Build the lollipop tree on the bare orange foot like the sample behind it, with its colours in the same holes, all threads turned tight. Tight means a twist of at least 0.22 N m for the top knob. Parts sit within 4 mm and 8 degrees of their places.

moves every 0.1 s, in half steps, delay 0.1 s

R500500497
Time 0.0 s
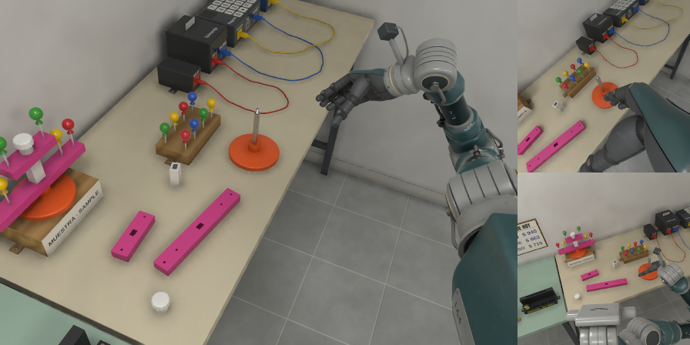C546 R546647440430567475491526596096t515488623i521606624m504606625r487607622l472604602e632674438

B499498500
B497493500
B495485500
R501500501 B493477500
B490470499
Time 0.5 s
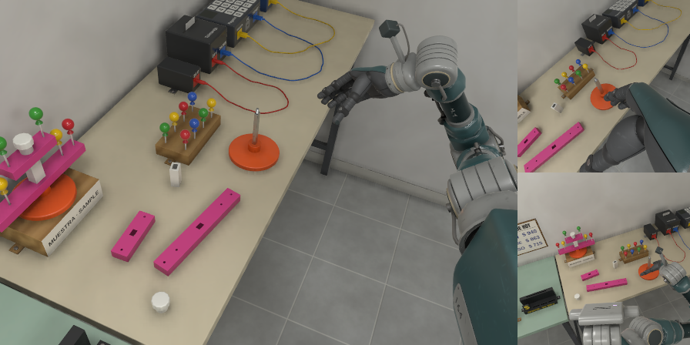C546 R548647443430567475491526596096t515488623i521606624m504606625r487607622l472604602e634674440

B488464499
B486460500
B485457500
B485455499
B485454499
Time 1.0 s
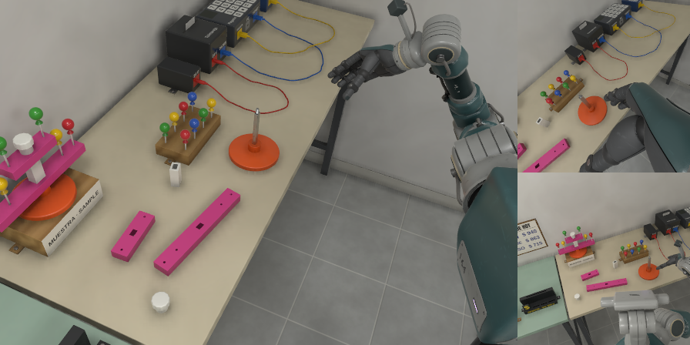C546 R556647465430567475491526596096t515488623i521606624m504606625r487607622l472604602e641674460

B485455500
B485457500
B486460499
B488463499
B490468500
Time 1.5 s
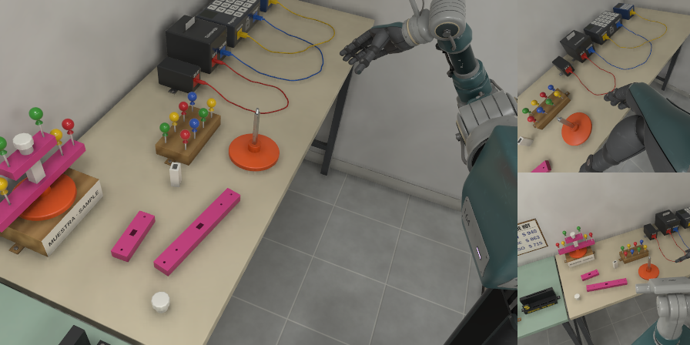C546 R565647488430567476491526596096t515488623i521606624m504606625r487607622l472604602e651674484

B491475500
B493482500
B496489500
hold
hold
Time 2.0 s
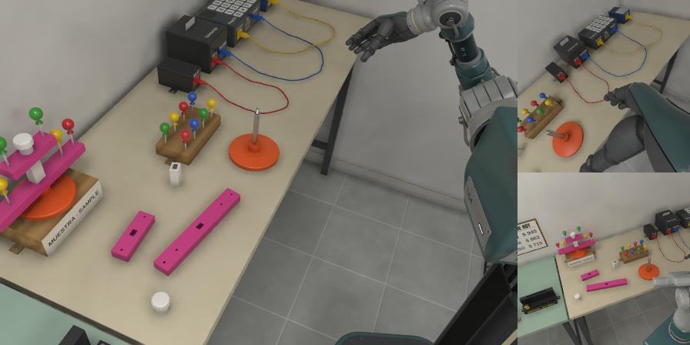C546 R570647499430567476491526596096t515488623i521606624m504606625r487607622l472604602e655674496

hold
hold
hold
hold
hold
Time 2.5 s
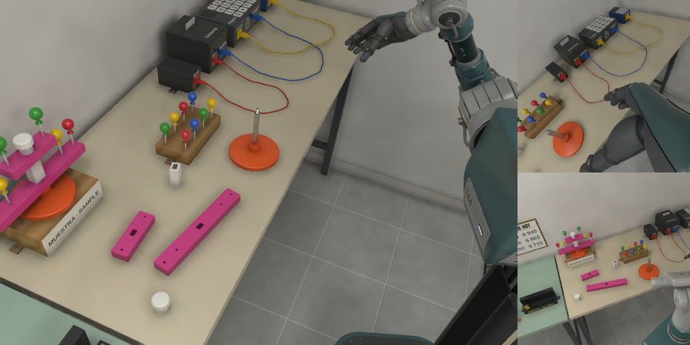C546 R569647498430567476491526596096t515488623i521606624m504606625r487607622l472604602e655674496

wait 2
Rr500498500
Ri501500500m501500500r500475500l501490505
Ri502500500m502500500r501445484l504460505
Rr502441459l507438483
Ri502500500r503462446l506448457
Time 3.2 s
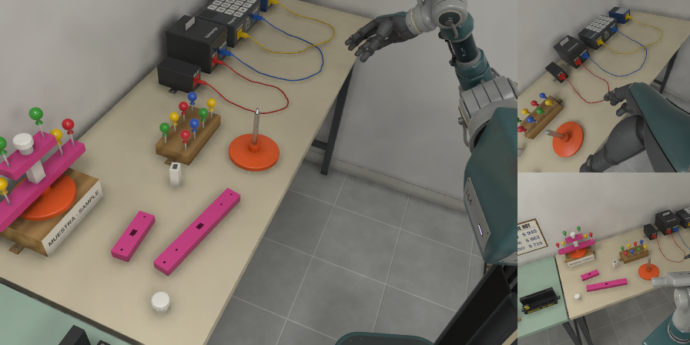C546 R569647498430567476491526596096t515488623i522605624m505606625r488578620l473590608e655674496

Rr501487462l503475456
Rr501498484l500498475
Rr500500496l500501491
Rl500501497
R497500497499500501500
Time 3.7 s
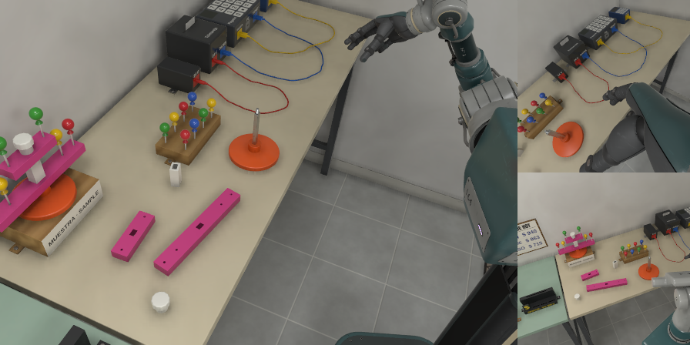C546 R569647498430567476491526596096t515488623i524605624m506606625r490540567l478539562e655674496

R492502491494498503500l501500498
R485502484488496505500
R477502478481496509500
R469504471474496510500
R465506464467494511500
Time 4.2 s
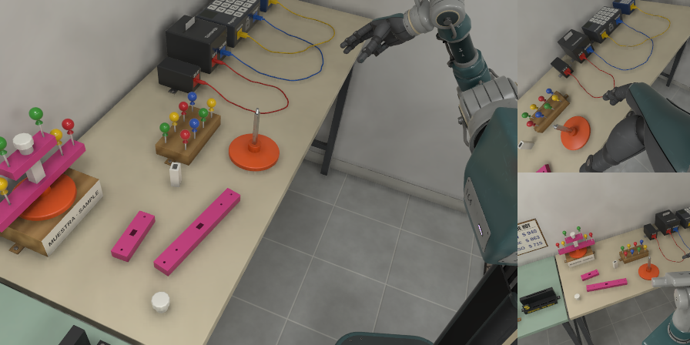C546 R566647496428562469488534593096t515488623i524605624m506606625r490540566l479539560e654675496

R461502457460492515500
R457500450452492516500
R453496442443492514500
R452492435436492512500
R453486432427490509500
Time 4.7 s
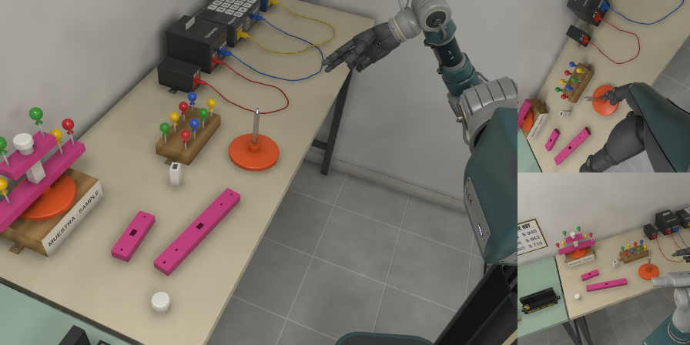C546 R555647483425534443476566571096t515488623i524605624m506606625r490540566l479539560e649679496

R456478430419490506500
R456472430411490500500
R457466431404488492500
R461460436397486485500
R461454441392484476500
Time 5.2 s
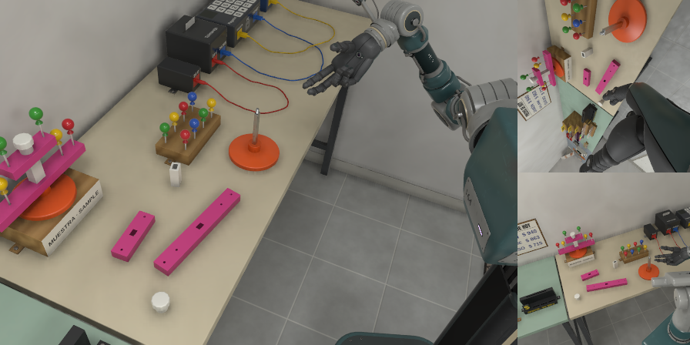C546 R543639464430480431471596502096t515488623i524605624m506606625r490540566l479539560e641683495

R462452448388480466500
R458452457386476454500e451520493
R454456464384470446500
R449462470384464437500
R443470476385460429500
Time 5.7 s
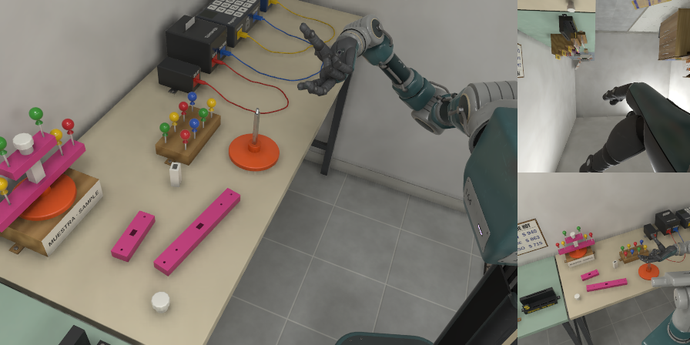C546 R531625452426447460510550414096t515488623i524605624m506606625r490540566l479539560e628687495

R436478480388454421500
R427490479390448416500
R418504477391446412500
R411518473396446408500
R408524473410462415500
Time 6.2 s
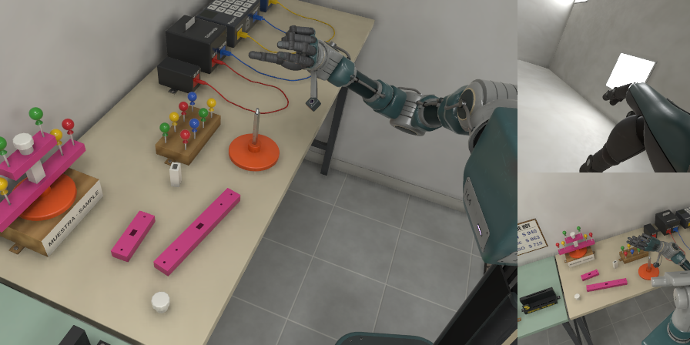C546 R512622447409477466541434437096t515488623i524605624m506606625r490540566l479539560e613689493

R412528474434486430500
R422532476455502441500
R430540477463508444500
R438550475469510445500
R448560472473510443500e466492495
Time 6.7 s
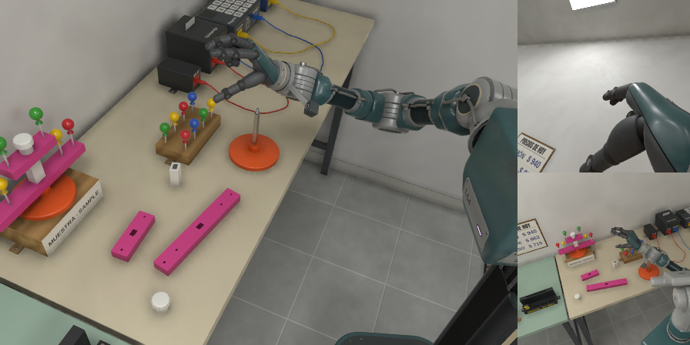C546 R488632441411512456489401494096t515488623i524605624m506606625r490540566l479539560e600688491

R456568469478512442500e466492493
R466574466480510442500e466490493
R478574466483510445500e469488496
R489576467487510447500e470486497
R499576466491512449500e470484497
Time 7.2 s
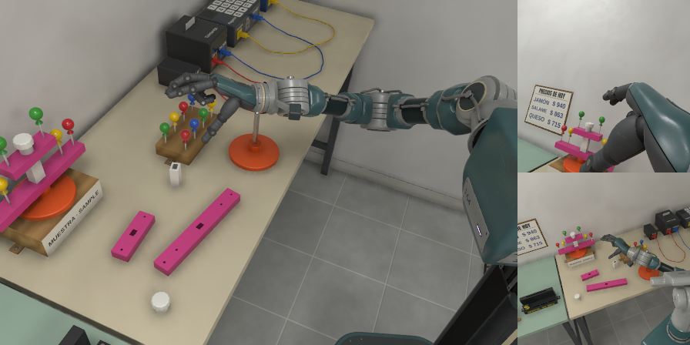C546 R477652433423548457441421518096t515488623i524605624m506606625r490540566l479539560e591686489

R507574469494512449500e470484497
R513570475495512453500e473488494
R517560480494512457500e475492490
R516550482491514460500e475498485
R515538484489518464500e476504479
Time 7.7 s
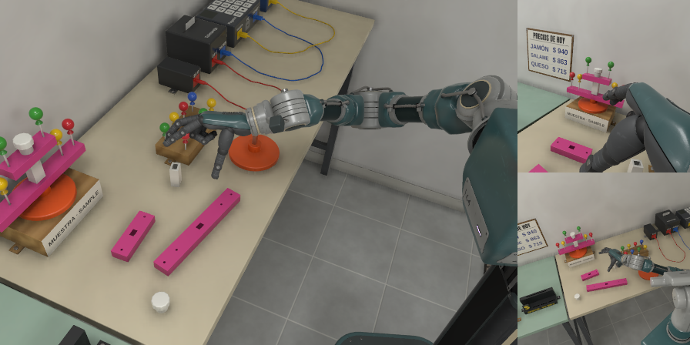C546 R479673426447574460416456531096t515488623i524605624m506606625r490540566l479539560e584683487

R515532484489518470500
R516526485489516473500
R518522487491514475500
R516518488494512478500
R516516488494512481500
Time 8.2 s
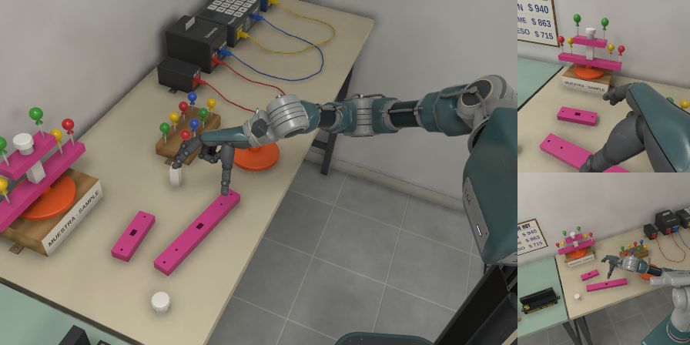C546 R484682422463583458413485548096t515488623i524605624m506606625r490540566l479539560e578685481

R513512488495510486500
R510508491498506489500
R510506493498504491500
R507504496499504493500
hold
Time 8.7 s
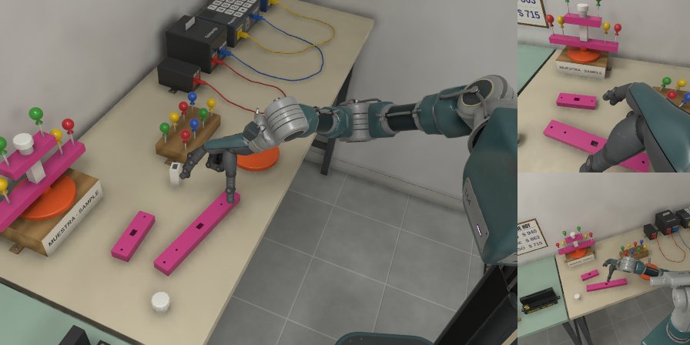C546 R487686420471585457416499555096t515488623i524605624m506606625r490540566l479539560e575686477

hold
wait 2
R503498497
R503498494
R503498494
hold
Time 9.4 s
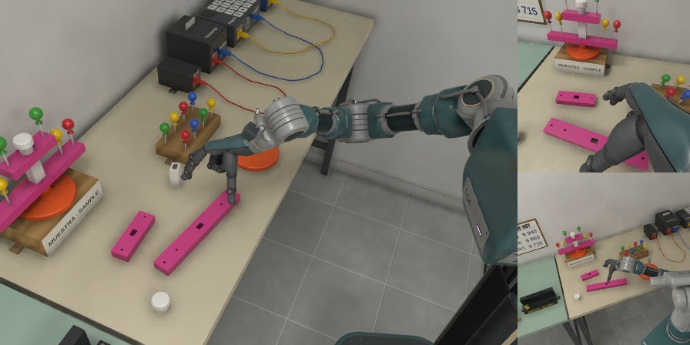C546 R487686420472586457417500555096t515488623i524605624m506606625r490540566l479539560e575686477

hold
R496492496t500505501i500491501m500494500
R490490492t500511501i500486501m500489500
R488502489t500511501i500486500m500488500
R491516490t500512500i500489500m500488500
R493524493t500512500i500489500m500488500
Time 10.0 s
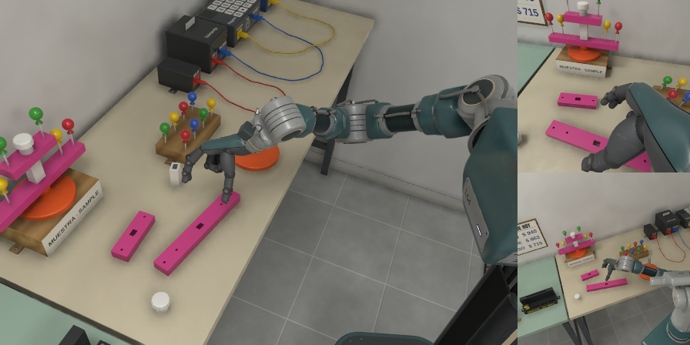C546 R485685419472586457417500555082t515497624i524592625m506596625r490540566l479539560e573686475

R496528496t500512500i500494500m500488500
R496528496t500506500i500495500m500495500
R496528496t500504500m500496500
R496528496t500506500i500495500m500497500r500500499
R497528494t500501500i500499500m501498500
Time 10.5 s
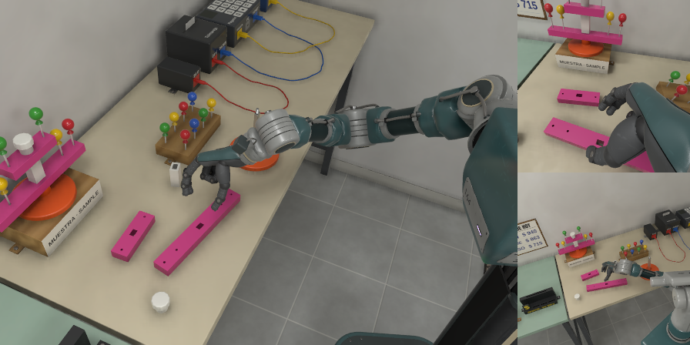C546 R483693418472586457417500555057t515511624i524581625m506583625r490540566l479539560e575688474

R497528494499500501500t500504500i500498500m500497500
R497528494t500499500i500502500m500501500
R497528497t500499500m500501500
R499528496e506504503
R497528494
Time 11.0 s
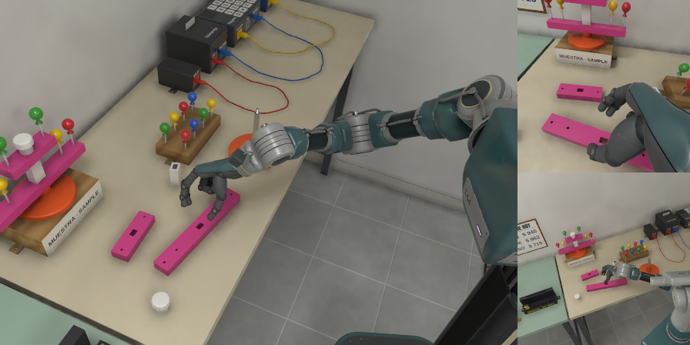C546 R482701417471585457417500555052t515514624i524580625m506581625r490540566l479539559e577691473

R497526497
R496526496
R497528497
R500528497
R503524497
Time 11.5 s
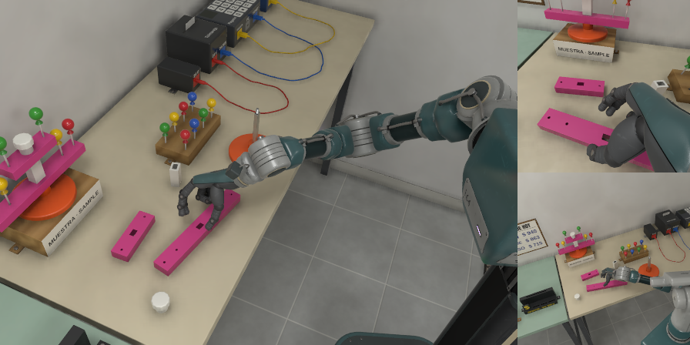C546 R480709416471585457417500555053t515513624i524581625m506581625r490540566l479539559e579693472

R500514497
hold
R503498497
hold
R501500499
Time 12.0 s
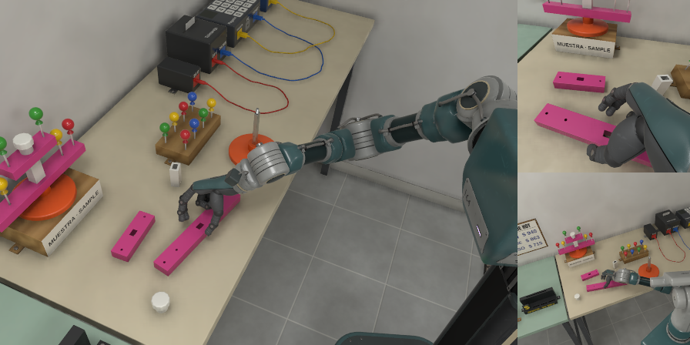C546 R480712416471585457417500555053t515513624i524581625m506581625r490540566l479539559e580694472

R500506500
R499514501
R500522500
R501528499t500503500i500497500m500497500
R501526499t500505500i500495500m500495500
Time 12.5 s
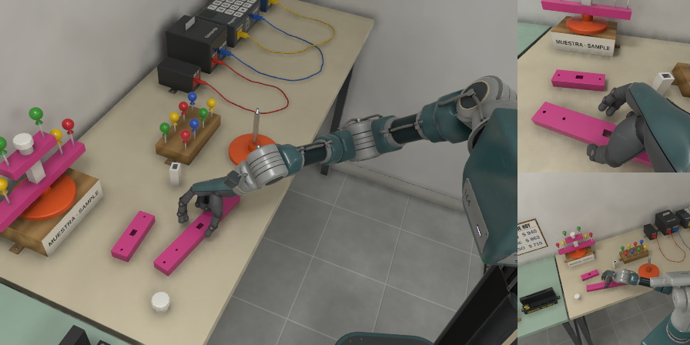C546 R480715417471585457417500555053t515513624i524581625m506581625r490540566l479539559e581695471

R501518499t500505500i500495500m500495500
R501510499t500504500i500495500m500495500
Rt500504500i500495500m500495500
Rt500504500i500495500m500495500
Rt500504500i500495500m500495500
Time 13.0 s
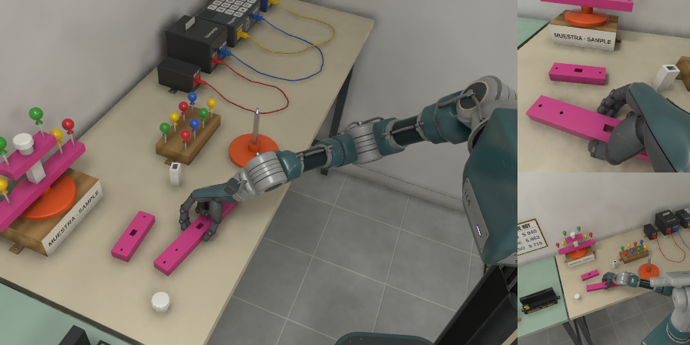C546 R480720417471585457417500555040t515519624i524574625m506574625r490540566l479539559e582696471

R503498497t499500500i500499500m500499500
Rt500508499i499496499m500497499l500500499
Rt501517496i499493498m500493497r500500497l500500498
Rt502523494i499490497m500490496l500500497
Rt502521495i499490498r500500497
Rt502521495i499488498m499489497r500500497l501501497
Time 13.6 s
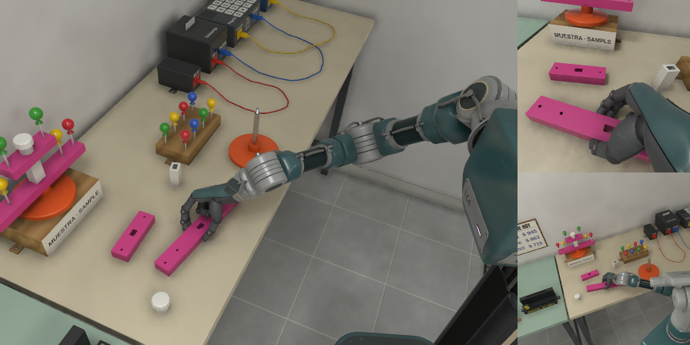C546 R480720417471585457417500555035t515521624i524571625m506571625r490540564l479539557e582696471

R501496499r500500497
R501484499r500500497l501501498
R501470501r500500497l500500498
R508452512501498501500
R516436526r500501498l500500498e498472537
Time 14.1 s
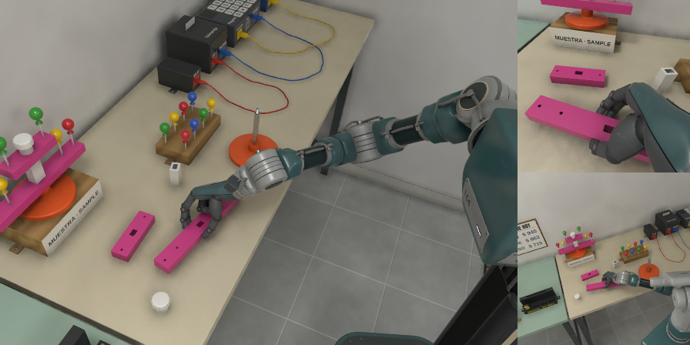C546 R480717417471585456417500555035t515521624i524571626m506571625r490540559l479540554e581696471

R522416542500496500500
R524402551
R528398558500496500500t502522494r499501499l500501499
R531402564500496500500
R534412574500494500500
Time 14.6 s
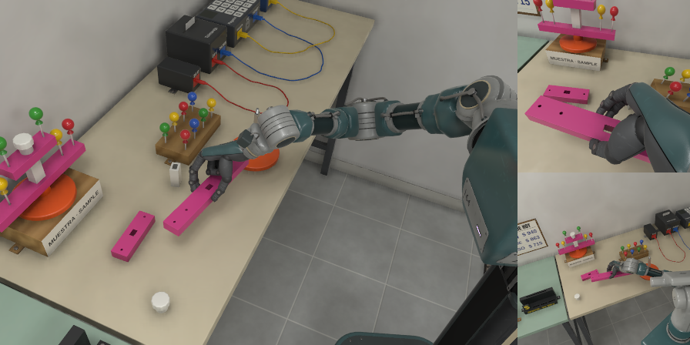C546 R486695429472585456415500553035t515521624i524571626m506571625r490541557l479540552e582686483

R538422581500494500500r500501499l500501499e542440567
R543434590499492499500e557438570
R546444596500490500500
R547458603500490500500
R548468604500490500500
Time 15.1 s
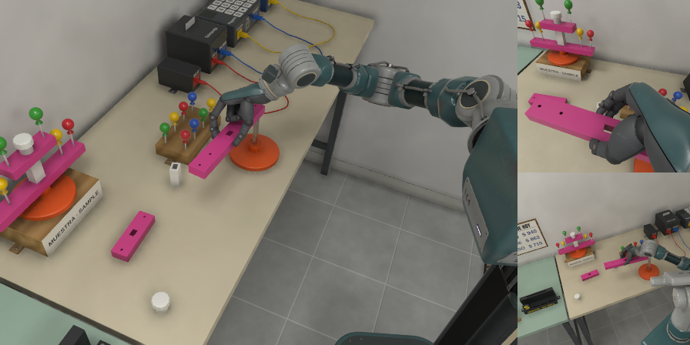C546 R496675452475585454412500547035t515521624i524571626m506571625r490542556l478542551e595671501

R549476602500490500500
R546480593500490500500e586434533
R537490577500492500500e563464516
R529504560
R522522542500498500500
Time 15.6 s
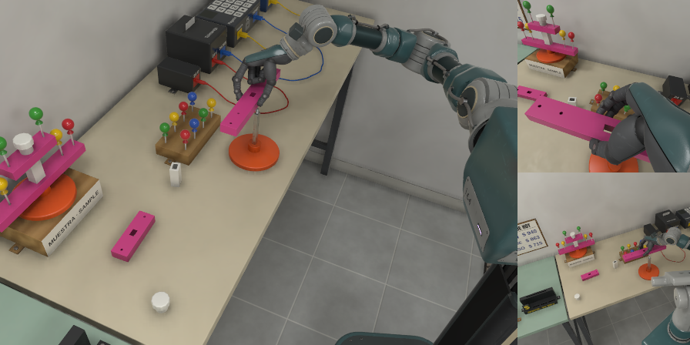C546 R508670478480585452408500539035t515521624i524571626m506571625r490542556l478542551e618654511

R514534528
R508536512
R504528502
R503516497
hold
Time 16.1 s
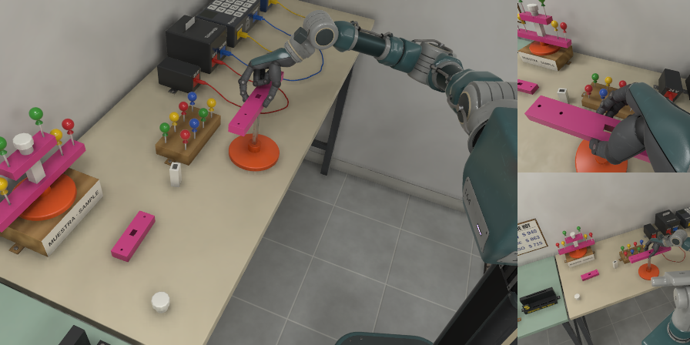C546 R511677485480585451407500538035t515521624i524571626m506571625r490542556l478542551e623662509

hold
hold
hold
R502502496503500500500
R502508493
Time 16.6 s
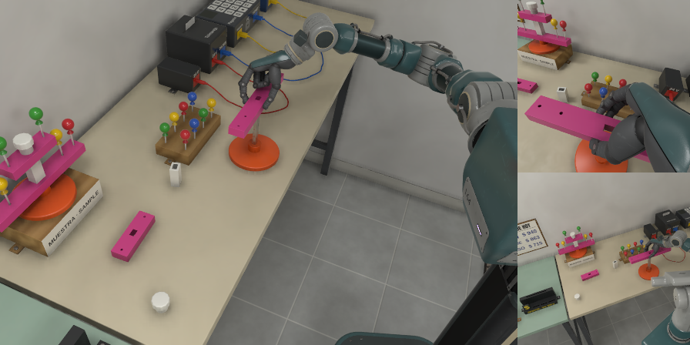C546 R511679485480585452408500538035t515521624i524571626m506571625r490542556l478542551e623662509

R503510494503502500500
R504510496503502500500
R503508497
R502508496
R502510496
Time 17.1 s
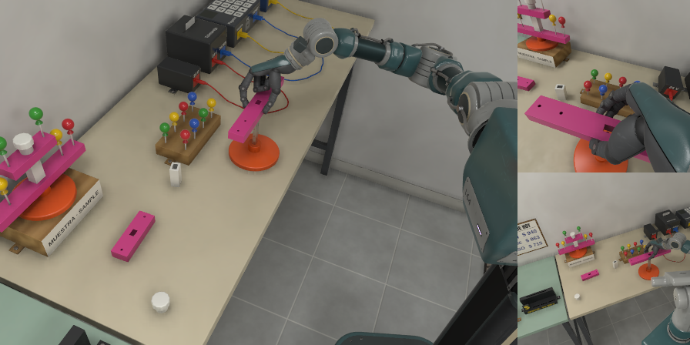C546 R511682485480586454408499539035t515521624i524571626m506571625r490542556l478542551e623664509

R503510497
R501510499
R501508499
R502508496
R503508497
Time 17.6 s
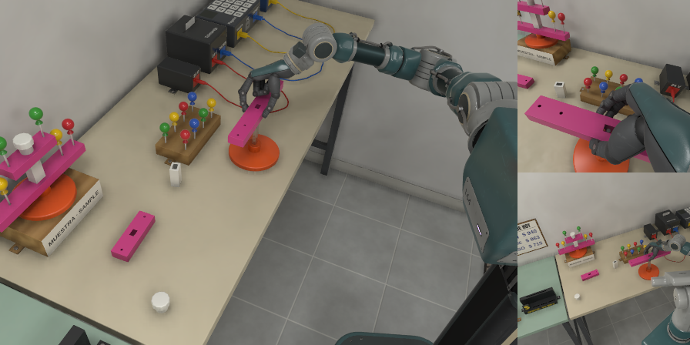C546 R511685485480586453408499539035t515521624i524571626m506571625r490542556l478542551e624665508

R503508497
hold
hold
hold
R501510499
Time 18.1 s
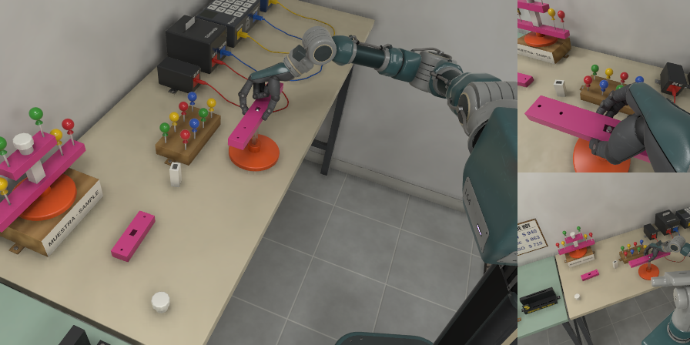C546 R511686484480586453408499539035t515521624i524571626m506571625r490542556l478542551e624666508

R501524499
R503542497
R503556497
R503564497
R503564497
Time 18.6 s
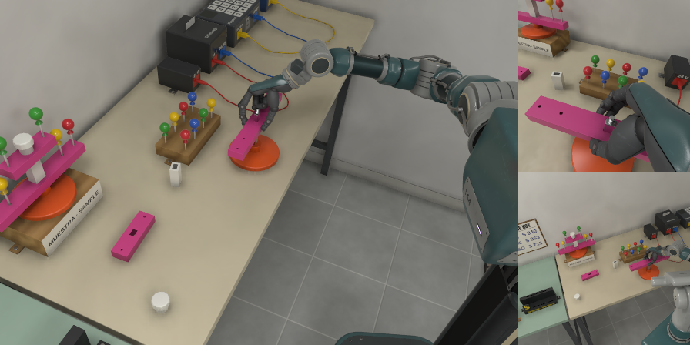C546 R511697485480586453408499539035t515521624i524571626m506571625r490542556l478542551e625670506

R503554497
R503540497t503521495i498488497r500501500
R503528497
R503518497
R503508497
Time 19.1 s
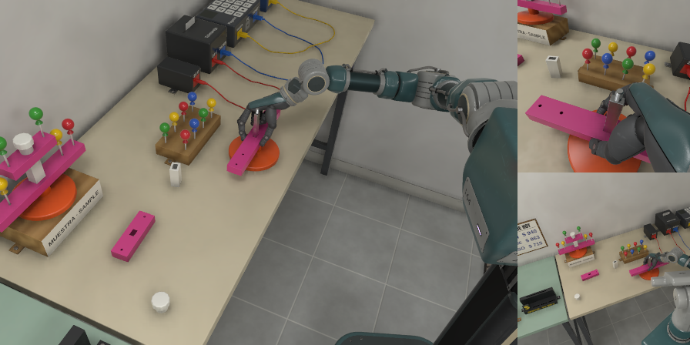C546 R511709485480586453408499539035t515522624i523571626m506571625r490543556l478542551e627676503

R503502497
hold
hold
hold
R503498497500502500500t502516497i499491498m500492498
Rt500505499i500497499m500497499
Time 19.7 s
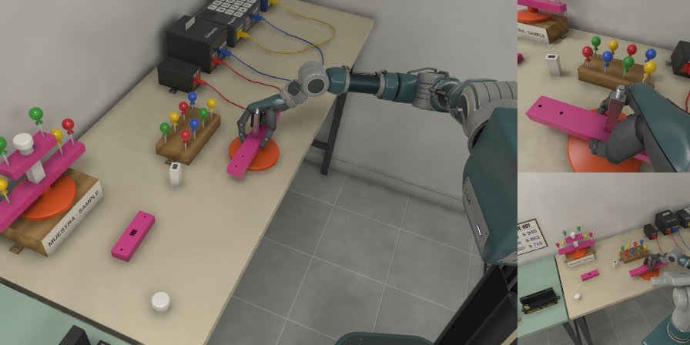C546 R511710485479586454408499539035t515522624i523571626m506571625r490543556l478542551e627677502

Rt500499500i500501500m500501500
Rt500499500i500501500m500501500
Rt500498500i500502500m500501500
Rt500498500i500502500m500502500
Rt500495500i500506500m500505500r500499501l500499501
R500498497m500506499r500498504
Rm500504500r500499503l500499504
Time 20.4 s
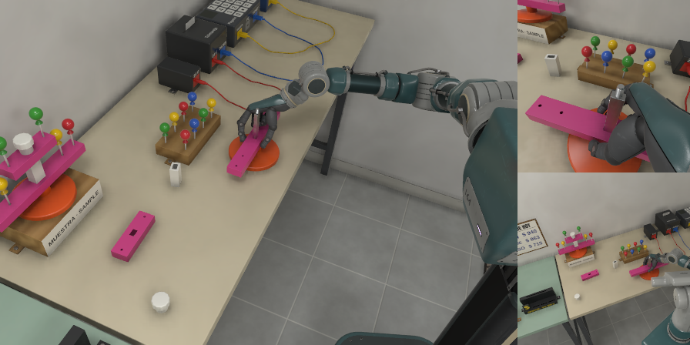C546 R512710484479586454408499540043t515518624i523576626m506575626r490543556l478542551e627677502

Ri500501500m500501500r500499507l501497505
Rr500499505l501498506
Rr500499505l501499504
Rl500501503
Rr500500502l500500502
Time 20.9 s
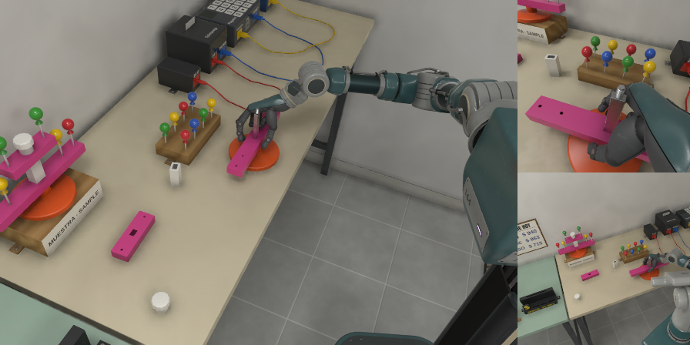C546 R511710484479586454408499540049t515515624i523579626m506579626r490540564l479539558e627677502

hold
hold
R503486497
R503472497
R501454499500502500500
R501438499500508500500
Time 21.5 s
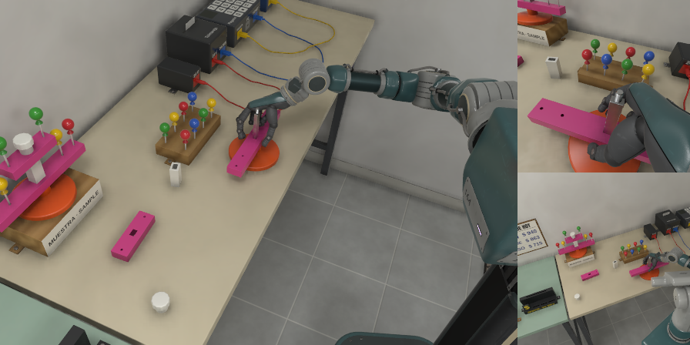C546 R511707484479586454408499540049t515515624i523579626m506579626r490540566l478539559e627676503

R503418497500514503500
R500408494500518503500
R491418490499520501500e482468516
R478436479499522501500t500503500i500497500m500497500
R468464470497528503500i500498500m500498500
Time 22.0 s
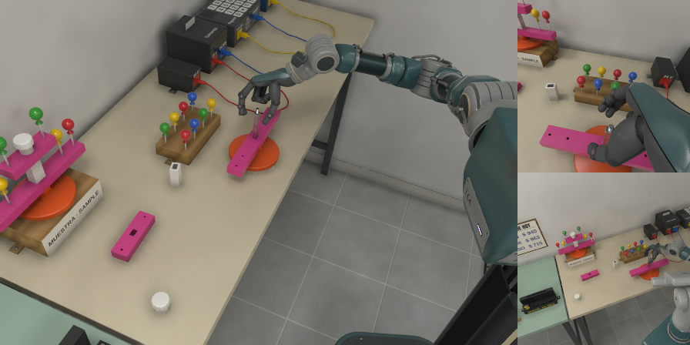C546 R510687484472585456414498552049t515515624i523579626m506579626r490540566l478539559e625669506

R461486465498538504500t501511499i500495499m500495499r500500498l501501498
R454502461497546506500t500501500i500499500m500499500r499500500l501500500
R449512455495552507500t500507499i500495499m500495499r500500499l500500499
R439524447495556507500t499497500i501500500m500501500r500500501l500500501
R434530444497558508500m500501500
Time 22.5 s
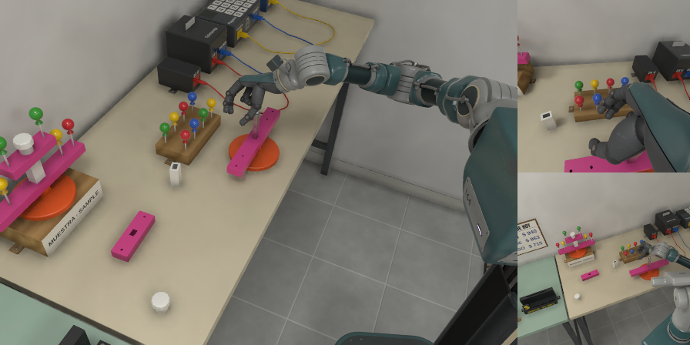C546 R498683476454583468439497579039t515521624i523575625m506575625r490540565l479539559e607675502

R435532443498556507500i500502501
R441534446498556507500
R446532452497556508500
R453530456497552506500
R458532462498536504500
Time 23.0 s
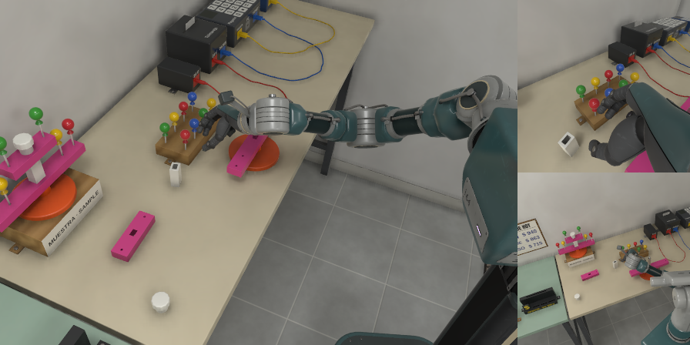C546 R480692463438578494488499599042t515519624i524576626m506575625r490540566l479539559e580691475

R461538468500520503500
R474540480500512503500
R489538491500508503500e494504484
R494534497500504500500
R493524501
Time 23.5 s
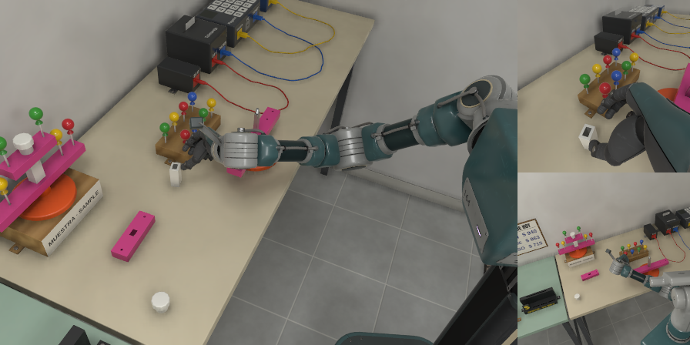C546 R471702456436576506509500600042t515519624i524575626m506575625r490540566l479539559e571694461

R496510498500500500500
R500502497
hold
hold
R496506498
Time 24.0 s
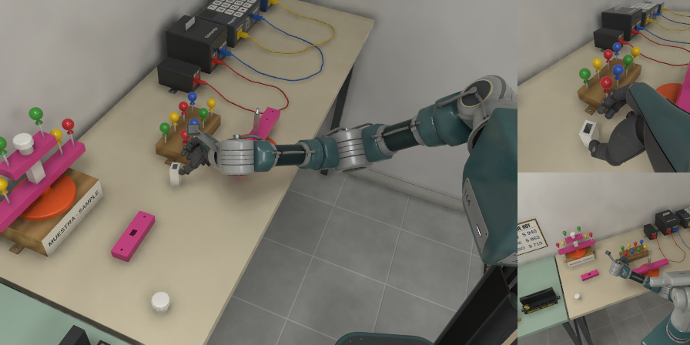C546 R470705457436576507510500599042t515519624i524575626m506575625r490540566l479539559e571694460

R489514499
R483520499
R482522500t500502500i500495499m500498500
R484520501t500505500i500493499m500495500
R487514501
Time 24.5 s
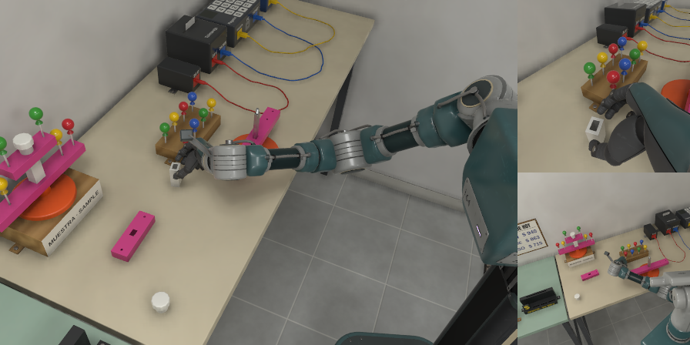C546 R466710457436577506510500600039t515520624i524573625m506574625r490540566l479539559e569694459

R494506500i500496500m500495500
Rt500503500i500496500m500495500
Rt500503500i500496500m500495500
Ri500496500m500495500
Rt500500501i500498500m500495500
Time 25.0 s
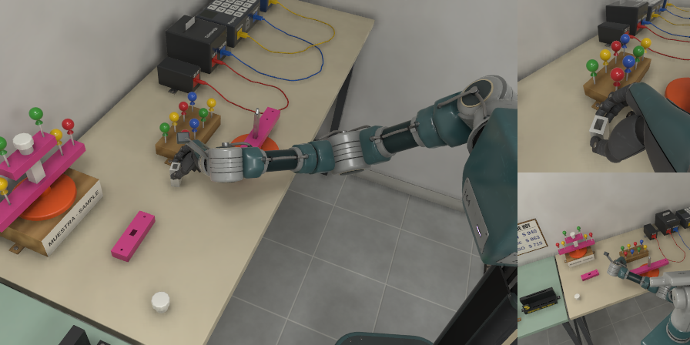C546 R464712457436576507510500600027t515525624i524566625m506566625r490540566l479539559e569694458

Ri499500500m501500500
Rt501507499i499498500m500498499r500500499l500500499
Rt501515496i499495498m500496498r500500497l500500497
Rt501518495i499492498m499493497l501500497
Rr500500497
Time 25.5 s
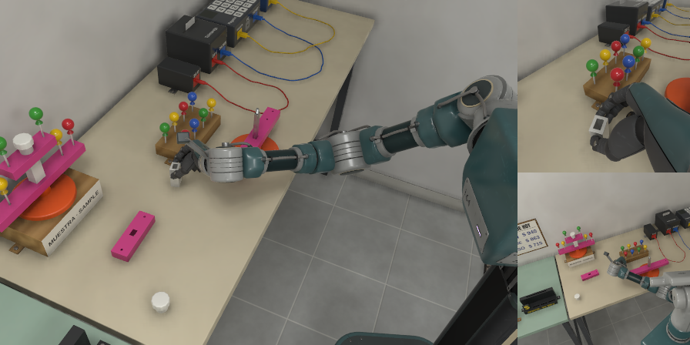C546 R464712457436576507510500600024t515527624i523565625m506565625r490540564l478539557e569694458

Rt501516496i499490498m500491497r500500497l501501498
R503488497l501501498
R504474499500502500500r500500497l500500498
R512458505t501517495r500500497l500500498
R526446514500502500500e503490524
R545434526500504500500r500501497l500501498e514492539
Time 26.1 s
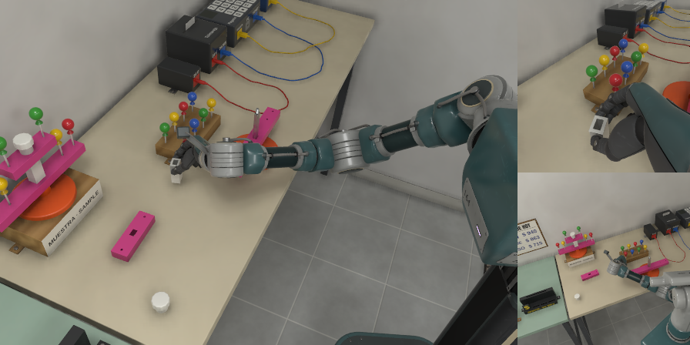C546 R465707458436576507511500599023t515526624i523564626m507564625r490540560l479540554e568693458

R561426534500504500500e519492545
R572424541500510500500e523492544
R576426542500514500500t502517495r500501499l500501499e519490539
R570436539500514500500e518490535
R563444534500514500500e515506508
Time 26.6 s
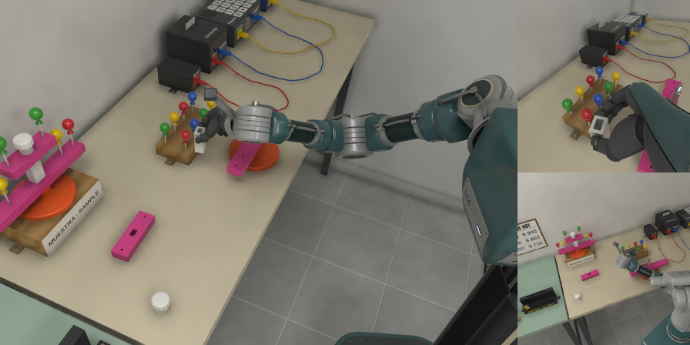C546 R482688468436576511518500598023t515526624i523564626m507564625r490541557l478541552e573691469

R563442534503514500500r499501499e509546438
R570438539503516500500e500566387
R580440544501518499500e490548385
R580442547501518499500e483522410
R570454542501516499500e483508440
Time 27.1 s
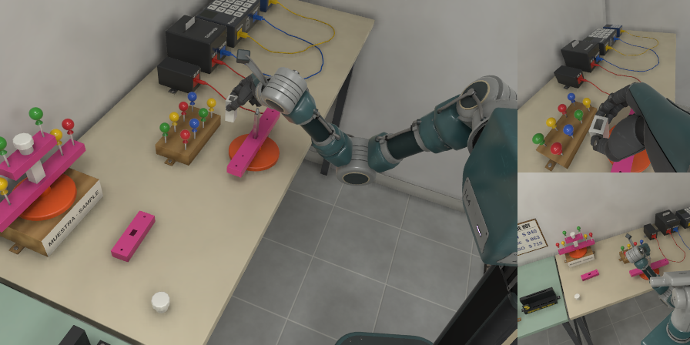C546 R500672479438576520530500595023t515526624i523564626m507564625r490542556l478542551e574700454

R555470531e490502468
R537488520e501506480
R523508511500502500500e511512479
R514522504
R506526500
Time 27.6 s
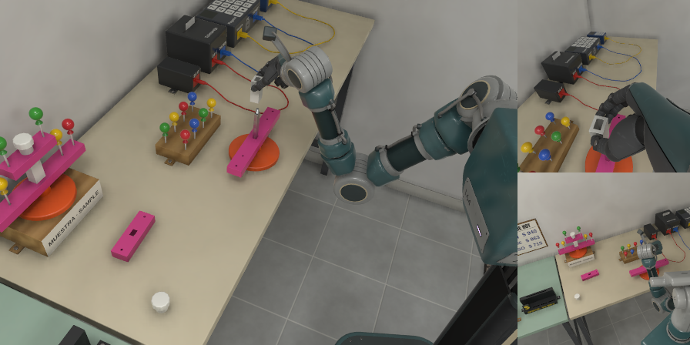C546 R513666487440576524537500593023t515526624i523564626m507564625r490542556l478542551e573702444

R503520497503502500500
R503510497
hold
hold
R503500497
R503504497501502501500
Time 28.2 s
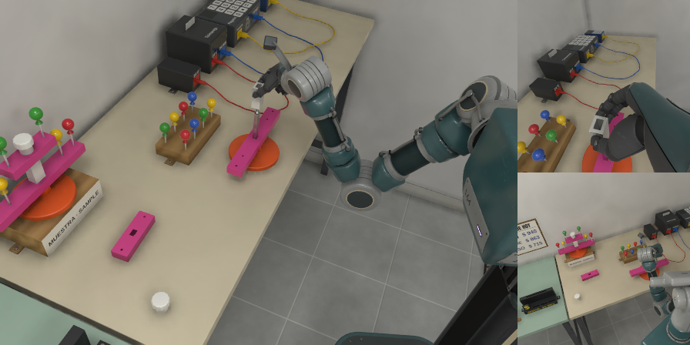C546 R514671488440576525538499592023t515526624i523564626m507564625r490542556l478542551e577705442

R503508497501504501500
R503510497501504501500
R504510499
R504510499
R503510497
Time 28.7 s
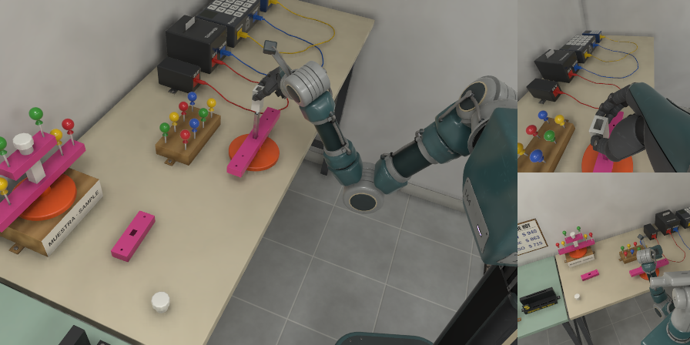C546 R514673488440575527540499592023t515526624i523564626m507564625r490542556l478542551e579706441

R503510497
R503510497
R503510497
R501510499
R501510499
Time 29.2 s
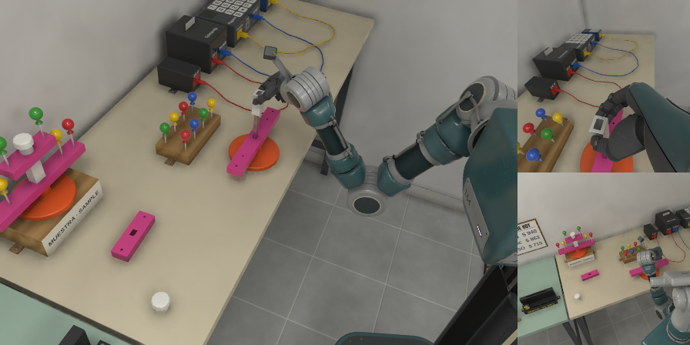C546 R514676488440575527540499592023t515526624i523564626m507564625r490542556l478542551e581708440

R502510496
R502508496
Rt503517495m499492497r500501500
hold
hold
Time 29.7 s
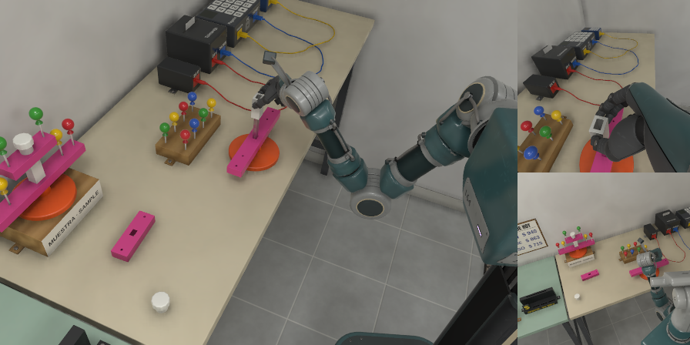C546 R514679488440575527540499592023t515527624i523564626m507564625r490542556l478542551e583709439

R503512497
R503528497
R503548497e536518495
R503560497e543520494
R501558499e541518492
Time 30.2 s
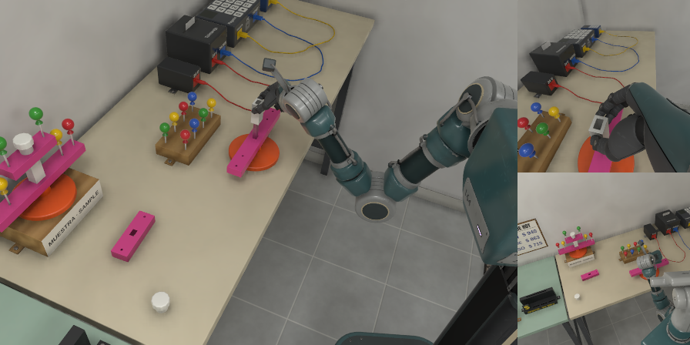C546 R514685488440575527540499592023t516527624i523565626m506564625r490543556l478542551e588711438

R501546499e533512492
R503532497e522508494
R503520497e513506496
R503510497e506502500
hold
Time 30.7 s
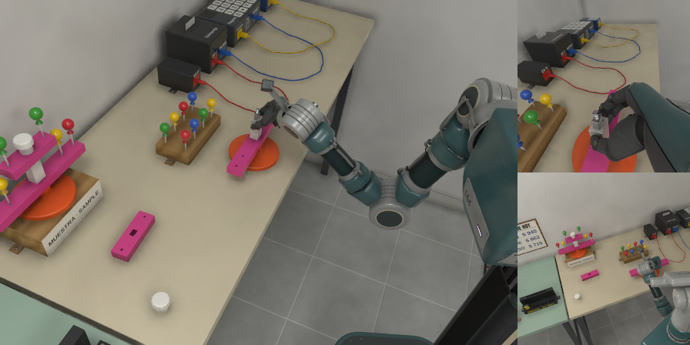C546 R514696488440575527540499592023t516527624i523565626m506564625r490543556l478542551e596714436

hold
Rt501513497i500493498m500494498
Rt500504499i500498499m500498499
Rt500499500i500501500m500501500
Rt500499500i499501500m500501500
Rt500498500i499502500m500502500
R501498499t500498500i500502500m500502500
Rt500495500i500507500m500506500r500499501l500499501
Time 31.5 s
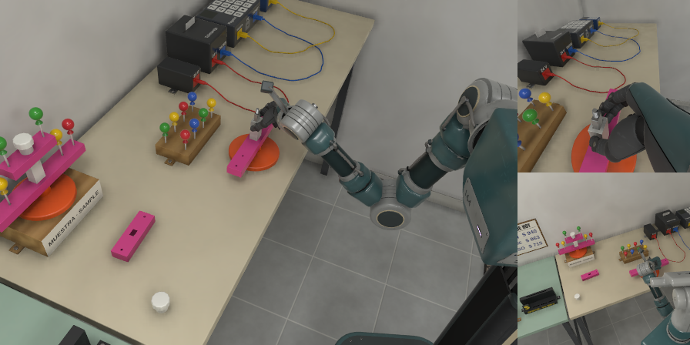C546 R514697488440575527540499592027t516524624i523566626m506566625r490543556l478542551e596715437

Rm500507500r500500503l500500503
Rt499498500m500505500r500499504l500499503
Rr500499503l501497504
Rr500497504l501498505
Rr500498504l500500503
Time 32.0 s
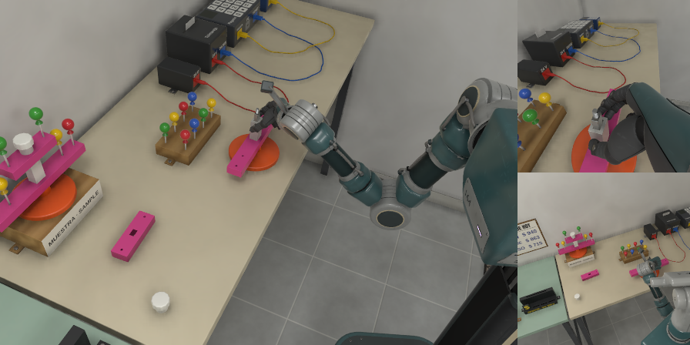C546 R514697488440575527540499592038t515520624i523573626m506573625r490542560l478540555e596715437

Rl500501503
Rr500500502
Rr500500502
R503496497
R500486497l501499501
R500472497
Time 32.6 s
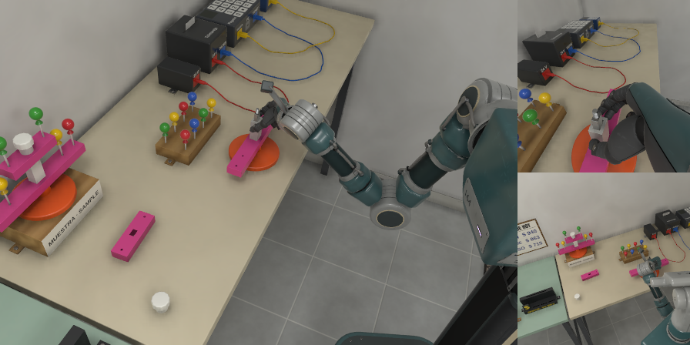C546 R514696488440575527540499592038t515520624i523573626m506573625r490540565l478540559e596714437

R501454499500498500500r500501501
R501438499500496500500
R501430499501492499500
R497428494501490499500e456476526
R484444479501490499500
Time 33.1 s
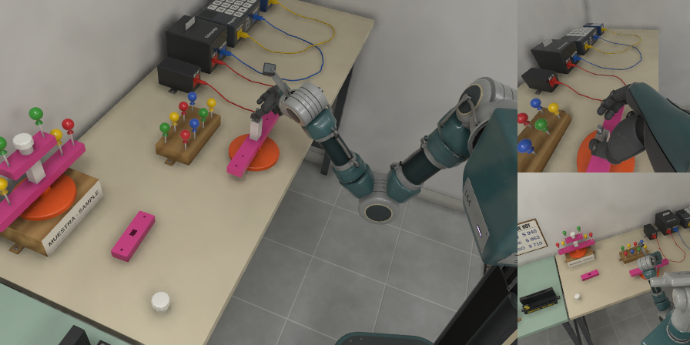C546 R514684488440575526537498593038t515520624i523573626m506573625r490540566l479539560e587711439

R469466463500488500500t500498500i500502500m500502500
R457488450500476497500t500492500i500508500m500508500
R452502444502462496500
R446512441502452496500
R442520436502446496500e510502523
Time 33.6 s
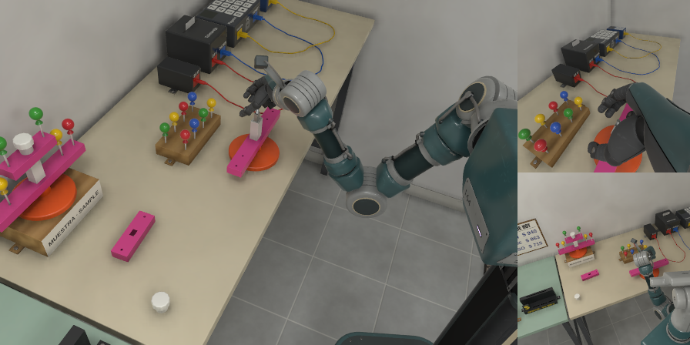C546 R505676478438577514518497598050t515515624i523580626m507580626r490540566l479539560e580707439

R433526429502446496500e511496563
R429534424500448494500e504492555
R426538421500450494500e496490531
R426536418502450496500e488488516
R426536418502452496500e481484517
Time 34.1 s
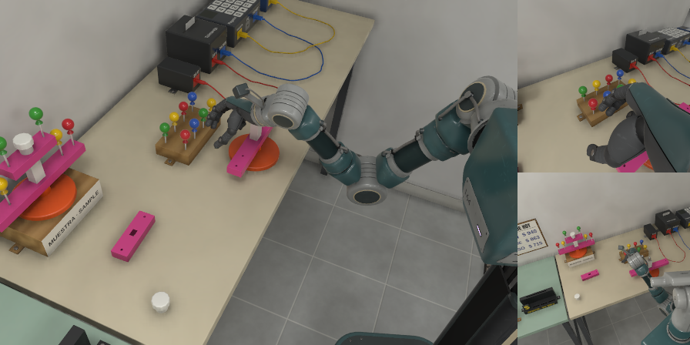C546 R486684458442580485470496595054t515513624i523581626m507581625r490540566l479539560e581706448

R425536420502452496500e472480514
R423536421502450496500e466476504
R423536421502450496500e462474497
R428534423500448494500
R432534427500446494500
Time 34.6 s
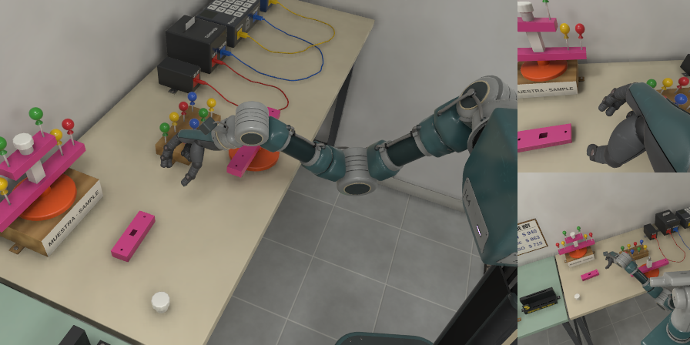C546 R465694435459584464431496572054t515513624i523581626m506581625r490540566l479539560e573700449

R438530437502446496500
R445526442500452497500
R450526445499470499500e455454495
R457528450500488500500e463458498
R472526469e476472500
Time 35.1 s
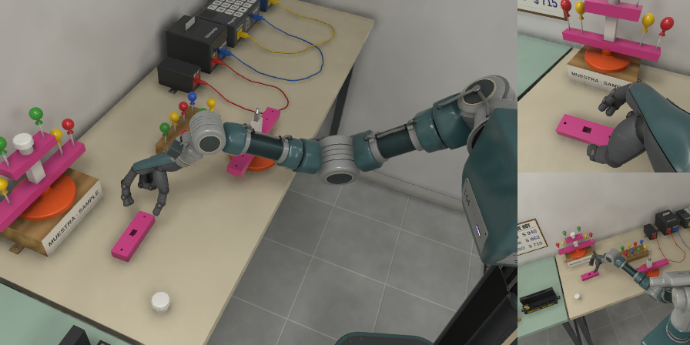C546 R450703418482585451407500536054t515513624i523581626m506581625r490540566l479539560e560689448

R487524485500498500500e489486502
R496524496e497496500
R501522499
R504514496
hold
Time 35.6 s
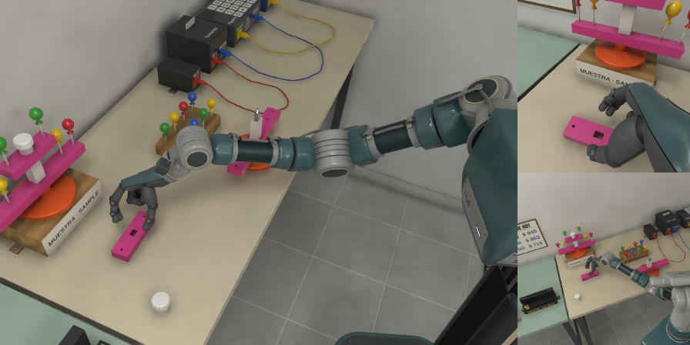C546 R445710413483586451406501534054t515513624i523581626m506581625r490540566l479539560e557686448

hold
R501498499
R501500499
R501508499
R503518497
R503528497
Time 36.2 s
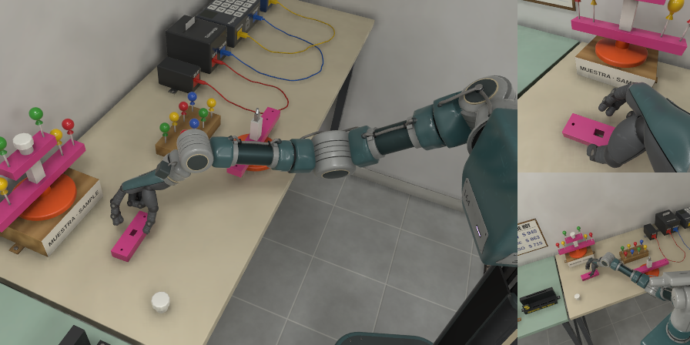C546 R445712413483586451406501534054t515513624i523581626m506581625r490540566l479539560e557686447

R501530499t500504500i500497500m500497500
R501528499t500507500i500495500m500495500
R503522497m500495500
R504512499t500505500i500494500m500495500
Rt500504500i500494500m500495500
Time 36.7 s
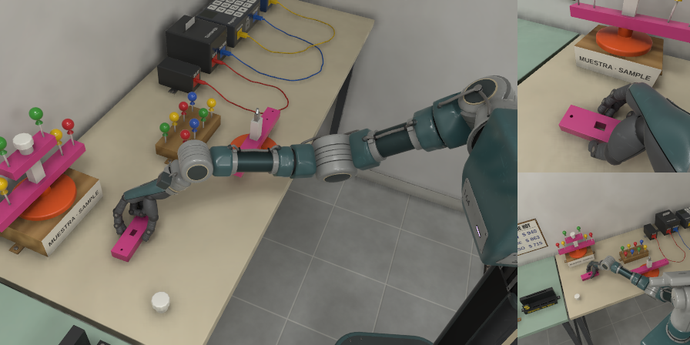C546 R445720413483586451406501534043t515519624i523577626m506576625r490540566l479539560e558688446

Ri500494500m500495500
Rt500499500i500497500m500495500
Rt500503499i500497499m500498499
Rt501511498i500495498m500497498r500500498l500501498
Rt501518496i500493498m500495498r500500497l501500497
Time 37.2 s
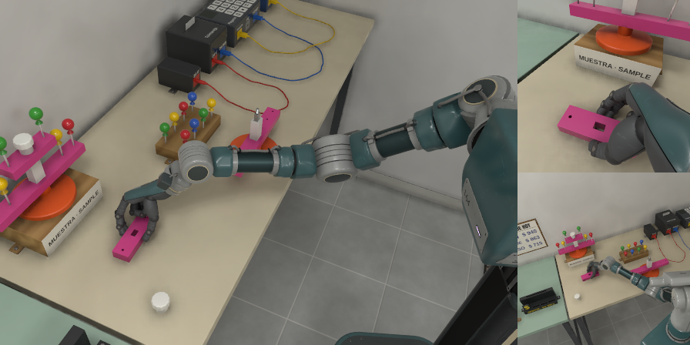C546 R445720413483586451406500534037t515519624i523571626m506572625r490540566l479539560e558688446

Rt502519496i499492498m500493498l501500497
Rr500500497l501500497
Ri499491499m499492498r500500497
R503496497l500500498
R503486497r500500497l500500498
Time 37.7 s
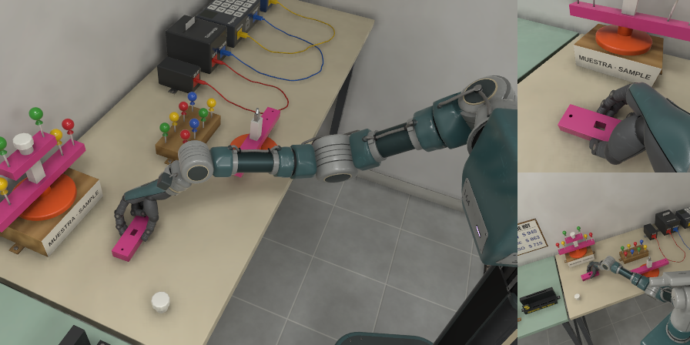C546 R445720413483586451406500534035t515522624i524572625m506572625r490540561l479539556e558688446

R503474500
R511456509i499491498r500501497l500501498
R522442521
R536428537
R547420549r500501498l500501498
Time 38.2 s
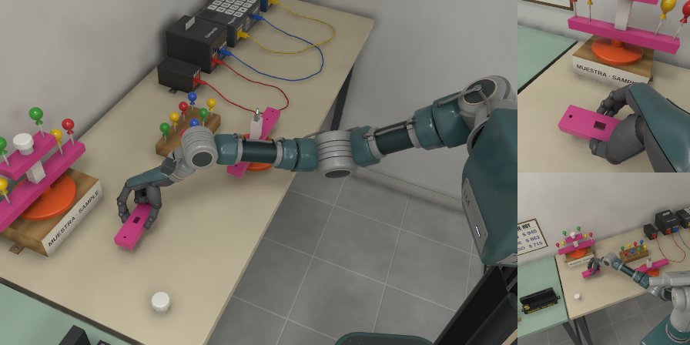C546 R448709417483586451406500534035t515521624i523571626m506572625r490541558l479540553e559688449

R556424560
R566434567500500500500
R571442573r499501499l500501499e543498572
R574448579499502499500
R574452582
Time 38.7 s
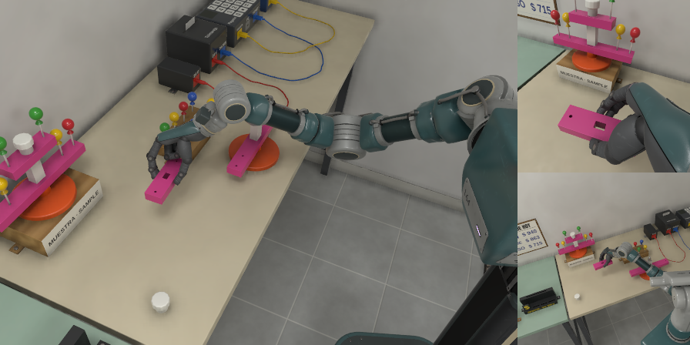C546 R465691435482586452406500535035t515521624i523571626m506572625r490542556l478542551e568688466

R575456580
R575458580500500500500
R578460581500502500500
R576462582
R576460582
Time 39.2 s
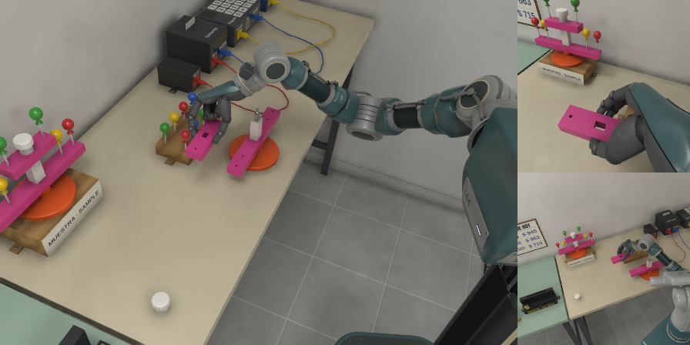C546 R485680457481585452407500537035t515521624i523571626m506572625r490542556l478542551e583687483

R576462582499500499500
R576464582499502499500
R574468579
R568474573
R554490557500500500500
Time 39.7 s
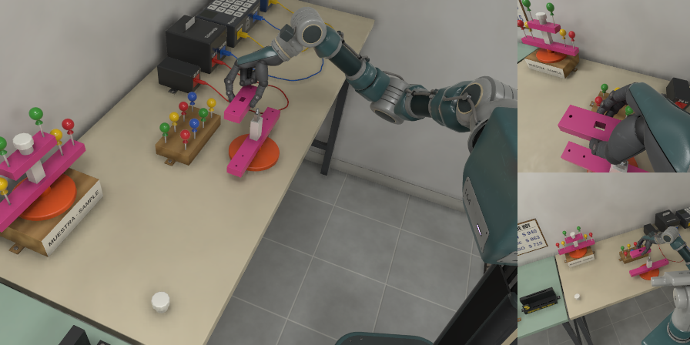C546 R505671480480585451407500538035t515521624i523571626m506572625r490542556l478542551e601682496

R540504539
R527522524
R516534515
R508534506
R506526500
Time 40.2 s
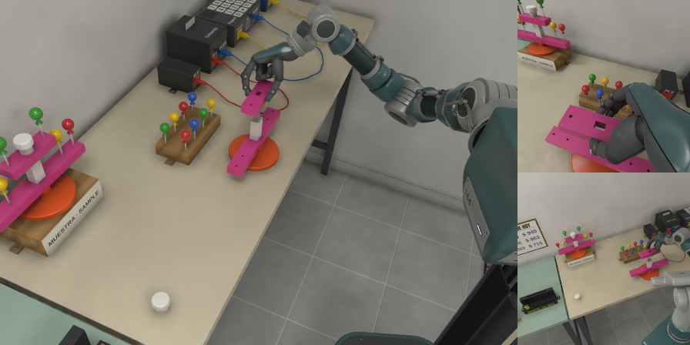C546 R513676489481585451407500538035t515521624i523571626m506572625r490542556l478542551e611684497

R503514497
hold
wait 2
R501500499500502500500
R502504496
R502508496499502501500
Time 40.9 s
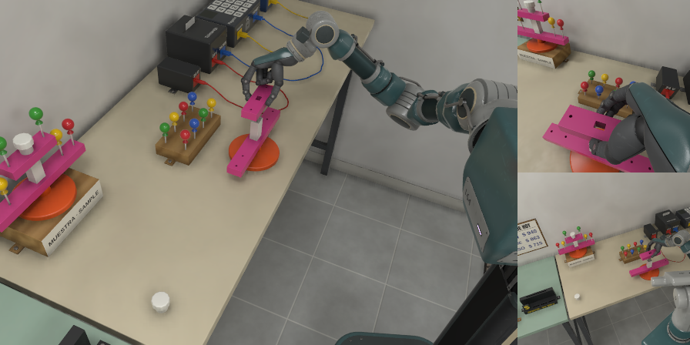C546 R513679489480585452408500538035t515521624i523571626m506572625r490542556l478542551e613686496

R502510496
R502510496
R502510496
R503510497
R501510499
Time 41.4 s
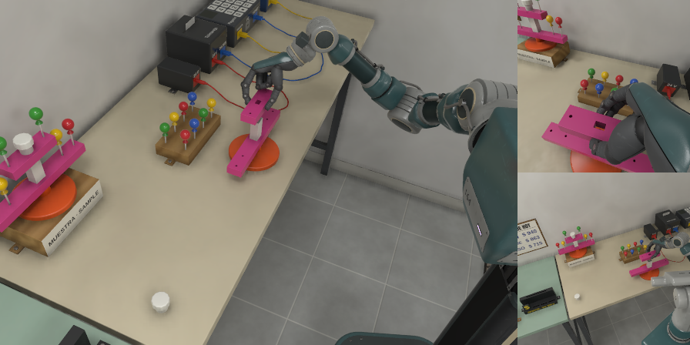C546 R513682488480585451408500539035t515521624i523571626m506572625r490542556l478542551e614687494

R501510499
R503510497
R503510497
R501508499
R501508499
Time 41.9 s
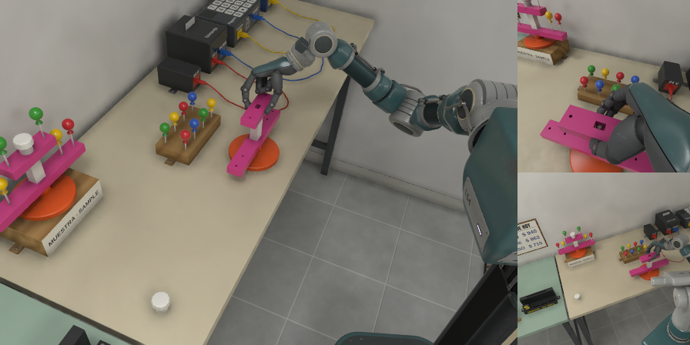C546 R513685488480585451408500539035t515521624i523571626m506572625r490542556l478542551e615689493

R503510497
R503510497
R503510497
R500510497
R500510497
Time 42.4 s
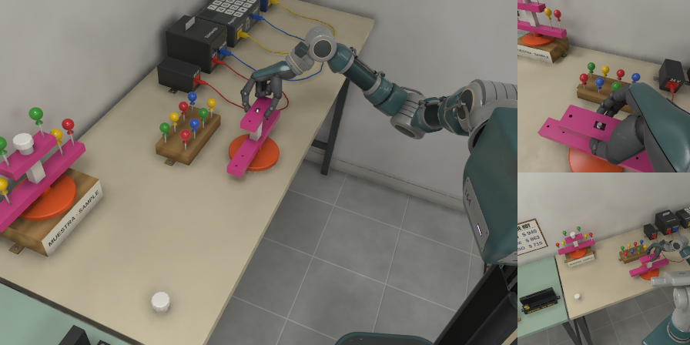C546 R513688488479585451408500539035t515521624i523571626m506572625r490542556l478542551e616690492

R503508497
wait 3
Rt501513497i499492498m500494498r500501500
Rt500505499i500497499m500498499
Rt500499500i500501500m500501500r500499500
Rt500499500i500501500m500501500r500499500
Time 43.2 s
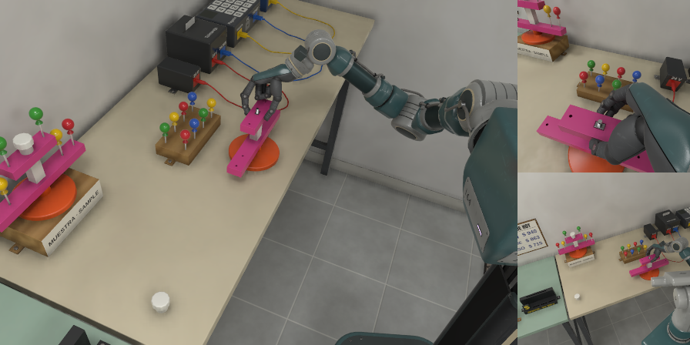C546 R513690488480585451408500539037t515520624i524572625m506572625r490543556l478542551e617691492

Rt500498500i500502500m500502500
Rt500498500i500502500m500502500
Rt500495500i500506500m500505500r500500501l500500501
Rt500495500i500506500m500505500r500500503l500498504
Rm500504500r500499503l501497504
Rr500499507l501499503
Rr500499505
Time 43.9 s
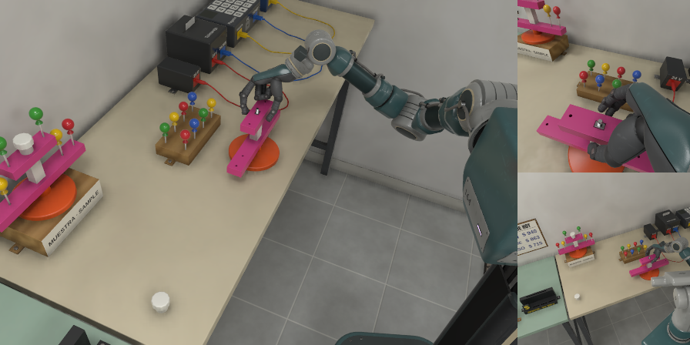C546 R513690488480585451408500539050t515515624i524579626m506579625r490542558l478540554e617691492

Rl500500502
Rr500500502
Rr500500502
Rr500500502l500500502
Rr500500502
R501490499
R500478497l501500502
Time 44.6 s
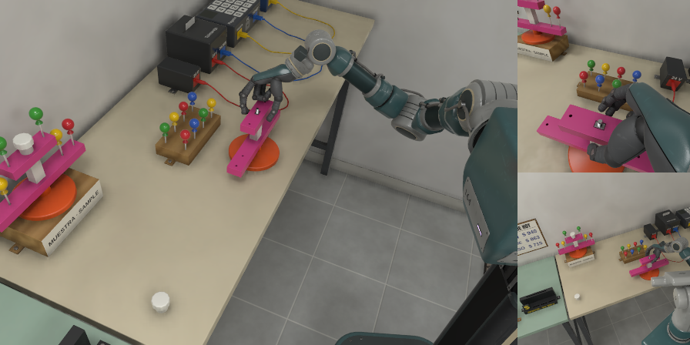C546 R513690488480585451408500539051t515514624i524580626m506579625r490540566l478540558e617691492

R499462493
R498450489
R495444480
R493444471
R493456474
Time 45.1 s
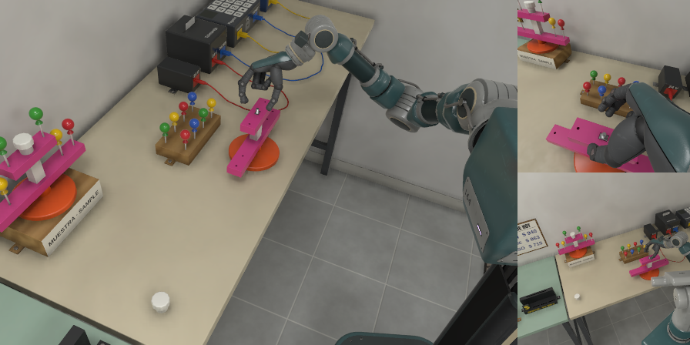C546 R512678485479585451408500539051t515514624i524580626m506579625r490540566l479540559e613687495

R495472483
R499488490
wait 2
Ri500501500
Rt500495501i499507501m499490496
Rt500486501i496516501m499477483
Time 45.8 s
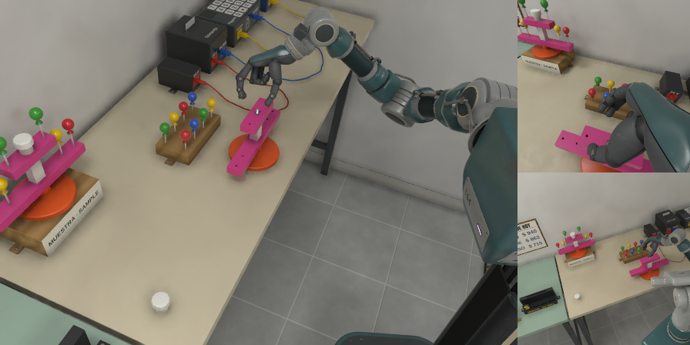C546 R511673483480585451408500539051t515514624i524580626m506579625r490540566l479540559e609684497

Rt500478500i495521499m499469465
Rt500480498i494518497m500477459
Rt500487498i495510497m501488472
hold
Rm501498493
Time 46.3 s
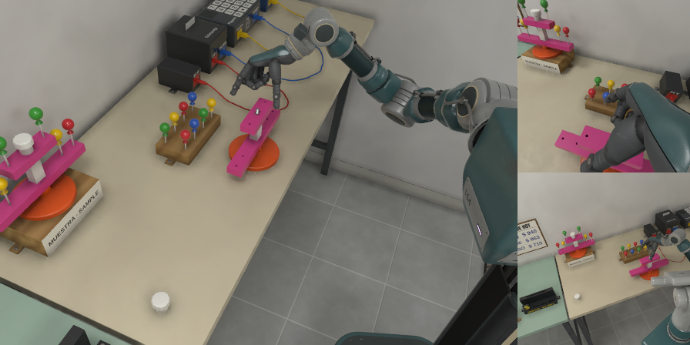C546 R511673483479585451408500539070t515490624i517604624m506545582r490540566l479540559e609684497

hold
Rm500500496
hold
hold
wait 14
R498492489t500507502i500492502
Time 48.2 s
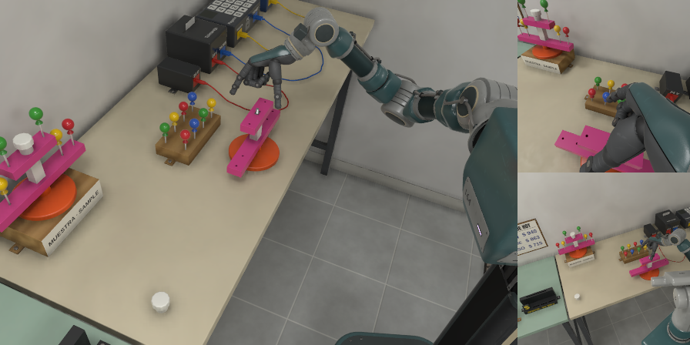C546 R511673483479585451408500539072t515488623i515605624m506544574r490540566l479540559e609684497

R493490474501498501500t500513502i500486502
R484494450t500516501i500483501
R474504426503498500500i500487500e464506487
R465512408509490498500t500509499i500489500e449506482
R460518396517482498500t500510500i500494500
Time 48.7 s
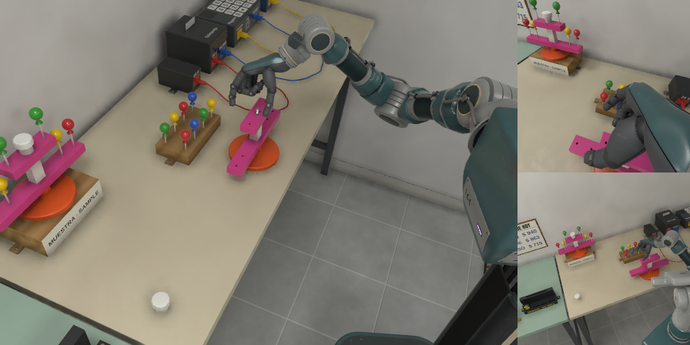C546 R506673471480586452407499537046t515504624i515586625m506544574r490540566l479540559e604684495

R458522390520478498500t500506500i500495500
R459526389520478498500t500505500i500497500
R460528390518480500500t500501500i500498500
R462528392517482501500t500506500i500493500m500500499r500500499l500500499
R462528392516482499500t500499500i500499500m500499500r500499500l500499500
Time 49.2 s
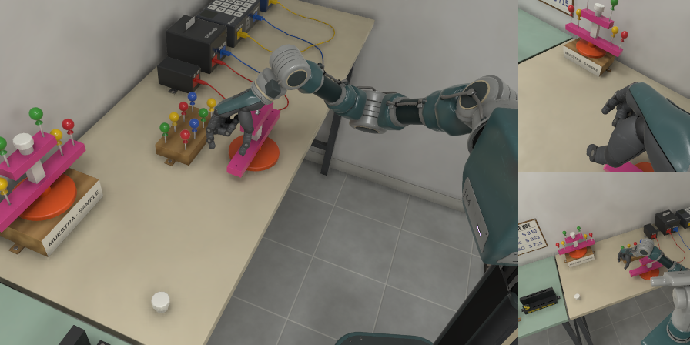C546 R494681442490593466402496518034t515512624i515580625m506544574r490540566l479540559e585684487

R462530392516484499500t500506499i500494499m500500499r500500499
R462530392514484501500t500499500i500503500m500500501r500500501l500500501
R462528392514484501500r500501500
R462528392516484499500
R462530392516484499500t500499500
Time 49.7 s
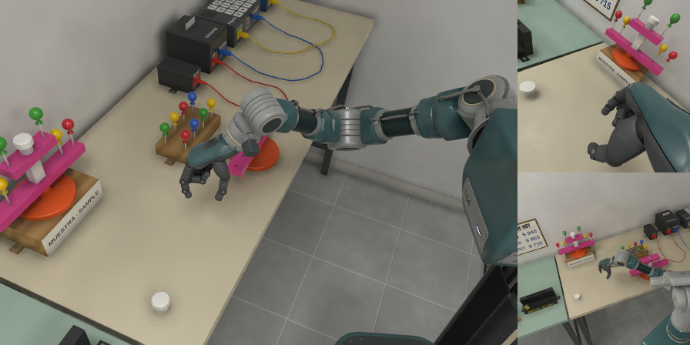C546 R483689414496598478400496502032t515515624i515578625m506543575r490541566l478539560e568686470

R462530392516482499500
R463530393518480500500r500499500
R463530393521478500500
R463530396518478500500
R467528409511486501500
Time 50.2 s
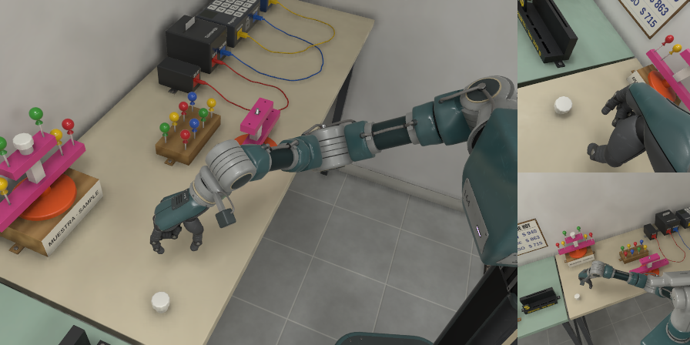C546 R472698385500600495401499483032t515514624i515579625m506543575r490540566l478539560e554681448

R473526425504494502500
R483526448501498501500
R490526468
R497524484
R500522494
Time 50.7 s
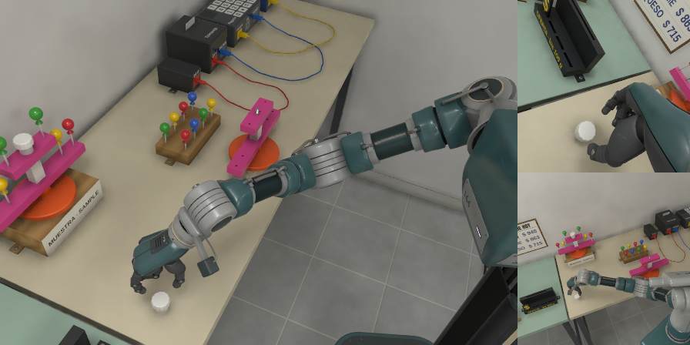C546 R466705370500600499402500478032t515514624i515579625m506543575r490540566l478539560e549678432

R501514499
hold
hold
hold
R504508499
R504520499
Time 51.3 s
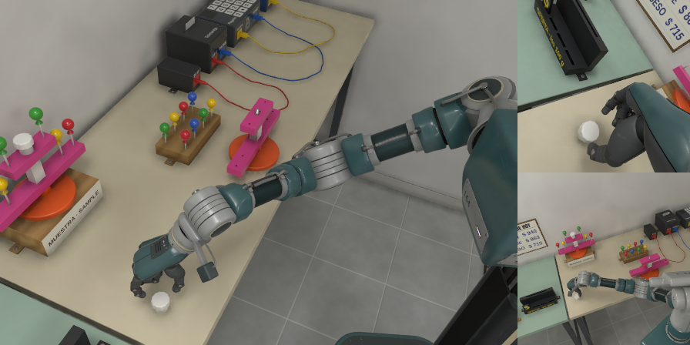C546 R466708370500600499402500478032t515514624i515579625m506543575r490540566l478539560e550679431

R501530499
R501532499t500503500i499497500
R503528497t500505500i499495500
R503522497t500505500i500495500
R501512499t500504500i500495500
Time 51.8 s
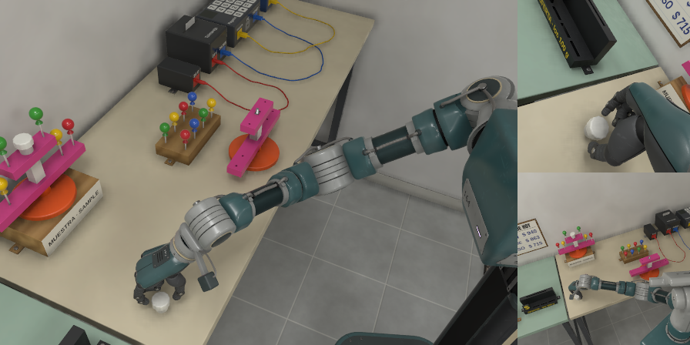C546 R466716370500600499402500478028t515517624i515576625m506543575r490540566l478539560e551682431

Rt500504500i500495500
Rt500504500i500495500
Rt500504500i500495500
Rt500504500i500494500
Rt500501500i500499500
Rt500504499i500496499m500500499l501500499
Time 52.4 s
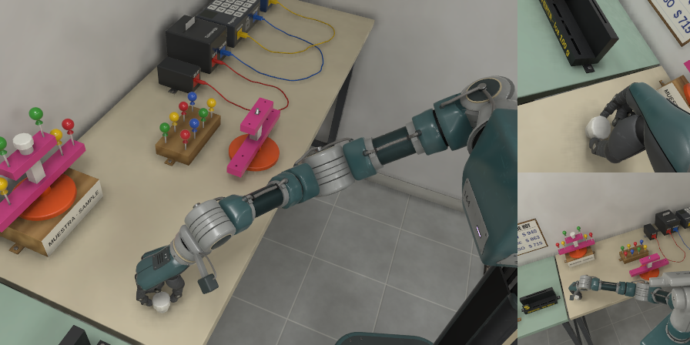C546 R466717370500600499402500478019t515522625i515569626m506543575r490540566l478539560e552682431

Rt500508498i501492498m500500497r500500498l501500497
Rt501512498i502488497r500500497
Rt501511498m500500497r500500497
R503496497t501512498i501488497m500500497r500500497l501500497
R503486497i501488497m500500497r500500497
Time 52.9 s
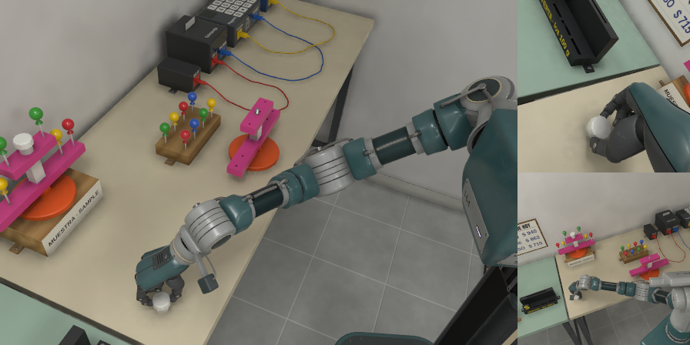C546 R466717370500600499402500478017t515524624i516568625m506544571r490540563l479539557e552682431

R504474502m500500497r500500497
R508466515m500500497r500500497l500500498
R514466530
R523466555m500500497r500501497l500500498e504500553
R530464575501502499500e512502570
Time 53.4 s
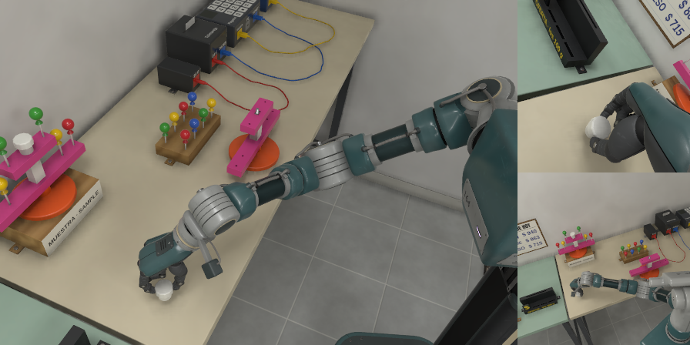C546 R468709375500600499402500478017t515524624i515568625m506544567r490539559l479539553e551682434

R539460594501508499500m500500497l500501498e520506579
R544458603500514500500e528508582
R544458609500516500500m500501498r499501499e532504584
R544458608501514499500
R544460608500512497500r499502499l500501500
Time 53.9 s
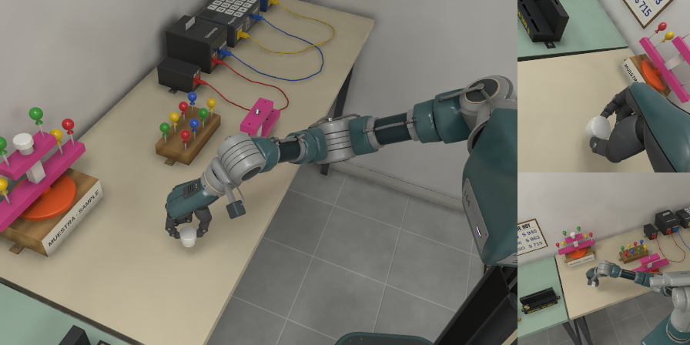C546 R479699402499600499401499488018t515524624i515568625m506544563r490541557l479540551e558683456

R544458608499510499500
R545458610500510500500
R545458610501512499500
R544460609501512499500
R543458607501510499500
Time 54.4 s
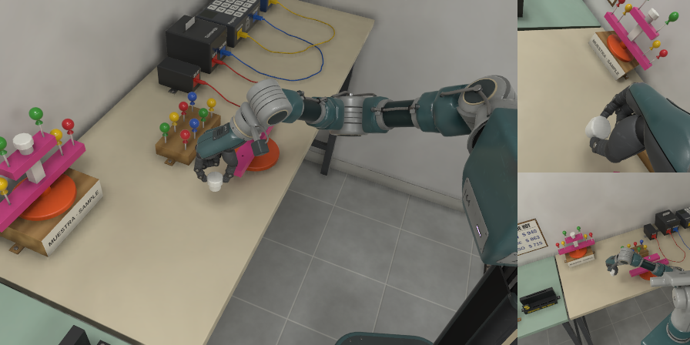C546 R491688432499600499400499498018t515524624i515568625m506545563r490542556l478541551e570681477

R545458607501510499500
R545458607499512499500
R544458609500512500500
R544458609501512499500
R544460606501514499500e568456555
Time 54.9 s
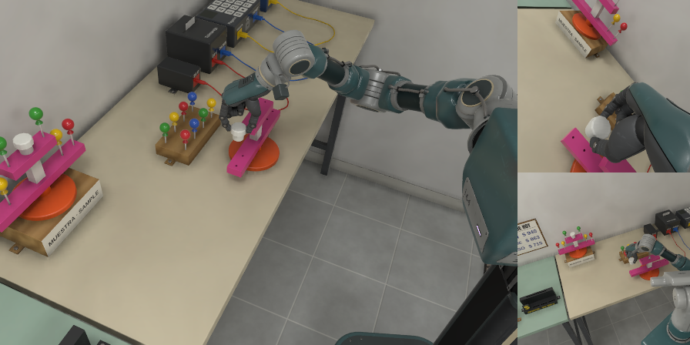C546 R502677462500600499400500509018t515524624i515568625m506545563r490542556l478541551e585674495

R541464603500514500500
R535472587
R529484565500504500500
R518502541
R510518520
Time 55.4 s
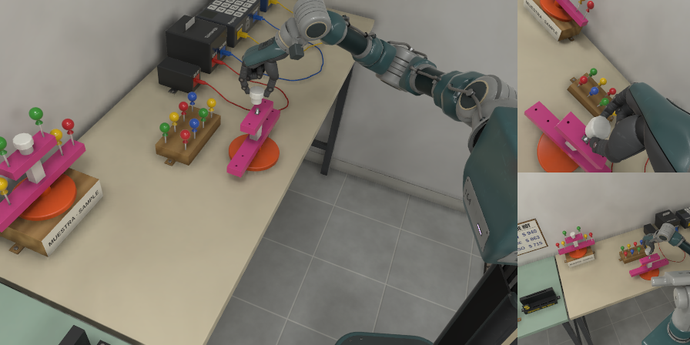C546 R512670486500600499401500517018t515524624i515568625m506545563r490542556l478541551e602664506

R505526506501500499500
R503524500
R503514497
R503504497
hold
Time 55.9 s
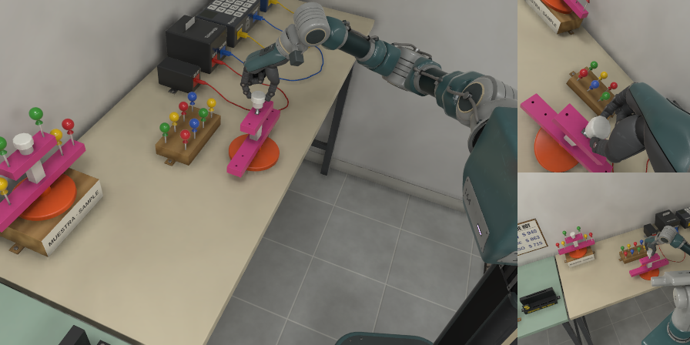C546 R512676488500600500401500517018t515524624i515568625m506545563r490542556l478541551e606664507

hold
R503500497
R503506497
R502510496
R502510496
R503510497
R503510497
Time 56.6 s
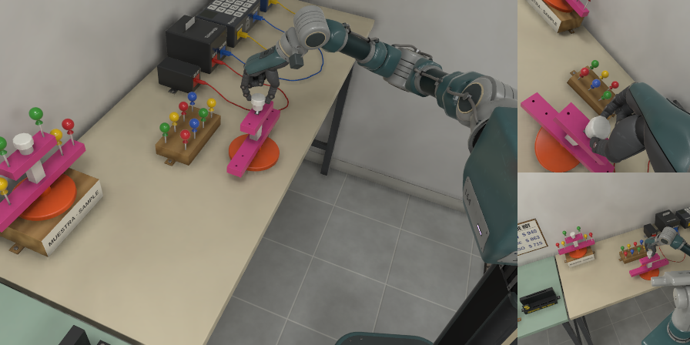C546 R512677487500600500401500517018t515524624i515568625m506545563r490542556l478541551e607665507

R503510497
R500510497
hold
R503498497
hold
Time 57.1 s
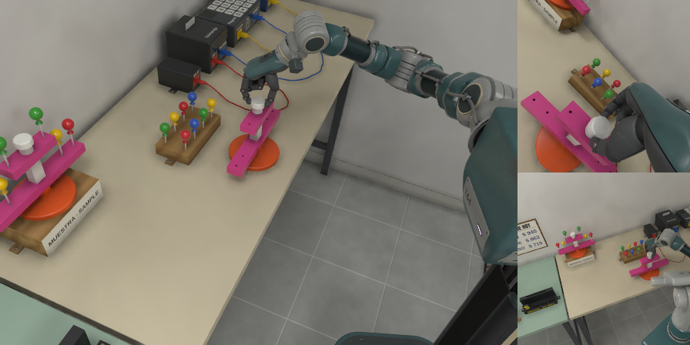C546 R512680487500600500401500517018t515524624i515568625m506545563r490542556l478541551e608666506

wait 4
Rt500510498i501491498
Rt500501500i500499500m500500502r500500501l500500501
Rt500495500i500505500r500499502l500499502
Rt497496500i504504500m500500503r500499503
Rt489499500i510501500m500500503l501499502
R500498497t484504500i516495500r500500502l501500502
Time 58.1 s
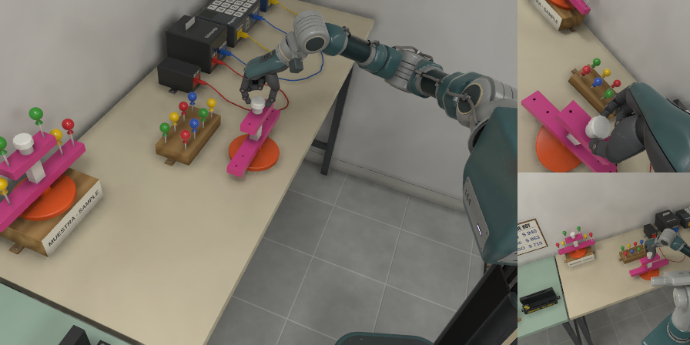C546 R513680487500600500401500517023t514521624i516572625m506545565r490541558l478541553e608666507

Rt483508500i516492500
Rt491509500i509491500m500500501r500500501
Rt500510500i501491499m500500501r500500501l500500501
Rt507512500i495489498
Rt508511499i493490497m500500501r500500501
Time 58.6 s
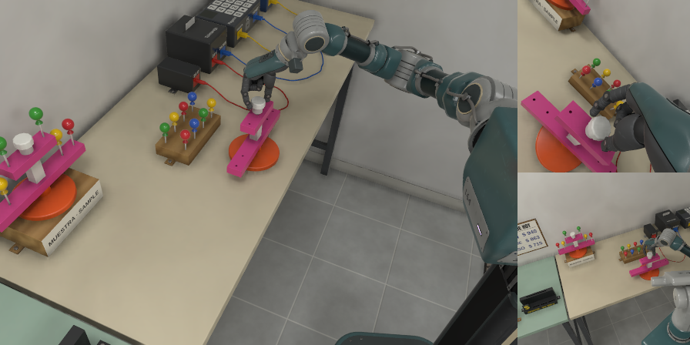C546 R512680487500600500401500517009t496529625i534562625m506545568r490541561l478540555e608666506

Rt508506500i494493498
Rt509505500i494494498l501500501
Rt511504500i494495498m500500501r500500501
Rt512505499i493495497
Rt513506498i492495497
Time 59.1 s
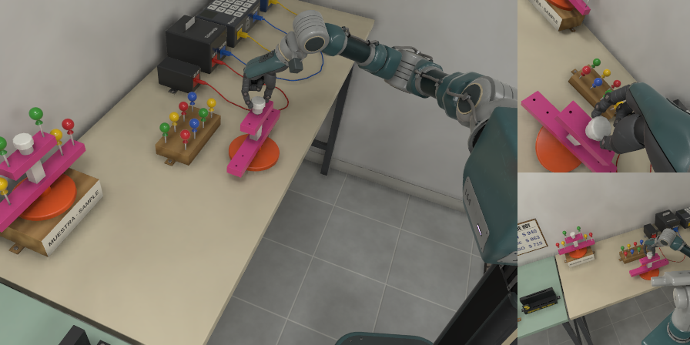C546 R512680487500600500401500517009t500529625i530562626m506545569r490541562l479540556e608666506

Rt513507498i491494497
Rt513508498i492493498
Rt511509498i493492498
Rt509511498
Rt503499500i497502500
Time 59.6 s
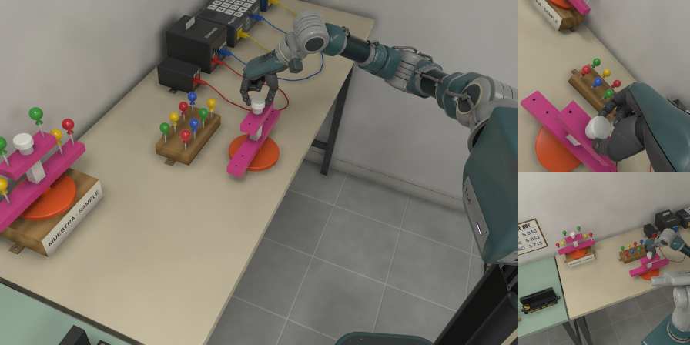C546 R512680487500600500401500517018t512524625i518568625m506545569r490541562l479540556e608666506

Rt501496499i499505500
Rt499496499i501504500
Rt493498500i507502500
Rt486503500i514497500
Rt483508500i517492500
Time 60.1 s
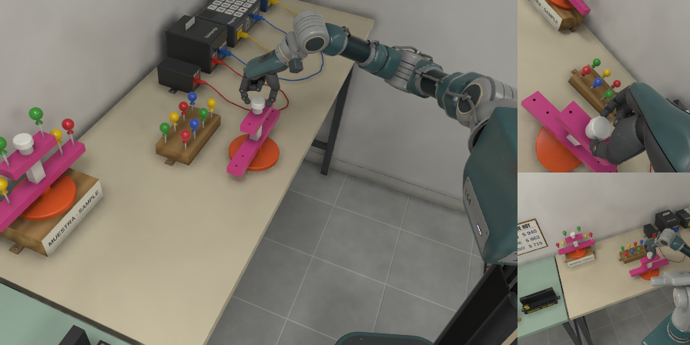C546 R512680487500600500401500517024t512520624i517572625m506545569r490541562l479540556e608666506

Rt487510500i512491500
Rt496510500i504491499
Rt505511500i497490498
Rt509511500i494489498
Rt509506500i494493498
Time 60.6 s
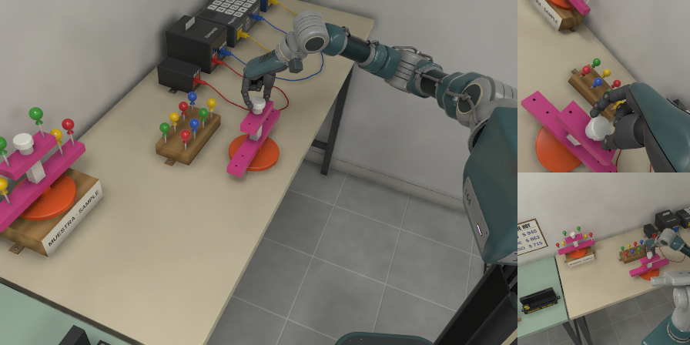C546 R512680487500600500401500517007t497531625i533561625m506545569r490541562l479540556e608666506

Rt509505500
Rt510505500i494494498
Rt511505499i493495498
Rt512505499i492495498
Rt513506498i491495497
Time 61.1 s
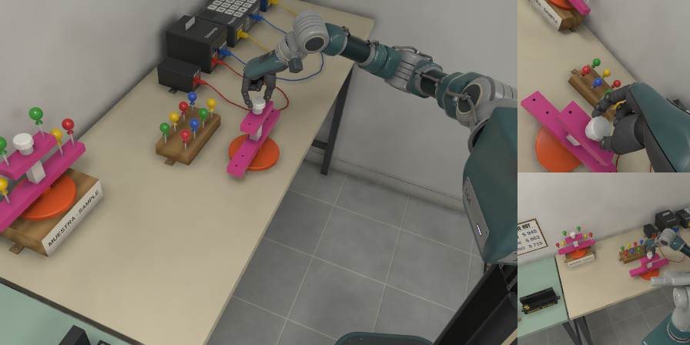C546 R512680487500600499401500517010t500529625i529563626m506545569r490541562l479540556e608666506

R503498497500500500500t513508498i492493497
Rt512509498i493492498
R503498497t510510498i495491498
Rt505500500i496501500
Rt503497499i499504499
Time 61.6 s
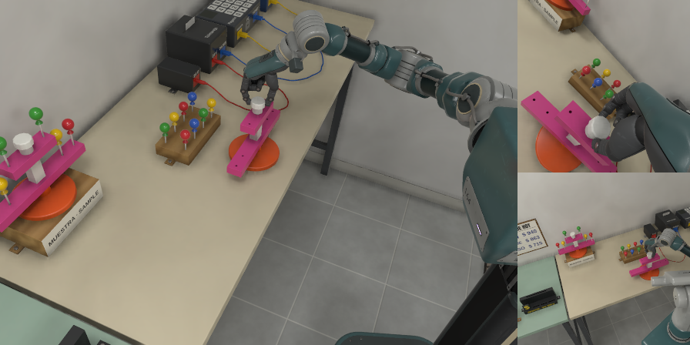C546 R512680488500600499401500517018t512524625i516568626m506545569r490541562l479540556e608666506

Rt501496499
Rt496497500i505503500
Rt488501500i511499500
Rt483506500i516494500
Rt484509500i514492500
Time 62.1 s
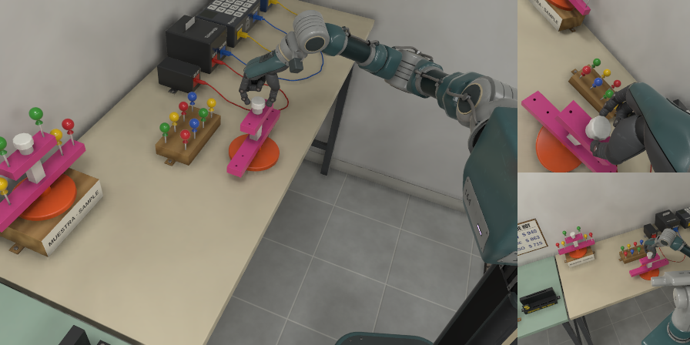C546 R513680487500600499401500517024t510520625i520572625m506545569r490541562l479540556e608666506

Rt492509500i507491500
Rt502510500i500491499
Rt508511500i495489498
Rt510508500i494492498
Rt509506500
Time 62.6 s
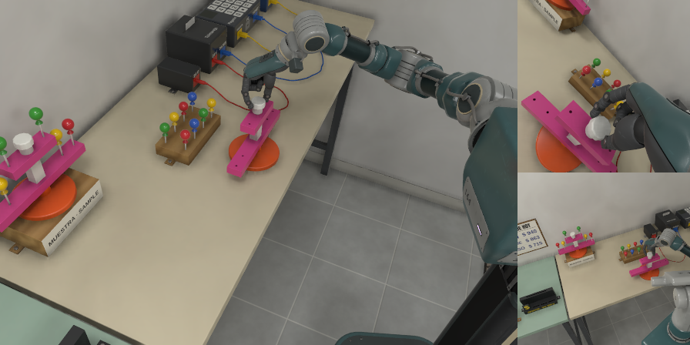C546 R513680487500600499401500517006t497531625i532561625m506545569r490541562l479540556e608666506

Rt509505500i494494498
Rt510505500i493494498
Rt511505499i492495498
Rt513506498i492494497
Rt513507498i492493497
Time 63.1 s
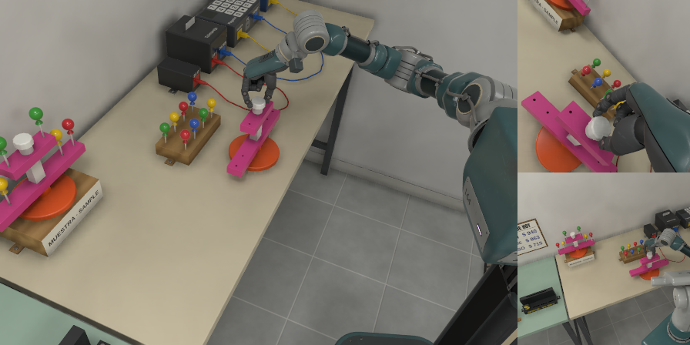C546 R512680487500600499401500517012t502528625i527564626m506545569r490541562l479540556e608666506

Rt513508498i493492497
Rt511510498i494491498
Rt506500500i495501500
Rt503498500i497503500
Rt502496499i499504499
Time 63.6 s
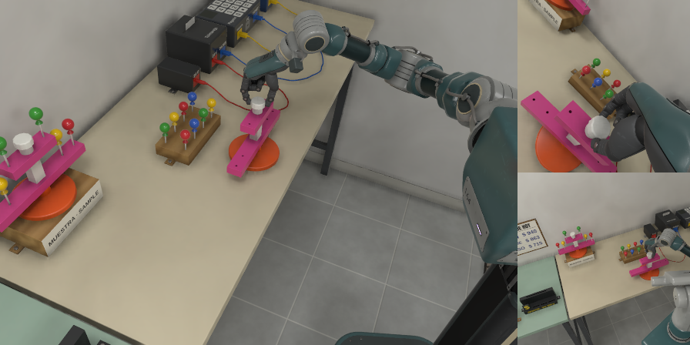C546 R512680488500600499401500517018t513523625i516569626m506545569r490541562l479540556e608666507

Rt499497499i503503499
Rt492499500i509501500
Rt484504500i515496500
Rt482508500i516492500
Rt488510500i510491500
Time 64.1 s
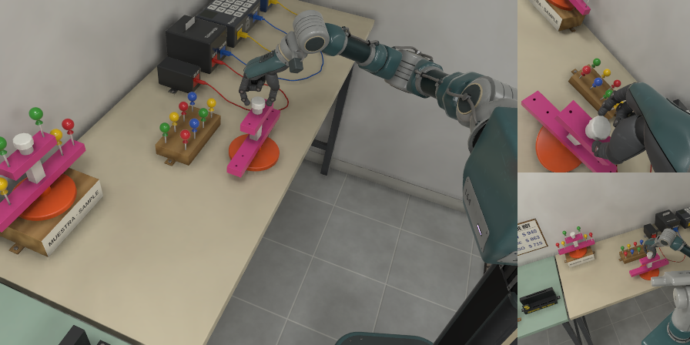C546 R513680487500600499401500517023t507520625i524572625m506545569r490541562l479540556e608666506

Rt498510500i502491500
Rt506511500i495490499
Rt509511500i494489498
Rt510506500i495493498
Ri495493498
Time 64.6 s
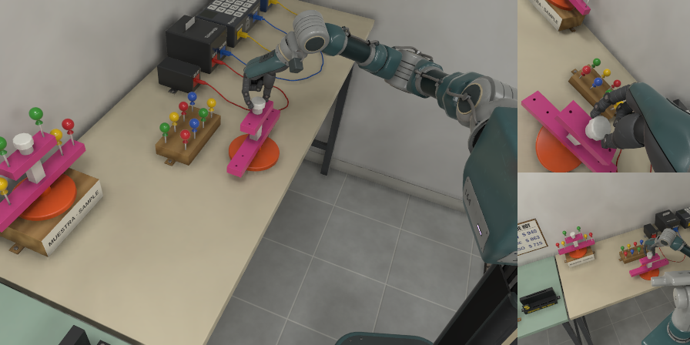C546 R513680487500600499401500517006t497532625i532561626m506545569r490541562l479540556e608666506

Rt510504499i493494497
Rt511505499i492495497
Rt512505499i491495497
Rt513506498i492494497
Rt513508498i492493498
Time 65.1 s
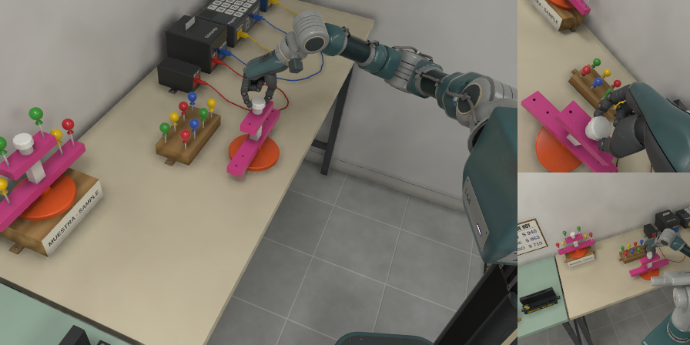C546 R512680487500600499401500517013t503527625i525565625m506545569r490541562l479540556e608666506

Rt512509498i494491498
Rt510510498i495491498
Rt504499500i497501500
R502498496t502496500i499504500
Ri501504500
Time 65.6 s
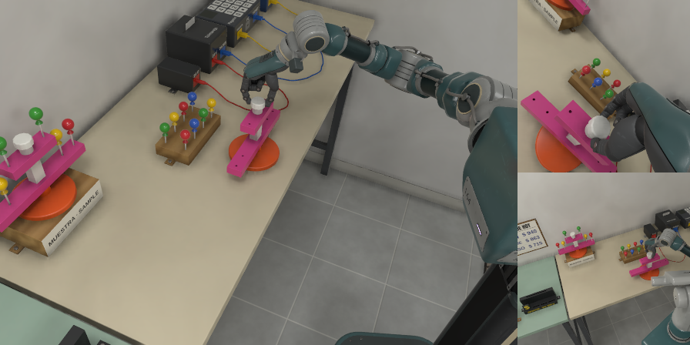C546 R513680488500600499401500517019t514523625i515569626m506545569r490541562l479540556e608666507

Rt495498500i506502500
Rt487502500i513498500
Rt483507500i517493500
Rt485509499i514492499
Rt494509499i506491499
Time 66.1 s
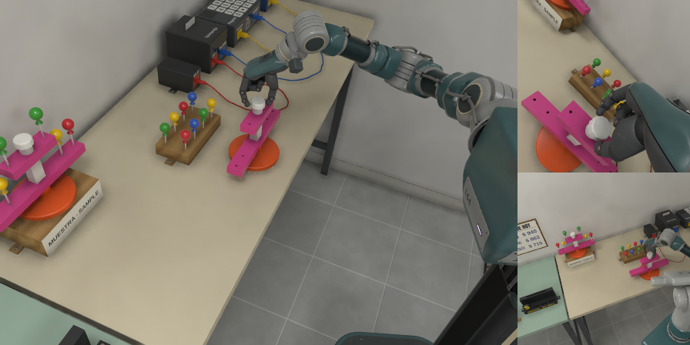C546 R512680487500600499401500517020t503522625i528570626m506545569r490541562l479540556e608666506

Rt503510500i498490499
Rt508511500i493489498
Rt509507500
Rt509506500i494494498
Rt510505500i494494498
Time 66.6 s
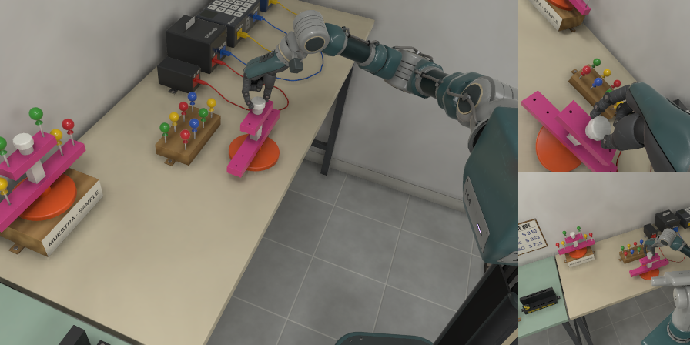C546 R513680487500600499401500517006t498531625i532561625m506545569r490541562l479540556e608666506

Rt511505499i493495497
Rt512505498i492495497
Rt513506498i492494497
Rt513507498i492493498
Rt512509498i493492498
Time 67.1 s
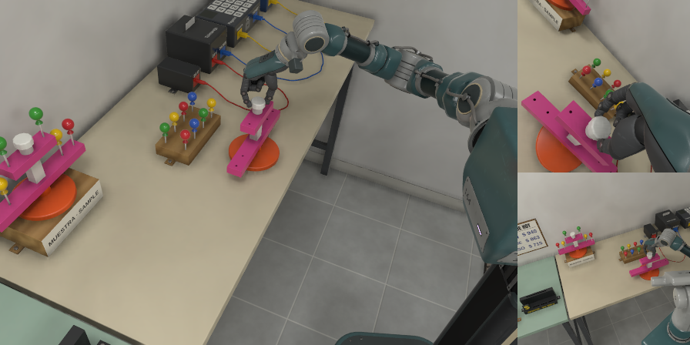C546 R512680487500600499401500517015t505526624i524566625m506545569r490541562l479540556e608666506

Rt510510498i494491498
Rt505500500i496501500
Rt503497500i498503500
Rt501496500i499505500
Rt497497500i503503500
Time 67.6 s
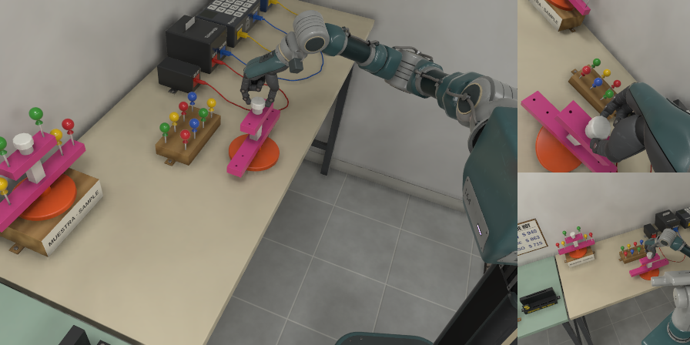C546 R512680487500600499401500517020t514522625i515570626m506545569r490541562l479540556e608666506

Rt490500500i510500500
Rt484505500i516495500
Rt483509499i516491499
Rt490510499i509491499
Rt500510500i501491499
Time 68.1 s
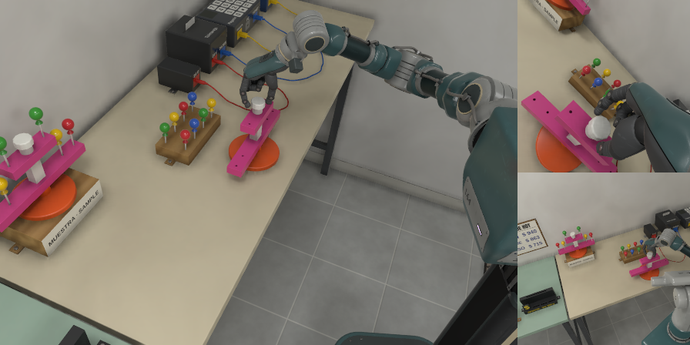C546 R512680487500600499401500517018t499523625i531568626m506545569r490541562l479540556e608666506

Rt507511500i495490498
Rt508510500i493490498
Rt509506500i494493498
Rt509505500i494494498
Rt511504500i494494498
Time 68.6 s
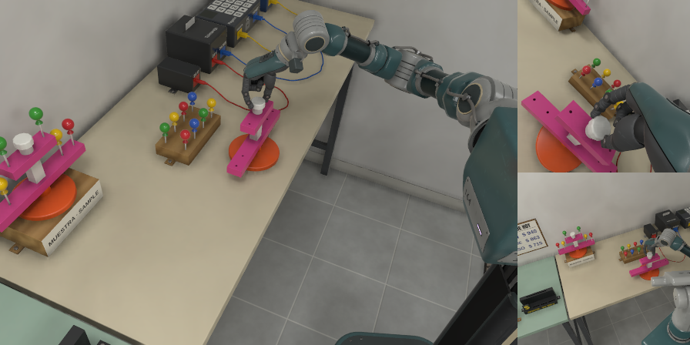C546 R513680487500600499401500517006t498532625i531561625m506545569r490541562l479540556e608666506

Rt512505499i493495497
Rt513506498i492495497
Rt513507498i491494497
Rt513508498i492493498
Rt511509498i493491498
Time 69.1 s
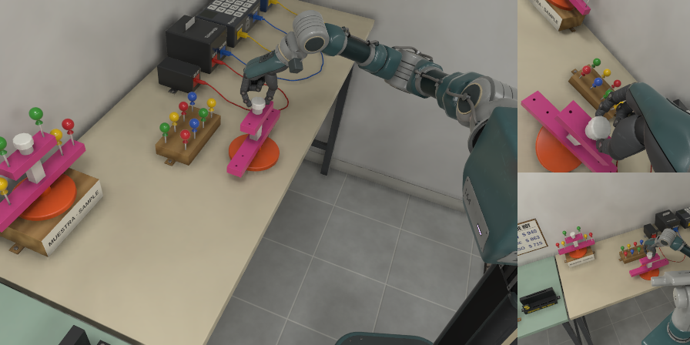C546 R512680487500600499401500517015t506525625i523567625m506545569r490541562l479540556e608666506

Rt509510498i496491498
Rt504498500i498502500
Rt502496500i500505500
Rt499496500i501504500
Rt493498500i507502500
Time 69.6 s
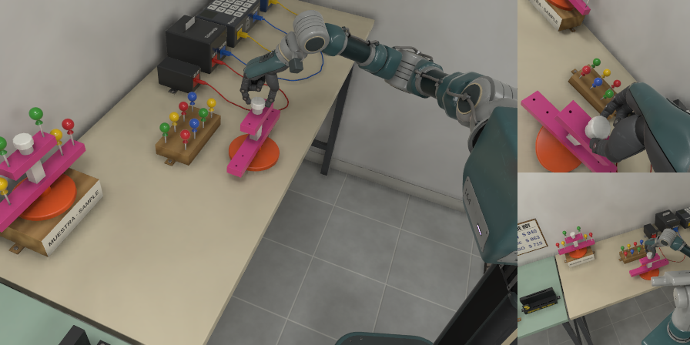C546 R512680487500600499401500517021t515522625i515570625m506545569r490541562l479540556e608666506

R501500499t486503500i514497500
Rt483508500i517492500
Rt487510500i512491500
Rt496510499i504491499
Rt504511499i496490498
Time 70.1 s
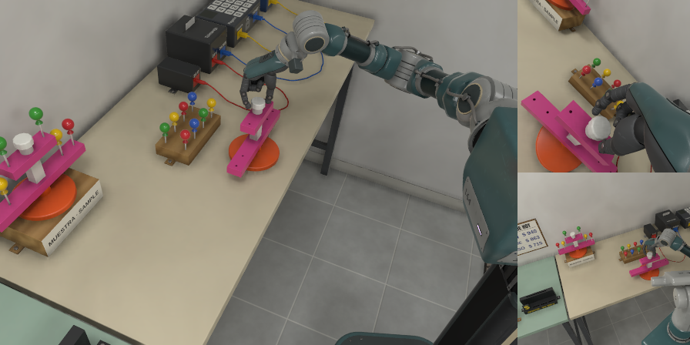C546 R512680487500600499401500517015t497525625i533566626m506545569r490541562l479540556e608666506

Rt508511500i493489498
Rt509506500i494493498
Rt509505500
Rt510505500i494494498
Rt511505499i493495497
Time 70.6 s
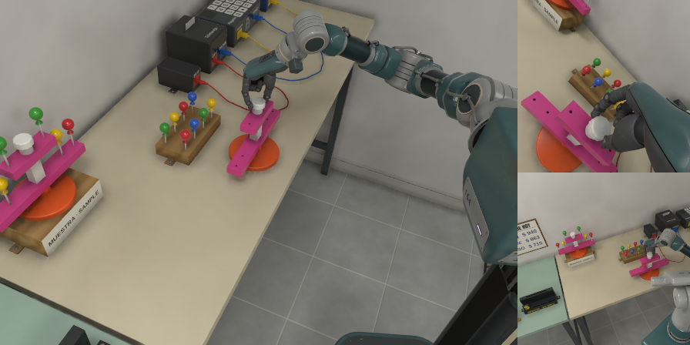C546 R512680487500600499401500517007t499531625i531561625m506545569r490541562l479540556e608666506

Rt512505499i492495498
Rt513506498i491494497
Rt513507498i492493498
Rt512509498i493492498
Rt510510498i495491498
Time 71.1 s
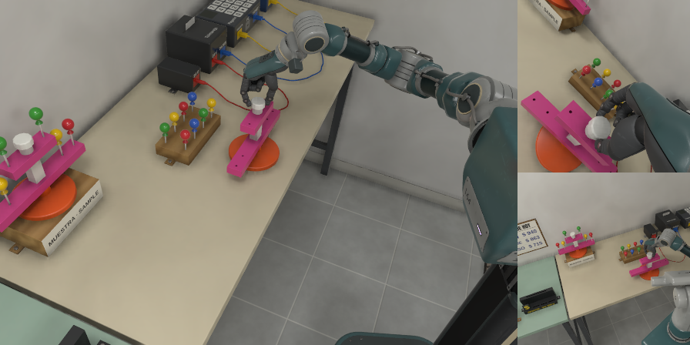C546 R512680487500600499401500517016t508524625i521567626m506545569r490541562l479540556e608666506

Rt504500500i496501500
Rt502497499i498504499
Rt501496499i500504499
Rt496497500i505503500
Rt489501500i512499500
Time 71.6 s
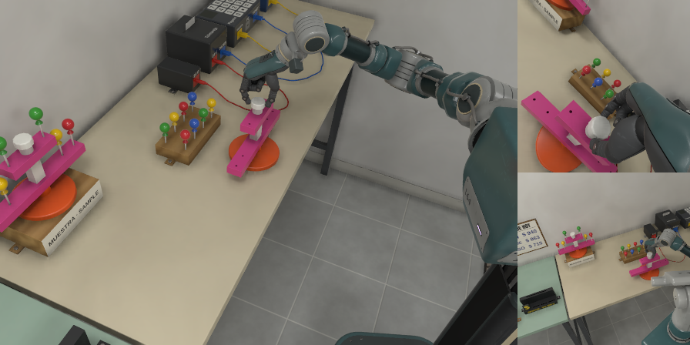C546 R512680487500600499401500517022t515521624i515571625m506545569r490541562l479540556e608666506

Rt483506500i517494500
Rt484509500i514491500
Rt492509500i507491500
Rt501510500i499491499
Rt508511500i494490498
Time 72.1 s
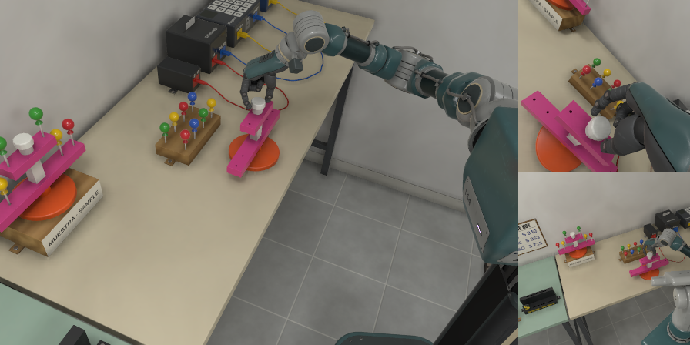C546 R512680487500600499401500517013t495527625i534564625m506545569r490541562l479540556e608666506

Rt510507500i494492498
hold
Rt509505500i494494498
Rt510505500i493494498
Rt511505499i492495498
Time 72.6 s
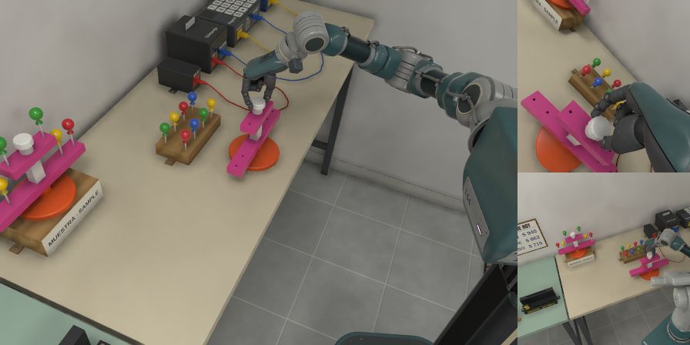C546 R512680487500600499401500517008t499530625i531562625m506545569r490541562l479540556e608666506

Rt513506498i492494497
Rt513507498i492493497
Rt513508498i493492497
Rt511510498i494491498
Rt505500500i495501500
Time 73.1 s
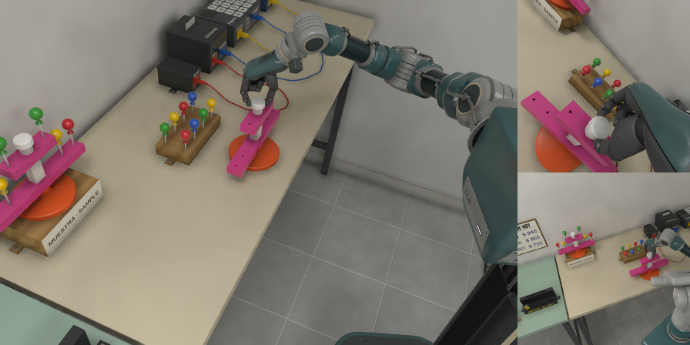C546 R512680488500600499401500517017t510524625i520567626m506545569r490541562l479540556e608666506

Rt503498500i498503500
Rt501496499i499505499
Rt498497499i502503499
Rt492499500i509501500
Rt485504500i515496500
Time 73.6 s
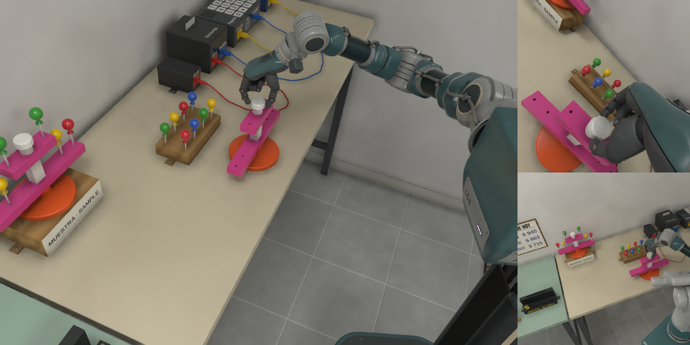C546 R512680487500600499401500517023t514520624i515572625m506545569r490541562l479540556e608666506

Rt483508500i516492500
Rt488510500i510491500
Rt498510500i503491500
Rt506511500i496490499
Rt509511500i494489498
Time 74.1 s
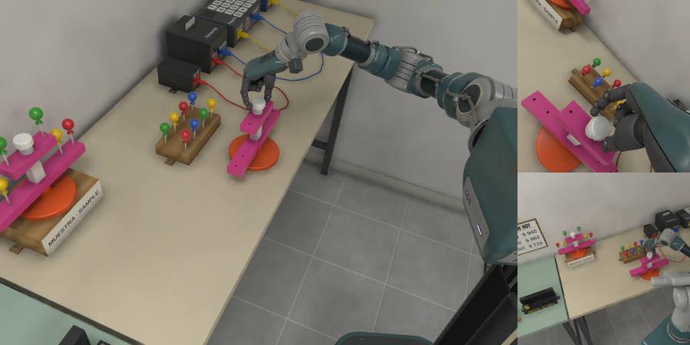C546 R512680487500600499401500517010t495529625i534563625m506545569r490541562l479540556e608666506

Rt509506500i494493498
Rt509505500
Rt510504499i493494497
Rt511505499i492495497
Rt512505498i491495497
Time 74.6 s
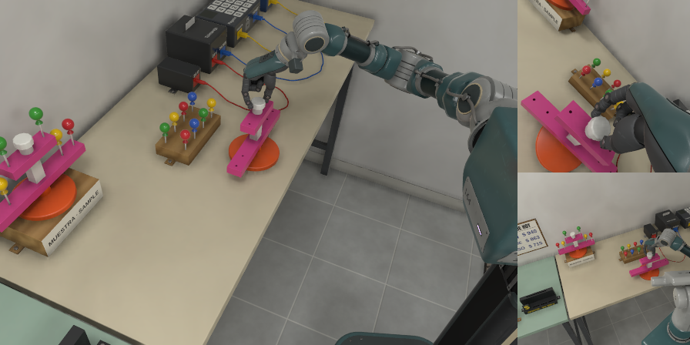C546 R512680487500600499401500517009t499530625i530562626m506545569r490541562l479540556e608666506

Rt513506498i492494497
Rt513508498i493493498
Rt512509498i494492498
Ri495491498
Rt504499500i496501500
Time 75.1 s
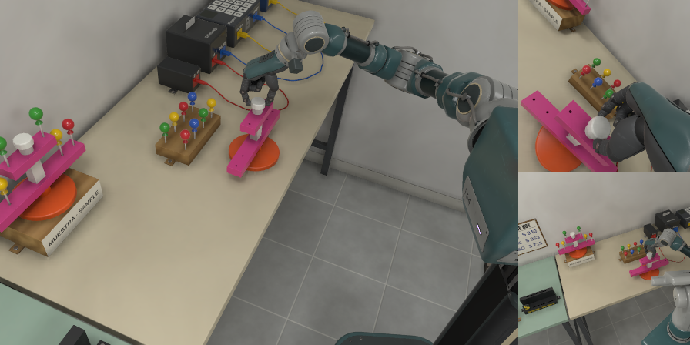C546 R512680488500600499401500517017t511524625i519568626m506545569r490541562l479540556e608666506

Rt502496500i499504500
Rt500496500
Rt495498500i506502500
Rt487502500i513498500
Rt483507500i517494500
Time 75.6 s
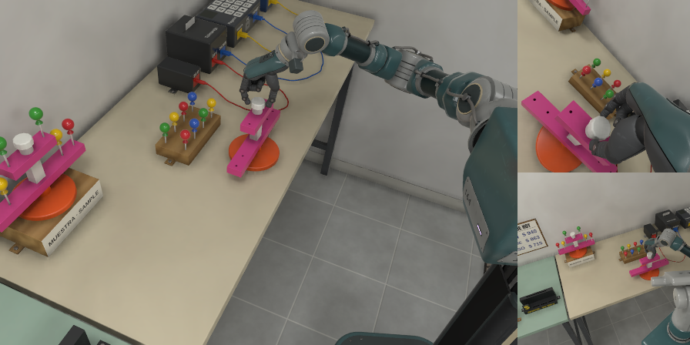C546 R512680487500600499401500517023t513520625i517572626m506545569r490541562l479540556e608666506

Rt485509500i513492500
Rt494510499i505491499
Rt503511499i498490498
Rt508511500i494489498
Rt509506500i494492498
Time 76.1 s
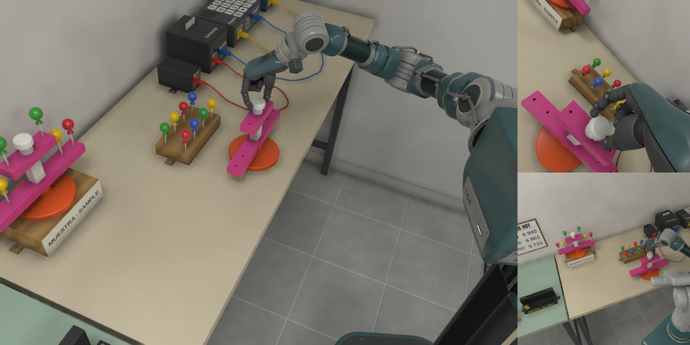C546 R512680487500600499401500517007t496531624i533561625m506545569r490541562l479540556e608666506

Rt509505500i494493498
Rt510505500i494494498
Rt511505499i493495497
Rt512505499i492495497
Rt513506498i492494497
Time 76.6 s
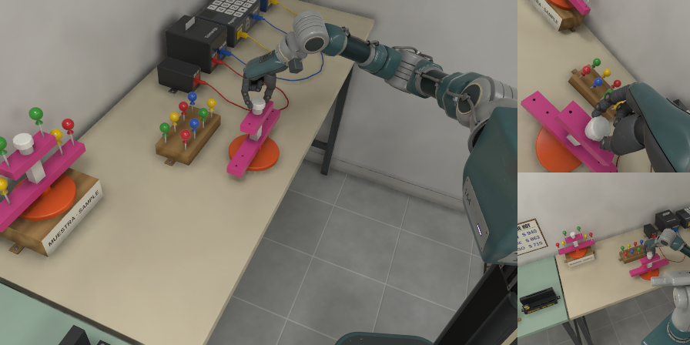C546 R512680487500600499401500517010t500529625i529563626m506545569r490541562l479540556e608666506

Rt513507498i492493497
Rt512509498i493492498
Rt511510498i495491498
Rt505500500i496501500
Rt503497500i498503500
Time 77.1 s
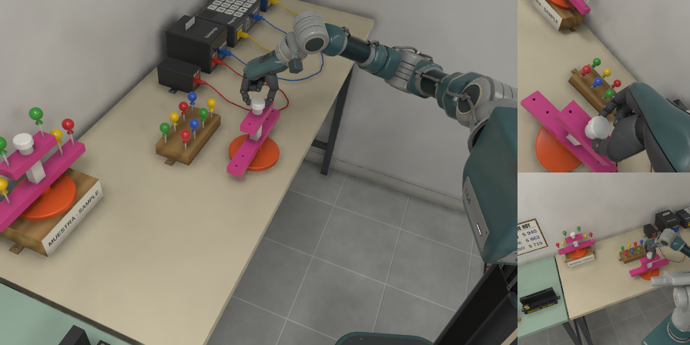C546 R512680488500600499401500517018t512524625i517568625m506545569r490541562l479540556e608666506

Rt502496500i499504500
Rt497497500i503503500
R501500499t490500500i510500500
Rt484505500i516495500
Rt484509500i516492500
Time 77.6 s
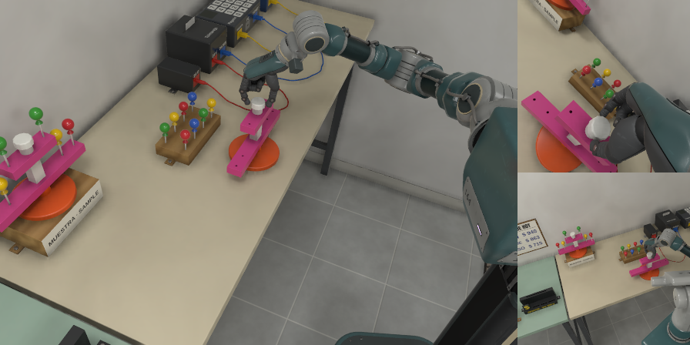C546 R512680487500600499401500517024t511520625i519572626m506545569r490541562l479540556e608666506

Rt490509499i509491499
Rt499510500i500491499
Rt506511500i494490498
Rt508510500i493490498
Rt509506500i495493498
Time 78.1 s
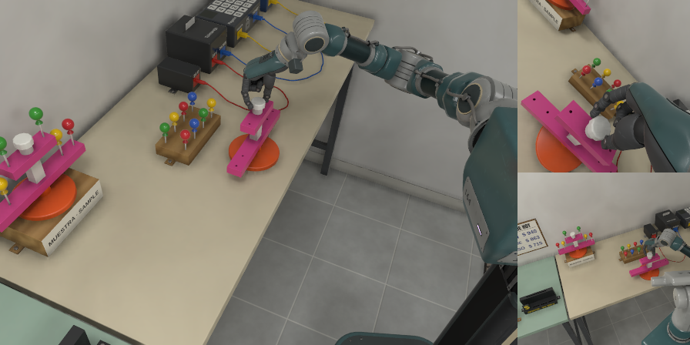C546 R512680487500600499401500517007t497531625i532561625m506545569r490541562l479540556e608666506

Rt510505500i495494498
Rt511504500i494494498
Rt512505499i493495498
Rt512505498i491494497
Rt513506498i491494497
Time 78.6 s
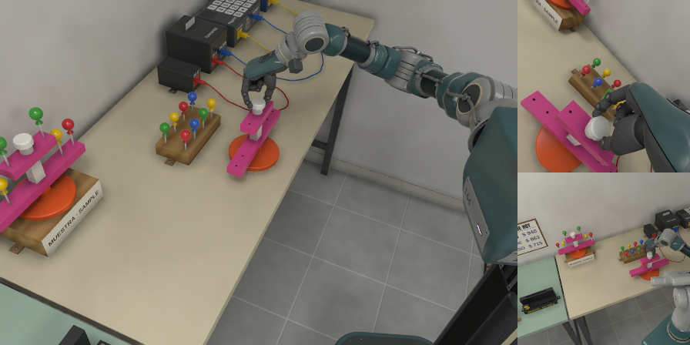C546 R512680488500600499401500517011t501528625i528564626m506545569r490541562l479540556e608666506

Rt513508498i492493497
Rt511510498i494492498
Rt509511498i496491498
Rt504499500i498502500
R502498496t502496500i499505500
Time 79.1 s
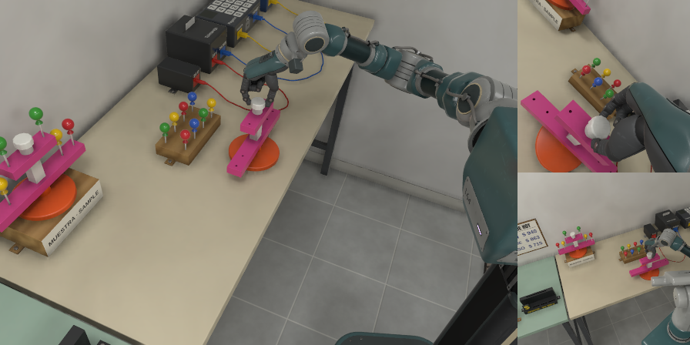C546 R512680488500600499401500517018t513523625i516568625m506545569r490541562l479540556e608666506

Rt499496499i501504500
Rt493498500i507502500
Rt485503500i514497500
Rt483508500i517492500
Rt487510500i512491500
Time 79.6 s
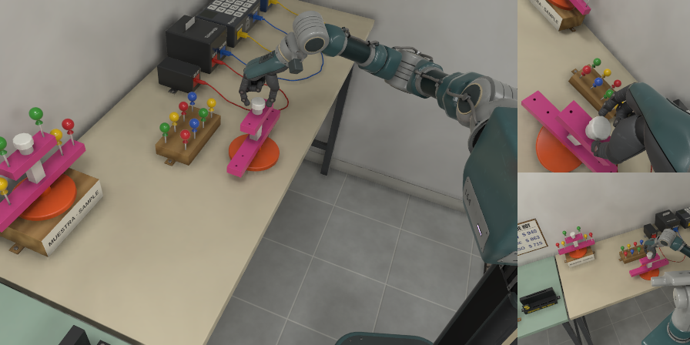C546 R512680487500600499401500517023t508520625i522572626m506545569r490541562l479540556e608666506

Rt496510499i504491499
Rt504511499i496490498
Rt508511500i493489498
Rt509506500i494493498
Rt510505500
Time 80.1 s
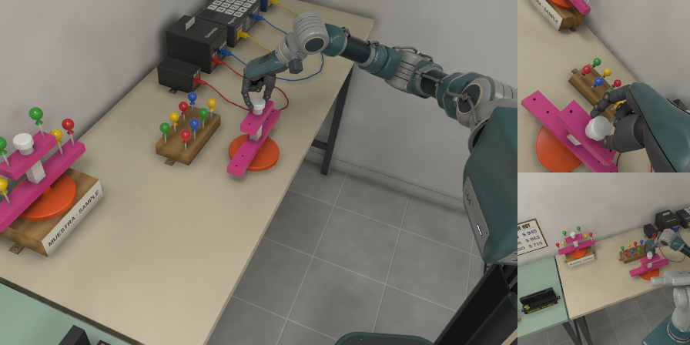C546 R512680487500600499401500517006t497532624i532561625m506545569r490541562l479540556e608666506

Rt510505500i494494498
Rt511505499i493495497
Rt512505499i492495497
Rt513506498i492494497
Rt513507498i492493498
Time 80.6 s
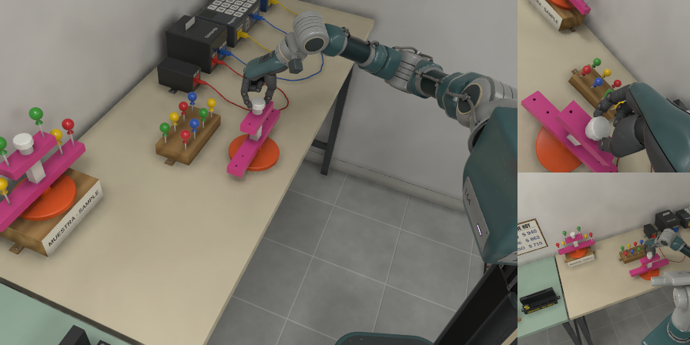C546 R512680487500600499401500517013t502527625i526565625m506545569r490541562l479540556e608666506

Rt512509498i493492498
Rt510510498i495491498
Rt505500500i497501500
Rt503497500i499504500
Rt501496500i500505500
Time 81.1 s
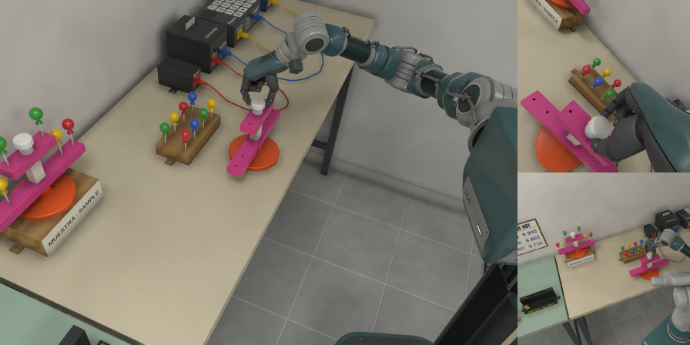C546 R512680488500600499401500517019t513523625i515568626m506545569r490541562l479540556e608666506

Rt496497500i504503500
Rt488501500i511499500
Rt483506500i517494500
Rt484509499i515491499
Rt492510499i507491499
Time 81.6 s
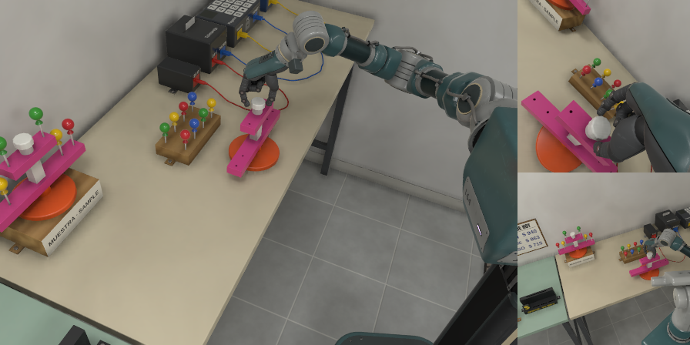C546 R512680487500600499401500517021t504521625i526571626m506545569r490541562l479540556e608666506

Rt502510500i499490499
Rt508511500i494490498
Rt510507500
Ri495493498
Rt509505500i494494498
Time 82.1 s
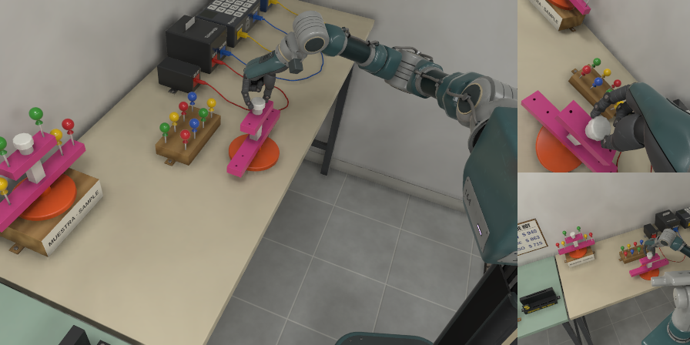C546 R512680487500600499401500517006t498531625i532561625m506545569r490541562l479540556e608666506

Rt510505500i493495498
Rt512505499i492495498
Rt513506498i492495497
Rt513507498i492494497
Rt513508498i493492498
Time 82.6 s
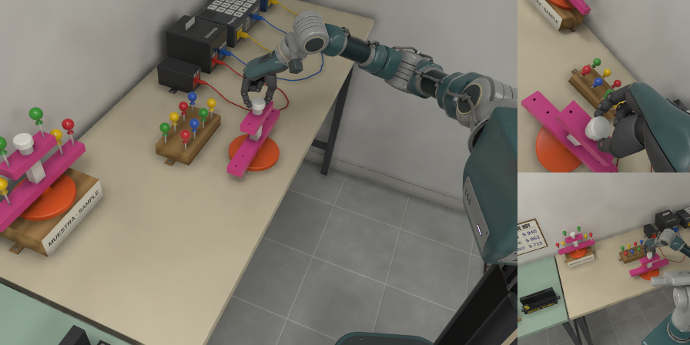C546 R512680487500600499401500517014t504526625i525565626m506545569r490541562l479540556e608666506

Rt511510498i494491498
Rt506500500i495501500
Rt504498500i498503500
Rt502496500i499505500
Rt499497500i502503500
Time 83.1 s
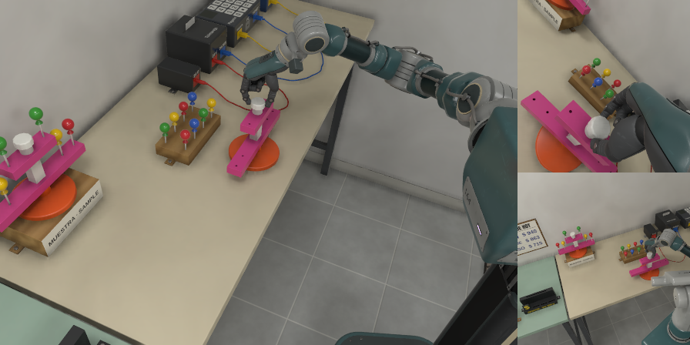C546 R512680487500600499401500517020t514522625i515570626m506545569r490541562l479540556e608666506

Rt491499500i508501500
Rt484504500i515496500
Rt483509500i517492500
Rt489510499i511491499
Rt498510500i502491499
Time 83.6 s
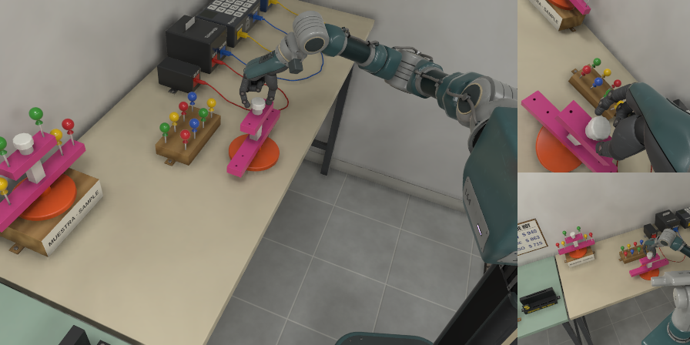C546 R512680487500600499401500517019t500523625i530569626m506545569r490541562l479540556e608666506

Rt505510500i495490498
Rt508510500i493489498
Rt509506500i495493498
Rt509505500i495494498
Rt510505500i494494498
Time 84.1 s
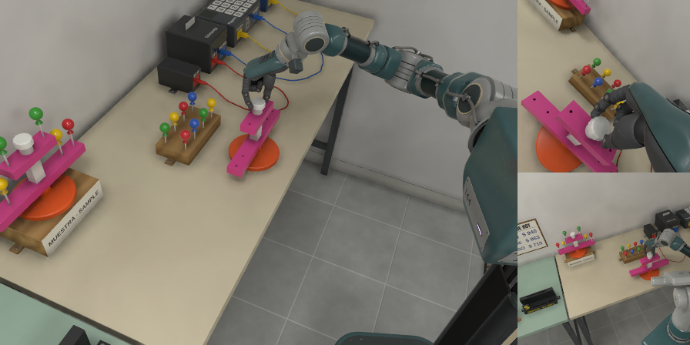C546 R512680487500600499401500517007t498531625i531561625m506545569r490541562l479540556e608666506

Rt512505499i493495498
Rt513505498i492495497
R503500497t513506498i491494497
Rt513508498i492493498
Rt511509498i493492498
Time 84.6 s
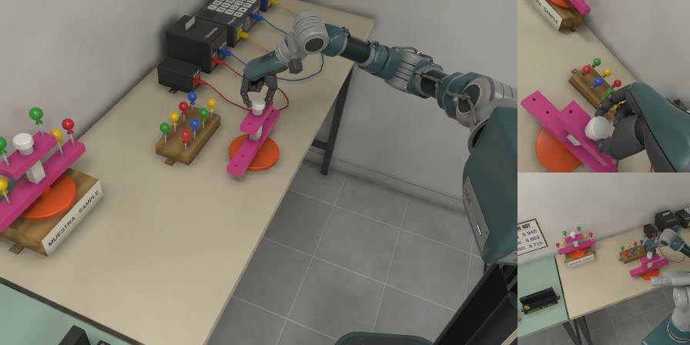C546 R512680488500600499401500517015t506525625i523566625m506545569r490541562l479540556e608666506

Rt510511498
Rt504499500i497501500
Rt502496500i499504500
Ri500505500
Rt495498500i506502500
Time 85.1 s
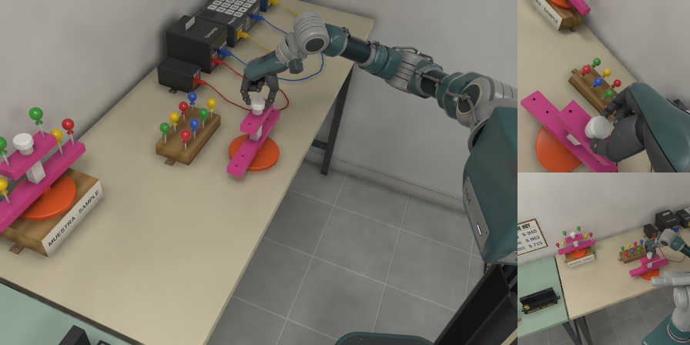C546 R513680488500600499401500517021t514522625i515570626m506545569r490541562l479540556e608666506

Rt487502500i513498500
Rt482507500i517493500
Rt485509499i513492500
Rt494510499i505491499
Rt504511499i498490498
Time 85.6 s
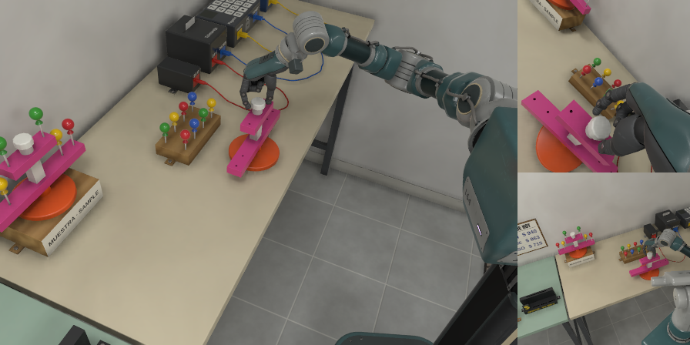C546 R512680487500600499401500517016t497525625i532567626m506545569r490541562l479540556e608666506

Rt508511500i494489498
Rt509506500
Rt509505500i494493498
Rt510505500i494494498
Rt511505499i493495497
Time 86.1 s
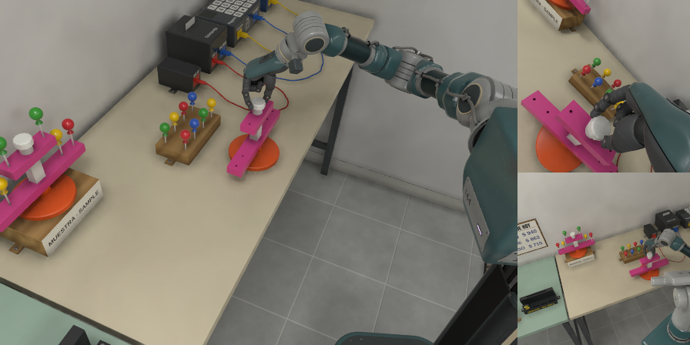C546 R512680487500600499401500517007t498531624i531561626m506545569r490541562l479540556e608666506

Rt512505499i492495497
Rt513506498i491494497
Rt513507498i491493497
Rt512509498i493492498
Rt511510498i495491498
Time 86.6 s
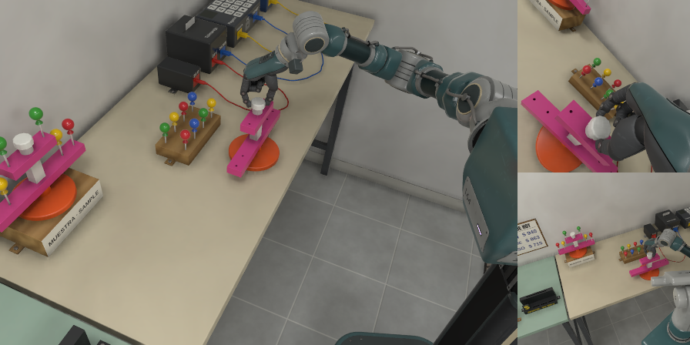C546 R512680487500600499401500517016t507525624i521567625m506545569r490541562l479540556e608666506

Rt505500500i496501500
Rt503497500i498503500
Rt502496500i500504500
Rt498497500i504503500
Rt490500500i510500500
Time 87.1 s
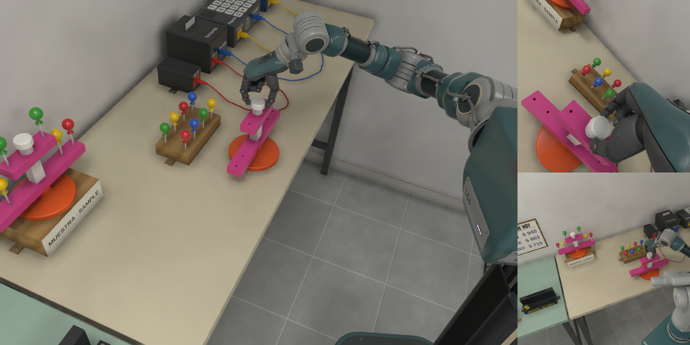C546 R513680487500600499401500517022t515521625i515571626m506545569r490541562l479540556e608666506

Rt483505500i515495500
Rt483509500i515492500
Rt490510499i509491499
Rt500510500i501491499
Rt507511500i495489498
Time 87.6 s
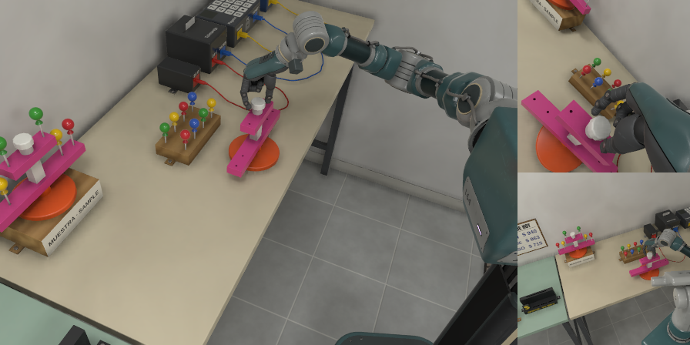C546 R512680487500600499401500517013t495527625i533565626m506545569r490541562l479540556e608666506

Rt509510500i494490498
Rt509506500i494493498
Rt509505500i494494498
Rt510504499i493494497
Rt512505499i493495497
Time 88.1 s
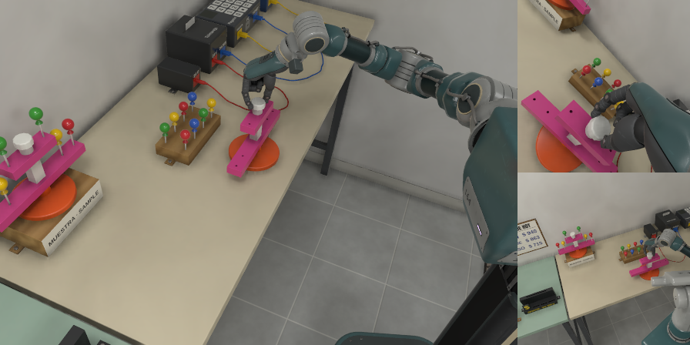C546 R512680487500600499401500517008t499530625i530562626m506545569r490541562l479540556e608666506

Rt513505498i492495497
Rt514507498i492494497
Rt513508498i492493498
Rt511509498i493491498
Rt509510498
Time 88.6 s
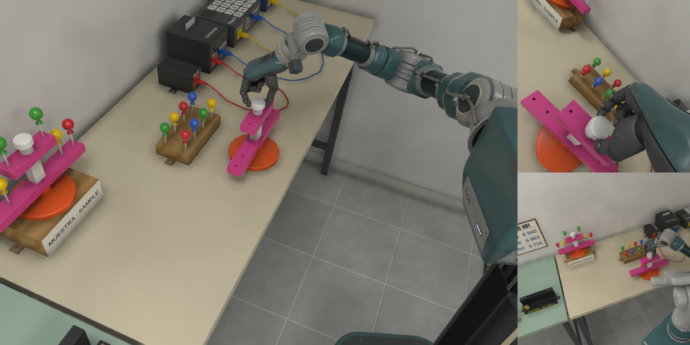C546 R512681488500600499401500517017t509524625i520567625m506545569r490541562l479540556e608666506

Rt504499500i498502500
Rt502496500i500504500
Rt499496500i501504500
Rt493498500i507502500
Rt486503500i514497500
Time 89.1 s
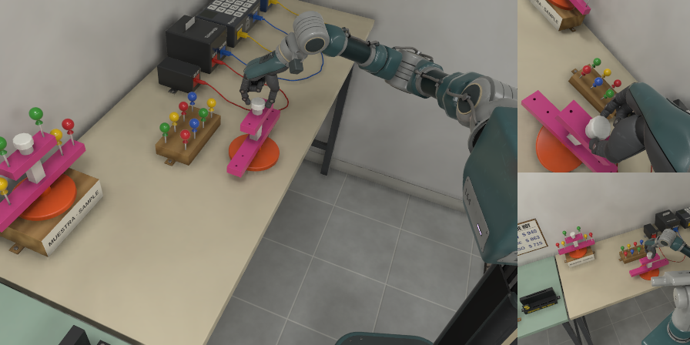C546 R513680487500600499401500517023t515521625i515572625m506545569r490541562l479540556e608666506

Rt483508500i517493500
Rt487510500i512491500
Rt496510499i504491499
Rt504511499i496490498
Rt508511500i493489498
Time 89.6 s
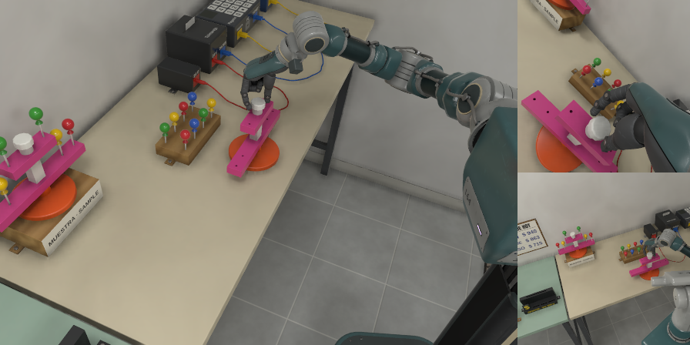C546 R512680487500600499401500517010t496529625i534563625m506545569r490541562l479540556e608666506

Rt509506500i494492498
Rt509505500i495493498
Rt510505500i494494498
Rt511505499i493495497
Rt512505499i492495497
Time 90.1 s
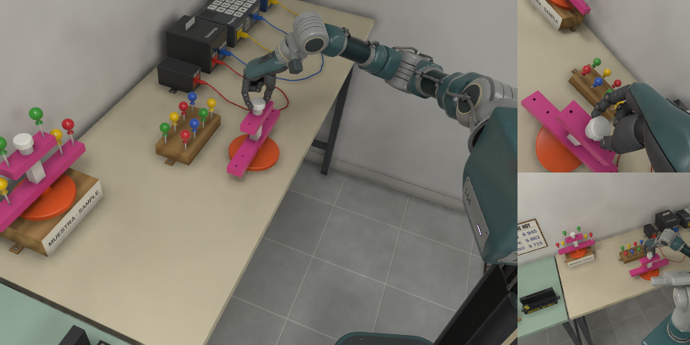C546 R512680487500600499401500517009t499530625i530562626m506545569r490541562l479540556e608666506

Rt514506498i492494497
Rt513507498i492493498
Rt512509498i493492498
Rt510510498i495491498
Rt505500500i497501500
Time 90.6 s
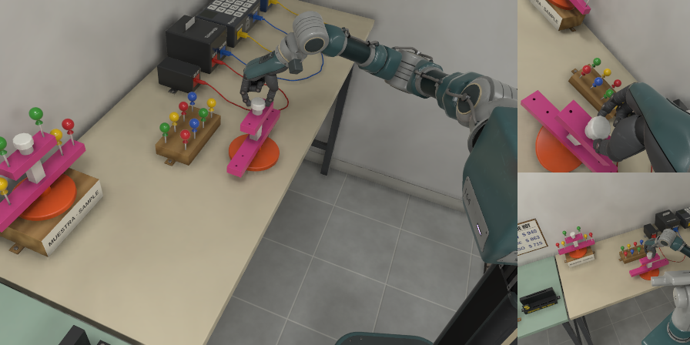C546 R512680488500600499401500517017t510524625i519568626m506545569r490541562l479540556e608666506

Rt502497500i498504500
Rt501496500i500504500
Rt496497500i504502500
Rt489501500i512499500
R501500499t483506500i516494500
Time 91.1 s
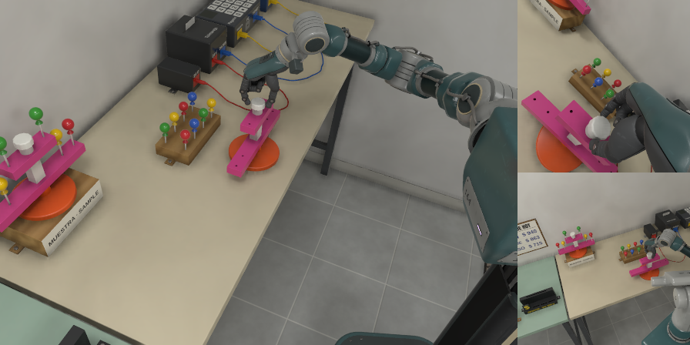C546 R513680487500600499401500517023t514520625i516572626m506545569r490541562l479540556e608666506

Rt484509499i514492499
Rt492509499i507491499
Rt501510500i499491499
Rt508511500i495490498
Rt510507500i494492498
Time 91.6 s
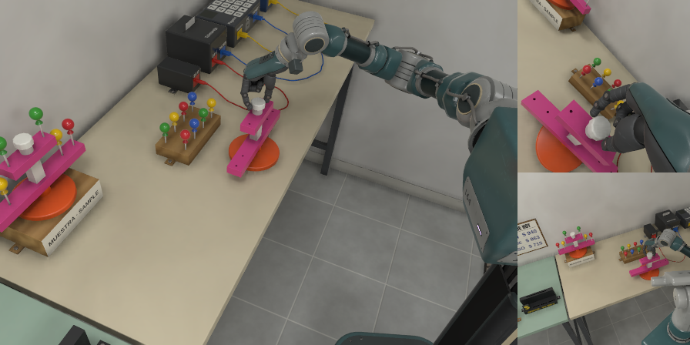C546 R512680487500600499401500517008t496530624i533562625m506545569r490541562l479540556e608666506

hold
Rt509505500i494494498
Rt510505500i493494498
Rt512505499i492495498
Rt513505498i492494497
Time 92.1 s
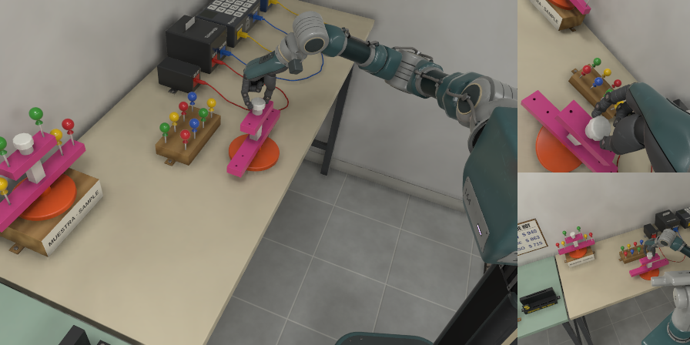C546 R512680487500600499401500517009t500529625i529563625m506545569r490541562l479540556e608666506

Rt513506498i492493497
Rt513508498i493492497
Rt511510498i494491498
Rt505500500i495501500
Rt503498500i497503500
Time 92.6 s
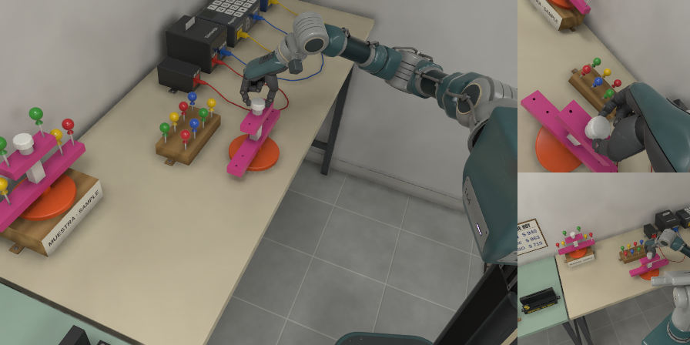C546 R512681488500600499401500517018t512524625i517568625m506545569r490541562l479540556e609666506

Rt502496500i499504500
Rt499497500i502503500
Rt492499500i509501500
Rt484504500i515496500
Rt483508500i517492500
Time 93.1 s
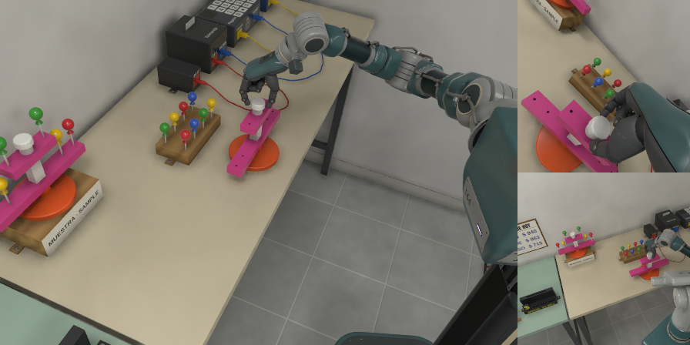C546 R512681487500600499401500517024t512520625i518572626m506545569r490541562l479540556e608666506

Rt488510499i510491499
Rt498510499i502491499
Rt506511499i496490498
Rt509510500i494490498
Rt509505500i495493498
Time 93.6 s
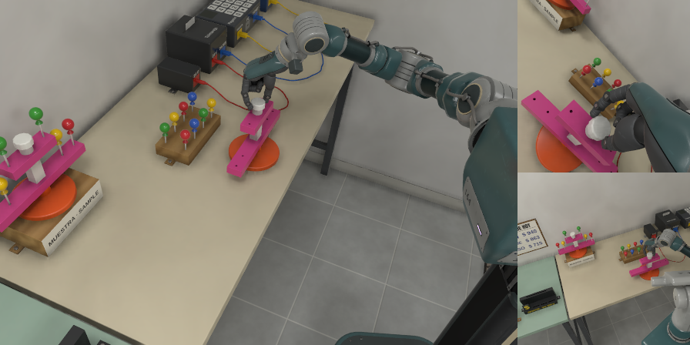C546 R512681487500600499401500517006t497532624i533561625m506545569r490541562l479540556e608666506

Ri494494498
Rt510504500i494494498
Rt511504500i492495498
Rt513504499i492494497
Rt513506498i491494497
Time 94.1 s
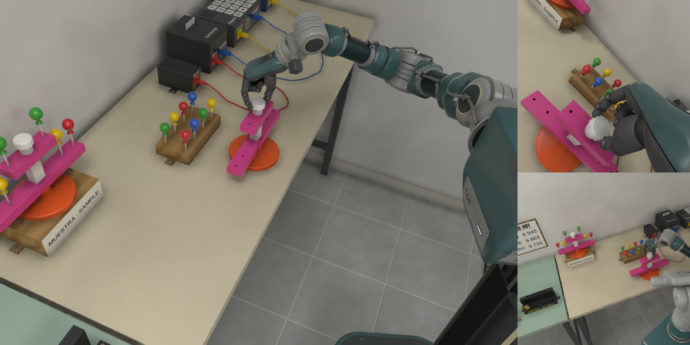C546 R512680488500600499401500517010t500529624i529564626m506545569r490541562l479540556e608666506

Rt513507498i492493497
Rt512509498i493492498
Rt510510498
Rt505499500i497501500
Rt503496500i499504500
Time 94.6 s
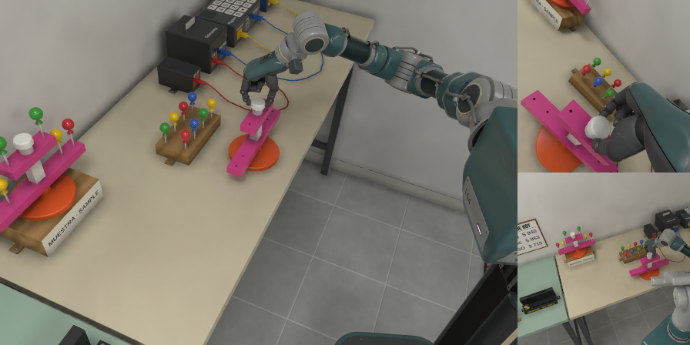C546 R512681488500600499401500517018t513524625i516568625m506545569r490541562l479540556e609666506

Rt500496500i500504500
Rt495498500i506502500
Rt487502500i513498500
Rt483507500i517493500
Rt485509499i513492500
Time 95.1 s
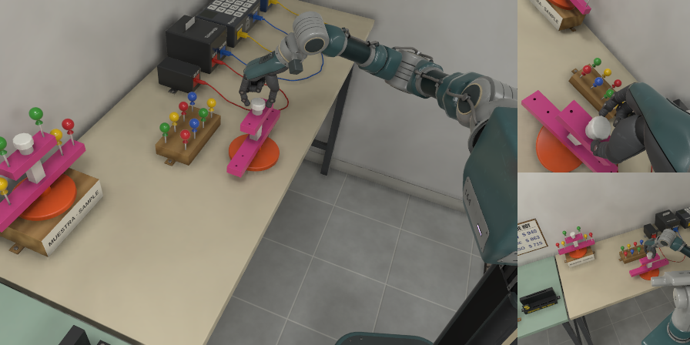C546 R512681487500600499401500517023t509520625i521572626m506545569r490541562l479540556e608666506

Rt494509499i506491499
Rt503510500i498490499
Rt508511500i494489498
Rt509507500i494492498
Rt509506500i494494498
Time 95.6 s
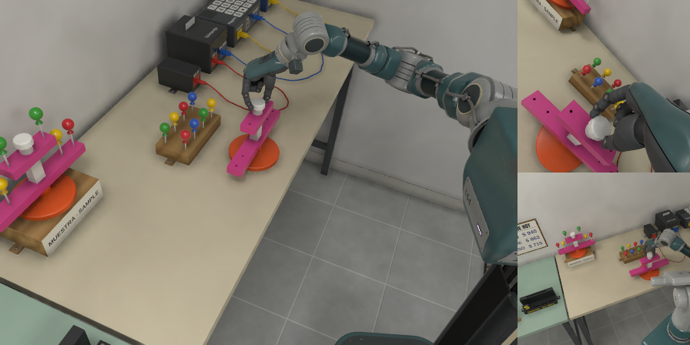C546 R512680487500600499401500517006t497531625i533560625m506545569r490541562l479540556e608666506

Rt510505500i494494498
Rt510504499i493495497
Rt511505499i492495497
Rt512506498i491494497
Rt513507498i492493497
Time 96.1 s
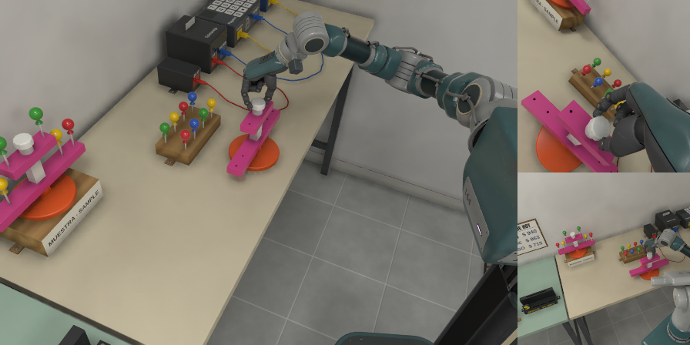C546 R512681487500600499401500517012t502527625i527564625m506545569r490541562l479540556e608666506

Rt512509498i493492498
Rt510510498i494491498
Rt505500500i496501500
Rt503497500i498503500
Rt502496500i500504500
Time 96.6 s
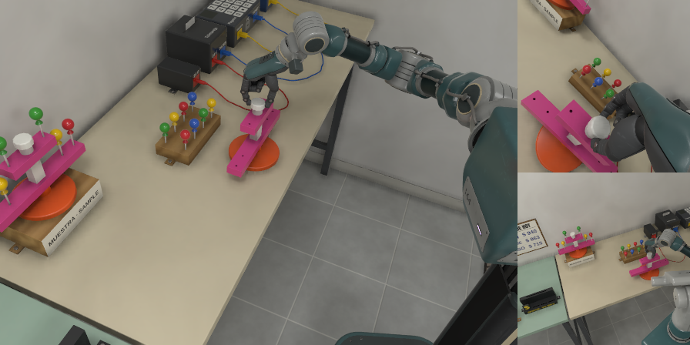C546 R512681488500600499401500517018t514523625i515569626m506545569r490541562l479540556e609666506

Rt497497500i503503500
Rt490500500i510500500
Rt483505500i515495500
Rt483509499i516492499
Rt490510499i509491499
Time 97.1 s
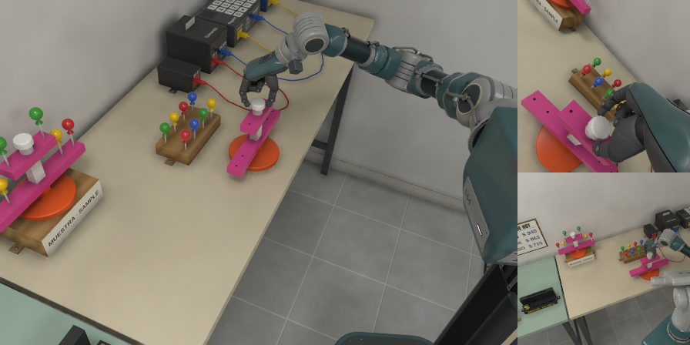C546 R512681487500600499401500517022t505521625i525571626m506545569r490541562l479540556e608666506

Rt500510500i501491499
Rt507511500i495490499
Rt509510500i494490498
Rt509506500i494493498
Rt509505500i494494498
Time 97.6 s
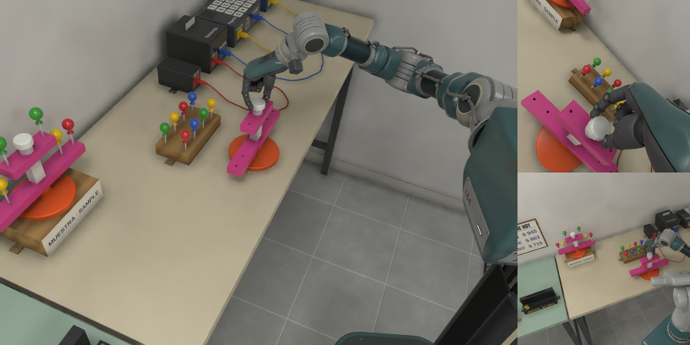C546 R512680487500600499401500517006t498532625i532561625m506545569r490541562l479540556e608666506

Rt510504499i493494497
Rt512505499i493495497
R503500497t513505498i492495497
Rt513507498i491494497
Rt513508498i492493498
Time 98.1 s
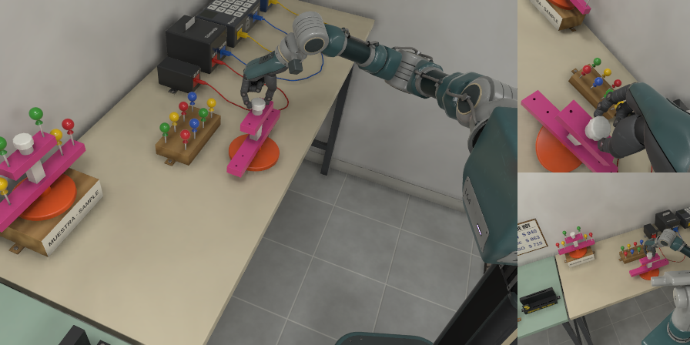C546 R512681488500600499401500517013t504527625i526565625m506545569r490541562l479540556e609666506

Rt511509498i494491498
Rt509510498i496491498
Rt503498500i497502500
R502498496t502496500i499504500
Rt499496500i501504500
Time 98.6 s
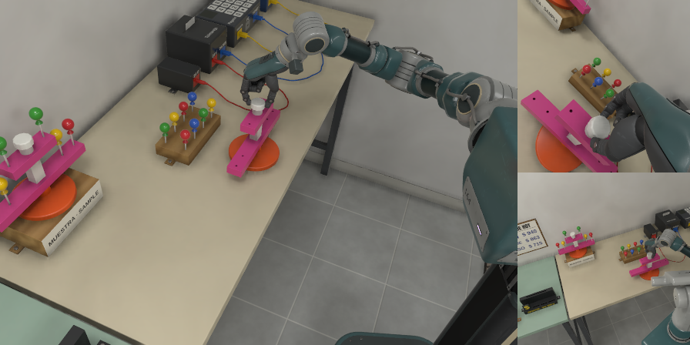C546 R513681488500600499401500517019t514523625i515569625m506545569r490541562l479540556e609666506

Rt493498500i507502500
Rt486503500i514497500
Rt483508500i517493500
Rt487510500i512491500
Rt496510499i504491499
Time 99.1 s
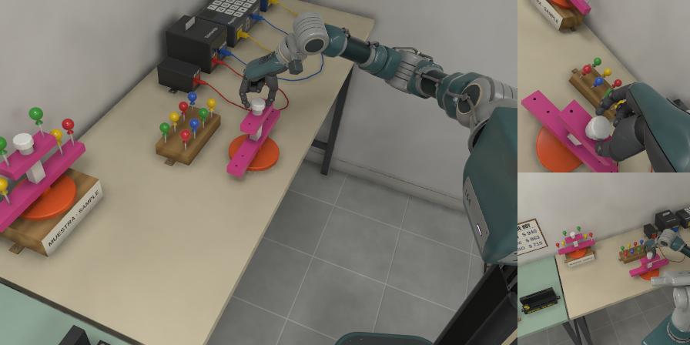C546 R512681487500600499401500517020t501522625i529569626m506545569r490541562l479540556e608666506

Rt505511499i497490498
Rt508511500i493489498
Rt509506500i494493498
Rt509505500
Rt510504500i494494498
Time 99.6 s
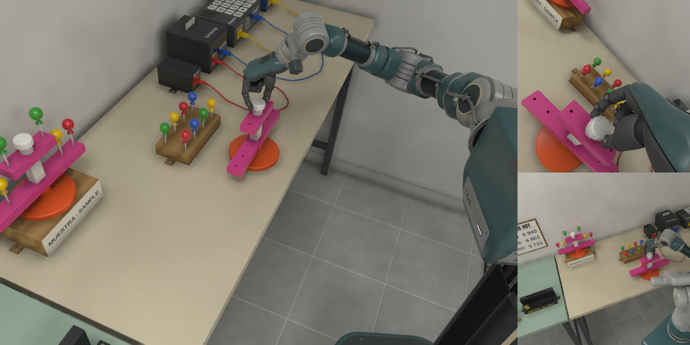C546 R512681487500600499401500517006t497532625i531561625m506545569r490541562l479540556e608666506

Rt511505499i493495498
Rt512505499i492495498
Rt513506498i492494497
Rt513507498i492493497
Rt512509498i493492498
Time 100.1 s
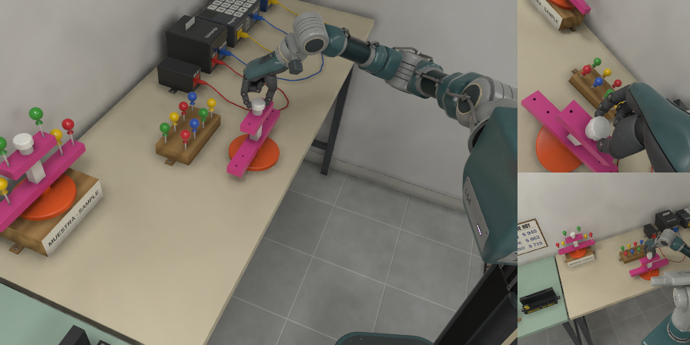C546 R512681487500600499401500517015t505526625i524566626m506545569r490541562l479540556e609666506

Rt510510498i495491498
Rt505500500i497501500
Rt503497500i499504500
Rt501496500i500504500
Rt496497500i504503500
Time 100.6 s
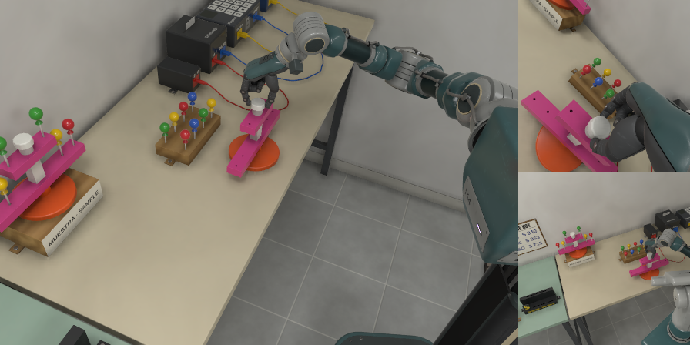C546 R513681487500600499401500517020t514522625i515570626m506545569r490541562l479540556e609666506

Rt488501500i511499500
Rt483506500i516494500
Rt484509499i515491499
Rt492509499i507491499
Rt501510500i499491499
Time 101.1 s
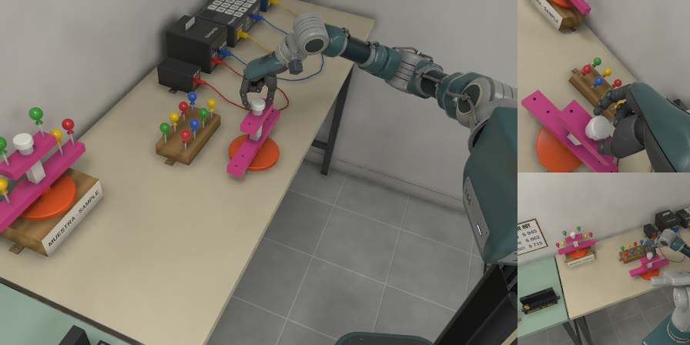C546 R512681487500600499401500517017t498524625i532567626m506545569r490541562l479540556e608666506

Rt507511500i494490498
Rt510507500i494492498
hold
Rt510505500i495494498
Rt510505500i493494498
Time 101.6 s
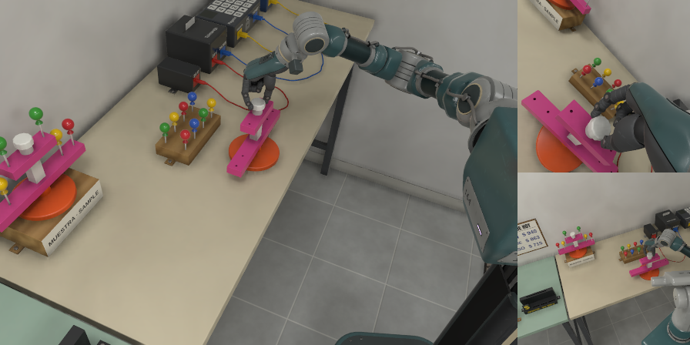C546 R512681487500600499401500517007t499531625i531561625m506545569r490541562l479540556e608666506

Rt511505499i492495498
Rt513506498i492494497
Rt513507498i492493497
Rt513508498i493492497
Rt511510498i494492498
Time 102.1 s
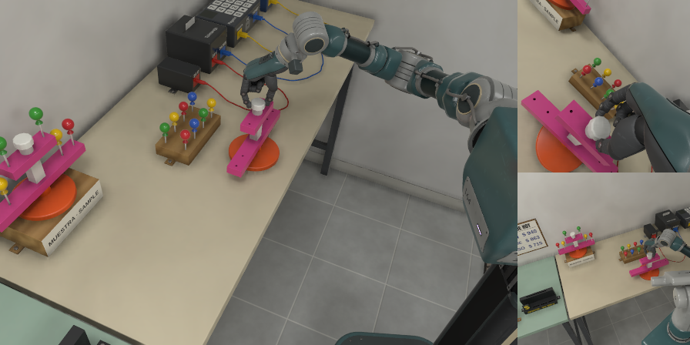C546 R512681487500600499401500517016t507525625i523566625m506545569r490541562l479540556e609666506

Rt506500500i495501500
Rt503498500i497503500
Rt502496500i499504500
Rt498497500i502503500
R501500499t491499500i509501500
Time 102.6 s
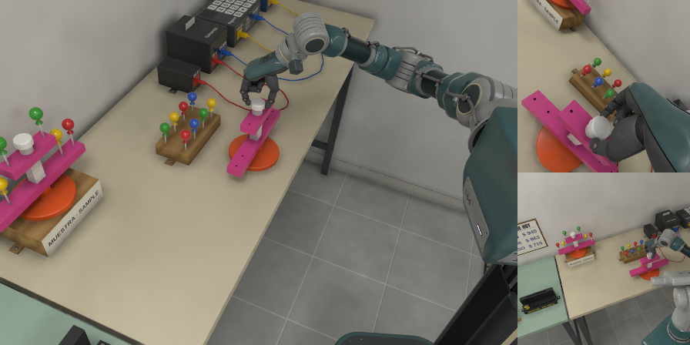C546 R513681487500600499401500517021t515522625i515571626m506545569r490541562l479540556e609666506

Rt484504500i515496500
Rt483508499i517492499
Rt489509499i510491499
Rt498510499i502491499
Rt506511500i496490499
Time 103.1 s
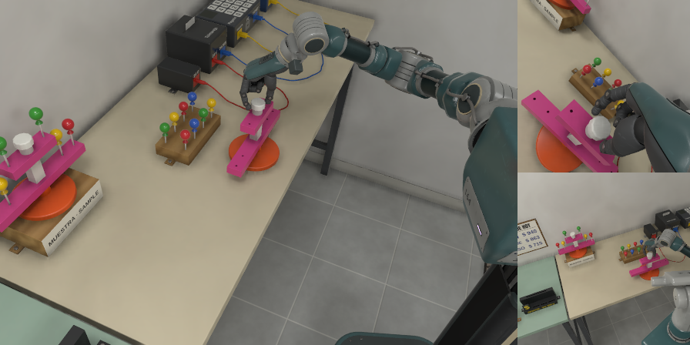C546 R512681487500600499401500517014t496526624i534565625m506545569r490541562l479540556e609666506

Rt509511500i494490498
Rt509506500i494493498
Rt509505500
Rt510504500i493494498
Rt511505499i493495497
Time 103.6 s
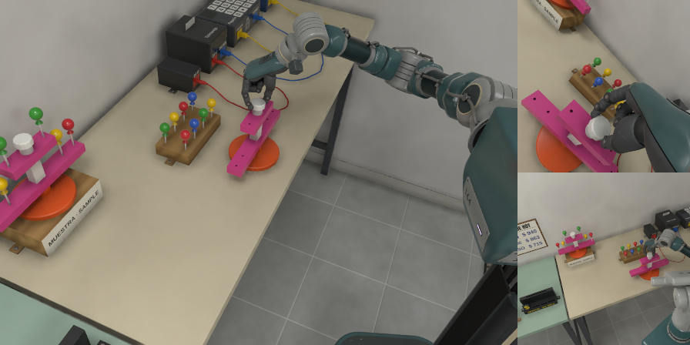C546 R512681487500600499401500517007t499531624i531561625m506545569r490541562l479540556e609666506

Rt513505499i492495498
Rt513506498i492494497
Rt513507498i492493498
Rt512509498i493492498
Ri495491498
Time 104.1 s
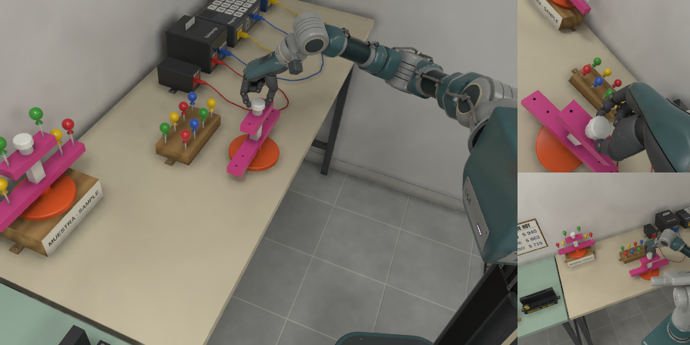C546 R512681487500600499401500517016t508524625i521567625m506545569r490541562l479540556e609666506

Rt504499500i497501500
Rt502496500i499504500
Rt500496500
Rt495498500i506502500
Rt487502500i513498500
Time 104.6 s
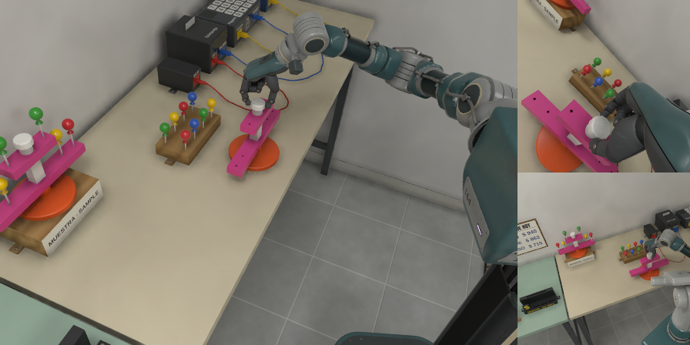C546 R513681487500600499401500517022t515521625i515571626m506545569r490541562l479540556e609666506

Rt483507500i517494500
Rt485509499i514492499
Rt494510499i506491499
Rt503510500i498490499
Rt508511500i493489498
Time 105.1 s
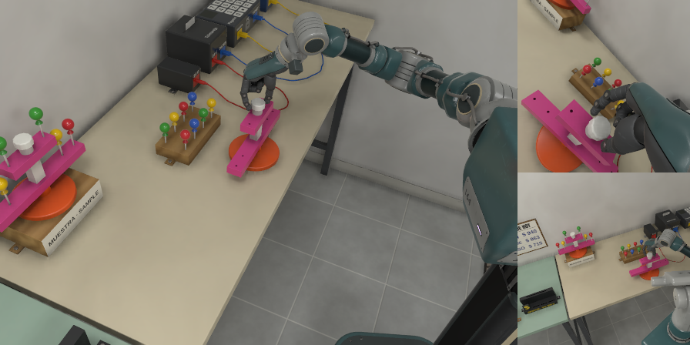C546 R512681487500600499401500517011t496528624i534564625m506545569r490541562l479540556e609666506

Rt509507500i494492498
Rt509505500i494494498
Rt510505500i494494498
Rt511505499i493495497
Rt511505499i492495497
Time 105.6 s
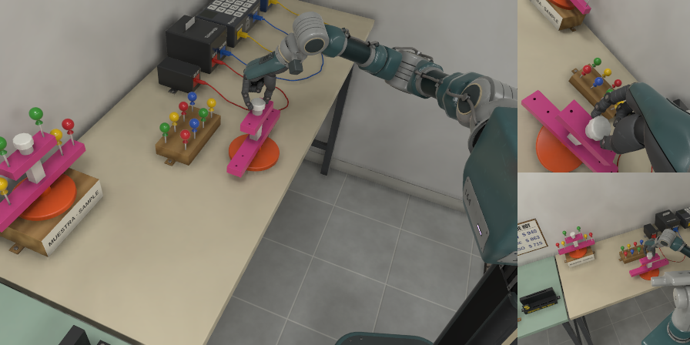C546 R512681487500600499401500517008t499530625i530562626m506545569r490541562l479540556e609666506

Rt513506498i492494497
Rt513507498i492493498
Rt512509498i493492498
Rt510510498i494491498
Rt505500500i496501500
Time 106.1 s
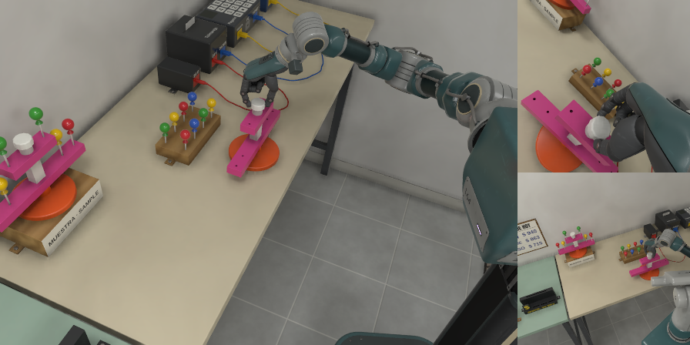C546 R512681487500600499401500517017t510524625i519567626m506545569r490541562l479540556e609666506

Rt503497500i498503500
Rt501496500i499504500
Rt497497499i503503499
Rt490500500i510500500
Rt484505500i516495500
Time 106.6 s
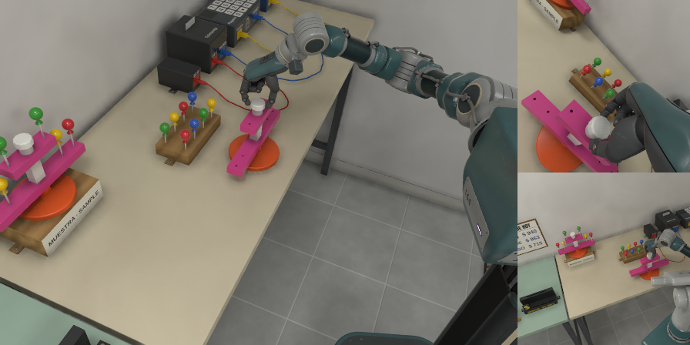C546 R512681487500600499401500517023t514520625i516572626m506545569r490541562l479540556e609666506

Rt484509500i516492500
Rt491510499i509491499
Rt500510500i501491499
Rt506511499i494490498
Rt508510500i493490498
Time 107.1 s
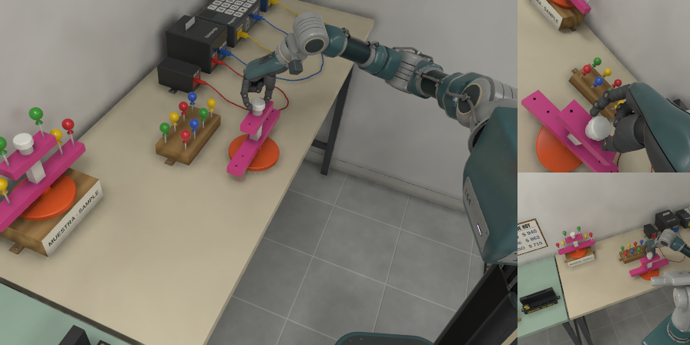C546 R512681487500600499401500517009t496530625i534562625m506545569r490541562l479540556e609666506

Rt509506500i495493498
Ri495494498
Rt511504500i494495498
Rt511505499i492495498
Rt513505498i492495497
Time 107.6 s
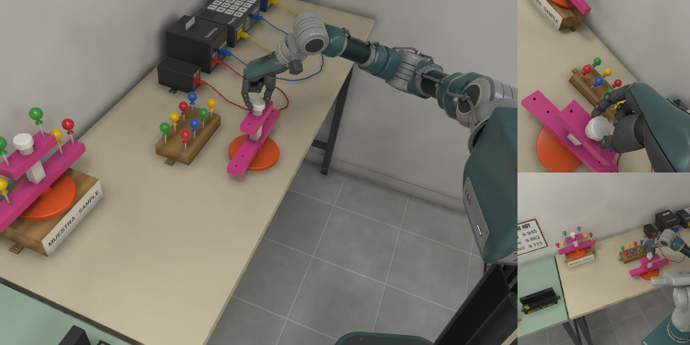C546 R512681487500600499401500517009t500530625i530562625m506545569r490541562l479540556e609666506

Rt513506498i491494497
Rt513508498i492493498
Rt511509498i493492498
Rt509511498
Rt504499500i498502500
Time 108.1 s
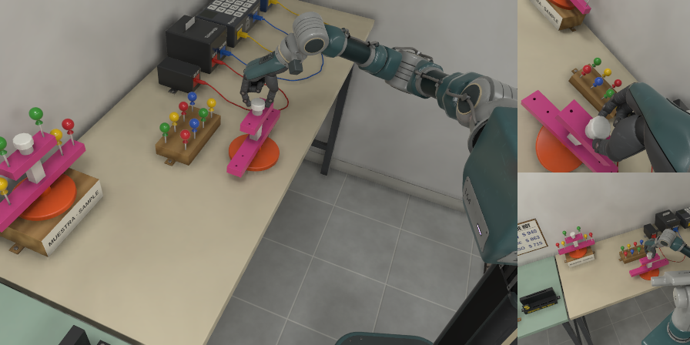C546 R512681487500600499401500517018t511524625i517568626m506545569r490541562l479540556e609666506

Rt502496500i499505500
Rt500496500i501504500
Rt493498500i507502500
R501500499t486503500i514497500
Rt482508500i517492500
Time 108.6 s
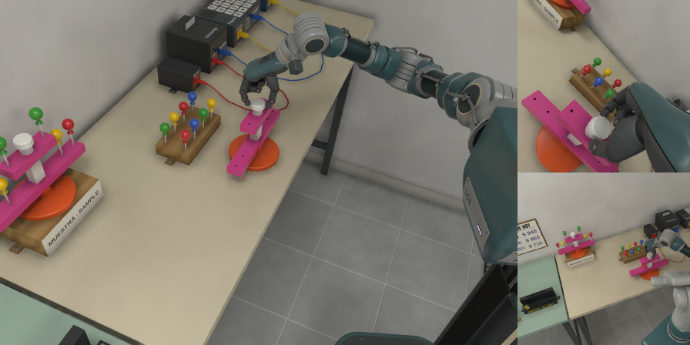C546 R512681487500600499401500517024t513520625i517572626m506545569r490541562l479540556e609666506

Rt487510499i512491499
Rt496510499i504491499
Rt504510500i496490499
Rt508510500i493490498
Rt509506500
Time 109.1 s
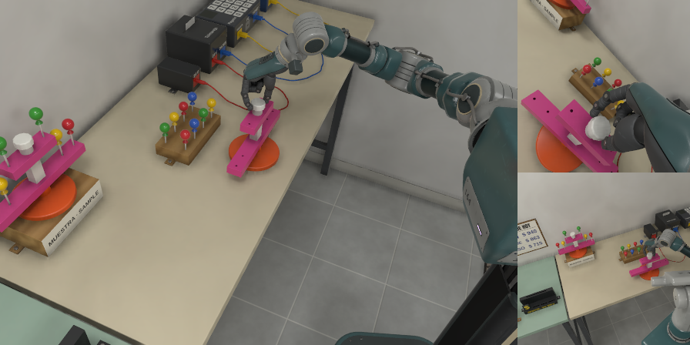C546 R512681487500600499401500517007t497531624i533561625m506545569r490541562l479540556e609666506

Rt509505500i495493498
Rt510504500i494494498
Rt511505499i493495497
Rt513505499i492495497
Rt513506498i491494497
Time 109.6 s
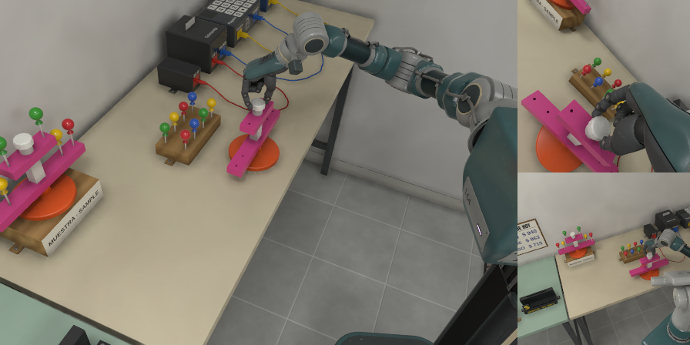C546 R512681487500600499401500517010t500529624i529563626m506545569r490541562l479540556e609666506

Rt514507498i492493497
Rt513508498i493492498
Rt511510498i495491498
Rt506499500i496501500
Rt504496500i498504500
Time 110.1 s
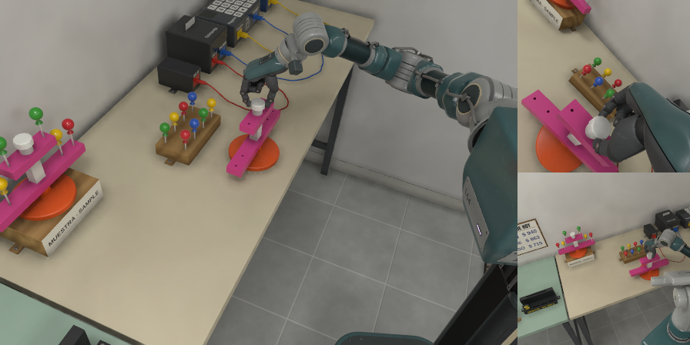C546 R512681487500600499401500517018t511524624i517568625m506545569r490541562l479540556e609666506

Rt503496500i499505500
Rt497497500i504503500
Rt488501500i511499500
Rt483506500i517494500
Rt484509500i515491500
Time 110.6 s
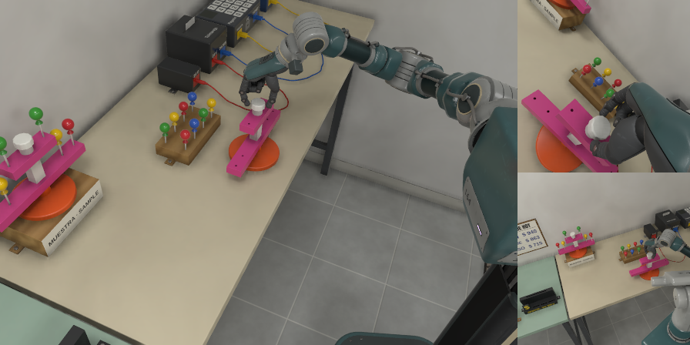C546 R512681488500600499401500517024t510520625i520572626m506545569r490541562l479540556e609666506

Rt492510500i507491500
Rt502510500i499490499
Rt508511500i494489498
Rt510507500i494492498
hold
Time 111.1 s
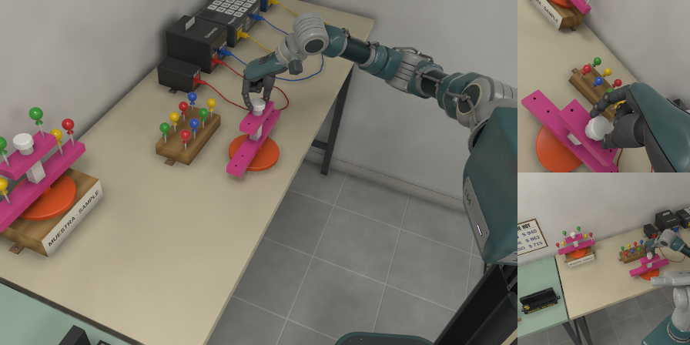C546 R512681488500600499401500517007t498531625i533561626m506545569r490541562l479540556e609666506

Ri494493498
Rt510505499i494494497
Rt511505499i493494497
Rt512505499i493495497
Rt513505499i493494497
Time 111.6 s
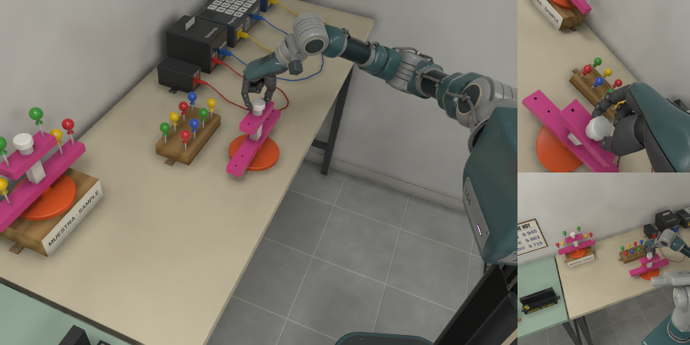C546 R512681487500600499401500516009t499530624i529563625m506545569r490541562l479540556e609666506

Rt513506499i493494497
Rt513507499i494493498
Rt509508499
Rt507505500i498495499
Rt504498500i499502499
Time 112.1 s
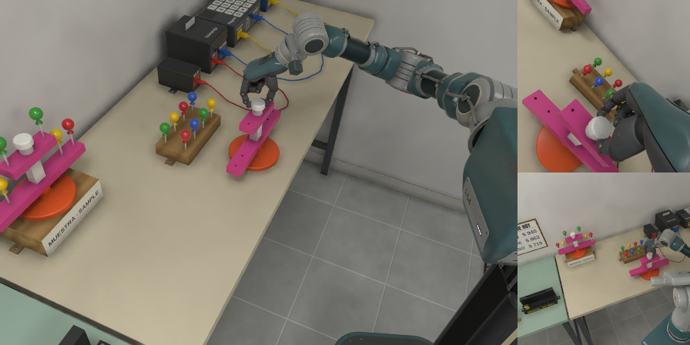C546 R512681487500600499401500516015t505526624i521567625m506545569r490541562l479540556e609666506

Rt503494501i500505500
Rt504495500
Rt504496500i498503500
Rt505498500i496501500
Rt505499500i495501500
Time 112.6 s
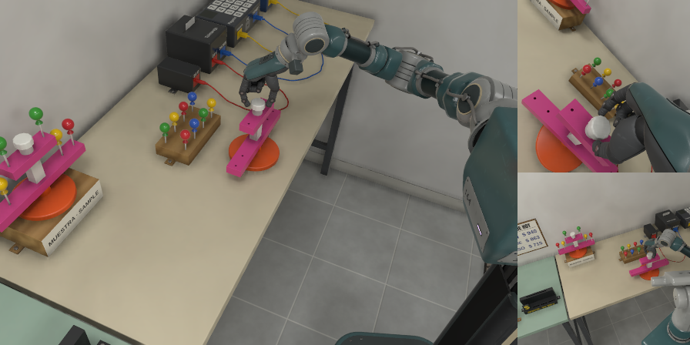C546 R513681487500600499401500517023t510520624i520572625m506545569r490541562l479540556e609666506

Rt499500500i501500500
Rt501500500i499501500m500499503r500500502l500500501
Rt501500500i498501500m500499505r500499503l500500502
Ri497501500r500500502
Rt502499500i499502500m500500503
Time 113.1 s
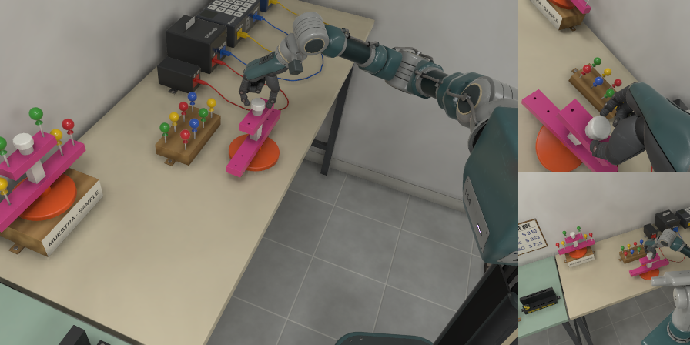C546 R512681487500600499401500517024t513519624i516573625m506544572r490541564l478540557e609666506

Rt501492501i501511501m499501512l500499501
Rt500481501i504520501m498515536
Rt500477500i506523500m499547548r500499501
Rt500478498i505519499m501559537
Rt501486497i505510498m501548515l501500501
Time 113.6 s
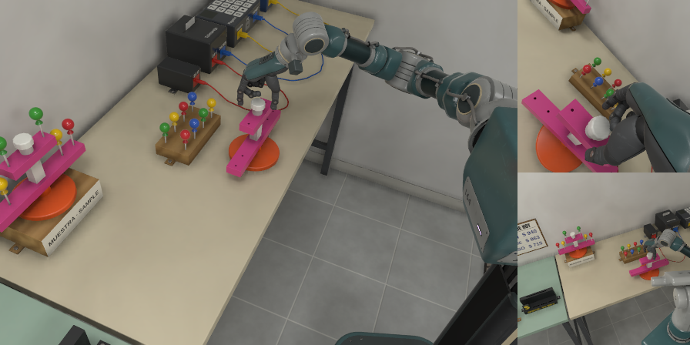C546 R512681487500600499401500517057t515503626i519593627m505557610r490541565l478539559e609666506

Rt500492498i503506498m501531503
Rt500496499
hold
hold
Rt500501500i501502499m500499500
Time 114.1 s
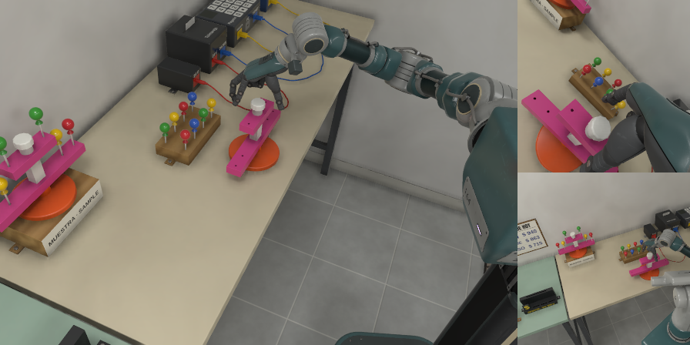C546 R512681487500600499401500517096t515488623i523601626m506606625r490540566l479539560e609666506

R503498497500498500500t500506501i501497499m500493500
R503500497500494500500t500511501i500492499m500488500
R501498499500490500500t500515501i500492499m500487500
R500498497500486500500t500514500i500490499m500487500
R500498497500482500500t500513500i500488500m500488500
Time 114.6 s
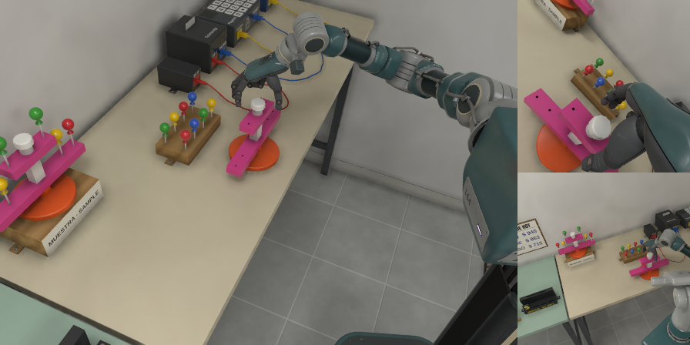C546 R513681487501600499401501513081t515498624i523593625m506595625r490540566l479539560e609666507

R503498497500480500500t500513500i500487500m500488500
R504498499500480503500t500507500i500494500m500490500
R503498497500480503500t500504500i500495500m500495500
R501500499500480500500t500499500i500499500m501500500
R501498499500480500500t500508500i500495500m500497500r500500499l500500499
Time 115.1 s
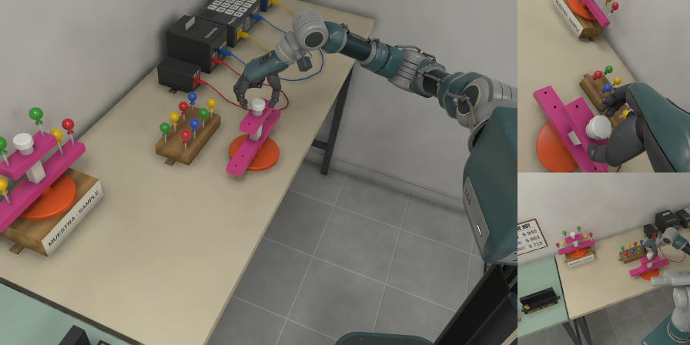C546 R513681487500600499400500494050t515514624i524580625m506579625r490540566l479539560e610666507

R503498497500480500500t500501500i500499500m500498500r500500501l500499500
R503498497500480500500t500506500i500497500m500497500r500500499l500500499
R503500497500478500500t500498500i500501500m501500500r500500501l500500501
R501500499500480500500t500499500
R501498499501480501500m500501500
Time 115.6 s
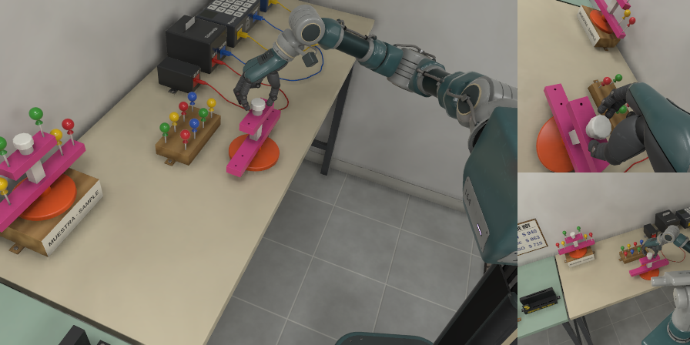C546 R513681487500600499403500475043t515518624i523576625m506577625r490540566l479539559e610665507

R503498497501480501500
R503500497500482500500l500500499
R503498497500484500500t500503500i500498500m500497500
R503498497500488500500t500505500i500496500m500495500
R502500496500492500500t500505500i500496500
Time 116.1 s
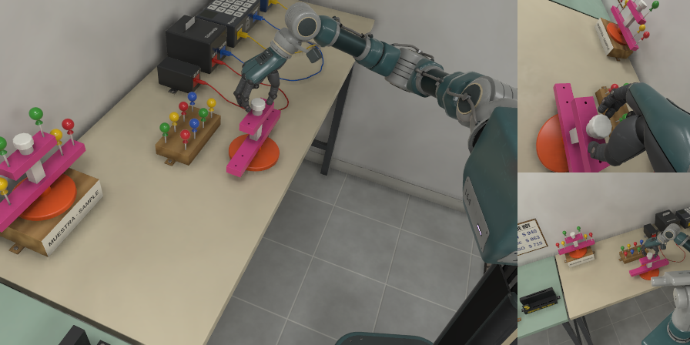C546 R513681488500600500409500459045t515517624i524577625m506577625r490540567l478539560e608665507

Rt500504500i500496500m500495500
R501498499t500504500i500496500m500495500
Rt500504500i500496500
Rt500504500i500496500m500495500
Rt500499500i500496500m500501500
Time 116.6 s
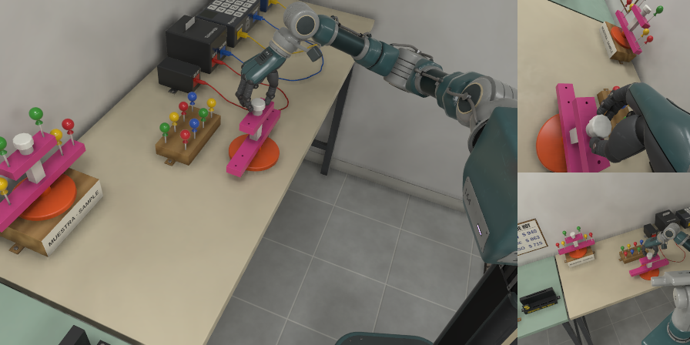C546 R513681488500600500411500455031t515524625i524570625m506570625r490540567l478539559e608665507

Rt500507499m500496499r500500499
Rt502524493i499490498m499489496r500500497l501500498
Rt504538485i498483495m499482493
Rt503530489i498486495m499486494r500500497l501501497
Rt503530489i498484495m500484494r500500497
R502498496500502500500t504531488i498483495r500500497l501500498
R502500496500508500500t504535486i497482495m500482493r500500497l500500498
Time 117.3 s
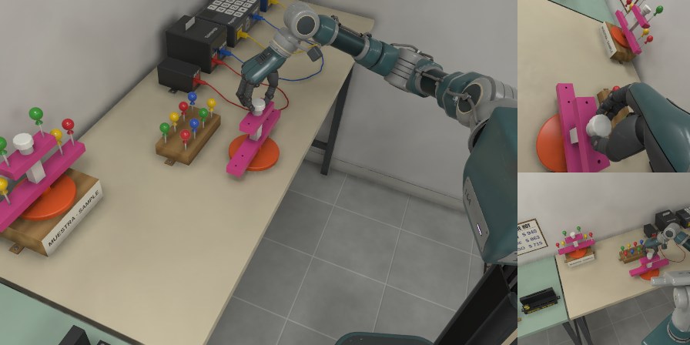C546 R513681488500600500410500456027t515526624i524568625m506568625r490540562l479540556e608665507

R503504497500516500500t505536485i497482494m499481492r500500497l500500498
R503506497500518500500t505538483i497480494m499480492l500500498
R501506499500520500500t507541481i497479493m499478491r500501497l500501498
R501506499500520500500l500501498
R501504499501520499500t509541481l500501498
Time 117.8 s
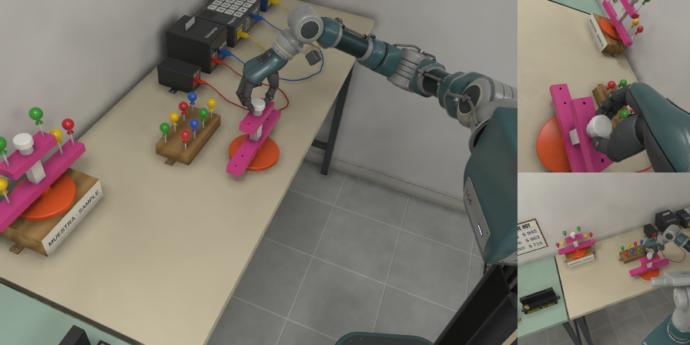C546 R513681487500600499405499469026t512527624i524567625m507568625r490540558l479540553e610665507

R501504499501520499500t510541481m498478490r500501499
R500504500501522499500
R501506501500522500500t512541481r499501499l500501499
R503504500500520500500
R501504499501520499500
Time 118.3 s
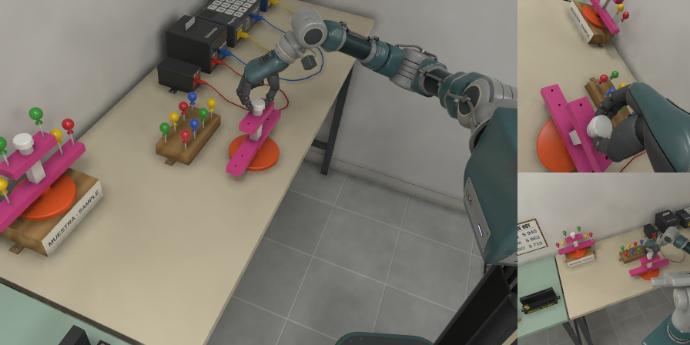C546 R513681487499600499401499486026t511527624i524567625m507569625r490542556l478542551e611665507

R501504499501522499500t512541480r500502499
R503504500500522500500
R503504500499522499500
R501504499500522497500t513541480i496479492m498477490
R501504499501520499500
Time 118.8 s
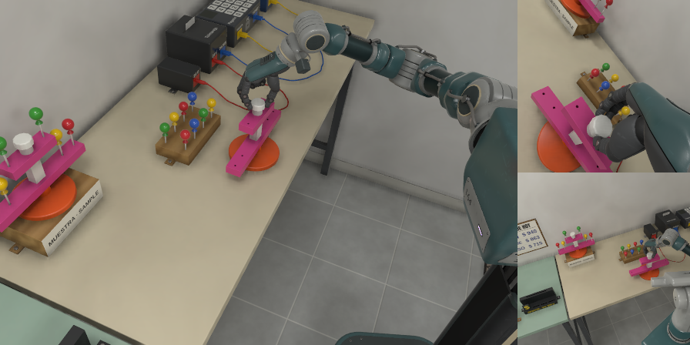C546 R513681487500600499400500505026t511527624i525567625m507569625r490543556l478542550e611665507

R503504500500516500500
R503504500500512500500
R503504500501510499500
R504504499501508499500t514541480m501478490
R504504499501508499500
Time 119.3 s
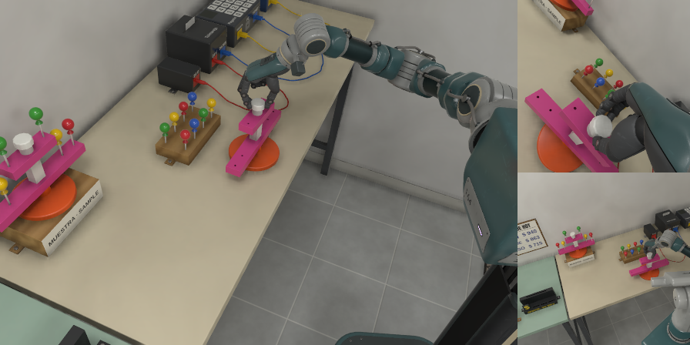C546 R513681487500600500401500515026t512527624i524567625m504568625r490543556l478542550e610666507

R503504500501510499500
R503504497499510499500
R503504497499508499500
R503504497500508500500
R503506497501510499500
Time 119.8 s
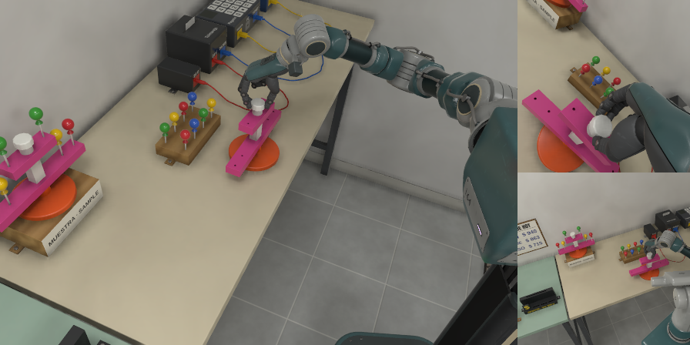C546 R513681487500600499402500521026t512527624i524568625m505568625r490543556l478542550e609666507

R504504499501510499500
R504504499500508497500
R504504499499510499500t515541480i497478492
R503504497500510500500
R503506497501510499500
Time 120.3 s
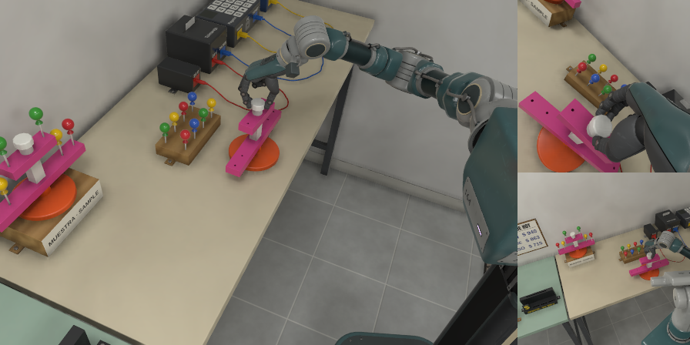C546 R513681487499600499404500527026t513527624i525567625m505568625r490543556l478542550e609666506

R503506497500510497500
R503504497499508499500
R503504497500508500500
hold
Rt516541479i495477491
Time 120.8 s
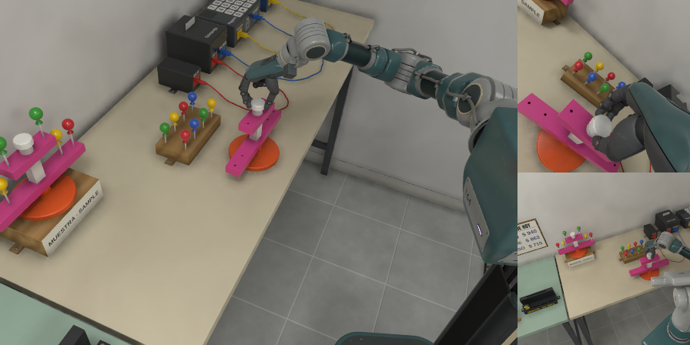C546 R513681487499600500405499532026t513527624i525567625m505568625r490543556l478542550e608667506

hold
hold
R501498499500500500500
hold
hold
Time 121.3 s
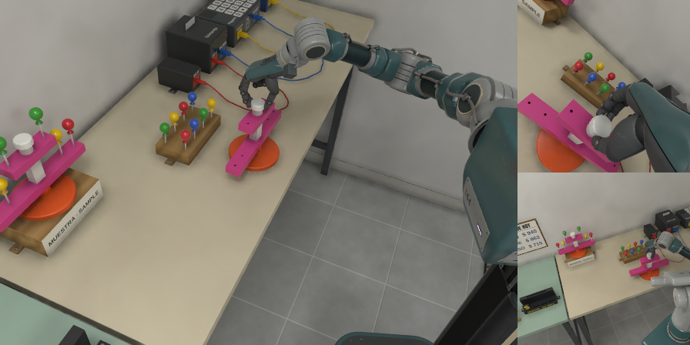C546 R513681487499600500405499531026t514527624i523568625m505568625r490543556l478542550e608667506

hold
Rt510527491i498486496m500487495
Rt502505499i500498499m500498499
Rt500499500i500501500m500501500
Rt500499500i500501500m500501500
Rt501499500i499502500m500501500
Rt501498500i499502500m500502500
Rt501492500i500507500m500507500r500498502l500499502
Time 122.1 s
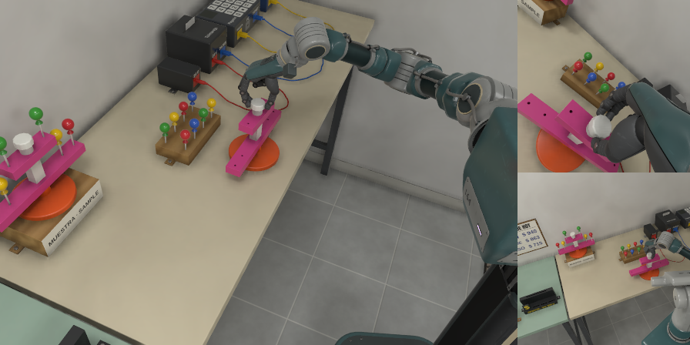C546 R513681487499600500405499532032t513524624i523570625m505570626r490543556l478542550e608667506

Rt501489500i500510500m500510500r500499504l500499503
Rt501493500i501507500m501507500r500498507l501498506
Ri501502500m501502500l501499503
Rr500500504l501498504
Ri500499500r500500502l501499503
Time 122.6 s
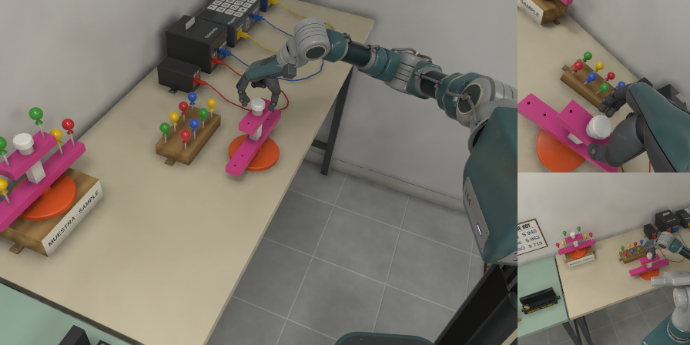C546 R513681487499600500405499532050t514515624i524579625m506579626r490541562l478540556e608667506

Rr500500502
Rt500501500l500500502
Rr500500502
Rr500499501
Rr500499501
R503494497500502500500
R503486497
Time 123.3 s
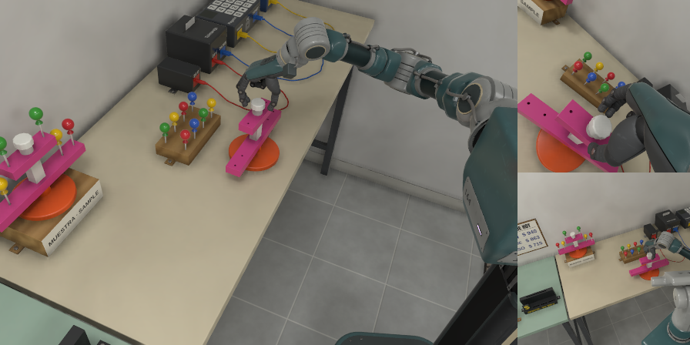C546 R513681487499600500405499532048t515515624i524579625m506578626r490540566l479539559e608667506

R503476497500502500500
R503464497499504499500
R497460503
R486474515499502501500
R477488529494506505500t500504500i500496500m500495500
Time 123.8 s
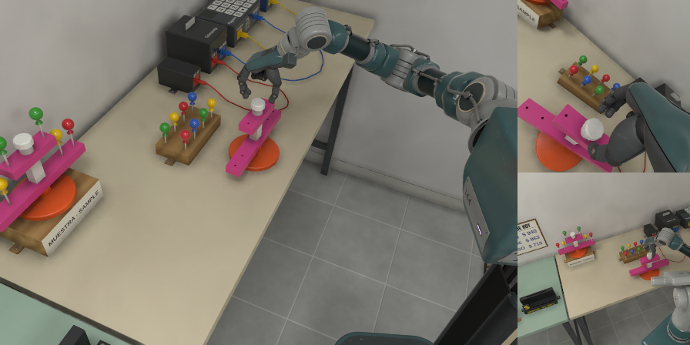C546 R513674488500600499406500535048t515515624i524579625m506578626r490540566l479539559e605664506

R474496540482518513500t500505500i500495500
R468502551473528521500t500502500i500499500m500499500
R459506562469534525500t501511498i500495499m500495498r500500499l500500499
R451508568466538525500t501500500i500499500m500499500r500500501l501500500
R450514570466538525500t501508499i500495500m500495499r500500499l500500499
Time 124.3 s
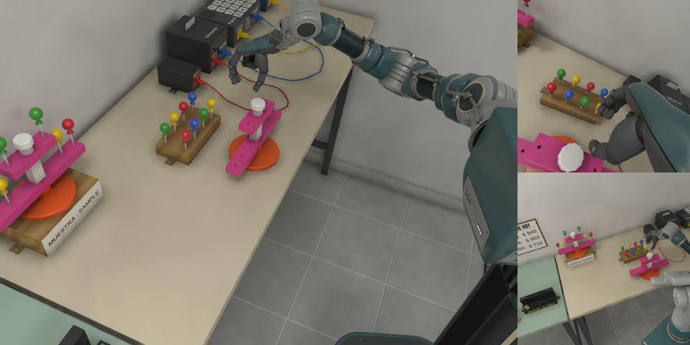C546 R503674499484597482414496552039t515520624i524575625m506574625r490540566l478539559e604669505

R454520566469536525500t500496501i500500501m500501501r500500501l500500501
R460530557472532523500
R469542547476528519500i500502500
R479558530482520513500m500501500
R489570515488514511500
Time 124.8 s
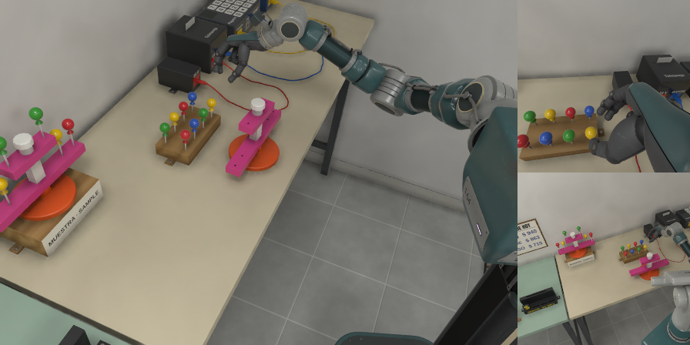C546 R490680516457583464435499576037t515521624i524573626m506573625r490540566l478539560e601678498

R498570504491512508500
R502560496493510507500
R496540493
R493522490
R496506493
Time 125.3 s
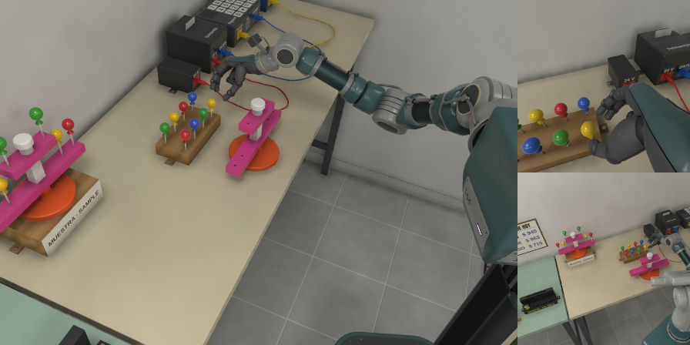C546 R488697518448576462443502582038t515520624i524573625m506573625r490540566l478539560e603687492

hold
hold
hold
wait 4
R493504493501500501500
R485512486504500502500t500503500i500497500m500497500
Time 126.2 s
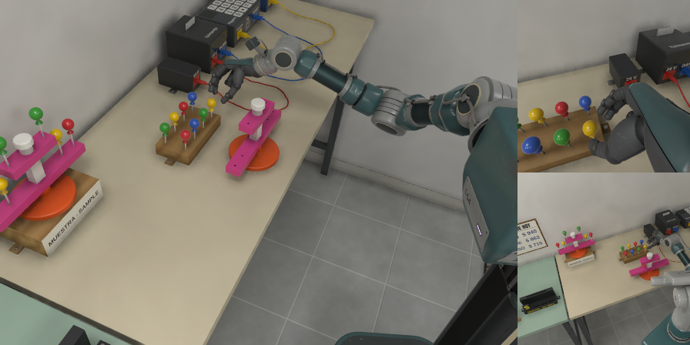C546 R487698517448577462443502582038t515520624i524573625m506573625r490540566l478539560e602688492

R482518484t500506500i500495500m500495500
R487518485i500495500m500495500
R495510491t500505500i500495500m500495500
R499502496t500504500i500495500m500495500
Rt500504500i500495500m500495500
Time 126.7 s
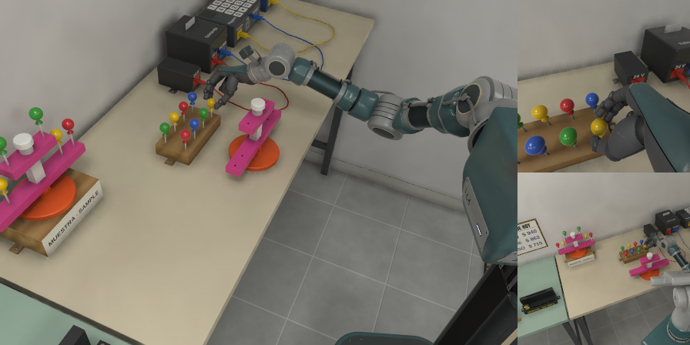C546 R483702515448577463443500582027t515526624i524568625m506568625r490540566l478539560e600689489

Rt499504500i500495500m500495500
R503498497t499500500i500499500m500495500
Rt500504499i500498499m500499499r500500499
Rt501509497i499497498m500498498r500500498l501500498
Rt501512497i499495499m500498498r500500497
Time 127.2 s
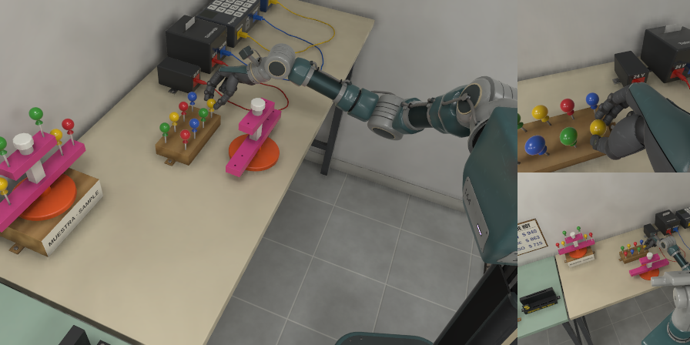C546 R483702515448577463443500582021t515527625i524564626m506562626r490540566l478539560e600690489

Rt500508498i499496499r500500497l501501497
Ri499495499m500496499r500500497
R501496499r500500497l501500497
R501486499t501508498r500500497l500500498
R503472497r500500497l500500498
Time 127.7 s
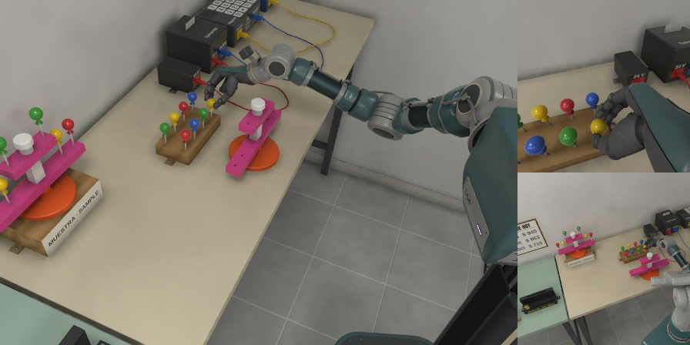C546 R483702515448577463443500582019t515529624i523564625m506563625r490540562l479540556e600690489

R506456497t501509498r500500497l500500498
R510446496501498501500l500501498
R526444493500496500500i500495499r500501498l500501498
R547446490499490499500m500496498r500501498l500501498
R574448487499480499500t501510497i499493498m500495498
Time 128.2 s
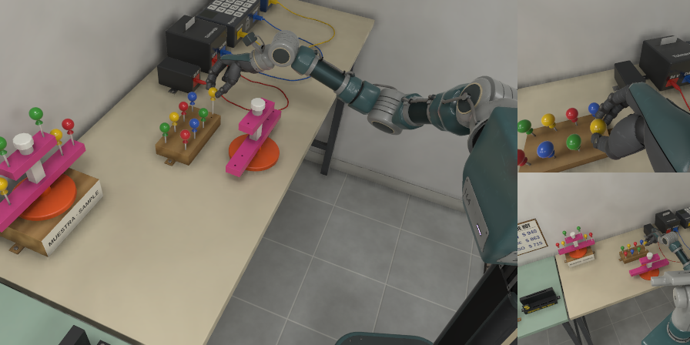C546 R485691514448577463442500581019t515530624i524564625m506563625r490540558l479540553e600686492

R596452484499470496500t501511497r499501499l500501499
R606460480499462496500
R606466480499460496500r500502499
R589476482499468496500
R570488485499478496500
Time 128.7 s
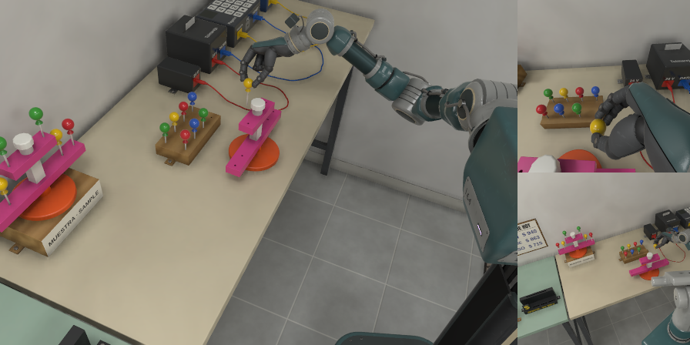C546 R510680510462578450422502563018t515530624i524563625m506562625r490542556l478542551e618683498

R547508490499488499500
R527522494499494499500
R512526495
R504524499
R503516497
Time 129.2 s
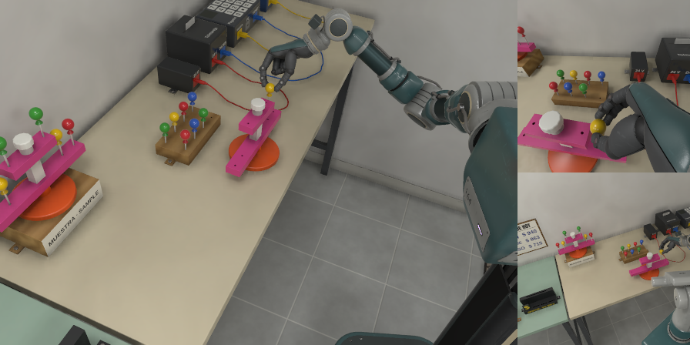C546 R522682507470578446416504554018t515530624i524563625m506562625r490543556l478542551e625685496

hold
hold
R501498499
hold
R500502500493500498500
R500508503485500495500
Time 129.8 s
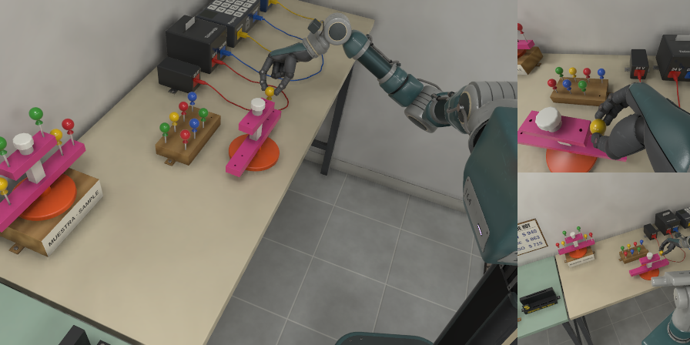C546 R522684507470578446416505554018t515530624i524563625m506562625r490543556l478542551e625686496

R501510501488500495500
R501510499
R502508496
R503508497
R501508499
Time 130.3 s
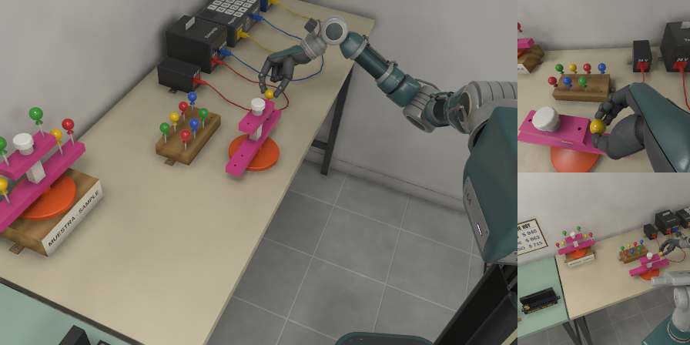C546 R521687508472575440416511553018t515530624i524563625m506562625r490543556l478542551e624686495

R501506499
hold
R503502497
R503504497
R501504499
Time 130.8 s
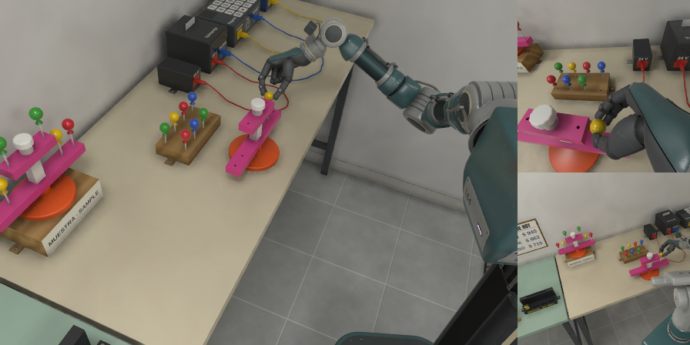C546 R521688508472575440416511553018t515530624i524563625m506562625r490543556l478542551e625687495

R501506499
R503508497
R504510496
R503510497
R503510497
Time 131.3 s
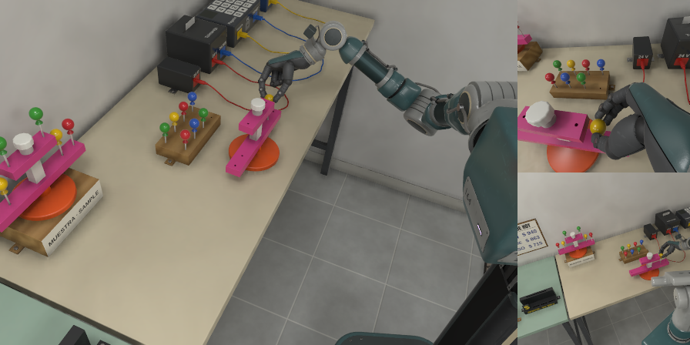C546 R522691508472575440416511553018t515530624i524563625m506562625r490543556l478542551e625688494

R503508497
hold
hold
R497500497500500497500
R497498497500500494500
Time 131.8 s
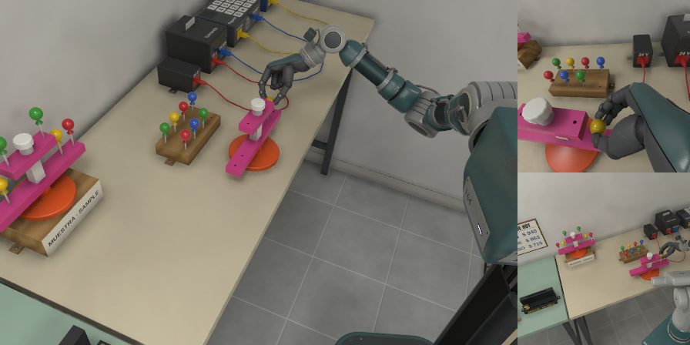C546 R522693508472575440416511553018t515530624i524563625m506562625r490543556l478542551e625689493

hold
R500500497t502508498i499495499m500497499
Rt501503500i500498500m500499500
Rt500499500i500501500m500501500
Rt499499500i500501500m500501500
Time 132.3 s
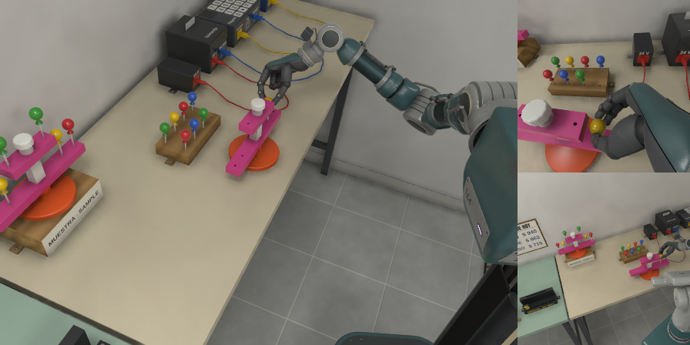C546 R521693508474576440416513553019t516529625i524564626m506562625r490543556l478542551e624688494

Rt499498500i500502500m500502500
Rt500498500i500503500m500503500
R503498497t500494500i500506500m500507500r500499501l500499501
Ri500506500m500508500r500497503l500500503
Rr500498506l500499503
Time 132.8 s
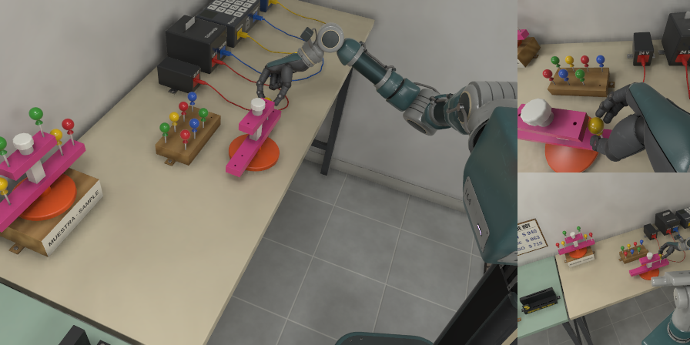C546 R521693508474576440416513553029t515524625i524569626m506568625r490542557l478541552e624688494

Rt500498500r500499504l501498506
Rr500500503
Rr500500502l500500503
Rr500500502l500500502
Rr500500502
Rr500500502
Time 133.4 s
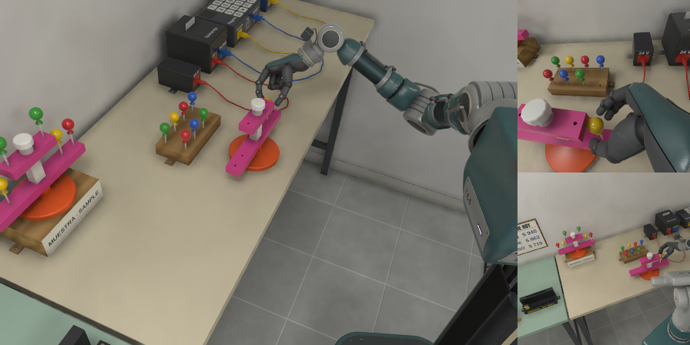C546 R521693508474576440416513553036t515522624i524572626m507572625r490540564l478539559e625688494

Rr500500502
Rr500500502l500500501
R501496499
R505488506
R508476512501500499500
R501464510504502499500
R487456504506504500500
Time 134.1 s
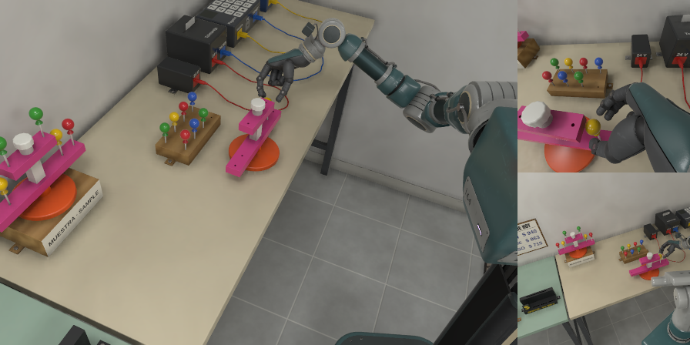C546 R522690510474576441416513553036t515522624i524572626m506572625r490540566l478539560e624686495

R469452493507506499500
R451452485510508496500t500499500i500501500m500501500
R432466475519512494500
R418484469529518493500
R411500464537524491500
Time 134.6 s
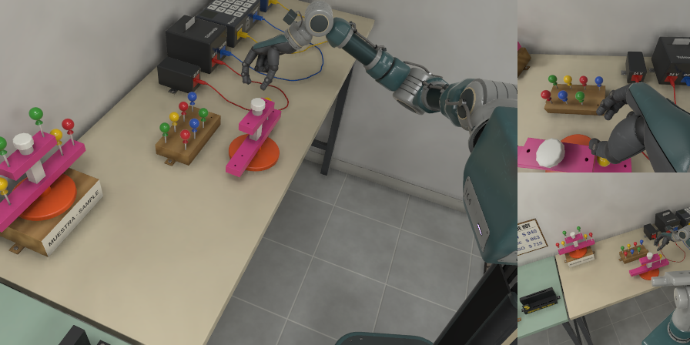C546 R509680507473584452422509561037t515521624i524573626m507573625r490540566l478539560e616677502

R407510463544530490500e404482489
R397518461550534490500e376506461
R390522456552534489500
R395522455552532489500
R405520457550532490500
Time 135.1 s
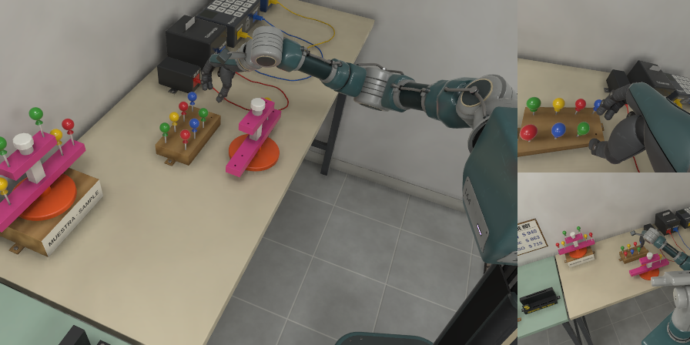C546 R481684500475597499442486580037t515521624i524573626m507573625r490540566l478539560e588673496

R417520464540526494500
R429522469527518494500
R447524477517510495500
R464526484510504499500
R482526492
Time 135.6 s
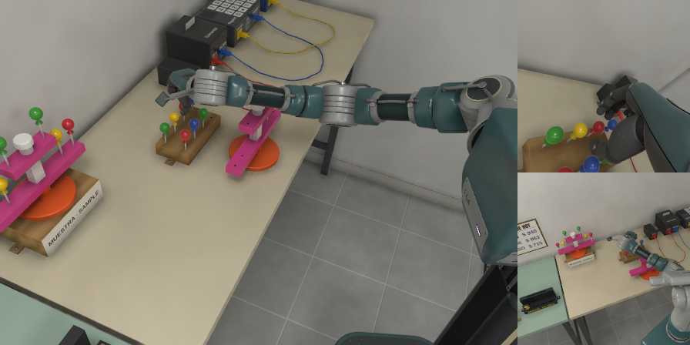C546 R462690494484594530456466583037t515521624i524573626m507573625r490540566l478539560e562672476

R494524500
R499514501500500500500
hold
hold
hold
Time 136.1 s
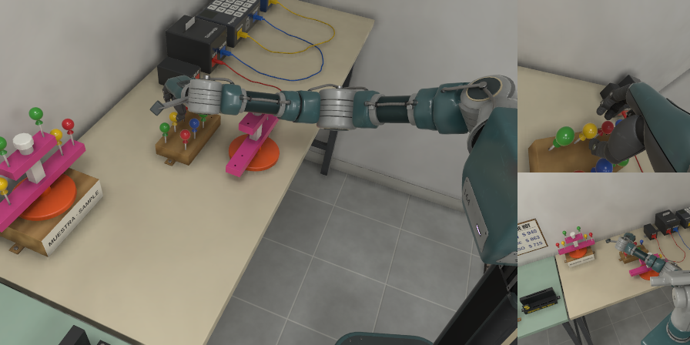C546 R460694494484594530456466583037t515521624i524573626m507573625r490540566l478539560e560673473

R501506499
R499514501
R497520503
R496522504t500503500i500496500m500498500
R498520504t500506500i500494500m500495500
R500516503i500494500
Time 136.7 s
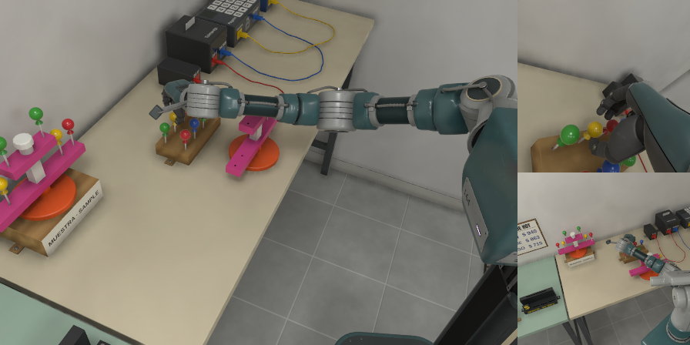C546 R459699495484594530456466583037t515521624i524572626m507573625r490540566l478539560e560674472

Rt500505500i500493500m500495500
Rt500504500i500493500m500495500
Rt500504500i500493500m500495500
Rt500504500i500493499m500495500
Rt500501500i499498499m500499500
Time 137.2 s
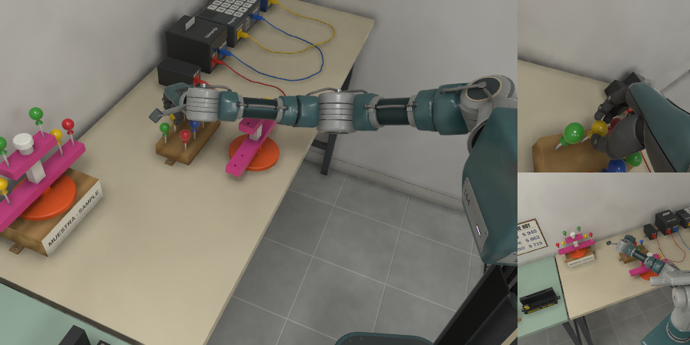C546 R458701495484594530456466583020t515528625i524562626m507565625r490540566l478539560e560675471

Rt500505499i499497499m500498499l501500499
Rt501510497i499496498m500497498r500500497l501500497
Rt501512496i499494498m499495498
hold
Rt501511497i499493498m500494498r500500497l500500497
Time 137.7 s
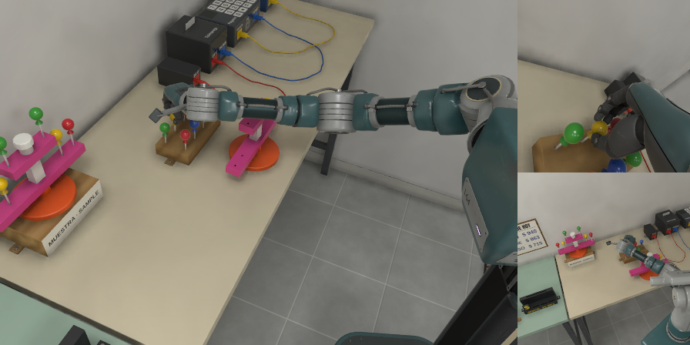C546 R458701495484594530456466583017t515530624i524560625m506564625r491540564l479539557e560675472

R503496497
R503484497r500500497
R501470499r499500497l501501498
R501454499t500508498i499496499l501501498
R503446497t499500500m500500501r500501498l500501498e492476510
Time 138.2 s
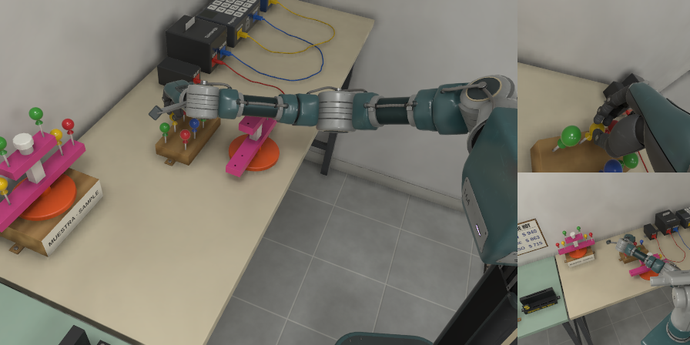C546 R458698495484594530456466583004t516538622i524554624m506560624r490540560l479540554e560674472

R503428497500494500500t499500500i500499500m500500501r500501499
R504416499500488500500t499496503i500500502m500499502r500500508l500499507
R504440499t499498502i500499501m500497501
Rt500500502i500498501m500496501
Rt500504500i500497500m500495500
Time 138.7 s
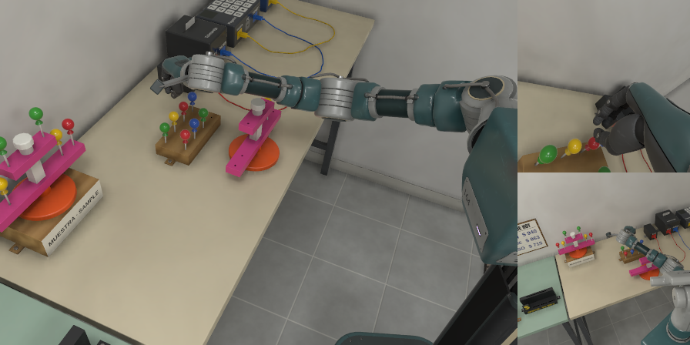C546 R459681496482594529452466581004t515537624i523554625m506558625r490540564l479539558e559668476

R503498497t500504500m500495500
R509490495t500505500i500498500m500495500
R517482492t500500499i500499500m500499500
R533464483500502500500t500497500i500502500m500504500
R549446474500506500500t500488500i501513501m500512500
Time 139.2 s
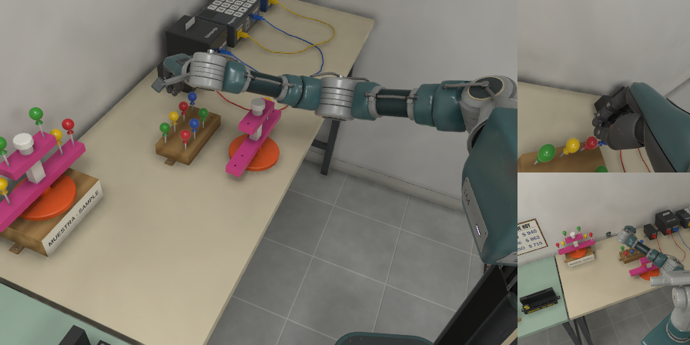C546 R460679495482594529452466581000t515541624i524551626m507552626r490540566l479539560e560668476

R557436470500508500500t500482501i501518501m500519500
R554434473500510500500t500483500i500518500m500517500
R529438485500510497500t500490500i499512499
R497444497500510497500
R474466504500508500500
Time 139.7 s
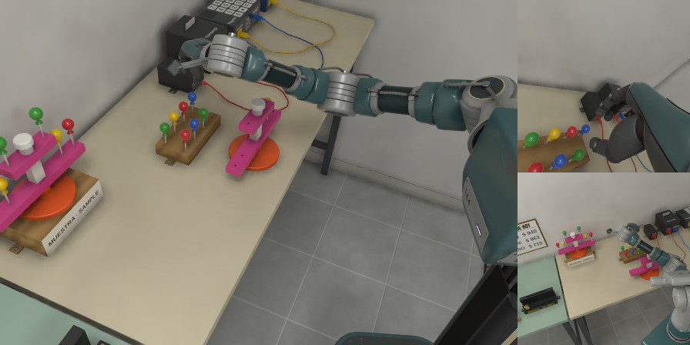C546 R472664489484594531458465584035t515522624i524571626m507572625r490540566l479539560e560665479

R467496508500508500500
R468536510500506500500
R473570508500506500500e497514484
R478598506501506501500e501526486
R481608506501506501500
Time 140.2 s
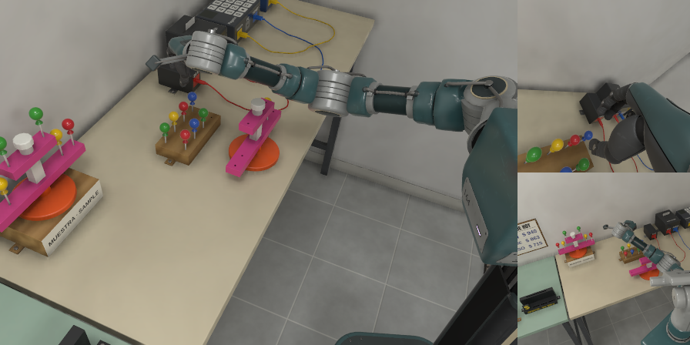C546 R464668492487594531463466587038t515521625i523573625m507573625r490540566l479539560e555663473

R486602502500504500500
R490582501500504500500
R493558501
R497536503
R501516504
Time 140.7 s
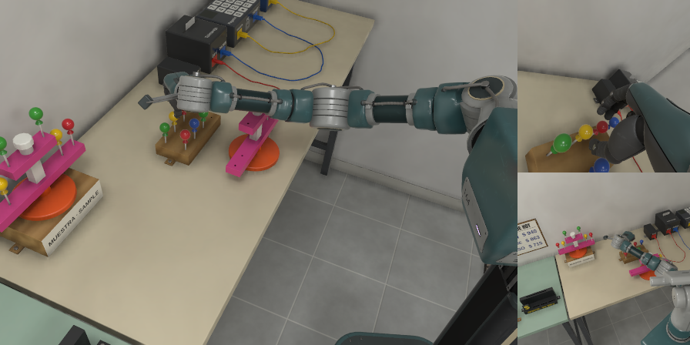C546 R459692493489594532467466588038t515521625i523573625m507573625r490540566l479539560e556670468

R503504500
hold
hold
R501506499
R501514501
R500524506
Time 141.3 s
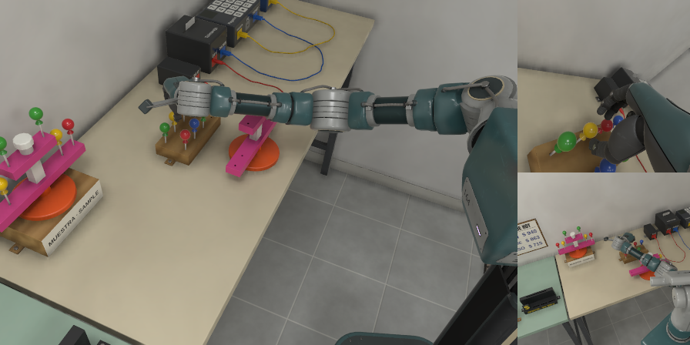C546 R459695494488594532467466588038t515521625i523573625m507573625r490540566l479539560e556671468

R500526508t500505500i500497500m500497500
R501524507t500507500i500495500m500495500
R501516504i500495500m500495500
Rt500505500i500495500m500494500
R501500499t500505500i500495500m500495500
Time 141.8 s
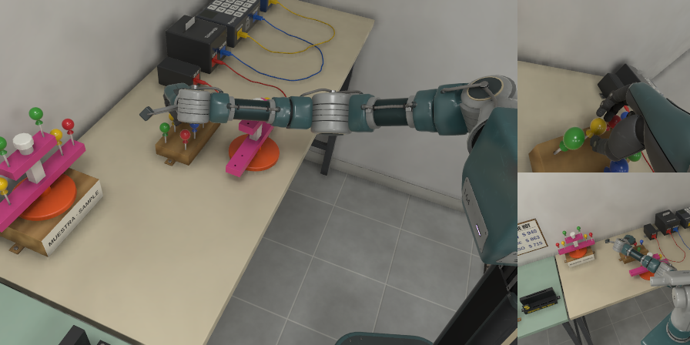C546 R458702496489594532467466588028t515526625i523569626m507569625r490540566l479539560e556672467

Rt500505500i500495500m500494500
Rt500502500i500499500m500494500
R503498497t500502499i500498499m500499499
Rt501507498i500496499m500498498r500500499l500500499
Rt501512497i499495499m499497498r500500497l500500497
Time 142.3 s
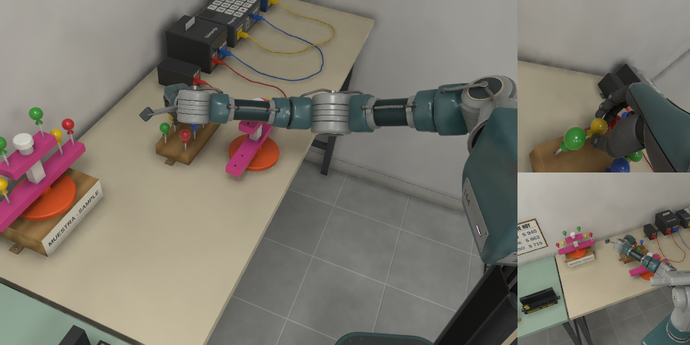C546 R458702496488594532467466588021t515528625i524566626m507563626r490540566l479539560e556672467

Rt501513496i499494498m499495498l501500497
Rr500500497
Ri499493498m500494498r500500497l501501498
R503496497l501500498
R503486497r500500497l500500498
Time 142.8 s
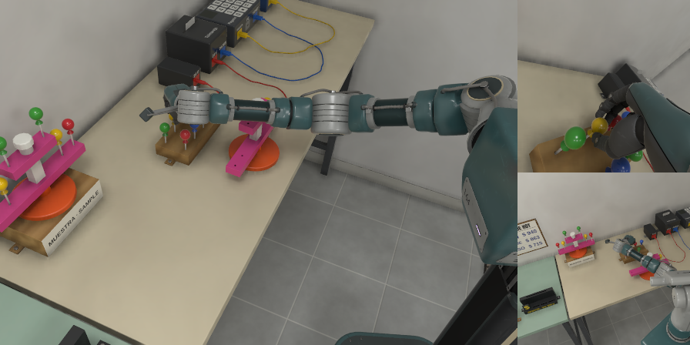C546 R458702497488594532467466588019t515531624i524565625m506564625r490540562l479540556e556672467

R503472497r500500497l500500498
R503458497
R506448495m500495498r500501497l500501498
R519438488501492501500e511490527
R534430481501484501500e526496544
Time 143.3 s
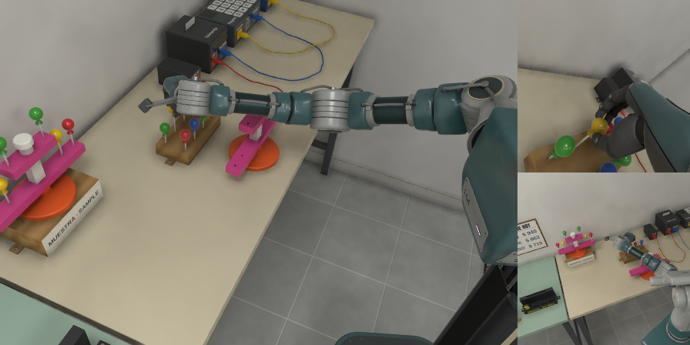C546 R459694496488594532467466588019t515530624i524565625m506563625r490540559l479540553e556670468

R548418476500478500500r499501499l500501498e534498550
R557412468500474500500e538496552
R569424460501470501500
R576448456501464501500r500501499
R579474456501454501500
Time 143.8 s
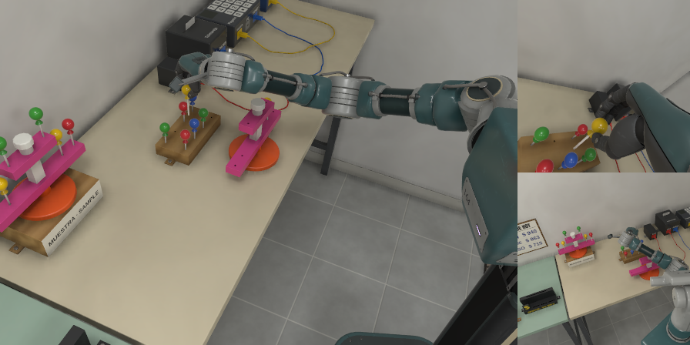C546 R471674489480593530450464579019t515530624i524565625m506563625r490542557l478542551e566670482

R577494457501446501500
R580510457503442503500
R579520456503442503500e618482571
R573524458501442501500e621460569
R566524462501446501500e613442560
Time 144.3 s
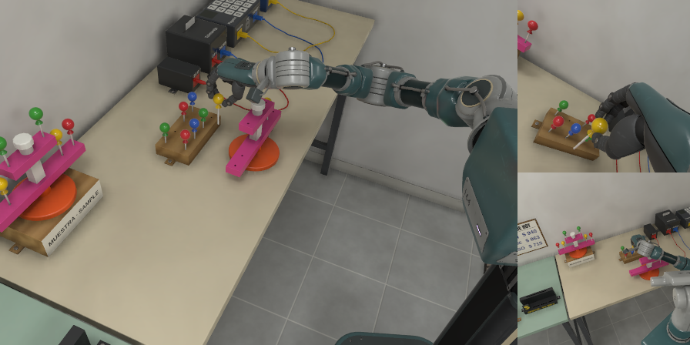C546 R492673477466592520420460545019t515530624i524565625m506563625r490542556l478542551e592671500

R558524466501460501500
R550524469500474500500
R535526476499484501500
R523530484499492501500
R512530492
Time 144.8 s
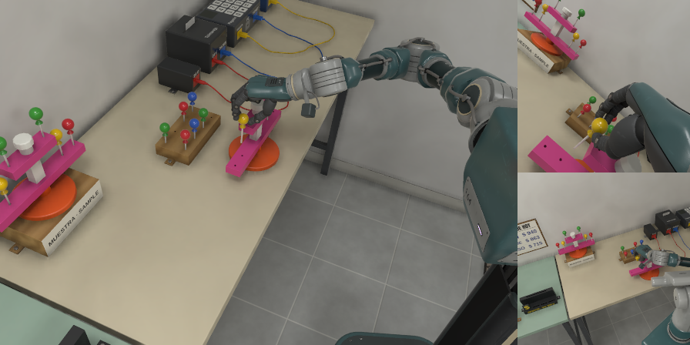C546 R505679469460591509410459516019t515530624i524565625m506563625r490542556l478542551e613658510

R504526496
R501514499
hold
hold
hold
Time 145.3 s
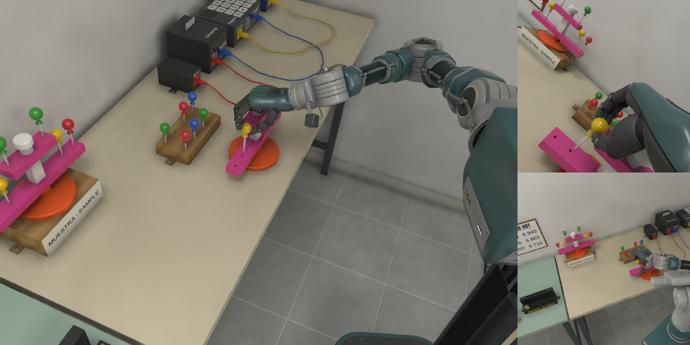C546 R507685468460591508410459515019t515530624i524565625m506563625r490542556l478542551e615659510

R500502497
R497504497
R496508498
R497508497
R500510497
R501508499
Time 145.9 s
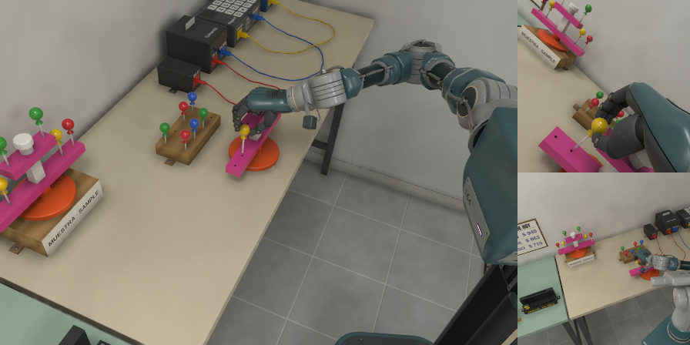C546 R506686468460591508410459515019t515530624i524565625m506563625r490542556l478542551e615661509

R501508499
R501506499
R503504497
R503502497
R502502496
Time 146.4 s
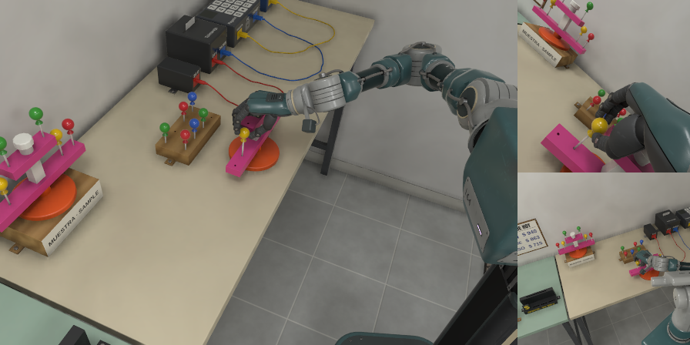C546 R506689468460591508410459515019t515530624i524565625m506563625r490542556l478542551e615661509

R500504497
R500506497
R501508499
R503510497t502511497r500501500
R503510497
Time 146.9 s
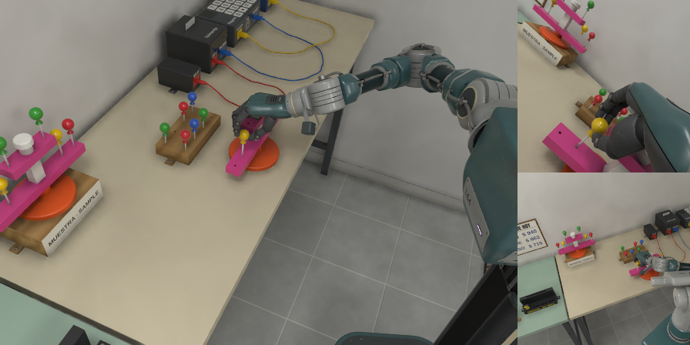C546 R506691468460591508410459515019t515530624i524565625m506563625r490542556l478542551e616662509

R501510499
R500508497
R502506496
R503502497503500500500
hold
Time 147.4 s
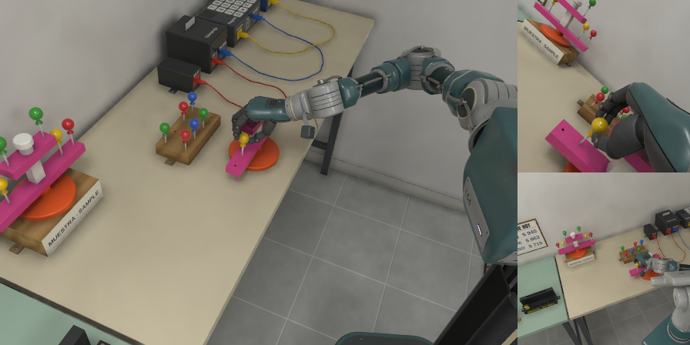C546 R506693468460591508410459515019t515530624i524565625m506563625r490543556l478542551e616664508

R500498497500500500500
hold
hold
hold
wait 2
R501500499t501506499i499496499m500497499
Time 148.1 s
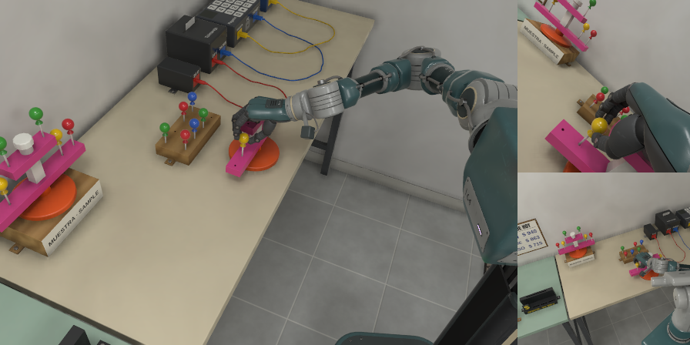C546 R506693468460591508410459515019t515530624i524565625m506563625r490543556l478542551e616664508

Rt500501500i500499500m500499500
Rt500499500i500501500m500501500
Rt500499500i500502500m500502500
Rt500498500i500502500m500502500
Rt500497500i500503500m500503500
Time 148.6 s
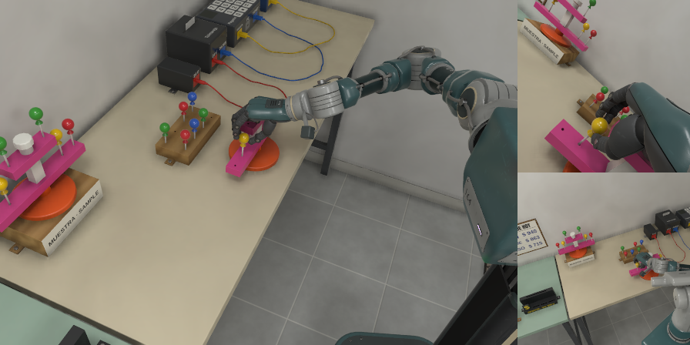C546 R506693468460591508410459515022t515528624i524567625m506565625r490543556l478542551e616664508

Rt500494500i500506500m500507500r500499502l500499501
Rt500494500i500504500r500500504l500498505
Ri500503500r500499504l500499504
Rr500497504l501498504
Rr500498504l501499504
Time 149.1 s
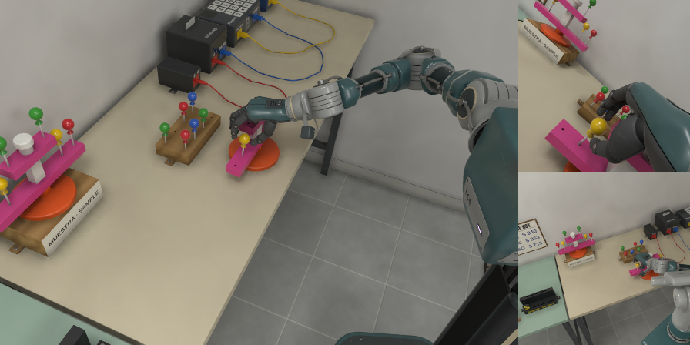C546 R506693468460591508410459515035t515522624i524572625m506572625r490542560l478540555e616664508

Rr500499505l501499504
Rl500501503
Rl500500501
Rr500500501l500500501
R506492497
R510482496
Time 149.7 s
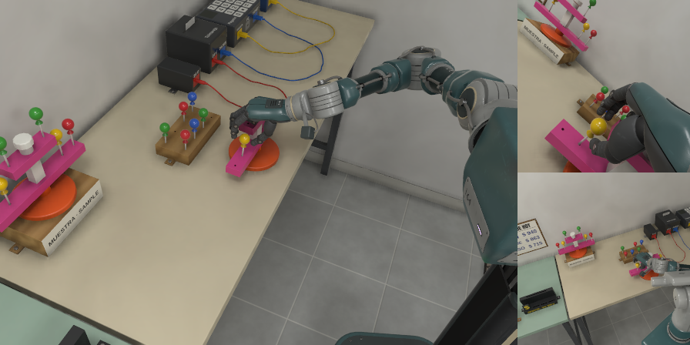C546 R506693468460591508410459515036t515522624i524572625m506572625r490540566l479539559e616664508

R512468495
R513452494499506501500
R510446493497510503500t500499500i500501500m500501500
R505458493496510501500
R493474495496510501500
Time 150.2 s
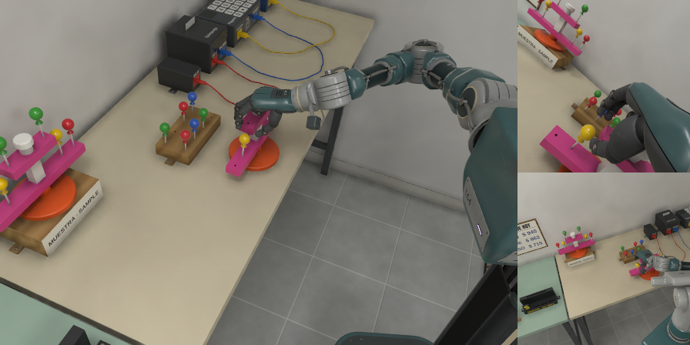C546 R508684468459591509411458519036t515521624i524572625m506572625r490540566l479539560e616660510

R477488502496512501500
R461496508494520503500
R448500511488534505500
R437504514485544508500
R428508516483550508500
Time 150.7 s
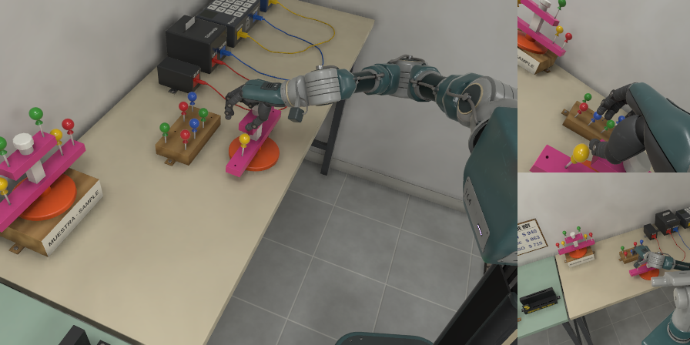C546 R500680470459591510417458537038t515521624i524573625m506573625r490540566l479539560e605671503

R421518520484548506500e416548433
R417536521487540506500e427534440
R422548521491530505500
R438550518494522505500
R458540513497514503500
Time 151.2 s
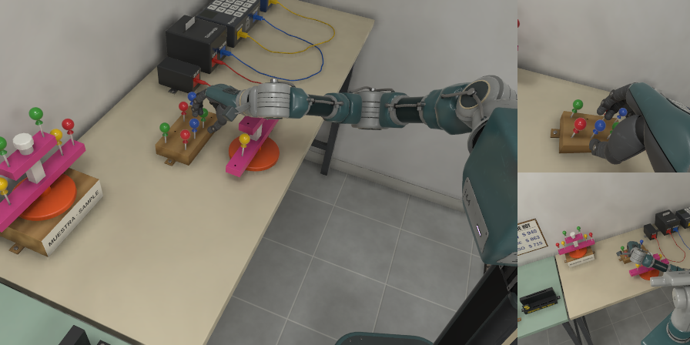C546 R479688475459590513441462571038t515521624i524573625m506573625r490540566l479539560e584684486

R477530507500506503500
R490520504
hold
R501500499500500500500
hold
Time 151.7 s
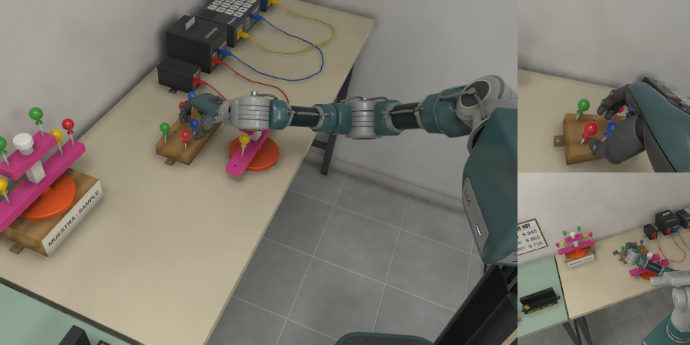C546 R472696478458590514446462575038t515521624i524573625m506573625r490540566l479539560e581687481

hold
R496504498
R492512500
R490518501
R489522502t500503500i500497500m500497500
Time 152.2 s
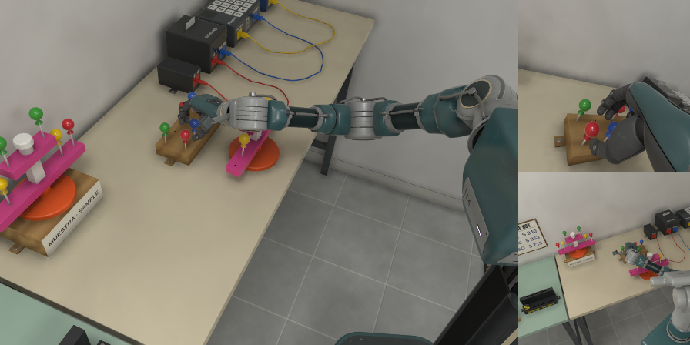C546 R471697478458590514446463575038t515521624i524573625m506573625r490540566l479539560e580687481

R491520502t500505500i500495500m500495500
R494516500i500495500m500495500
R499508499t500504500i500495500m500495500
Rt500504500i500495500m500495500
Rt500504500i500495500m500495500
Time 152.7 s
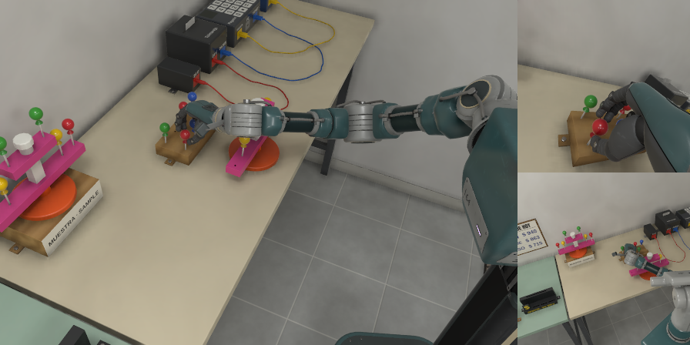C546 R468702479458590514446463575027t515526624i524568625m506568625r490540566l479539560e580688479

Rt500504500i500495500m500495500
Rt501500500i500499500m500499500
Rt501505499i499498499m500498499l500500499
Rt501510497i499496498m500497498r500500497l501500498
Rt501513497i499495498m500495498l501500497
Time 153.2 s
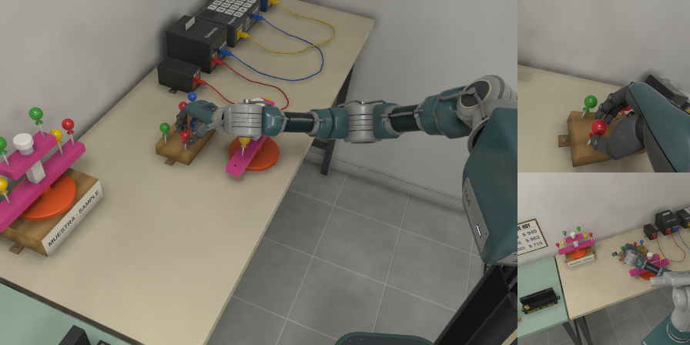C546 R468702479458590514446463575022t515527625i524564626m506564626r490540566l478539560e580688479

Rr500500497
Ri499494498r500500497l501500497
R501496499r500500497
R501484499t500510497r500500497l501501498
R503470497i499494499r500500497l500500498
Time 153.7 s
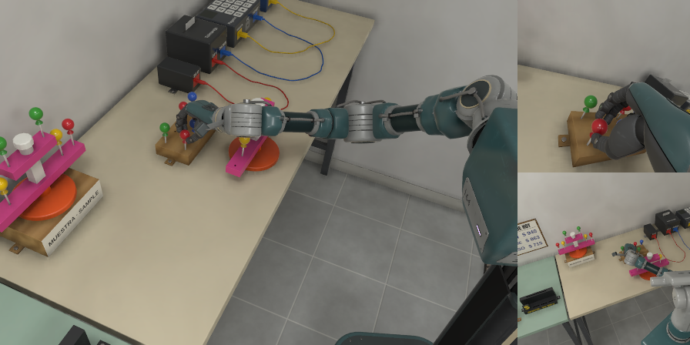C546 R468701479458590514446463575020t515529624i524564625m506564625r490540561l479539555e580688479

R506456495e492482510
R510450493500498500500t501511497r500501497l500500498
R525452486500496500500
R541462477500490500500
R552468472501472499500r499501499l500501499
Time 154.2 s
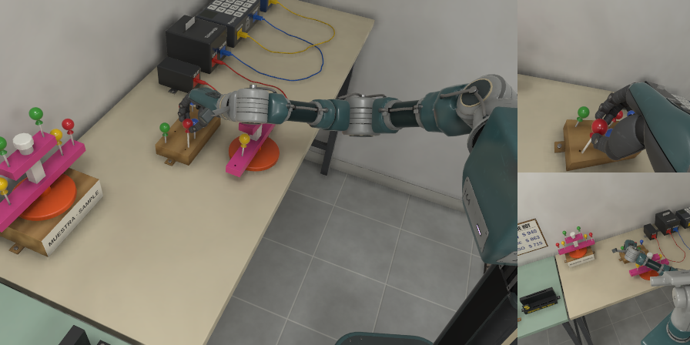C546 R472690477457590513444463574020t515529624i524564625m506564625r491541557l479539552e579685482

R560470471501456499500
R567468467503446500500
R573466461501440501500r500502499l500501499e589448578
R571468460500440500500e587432575
R566472462501444499500e577422565
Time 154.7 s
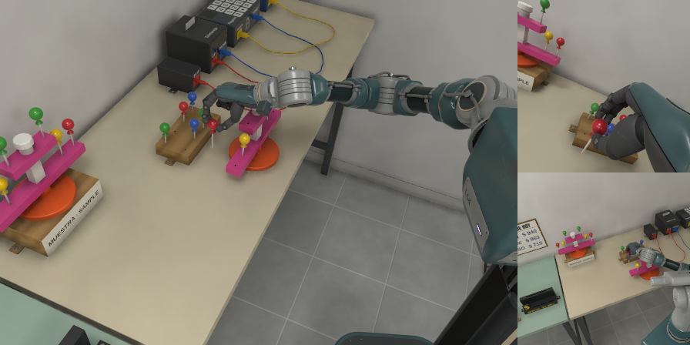C546 R489682467455589496418461542020t515529624i524564625m506564625r490542556l478541551e597678497

R556478466501456499500
R547488471500472500500
R532504479499484501500
R522520486500490500500
R512526492
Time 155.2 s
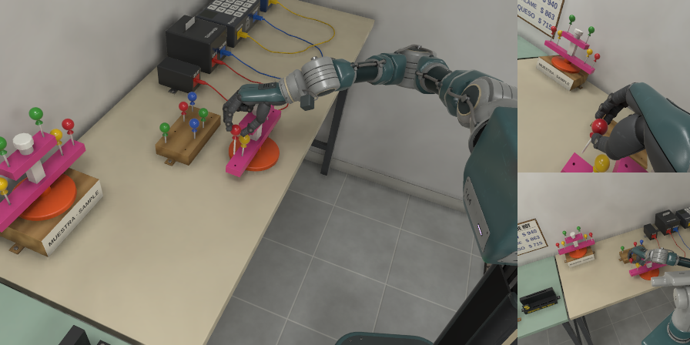C546 R501680460459590484409461515020t515529624i524564625m506564625r490543556l478541551e611663508

R504526496
R501516499
hold
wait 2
R502500496
R502506496500500503500
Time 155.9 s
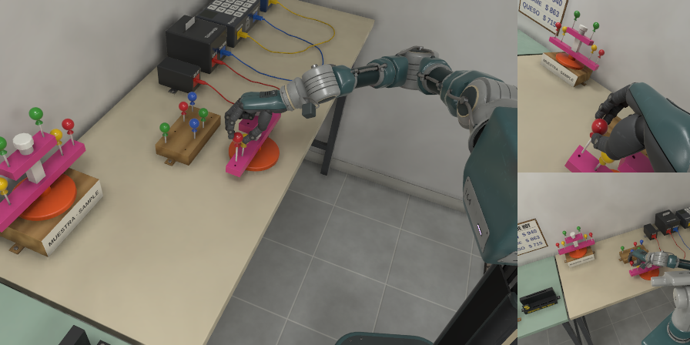C546 R502684459459590484409461514020t515529624i524564625m506564625r490543556l478541551e613664508

R502510496
R501510499501500501500
R501508499
R500508497
R500508497
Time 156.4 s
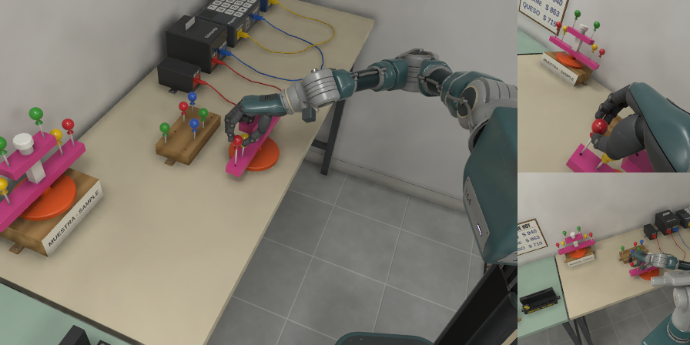C546 R502687459458589484409460514020t515529624i524564625m506564625r490543556l478541551e614666507

R503506497
R503506497
R503504497
R501504499
R501504499
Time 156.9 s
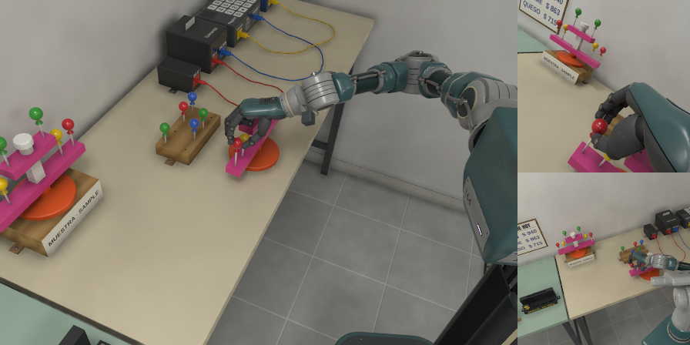C546 R502689459458589484409460514020t515529624i524564625m506564625r490543556l478541551e615667507

R502504496
R502506496
R501510499
R501512499
R501510499
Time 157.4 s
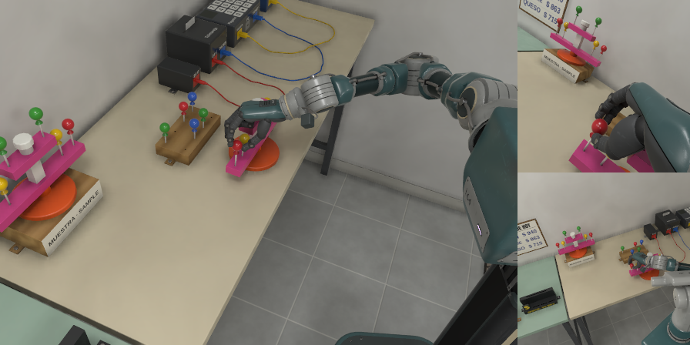C546 R502691459458589484409460514020t515529624i524564625m506564625r490543556l478541551e615668506

R503508497
R503506497
hold
hold
Rt500509498l500501500
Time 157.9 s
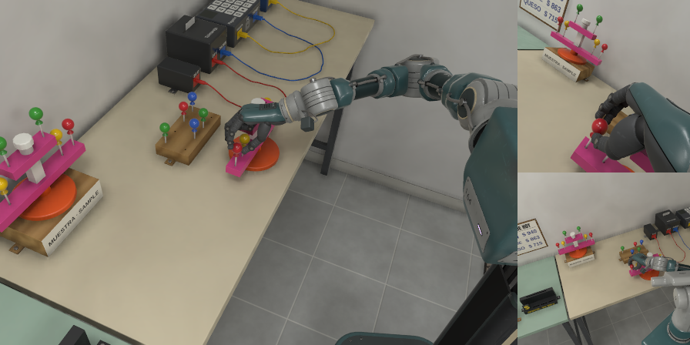C546 R502693459458589484409460514019t515529624i524564626m506564625r490543556l478541551e616669506

Rt500504499i500498499m500498499
Rt500499500i500501500m500501500l500499500
Rt500499500l500499500
Rt500498500i500502500m500502500
Rt500498500i500502500m500502500
Rt500495500i500505500m500505500
Rt500495500i500506500m500506500r500500503l501499503
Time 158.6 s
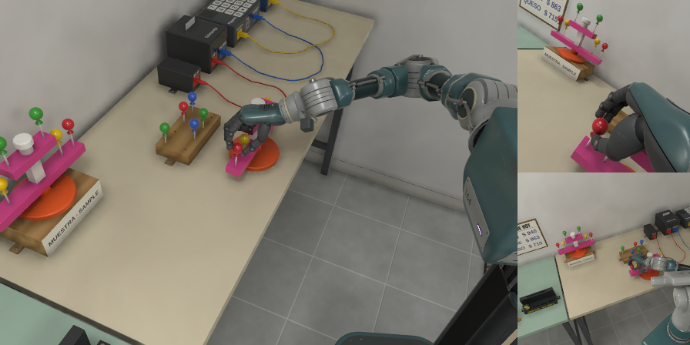C546 R502693459458589484409460514025t515527624i524567626m507567625r490543556l478541551e615669506

Rr500498506
Rt500498500r500496505l501499506
Rr500498505
Rr500501503
Rr500501503l500500502
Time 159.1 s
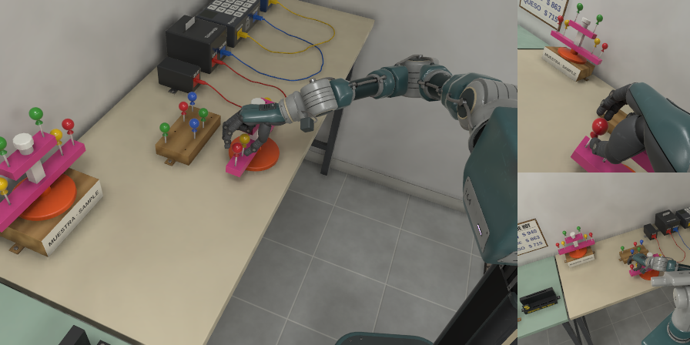C546 R502693459458589484409460514035t514522624i524572626m507572625r490540563l479540557e616669506

Rt501499500r500500502l500500502
hold
Rr500499501
R506488500l501500501
R511474501r500500501
R513456502500502500500
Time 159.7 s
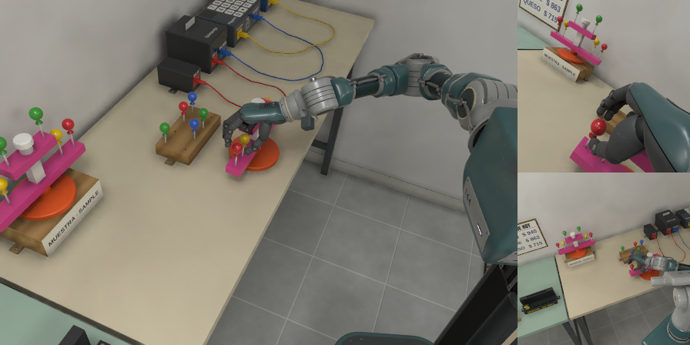C546 R502692460458589484409460514036t515521624i524572626m507572625r490540566l479539559e616668506

R510442502499504499500
R500444508497506497500
R485456519497508497500t500499500i500501500m500501500
R468476539495516494500
R453492558492526488500
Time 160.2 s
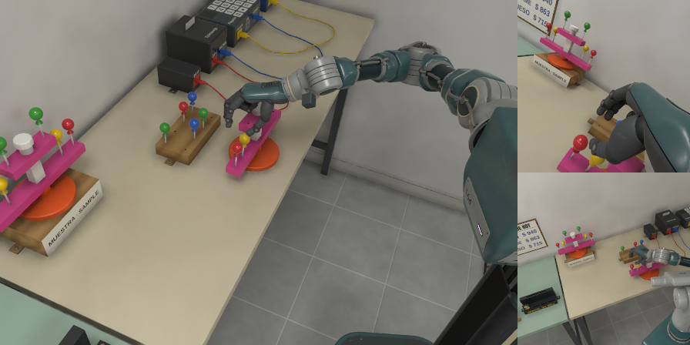C546 R501679464459590485410462520037t515521624i524573626m507573625r490540566l479539560e614662509

R438504575488536484500
R429512586485544481500
R427518590487546479500
R427520593488546481500
R429522594487548479500
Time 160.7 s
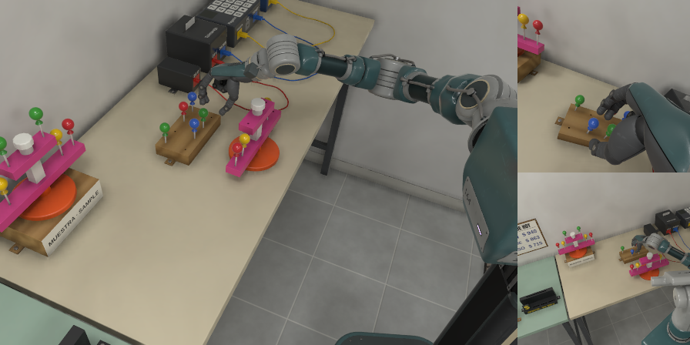C546 R484682486470594486419482555038t515520624i524573626m507573625r490540566l479539560e597669502

R430524590487550479500
R439522576489540485500
R451520563495526491500
R471520545499514496500
R485522525
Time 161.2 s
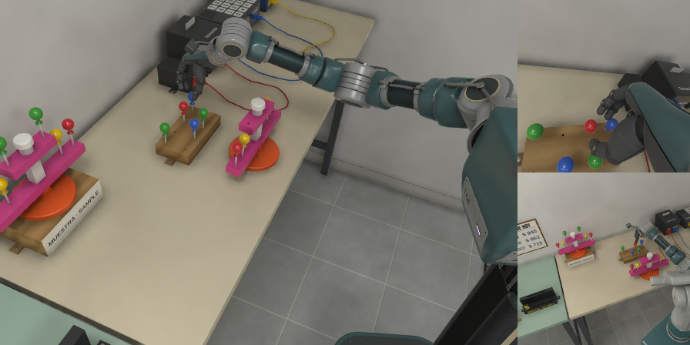C546 R467688507479596484441500580038t515520624i524573626m507573625r490540566l479539560e574667491

R492524510
R497524500500502500500
R500518497
hold
hold
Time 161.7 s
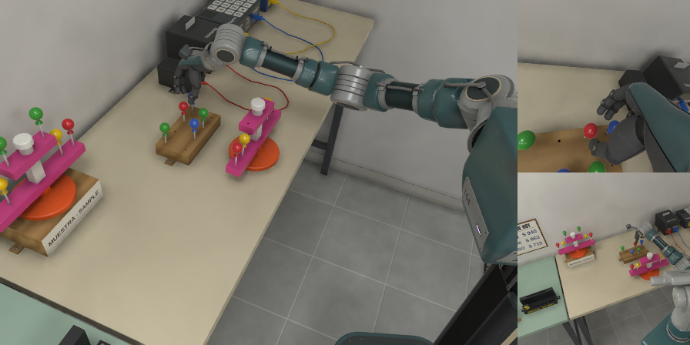C546 R465694510479597484442501582038t515520624i524573626m507573625r490540566l479539560e571668488

hold
R502506496
R500514492
R499522490
R498524491t500502500i500497500m500497500
R497522494t500505500i500494500m500495500
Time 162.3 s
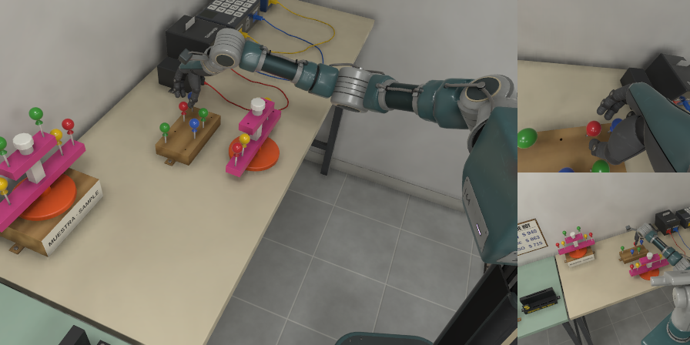C546 R465697509479597484442501582038t515520624i524573626m507573625r490540566l479539560e571669487

R499516496m500495500
R500508497t500504500i500494500m500495500
Rt500503500i500494500m500495500
R503498497t500503500i500494500m500495500
Rt500504500i500494500m500495500
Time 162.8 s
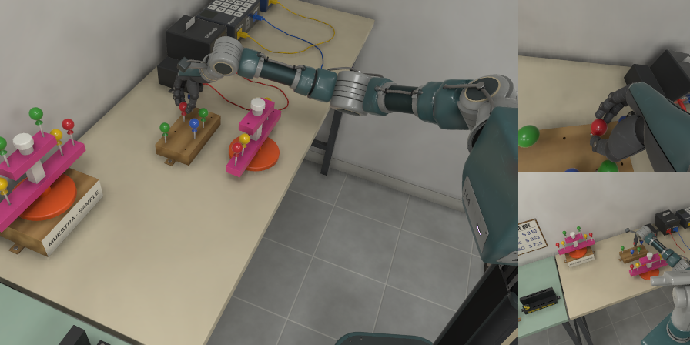C546 R464701508479597484442501582025t515526624i524565626m507566625r490540566l479539560e571671486

Rt500504500i499499499m500495500
Rt500501500i499497499m500499500
Rt500505499i499495499m500498499r500500499l500500499
Rt500508498i499493498m499497498r500500497l500500497
Ri499493498
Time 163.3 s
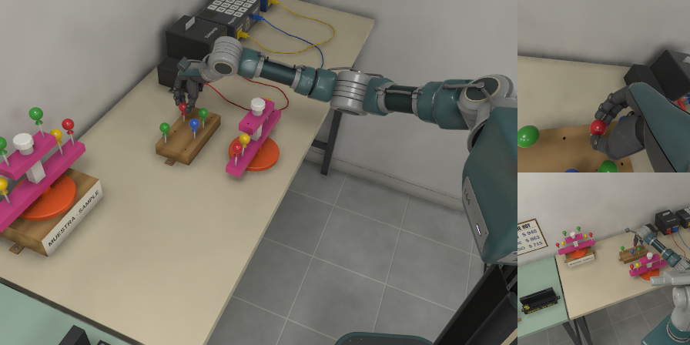C546 R464701508479596484442500582021t515527625i524564626m507563626r490540566l479539559e571671486

Rt500508498i499492498m500495498r500500497
R503496497r500500497l501500498
R503486497m500496499l501500498
R503472497t501509498r500500497l500500498
R506456497t501507498r500500497l500500498e498480510
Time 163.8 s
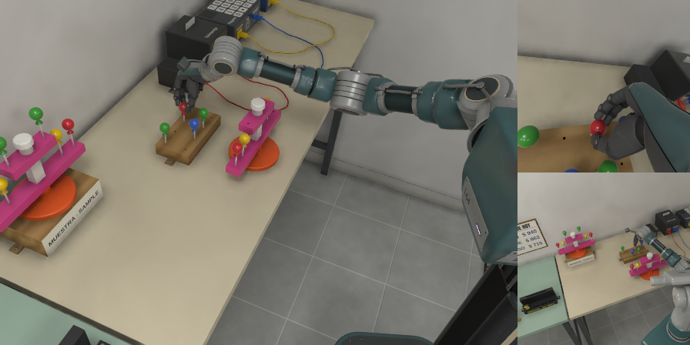C546 R464701508479597484442501582018t514529624i525562626m506561625r490540561l479540556e571670486

R510448496t501503499i499497499l500500498
R521456500t500502500i500498500m500498500r500501498l500501498
R534468502501502499500t500494502i501503501m500502501r500501501l500500501
R530482503t500499502i501498501m500497501r500500508l500499507
R516492499500502500500t500501502
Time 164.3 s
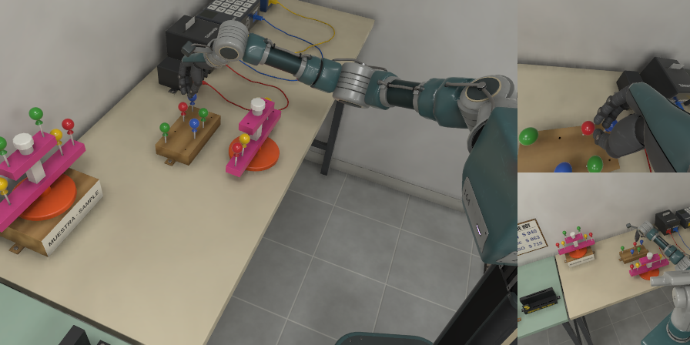C546 R468690508479597485443500582007t515535623i523556625m506558624r491541558l479540553e573667491

Ri500496500m500496500
Rt500506500i499495500m500495500l500500501
R503494497t500507500m500495500
R506484497500498500500
R509466495499496501500t500503499i500498499m500499499
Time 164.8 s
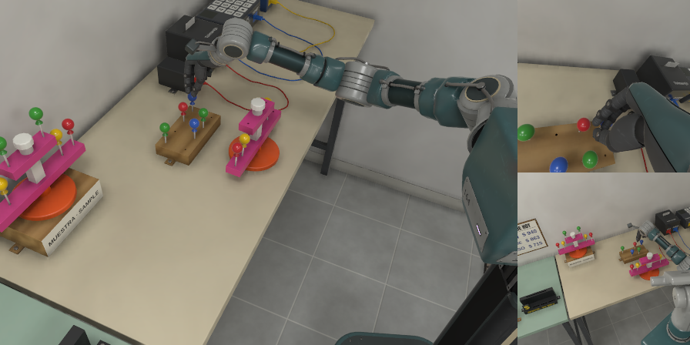C546 R470689509479597485443500582000t515539625i524551626m506552625r491540566l479539560e575667491

R515440492497494503500t500507497i499496498m500497498r499500498l500500499
R519420491497490503500i499497499
R526406490497488506500t500498500i500505501m500505501r500500499
R532410485496486504500t500486501i501516501m500516501r500500501
R536432483496486504500t500479501i501519501m500518501l501500501
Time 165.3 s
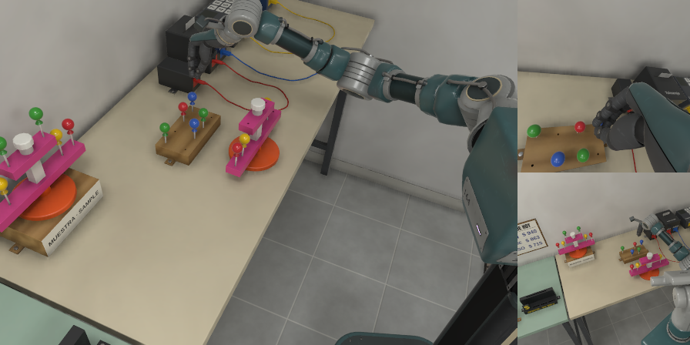C546 R473673507478596482438500578000t515541624i523551626m506551625r490540565l478539559e576662495

R532462482496488504500t500482500i500518499m500517500
R525488489496488504500m500510500
R512504495494486505500
R488510508494484505500
R468522518494482505500
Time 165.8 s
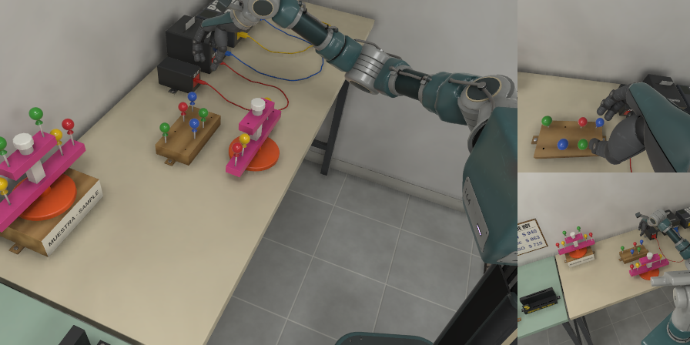C546 R480664504476594475428501570037t515521624i524573625m506573625r490540566l479539560e581661499

R458548522494482505500
R458574522494484505500
R465592521495486507500
R472598517497488506500
R479586513497492506500
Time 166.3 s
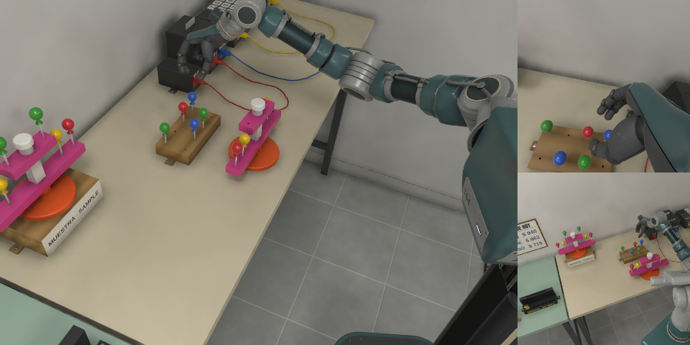C546 R470679510477591466418501557038t515520624i524573625m506573625r490540566l479539560e577665494

R486564505498494504500
R493544498
R496524493
R499508493
hold
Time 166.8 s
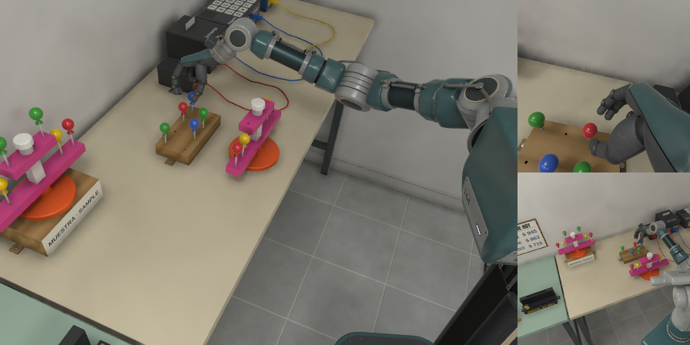C546 R465695511477590463415500553038t515520624i524573625m506573625r490540566l479539560e575669491

R503498497
hold
R503500497
R502506493
R499514490
R496522487
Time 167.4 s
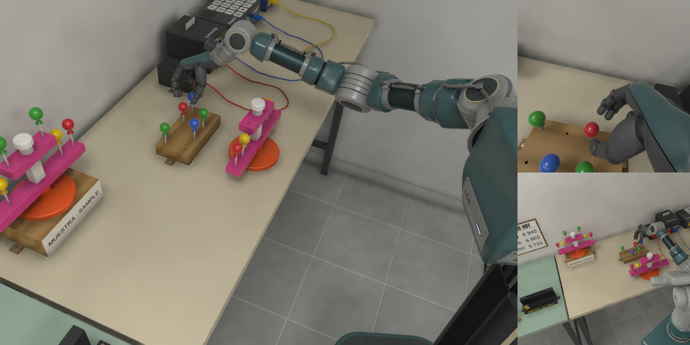C546 R465697511477590463415500553038t515520624i524573625m506573625r490540566l479539560e575670490

R496524487t500504500i500497500m500496500
R498520489t500505500i500496500m500495500
R498514491t500505500m500495500
Rt500504500i500496500m500495500
Rt500504500i500496500m500495500
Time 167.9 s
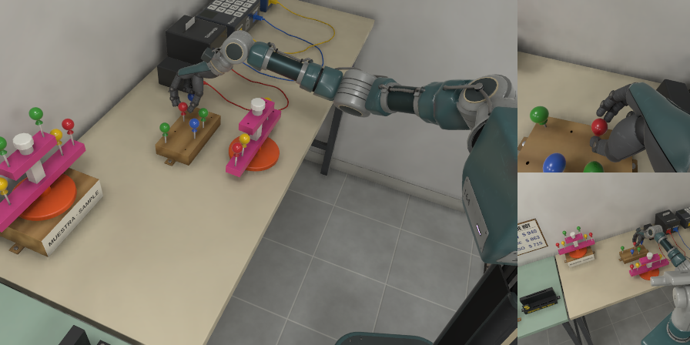C546 R463702508477590463415500553029t515525624i524570625m506568625r490540566l479539560e574672488

Rt500504500m500495500
Rt500504500i500496500m500495500
Rt500504500i500496500m500497500
Rt500499500m500500499
Rt500502499i500501500m500498499
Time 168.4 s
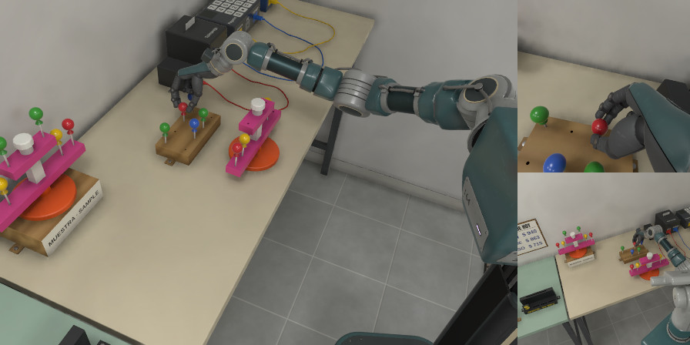C546 R463702508477590463415500553021t515528625i524564625m506563626r490540566l479539560e574672488

Rt500507498i500499499m500496498r500500499l500500499
Rt501512497i499497499m500494498r500500497l500500498
Rt501513497i499495499m500493498l501500497
R503494497r500500497
R503482497t500511497r500500497l501501497e498488507
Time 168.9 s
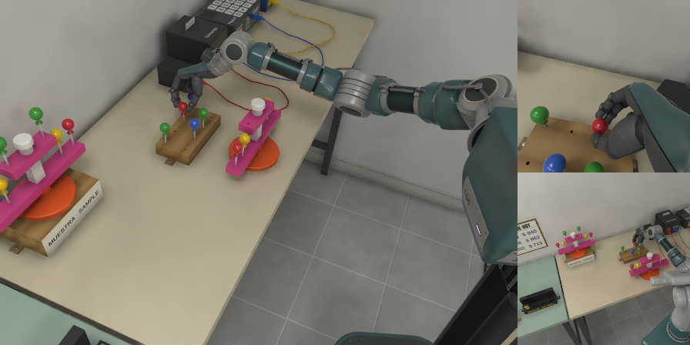C546 R463702508477590463415500553019t516530624i524564625m506563626r490540563l479539557e574672488

R504468496
R509456498r500500497l500500498
R513452499r500500497l500500498
R525458501
R544466504r500501497l500501498
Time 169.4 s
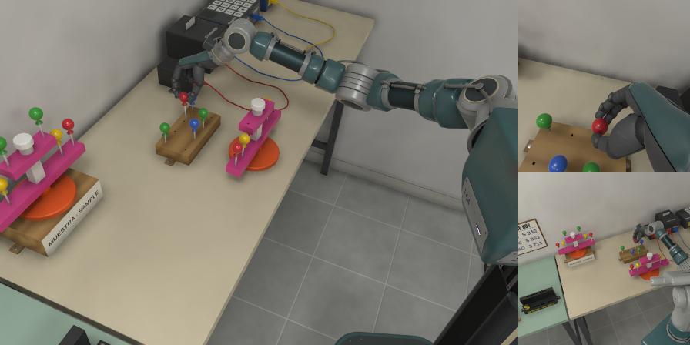C546 R465693508477590463415500553019t515530624i524564625m506563626r490540559l479540554e575669491

R570472507499500499500
R593472511
R608470513496500498500r500501499l500501499
R614470513
R610472511497500497500
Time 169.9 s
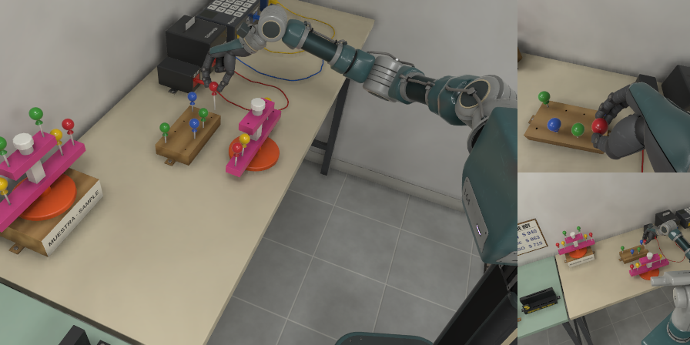C546 R487685511477590462416501554019t515530624i524564625m506563626r490541557l478541552e594669501

R603476510497500497500r499501499l500501499
R599476511497498497500
R597478509496498496500e578504503
R592482509
R580490508
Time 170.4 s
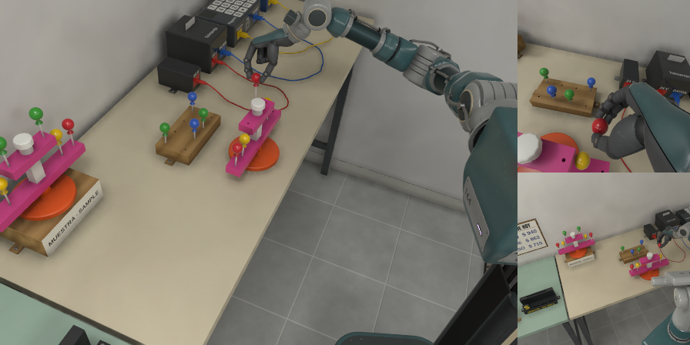C546 R514679514479589460416504553019t515530624i524564625m506563626r490542556l478542551e620664509

R559502506
R537516505
R518526502
R507528499
R503520497
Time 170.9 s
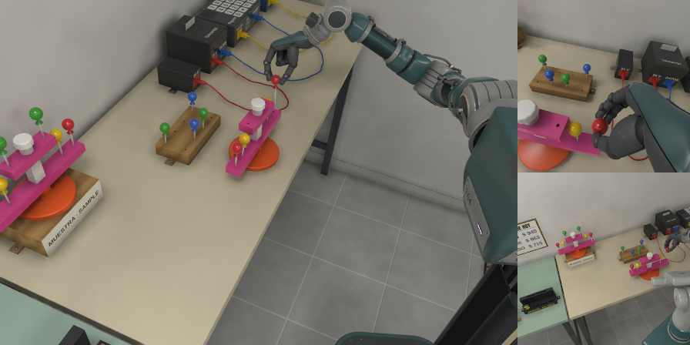C546 R525682516480589460415505553019t515530624i524564625m506563626r490542556l478542551e629672504

R503508497
hold
hold
R501500499
R501504499501500501500
R503508497501500504500
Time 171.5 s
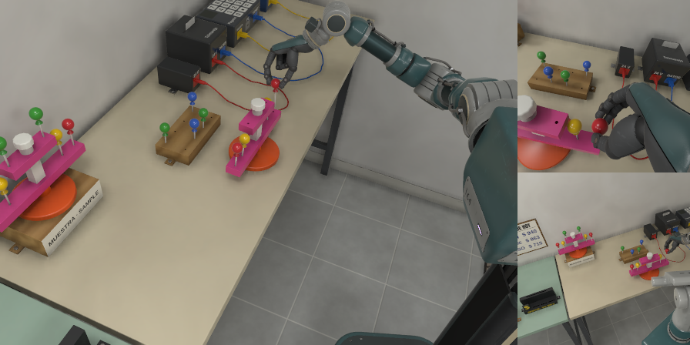C546 R525685516480589460415505553019t515530624i524564625m506563626r490542556l478542551e630674503

R503510497501500504500
R501508499
R501508499501500501500
R503508497t502510497m499493497r500501500
R502508496
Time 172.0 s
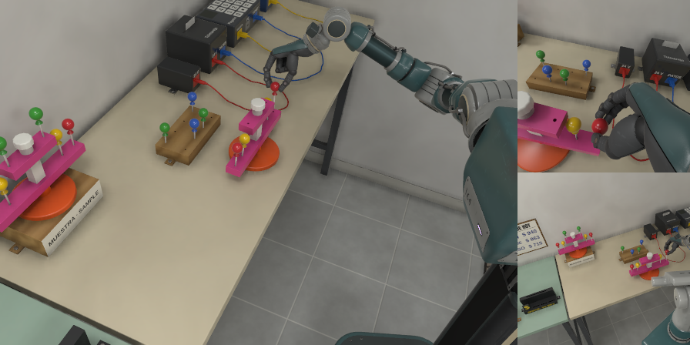C546 R525688516478589461415502553019t515530624i524564625m506563626r490542556l478542551e631676502

R500504497
R501504499
hold
R503504497t499510497i499495498
R503506497
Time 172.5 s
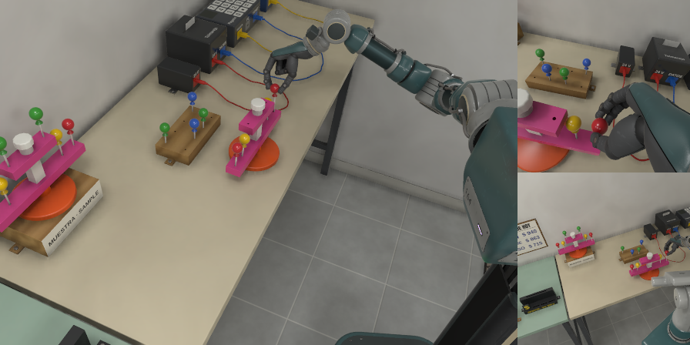C546 R525689516478589461415502553018t517530624i523564625m506562625r490543556l478542551e631677501

R501498499
hold
hold
hold
hold
hold
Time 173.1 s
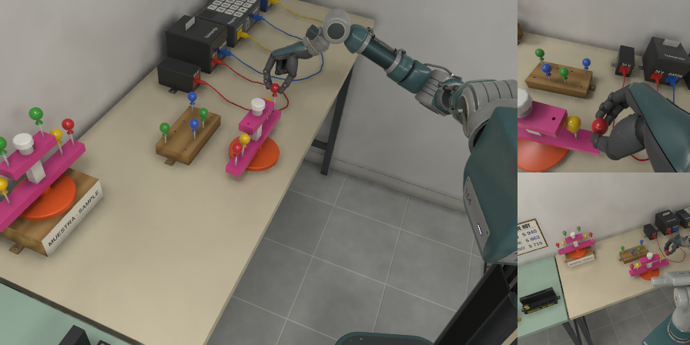C546 R525689516478589461415502553018t516530624i523564625m505562625r490543556l478542551e631677501

hold
R502498496500500503500t498510498i500495499m501495498
R502496493497500506500
hold
R503500497500500503500
R501504499
R503506497
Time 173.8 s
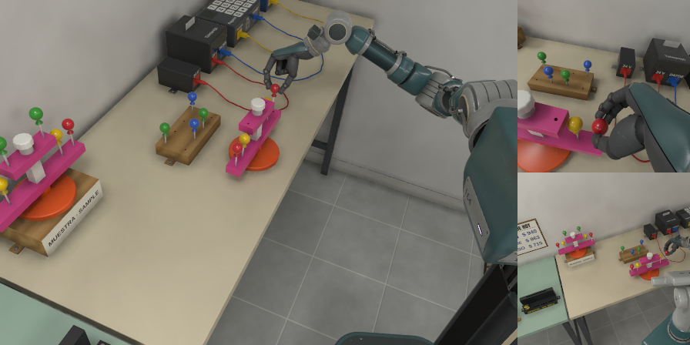C546 R525689516475588460415501553019t514529624i524563625m507562625r490543556l478542551e631679500

R502506496t501511497m499494498
R501498499
hold
hold
hold
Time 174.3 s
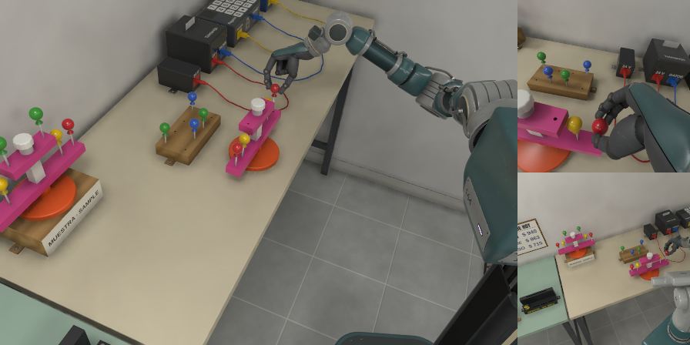C546 R525689516475588460415500553018t515530624i524563625m506562625r490543556l478542551e631679500

hold
hold
hold
R500496497496500496500
R501494499493500493500
R501498499
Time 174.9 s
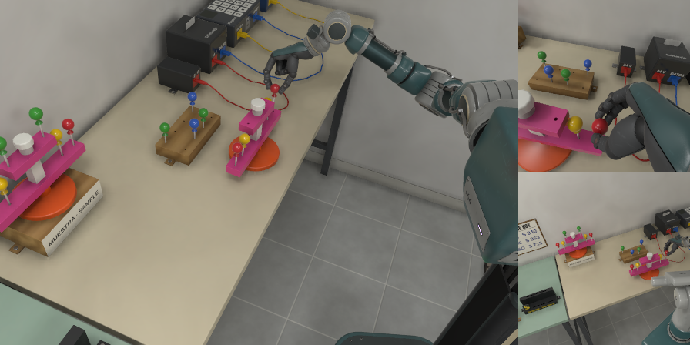C546 R525688516477588458415503553018t515530624i524563625m506562625r490543556l478542551e631678501

R501504499497500500500
R503504497
R503504497
R500504497
R500504497
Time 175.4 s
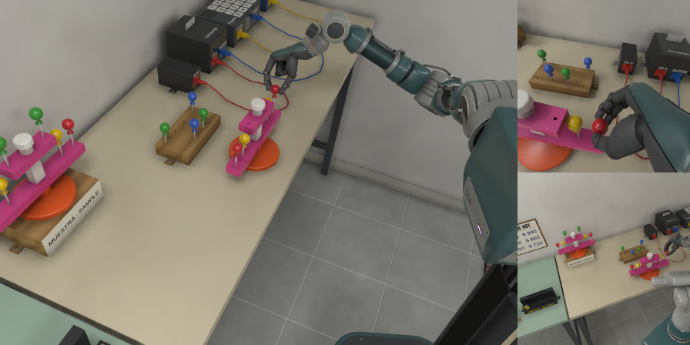C546 R525690516478587456415505553018t515530624i524563625m506562625r490543556l478542551e630678501

R503506497
R503508497
R503510497t502511497
R503510497
R503510497
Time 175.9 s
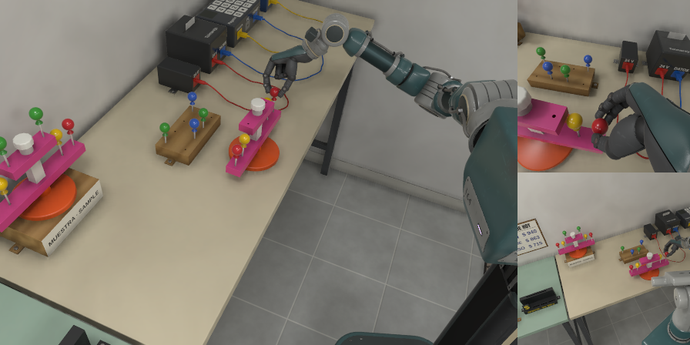C546 R525692516478587456415505553018t515530624i524563625m506562625r490543556l478542551e631679501

R503508497
hold
hold
R500500500500500497500
R500500500499500496500
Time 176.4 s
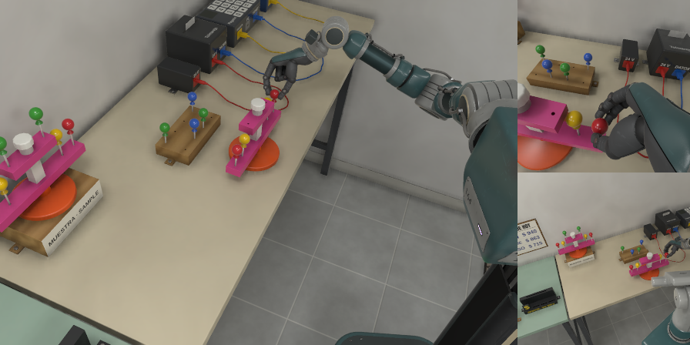C546 R525693516478587456415505553018t516530624i524564625m506562625r490543556l478542551e631679500

hold
R500500497t500508498i499496499m500496499
Rt500503500i500499500m500499500
Rt500499500i500501500m500501500
Rt500499500i500501500m500501500
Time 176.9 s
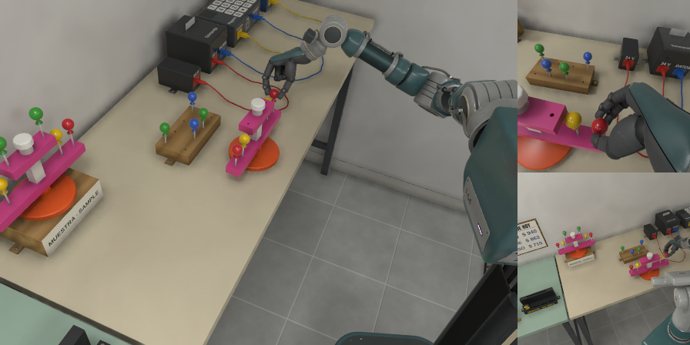C546 R525693516479587456415507553019t516529625i524564625m506562626r490543556l478542551e630678501

Rt500498500i500502500m500502500
Rt500498500i500503500m500503500
Rt500495500i500506500m500507500r500499501l500499501
Rt500494500i500506500m500508500r500499502l501497503
Rr500498506l500499504
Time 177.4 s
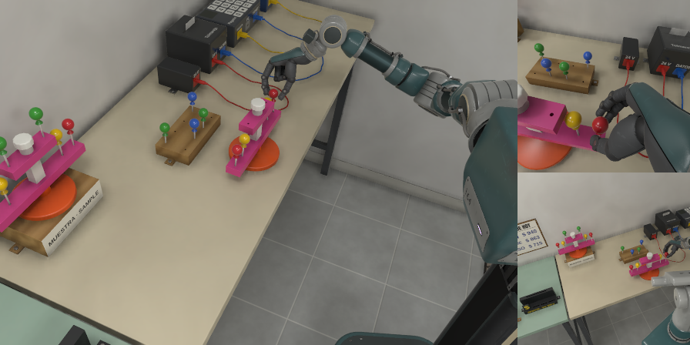C546 R525694516479587456415507553029t515525625i524569625m506568626r490542556l478542551e630678501

Rr500499504l501498504
Rr500498504l501499505
Rr500498503
Rr500499503l500500503
Rl500500502
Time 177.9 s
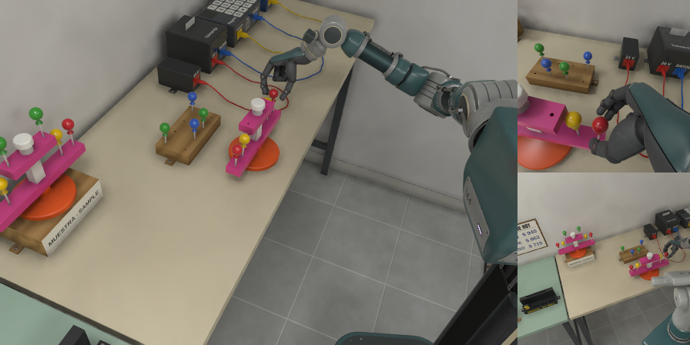C546 R525694516479587456415507553036t515521625i524572625m506572626r490539563l479539558e630678501

Rr500500502
Rr500501502
hold
R503496497
R506488503
R505476509
R500462508
R490454507
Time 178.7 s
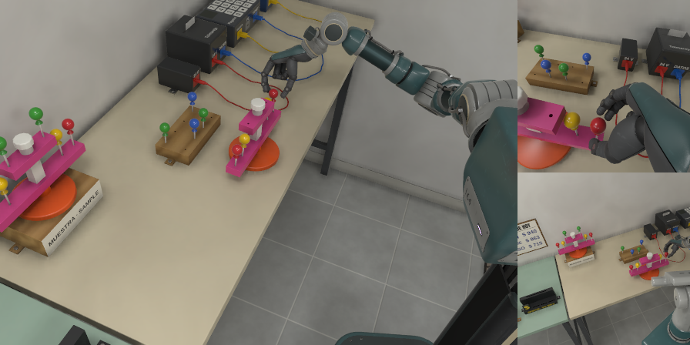C546 R525691517479587456415507553036t515521625i524572625m506572626r490540566l478539559e630677501

R473460497
R452472489499500501500t500499500i499501501m500501500
R426490481498502504500
R405506475497502508500i500501500
R394518472497500511500
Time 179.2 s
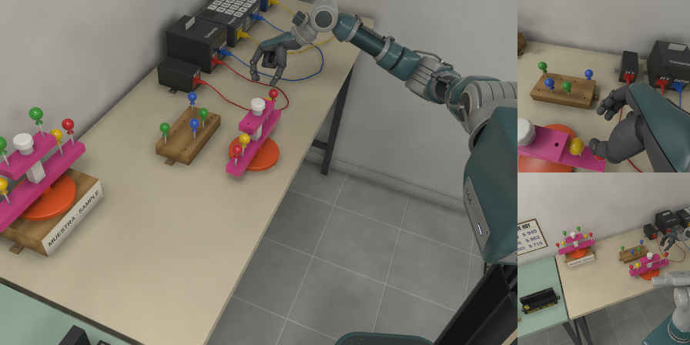C546 R515683516478587455415506553038t515521625i524573626m506573626r490540566l478539559e621670506

R391526472498500510500
R398528471498500510500
R411528473498502510500
R436528480
R461528484501500504500
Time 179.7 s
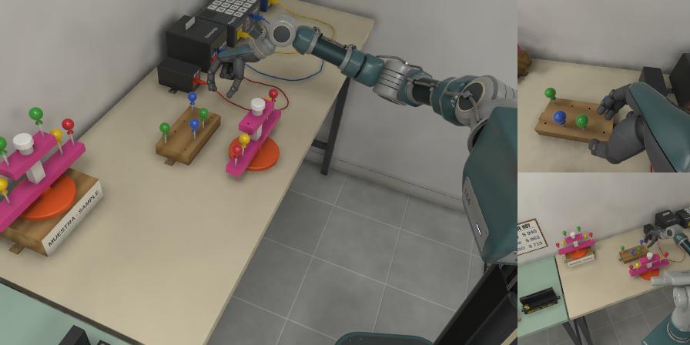C546 R487690510472583452415501553038t515520625i524574625m506573626r490540566l478539559e600673501

R479524486
R491522487
R496512490
hold
hold
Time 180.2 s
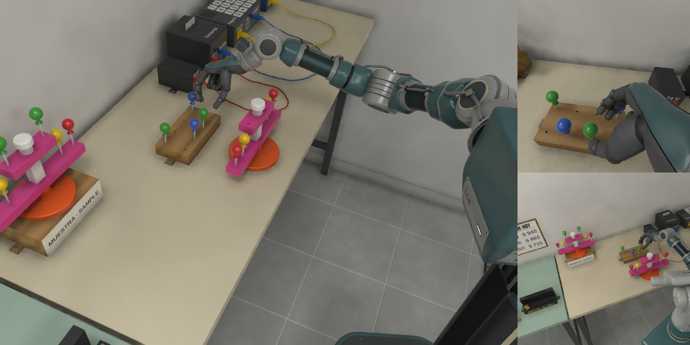C546 R480696507470583453415500553038t515520625i524574625m506573626r490540566l478539559e594676498

hold
R500504492
R498512489
R494520484
R492522483t500503500i500497500m500496500
R494520484t500506500i500495500m500494500
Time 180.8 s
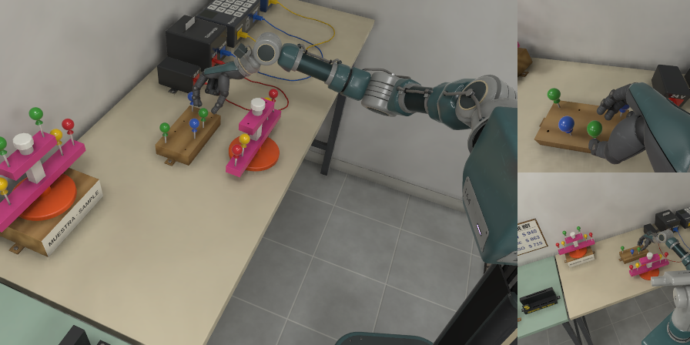C546 R479700505470583453415500553038t515520625i524573625m506573626r490540566l478539559e594677496

R498514489
Rt500505500i500495500m500494500
R502500496t500504500i500495500m500494500
Rt499504500i500495500m500494500
Rt499505500i500495500m500494500
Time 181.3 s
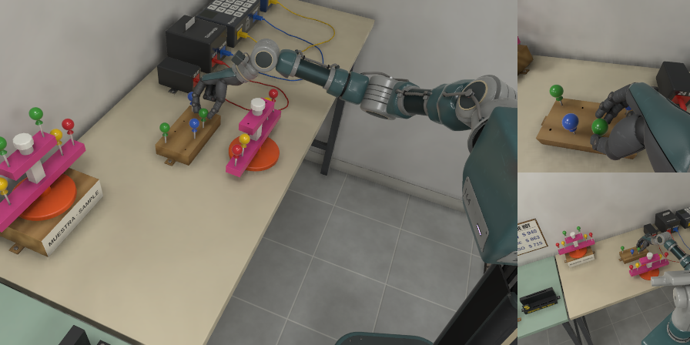C546 R478702503470583453415500553022t516528625i524566625m506564626r490540566l478539559e593679495

Rt499500500i500495500m500499499
Rt500502500i499499500m500497499
R503500497t500507498i499498499m500495498r500500499
Rt501512497i499496499m500493498r500500497l501500497
Rt501510497m500494498
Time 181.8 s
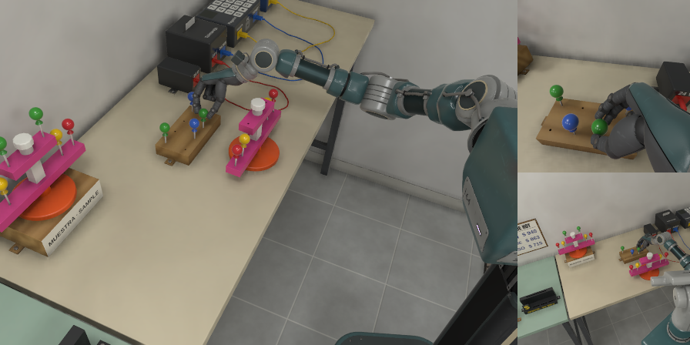C546 R478702503470583453415500553019t515529625i524563626m506562626r490540566l478539559e593679495

Ri499496499r500500497
Rr500500497l501501497
hold
Rr500500497
Rr500501497l500500498
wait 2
Rt500504499i500498499m500497499
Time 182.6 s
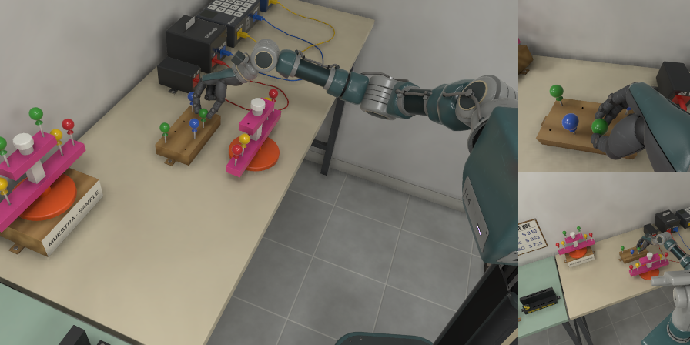C546 R478702503470583453415500553020t515528624i524564625m506563626r490541559l479540553e593679495

Rt500499500i500499500m500499500r500499501l500500501
Ri500501500m500501500
Rt500499500i500502500m500502500
Rt500498500i500503500m500503500
Rt500497500i500503500m500503500
R503498497t500496500i500504500m500506499r500500502l501500502
Rt500498500m500504499l500500503
Rl500500503
Rr500500502l500500503
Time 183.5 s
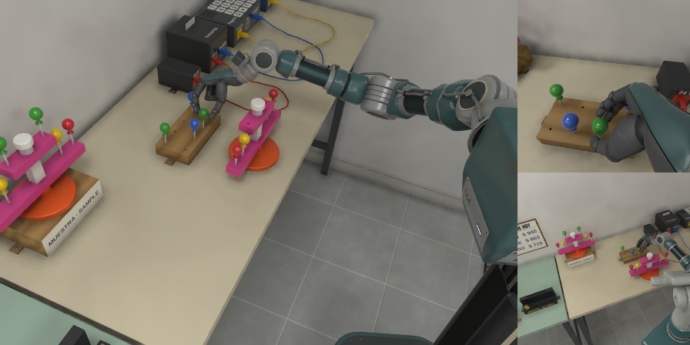C546 R478703503470583453415500553030t515524624i524569626m506569626r490540561l479540555e593679495

R502500496r500500502
R500502494r500500502
R500502494t500505500i500494500m500495500r500500503l500500502
hold
Rt500505500i500494500m500495500
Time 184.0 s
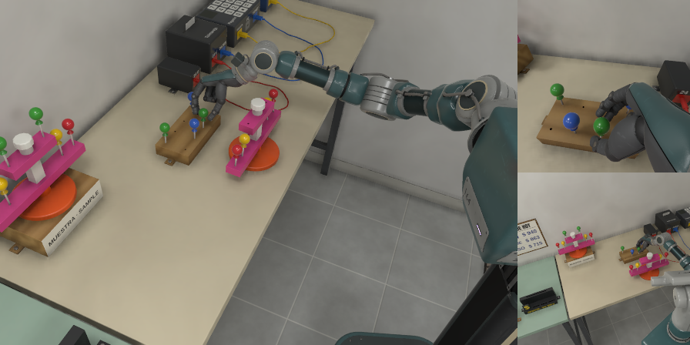C546 R478703502470583453415500553026t515526624i524567626m506567625r490540565l478539559e593679495

Rt500505500i500494500m500495500
Ri500499500m500495500
Rt500501499i499497499m500499499
Rt500505498i499496498m500498498l501500499
R503500497t501509497i499493498m500496498r500501498l501500497
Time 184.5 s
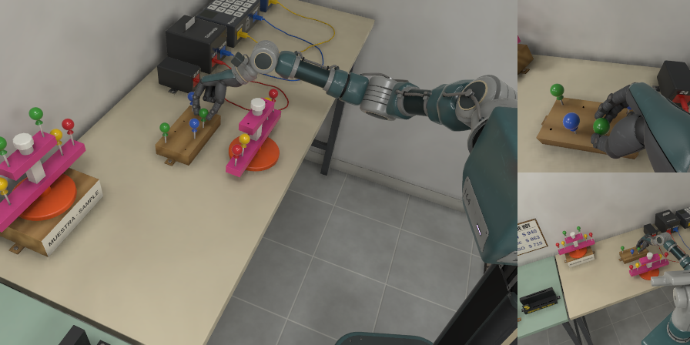C546 R478703502470583453415500553020t515529625i524563626m506564626r490540566l478539560e593679495

Rt501511497r500500497
hold
Rm500495498r500500497l500500498
Ri499493498r500500497l500500498
Rl501500498
Rr500500497l501501498
Rl500501498
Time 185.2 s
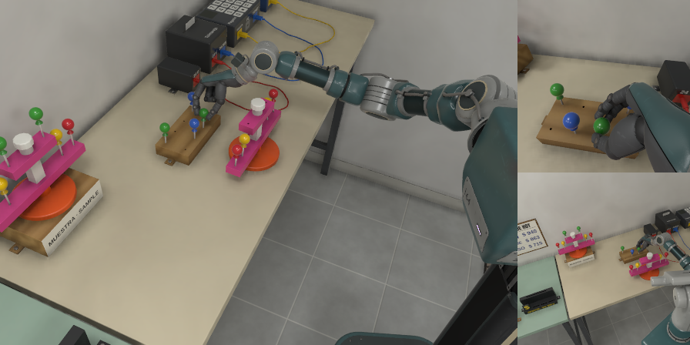C546 R478703502470583453415500553018t515530624i524562626m507563625r491540561l479540555e593679495

Rr499501497l500500498
Rl500500498
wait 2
R503486497r500501499l500501499
R503472497
R504456496t502511497r500502499
R507448493
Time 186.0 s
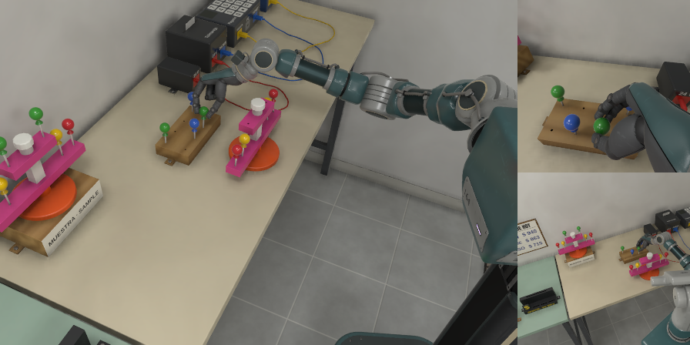C546 R478701502470583453415500553018t515530624i524562626m507563625r490541557l478541551e593679495

R521438481
R536432468
R553426455
R562420447499500501500
R567418443
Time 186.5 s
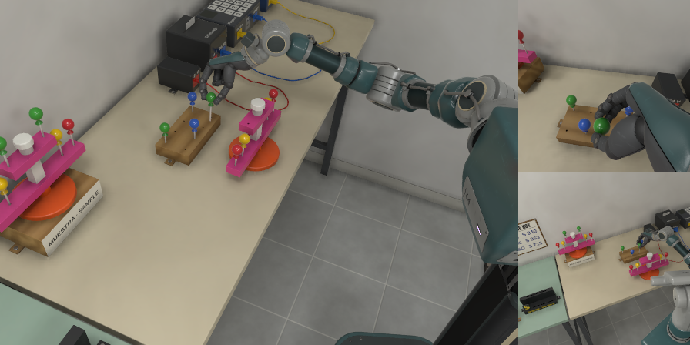C546 R485684496470583453415499553018t515530624i524562626m507563625r490542556l478541551e599674500

R568418441
R567422443500498503500
R562430447
R551448454
R539468465
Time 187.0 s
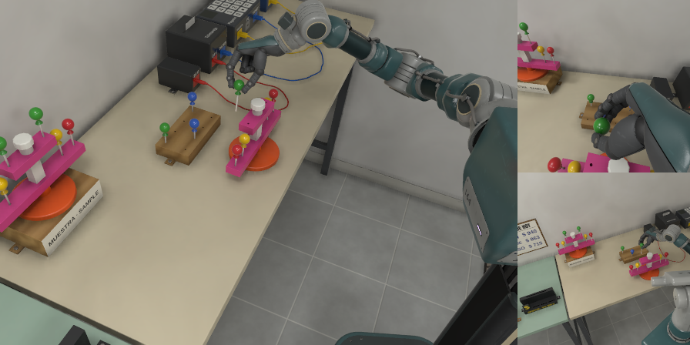C546 R502664482468582453416497554018t515530624i524562626m507563625r490542556l478541551e609668506

R525496477
R516516485
R509524492
R504524496
R503514497
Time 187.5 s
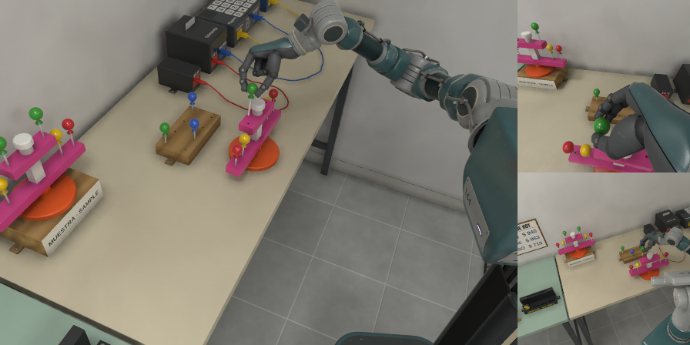C546 R508663476468582453415498553018t515530624i524562626m507563625r490542556l478541551e613669506

R500504497
hold
hold
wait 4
R500496497
hold
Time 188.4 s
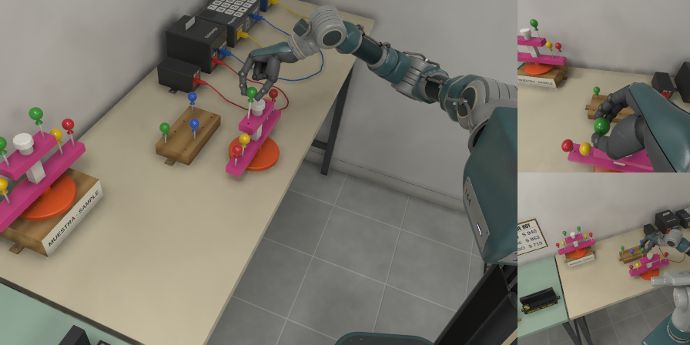C546 R508665476468582453415498553018t515530624i524562626m507563625r490542556l478541551e614670505

hold
hold
R503502497
R503506497499500499500
R503508497500500497500
R503510497500500497500
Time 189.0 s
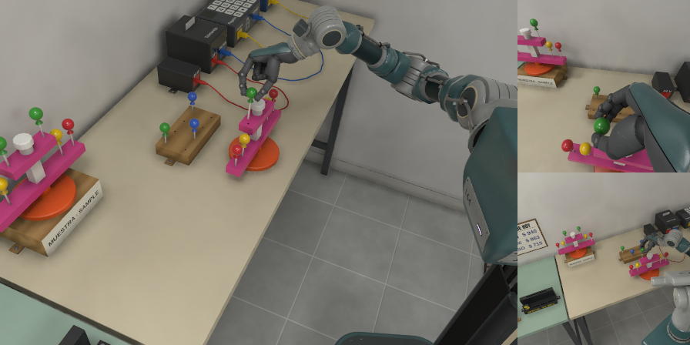C546 R508666476469582452415498553018t515530624i524562626m507563625r490542556l478541551e613670505

R502510496
R502510496
R501508499
R501506499t503511497i498493498
R503504497
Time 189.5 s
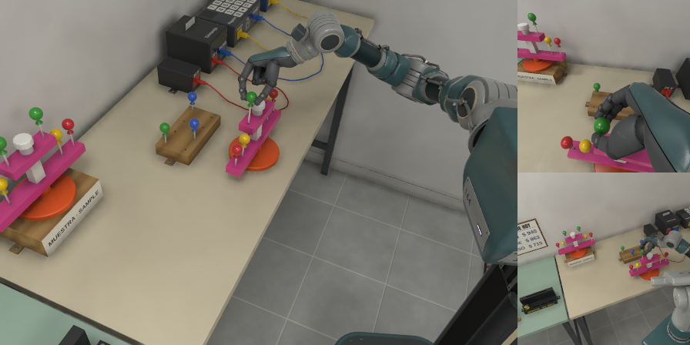C546 R508669476470583452415500553018t515530624i524562626m507563625r490542556l478541551e614671505

R503502497
R503502497
R502504496
R502506496
R501508499
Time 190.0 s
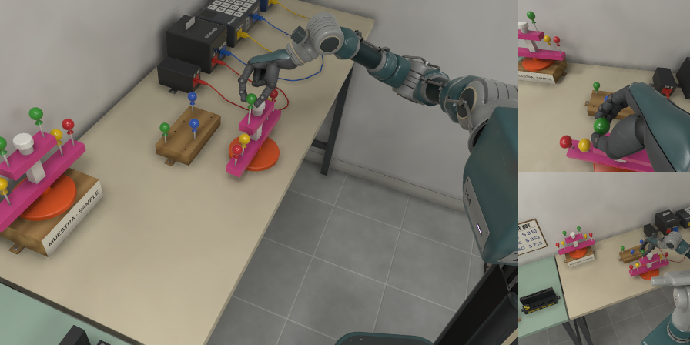C546 R508670476470583452415499553018t516530624i524562626m507562625r490542556l478541551e615672504

R501508499
R503510497
R502510496
R500508497
R501506499
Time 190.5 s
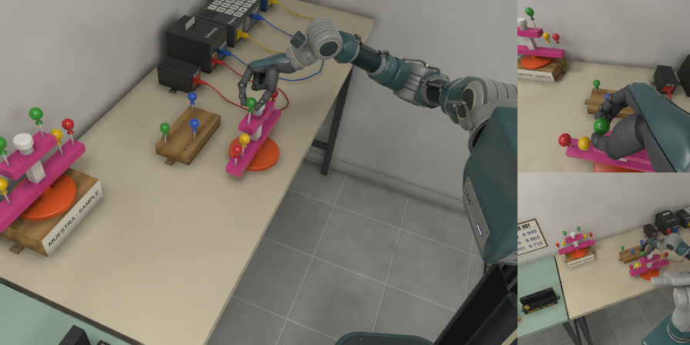C546 R508673476470582452415500553018t516530624i524562626m507562625r490542556l478541551e615674504

Rt501511498
hold
hold
Rt500510497i499494498m499497499
Rt500504499i500497500m500499500
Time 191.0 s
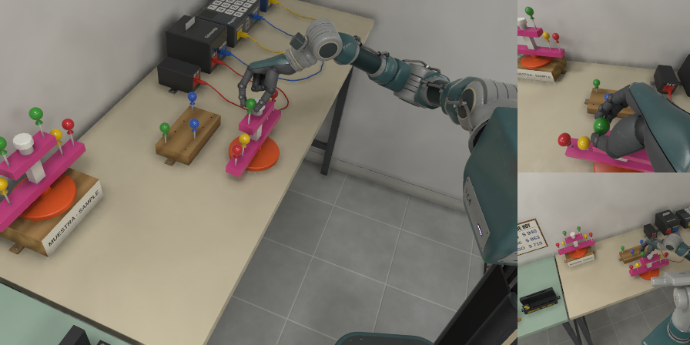C546 R508674476470582452415499553018t516530625i524562626m507562625r490542556l478541551e616674504

Rt500499500i500501500m500501500
Rt500499500i500501500
Rt500498500i500502500m500502500
Rt500498500i500502500m500503500
R502498496t500496500i500505500m500505500
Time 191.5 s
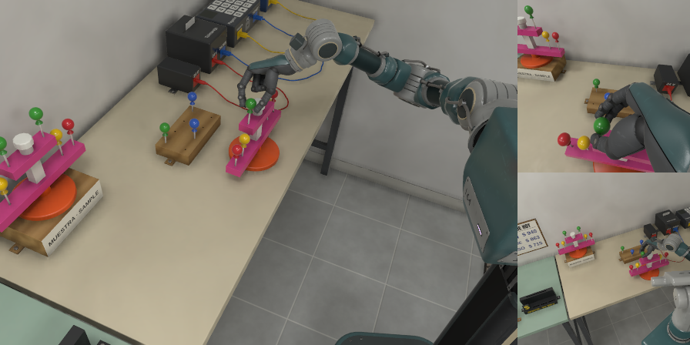C546 R508674476470583452415500553021t516528625i524565626m506564625r490542556l478541551e616674504

Rt500494500i500508500m500507500r500498503l500499504
Rr500498506l500499503
Rt499497500r500498505l501497504
Rl501499504
Rr500500502l501499504
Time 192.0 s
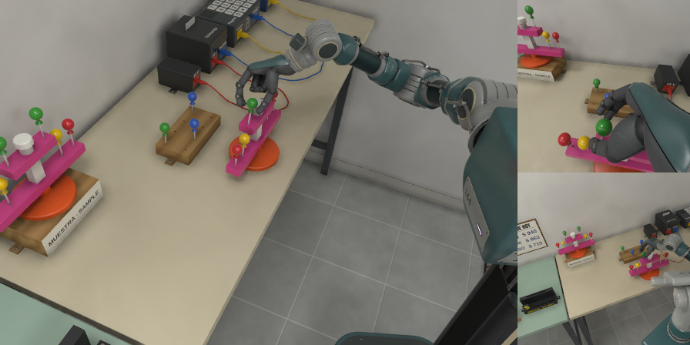C546 R508674476470583452415500553035t515522625i524573626m506571625r490540561l479539555e616674504

Rm500501500r500500502
Rr500500502l500500502
Rr500500502
Rr500500502
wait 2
R506490503
R510478508
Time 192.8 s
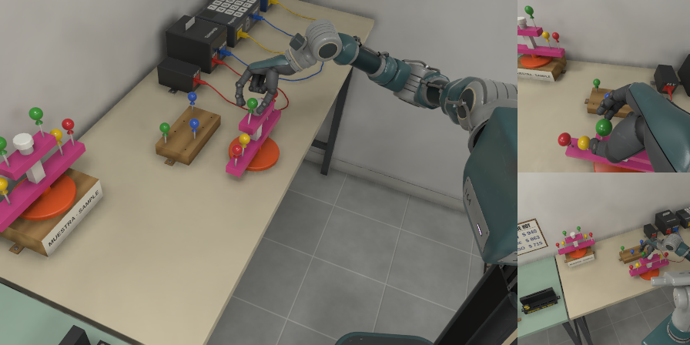C546 R508674476470583452415500553036t515522625i524573626m506572625r490540565l479539559e616674504

R511462509501502501500
R514450506503506500500t500499499m500501500
R509452495506510500500t500499499
R499462484507516502500t500499500
R484484477510520502500
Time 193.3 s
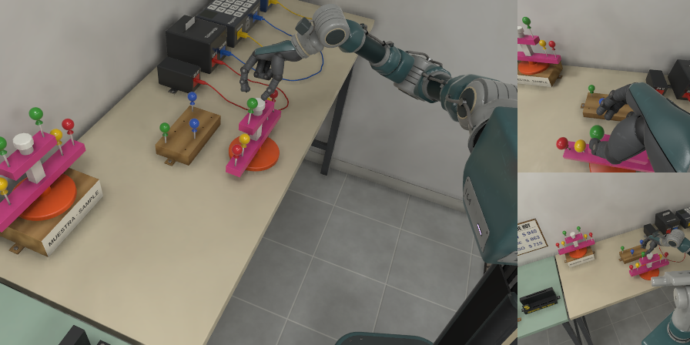C546 R510665478467583455418498557037t515521624i524573626m507573625r490540566l479539559e615669506

R469502477513524502500
R456512484515532505500
R445512490519540507500
R435512494522546507500
R428512498525550507500
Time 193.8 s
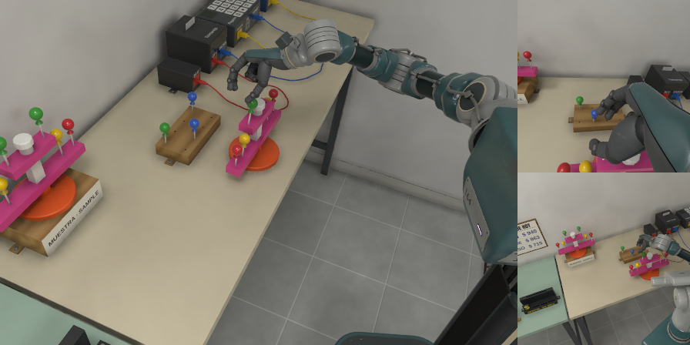C546 R500665475455586477436487576038t515520624i524573626m507573625r490540566l479539559e601667504

R426522499527552506500
R425532500527552506500
R421550502524546505500
R416570503521538505500
R420586504517532504500e441516429
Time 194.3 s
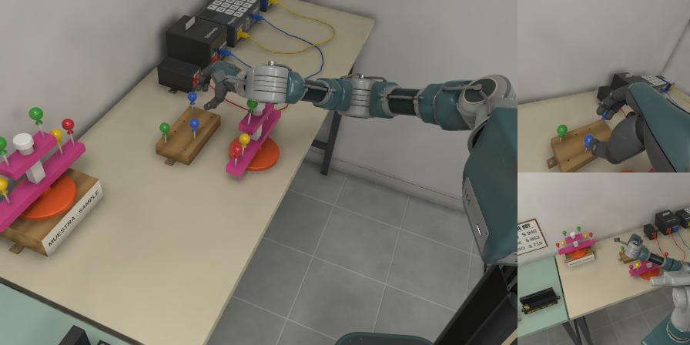C546 R479672477449584519477466591038t515521624i524573626m507573625r490540566l479539559e574675486

R428590503514530504500
R442580504512524505500
R455566503511518503500
R471548507506512500500
R485534508
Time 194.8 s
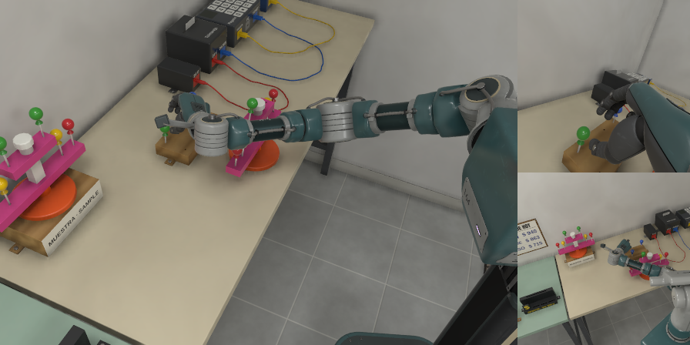C546 R460692479454578542501453588038t515521624i524573626m507573625r490540566l479539559e560678467

R494518505
hold
hold
hold
R500506503
R495512510
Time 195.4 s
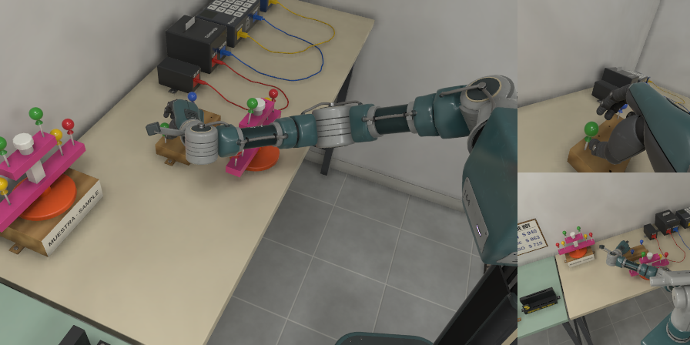C546 R458697481455578543503453588038t515521624i524573626m507573625r490540566l479539559e558678464

R492516512
R489518512t500503500i500495499m500498500
R491518508t500505500i500493499m500495500
R494514505t500505500
R499506501t500505500i499495500m500495500
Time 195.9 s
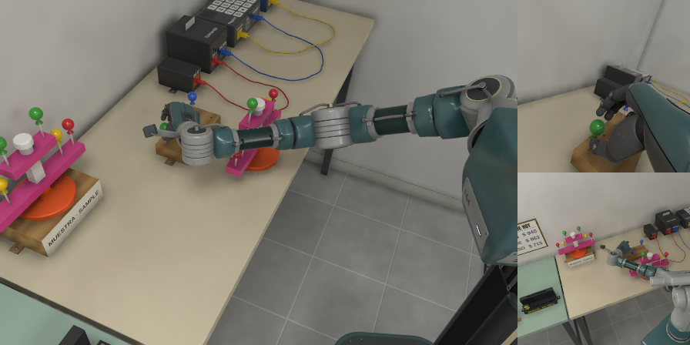C546 R455701484455578543503453588032t515523624i524569625m506571625r490540566l479539559e557678462

Rt500504500i500496500m500495500
Rt500504500i500496500m500495500
Rt500499500i500501500m500495500
R501498499t500499500m500495500
Rm500498500
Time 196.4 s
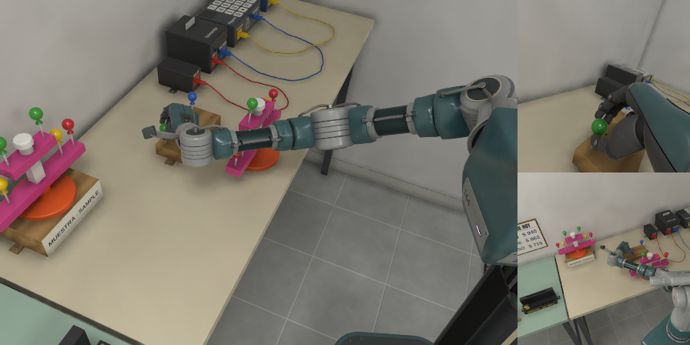C546 R454702484455578543503453588022t515527625i524564625m506564625r490540566l479539559e557678462

Rt500506499i499497500m500499499
Rt501509498i499495499m500499499r500501498l500500498
Rt500507498i500496499r500500497l501500497
Rt501506499i500496499
R503496497t501507499i500495499m500497499r500500497l501501497
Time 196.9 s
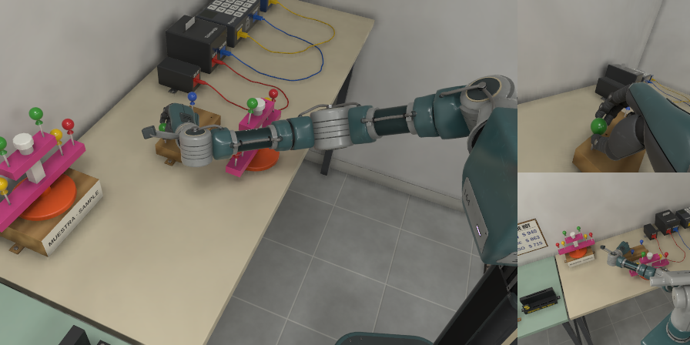C546 R454703484455578543503453588020t515528624i524565625m507562625r490540563l479539557e557678462

R503486497i499495499r500500497
R501472499t501508498i499494499l500500498
R504458499r500500497l500500498
R508450500e496482517
R521440503
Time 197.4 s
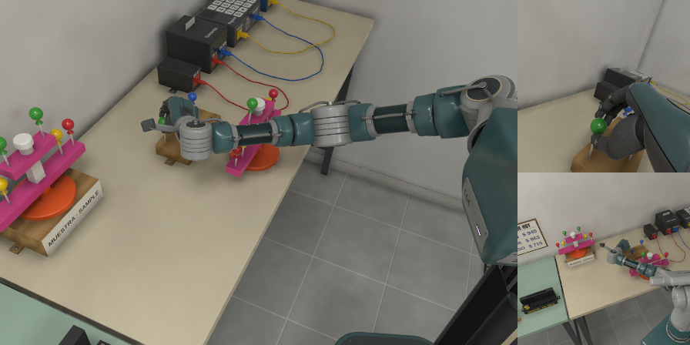C546 R455696484455578543503453588019t515529624i524564626m507561625r490540559l479540554e557677463

R538432506r500501498l500501498
R558424510
R572418514t501509498i499494498
R583422517t501510498i499493498m499497499r499501499l500501499e539488562
R592430519500502497500t501511497m499496499e545486562
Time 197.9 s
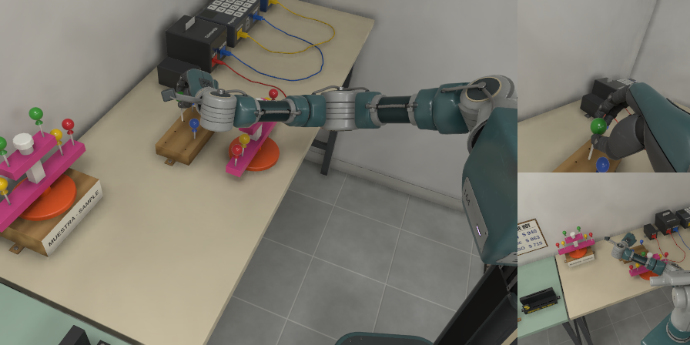C546 R468677487454578543503453588019t515529624i524564626m507561625r491541557l479541552e562675474

R599438521499500496500t502512497r499501499e549486561
R601446519499500496500m500497499r500502499e554488557
R588456517i499492498e548488548
R573466512e538508525
R566470511499500499500e528554483
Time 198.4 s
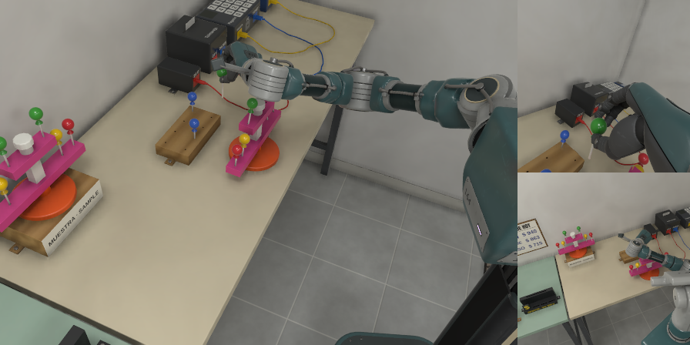C546 R493662493456579543502453588018t515529624i524564626m506560625r490543556l478542551e576671490

R576470512499500496500e524588452
R590472519e526588445
R584484519500502497500e530564462
R564498515e532538482
R542516508e533534483
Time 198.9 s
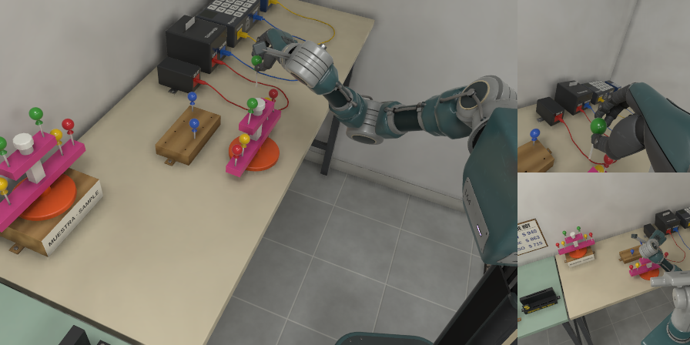C546 R514656497458581541501455589018t515529624i525564626m506560625r490543556l478542551e583688482

R527532503e531540475
R514536501e526538472
R506530497e518528475
R503516497e511516485
hold
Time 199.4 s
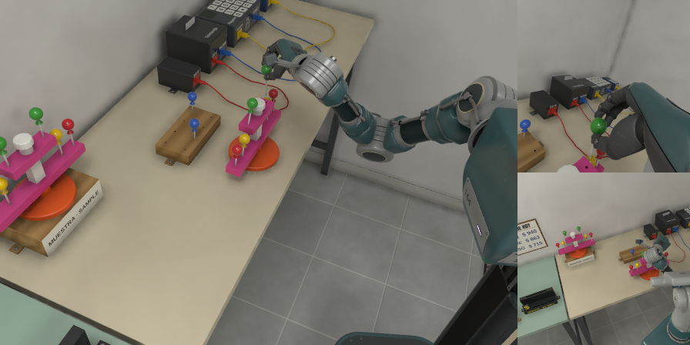C546 R518664498458581542501455589018t515529624i525564626m506560625r490543556l478542551e591698476

hold
hold
R504502499497500503500
R506506500491500505500e502512482
R507506502490502507500i498491497m500499499
R506508500491502505500e503516476
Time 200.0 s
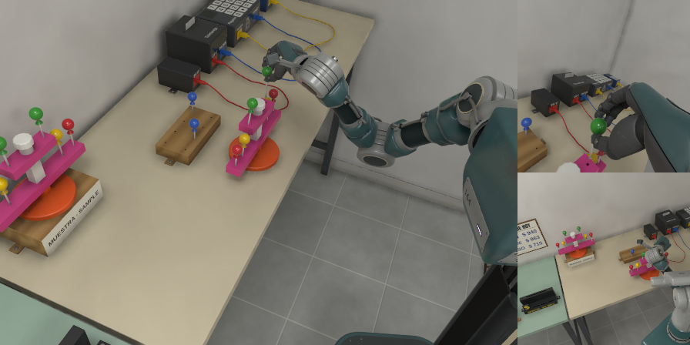C546 R519665499456581538502458591018t515529624i525564626m506560625r490543556l478542551e591700473

R506510500e504518475
R504510499499500501500t502508498i498494498m501500500e504518475
R503508497e503514479
R502508496e501512480
R502506496t501508498e501510480
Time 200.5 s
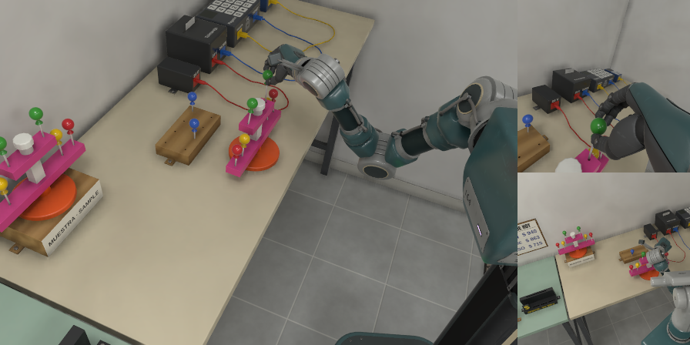C546 R519668499455582536503461592019t515529624i524564625m507561625r490543556l478542551e592703467

R501504499e502508487
R501504499
R501506499
R501498499t501509498i499491498m500498500
Rt501509498
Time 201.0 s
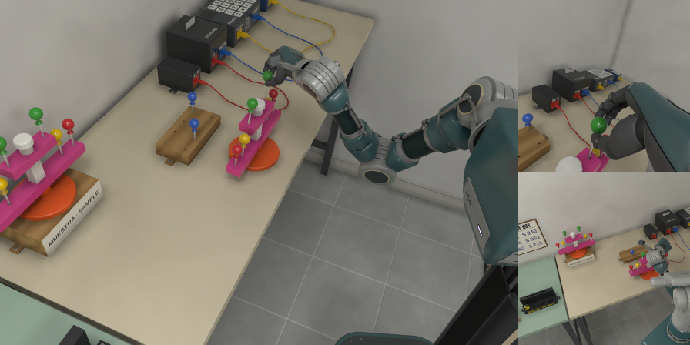C546 R520669499455581536504461592019t516530624i524565626m507561625r490543556l478542551e592705464

hold
Rt501510497
hold
hold
hold
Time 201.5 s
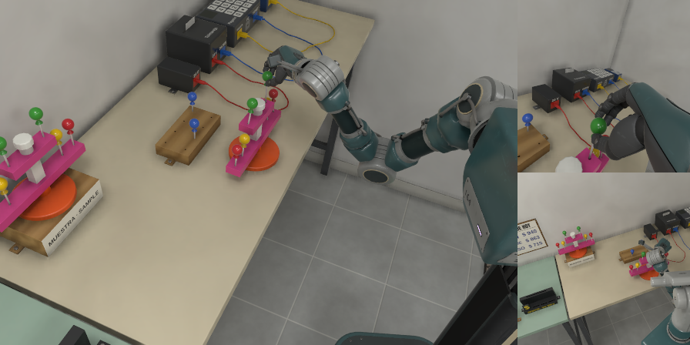C546 R519669499455582536503461592018t515529624i524564626m507561625r490543556l478542551e592705464

R503494497t502511498e496502493
R504490496499500501500i498491497e491504484
R504494496e493506480
R502502496t502511497e498508480
R503506497e504508486
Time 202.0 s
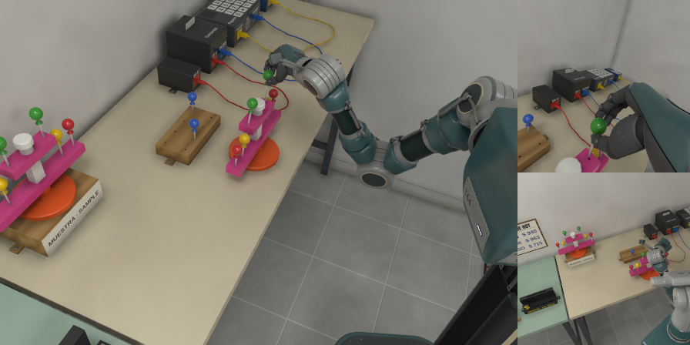C546 R520668499454582535504462592018t515529625i523564625m507561625r490543556l478542551e590705461

R503506497
R503504497
R501506499
R501498499
R500498497500500500500
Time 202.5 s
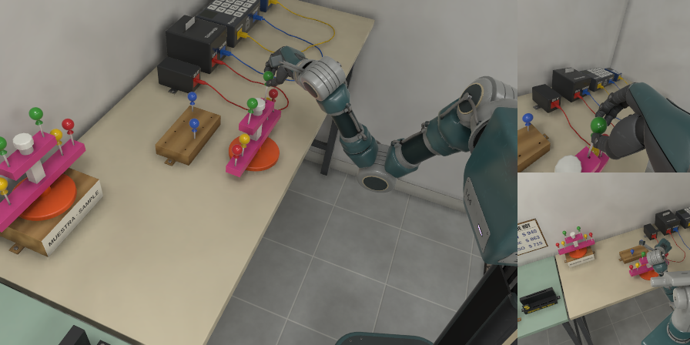C546 R520669499454581536504462592018t515530624i523565626m507561625r490543556l478542551e591707459

hold
hold
hold
hold
R501498499
R501494499499500496500e488496495
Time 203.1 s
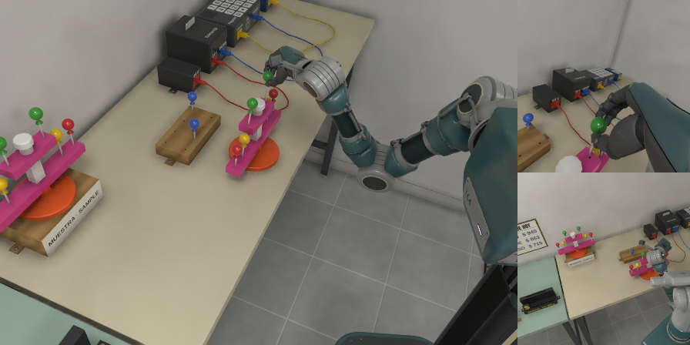C546 R520669499454581536504462592018t515530624i523565626m507561625r490543556l478542551e590707459

R500492500496500493500e478494490
R500496500e482498484
R501504499e494506481
R503504497e501506486
R503504497
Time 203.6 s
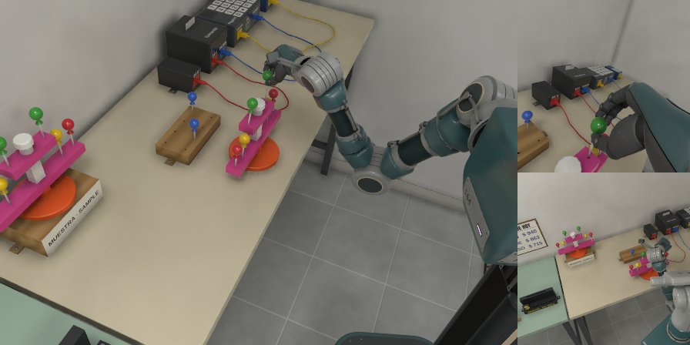C546 R519669499457584534503463593018t515530624i523565626m507561625r490543556l478542551e587706456

R503504497
R503504497
R503506497
R503508497
R503510497
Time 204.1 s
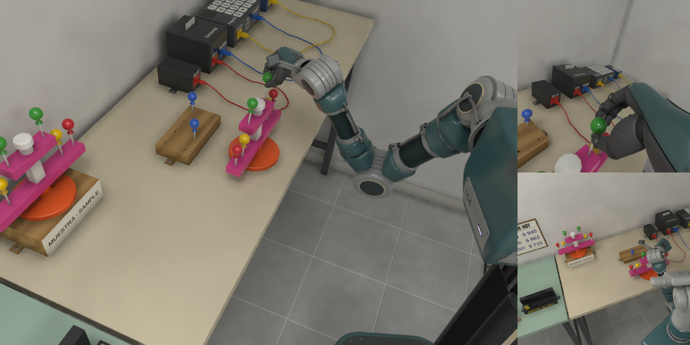C546 R520670499457584534503463593018t515530624i523565626m507561625r490543556l478542551e588707455

R502510496
R502510496t501510498i499490497
R503508497
hold
hold
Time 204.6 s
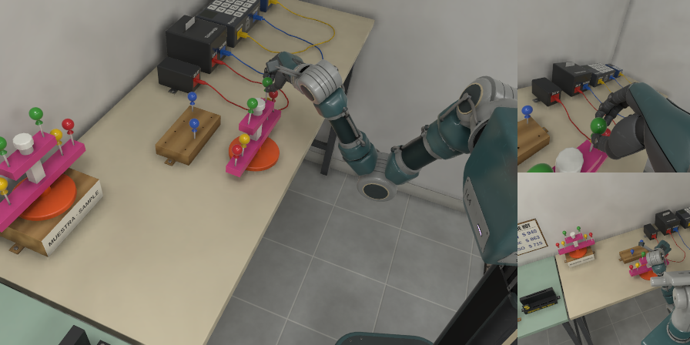C546 R520673499457584534503463593018t515530624i524564625m507561625r490543556l478542551e591709454

hold
R499500499499500496500
R497500500497500494500
hold
Rt501508498i499493498
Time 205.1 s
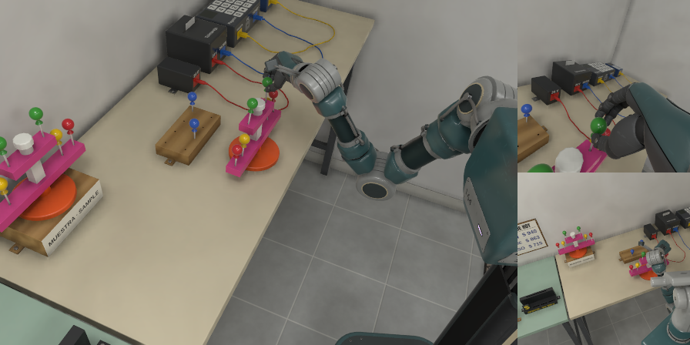C546 R520673499459585533502464593018t515530624i524564625m507561625r490543556l478542551e589708454

R501500499t500502500i500498500m500499500
Rt500499500i500501500m500501500
Rt500498500i500501500m500502500
Rt500498500i500502500m500503500
Rt500498500i500502500m500503500
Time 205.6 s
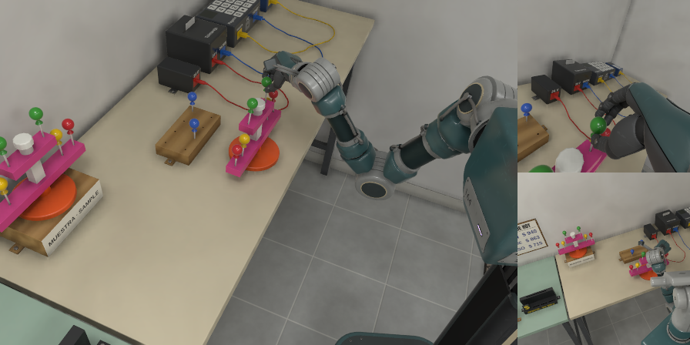C546 R519673499459585533502464593021t515528625i524566626m507562625r490543556l478542551e589708454

Rt500495500i500505500m500507500r500499501l500499501
Rt500494500i499506500m500508500r500499502
Ri499504500r500498506l501498505
Rr500499504l501499504
Rr500497504l501498504
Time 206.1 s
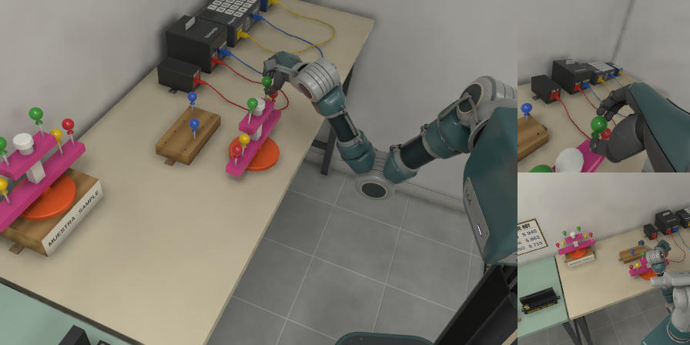C546 R519673499459585533502464593035t515522625i524572626m507571625r490542558l478540553e589708454

Rr500499505l500500504
Rl500500504
hold
hold
R507486493r500500501
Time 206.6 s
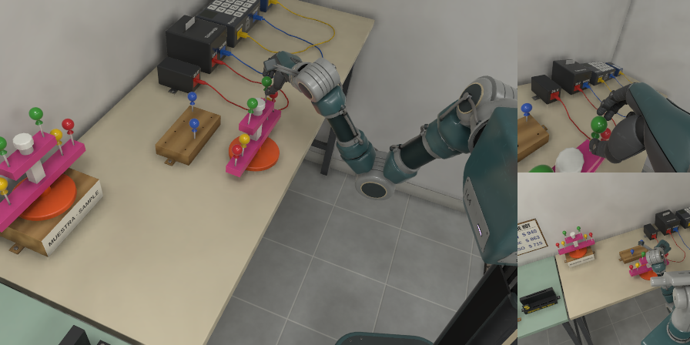C546 R519673499459585533502464593036t515521625i523572626m507572625r490540565l478539559e589708454

R513472488t500498500i500502500m499502500e479494489
R518458484t500493500i500507500m499508500e461492468
R522448483t500488500i500512500m500512500e456486472
R542448484m500510500e471486494
R566454489
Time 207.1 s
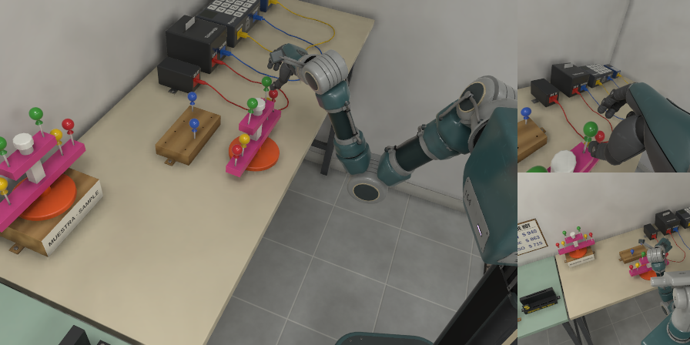C546 R523665497459585533502464593049t515515625i523579626m506579625r490540566l479539560e582706450

R583462490e493496501
R587470489e491498487
R567480488e495498491
R540486494e496496504
R517494498
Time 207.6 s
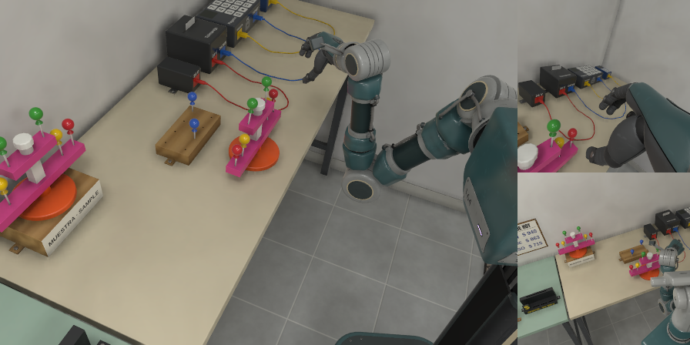C546 R542656494459585533502464593060t515509625i523584626m506584625r490540566l479539560e580705449

hold
hold
hold
hold
hold
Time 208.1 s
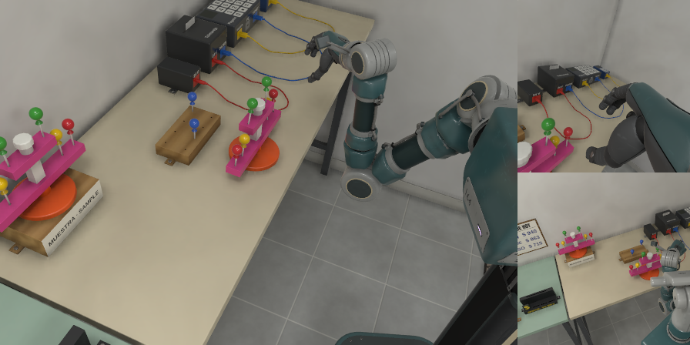C546 R544656494459585533502464593060t515509625i523584626m506584625r490540566l479539560e579704449

hold
hold
hold
hold
hold
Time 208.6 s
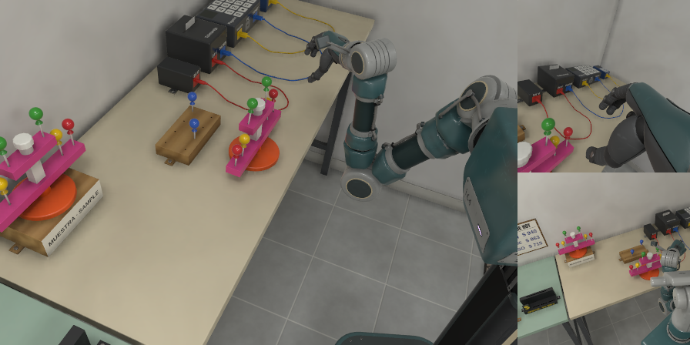C546 R544656494459585533502464593060t515509625i523584626m506584625r490540566l479539560e579704449

done
